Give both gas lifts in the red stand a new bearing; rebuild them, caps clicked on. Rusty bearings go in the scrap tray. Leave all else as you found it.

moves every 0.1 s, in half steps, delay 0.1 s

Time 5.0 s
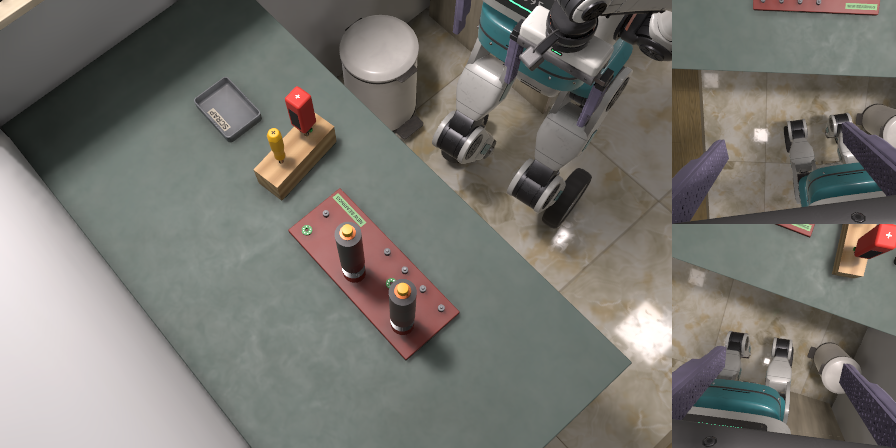C568 R520783471500600500422500563128e512743540 L566775418500600500422500563128e627744444

hold
B500500504
B500500514
B500500527
B500500540
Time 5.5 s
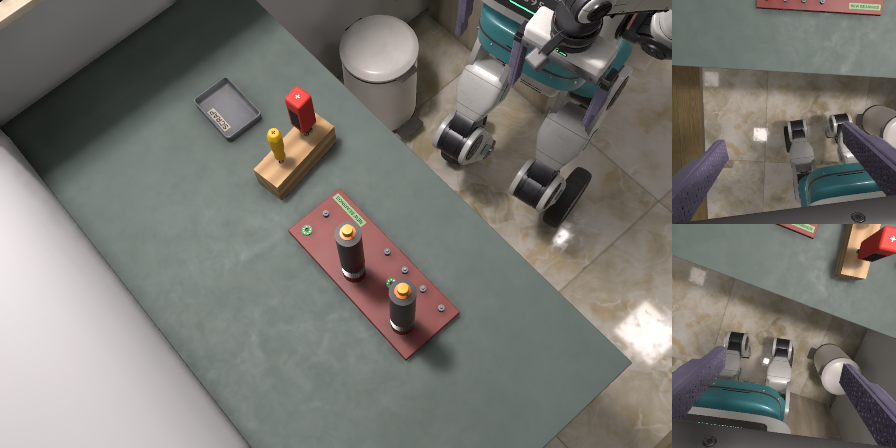C568 R522783468500600500420500560128e512743537 L570775416500600500420500560128e630744445

R502500499 L503500498 B500500552
R502500499 B500500562
B500500569
R502500499 B500500573
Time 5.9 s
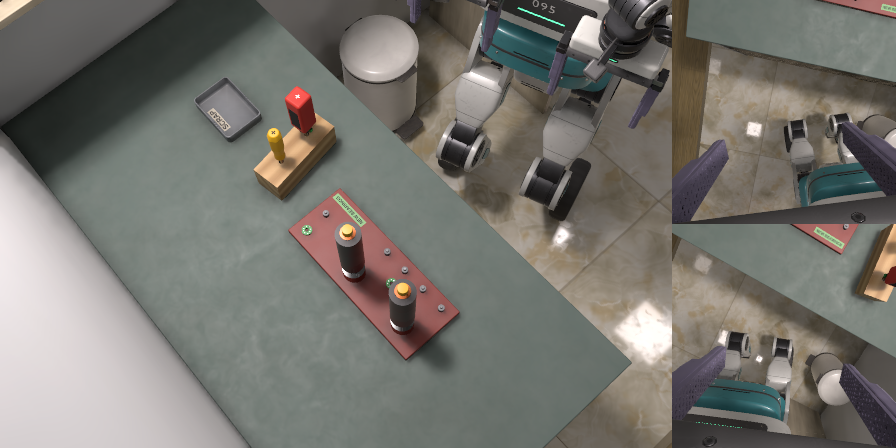C568 R533783455500600500410500544128e511743521 L590775413500600500410500544128e644744452

B500500575
B500500574
B500500570
B500500564
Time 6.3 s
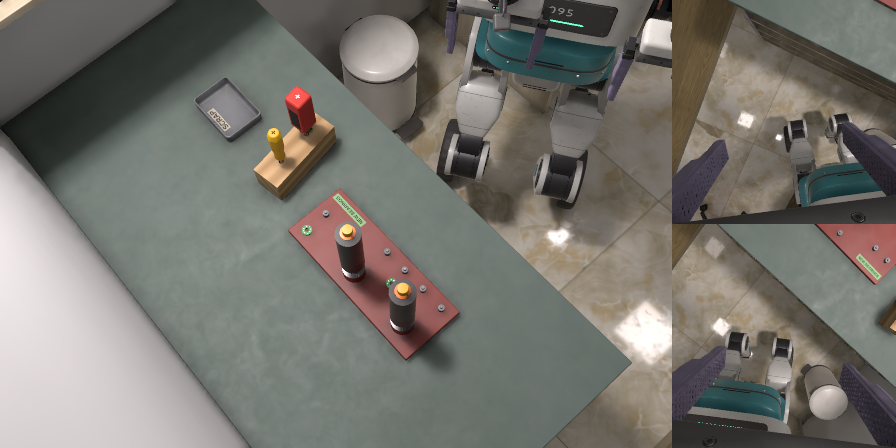C568 R550783443500600500403500523128e513743502 L615775414500600500403500523128e658744464

B500500556
B500500545
B500500533
B500500519
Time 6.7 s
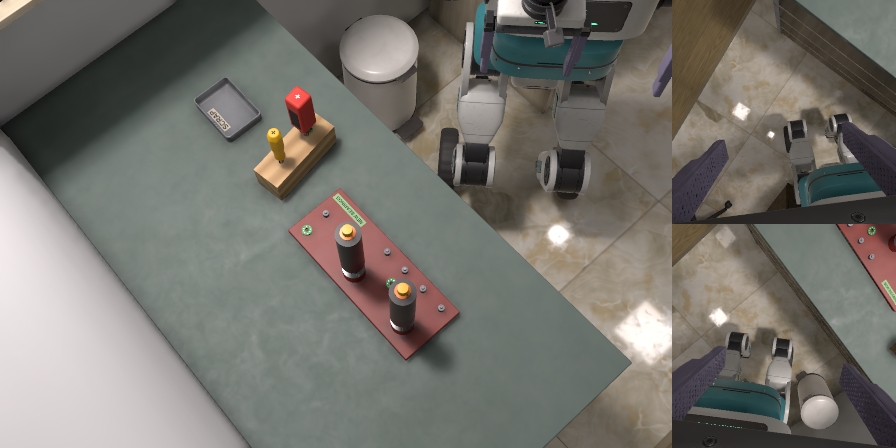C568 R562783437500600500400500509128e517743490 L630775418500600500400500509128e666744474

R497500499 L497500499 B502500507
B510500500
R497500499 B523500499
B537500500
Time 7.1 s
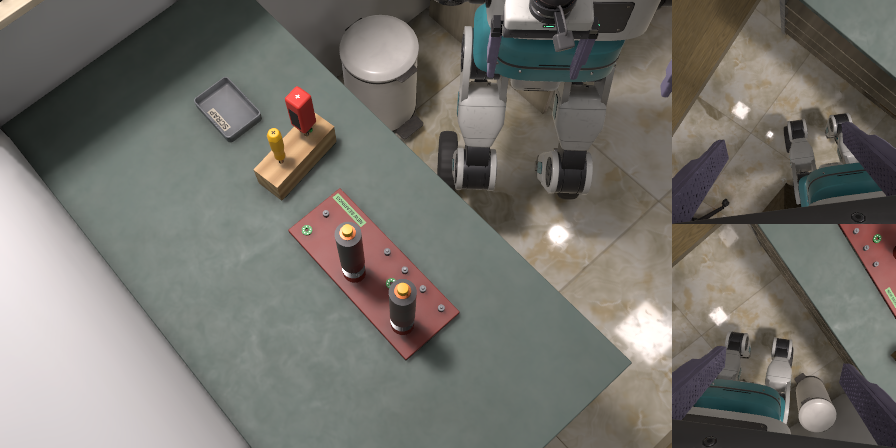C568 R562782433500600500400500508128e517743485 L630775415500600499400500508128e666744470

B549500500
B557500500
B560500500
B559500500
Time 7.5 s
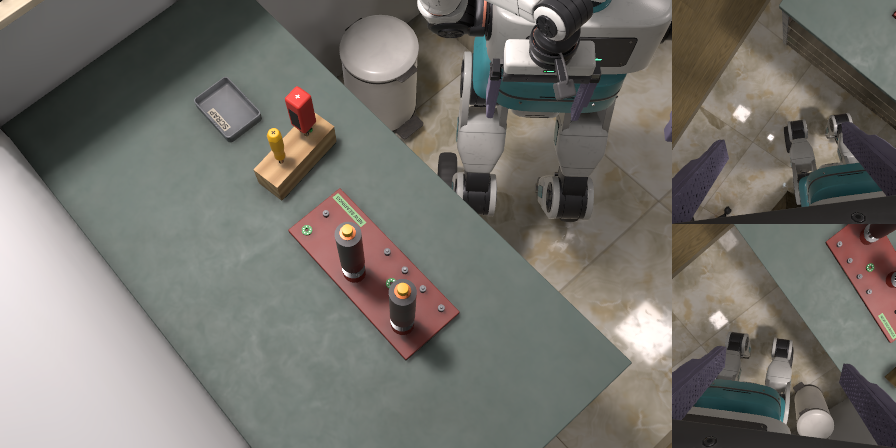C568 R560783409500600500400500508128e515743462 L629775390500600500400500508128e664744446

B555500500
B546500500
B534500500
B520500500
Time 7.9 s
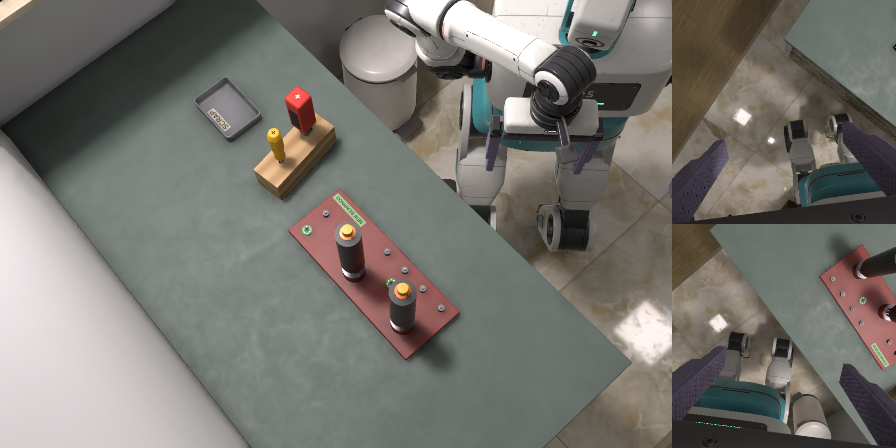C568 R559783387500600501400500508128e513743441 L627775369500600500400500508128e662744426

B507500499
B500500490
B498500476
L497500499 B499500460
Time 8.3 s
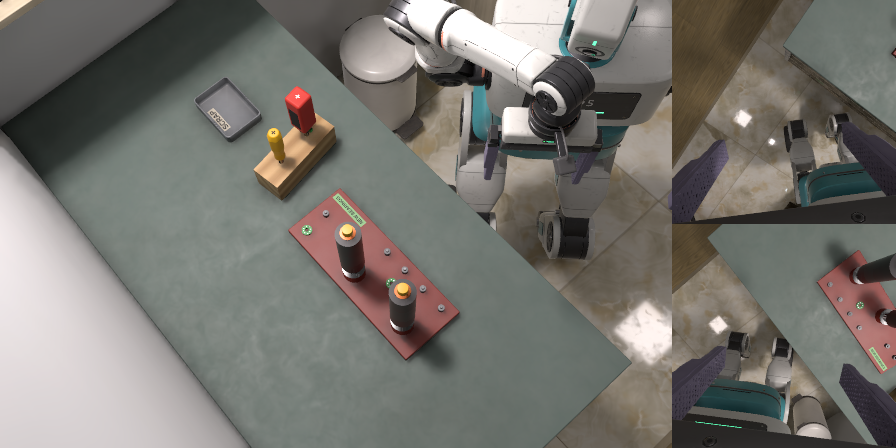C568 R556783388500600500401500511128e512743442 L624775367500600500401500511128e661744422

B501500448
R497500499 L496500500 B501500438
R498500501 B501500431
B500500428
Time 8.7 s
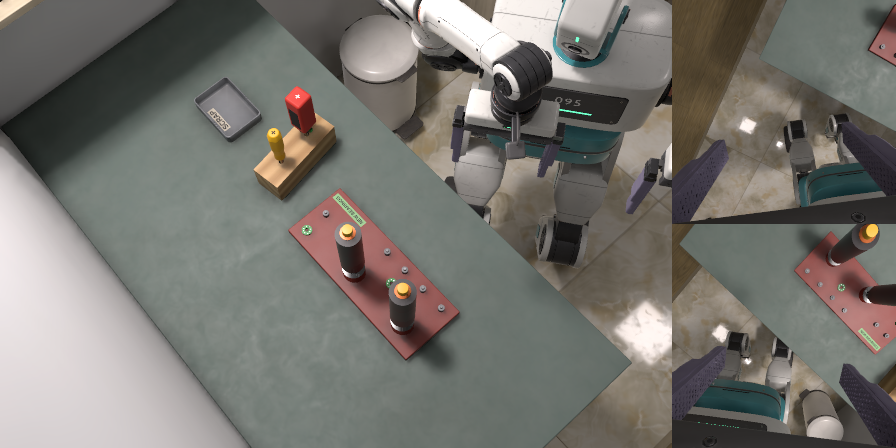C568 R541783396500600500404500529128e508743457 L603775363500600500404500529128e650744410

B500500429
R500500500 B500500434
B500500441
B500500451
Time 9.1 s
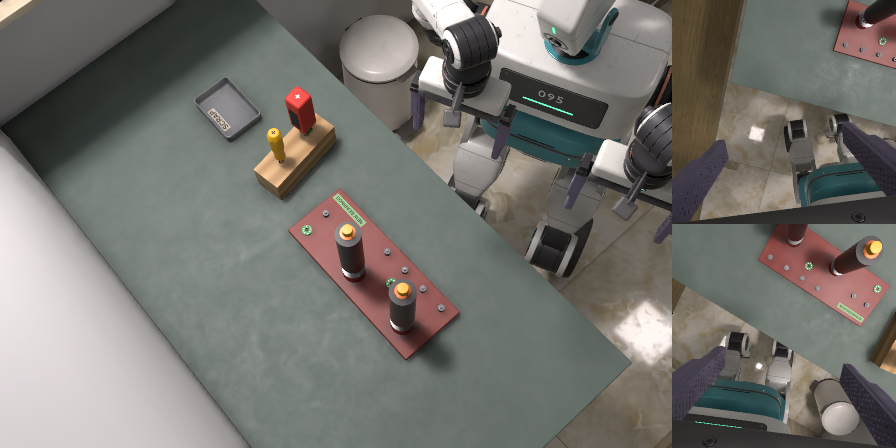C568 R526783408500600500412500548128e506743475 L581775364500600500412500548128e636744400

L502500499 B500500465
R502500499 B500500480
hold
R503500498 L503500498
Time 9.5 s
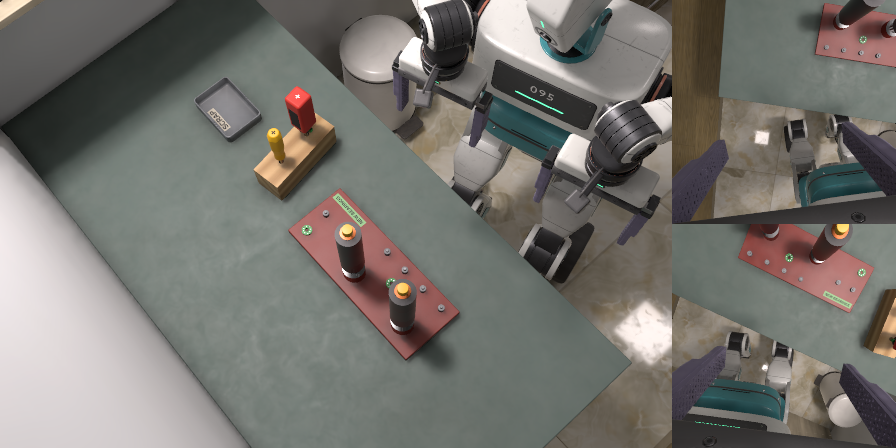C568 R522783413500600500416500554128e506743481 L573775365500600500416500554128e631744397

R502500499
hold
hold
R481512486495500503460e477510497 L480516505496504505460e513504490
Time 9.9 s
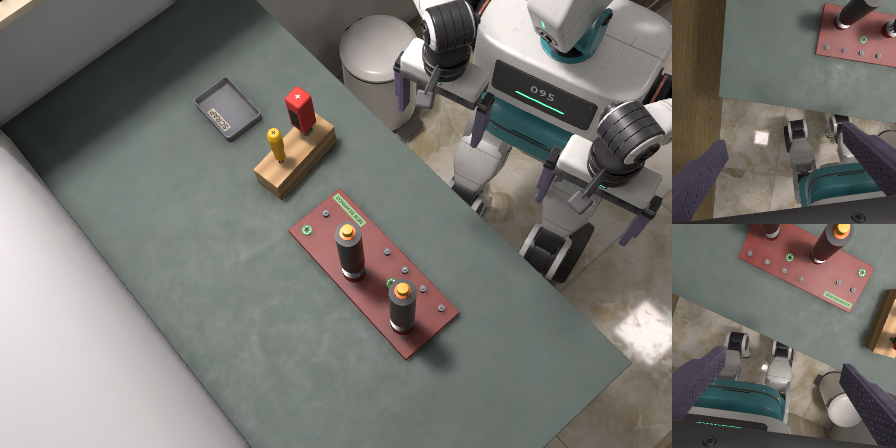C568 R522783413500600500416500554128e507743480 L574775364500600500416500554128e631744397

R462526469488500507460e465516499 L459534509492510511460e525508479
R441540455484500511460e461518504 L438550512486514517460e531516469
R429546446478500514460e451526502 L424558515484516520500e528522459
R423548440476500514460e450528505 L418562518483518523461e521522461
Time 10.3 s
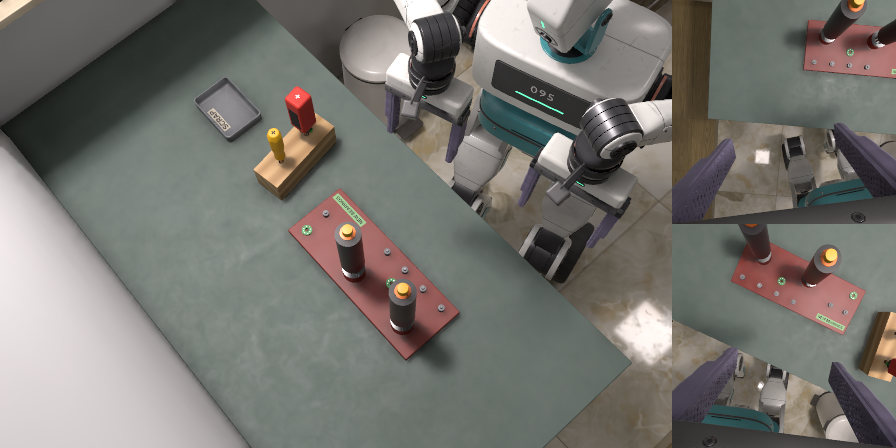C568 R510790404492599488416500554084e498748480 L562785367489599491421497562090e636747391

R422550438476498514460e452530504 L416564517484520525500e514518472
R423548440477498515473e450534500 L417564519484520525500e506520469
R423546440477500515500e455532502 L417562519483518523500e498520471
R423548440477500515500e464526506 L417562519481518524500e492514482
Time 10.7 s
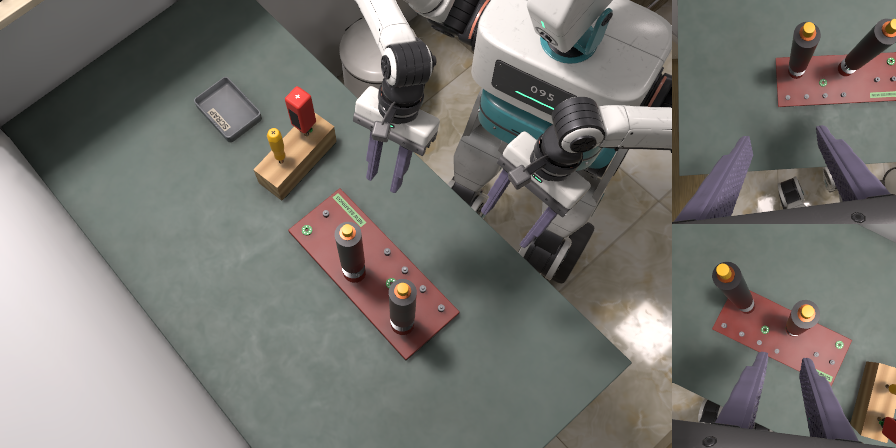C568 R493801390482594471415500553036e487754481 L544799371470594482432493573072e637751384

R427546442477500515500e472524507 L418562521481518524500e487508489
R442536454479500512500e478520505 L418562521483520523500e480506493
R456526467486500508500 L416562517483520523500e472504495
R477514483 L416562517483518523500e465502499
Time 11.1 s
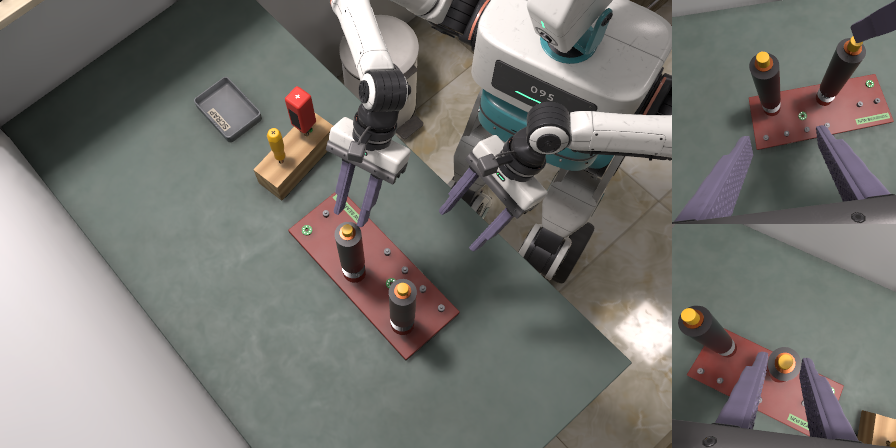C568 R480809380474587459415500553036e482759481 L525812375452584475444492583072e633752383

R493504495497500502500 L417562519483518523500e456500507
L419562520483518523500
L419562520481518524500
L423558518483518523500
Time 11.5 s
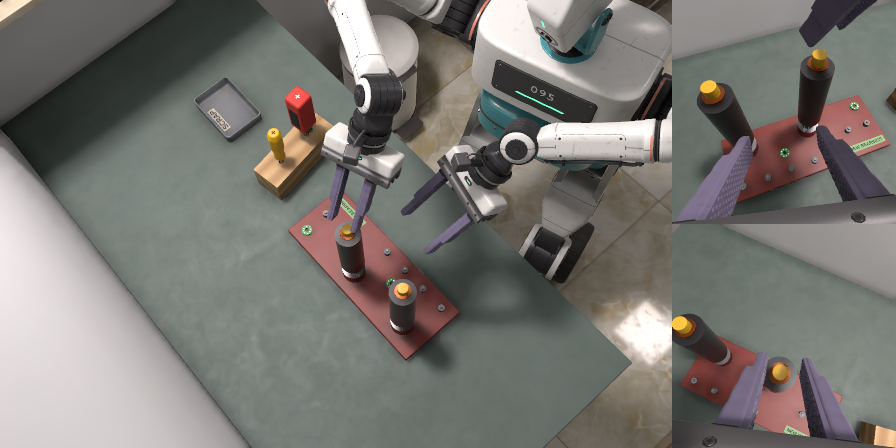C568 R479810380473586457415500553036e482759482 L507826380435571473457495590072e621752386

L427556518484516520500
L439548514486514517500
L451536511489512513500
L471518502494506510500
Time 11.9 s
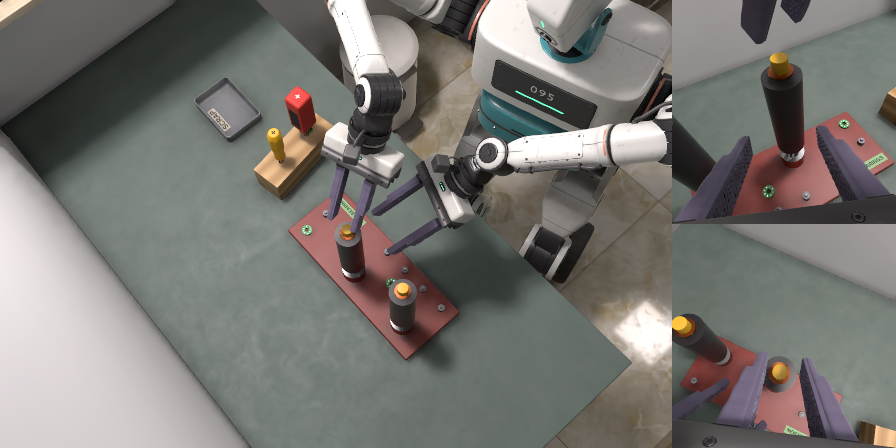C568 R479810380473586457415500553036e482759482 L494836384424560475469499595072e608757385

L490506499
L499500498498500501500
hold
R500502500 L499500498
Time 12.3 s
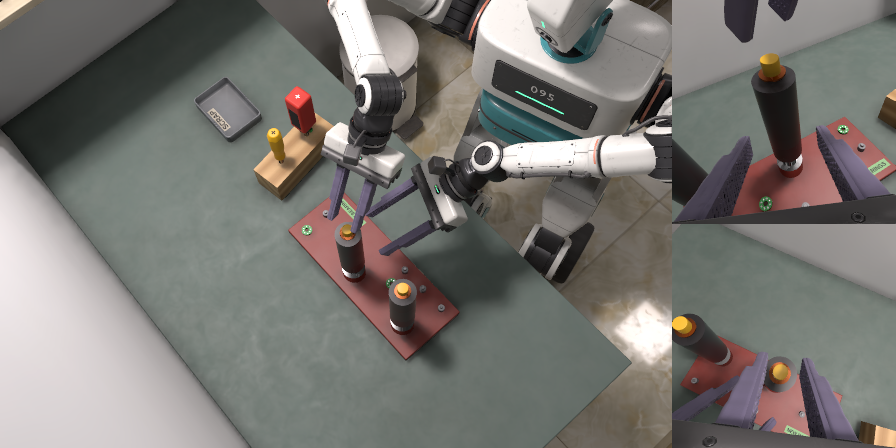C568 R480810380473586457415500553036e482759482 L493837384422558475469500595072e607759384

R501518497 L482504492
R499538494 L460512486
R497550495 L441518480
R499550498 L433520478e446526514
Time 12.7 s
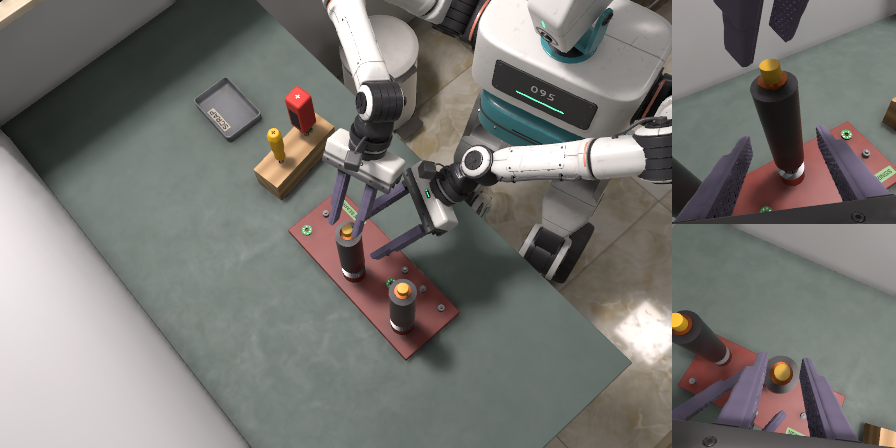C568 R479817379473586457415500553036e480761481 L485839382422558475469500595072e601762385

R501532502 L438516480e449526515
R500512500 L446514482e459530505
L466508489e476526498
L488504495e491512496
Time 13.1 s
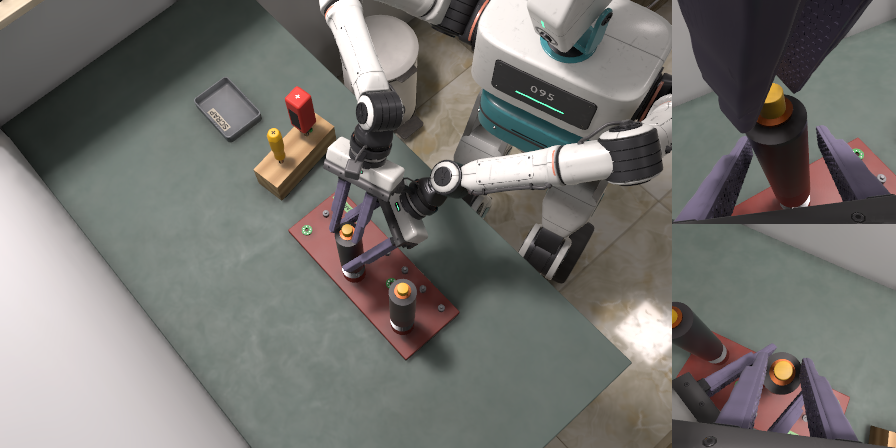C568 R479821379473586457415500553036e479762481 L474842378422558475469500595072e592768386

hold
R501498502500500500463 L500498500501498502460
L500500500501498502460
L500500500500500500460
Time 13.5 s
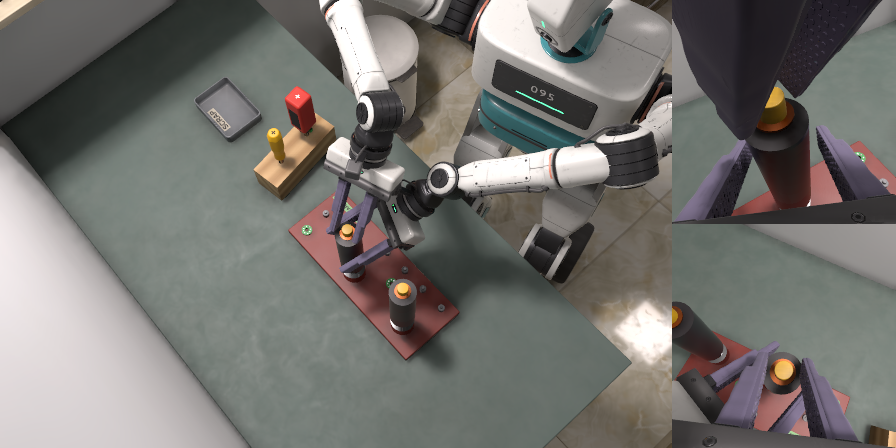C568 R479821379473586457415500553036e479762481 L474842378422557474468500595066e592768386

L500500500500500500460
L500498500500500500490
L500498500500500500490
L500498500498500501490
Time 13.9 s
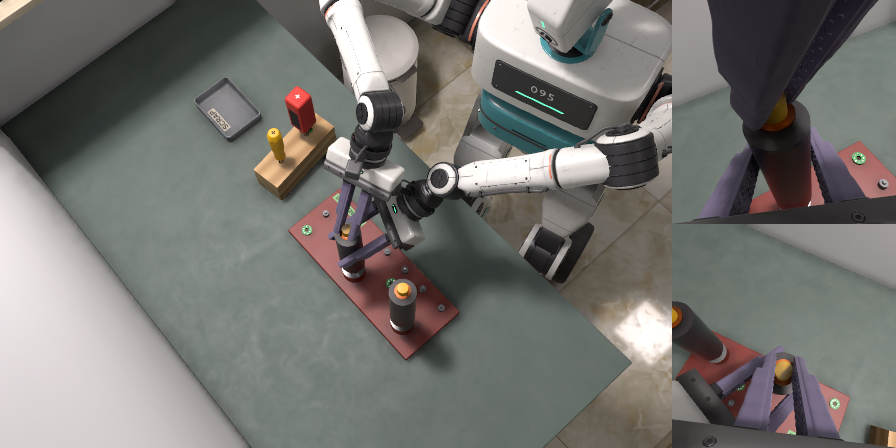C568 R479821379473587457415500553018e479762481 L474842378422558475469499595049e592768386

hold
hold
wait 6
R500486500
R500474500
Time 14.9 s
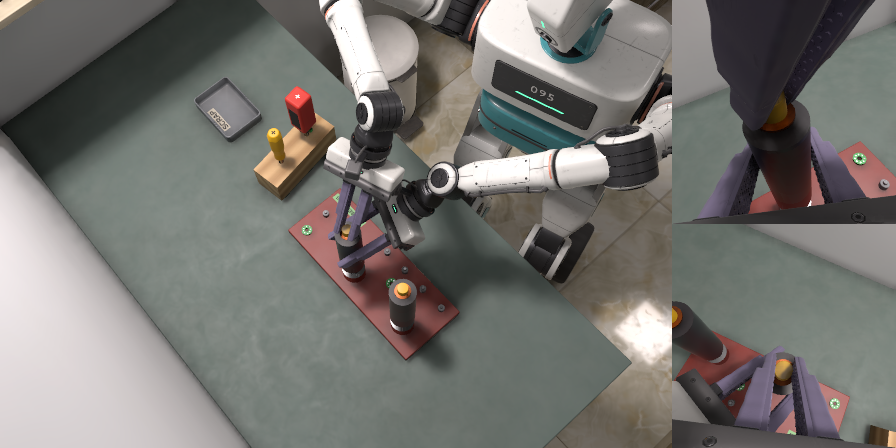C568 R479821379474587458415500553018e480762480 L474842378422557474469500595049e592768386

R500458500
R499460503
R492476518
R483490539 L501496502
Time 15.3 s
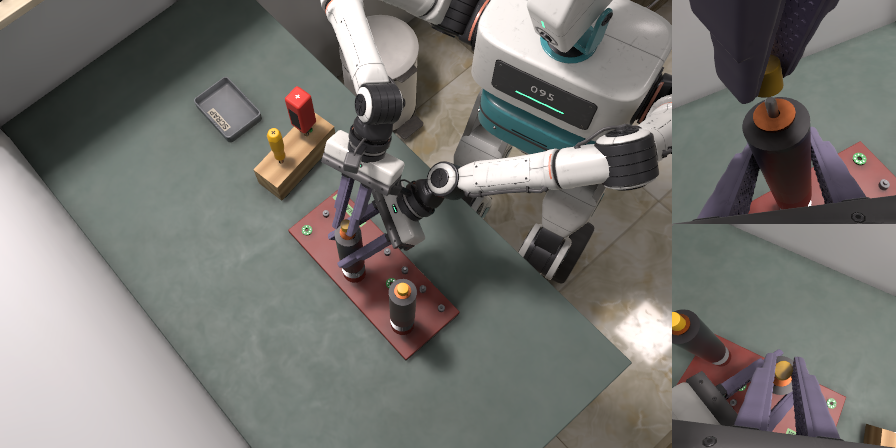C568 R479813379473586457415500553018e480761482 L474842378422557474469500595049e592768386

R472510564e467528560 L499484503e506496499
R464526580 L498470505e510496494
R463542582e453558576 L497462511500500500500e510490501
R468554578e456568568 L497464511e507486508
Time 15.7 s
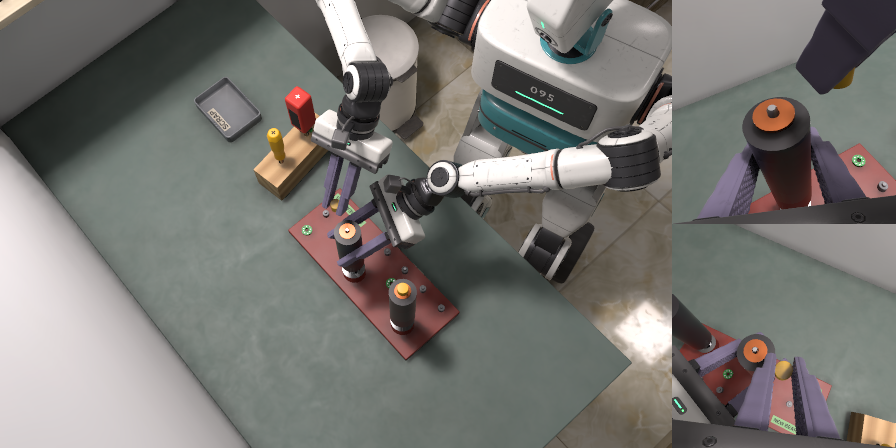C568 R473817393473586457415500553018e472769497 L474839378422557474468500595049e594767385

R471572562 L500472500e510490501
R478584547 L507482487e512494493
R487594530 L506492485
R493598520e478560517 L502498492
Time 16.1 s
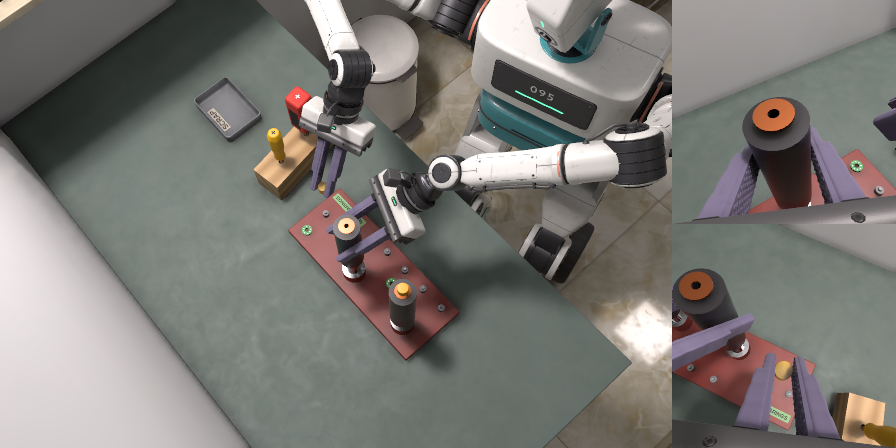C568 R467833406474586457415500553018e466782508 L474834378422557475469499595049e595766385

R493600516 L500498500
R493598516500498500500 L497496506
R494596517e487554514 L498494505
R494594517e487558514 L501490502
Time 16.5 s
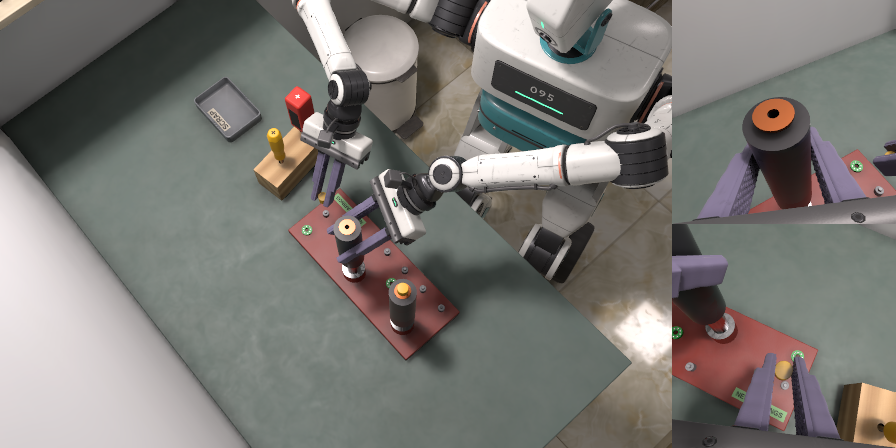C568 R465855409474586457415500552018e462794511 L474834378422557474468500595049e595766386

R493576513e491548509 L502468499
R496552509 L502442499
R498526505 L502416499
R501508502 L500400500
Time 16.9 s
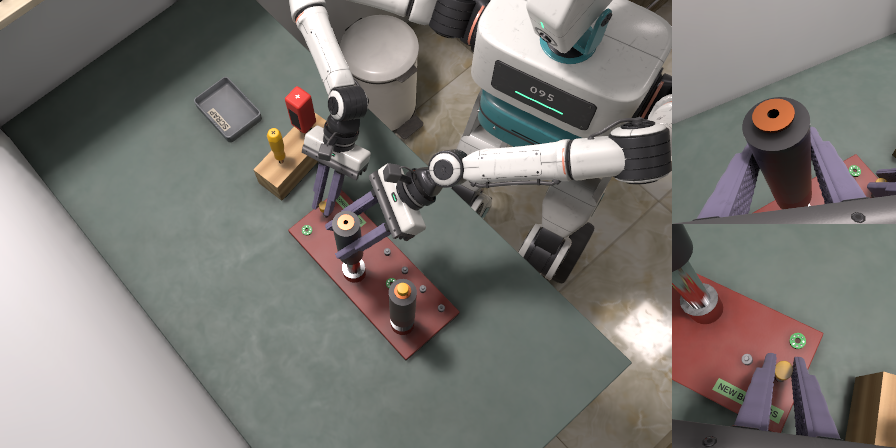C568 R464869412474586457415500552018e461801512 L474826378422558474468500595049e598763386

L500392500
L500394500
L500392500
L500396500
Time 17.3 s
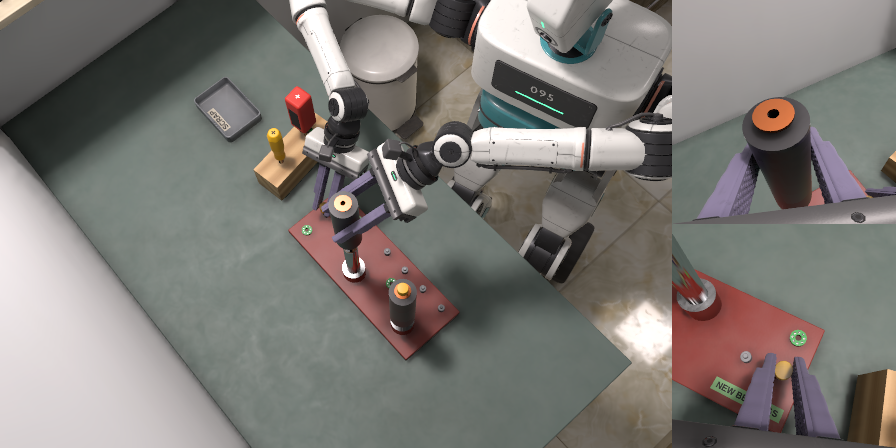C568 R464870412474586457415500552018e461801512 L474803378423558474468500595049e601761386

L500412500
L498436501
L498466501
L500488500
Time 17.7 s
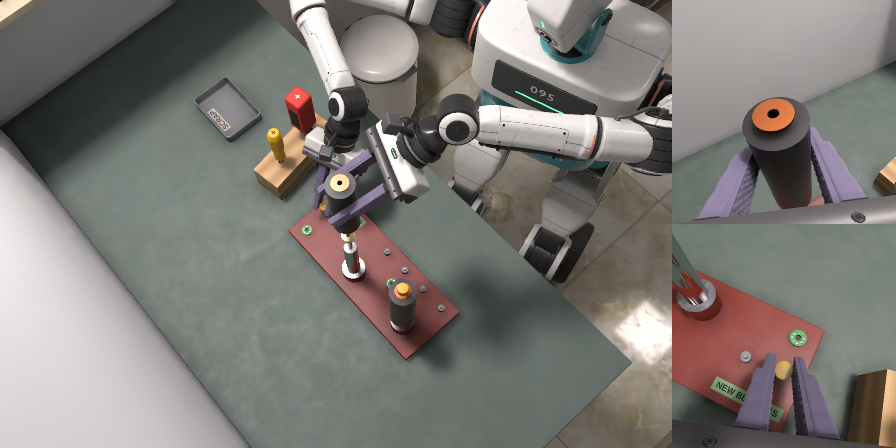C568 R464870412474586457415500552018e461801512 L474786378422558474469500595049e600760388

hold
hold
hold
R501512502
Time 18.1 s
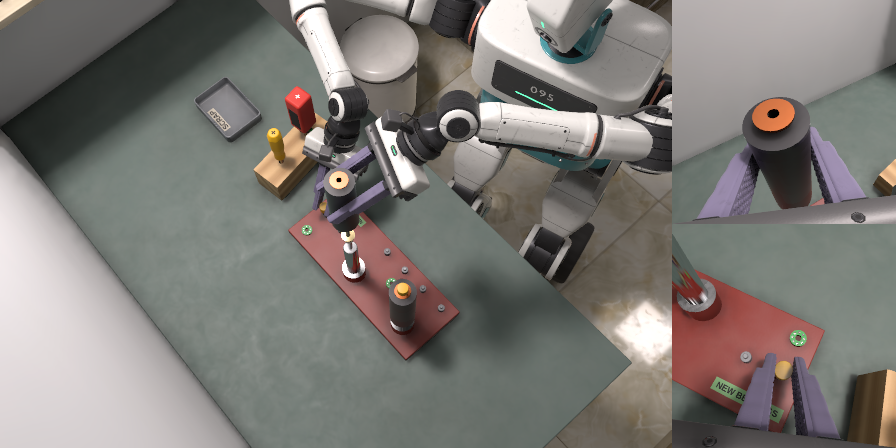C568 R464870412474586457415500552018e461801512 L474786378422557474468500595049e600760388

R501524502
R500526500
R500520500
R500510500
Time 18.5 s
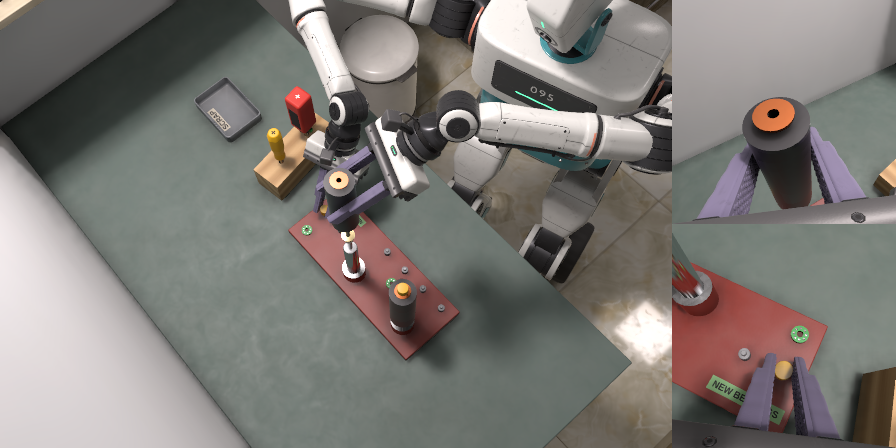C568 R464875412474586457415500552018e460803512 L474786378422557474468500595049e600760388

hold
hold
R501500502500500500519
hold
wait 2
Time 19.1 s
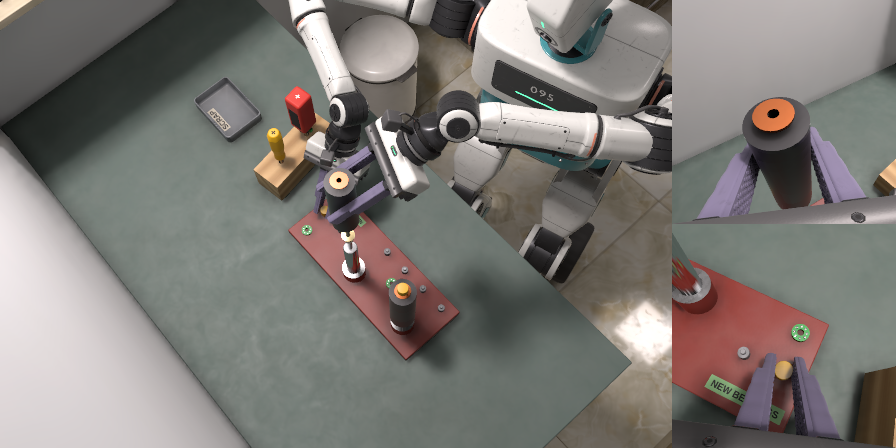C568 R464875412474586457415500552031e460803512 L474786378422557474468500595049e600760388

R500496500 L503498498
R500478500 L519500480500496500500
R503456496 L538504458500490500500e534486490
R514440488 L557506438500486500500e550484483
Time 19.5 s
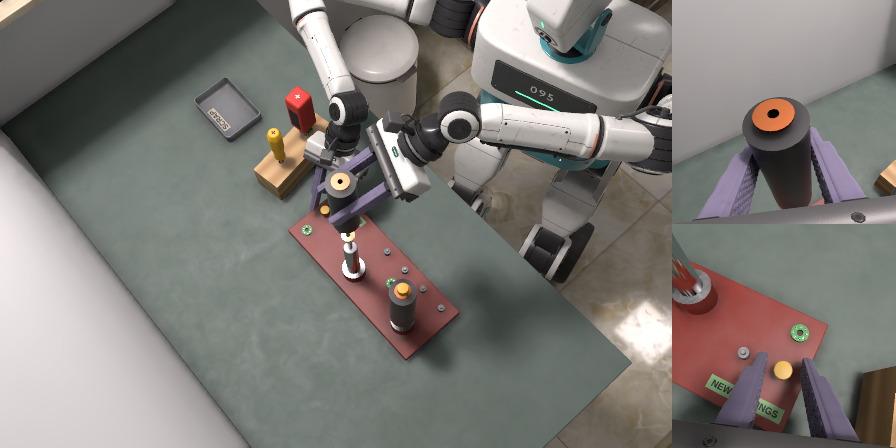C568 R464872412474587457415500552037e460802512 L476786375423557473466500594049e604758387

R526430476 L571506426499484498500e559486479
R536424466 L574510420499482498500e561490478
R542422460 L574510420500482500500e559494479
R544420460 L574510420500482500500e558498481
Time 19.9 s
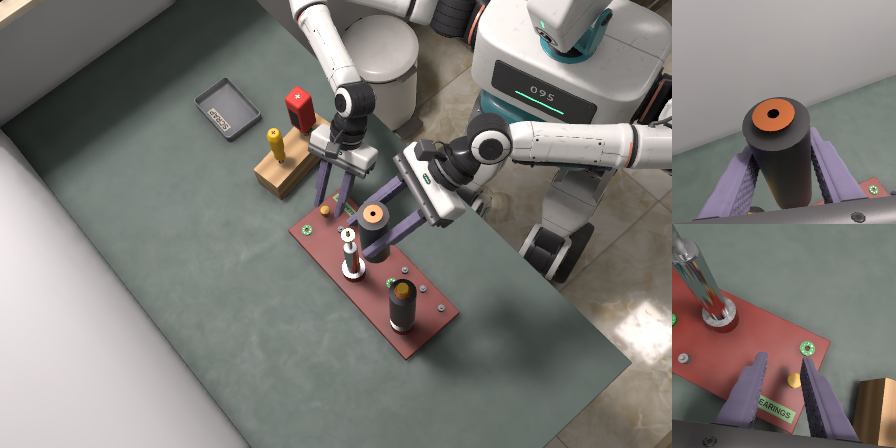C568 R471857406474586457415500552037e461793504 L491788359427557463455500589049e617756382

R544420460 L574508420502482499500e555500483
R544420460 L572508421502482499500e551500485
R541420459 L570510424500482500500
R535420455 L559508437499486498500
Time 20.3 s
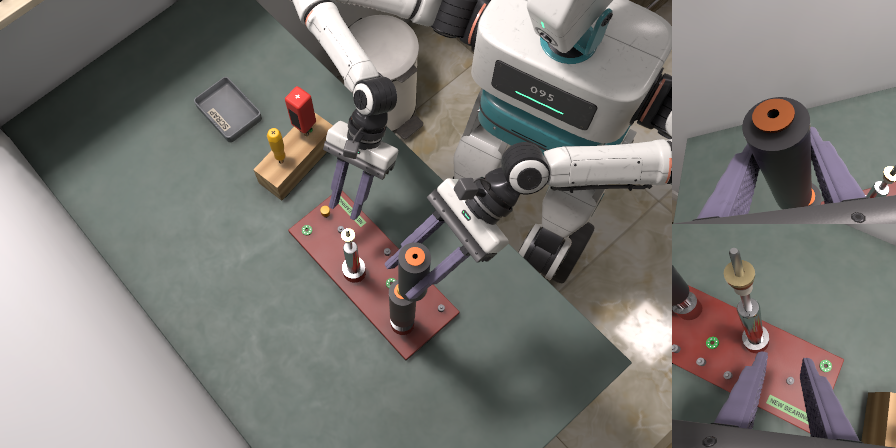C568 R480839397474587457415500552037e465781492 L507791341432558454444499583049e629757378

R525420450 L545504454499490498500
R505426442e529460449 L525500475500494500500
R487432441e528468452 L508498493
R479448450e521482463
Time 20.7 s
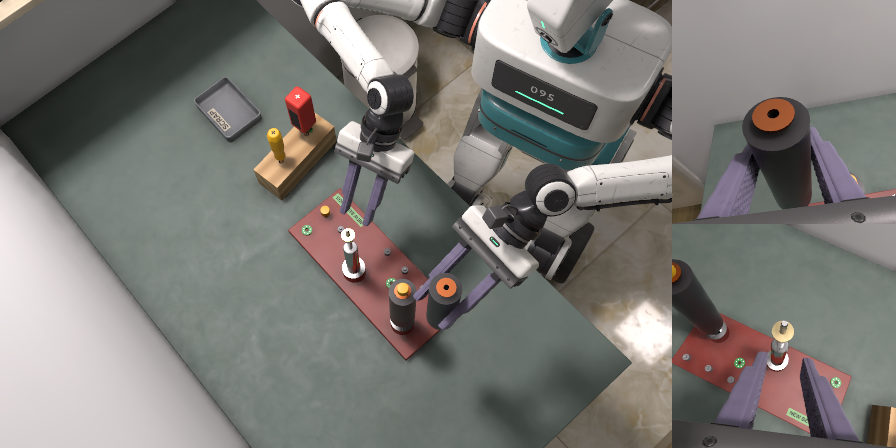C568 R483822386474587458415500552037e471772481 L515792332435558450438500579049e633758377

R477468463e513492474
R485486481
R494494494
hold
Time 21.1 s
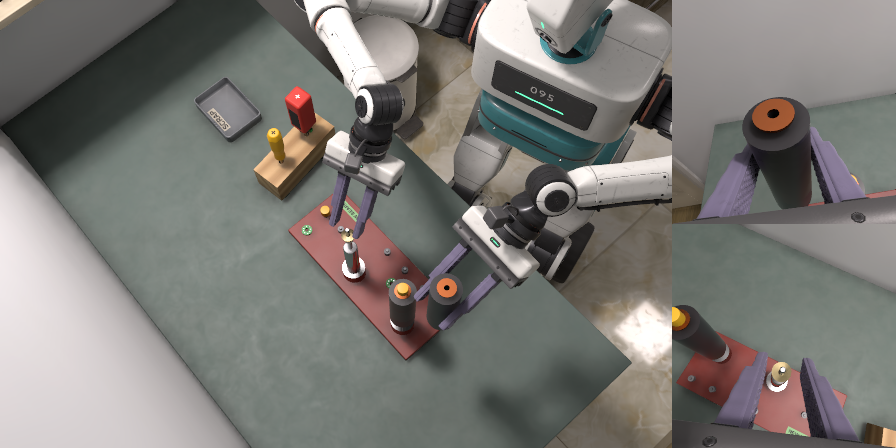C568 R480816379474587458415500552037e473771478 L515792333436558450438500579049e633758377

hold
R498520497
R495540496
R498548497
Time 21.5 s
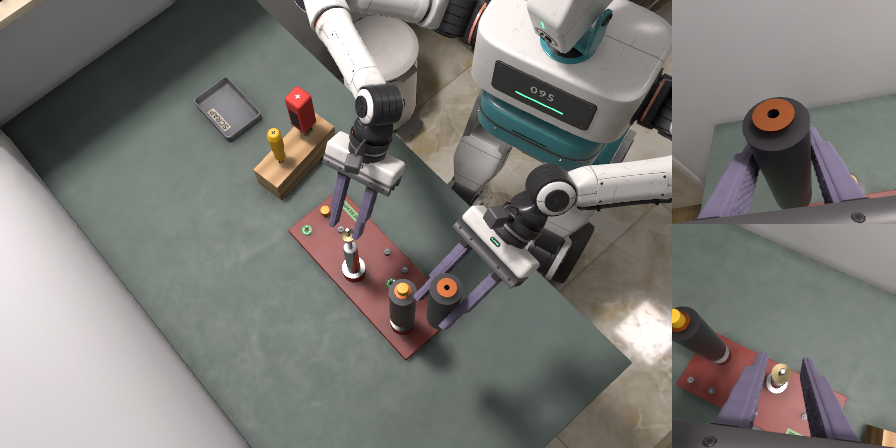C568 R479819379474586457415500552037e472773477 L515792333436558450438500579049e633758377

R499544498
R500526500
hold
R501500502
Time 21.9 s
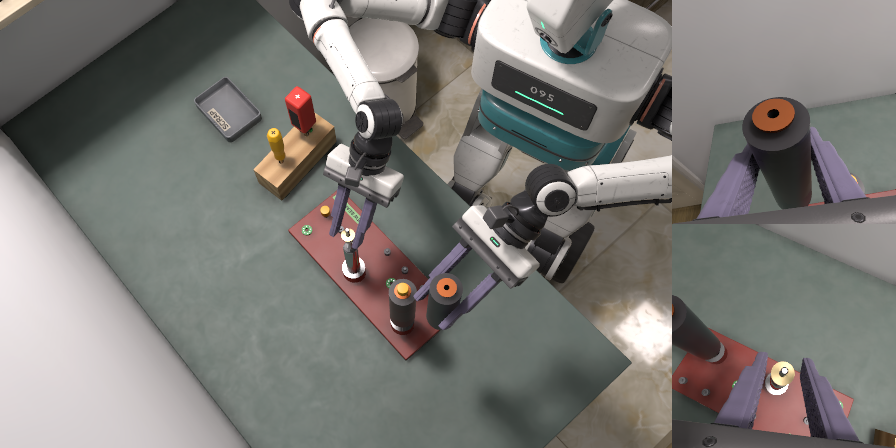C568 R479826378474586457415500552037e470775477 L515792333436558450438500579049e633758377

R501500502500500500483
hold
hold
hold
hold
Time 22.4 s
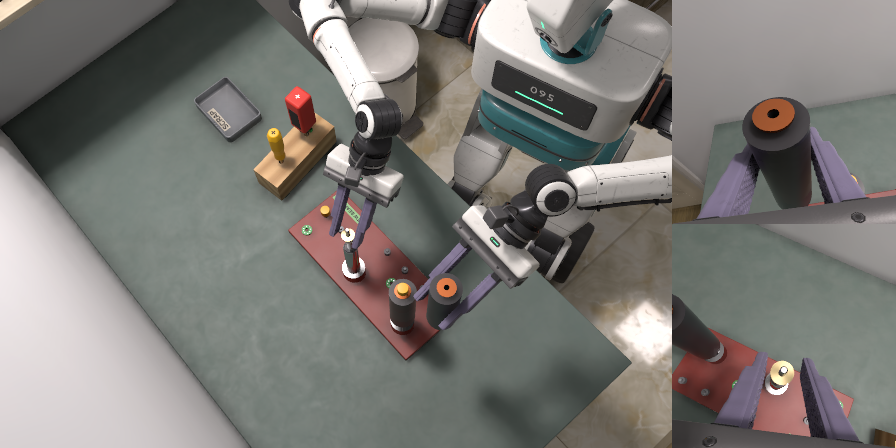C568 R479826378474586457415500552024e470775477 L515792333436558450438500579049e633758377

hold
hold
R500498500500500500495
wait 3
R501480502
R501460502500500500490
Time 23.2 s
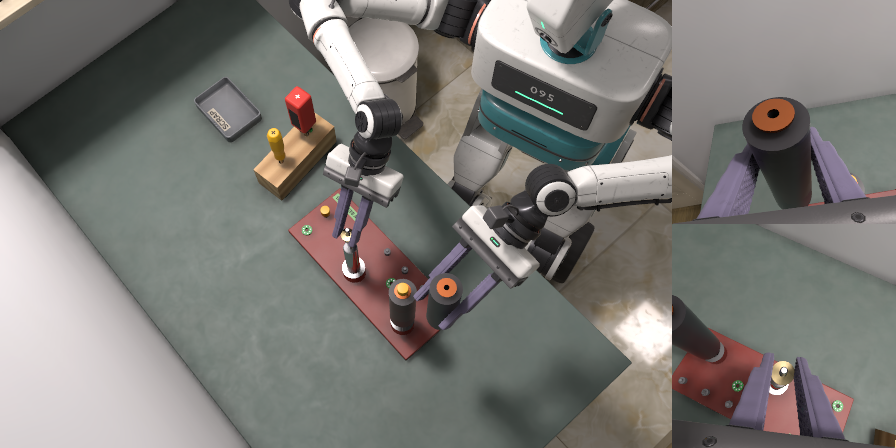C568 R479826378474587457415500552023e471775477 L515792333436558450438500579049e633758377

R500448500
R504450503
R519470514
R539498529e504486516
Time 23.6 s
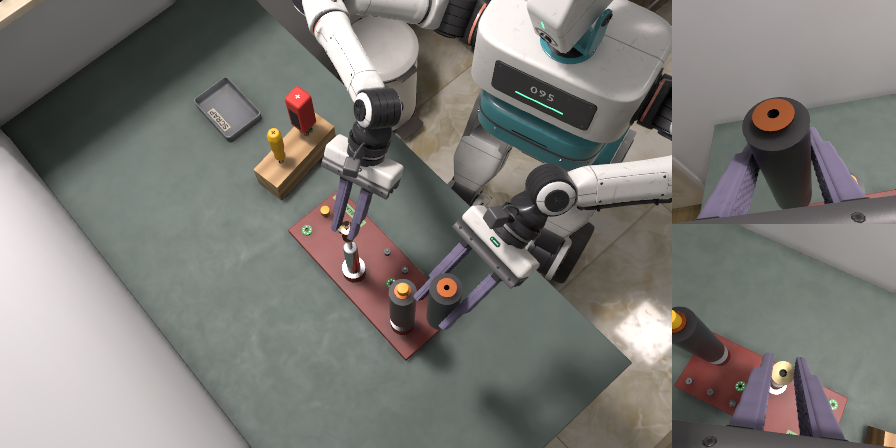C568 R480815379474587457415500552023e473772478 L515792333436558450438500579049e633758377

R553528541e499490523
R559552545
R546574534
R531590519
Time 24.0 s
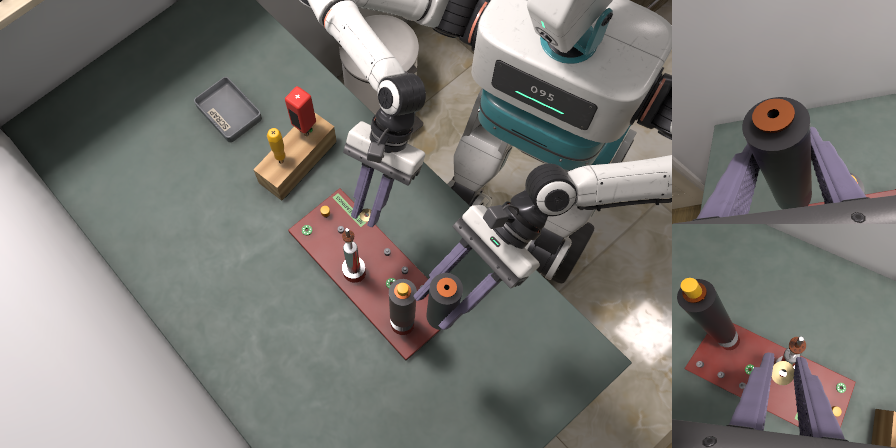C568 R491823387473586457415500552023e472772481 L515792333436558450438500579049e633757377

R518600508
R511602503e489526481
R509600500e492526477
R509598500e492530473
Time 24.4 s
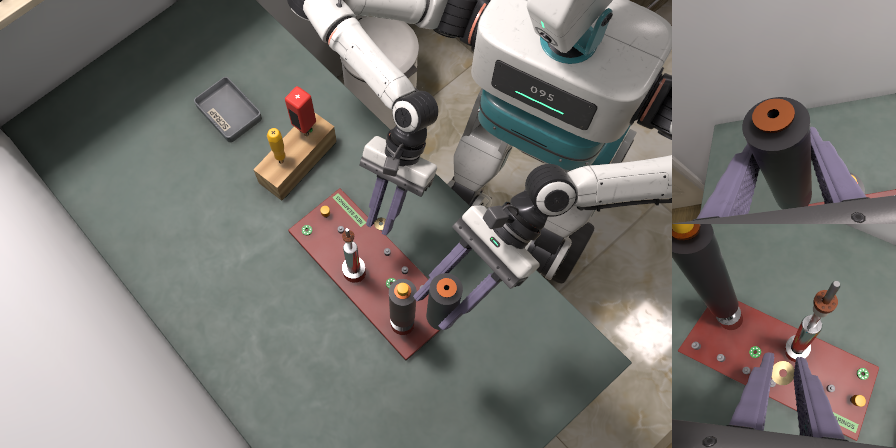C568 R495845389473586457415500553023e469777477 L515792333436558450438500579049e633757377

R507600501e492536470
R506596499
R506578499
R504554500
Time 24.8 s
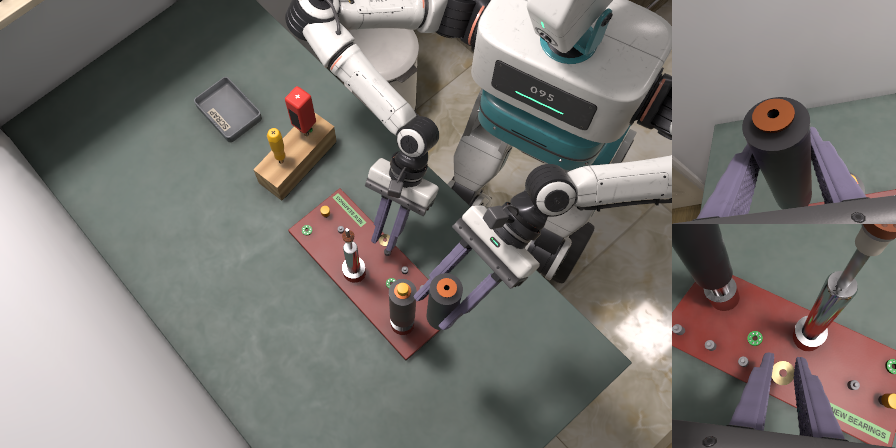C568 R496866388474587457415500552023e467785471 L515792333436558450438500579049e633758377

R503528501
hold
hold
hold
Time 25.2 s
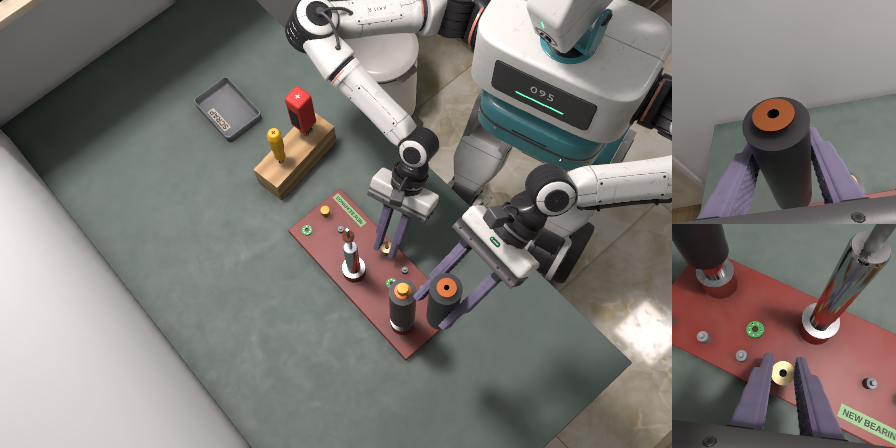C568 R497871388474586457415500552023e467787470 L515792333436558450438500579049e633758377

hold
R500512500
R500524500
R500524500
R500518500
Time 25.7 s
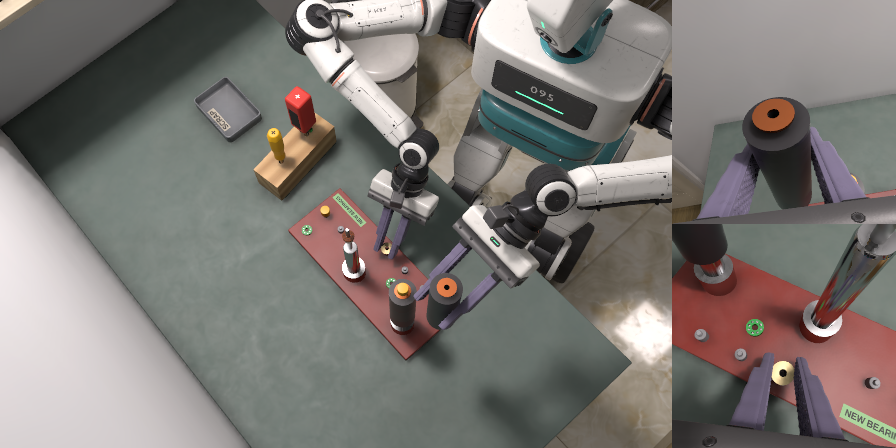C568 R497875388474586457415500552023e467789468 L515792333436558450438500579049e633758377

R501510502
hold
hold
R500500500500500500514
hold
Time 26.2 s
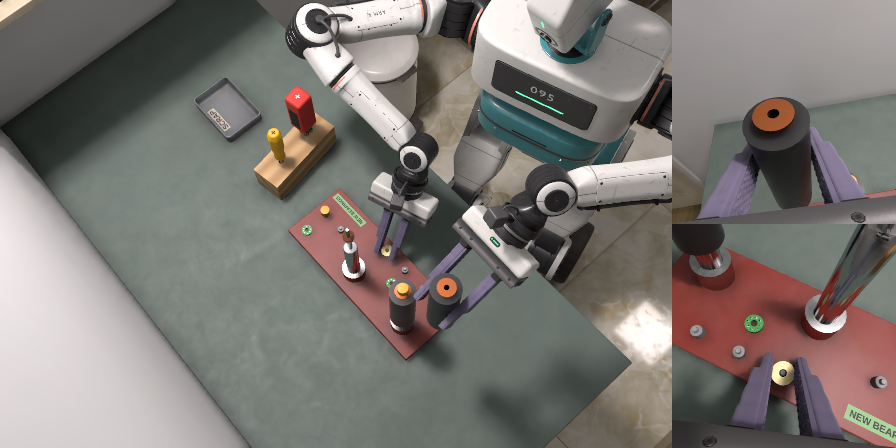C568 R497876388474586457415500552023e467790468 L515792333436558450438500579049e633758377

hold
hold
hold
hold
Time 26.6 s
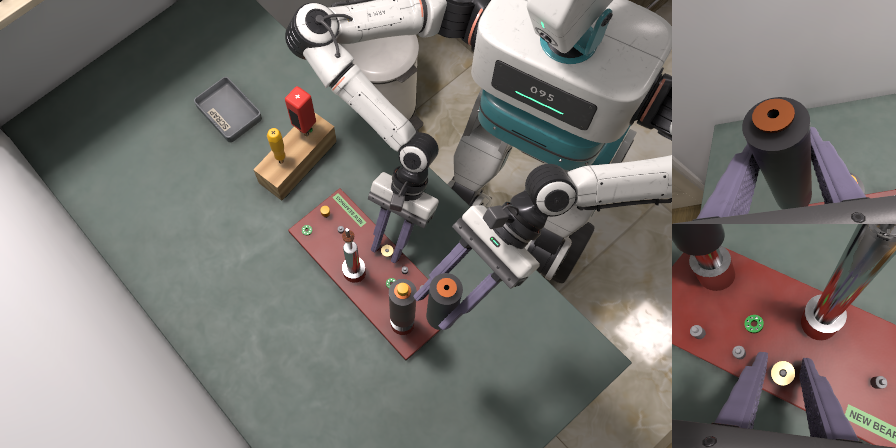C568 R497876388474586457415500552037e467790468 L515792333436558450438500579049e633758377

R500486500
R500462500
R497438499e506466519
R493420499e508456527
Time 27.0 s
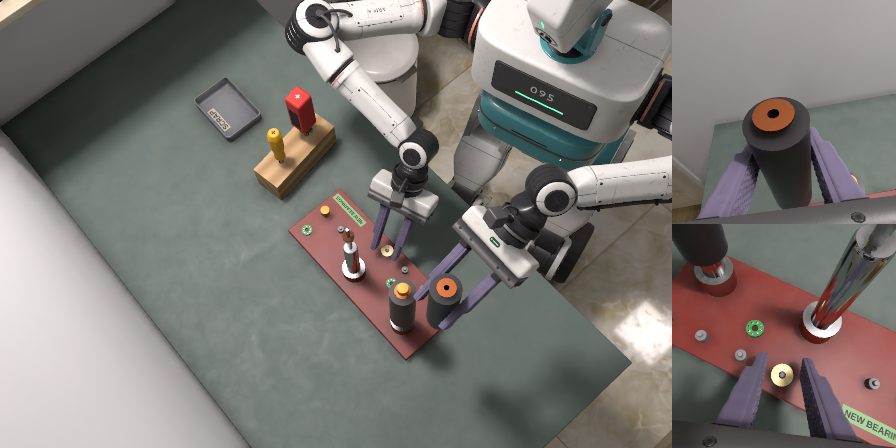C568 R497869388474586457415500552037e467786470 L515792333436558450438500579049e633758377

R489406497e508460530
R485398494e506466531
R484396495e509468529
R484394495e512468525
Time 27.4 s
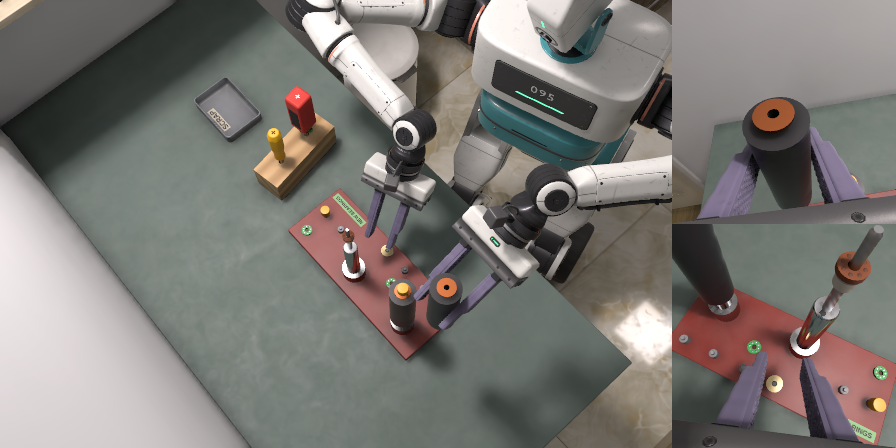C568 R494847387474587457415500552037e469778477 L515792333436558450438500579049e633757377

R483392494e513468520
R483392494
R477400488
R462410478
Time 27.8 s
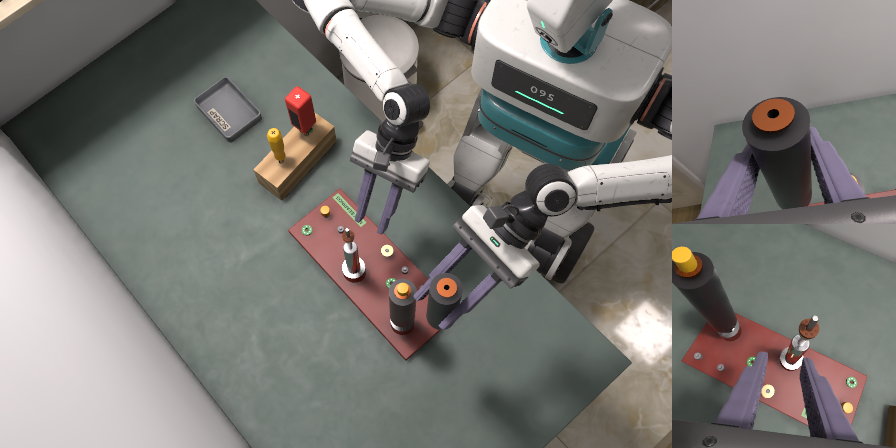C568 R489824386474587457415500552037e472772481 L515792333436558450438500579049e633757377

R454434471
R453466469
R463490475
R482500487
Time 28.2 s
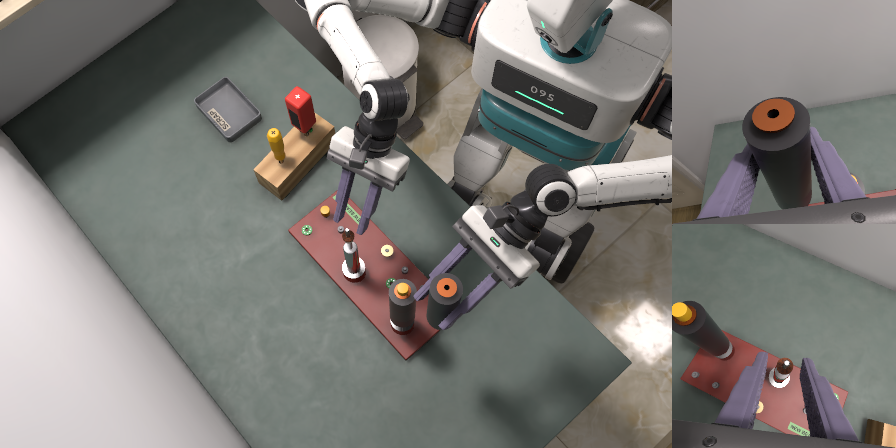C568 R480815380474587458415500552037e473771478 L515792333436558450438500579049e633757377

hold
hold
hold
R498514497
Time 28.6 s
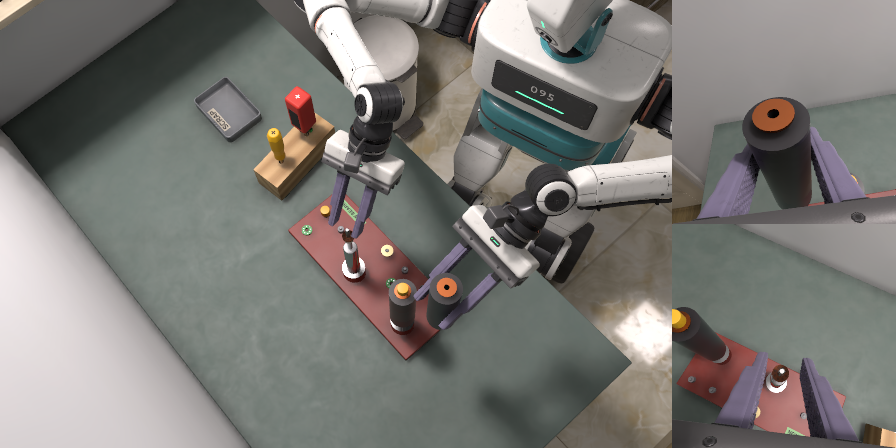C568 R480815379474587457415500552037e472771478 L515792333436558450438500579049e633757377

R497528495e499504498
R498538497
R502538499
R500536500
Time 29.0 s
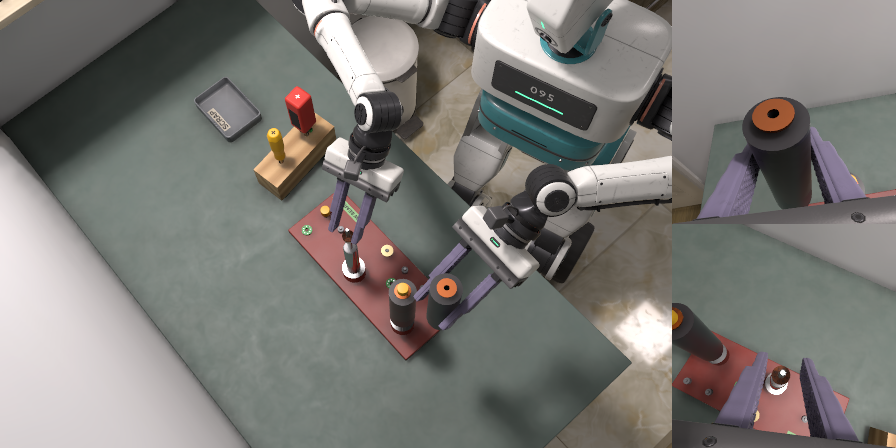C568 R479823378474587457415500552037e472773477 L515792333436558450438500579049e633758377

R500530500
R500518500
hold
hold
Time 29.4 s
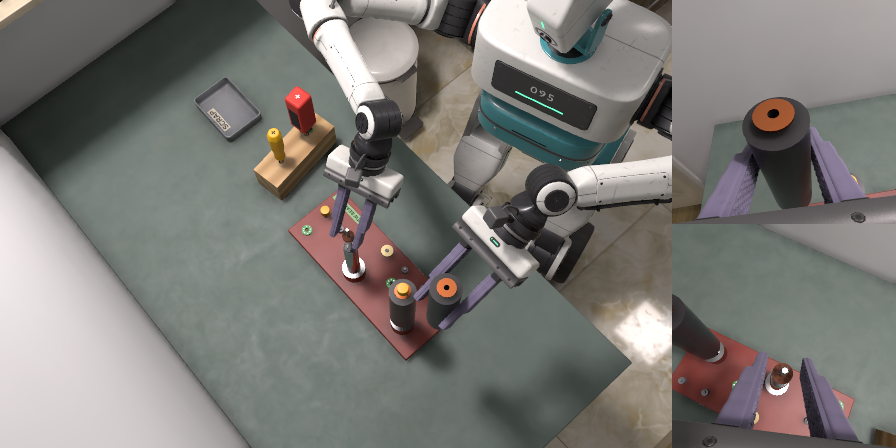C568 R479827378474587457415500552037e471775477 L515792333436558450438500579049e633758377

R501498502500500500480
hold
hold
R500500500
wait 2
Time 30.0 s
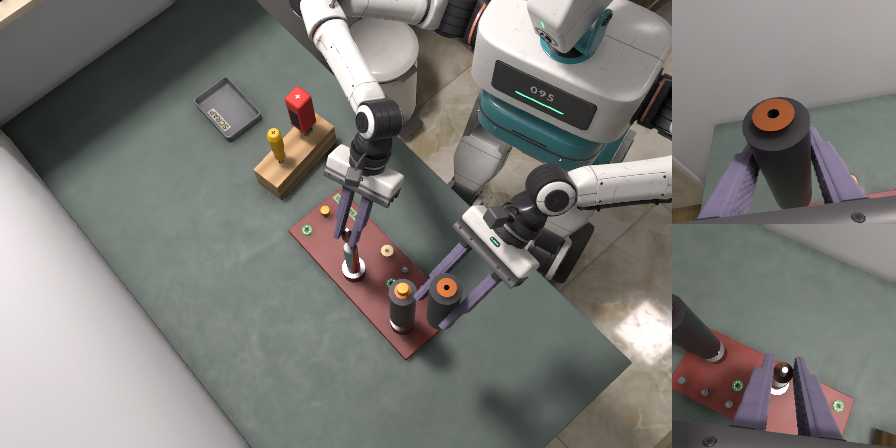C568 R479827378474587457415500552021e471775477 L515792333436558450438500579049e633758377

hold
R500500500500500500496
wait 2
R500478500
R500458500500500500490
R500444500
R497444504
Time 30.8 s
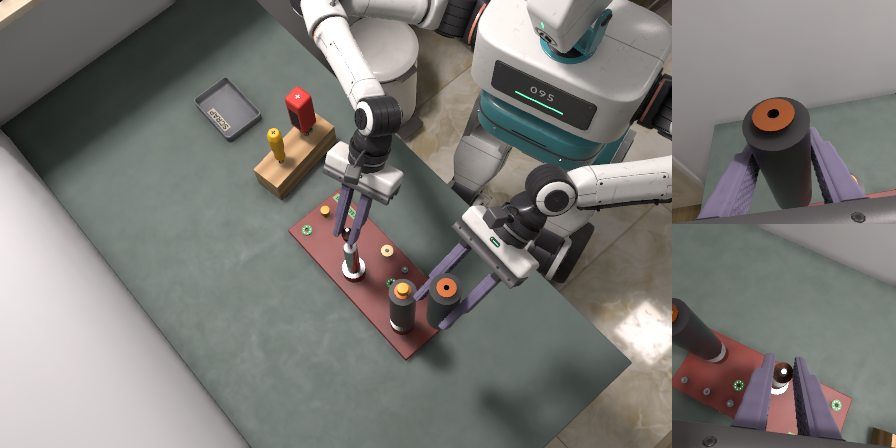C568 R479821378474587458415500552020e472773477 L515792333436558450438500579049e633758377

R486454519500504500500
R472470541500510500500e496490534
R456482566498514501500e488498557
R446490583500518500500
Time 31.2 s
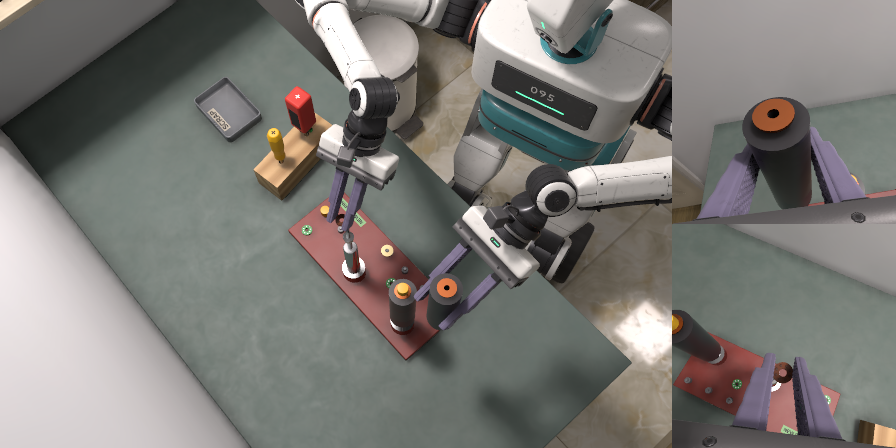C568 R475812384472587458417500556020e471771484 L515792333435558450438500579049e633757377

R440494589502520499500
R438494590503522501500
R439494591501520502500
R439494591500520500500e491526569
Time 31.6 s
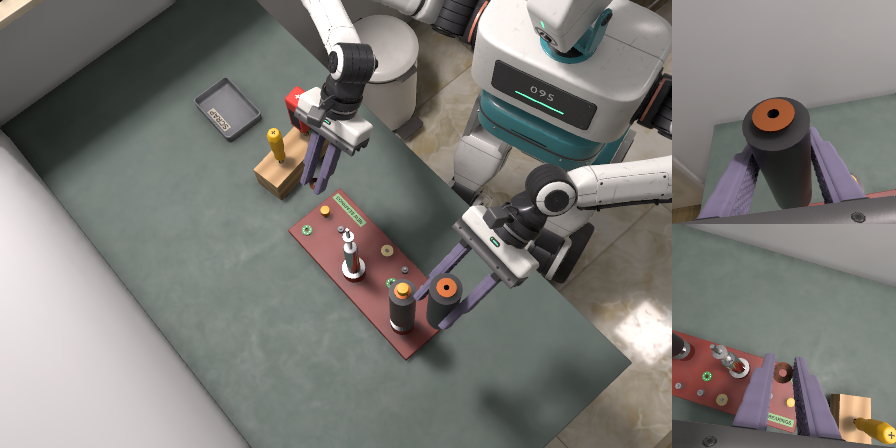C568 R462811403466586463427500568020e467777500 L515792333435558450438500579049e633758377

R439496591502520499500
R441498590503520501500
R441508590503520501500
R441520588500520500500
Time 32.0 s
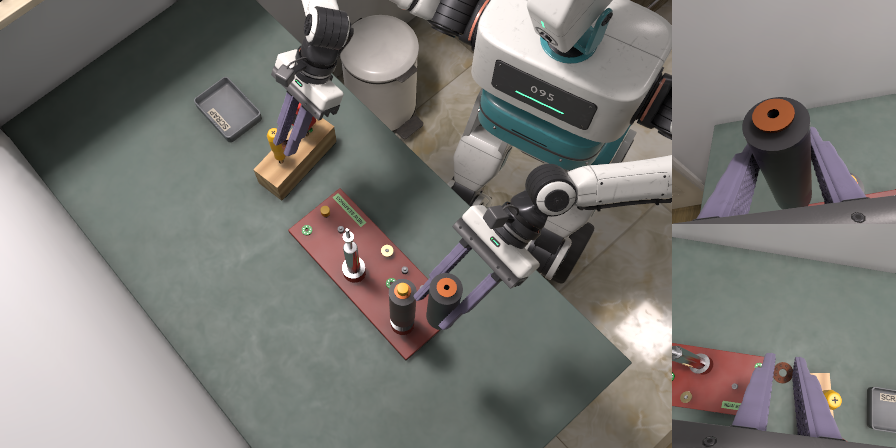C568 R449810423461586468437500578020e466785514 L515792333435558450438500579049e633757377

R444536584500520500500
R446548580503520501500
R450560574503518501500
R454568569500516500500
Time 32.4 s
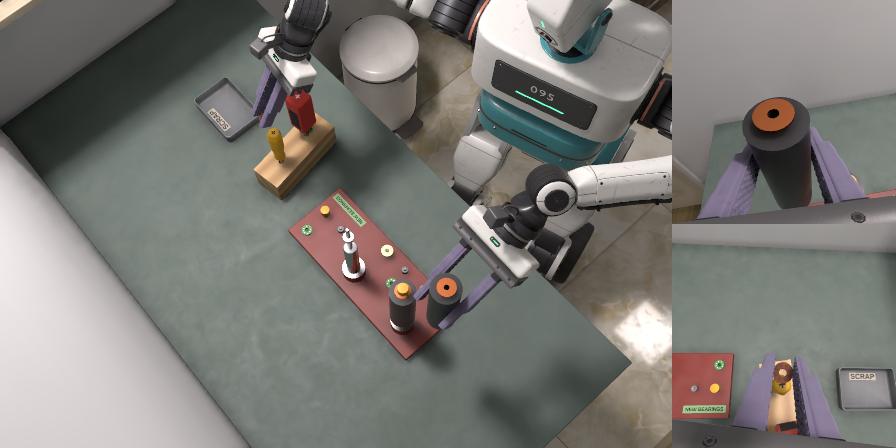C568 R437819441457587474449500586020e465799526 L515792333436558450438500579049e633757377

R457572567500514500500
R456572566500514500500
R456572566503514501500
R456572566503514501500e525568536
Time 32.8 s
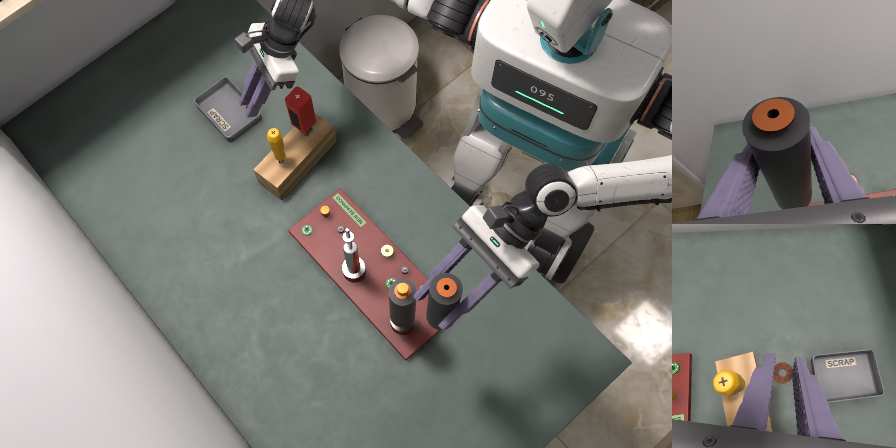C568 R427835456455587479459501591020e469815536 L515792333436558450438500579049e633757377

R456572566500516500500e527570533
R458572565500516500500e531566531
R457572567500514500500
R456572566501514502500
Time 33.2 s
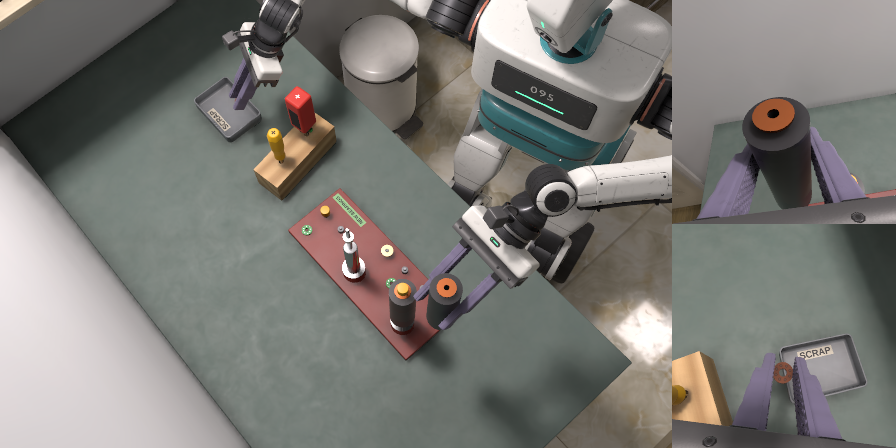C568 R418851470453587484469500595020e476829543 L515792333436558450438500579049e633757377

R456570566501516502500
R460568564500514500500e532538521
R467556553500512500500e527534515
R475540537501508502500
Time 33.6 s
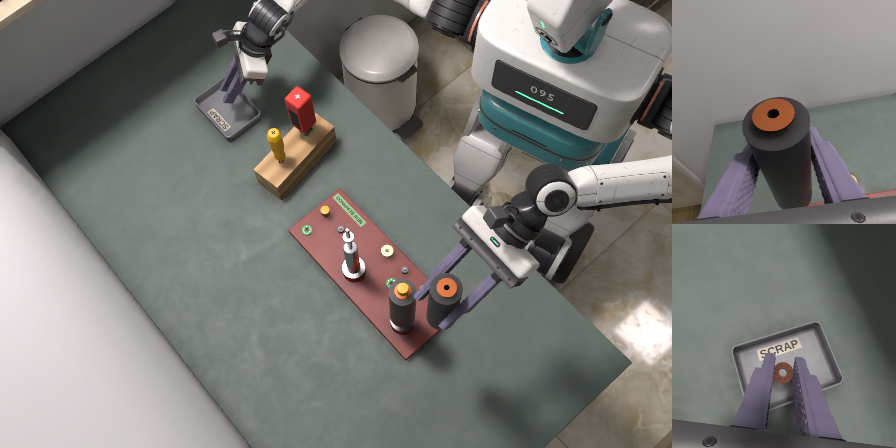C568 R409866484452587489479500598020e483837547 L515792333436558450438500579049e633758377

R487520518501504502500
R497506506500502500500
hold
hold
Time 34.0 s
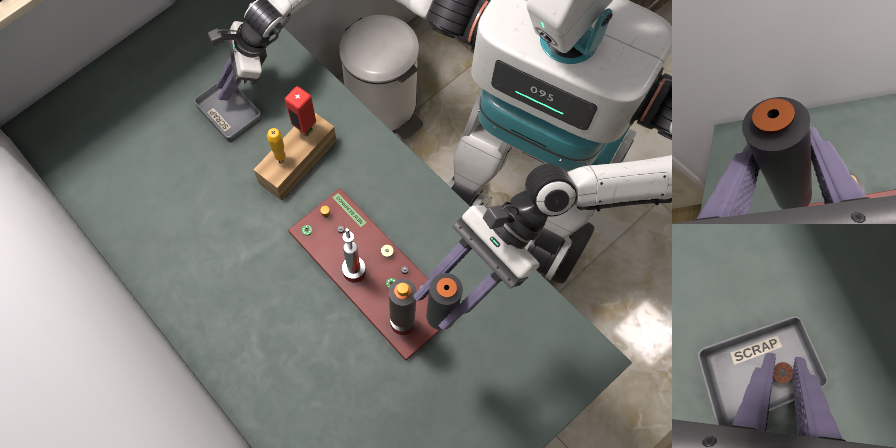C568 R406870488451587491482500598020e484838548 L515792333436558450438500579049e633758377

hold
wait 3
R497520499
R494540501
R490550503e511514503
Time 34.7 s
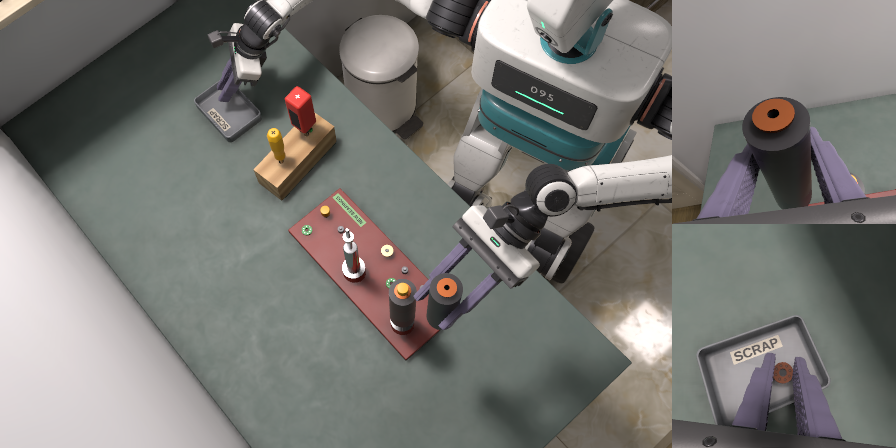C568 R405874488451587491482500598020e484838549 L515792333436558450438500579049e633758377

R493544504
R497526502
R498508501
hold
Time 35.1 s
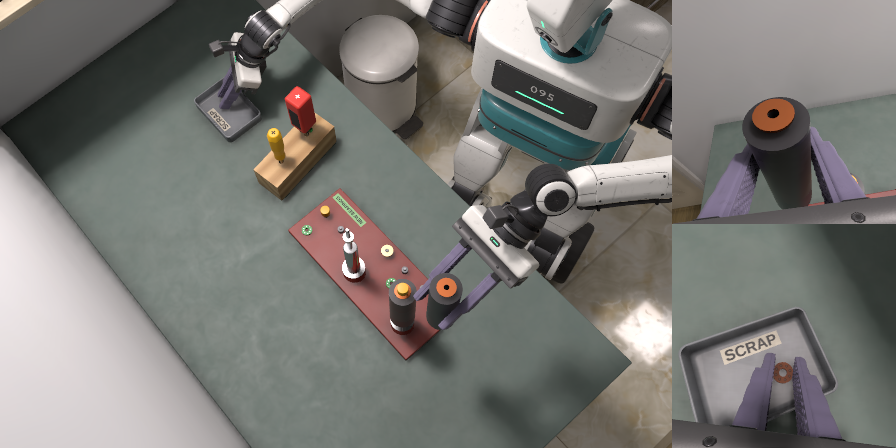C568 R404880488451587491482500598020e486840549 L515792333436558450438500579049e633757377

hold
R500500500500500500517
hold
hold
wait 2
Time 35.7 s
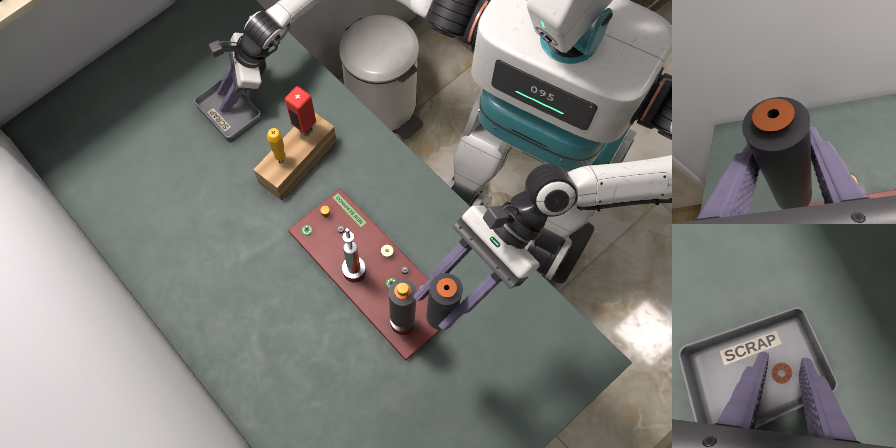C568 R404880488451587491482500598037e486840549 L515792333436558450438500579049e633757377

hold
R500496500
R500476500
R503452498e490492494
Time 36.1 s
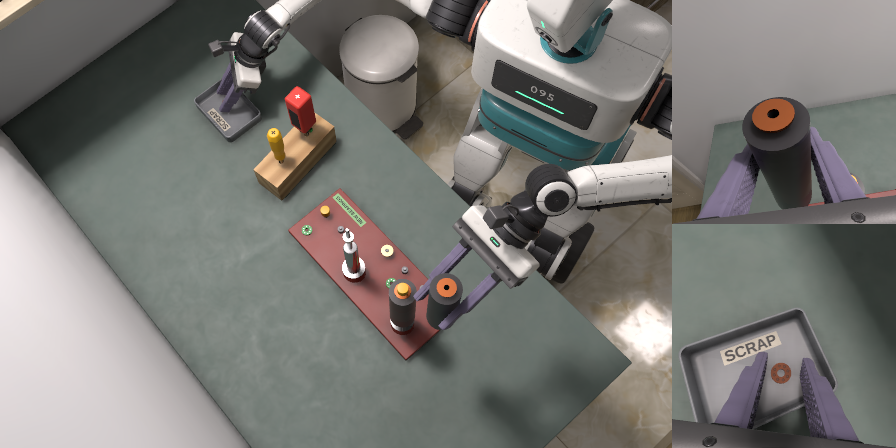C568 R404878488451587491482500598037e485839549 L515792333436558450438500579049e633757377

R510434485500496500500e483488491
R516424471500492500500e476480486
R523416460500488500500e469468481
R527410455500486500500e469464481
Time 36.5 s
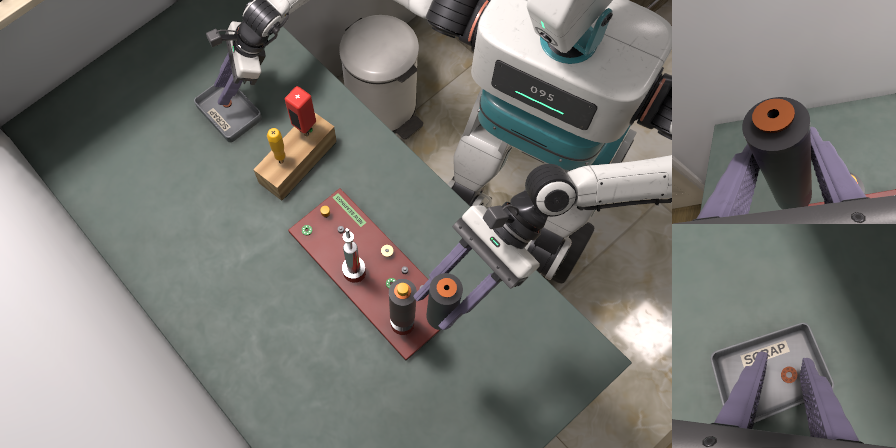C568 R407862482451587488477500597037e480835546 L515792333436558450438500579049e633757377

R528410452500486500500e467458477
R527410453500486500500e465448474
R528410452500486500500e467442473
R529414449499486498500e468442467
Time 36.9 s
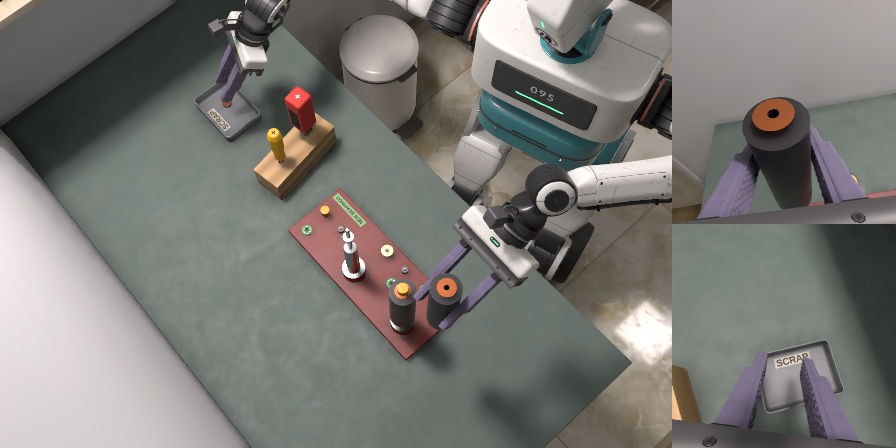C568 R414842472452586483467500594037e473824541 L515792333436558450438500579049e633758377

R534420442499486498500
R539430435500484500500
R544446423500480500500
R551462414500474500500
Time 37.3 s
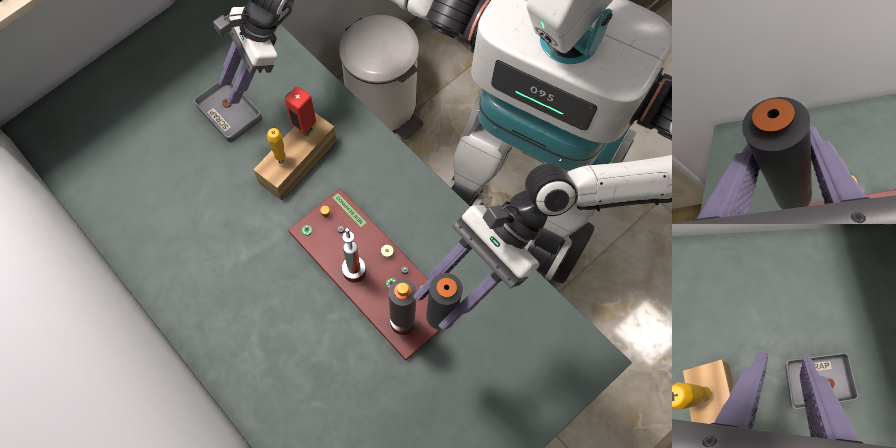C568 R422827458455587478455500589037e468811533 L515792333436558450438500579049e633758377

R554480408500470500500
R556492407500472500500
R556498407497472499500e492454465
R556500407497472499500e494454464
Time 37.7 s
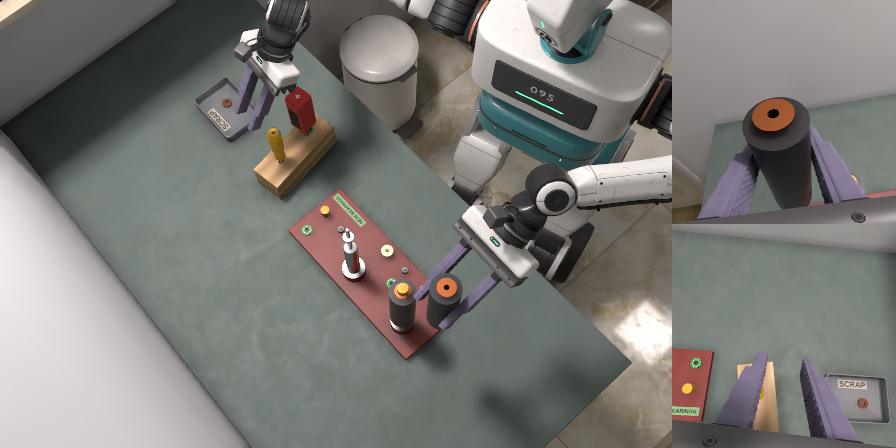C568 R434824437461587469437499578037e465800525 L515792333436558450438500579049e633758377

R556504407497472499500e494456457
R555512410500472500500
R551528414500474500500
R545550425497476499500
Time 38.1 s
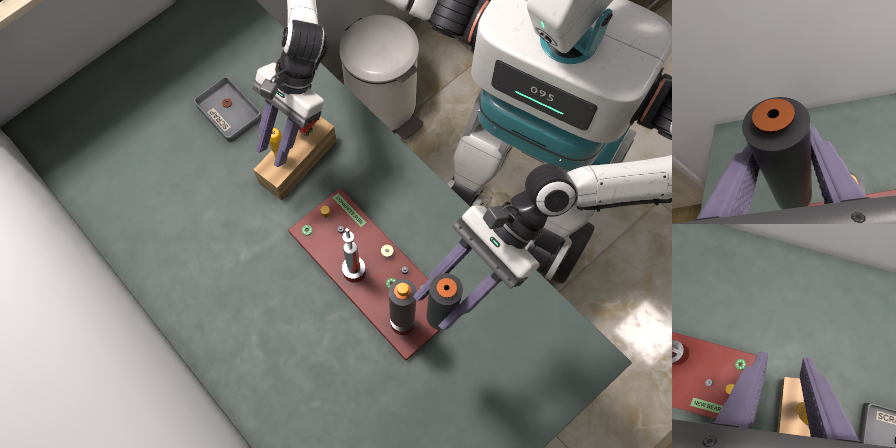C568 R446827417468587462423499564037e464791515 L515792333436558450438500579049e633758377

R535574444497482499500
R524590461497490499500
R515598473497494499500e493516488
R512602480500494500500
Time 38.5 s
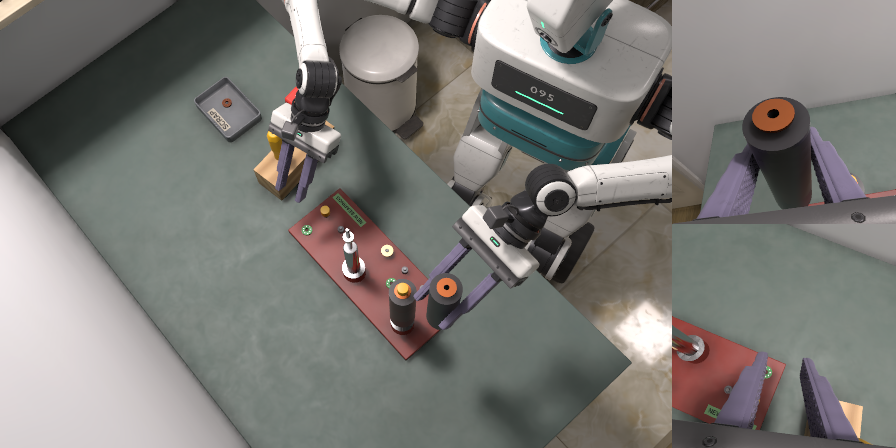C568 R451846408472587459417500556037e462794510 L515792333436558450438500579049e633757377

R511602482500494500500
R512598484500494500500
R511578487
R507558492498498501500
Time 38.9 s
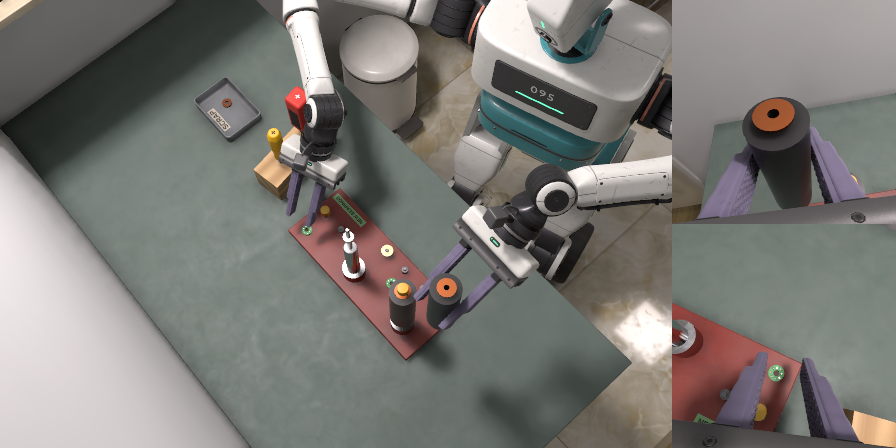C568 R454866404473587458415500553037e460798506 L515792333436558450438500579049e633757377

R504530495498498501500
hold
R500498500
hold
hold
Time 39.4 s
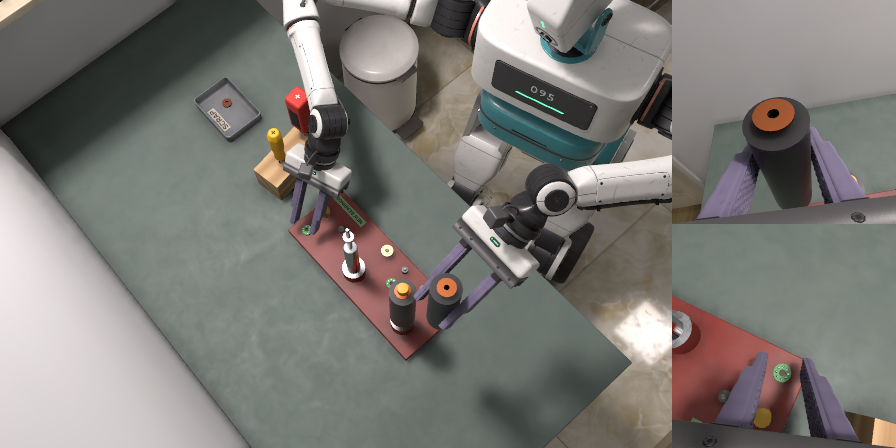C568 R454870403473586457415500552037e460799505 L515792333436558450438500579049e633757377

hold
R498500501
hold
R498500501
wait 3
R500506500500506500500
R499512498499514498500
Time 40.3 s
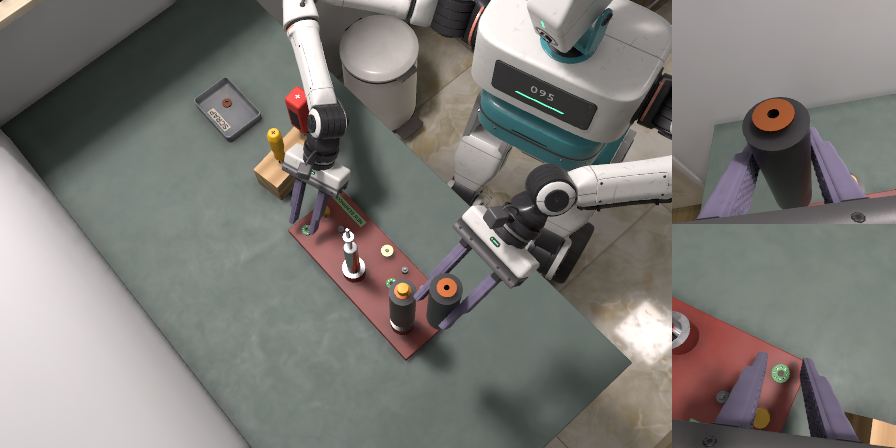C568 R454871403473586458416500554037e460799505 L515792333436558450438500579049e633757377

R498520497500518500500e499492478
R496524497500518500500
R497526499500512500500
R500528500e495520491
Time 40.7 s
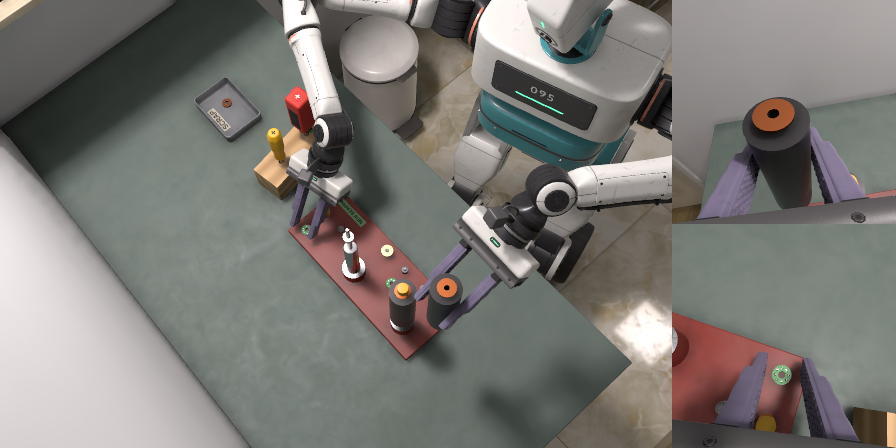C568 R453876403468587461423500564037e459799500 L515792333436558450438500579049e633758377

R500520500e496520497
hold
hold
R503498501500500500463
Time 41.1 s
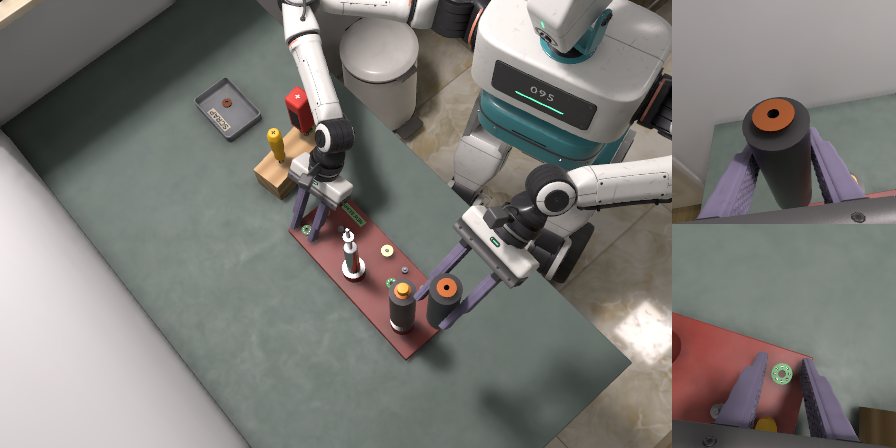C568 R453878403468587461423500564037e459801500 L515792333436558450438500579049e633758377

hold
R500500500
hold
hold
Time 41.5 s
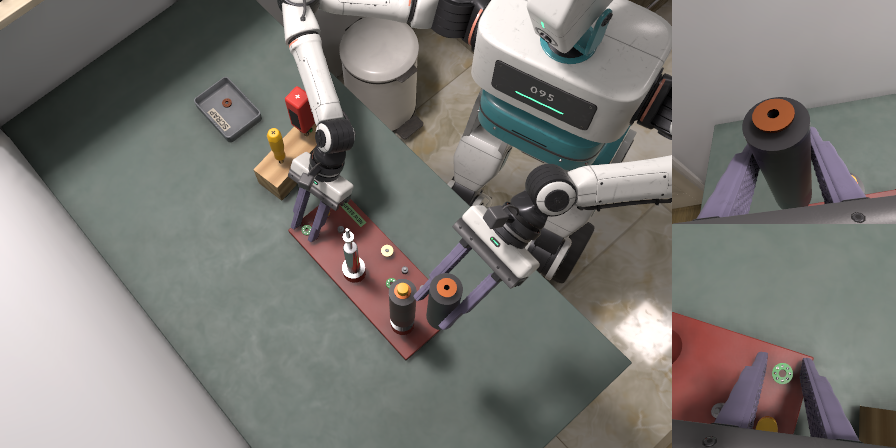C568 R453878403468587461423500564022e459801500 L515792333436558450438500579049e633758377

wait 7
R503500501
hold
hold
hold
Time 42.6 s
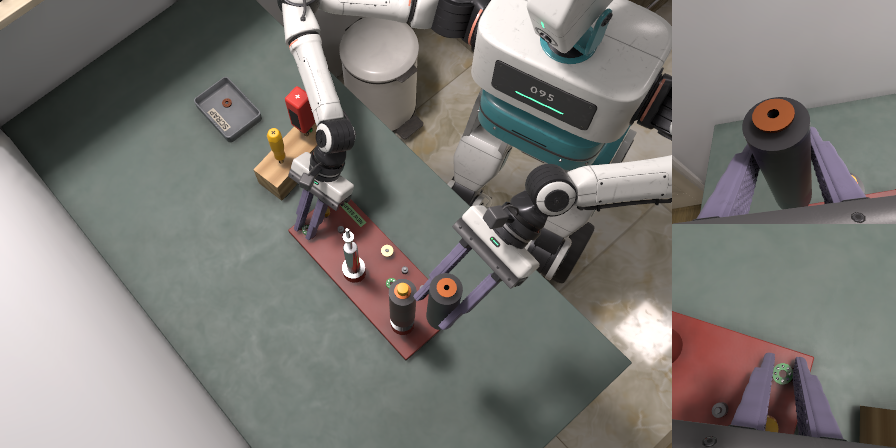C568 R454878403468587462423500564021e459801500 L515792333436558450438500579049e633758377

R500482500
R500462500
R503448498
R506442494
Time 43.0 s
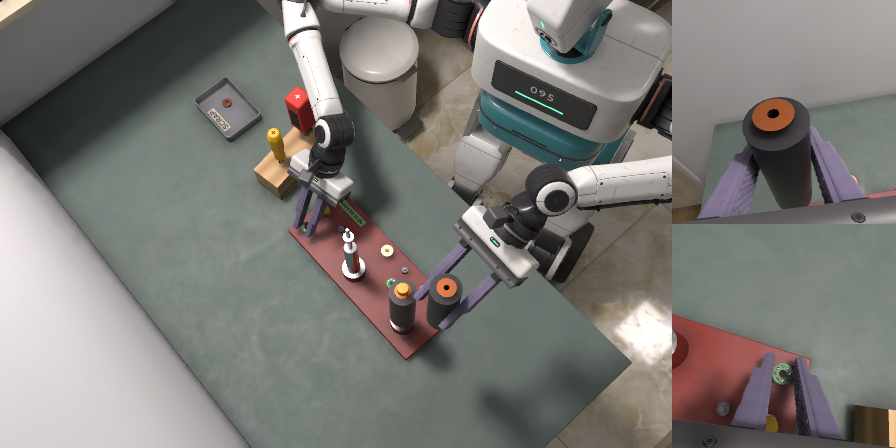C568 R454871403468587461423500564021e459799501 L515792333436558450438500579049e633758377

R513430486500498500500
R517416481500496500500
R522408481
R522406481500498500500e511456482
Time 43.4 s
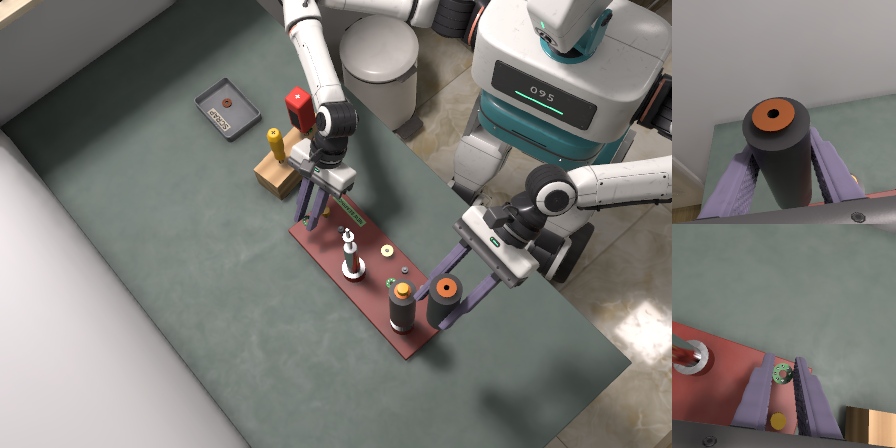C568 R457854399469587461422500562021e460794499 L515792333436558450438500579049e633758377

R521406479500496500500
R521406479500496500500
R522406478500496500500
R524406477500496500500
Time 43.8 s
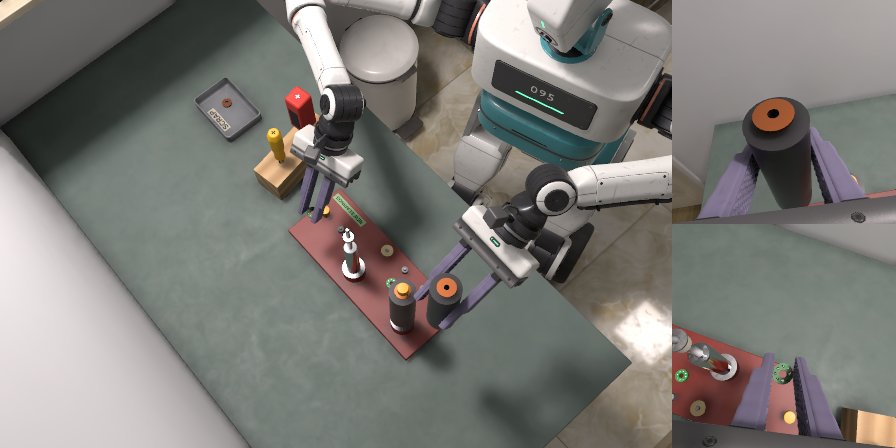C568 R462833395470587460420500560021e463784494 L515792333436558450438500579049e633757377

R530412472500496500500e523454467
R539422462498494501500e528452459
R552440450498492501500
R558460445500490500500
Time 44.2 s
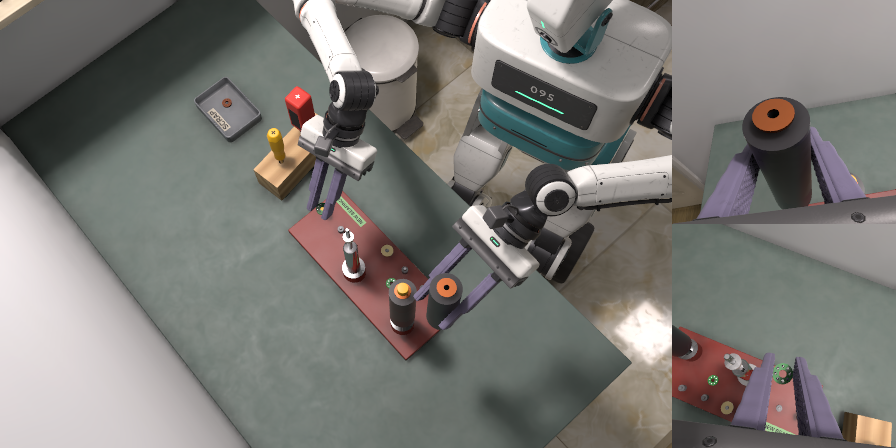C568 R471817387472587459417500556021e469775485 L515792333436558450438500579049e633757377

R552480450500492500500
R539494462498494501500
R522498481
hold
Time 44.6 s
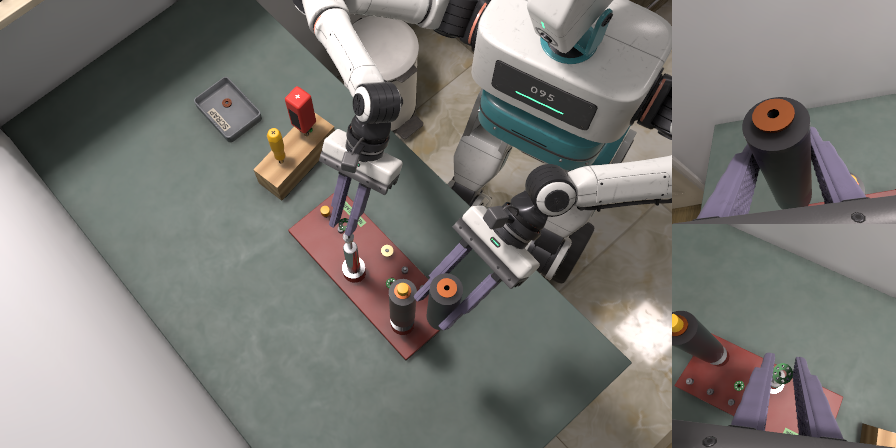C568 R479814378473586457415500553021e473772476 L515792333436558450438500579049e633757377

hold
hold
R500512500
R500524500
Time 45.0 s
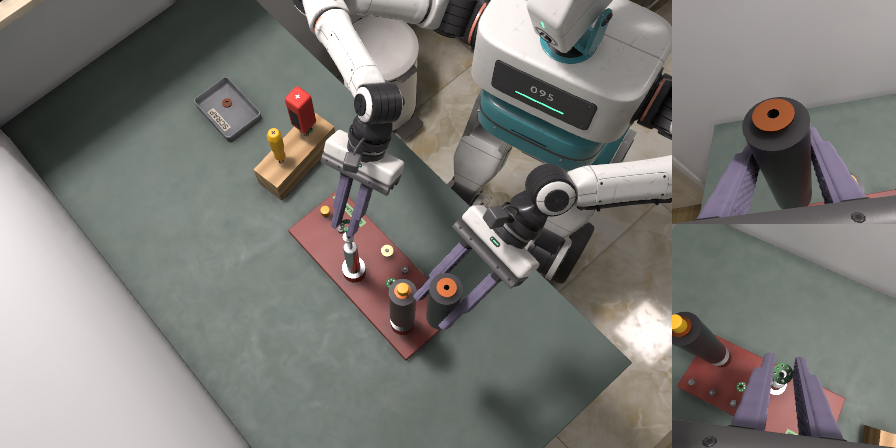C568 R479815378474586457415500553021e472772476 L515792333436558450438500579049e633757377

R500526500
R500520500
R500524500
R501530502
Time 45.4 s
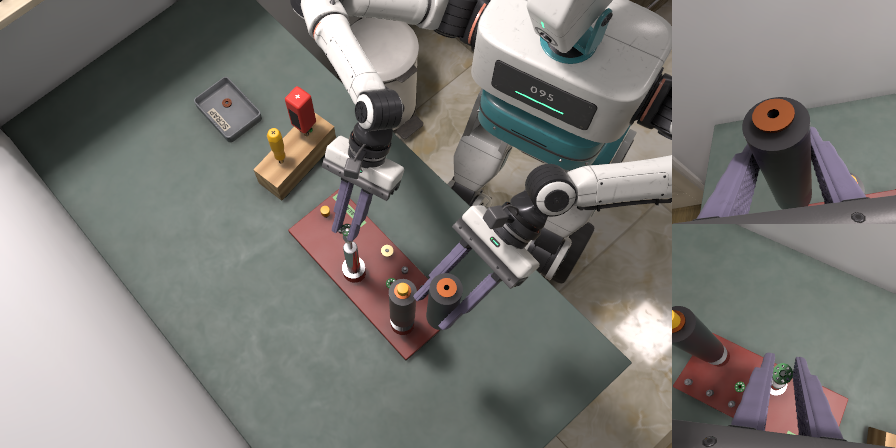C568 R479820378473586457415500553021e471774477 L515792333436558450438500579049e633757377

R500534500
R500530500
R498518501
hold
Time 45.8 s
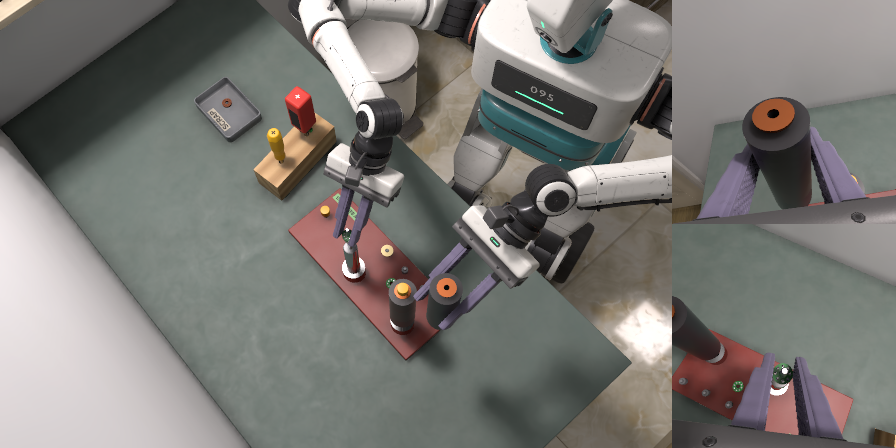C568 R479826378473586457415500553021e470777477 L515792333436558450438500579049e633757377

R501500502
hold
R501500502500500500515
hold
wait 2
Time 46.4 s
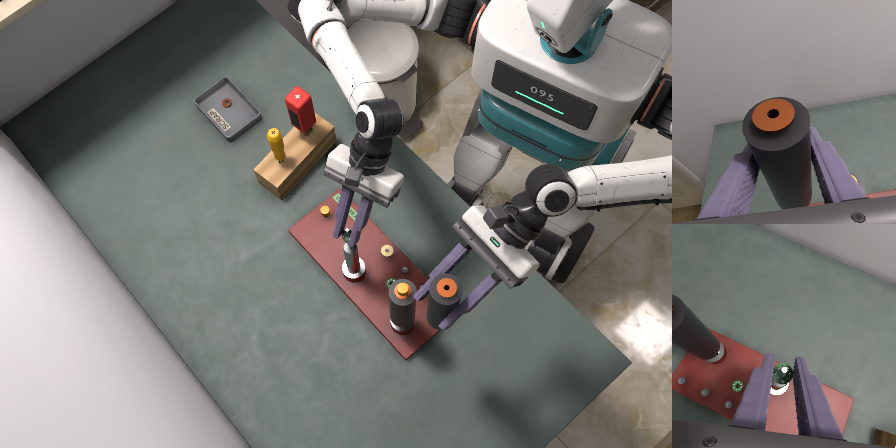C568 R479826378474586457415500553032e469777477 L515792333436558450438500579049e633757377

hold
hold
R500494500
R500476500e509484500
R503454501
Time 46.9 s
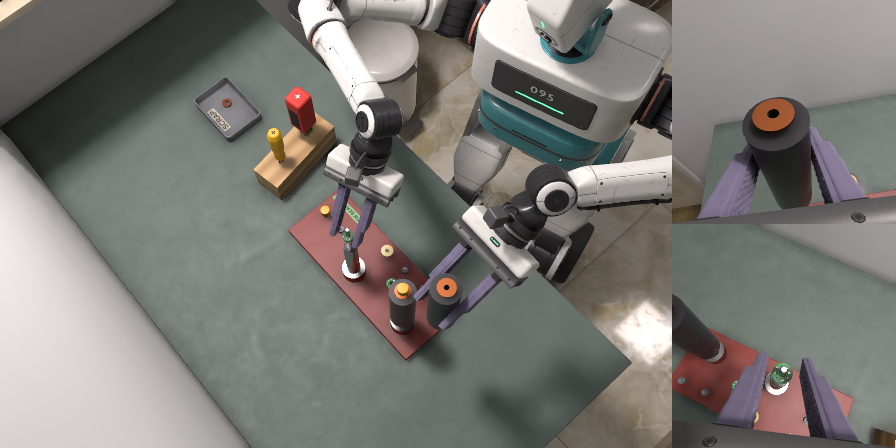C568 R479826378474586457415500553036e470775477 L515792333436558450438500579049e633757377

R511444508
R522448515
R542482529
R556524540
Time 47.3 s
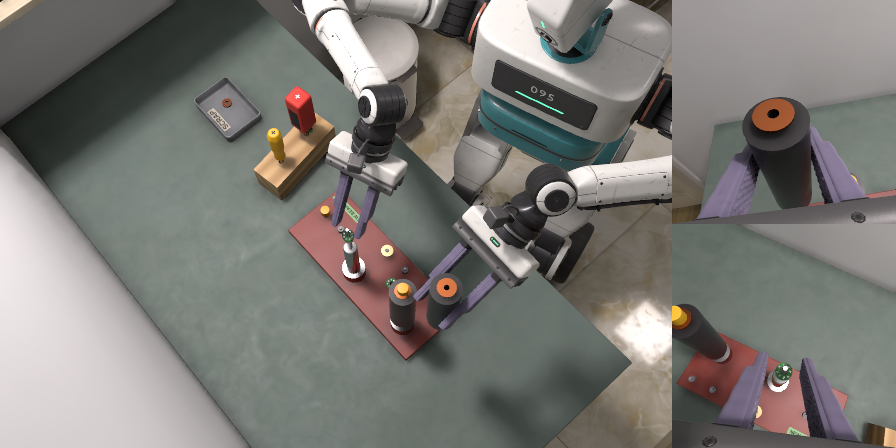C568 R483815381474586457415500553036e472771478 L515792333436558450438500579049e633757377

R545566532
R526592518e488520502
R518604508e488524495
R518602508e487528489
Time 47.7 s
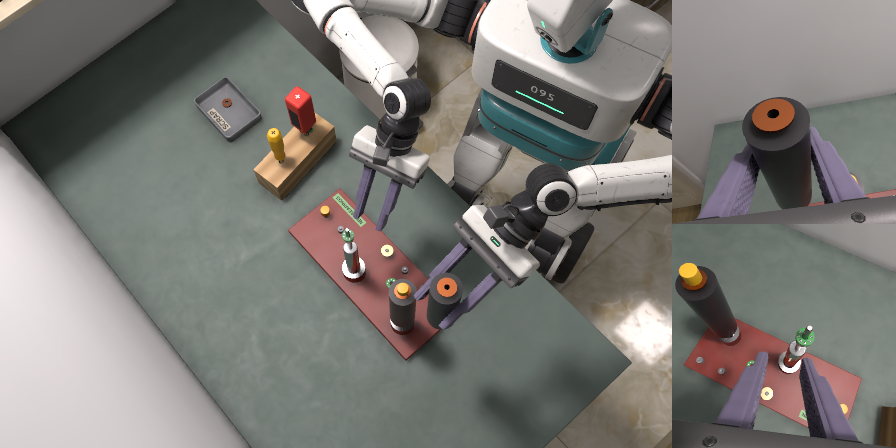C568 R491830386473586457415500553036e470775479 L515792333436558450438500579049e633758377

R517602509e487530484
R517602509e488530479
R517602509e491532475
R517596506
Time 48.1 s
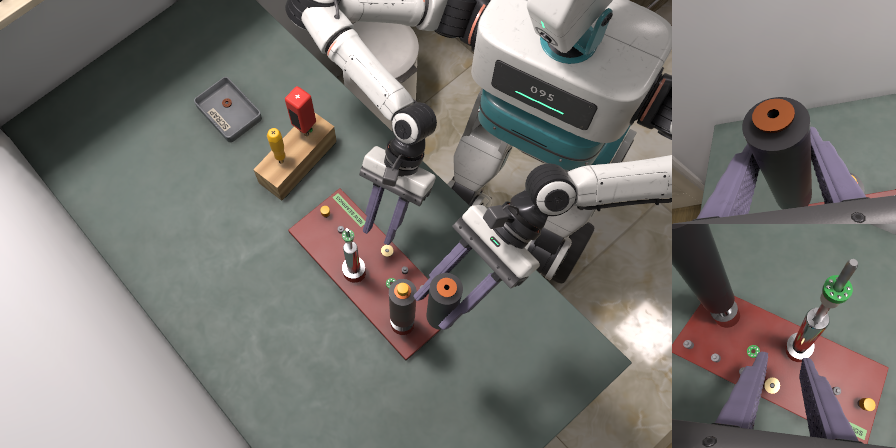C568 R495853388473586457415500553036e467782475 L515792333436558450438500579049e633757377

R515578506
R510556506
R505530504
hold
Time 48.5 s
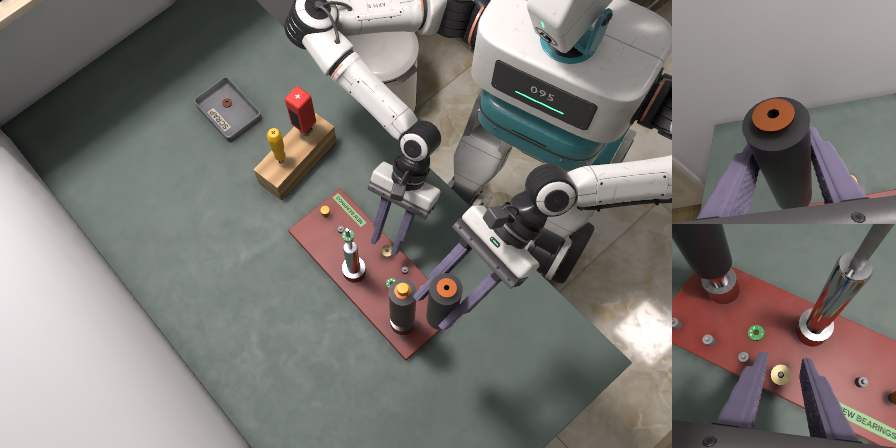C568 R497868389473586457415500553036e466787471 L515792333436558450438500579049e633757377

hold
R500498500
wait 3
R499498498
hold
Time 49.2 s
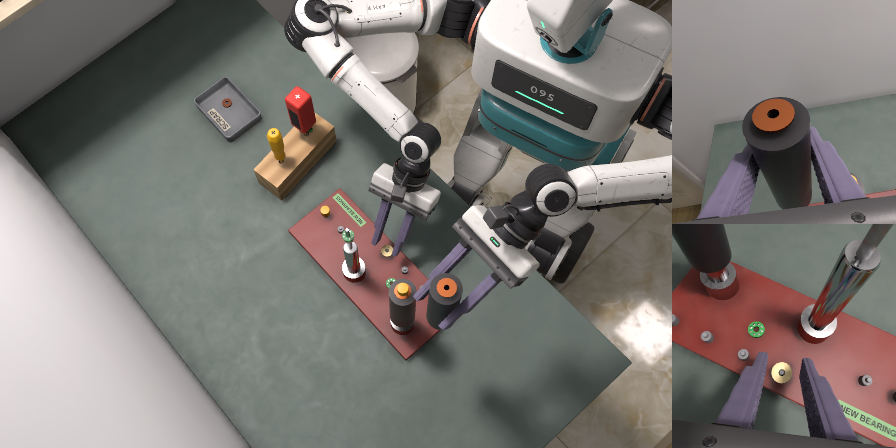C568 R497868389473586457415500553036e466787471 L515792333436558450438500579049e633757377

hold
hold
R499516498
R498532497
R496538497
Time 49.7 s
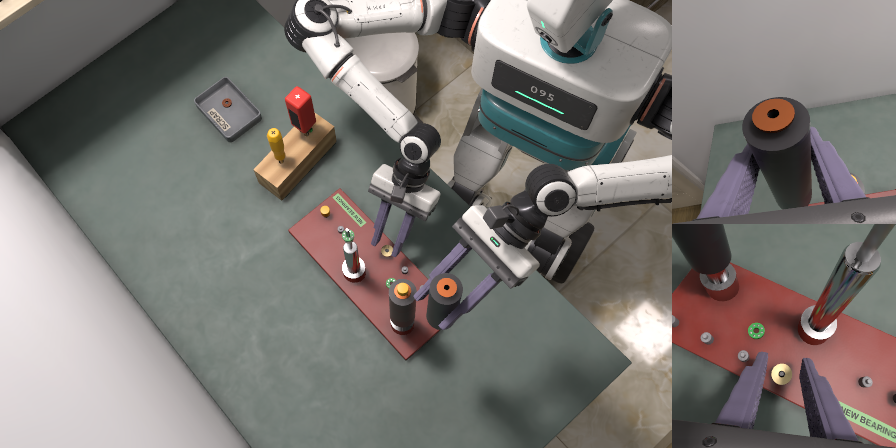C568 R497871389473586457415500553036e466789469 L515792333436558450438500579049e633757377

R500534500
R500520500
hold
hold
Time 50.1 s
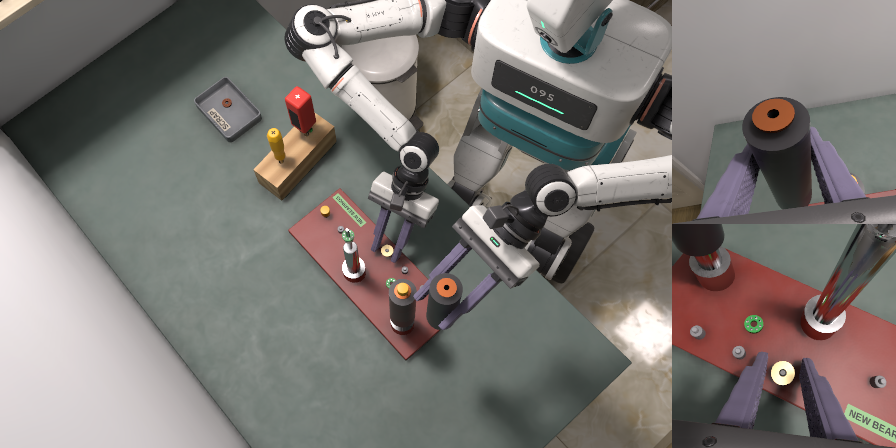C568 R497876388473586457415500553036e466791468 L515792333436558450438500579049e633757377

R501500502502500499463
hold
hold
hold
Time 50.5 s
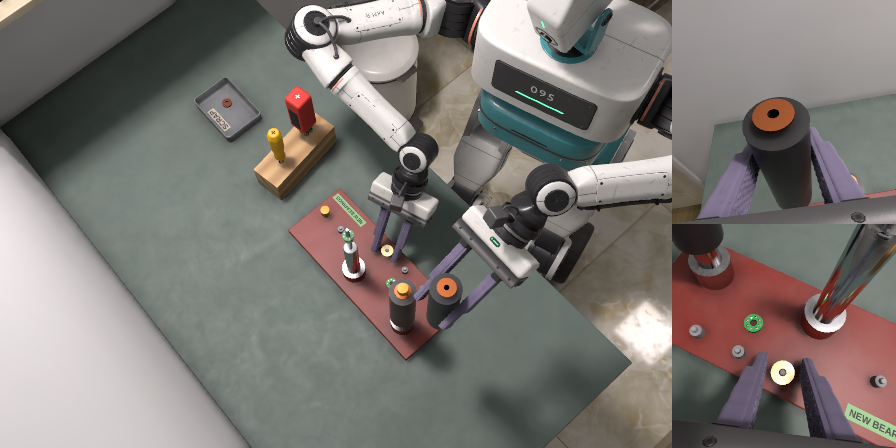C568 R497877388474587458415500553023e466791468 L515792333436558450438500579049e633757377

hold
hold
R500498500
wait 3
R500480500
R500460500
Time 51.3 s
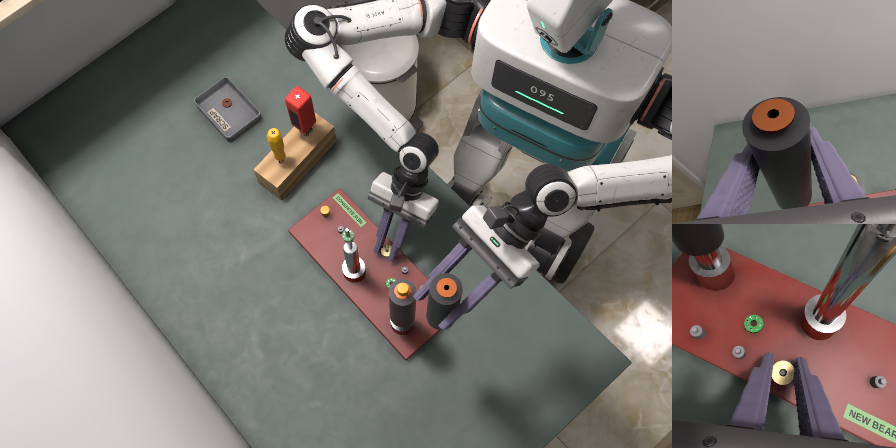C568 R497876388474587458415500553023e466791468 L515792333436558450438500579049e633757377

R498448501e504470519
R496440500e506468519
R492424498e505466525
R489410497e505466529
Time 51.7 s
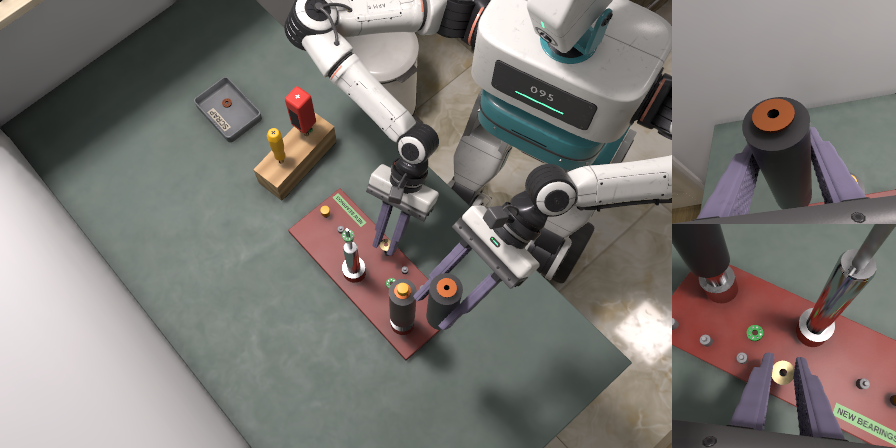C568 R496864388474587458415500552023e467784473 L515792333436558450438500579049e633757377

R490402499e508464530
R488400500e510466526
R487400498e510468522
R486400496e512470518
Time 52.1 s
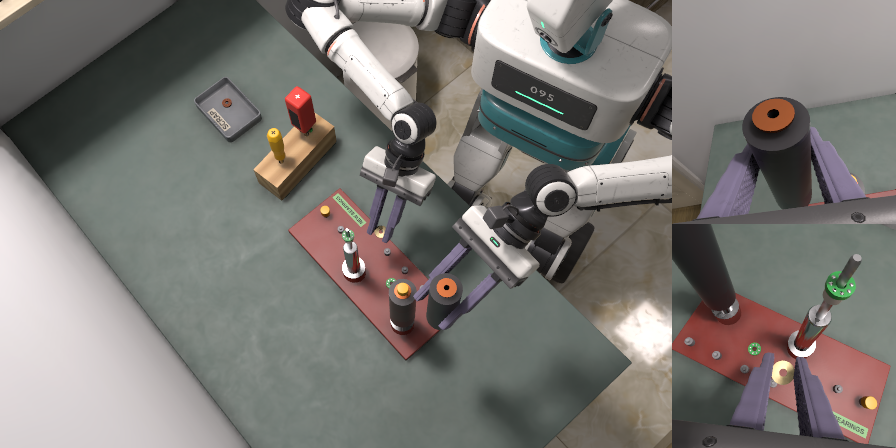C568 R494842388474587458415500552023e469777479 L515792333436558450438500579049e633757377

R484402495e514472513
R479404491e513476507
R464420477e511482496
R449440462
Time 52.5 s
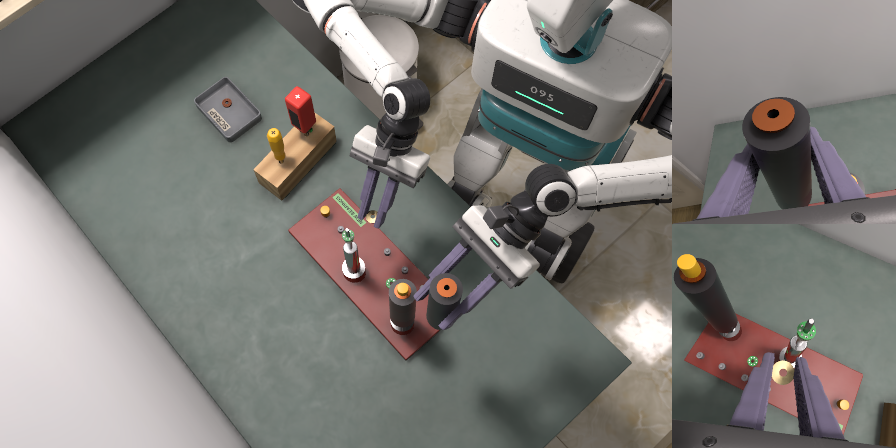C568 R489821386474587458415500552023e472772480 L515792333436558450438500579049e633757377

R448466460
R456488467
R476498481
hold
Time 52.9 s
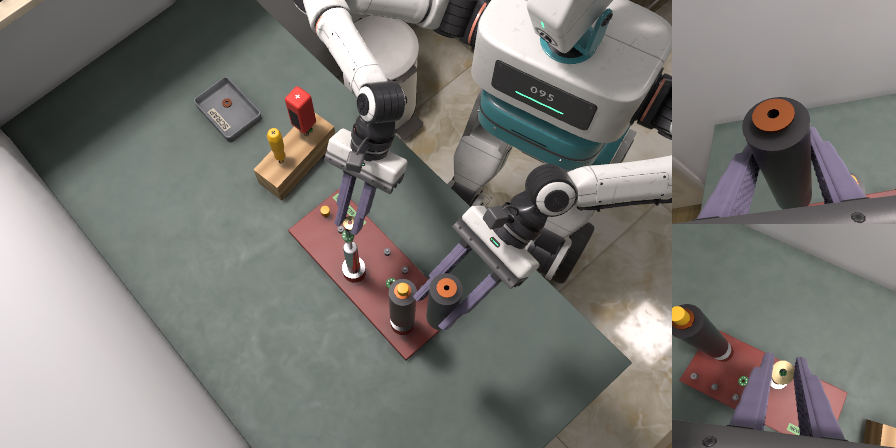C568 R479815379474587458415500552023e473772476 L515792333436558450438500579049e633757377

R500498500
hold
R500502500
R501512502
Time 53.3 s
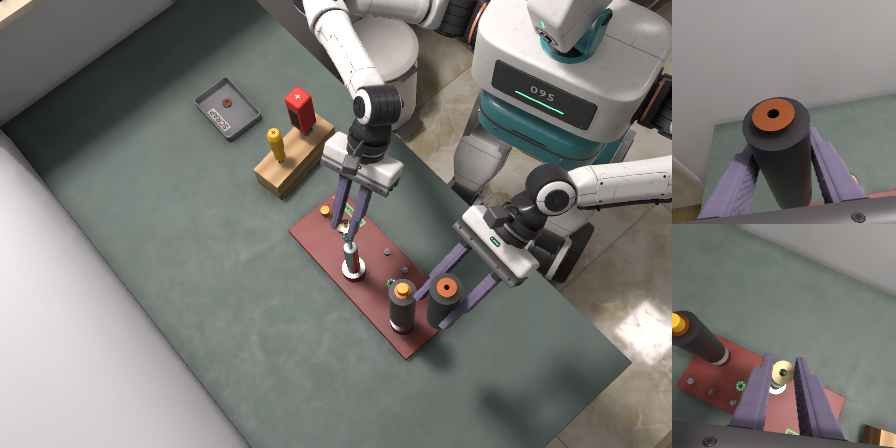C568 R479815378474587458415500553023e473772476 L515792333436558450438500579049e633757377

R501522502
R503522501
R502518499
R500520500
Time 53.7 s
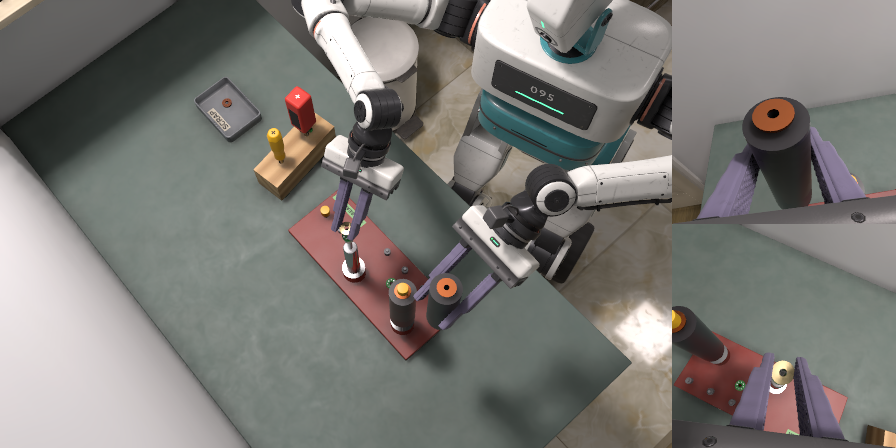C568 R479819378474587458415500553023e471774476 L515792333436558450438500579049e633757377

R501526502
R501530502
R500528500
R500516500
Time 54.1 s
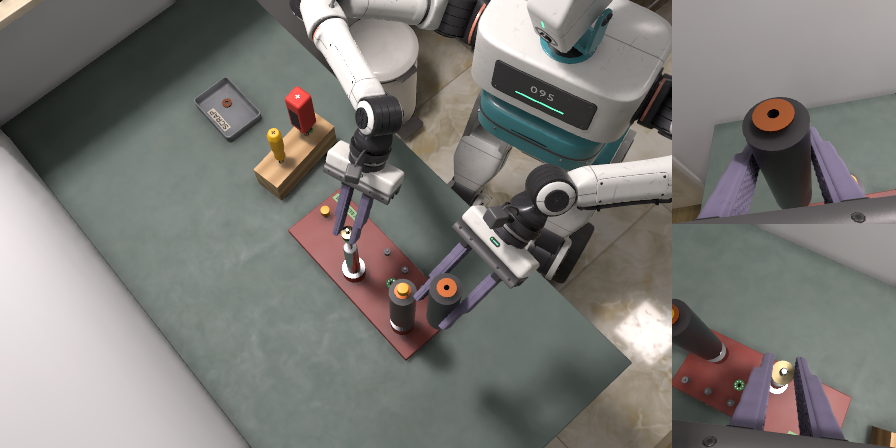C568 R479825378474587458415500553023e470776476 L515792333436558450438500579049e633757377

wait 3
R500500500
hold
R501502502
hold
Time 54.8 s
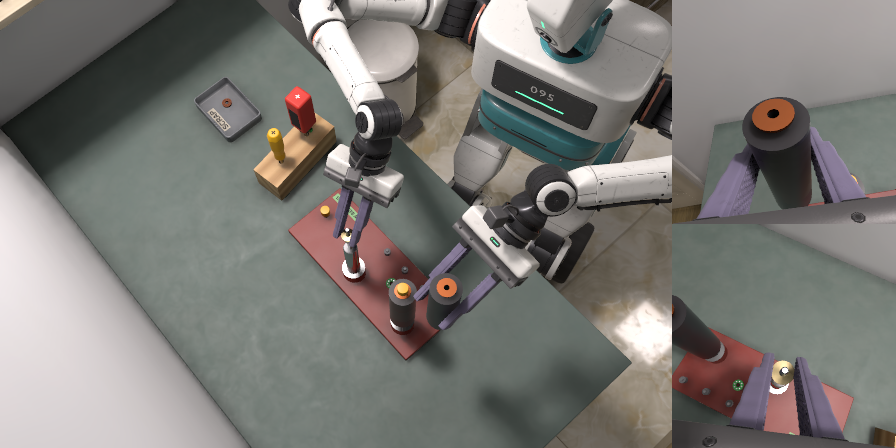C568 R479826378474587458415500553023e470776476 L515792333436558450438500579049e633757377

hold
hold
R500500500500500500514
hold
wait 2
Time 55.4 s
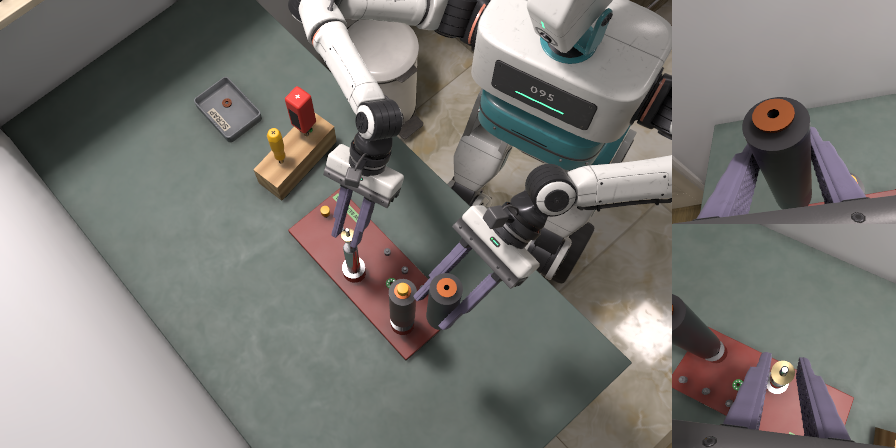C568 R479826378474587458415500553037e470776477 L515792333436558450438500579049e633757377

hold
hold
R500486500 L492498511
R500462500e511482503 L474498528500506500500
R505450509 L456498548500510500500
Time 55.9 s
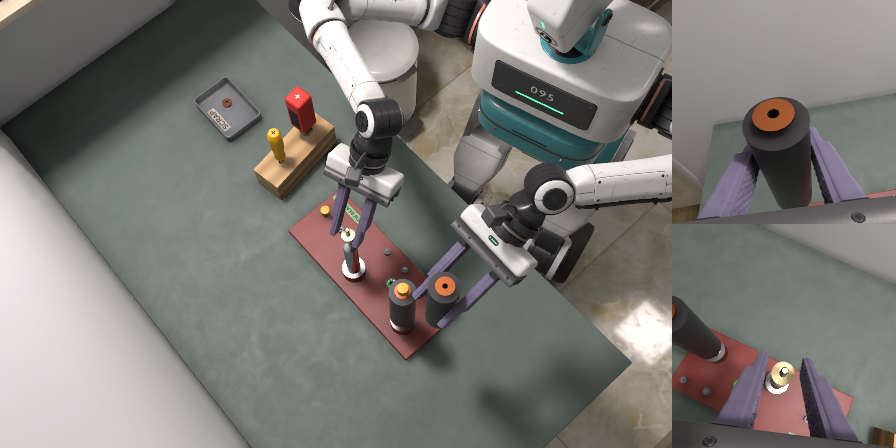C568 R479823378474587458415500552037e471775477 L512792335435558451440500580049e631757377

R514458522 L444498563500514500500
R526490538 L437498572498516501500e456492515
R532534558 L435498573498516501500e454494516
R517566564 L435496573500516500500e451500516
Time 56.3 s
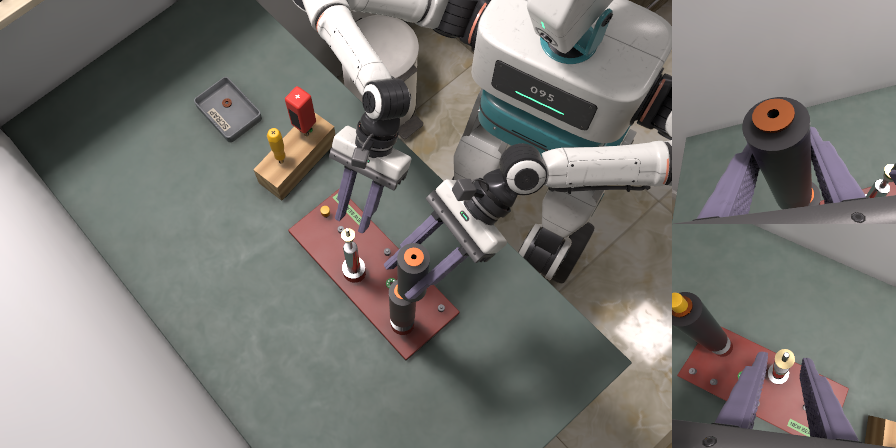C568 R484821386474587458415500553037e470773482 L499792350430557458449500586049e622756380

R489582559 L435498573500516500500e449504515
R469588552 L434498571500516500500e450504517
R458588548 L435498573501516502500e448506518
R456586548500500500500 L437498572501518502500e450510517
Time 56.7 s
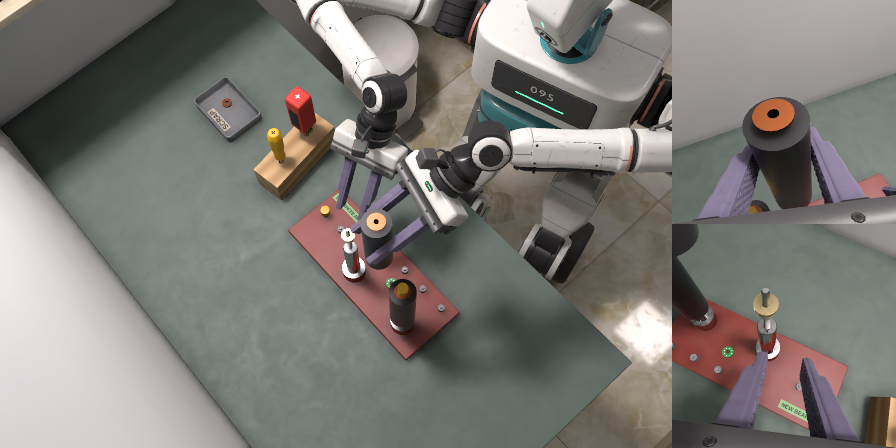C568 R479839398474587458415500553037e464783494 L485792366425558467459500591049e610757384

R456586548 L440498568500518500500
R457586547 L451506555500514500500
R456586545 L471522534
R461576540 L488522516
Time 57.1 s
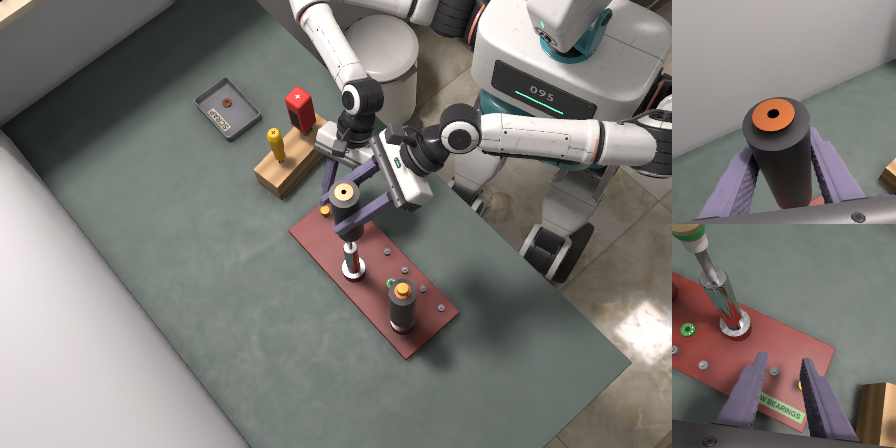C568 R469858408474587457415500553037e461797507 L474794377423558474468500595049e601760387

R470560533 L498510505
R482538521 L501502502
hold
hold
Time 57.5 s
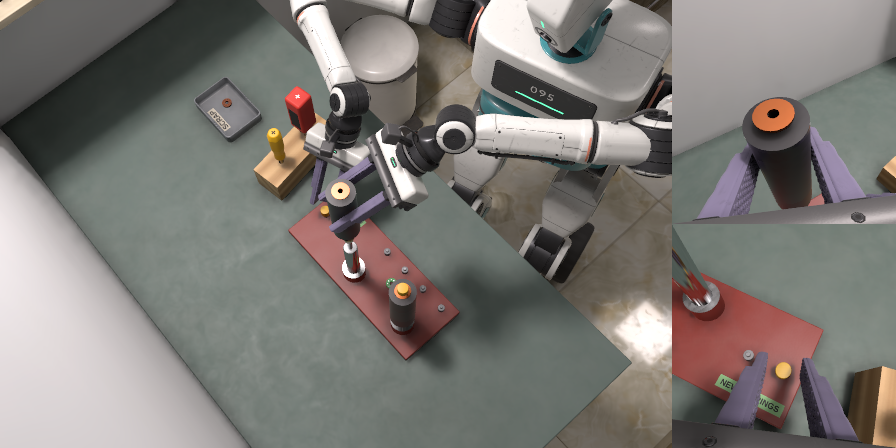C568 R465867413474587457415500552037e461802513 L474796378422558474468500595049e601760387

R500498500
hold
R497508499 L501510502
R495522496 L500532500
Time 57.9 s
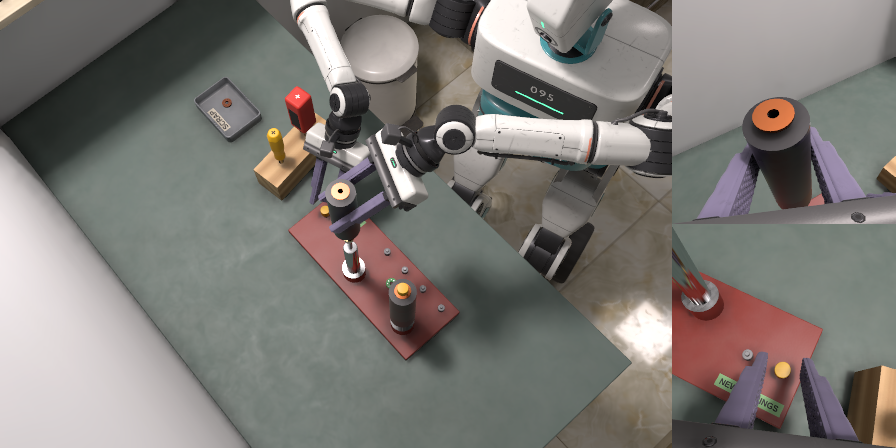C568 R465868413474587457415500553037e461803513 L474797378422558474468500595049e601760387

R496534493e498500488 L502556499
R498538497e498500492 L502572499
R500526500 L503578501
L501580502
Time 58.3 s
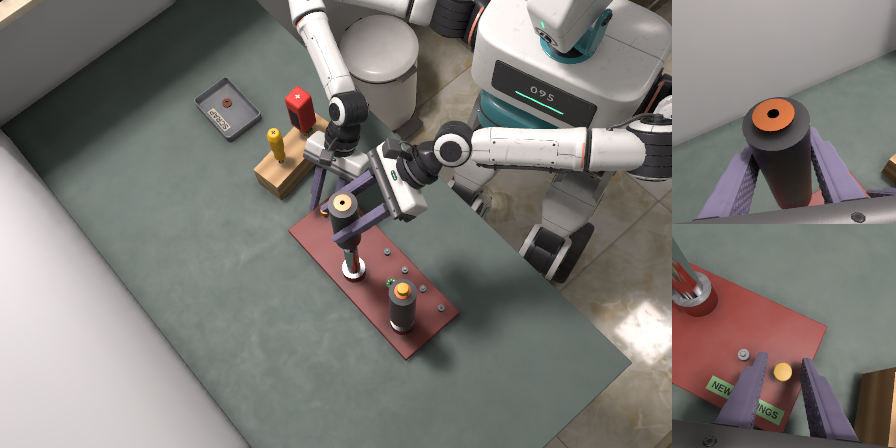C568 R464875412474587458415500553037e460803511 L474812378422557474468500595049e600762386

L501580502e484506504
R502500499 L503580501e482506508
L503570501
R500500500 L501554502
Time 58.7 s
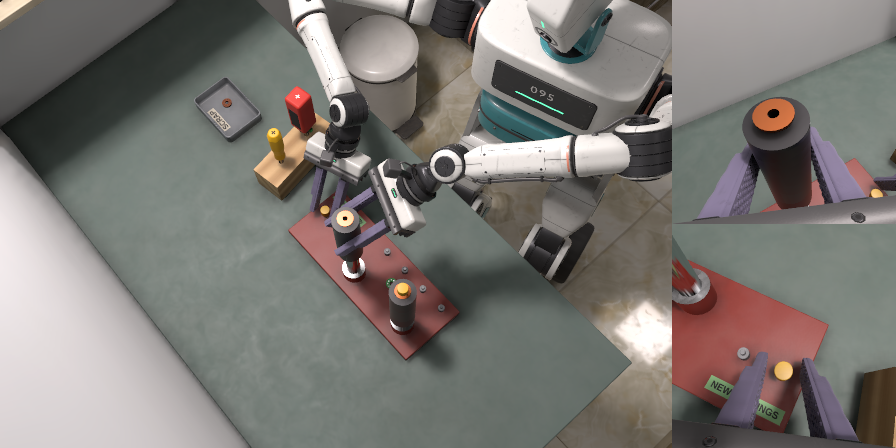C568 R464875412474587457415500553037e460803511 L474829378422557474468500595049e596764387

L502538499
L503528501
L501524502
L501524502
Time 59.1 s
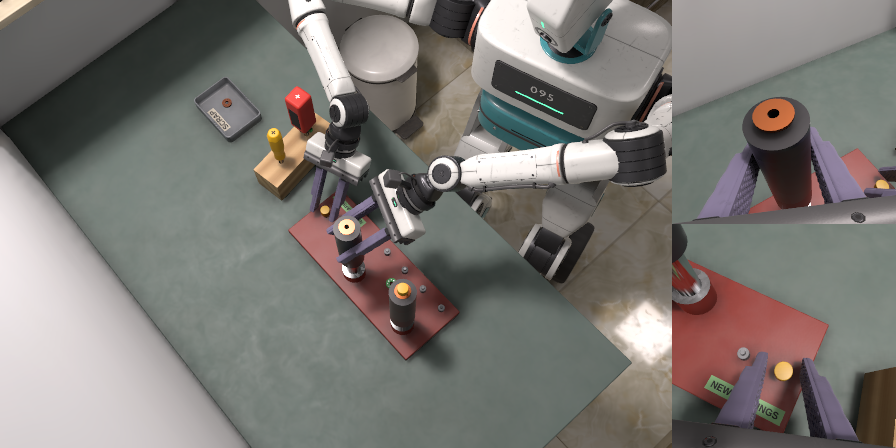C568 R464875412474587458415500553037e460803511 L474836378422558474468500595049e594767386

R500500500500500500463 L502526499
L502528499
L500520500
hold
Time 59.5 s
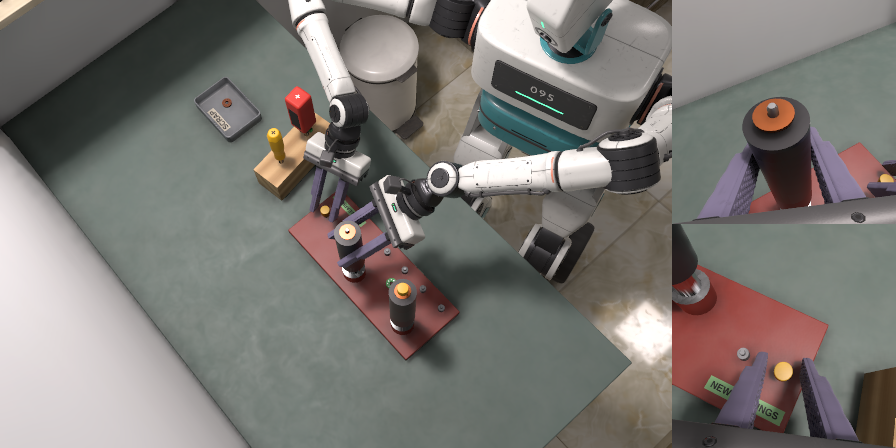C568 R464875412474587458415500553037e460803511 L474842378422558474468500595049e593770384

hold
hold
hold
hold
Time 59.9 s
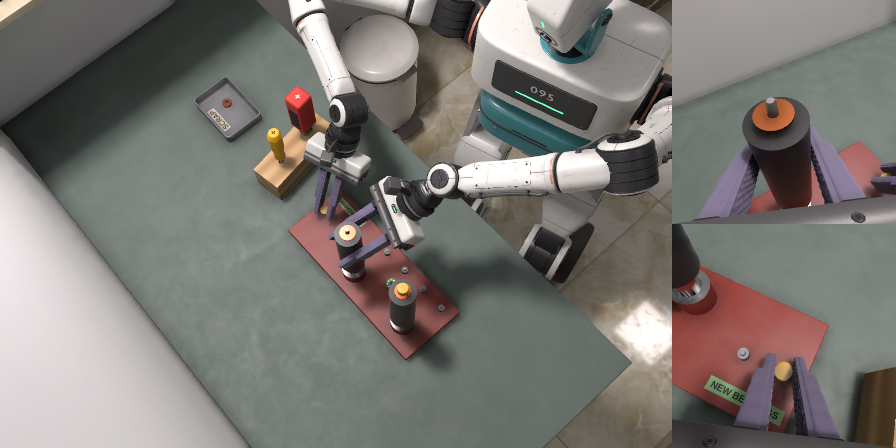C568 R464875412474587458415500553018e460803511 L474842378422558474468500595049e592770384

hold
L500500500500500500523
hold
hold
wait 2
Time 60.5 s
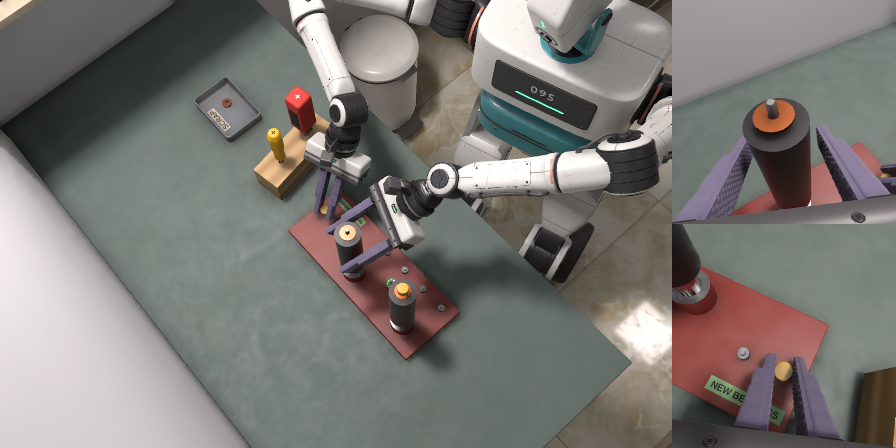C568 R464875412474587458415500553018e460803511 L474842378422558474468500595072e593770384

hold
R500490500 L512498505
R500470500 L531492510
R502454499 L553486516
R503446494 L566486523e550468491
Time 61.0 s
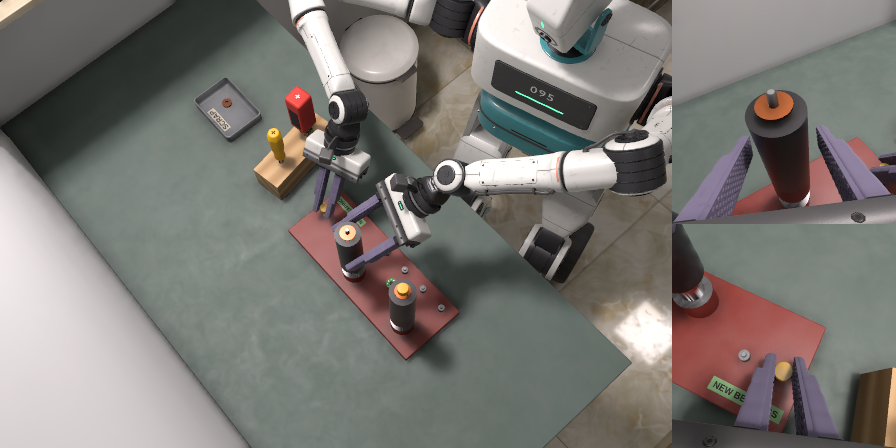C568 R464869412474587457415500553018e460802512 L480841380422558474468500595072e597767382

R507436487 L572484522e555468492
R509422479 L576484517e560472489
R510412474 L578488496e567480481
R512408473 L574494464e575490474
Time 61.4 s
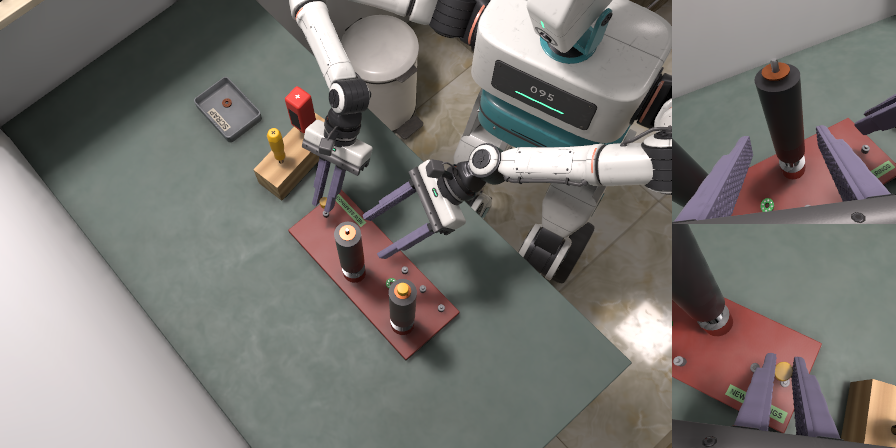C568 R466853408474587457415500553018e461795508 L496837383422557474468500595072e611761379

R512406473 L570500440e577498471
R512406473 L568502432e579502474
R512406473 L563500428e575504479
R513406470 L557500425e572512478
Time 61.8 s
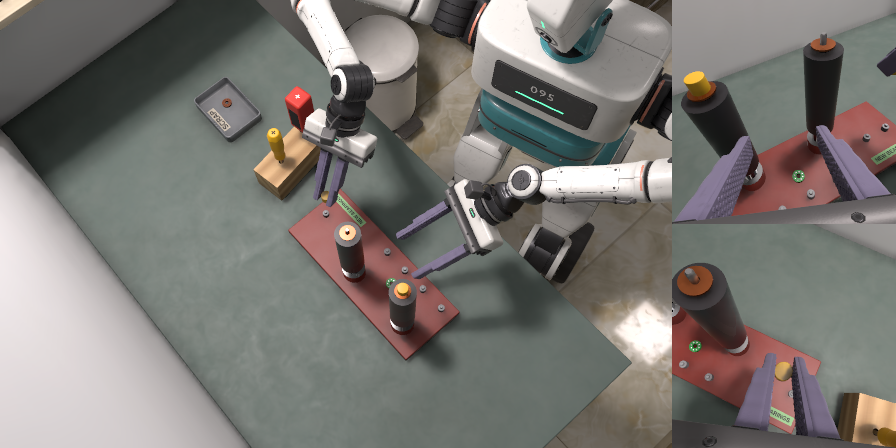C568 R469833402474587458415500553018e463785501 L511837368422557474468500595072e628762373

R516410463 L541500429e559524474
R522420453 L521502440e537526477
R526438440 L505500460e517518486
R532462425 L500500484e504506495
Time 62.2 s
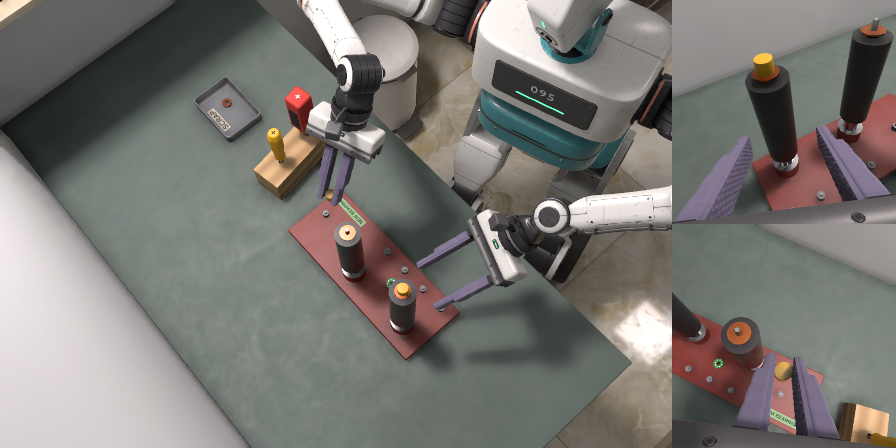C568 R474815392474587458415500553018e468775490 L517837356422558475469500595072e637766369

R532484425 L501500497498500501500
R526500440
R516504463
R506504485
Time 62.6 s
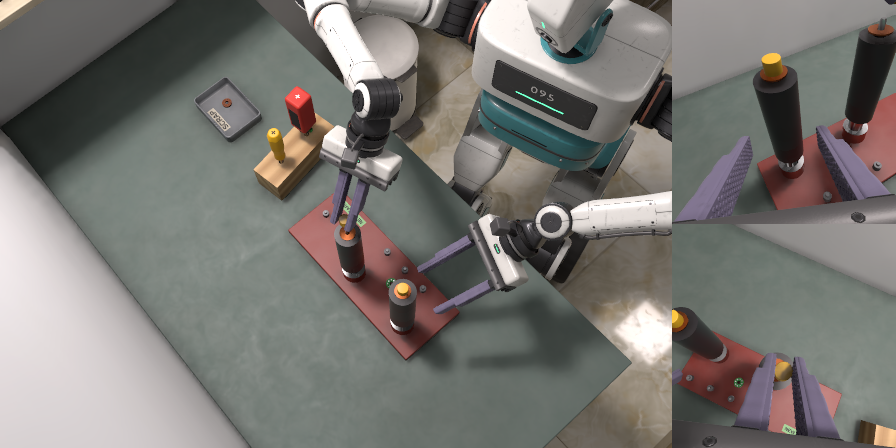C568 R479814379474587458415500553018e473771477 L517837355422557474469500595072e638767368

R501500497
hold
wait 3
L498502501
hold
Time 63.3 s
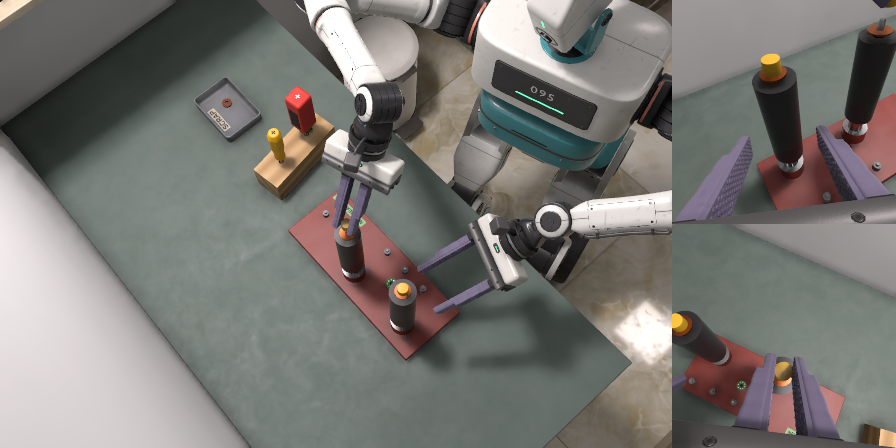C568 R479814379474587458415500553018e473771477 L517837356422557474469500595072e637767368

hold
hold
R500512500
R500522500
R500524500
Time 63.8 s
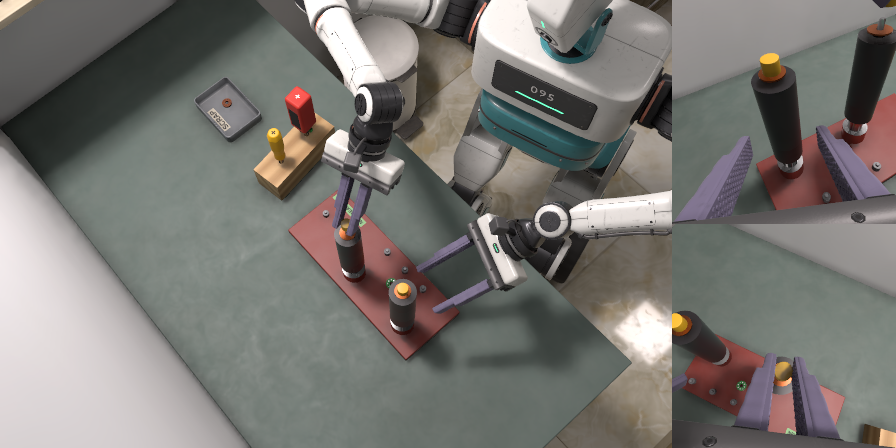C568 R479815379474587458415500553018e472772477 L517837356422557474469500595072e637767368

R500520500
R500518500
R500520500
R500522500
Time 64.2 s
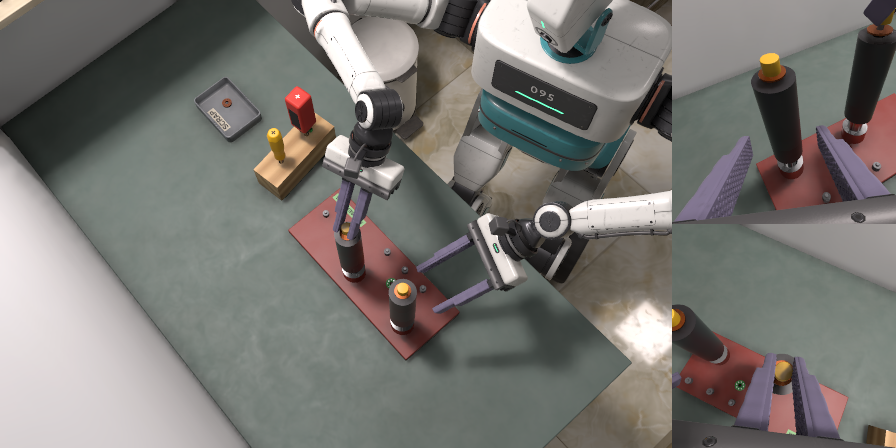C568 R479820379474587458415500553018e471774477 L517837356422557474469500595072e637767368

R500522500e497502504
R500530500
R500538500
R500538500
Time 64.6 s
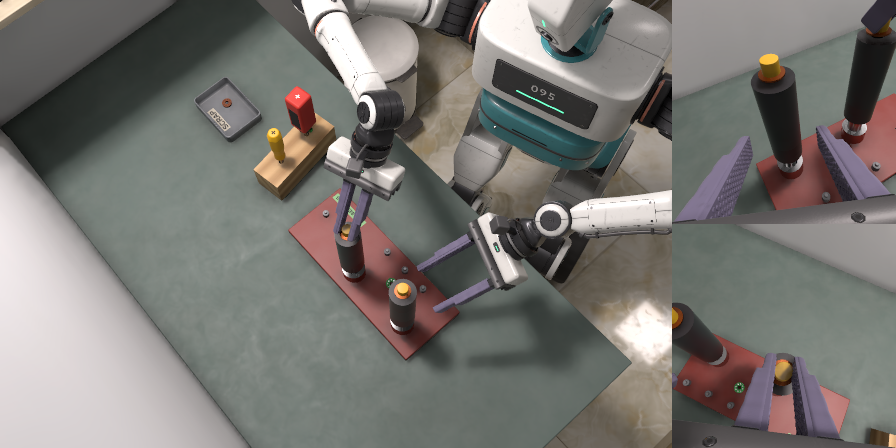C568 R479821379472585456415500553018e471773478 L517837356422557474469500595072e637767368

hold
hold
R500528500
R500518500
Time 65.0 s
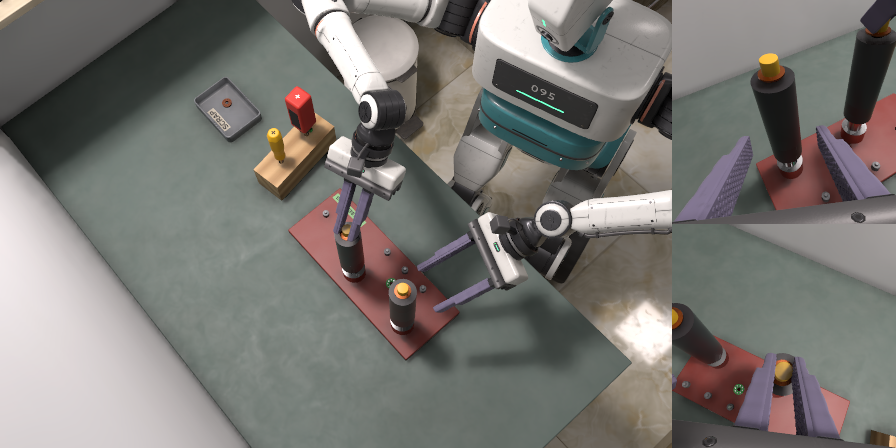C568 R479821379472585455415500553018e471773478 L517837356422557474469500595072e637767368

R500508500
R501500502
R501498502
hold
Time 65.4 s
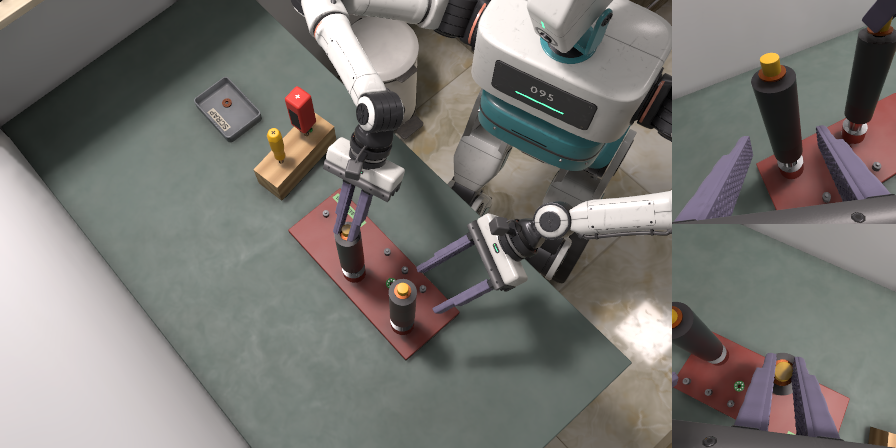C568 R479821379473586457415500553018e471773477 L517837356422557474469500595072e637767368

hold
R500498500500500500519
hold
hold
hold
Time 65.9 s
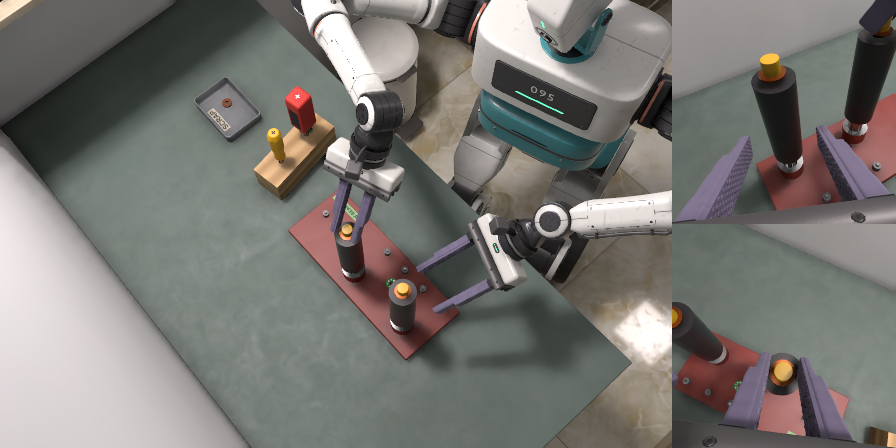C568 R479821379473586457415500553037e471773477 L517837356422557474469500595072e637767368

R500488500
R500466500
R513456486
R534466463
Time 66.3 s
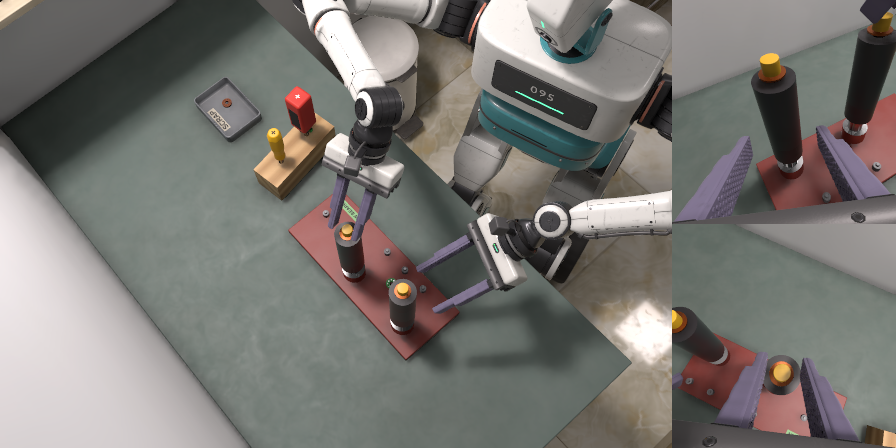C568 R480815378474586457415500553037e473771476 L516837356422557474469500595072e637767368

R553482443e542476440
R566494429e551480428
R569498423e555486421
R571502422e559494421
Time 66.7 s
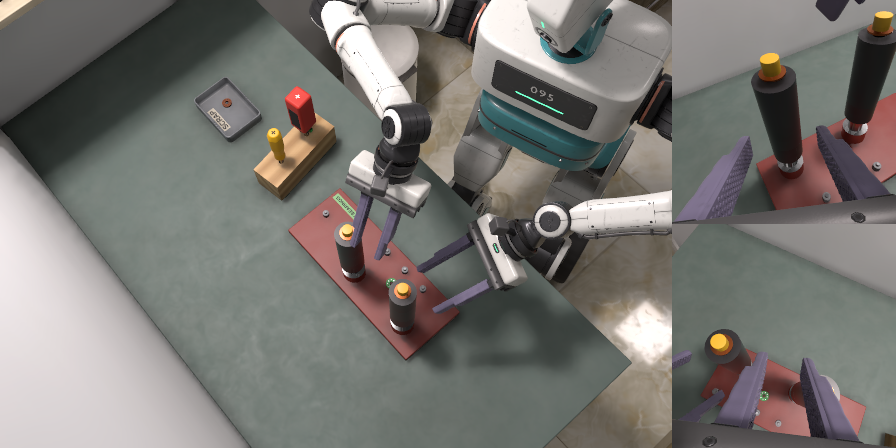C568 R493812363473587458415500553037e484767460 L517837356422557474469500595072e637767368

R562500431e556498432
R549500448e545502450
R530500467
hold
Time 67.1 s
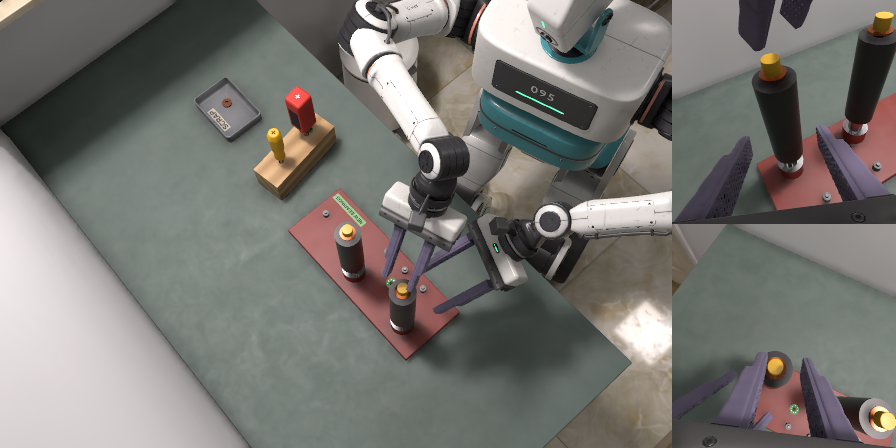C568 R504812351473587458415500553037e494767448 L517837356422557474469500595072e637767368

R501500497
hold
hold
R498516497 L477506492e481514490
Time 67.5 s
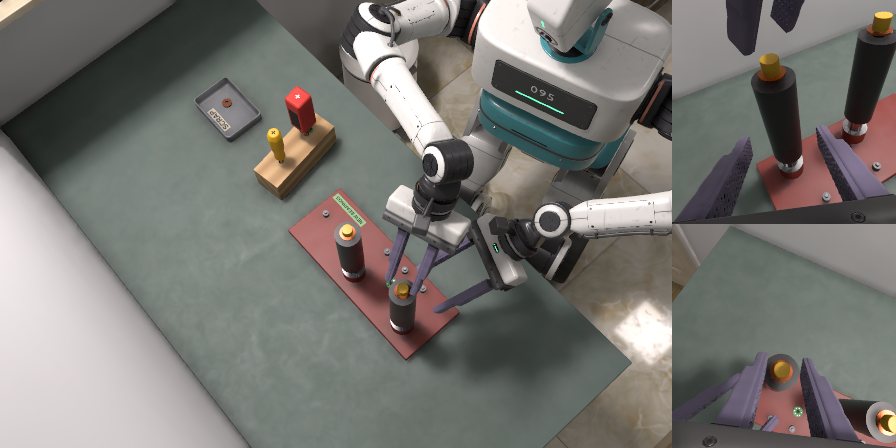C568 R504812351473586457415500553037e494767448 L517837356422557474469500595072e637767368

R496534493 L455512484e460522486
R494542494 L440518479e442520491
R496536497 L435518479e436516497
R500520500 L441516480e441514501
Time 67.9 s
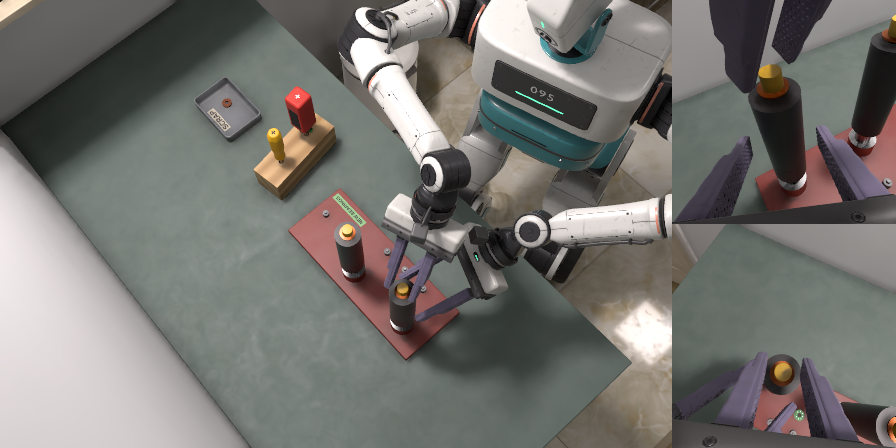C568 R504820350473586457415500553037e492770448 L505840352422557474469500595072e626771366

R500508500 L451512482500500500500e451512502
L472506491e473508501
L492502498
hold
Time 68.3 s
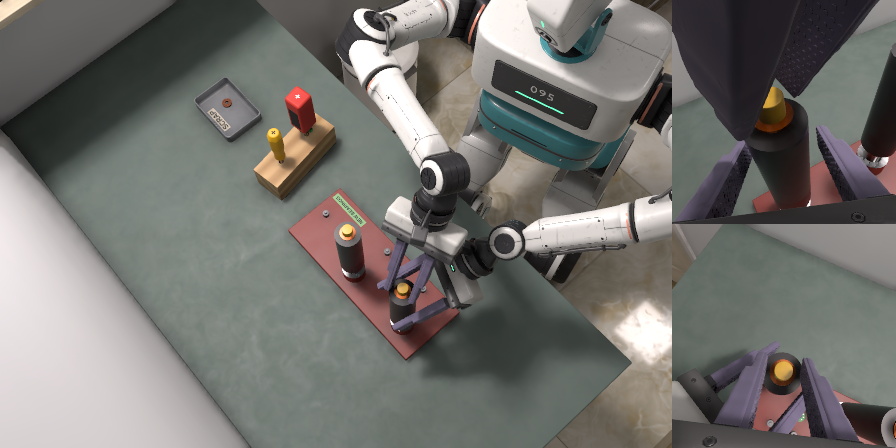C568 R504821350473586457415500553037e492770448 L498842350422558474469500595072e619773367

R500498500500500500462 L502498499500500500460
L500500500500500500460
L500500500500500500460
L500500500
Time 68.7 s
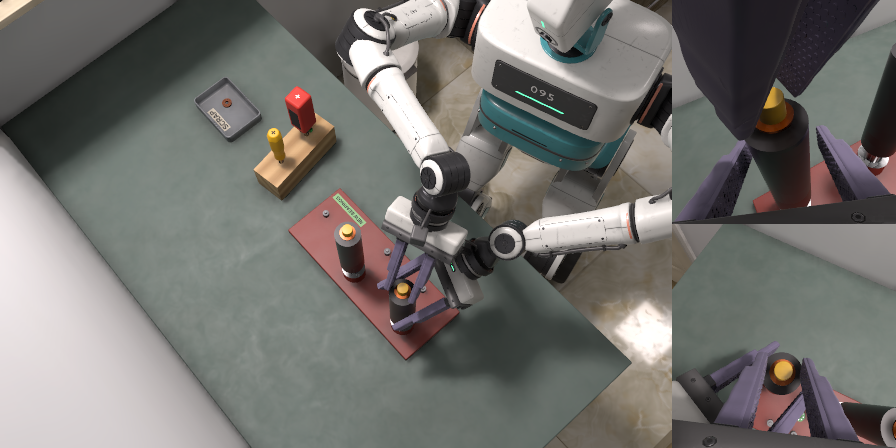C568 R504821350473586457415500553019e492770448 L498842349422558474469500595058e619773367

L500500500500500500460
L500500500500500500490
L500498500500500500490
L500498500500500500490
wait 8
R500488500
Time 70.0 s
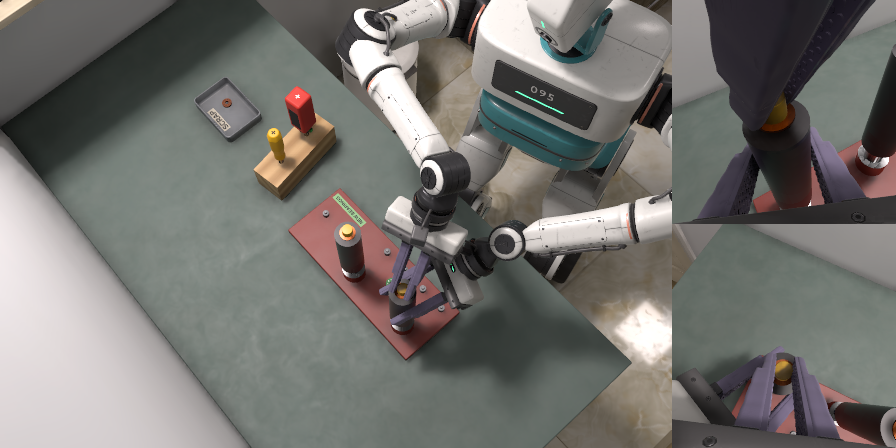C568 R504821350473586457415500553018e492770448 L498842349422558474469500595049e619773367

R500474500
R500458500
R500456504
R498476524
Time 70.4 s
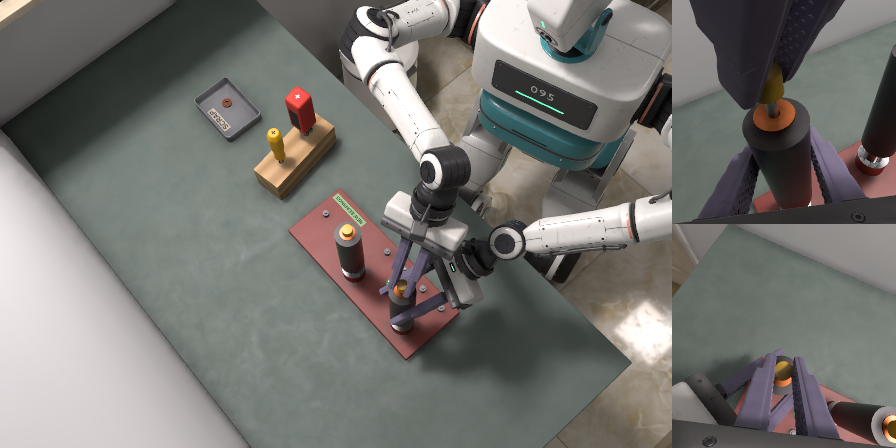C568 R504814350473586457415500553018e494768448 L498842349422558474469500595049e619773367

R492492548
R486508574
R485524588 L500496500
R484540591 L499484503e506500499
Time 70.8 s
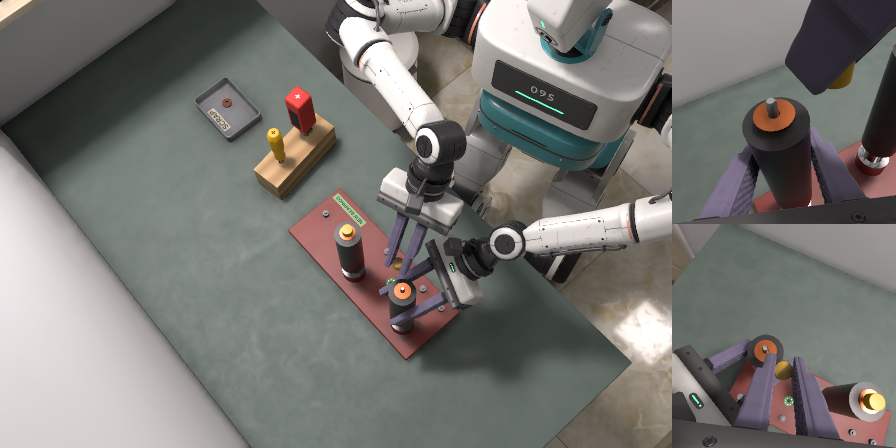C568 R501815364473586456415500552018e485766460 L498842349422558475469500595049e619773367

R484554587e453510568 L498470505e509498500
R487572571e460516555 L497464511
R490584556e466524537 L497464511
R495594540e471530518 L500474500
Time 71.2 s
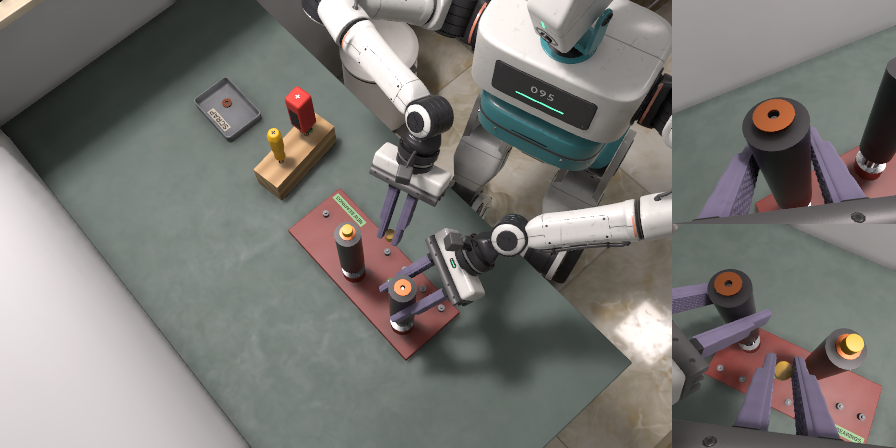C568 R498830380473586457415500553018e475770472 L498836349423558474468500595049e621770368

R497598527e475532505 L504484486e514506492
R498600522e480534497 L506492485e515518482
R497602520e481536495 L503498494e509514488
R496600518e482538492 L500498500
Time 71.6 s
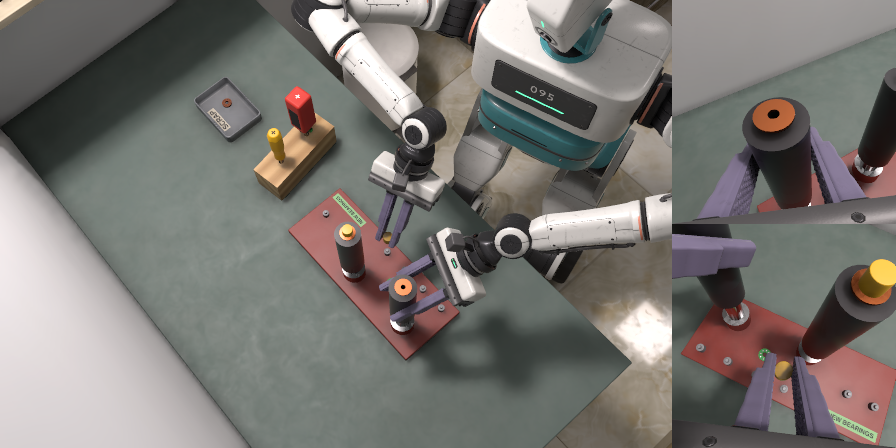C568 R498852385473586457415500553018e471777472 L498834349422558476469498595049e623773366

R496594518e484538488 L498496505
R499578514e486530492 L498494505
R500556512 L499490503
R499528507 L502474499
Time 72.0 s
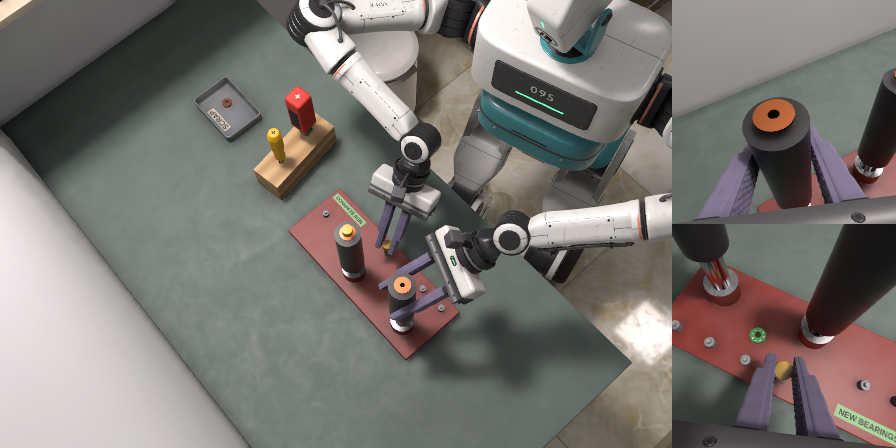C568 R497869388473586457415500553018e468784470 L498833349422558474469500595049e622772366

R499508503 L502452499
R501500502 L503428501
L501412502
L500404500
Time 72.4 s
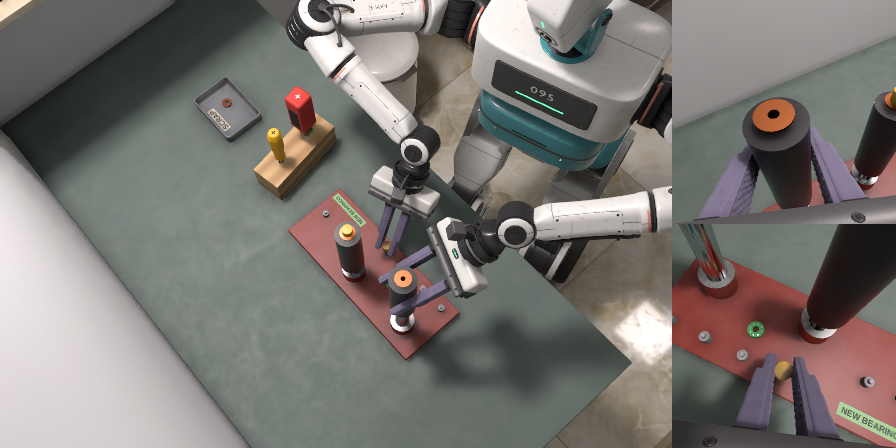C568 R497870389473586457415500553018e468785470 L498819349423558474469500595049e625768368

L500404500
L500406500
L500408500e499482514
L500424500
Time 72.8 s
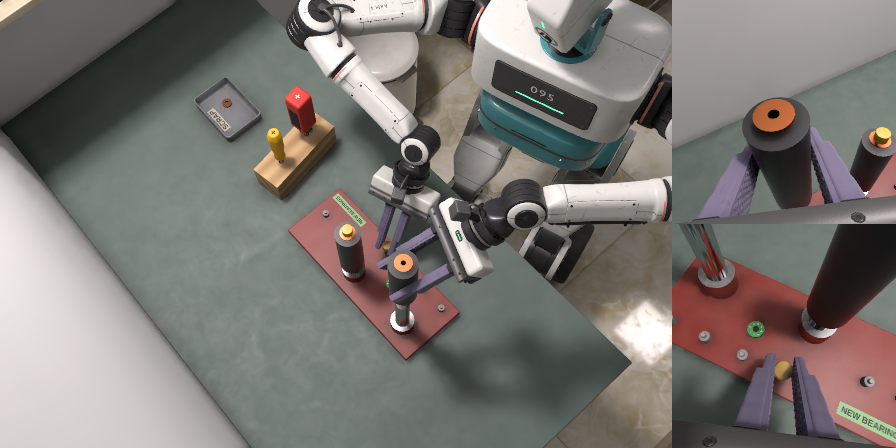C568 R497870389473586457415500553018e468785470 L498799349423558475469500595049e625765370

L498444501
L498472501
L500490500
hold
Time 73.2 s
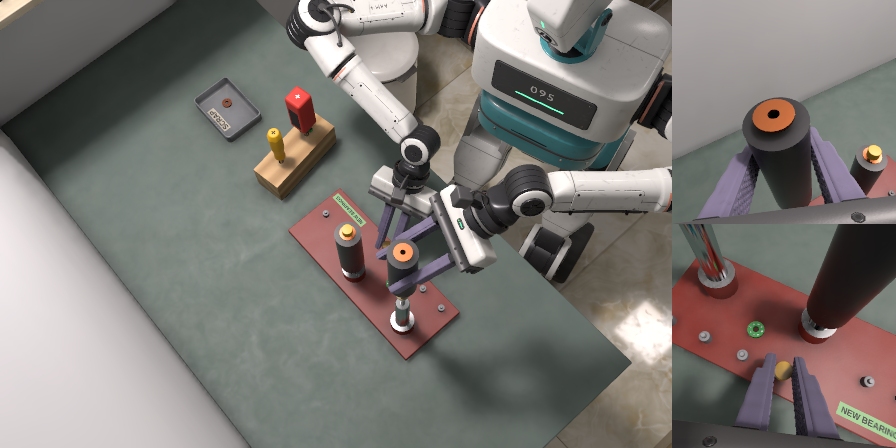C568 R497870389473586457415500553018e468785470 L498792349422558475469500595049e625764372

hold
R500512500
R500524500
R500524500
R500518500
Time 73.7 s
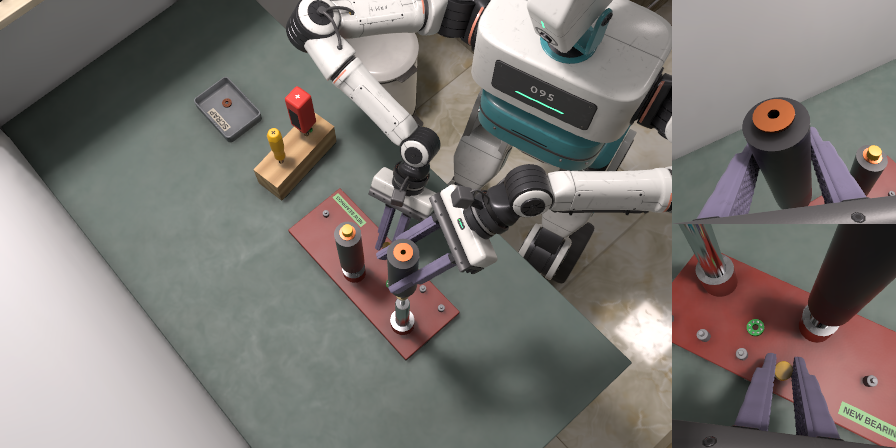C568 R497873389473586457415500553018e467787468 L498792349422558474469500595049e625764372

hold
R500502500
hold
hold
R500500500500500500519
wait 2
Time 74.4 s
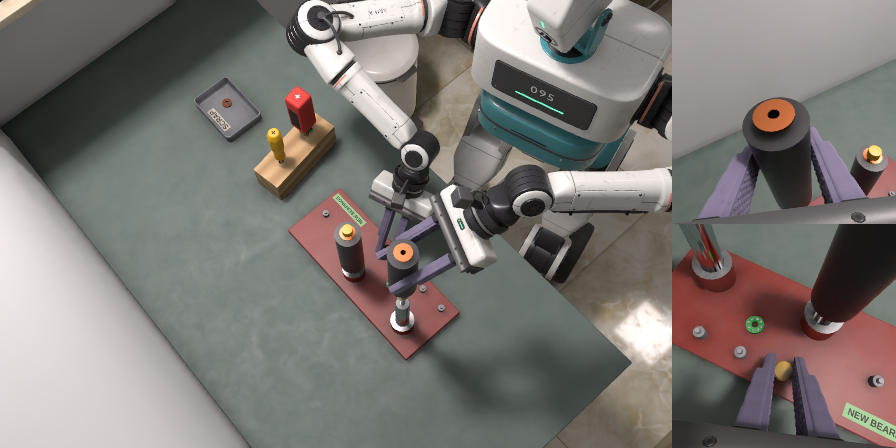C568 R497875389473586457415500553018e467788468 L498792349422558475469500595049e625764372

hold
hold
hold
R501488502 L509498491500498500500
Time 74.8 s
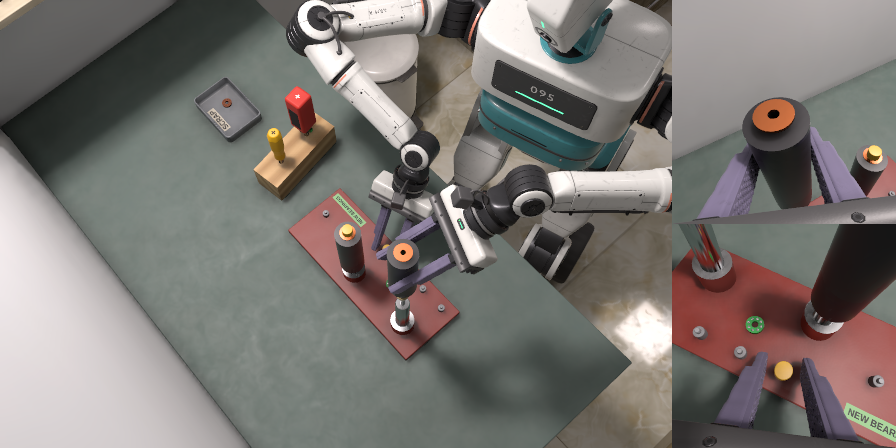C568 R497875389473586457415500553037e467788468 L498792349422558475469500595049e625764372

R501466502 L525498475500494500500
R502446492 L542496456500490500500
R508434477 L556496441500486500500
R514424463 L564500430500482500500e545498498
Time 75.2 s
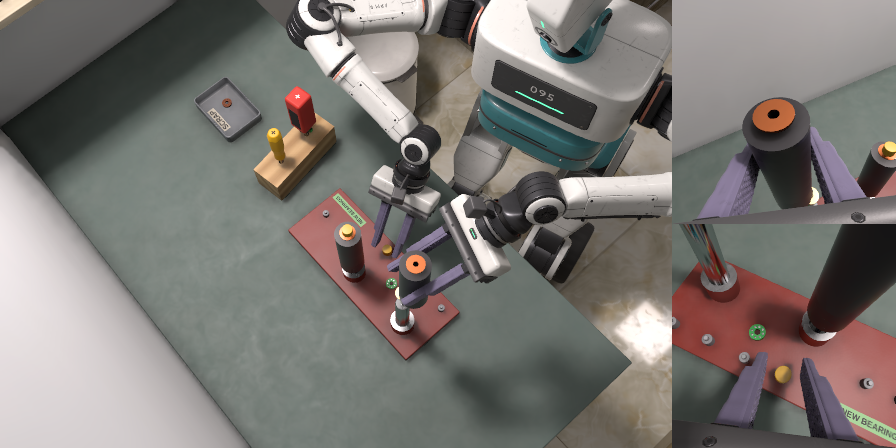C568 R498865387473586457415500553037e469783469 L506792341424558469462500592049e631765370

R518418454 L566500426500480500500e544498501
R518416451e533460477 L566498429500482500500e542502497
R518416451 L567498431499482498500e539504496
R519414448 L567498431499482498500e537504497
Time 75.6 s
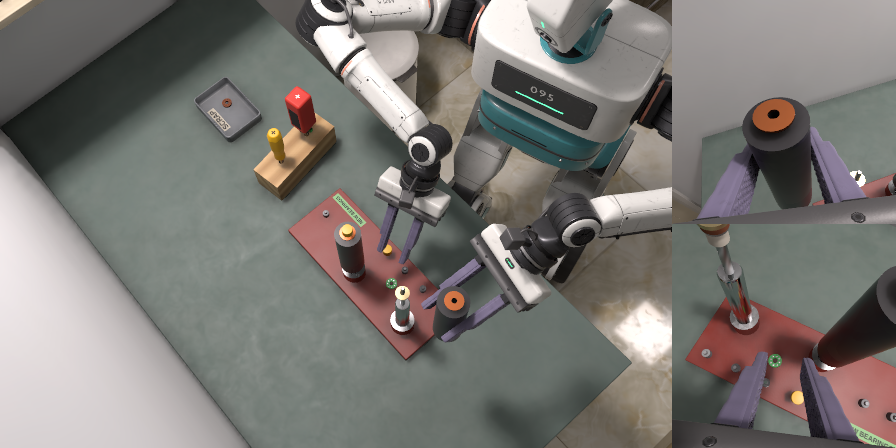C568 R502847376474587457415500553037e475775464 L520792325429558459450500586049e640765370

R517414449 L566498429500482500500e534506499
R517416449 L559498437500484500500
R517416449 L544498452500486500500
R514418447 L527498471500490500500
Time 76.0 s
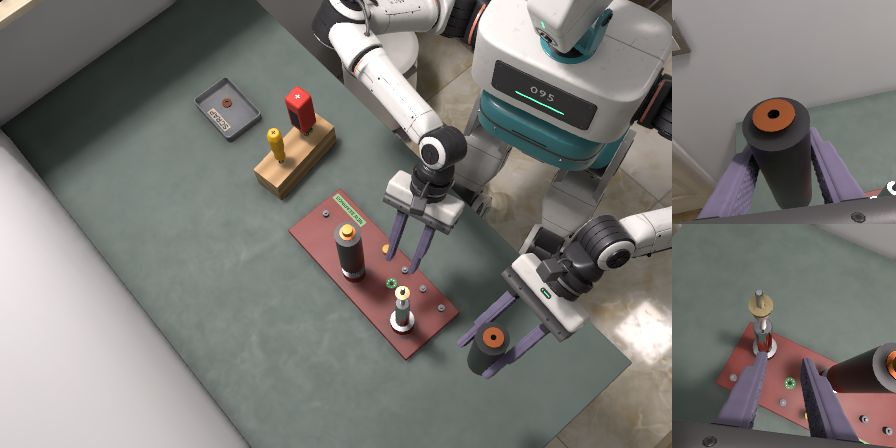C568 R506828365474587458415500553037e484769457 L533792311435558451440500580049e646767369

R505426440 L512498489
R496446440
R487474448
R482492464
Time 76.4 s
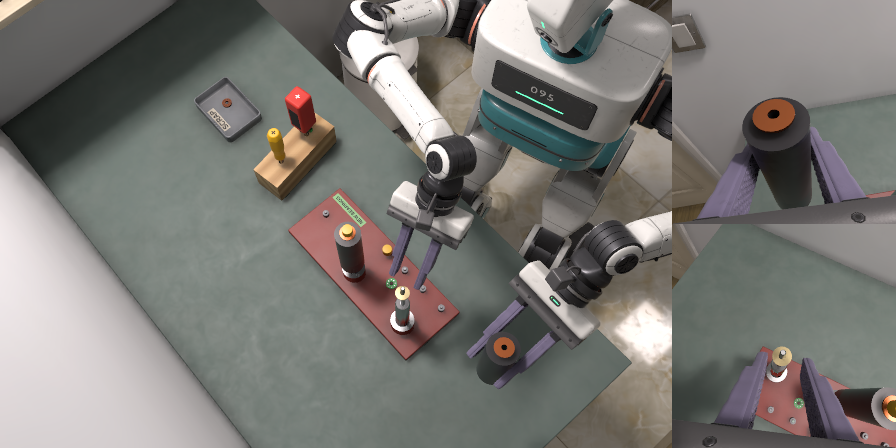C568 R505816353474587458415500553037e492769449 L534792309436558449438500578049e647767369

R489498484
hold
hold
hold
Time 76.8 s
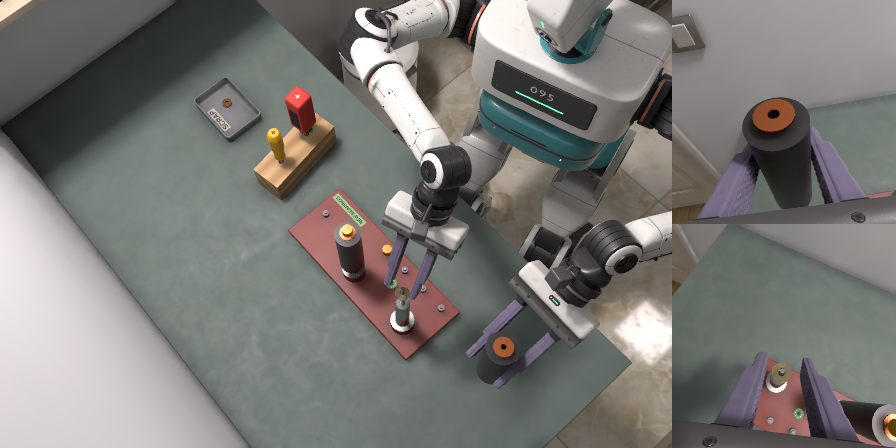C568 R504816350473586457415500553037e493769448 L534792310436558449438500579049e647767369

hold
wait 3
R499520498
R497540495
R497548495
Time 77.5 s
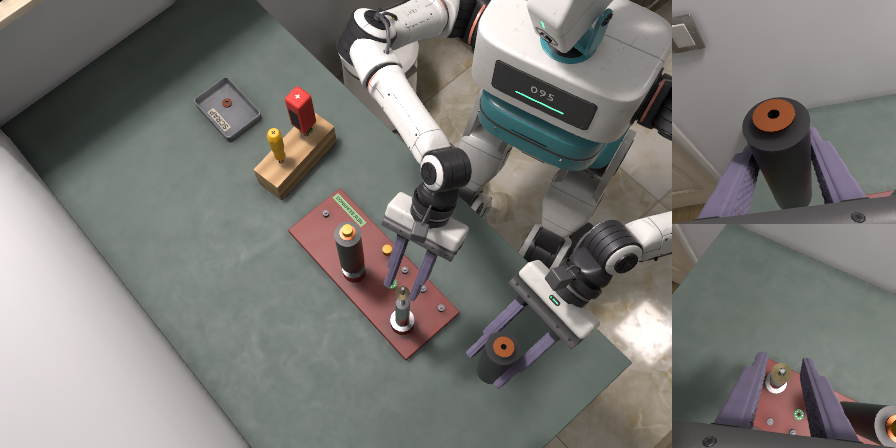C568 R504821350473586457415500553037e492771447 L534792310436558449438500579049e647767369

R499540498
R501524502
hold
R500500500
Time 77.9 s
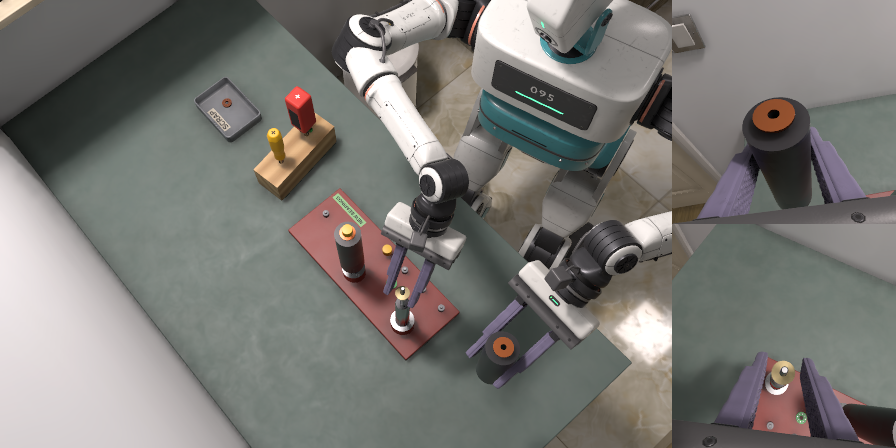C568 R503826350473586457415500553037e490773447 L534792310436558449438500579049e647767369

R500500500500500500483
hold
hold
hold
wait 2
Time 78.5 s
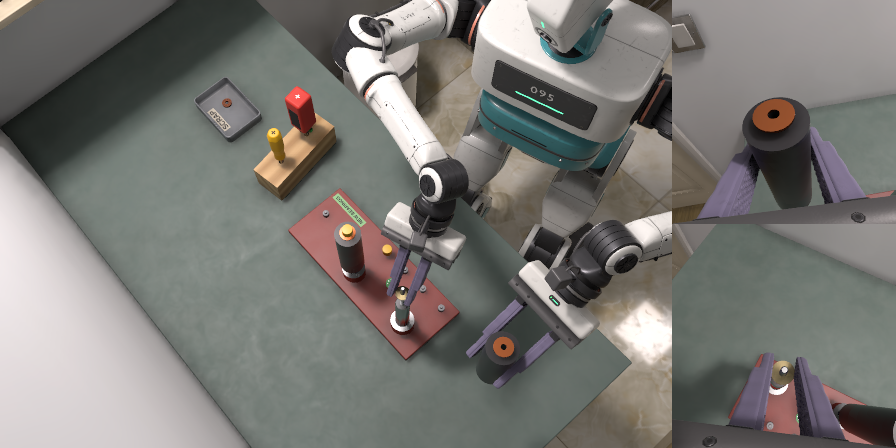C568 R503826350473586457415500553023e490773447 L534792310436558449438500579049e647767369

R500500500500500500495
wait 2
R500480500e508488502
R500460500500500500490
R501446502 L501498502
R502450503
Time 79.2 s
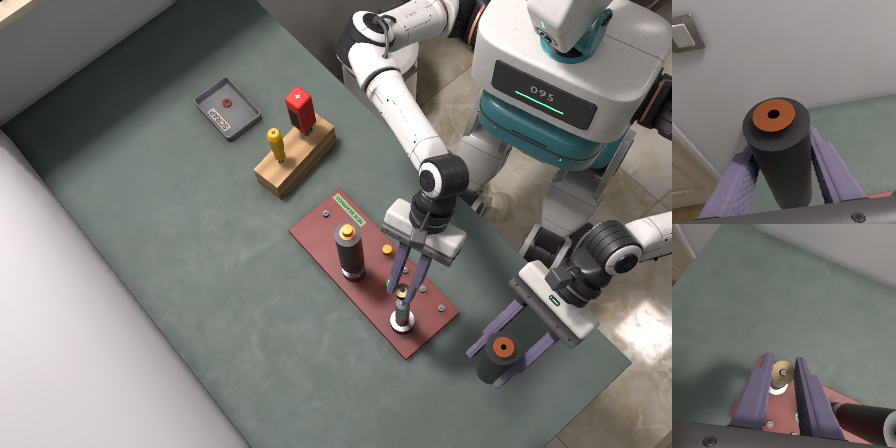C568 R503819350474587457415500553023e492770447 L534792310436558449438500579049e647767369

R512470521
R524498539
R533530555
R537556557
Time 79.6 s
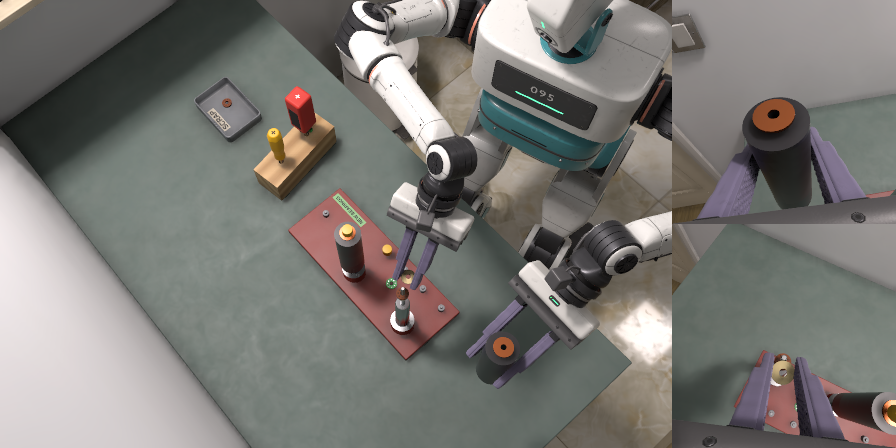C568 R508818357473586457415500553023e490767452 L534792310436558449438500579049e647767369

R530578545
R518592529e483514503
R511600516
R507600512
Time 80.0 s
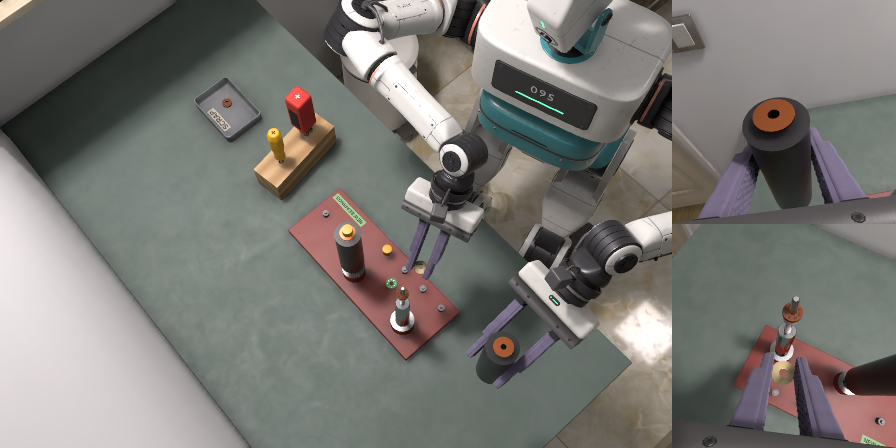C568 R513837364473586457415500553023e486770453 L534792310436558449438500579049e647767369

R506600510
R506598510
R508598510
R507594508e499532478
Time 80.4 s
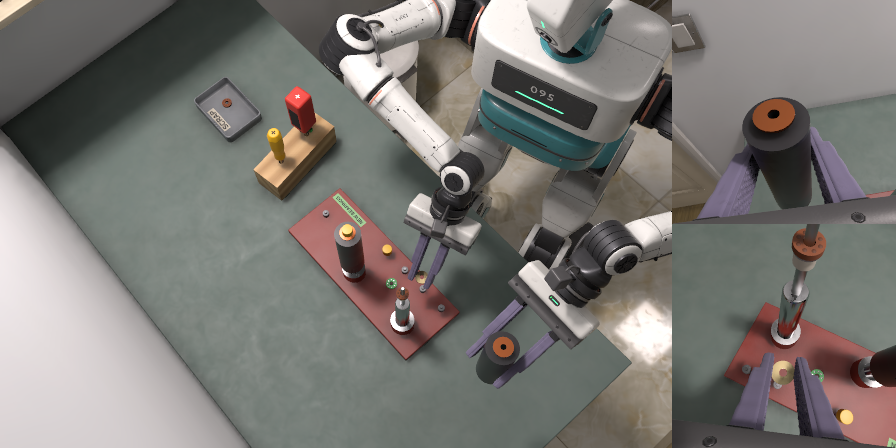C568 R514859366473586457415500553023e484778449 L534792310436558449438500579049e647767369

R504576507
R503552505
R503526505
R501508502
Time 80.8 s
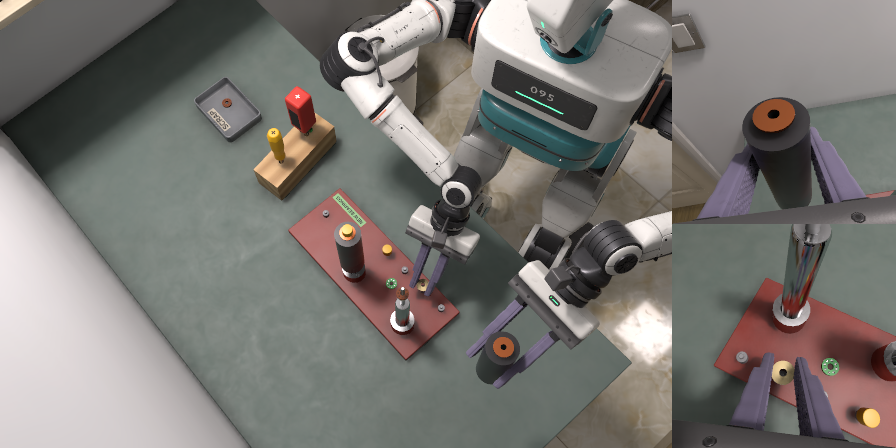C568 R515871367473586457415500553023e484783445 L534792310436558449438500579049e647767369

hold
hold
R500512500
R500522500
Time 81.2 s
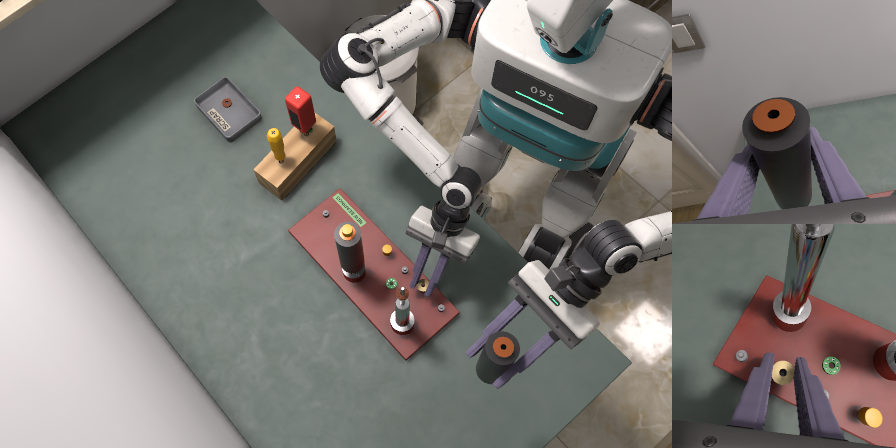C568 R515872367473586457415500553023e484784445 L534792310436558449438500579049e647767369

R500524500
R500518500
R501510502
hold
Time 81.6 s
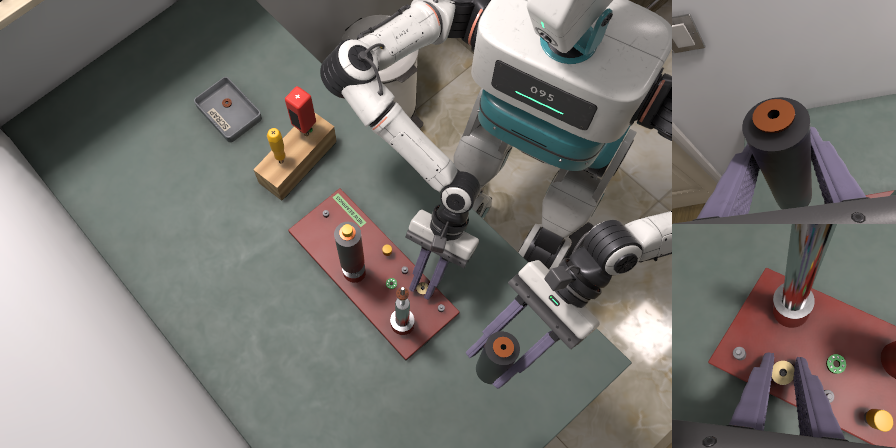C568 R515877367473586457415500553023e484786444 L534792310436558449438500579049e647767369

hold
hold
R500500500500500500514
hold
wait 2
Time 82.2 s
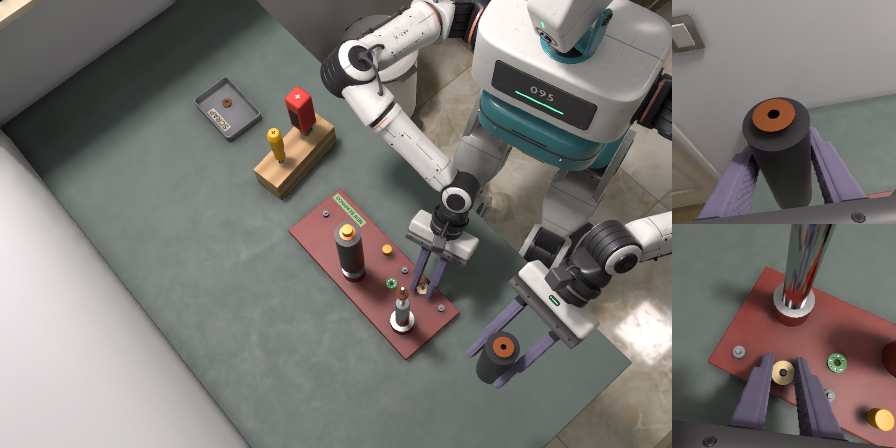C568 R515877367473586457415500553033e484786444 L534792310436558449438500579049e647767369

hold
hold
R500486500
R500464500
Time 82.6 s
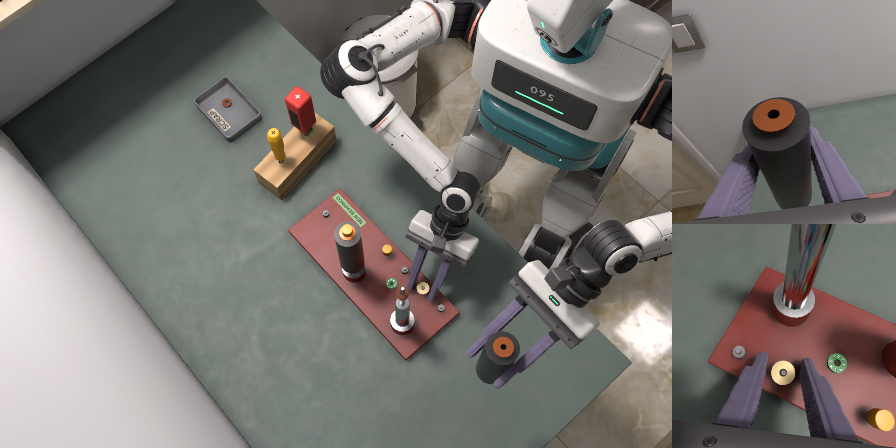C568 R515876367473586457415500553037e484785444 L534792310436558449438500579049e647767369

R501438502
R503420501
R504408500
R506400499e511454524
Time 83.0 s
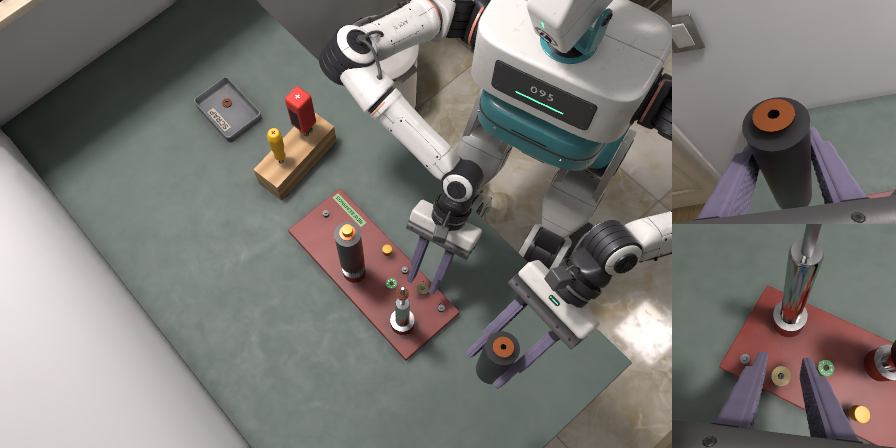C568 R515859367474586457415500553037e484778449 L534792310436558449438500579049e647767369

R502396495e513456523
R494396485e512464518
R485400474
R475406464
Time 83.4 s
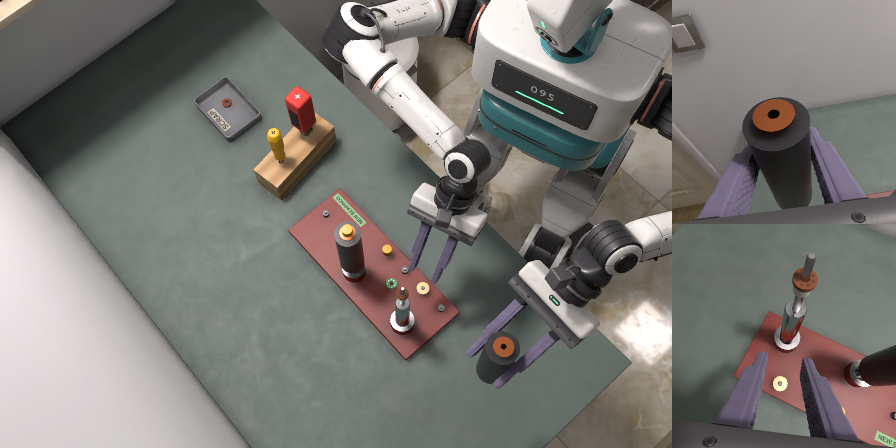C568 R514837364474586457415500553037e487770453 L534792310436558449438500579049e647767369

R467414454
R462420448
R464432452
R469448460
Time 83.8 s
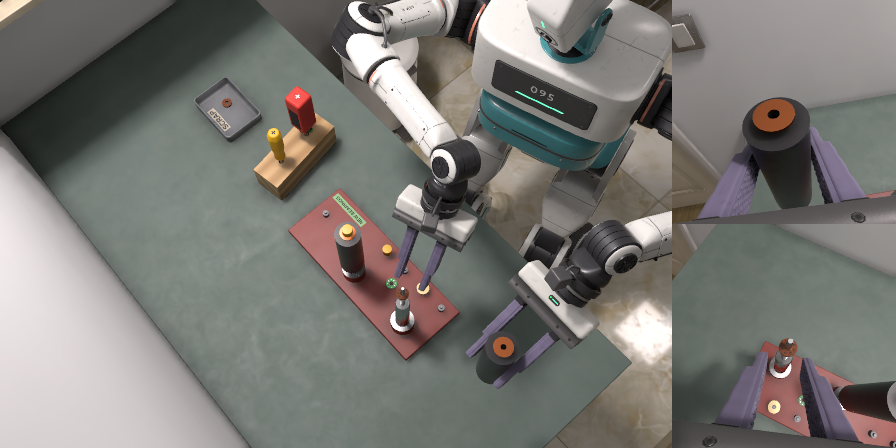C568 R507820354474587458415500552037e491769449 L534792310436558449438500578049e647767369

R479466475
hold
hold
R500500500
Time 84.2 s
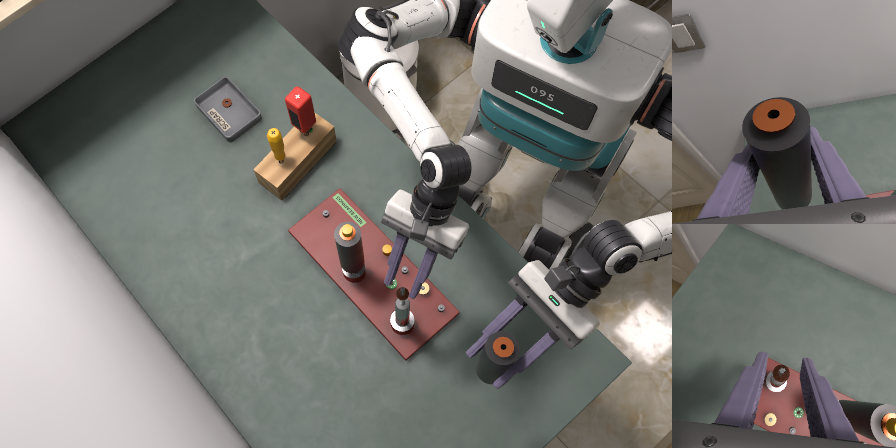C568 R504815351474587458415500552037e493769448 L534792310436558449438500579049e647767369

hold
R499506498
R497520495
R495532496
R496540497
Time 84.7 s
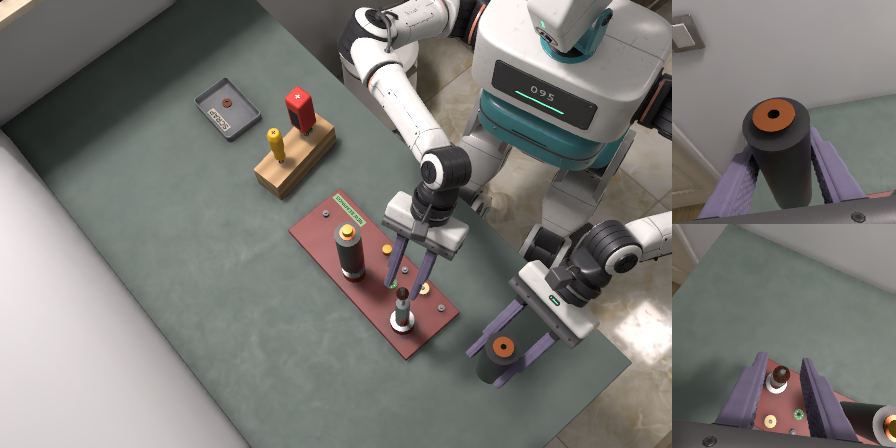C568 R504818350473587457415500553037e492770447 L534792310436558449438500579049e647767369

R500538500
R500534500
R500524500
hold
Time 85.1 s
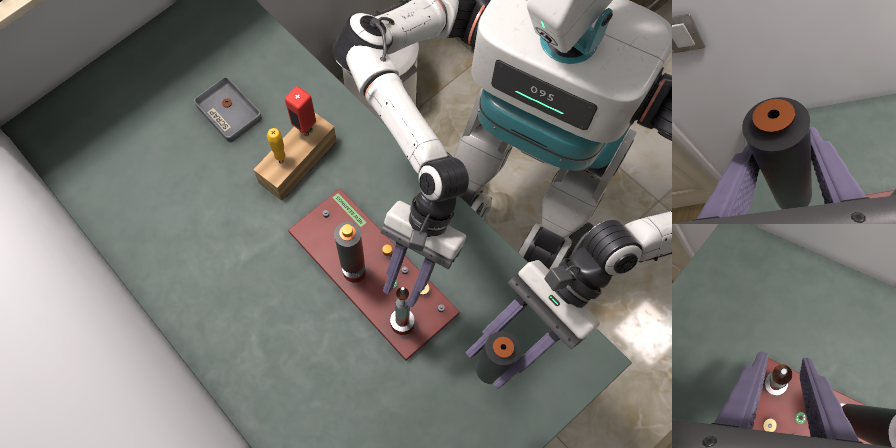C568 R503826350473586457415500553037e490773447 L534792310436558449438500579049e647767369

hold
R501498502500500500480
hold
hold
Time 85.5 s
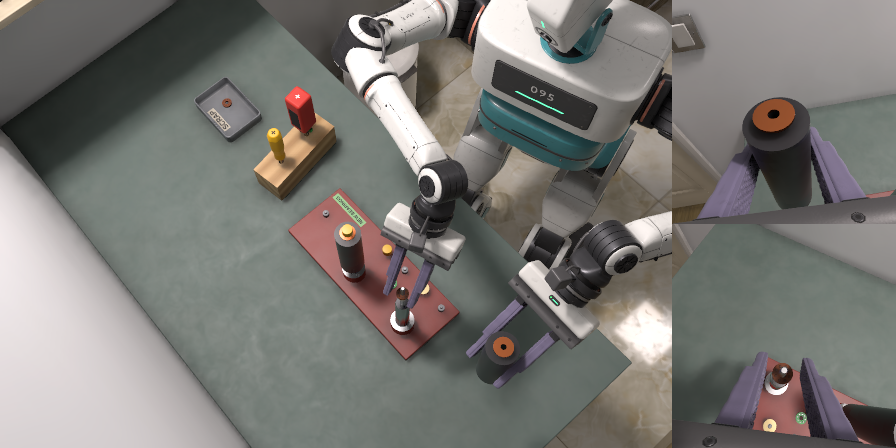C568 R503827350474587457415500553031e490773447 L534792310436558449438500579049e647767369

hold
hold
R500500500
R500500500500500500496
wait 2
R500478500
R500458500500500500490e514482504
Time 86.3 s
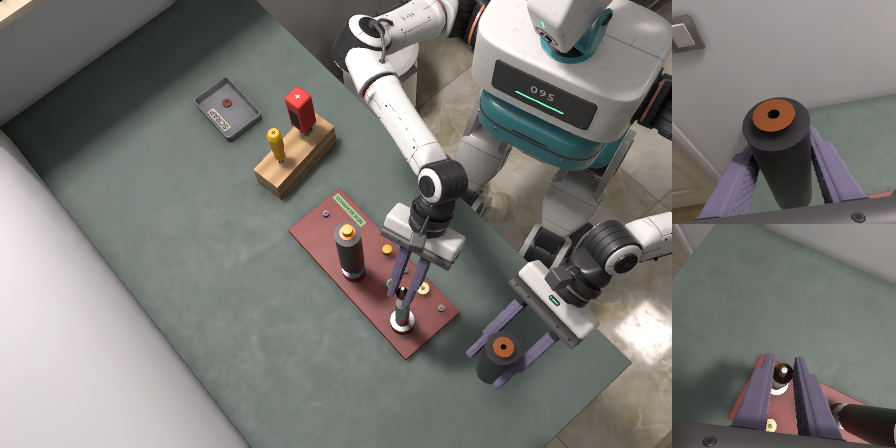C568 R503827350474587458415500553021e490773447 L534792310436558449438500579049e647767369

R501446502e518478504
R497446504e515482506
R486456519500502500500
R473470538500506500500
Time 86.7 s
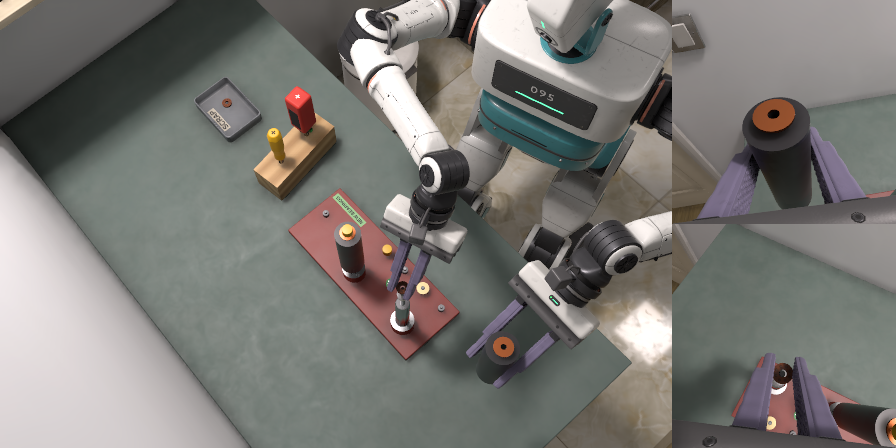C568 R503815350474587458415500553020e493768449 L534792310436558449438500579049e647767369

R456484561500510500500
R443496578500512500500
R435500584500512500500
R436502586502512499500
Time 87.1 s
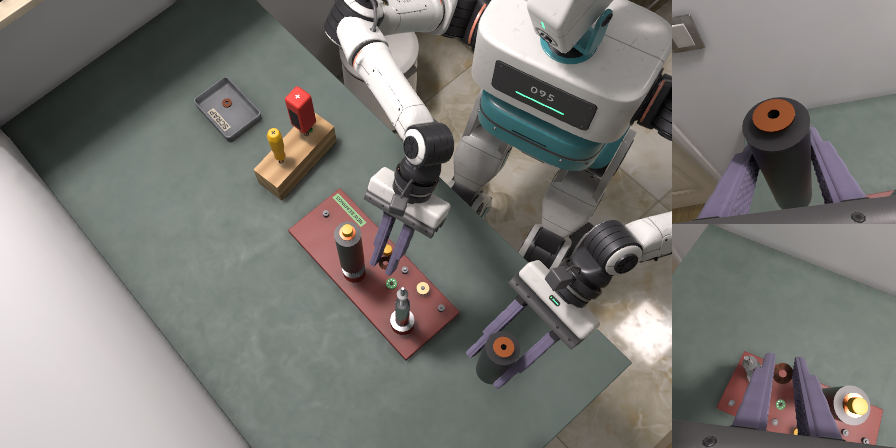C568 R492813364470586459419500559020e483767463 L534792310436558450438500579049e647767369

R436500586502512499500e459502578
R436500586502512499500
R437500588502512499500
R436500586503514501500
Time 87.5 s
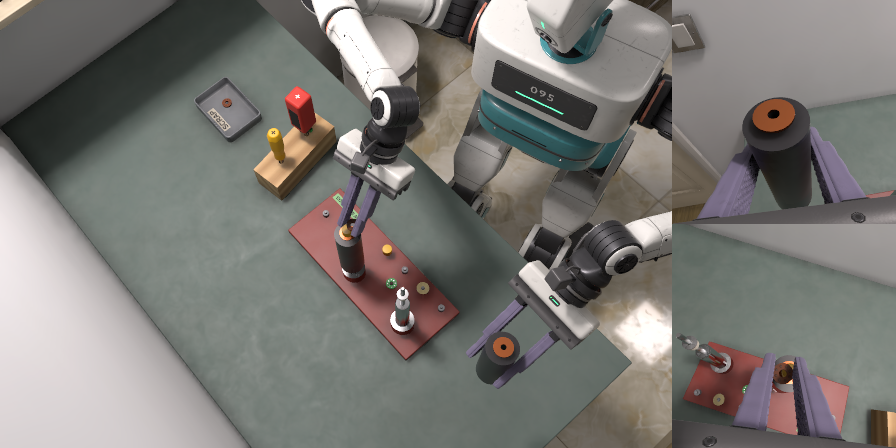C568 R478813383468586461424501565020e473769480 L534792310436558450438500579049e647767369

R436500586503514501500
R438500585500512500500e478522576
R436500586500512500500
R436500586501512502500
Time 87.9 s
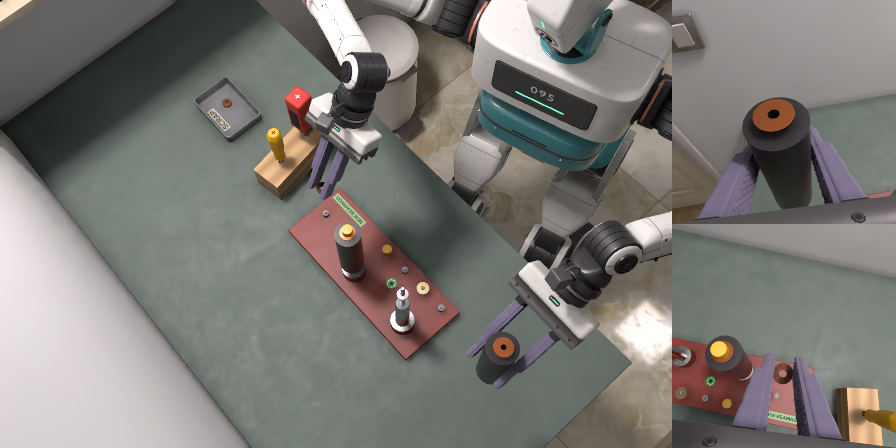C568 R465813402464586465431501572020e468775497 L534792310436558450438500579049e647767369

R436500586503514501500
R438500585502514499500
R438498585502512499500
R438500585501512502500e497540561
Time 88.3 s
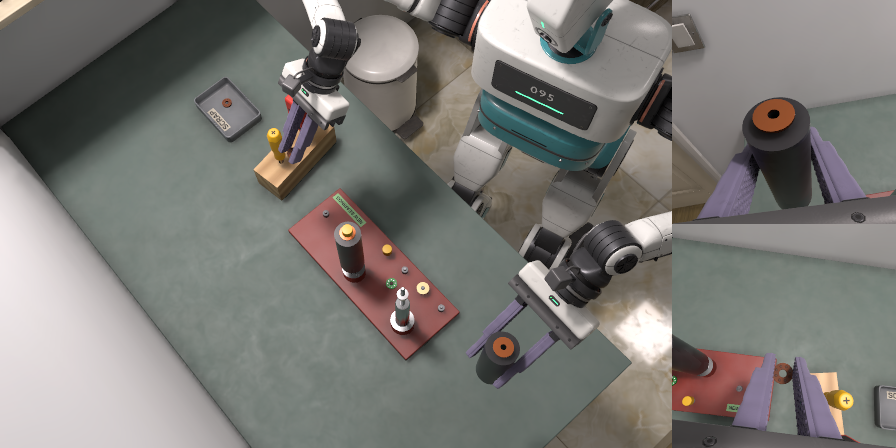C568 R451813420461587469438501578020e465784512 L534792310436558450438500579049e647767369

R436504586501514502500e501542559
R438512585500514500500
R440526582500514500500
R443540578503512501500
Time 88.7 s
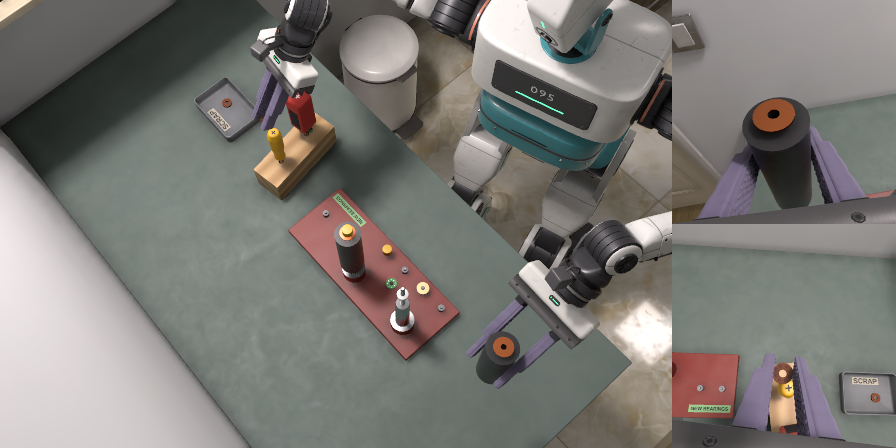C568 R437815439458587472446501584020e465796524 L534792310436558450438500579049e647767369

R449558569503510501500
R456572561501508502500
R460580555500508500500
R462584551500508500500
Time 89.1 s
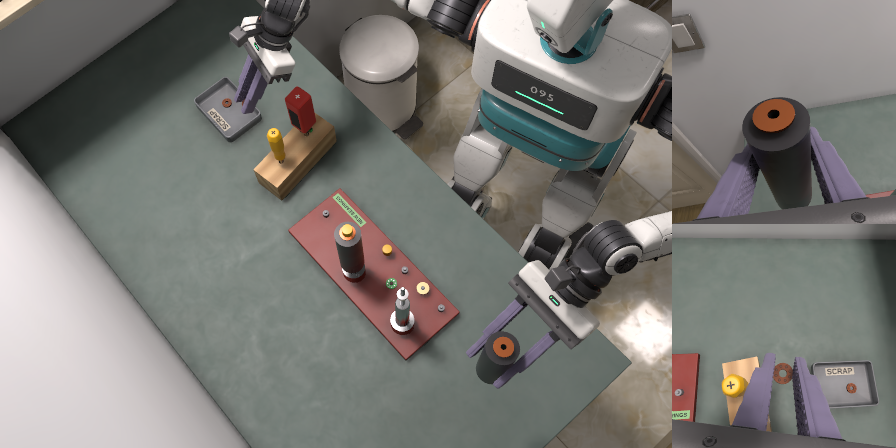C568 R426828453456586476452500588020e468812534 L534792310436558450438500579049e647767369

R465586547500506500500
R465586547500506500500e528566535
R466586549500508500500e530564529
R466586549501508502500e533560527
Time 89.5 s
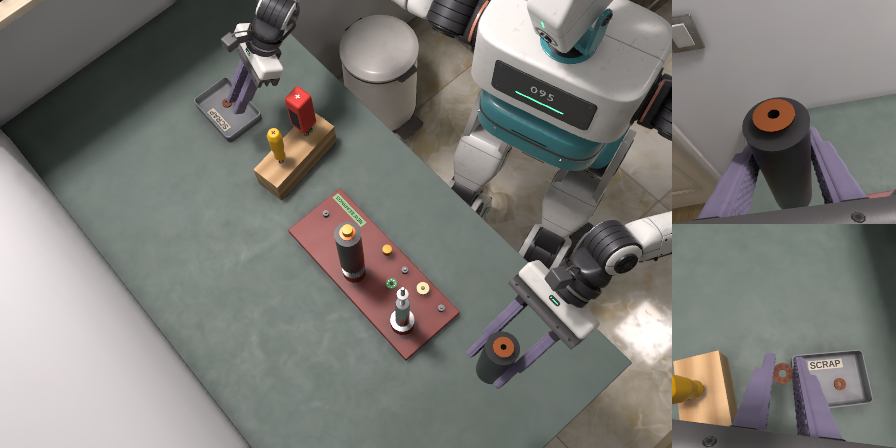C568 R418847464456587478456501590020e474826541 L534792310436558449438500579049e647767369

R466584549501508502500
R466580546500506500500
R473568538500506500500
R481548527e518520511
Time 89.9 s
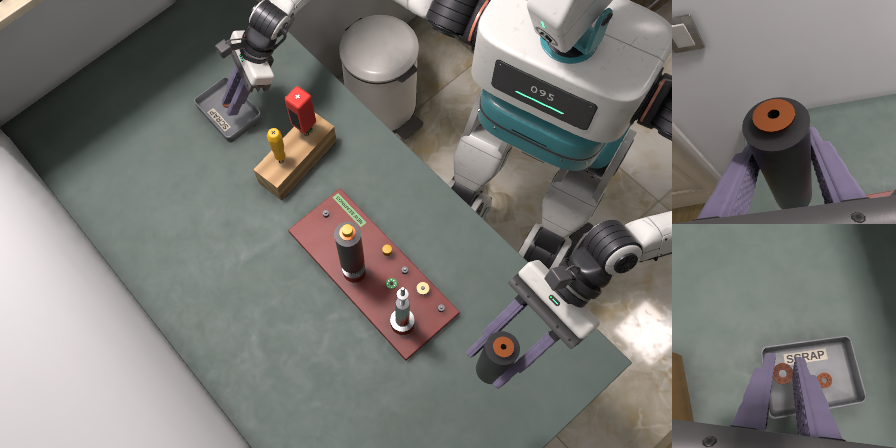C568 R411865474454587480461500592020e481834547 L534792310436558449438500579049e647767369

R490524515e509516504
hold
hold
hold
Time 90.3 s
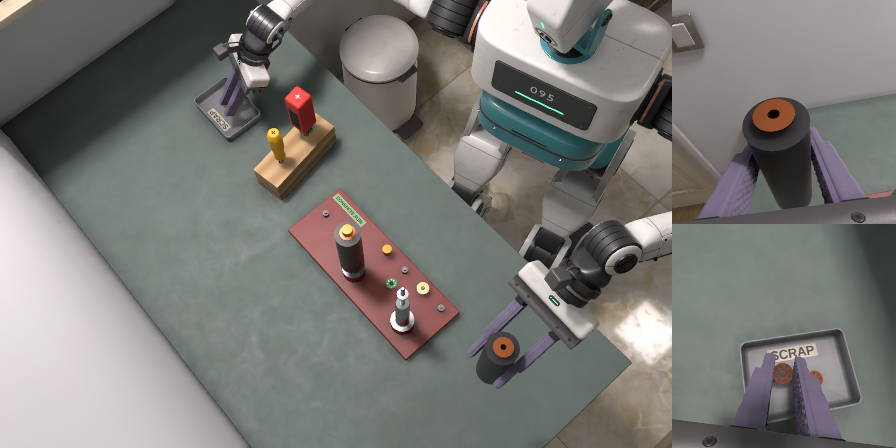C568 R409870477454587481462500592020e482836547 L534792310436558449438500579049e647767369

hold
hold
R496520497
R494542497
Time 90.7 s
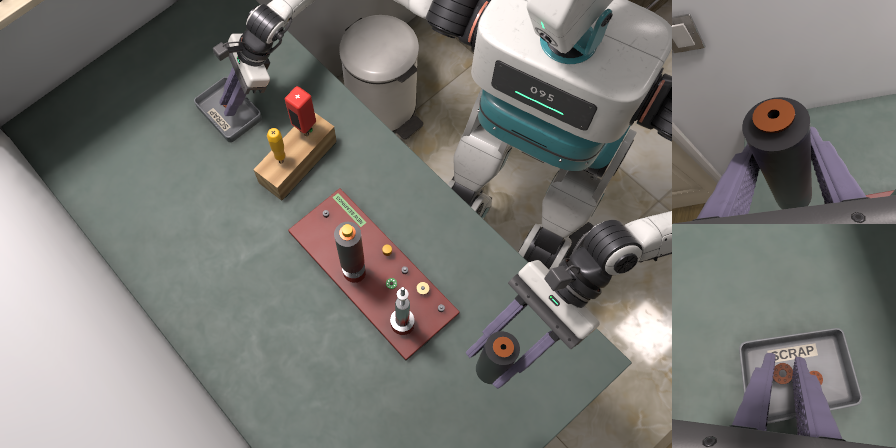C568 R409871476454587481462500592020e482836547 L534792310436558449438500579049e647767369

R494550497e505488509
R495544498e503480510
R497526499e501486506
hold
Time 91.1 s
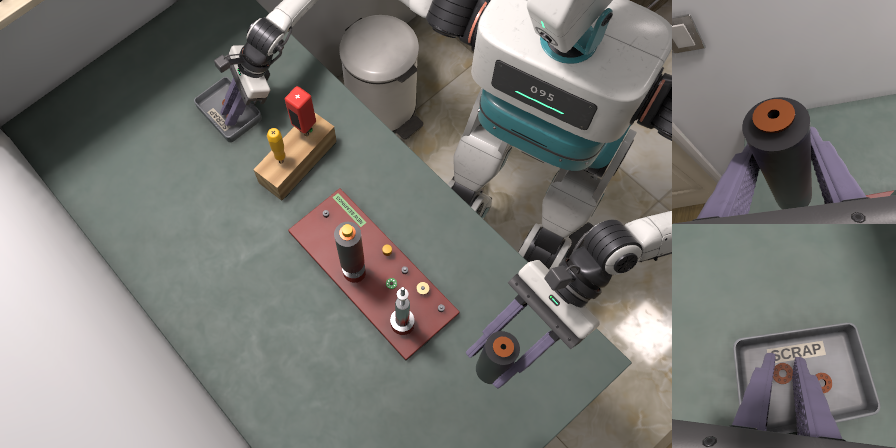C568 R408880476454587481462500592020e483833549 L534792310436558449438500579049e647767369

hold
hold
R501500502500500500517
hold
hold
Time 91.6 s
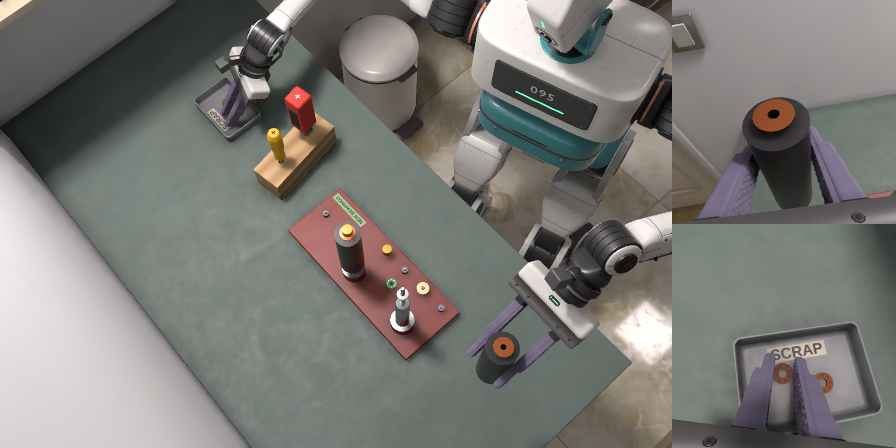C568 R408880476454587481462500592035e483834549 L534792310436558449438500579049e647767369

hold
R500496500
R500476500
R502450499
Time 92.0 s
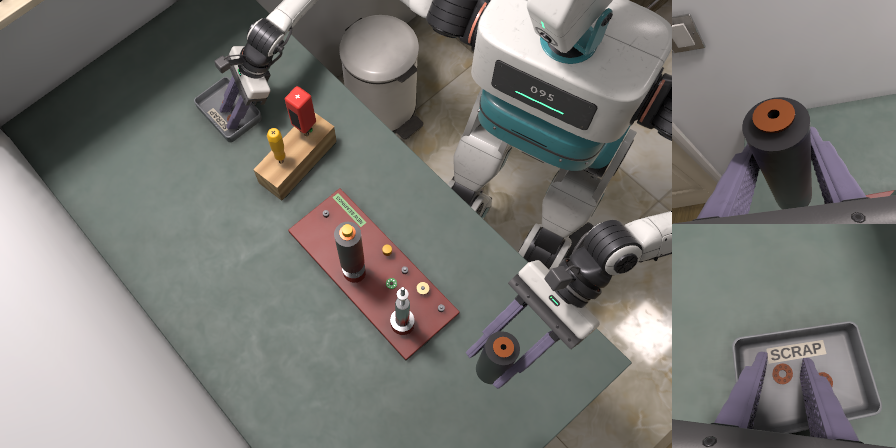C568 R408878476454587481462500592037e483833549 L534792310436558449438500579049e647767369

R515430489500498500500e488490491
R529420482500496500500e483488486
R537410477500496500500e481484486
R543406474500494500500e477476483
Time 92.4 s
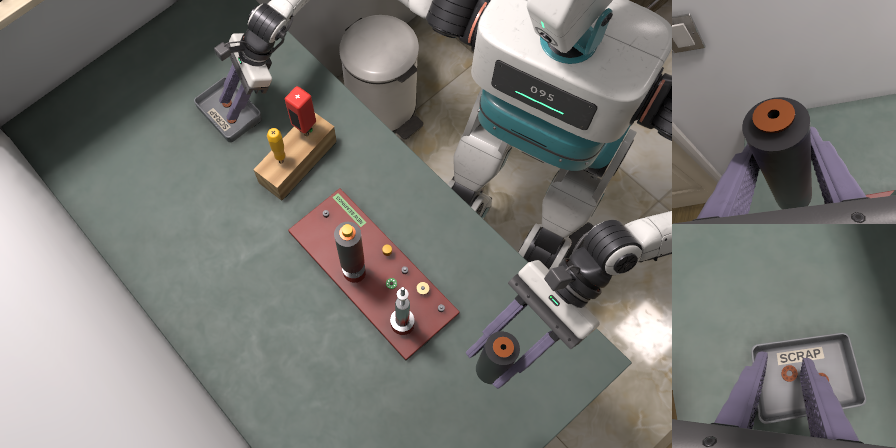C568 R413861473454586480460500592037e480831547 L534792310436558449438500579049e647767369

R544404473500492500500e473470476
R544404473502494499500e470466475
R544404473500494500500e469458469
R545406470500494500500
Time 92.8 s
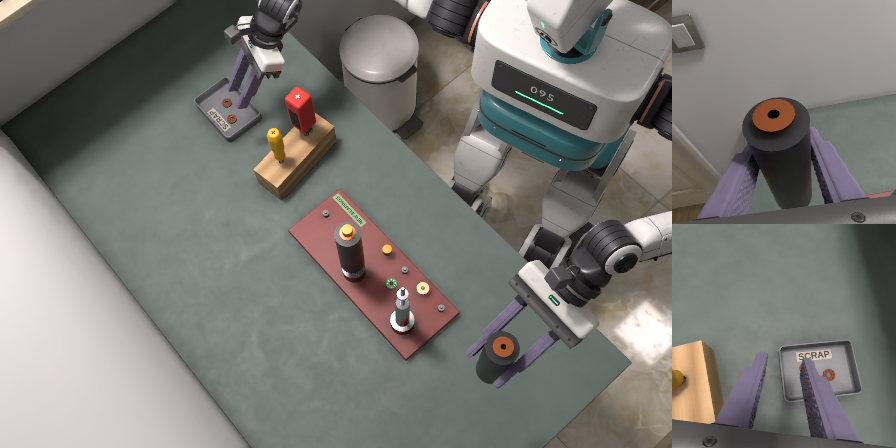C568 R423840467455586478455500589037e474823541 L534792310436558449438500579049e647767369

R548410466499494498500
R554418458499492498500
R562432447500490500500
R570450436500488500500
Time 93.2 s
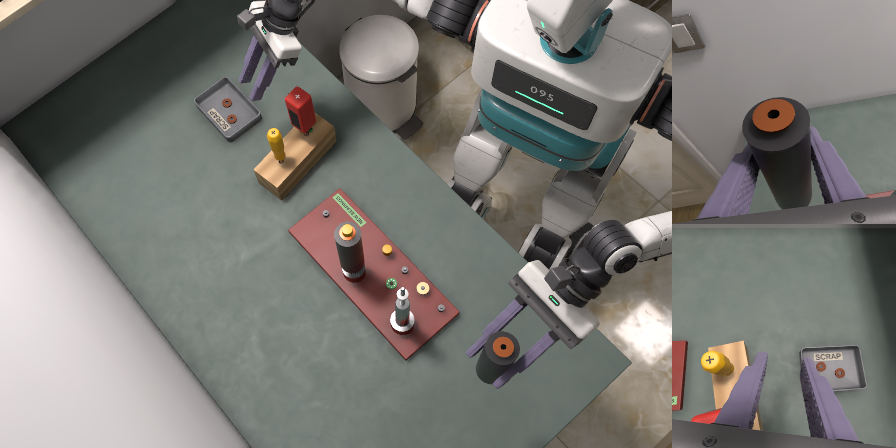C568 R435822458456586475450500587037e468810534 L534792310436558449438500579049e647767369

R574472427500486500500
R575492421500484500500
R574506420499484498500e493448463
R574514420499484498500
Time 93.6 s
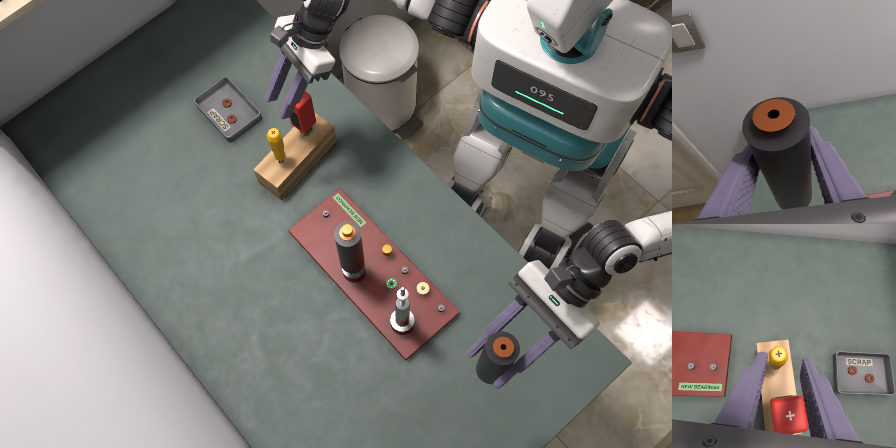C568 R451819441459586471441499581037e465798524 L534792310436558449438500579049e647767369

R574516420499484498500
R573520418499484498500
R573520418499484498500
R573520418499484498500
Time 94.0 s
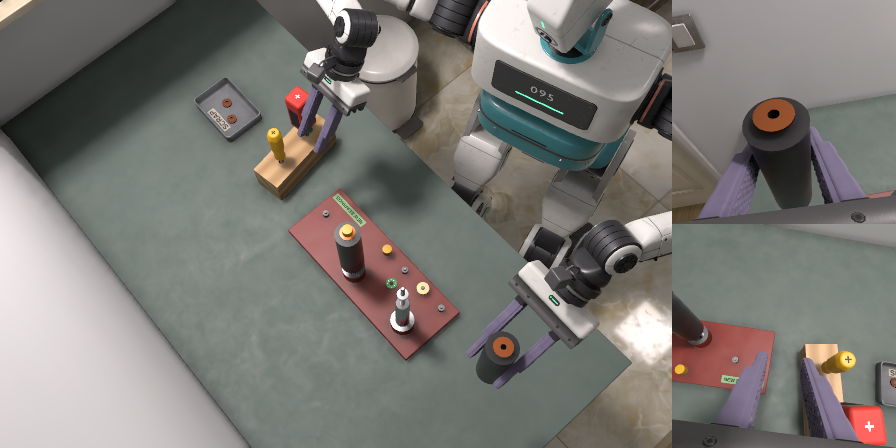C568 R467823423463587467432499574037e464788511 L534792310436558449438500578049e647767369

R573518418497486499500e506454425
R573518418497486499500e512456422
R572518419498484501500e514464419
R571522417500482500500e518472417
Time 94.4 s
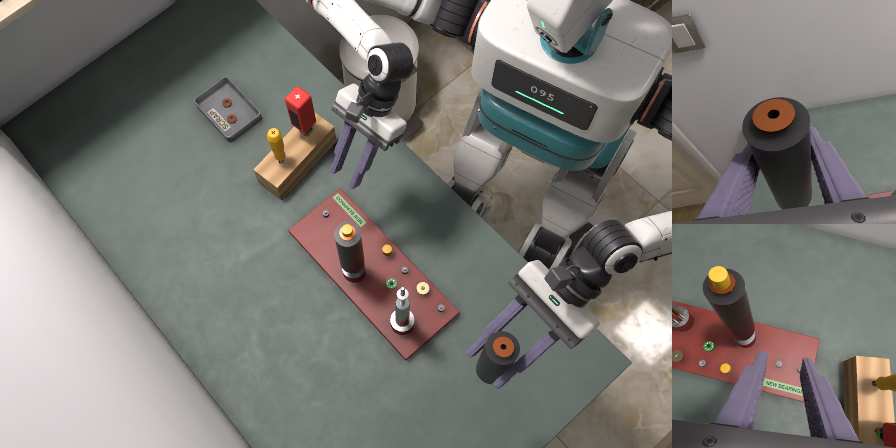C568 R483828405467587463425499566037e466779494 L534792310436558449438500578049e647767369

R567530419499482498500
R561542420499482498500
R548558425497486499500
R535574432497492499500
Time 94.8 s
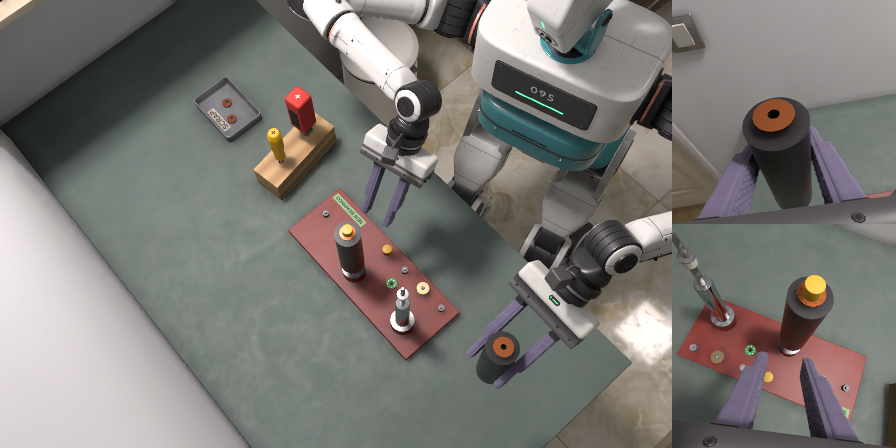C568 R496837388472587459418500557037e470777475 L534792310436558449438500579049e647767369

R522586442498496501500
R509594451498496501500e506530446
R499600457497496499500
R495598462497496499500
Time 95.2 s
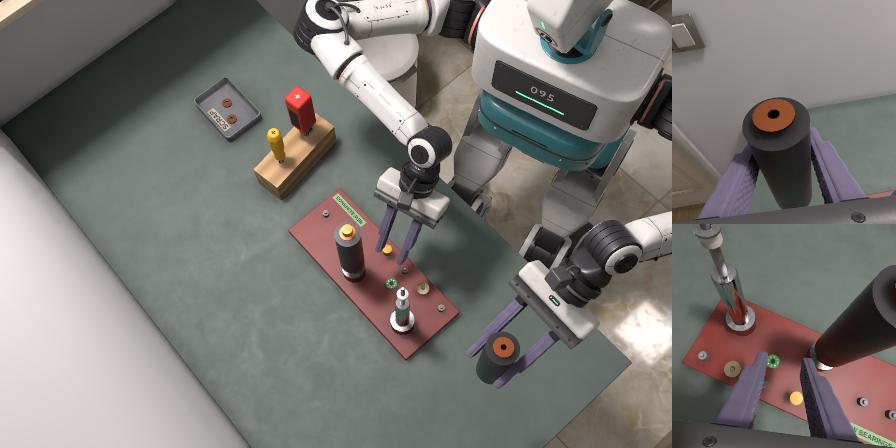C568 R500857377473587458416500554037e472784462 L534792310436558449438500579049e647767369

R492582470
R494558481500498500500
R497530490
hold
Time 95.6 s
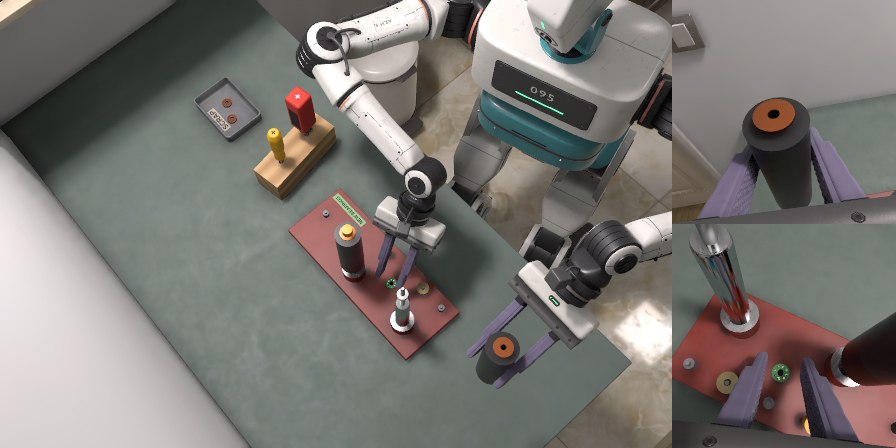C568 R499870372474587458415500553037e472791457 L534792310436558449438500579049e647767369

hold
R498498501
hold
hold
R498516497
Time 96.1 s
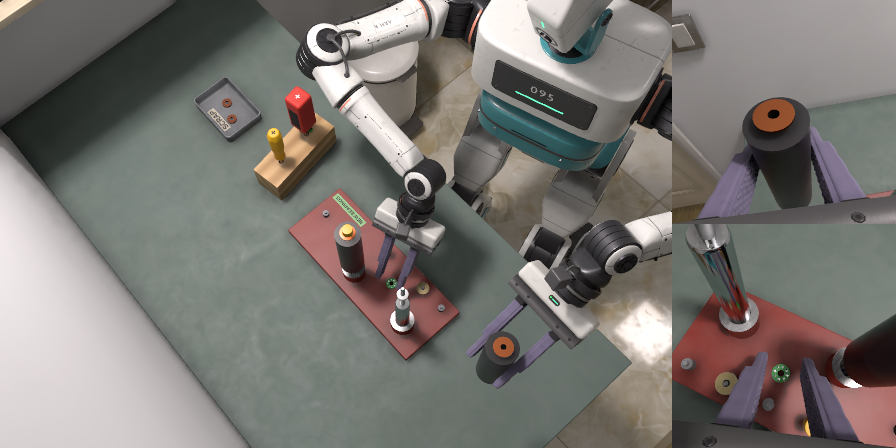C568 R499870372474587458415500553037e472791457 L534792310436558449438500579049e647767369

R499532494
R500538496
R500532500
R499520503
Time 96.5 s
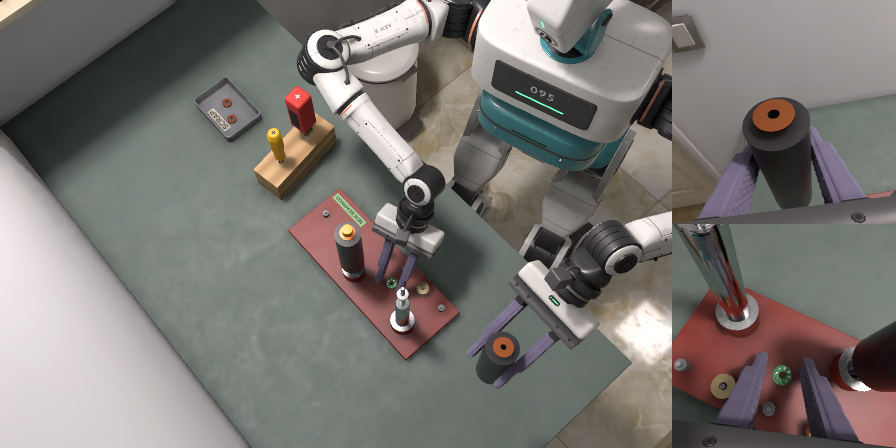C568 R499877371474587458415500553037e472795455 L534792310436558449438500579049e647767369

hold
hold
R500500500500500500463
hold
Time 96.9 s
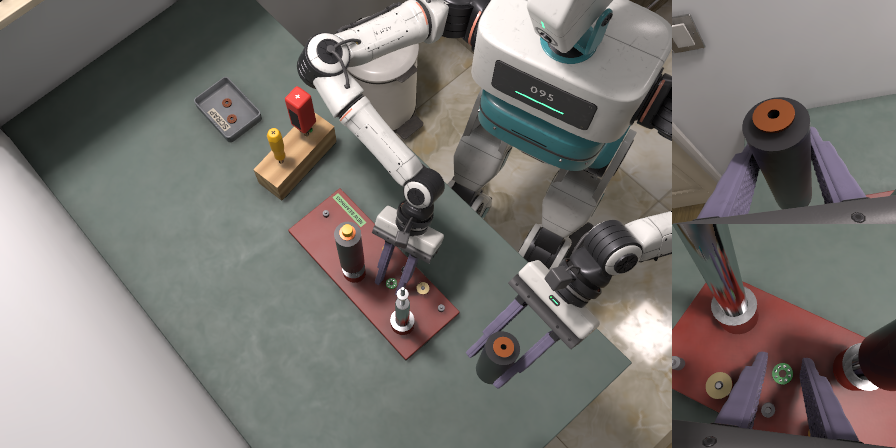C568 R498878371474587458415500553037e472795455 L534792310436558449438500579049e647767369

hold
hold
hold
hold
R500478500
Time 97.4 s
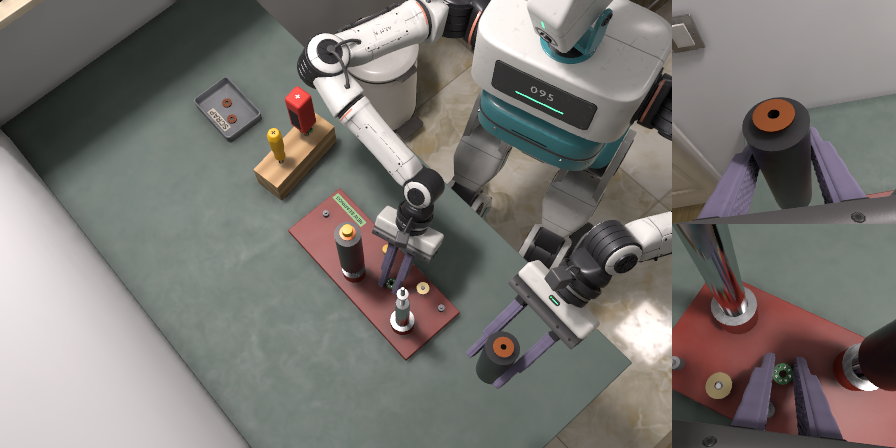C568 R498878371474587458415500553021e472795455 L534792310436558449438500579049e647767369

R500458500
R503442498
R505436497e508464507
R510420492e513456507
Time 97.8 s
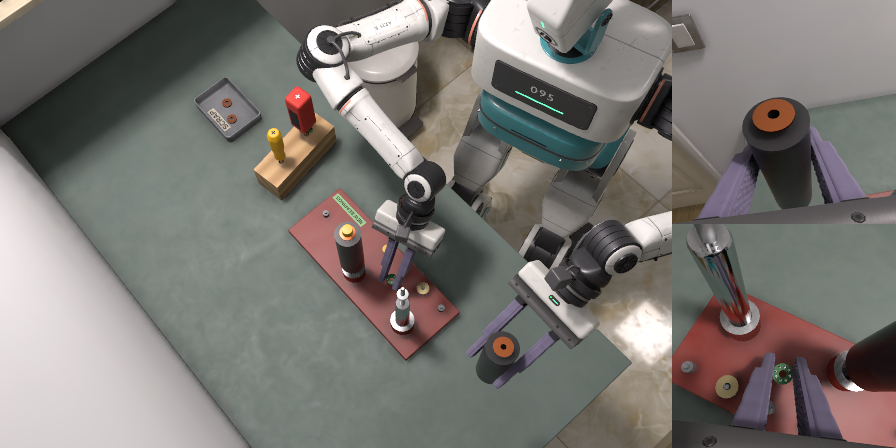C568 R499867370474587458415500553021e472789457 L534792310436558449438500579049e647767369

R510406490e516456507
R512398489e519456505
R514396488
R514396488
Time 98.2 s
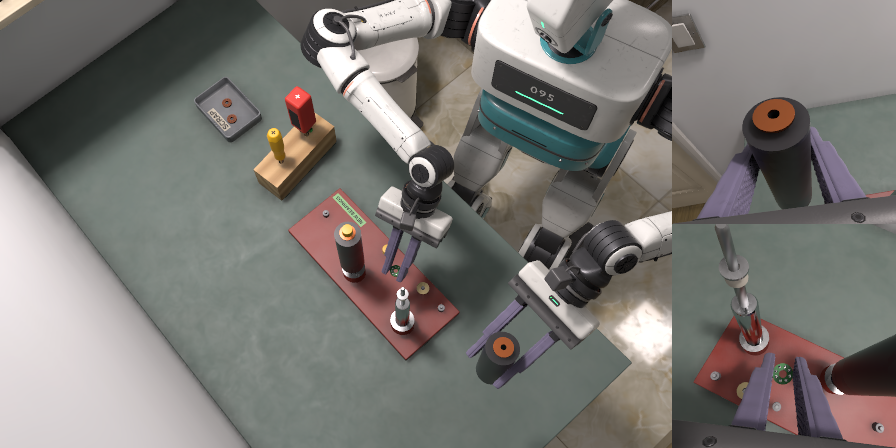C568 R502845368474587458415500553021e476780458 L534792310436558449438500579049e647767369

R514396488
R514396483
R510400476
R504416454
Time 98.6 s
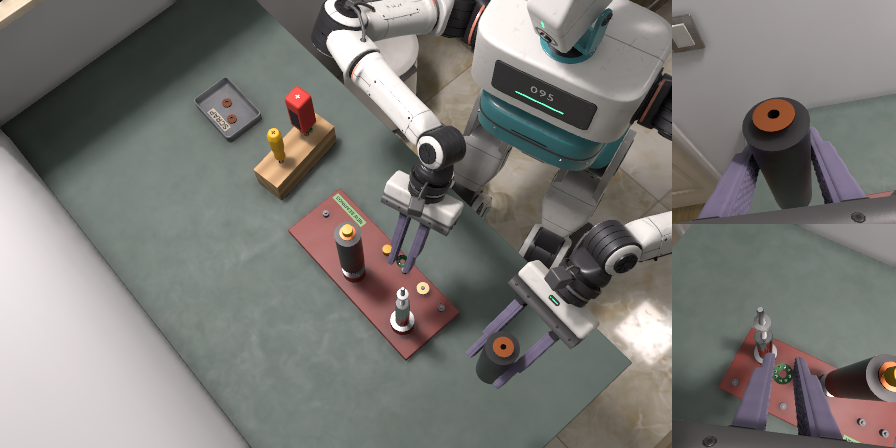C568 R504823364474587458415500553021e483772456 L534792310436558449438500579049e647767369

R499438432
R496466431
R492486445
R492496470
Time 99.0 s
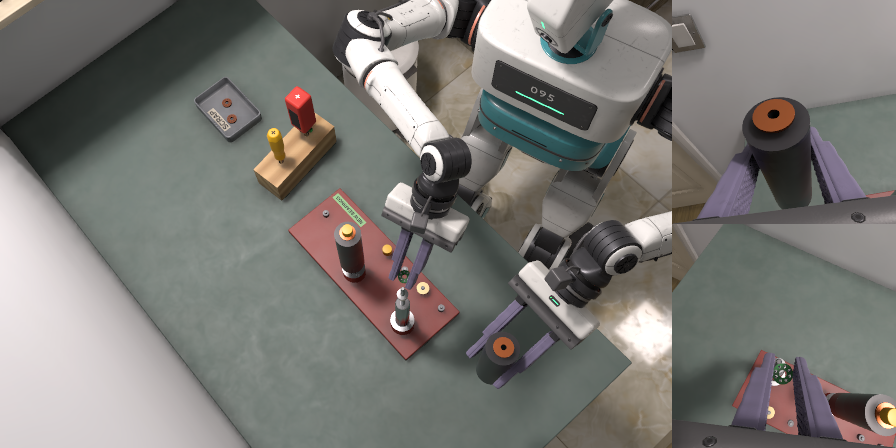C568 R504814351474587459415500553021e492772446 L534792310436558449438500579049e647767369

hold
R499500498
hold
hold
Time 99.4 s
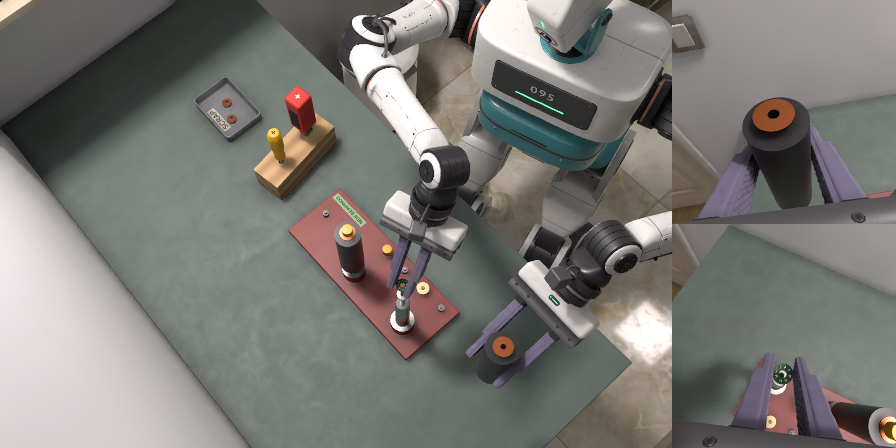C568 R503814349474587458415500553021e492772446 L534792310436558449438500579049e647767369

R501512502
R501522502
R500524500
R500522500
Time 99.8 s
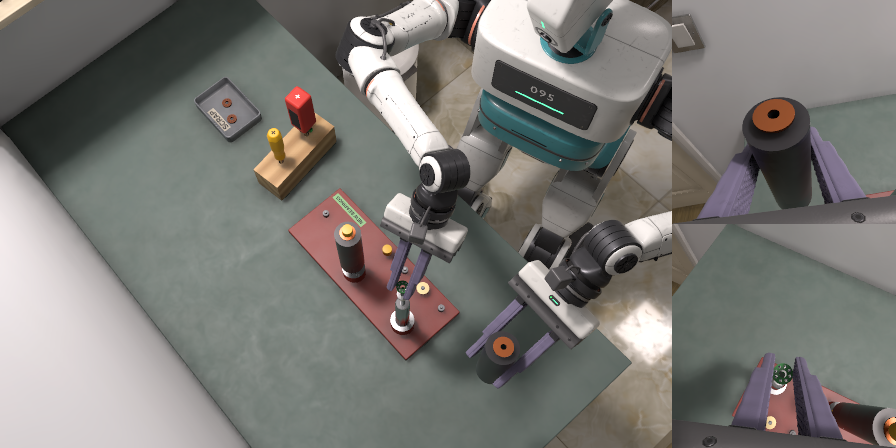C568 R503818349474587458415500553021e491773446 L534792310436558449438500579049e647767369

R501524502
R501530502e493504504
R500532500
R500528500
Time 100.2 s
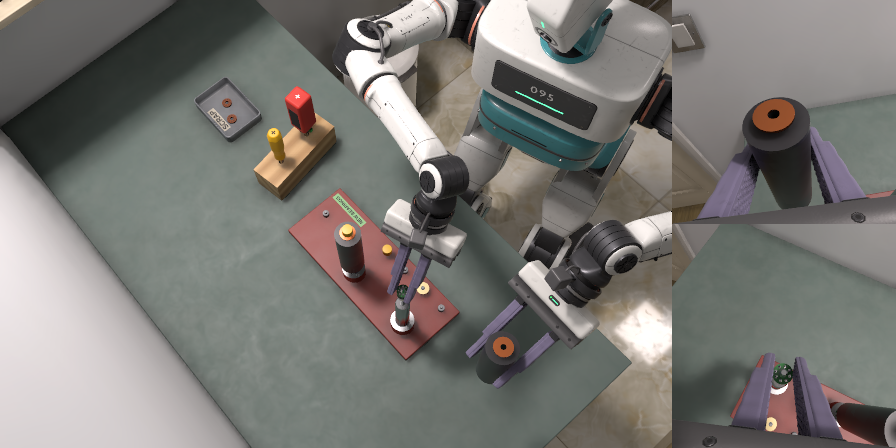C568 R503824349474587458415500553021e490774446 L534792310436558449438500579049e647767369

R500518500
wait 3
R501500502500500500516
hold
hold
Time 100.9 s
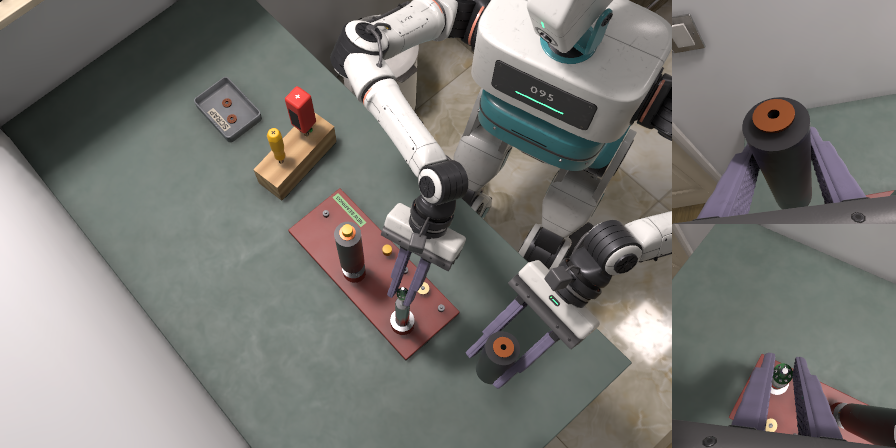C568 R503826350474587458415500553021e489775446 L534792310436558449438500579049e647767369

hold
hold
hold
R500488500
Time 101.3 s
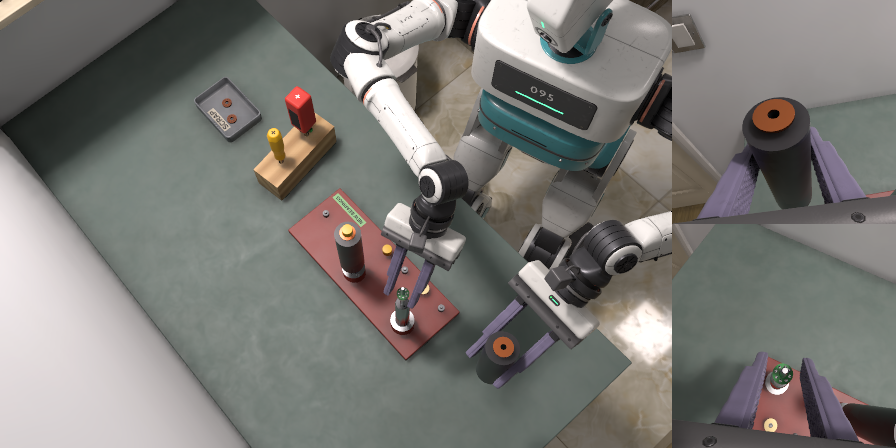C568 R503826350474587458415500553037e489775446 L534792310436558449438500579049e647767369

R500468500
R503452505
R507448512
R516476525
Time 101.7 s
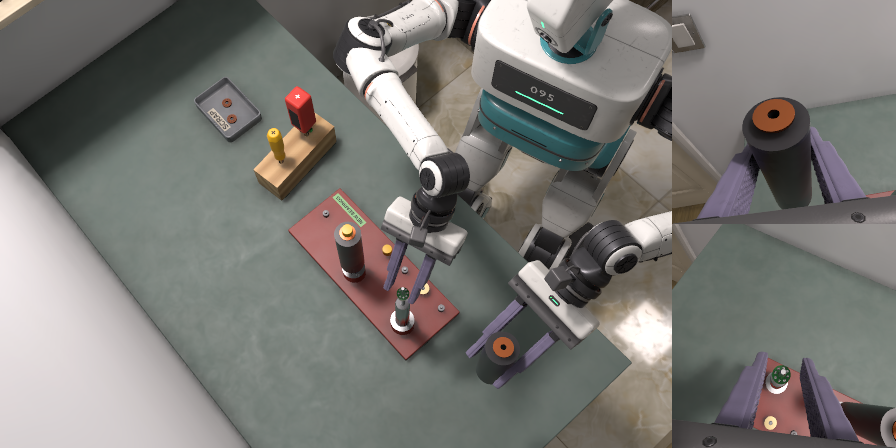C568 R504818351474587458415500553037e491772447 L534792310436558449438500579049e647767369

R526524543
R529562548
R522582540
R518592529
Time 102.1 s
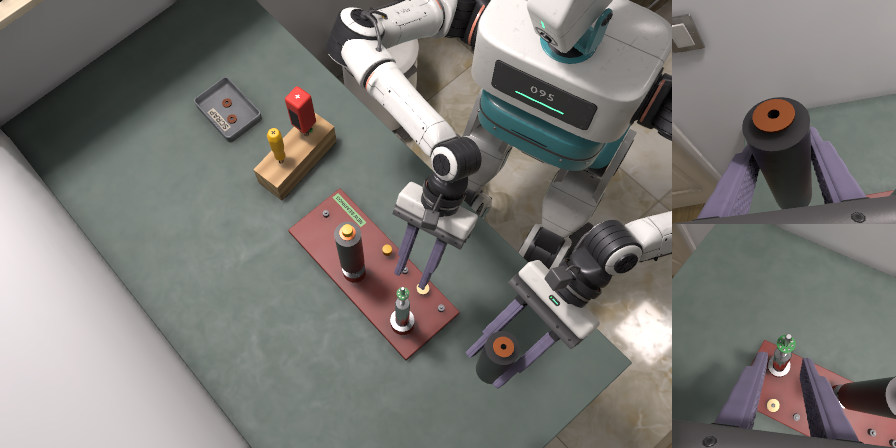C568 R509828359473586457415500553037e486773451 L534792310436558449438500579049e647767369

R515594523e484522500
R513596523
R512594521
R513594520
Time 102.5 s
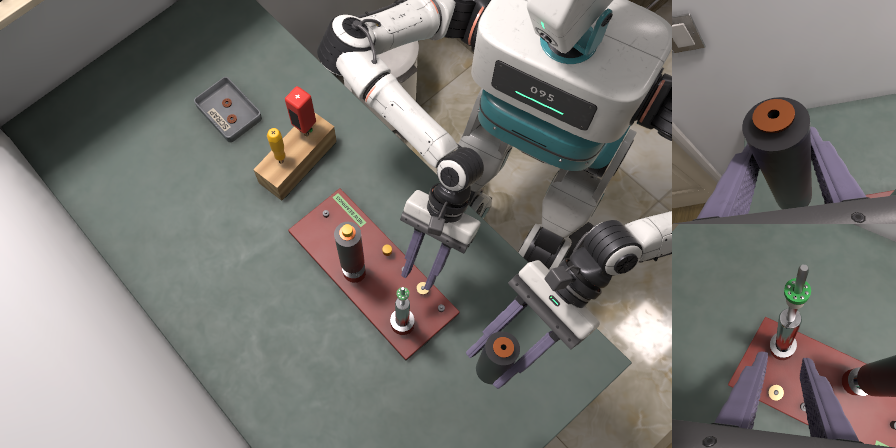C568 R512849364473587458415500553037e483779450 L534792310436558449438500579049e647767369

R512592518
R511582516
R508562514
R505538509
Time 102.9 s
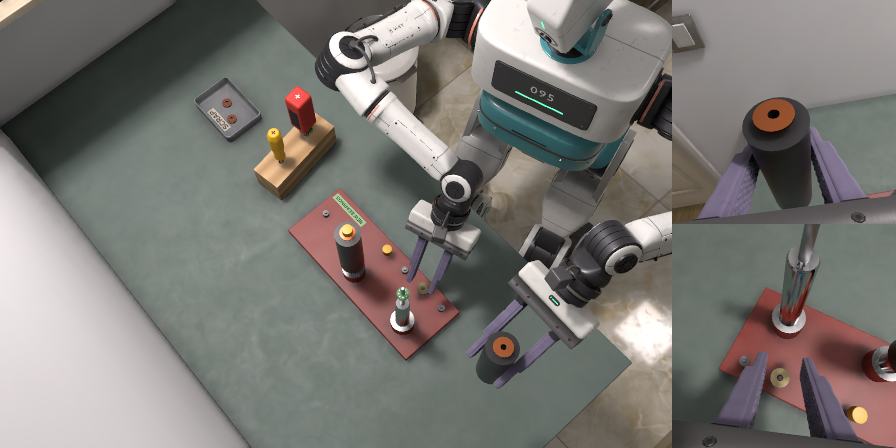C568 R515866368474587458415500553037e481786447 L534792310436558449438500579049e647767369

R503516505
hold
hold
hold
hold
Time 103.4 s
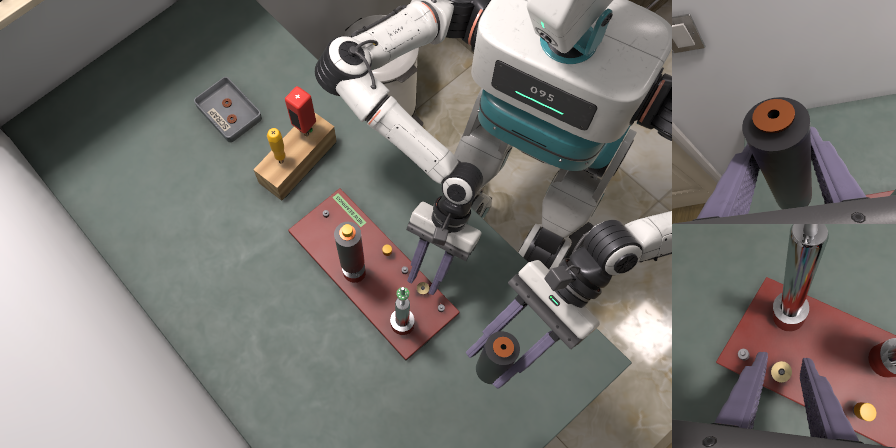C568 R515869368474587458415500553037e481787446 L534792310436558449438500579049e647767369

R498514497
R496530493
R497538495
R499534498
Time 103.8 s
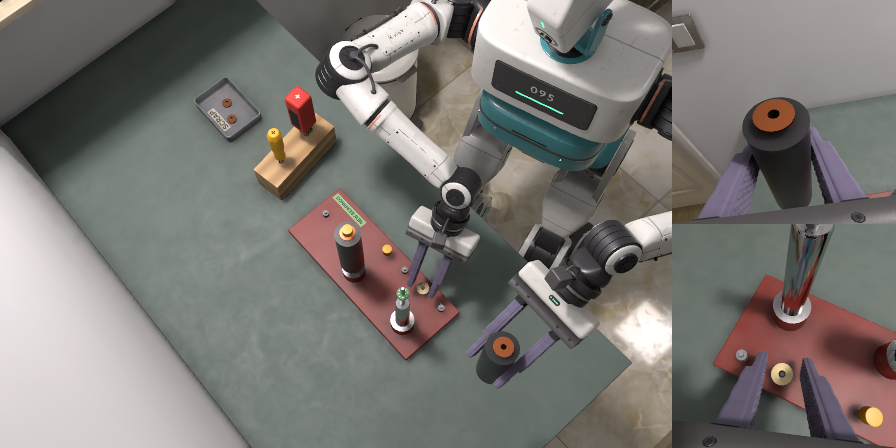C568 R515874367474587458415500553037e481790445 L534792310436558449438500579049e647767369

R500520500
hold
hold
R501498502500500500463
Re503492501
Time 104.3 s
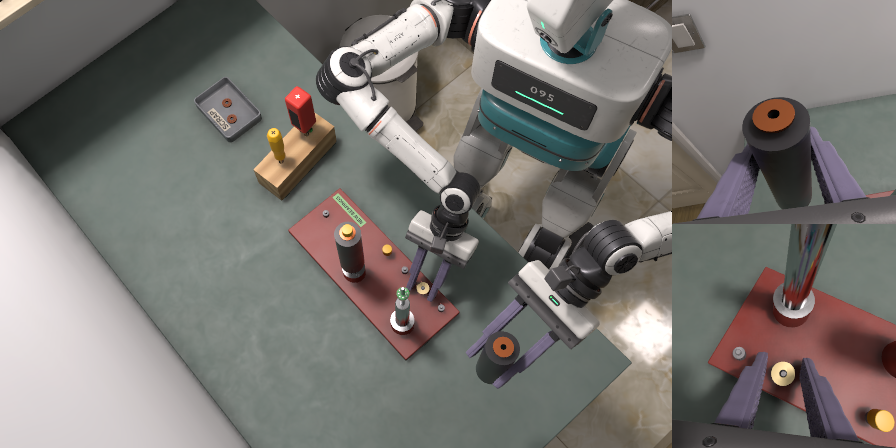C568 R515876367474587458415500553037e481791444 L534792310436558449438500579049e647767369

R500500500
hold
hold
hold
R500480500
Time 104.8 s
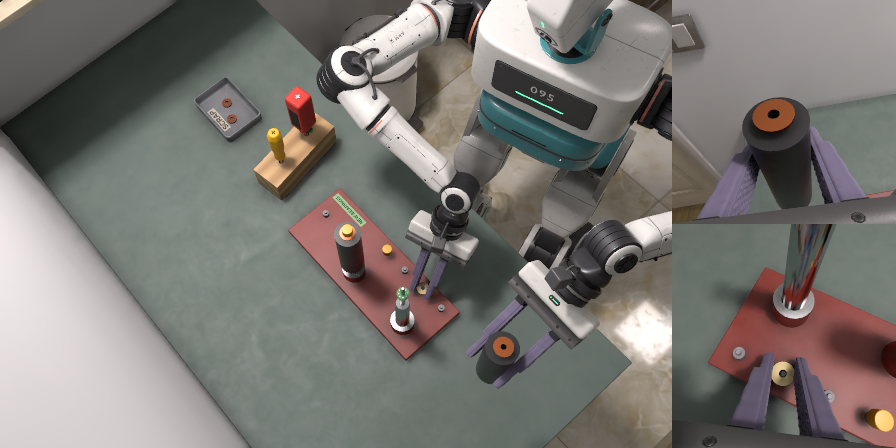C568 R515876367474587458415500553023e482790444 L534792310436558449438500579049e647767369

R500460500
R499446498
R500440496
R500424491
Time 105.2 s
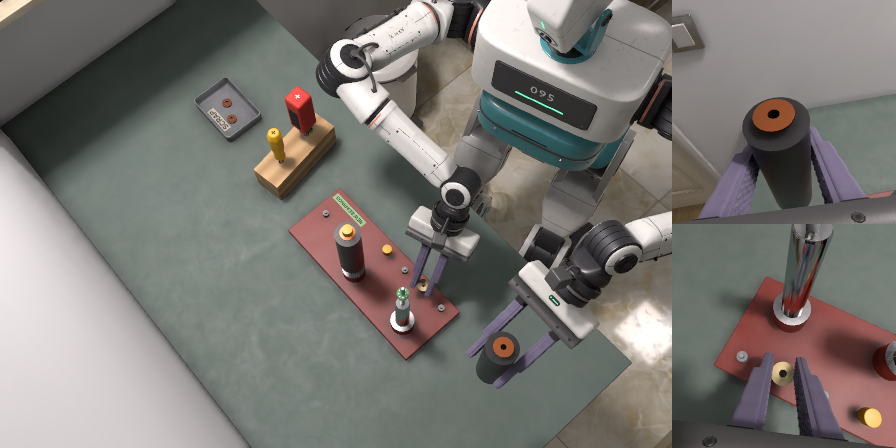C568 R515868367474587458415500553023e482786446 L534792310436558449438500579049e647767369

R499408487
R498402485
R498400485
R498400485
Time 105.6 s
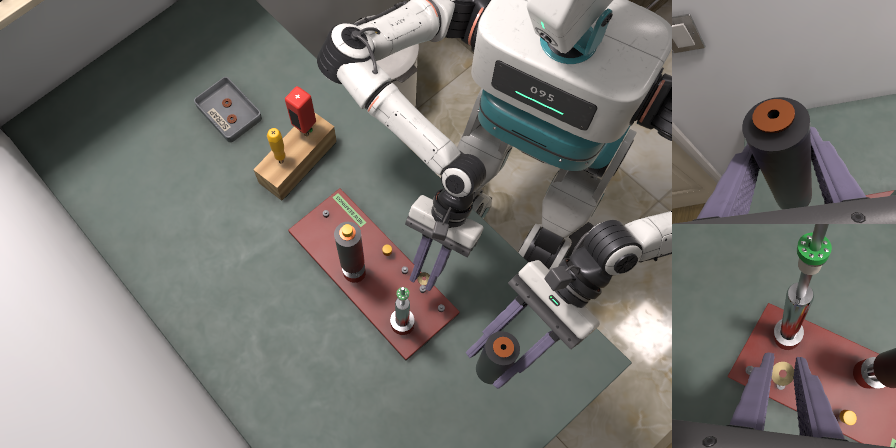C568 R514848364474587458415500553023e484778449 L534792310436558449438500579049e647767369

R497400486e521460509
R495400482
R490404478
R473422465
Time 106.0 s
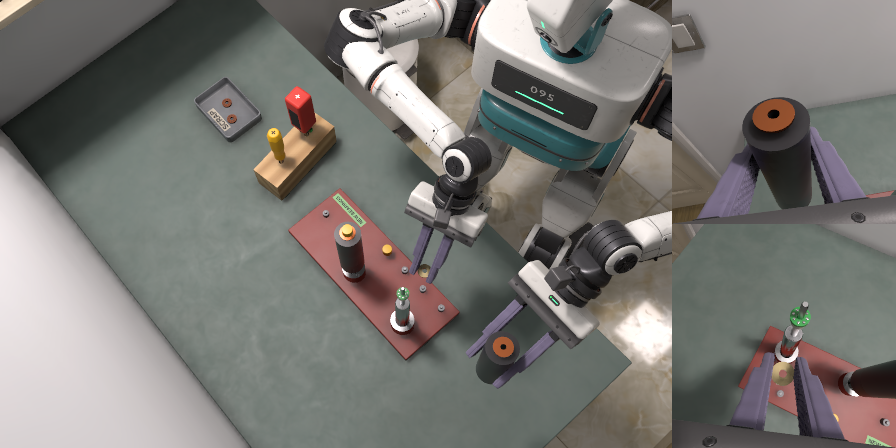C568 R514826360474587458415500553023e489771450 L534792310436558449438500579049e647767369

R458440453
R453466453
R462486464
R478496480
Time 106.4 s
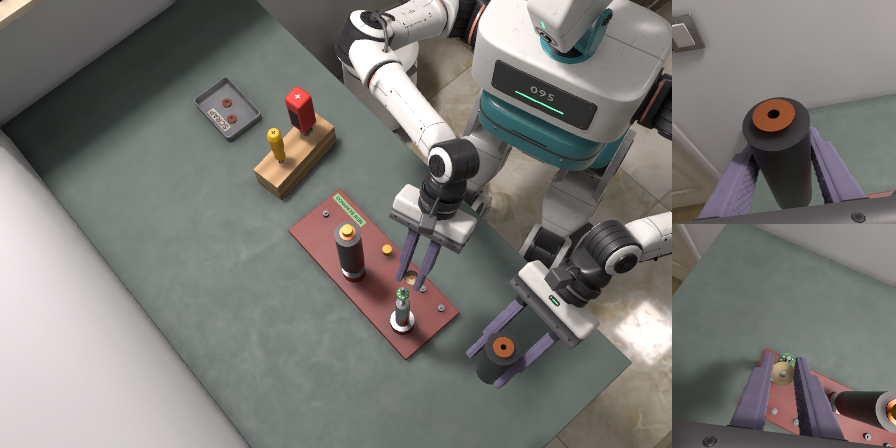C568 R505815351474587458415500553023e492771446 L534792310436558449438500578049e647767369

hold
R500500500
R500500500
R500502500
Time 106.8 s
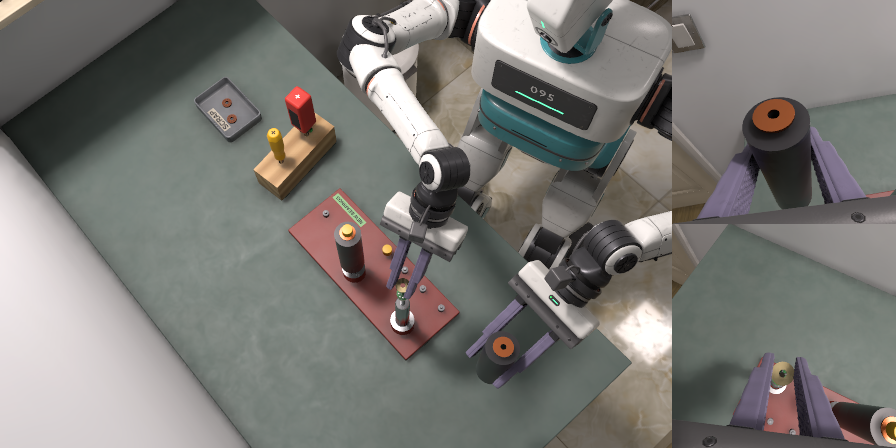C568 R503815350474587458415500553023e492772446 L534792310436558449438500579049e647767369

R500510500
R500520500
R500522500
R501520502
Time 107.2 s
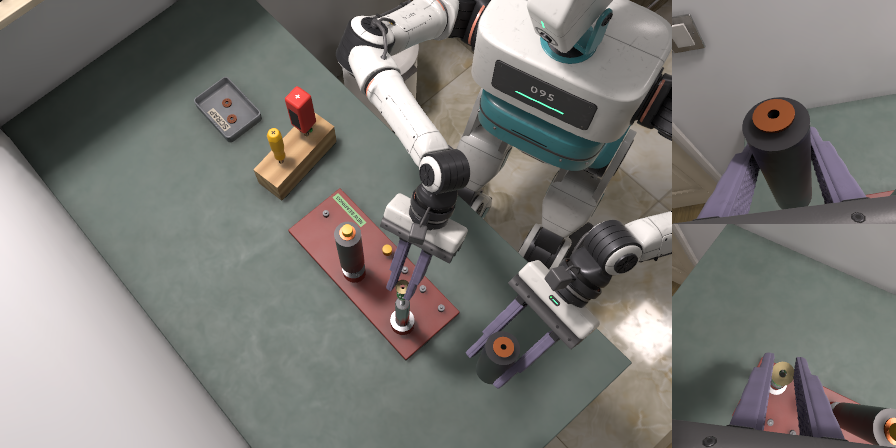C568 R503818349474587458415500553023e491773446 L534792310436558449438500579049e647767369

R499522503
R500526500
R500526500
R500524500
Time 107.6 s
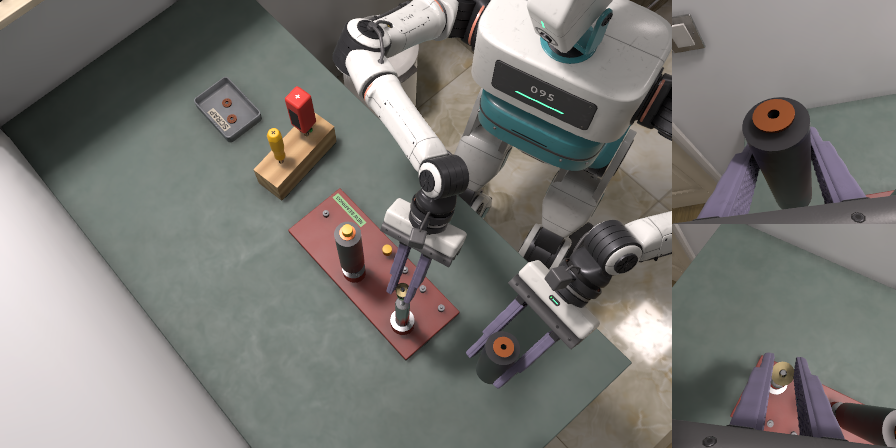C568 R503823349474587458415500553023e490775446 L534792310436558449438500579049e647767369

R501516502
hold
hold
R500500500
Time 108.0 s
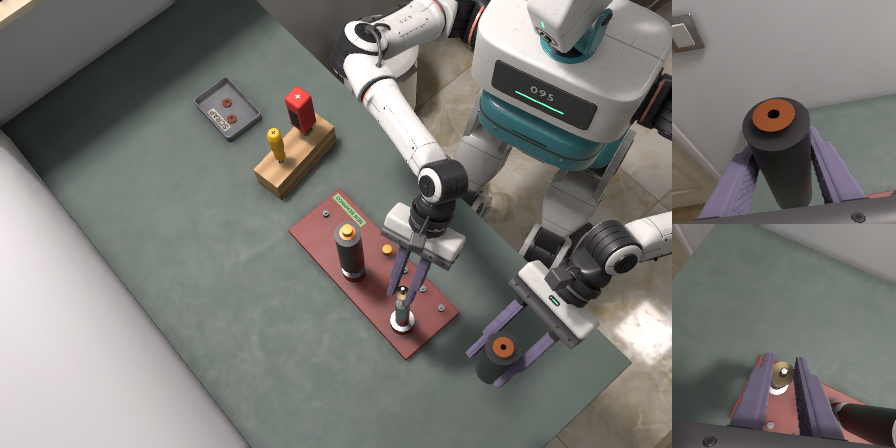C568 R503826350474587458415500553023e489776446 L534792310436558449438500579049e647767369

R500500500500500500514
hold
hold
hold
R500496500 L497498504
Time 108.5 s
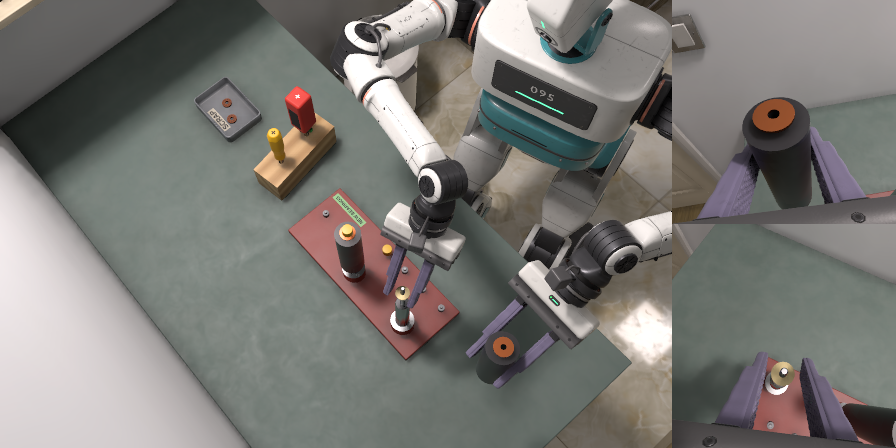C568 R503826349474587458415500553037e489776446 L534792310436558449438500579049e647767369

R500474500 L482498521500506500500
R500452504 L463498541500512500500
R497444520 L446498560500514500500
R494452538 L435498573500518500500
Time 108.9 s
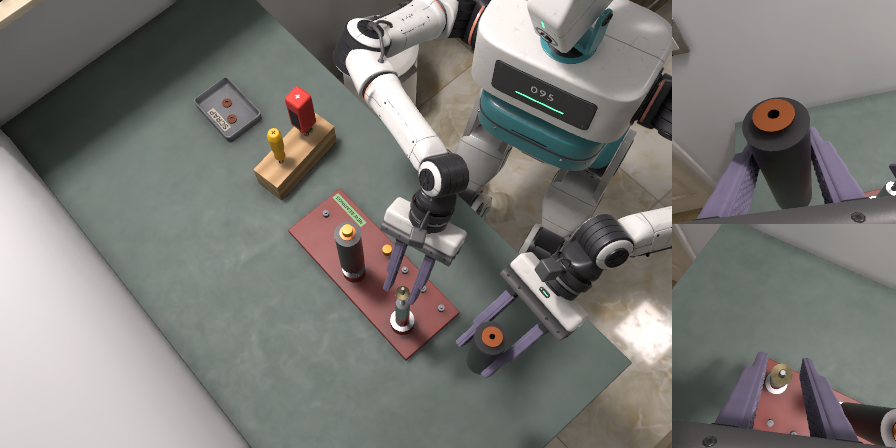C568 R503818351474587458415500553037e490773447 L527792317432558454444500583049e644766369

R490494560e466484551 L431498577500520500500e464490506
R490538572 L431496577498520501500e461488508
R489572570500500500500 L433496576498518501500e458492507
R490590560 L432498575500518500500e455496505
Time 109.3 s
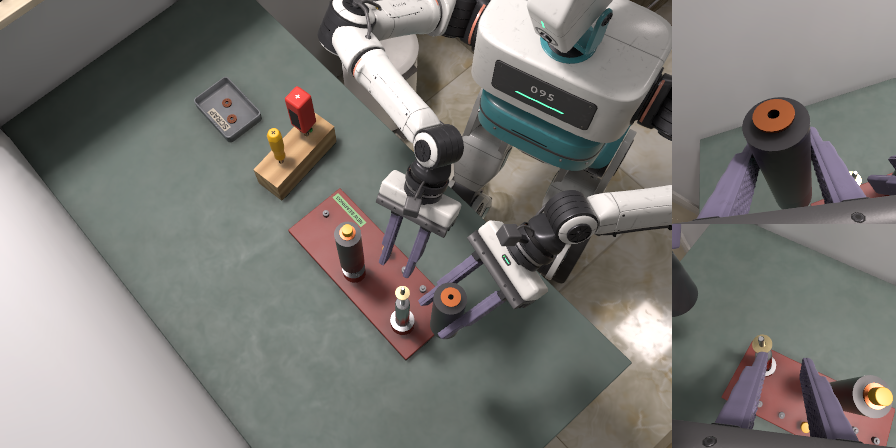C568 R501823365473586457415500553037e481772458 L512792334426557464456501590049e635764370

R494596554 L434500574502520499500e452500504
R494596554 L440502568500520500500e456502504
R494596554 L458512548501512502500e471502502
R494594554 L477524529501506502500
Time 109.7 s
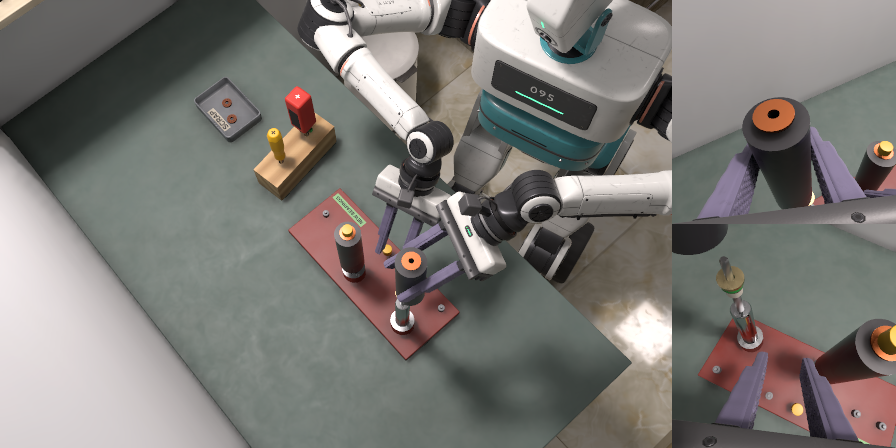C568 R499844377473586457415500553037e472779465 L499793348423558474468500595049e626764371

R494594554 L492520511
R493592552
R495574544
R497554531
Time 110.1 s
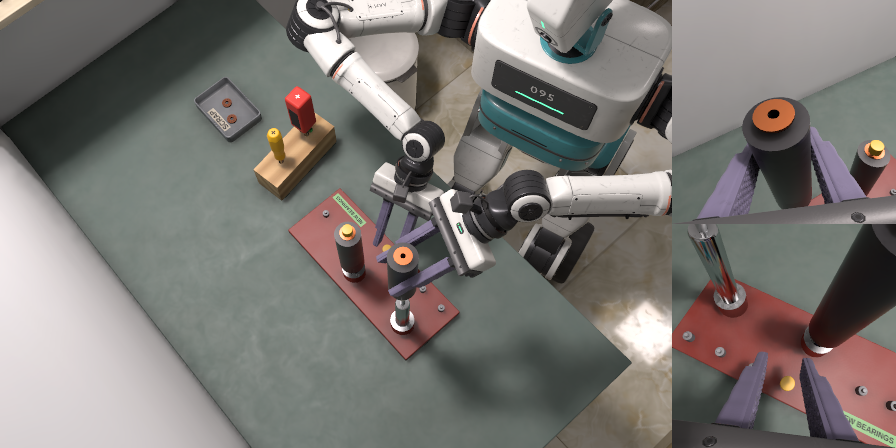C568 R498863388474586457415500553037e467787470 L498796349422557475469500595049e625765371

R498528517
hold
hold
hold
hold
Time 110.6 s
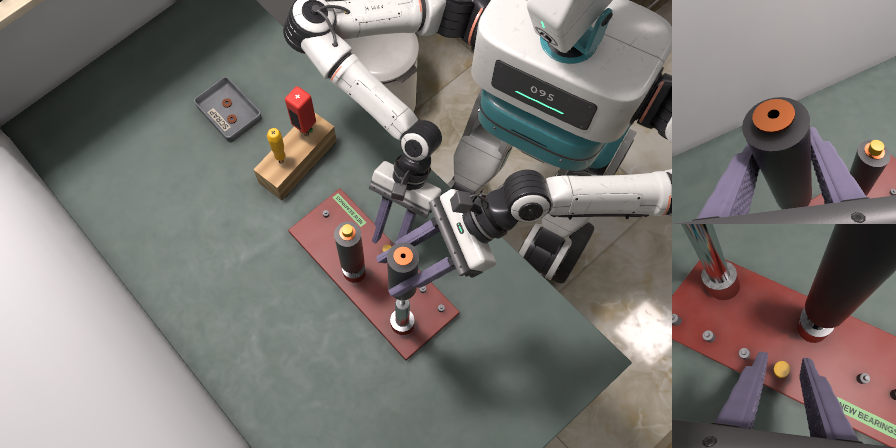C568 R498867390474587458415500553037e466789471 L498796349422557475469500595049e625765371

hold
R497516495 L500522500
R495532491 L500548500
R497538495 L500570500
R499534498 L503576501
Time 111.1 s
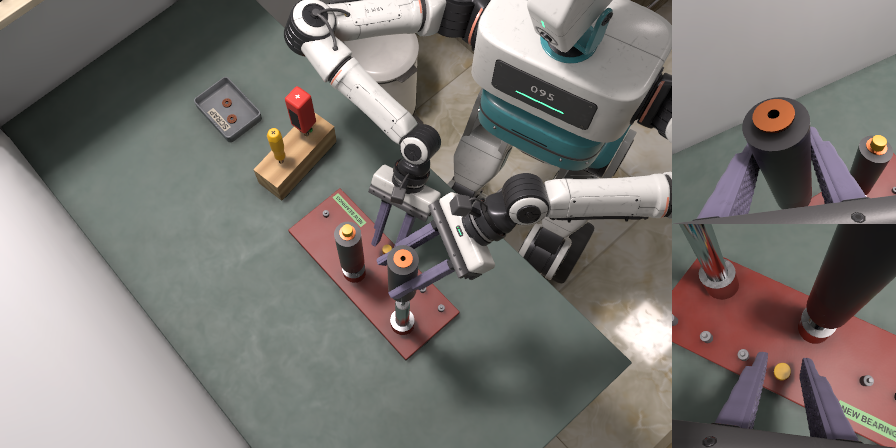C568 R497871388474587458415500553037e465792469 L498803349422557474469500595049e626766370

R500520500 L503580501e495508496
Re502496499 L503578501e492506498
L501578502e486508496
L501576502
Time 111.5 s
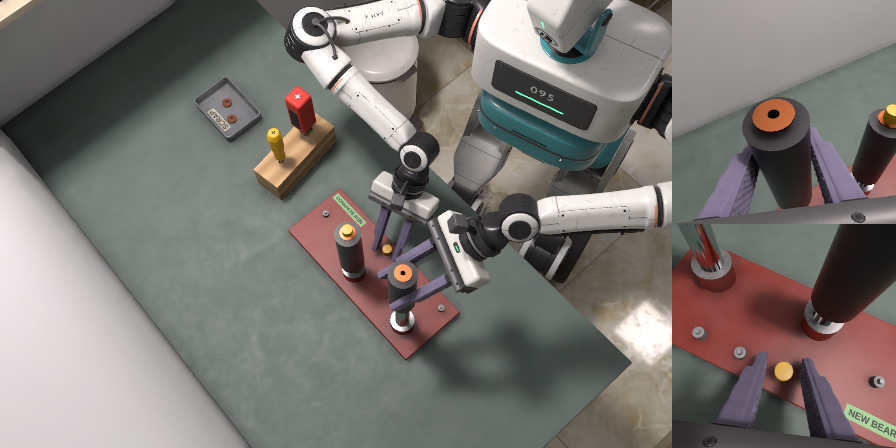C568 R497875388474587457415500553037e466792468 L498821349422557475469500595049e624768368

L501564502
L501546502
L502532503
L501524502
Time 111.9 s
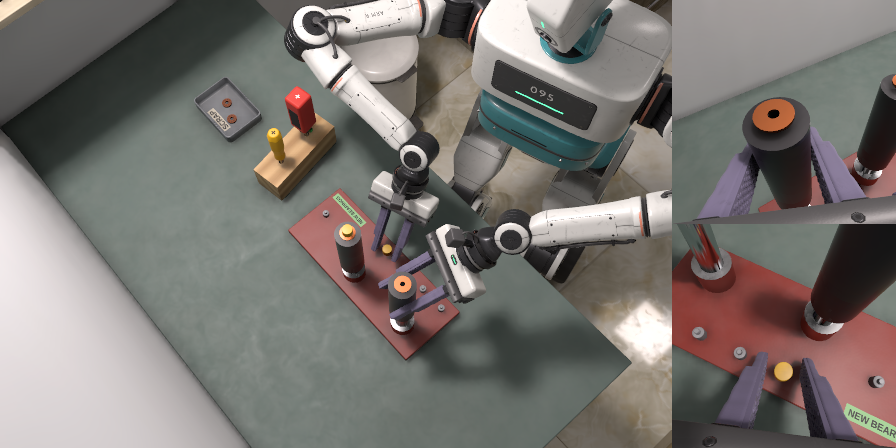C568 R497875388474587458415500553037e466792468 L498834349422557475469500595049e622772367

L501524502
R500500500500500500463 L501526502
L501528502
L500524500
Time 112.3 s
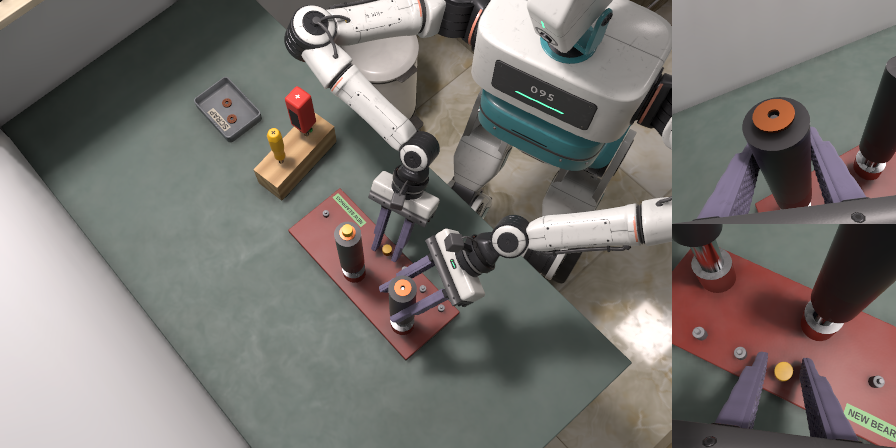C568 R497875388474587458415500553037e466792468 L498840349422557474469500595049e621775364

L500512500
hold
L501500502
hold
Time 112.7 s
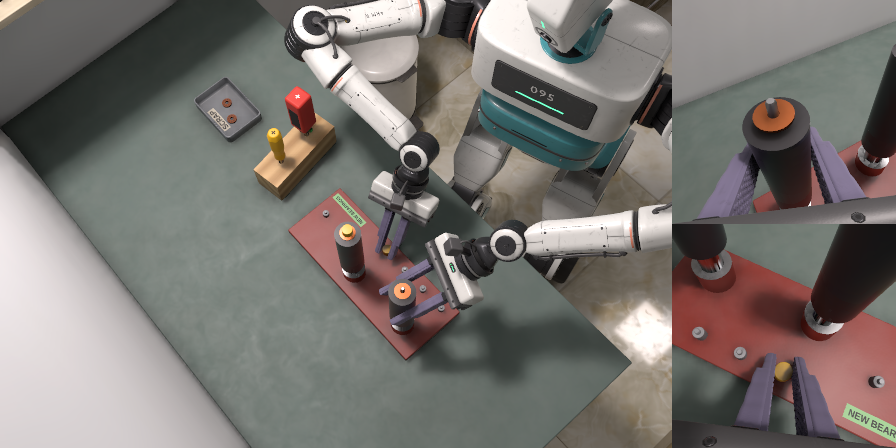C568 R497875388474587458415500553018e466792468 L498842349422557475469500595049e621777364

hold
hold
L500500500500500500523
hold
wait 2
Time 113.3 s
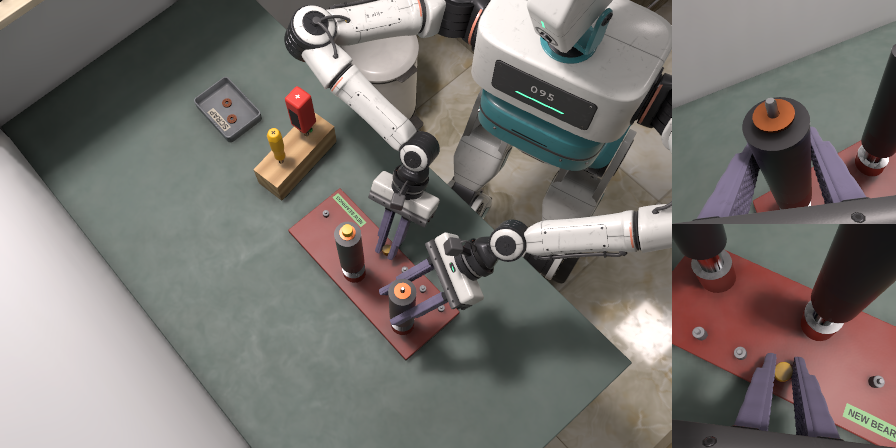C568 R497875388474587458415500553018e466792468 L498842349422557475469500595062e621777364

hold
hold
R500488500 L512498505e509490504
R500468500 L531494510e528488501
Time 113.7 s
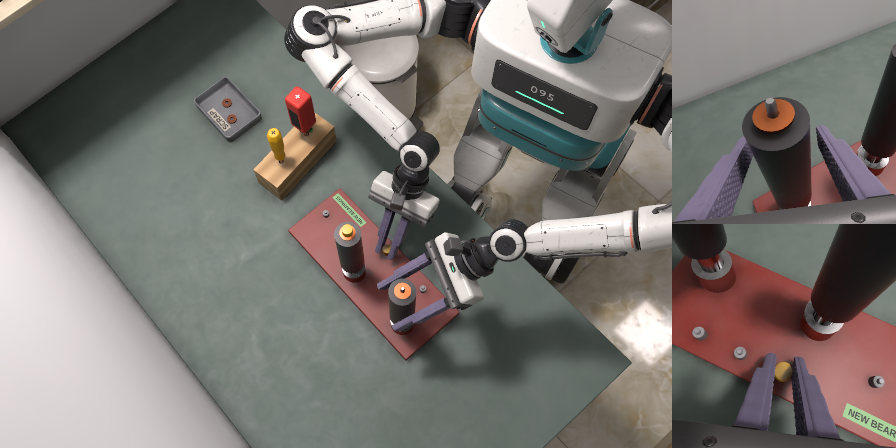C568 R497874388474587457415500553018e466792469 L499842350422557475469500595072e621776364

R502450499 L550488516
R503440496 L564484519
R501426490 L571482520
R501408486 L572480519
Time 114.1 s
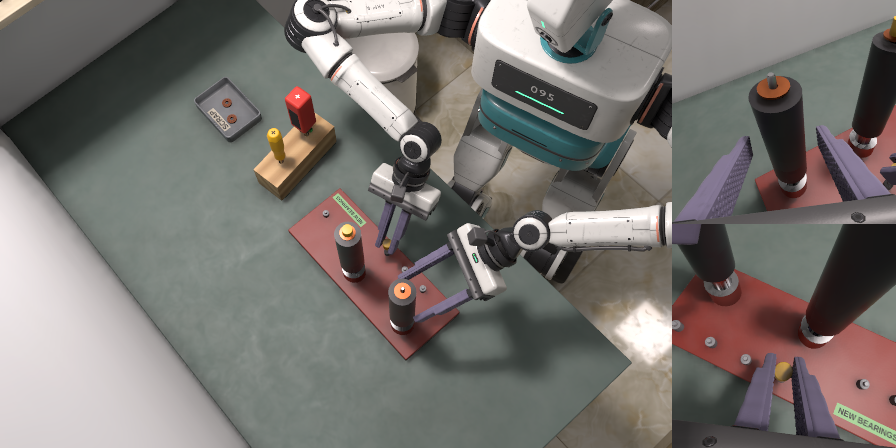C568 R497861387474587457415500553018e467786471 L512839354422557474469500595072e634774363

R504398482 L571470504
R504394482 L564456480e578488516
R504394482 L558448461e577506510
R504394482 L554444454e572518506
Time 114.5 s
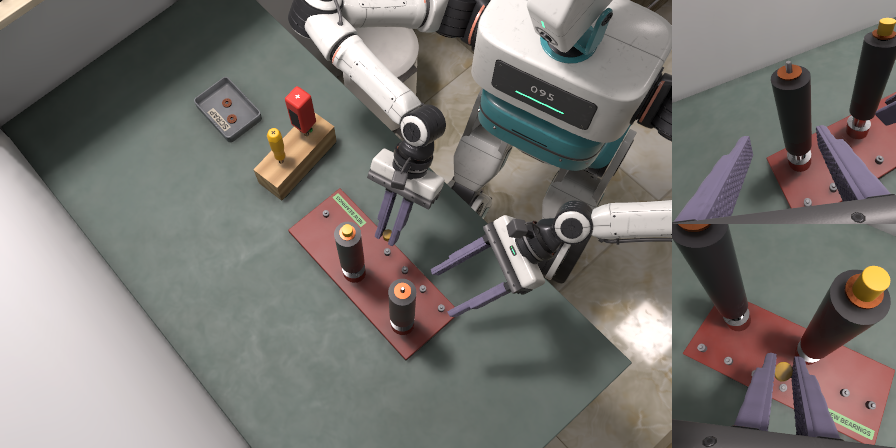C568 R498838384474587458415500553018e470778472 L526830350422557474469500595072e651773366

R503396477 L552442450
R505400468e534460483 L551442448
R507416448 L544448455
R513436424 L533460465
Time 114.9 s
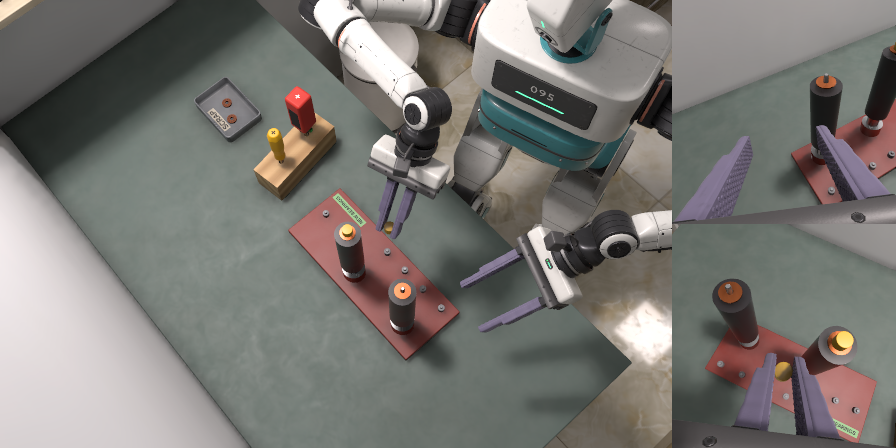C568 R499817376474587458415500553018e478769468 L537818340422557475469499595072e664777367

R515464407 L520476478
R515490400
R515506407
R511510425 L500502500
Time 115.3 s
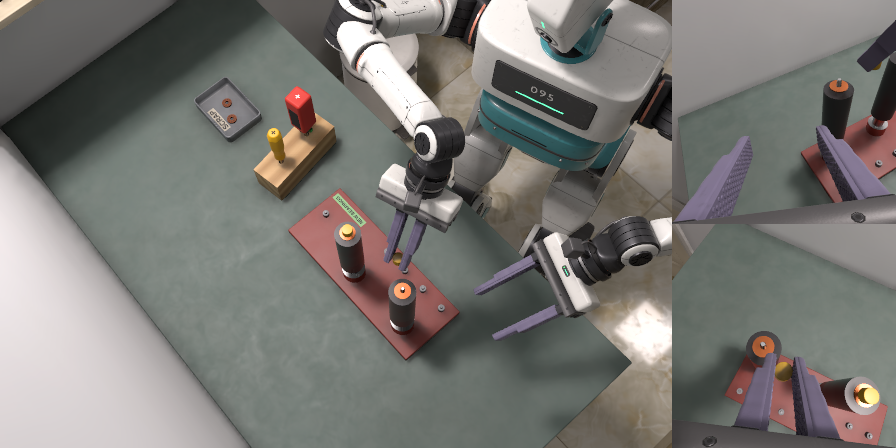C568 R503813356474587459415500553018e489769451 L539815337422557475469500595072e666778367

R505506451
R500504479
hold
hold
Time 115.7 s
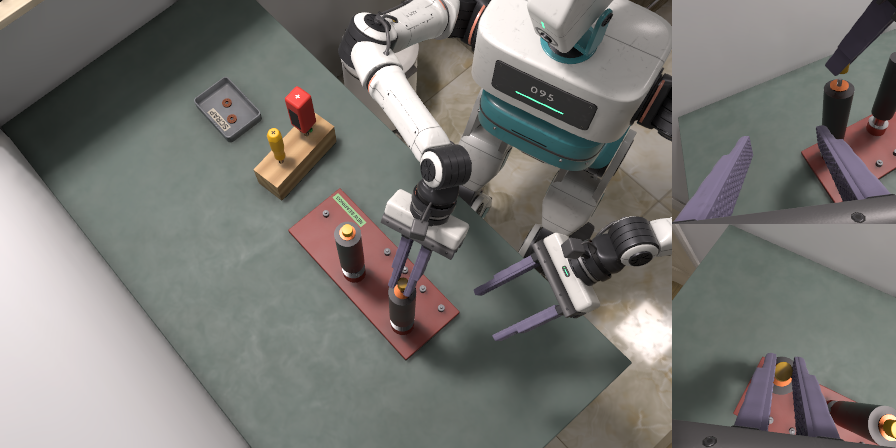C568 R504814350474587458415500553018e493771446 L539815337422557475469500595072e666778368

R500500500
R502506499
R500516500
R500524500
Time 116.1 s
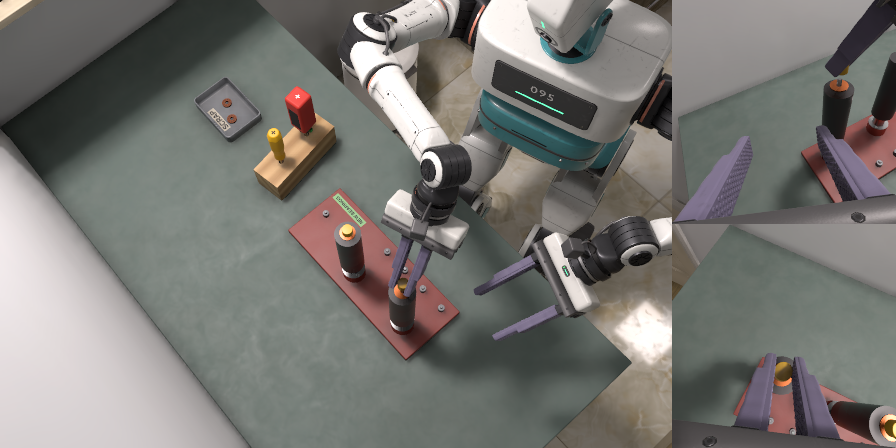C568 R504815350474587458415500553018e492771446 L540815337422557475469500595072e666778368

R500522500
R500518500
R498518501
R500522500
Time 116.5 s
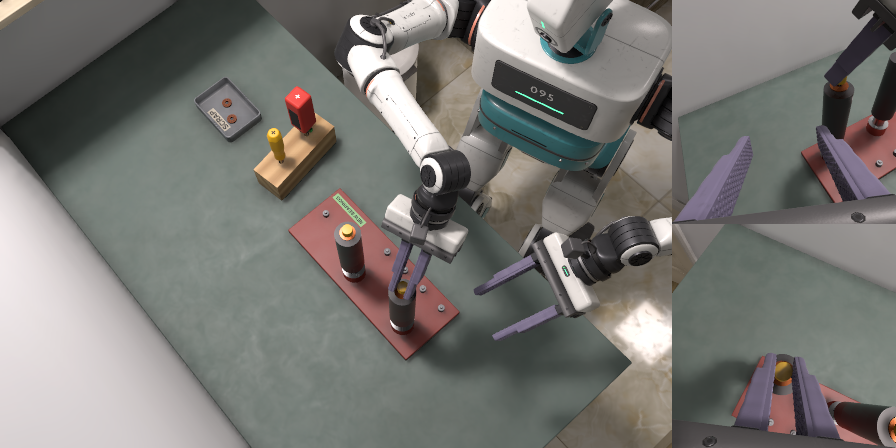C568 R504820350473586457415500553018e491773446 L539815337422557475469500595072e666778368

R500522500
R500524500
R500534500
R500538500
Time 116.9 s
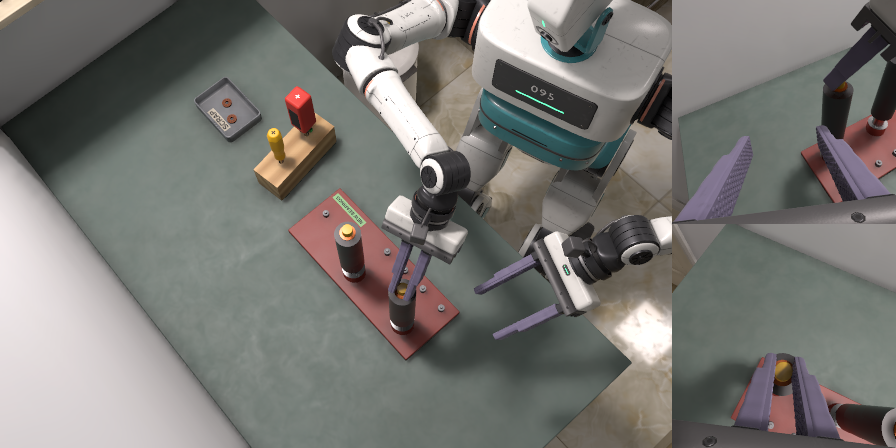C568 R504821350473585456415501553018e490773447 L540814338422557474469500595072e666778367

hold
L498502497
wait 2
R500528500
R500518500
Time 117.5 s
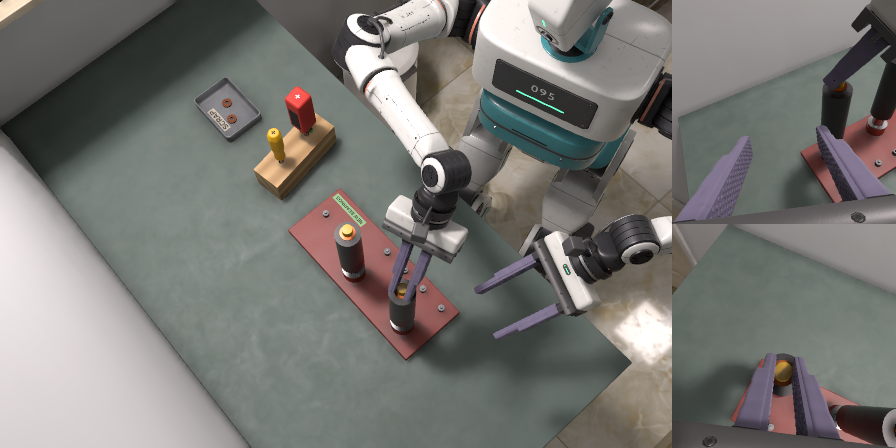C568 R504821350473585455415501553018e490773447 L540814338422557474469500595072e666778368

R500508500
R500500500e506492499
R500498500
hold
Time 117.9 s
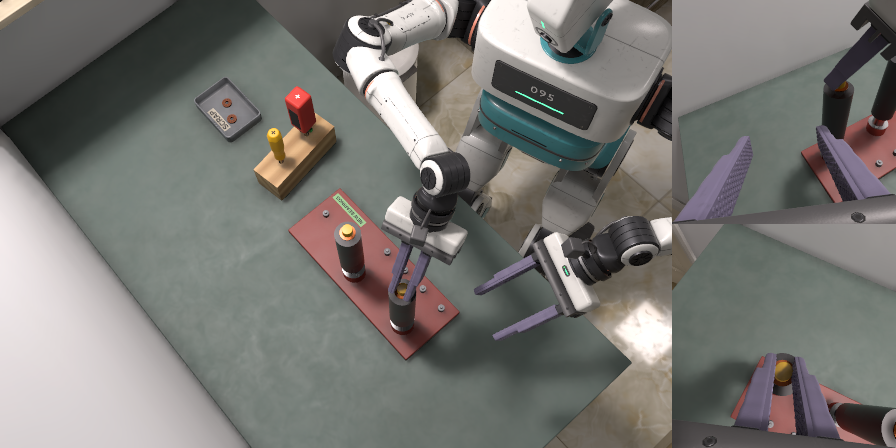C568 R504821350474586457415500553018e491772447 L540814337422557475469500595072e666778368

hold
R501498502500500500519
hold
hold
hold
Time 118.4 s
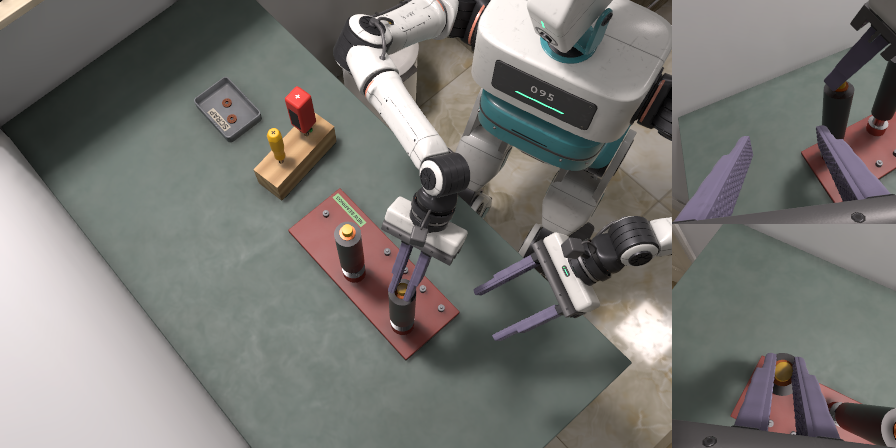C568 R504821350473586457415500553035e491772447 L539815337422557475469500595072e666778367

hold
hold
R500488500
R500464500
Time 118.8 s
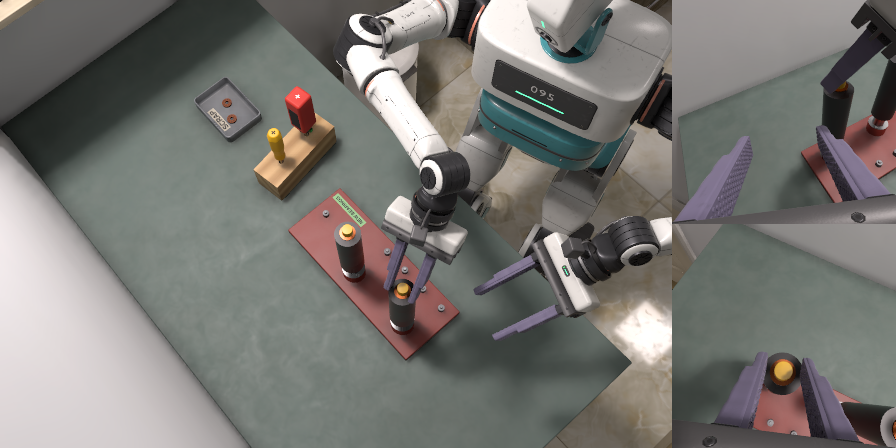C568 R504820350474587457415500553037e491772447 L539815337422557475469500595072e666778367

R501448518
R505448545
R504454573
R508460592
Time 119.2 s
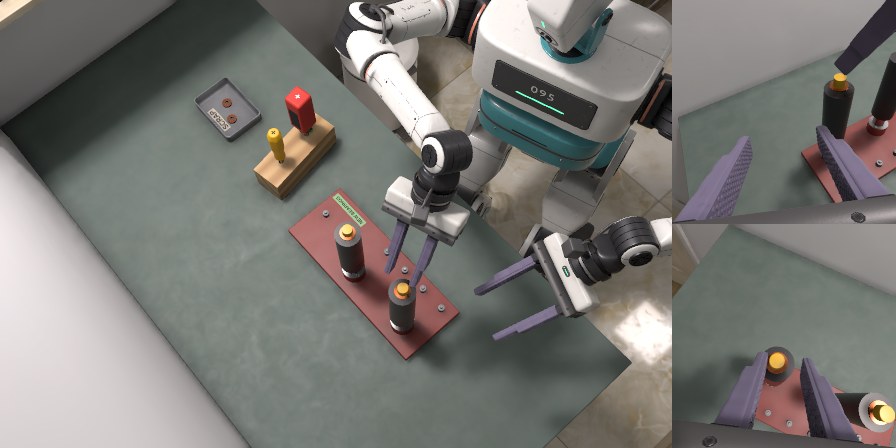C568 R504809359473586457415500553037e489767453 L540815337422557475469500595072e666778367

R508468587
R505476571
R505486545
R502494520
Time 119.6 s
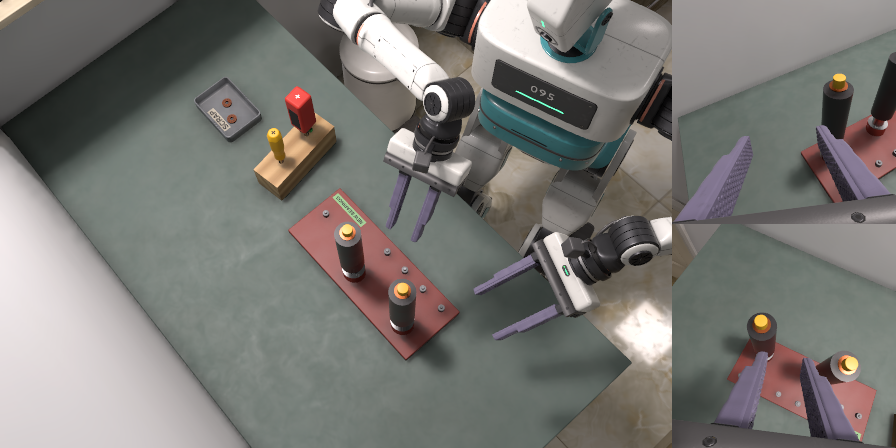C568 R506803374473586457415500553037e484764464 L540815337422557475469500595072e666778367

hold
hold
hold
R500502500
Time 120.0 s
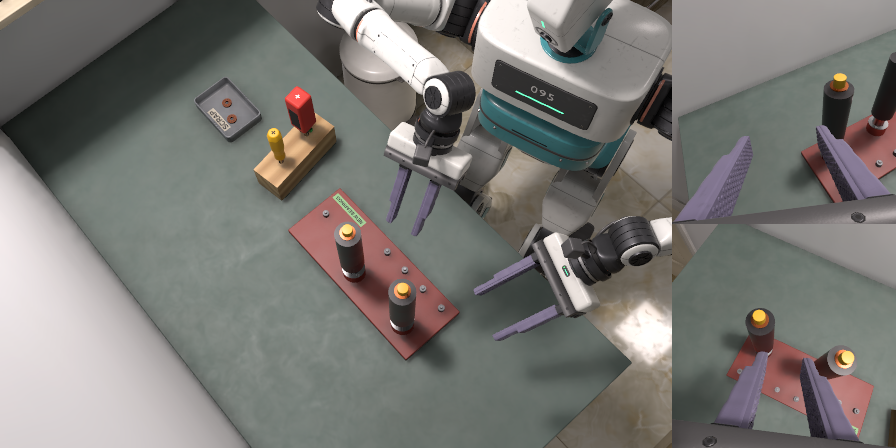C568 R506803375474586457415500553037e484764465 L540815337422557475469500595072e666778367

hold
hold
hold
hold
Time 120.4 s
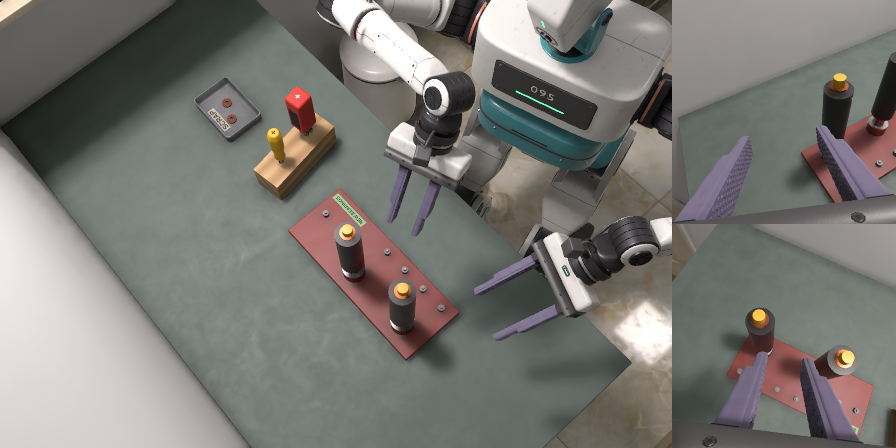C568 R506803375474587457415500553037e484764464 L540815337422557475469500595072e666778367

hold
hold
hold
hold
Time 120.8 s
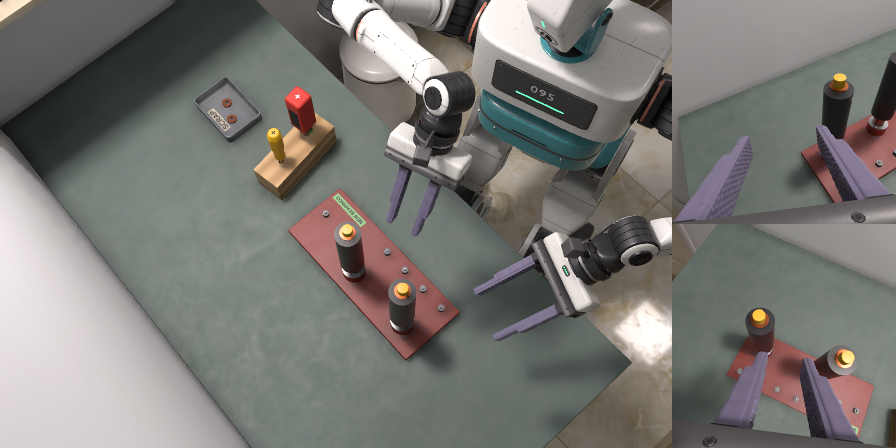C568 R506803375474587457415500553037e484764464 L540815337422557475469500595072e666778367

done
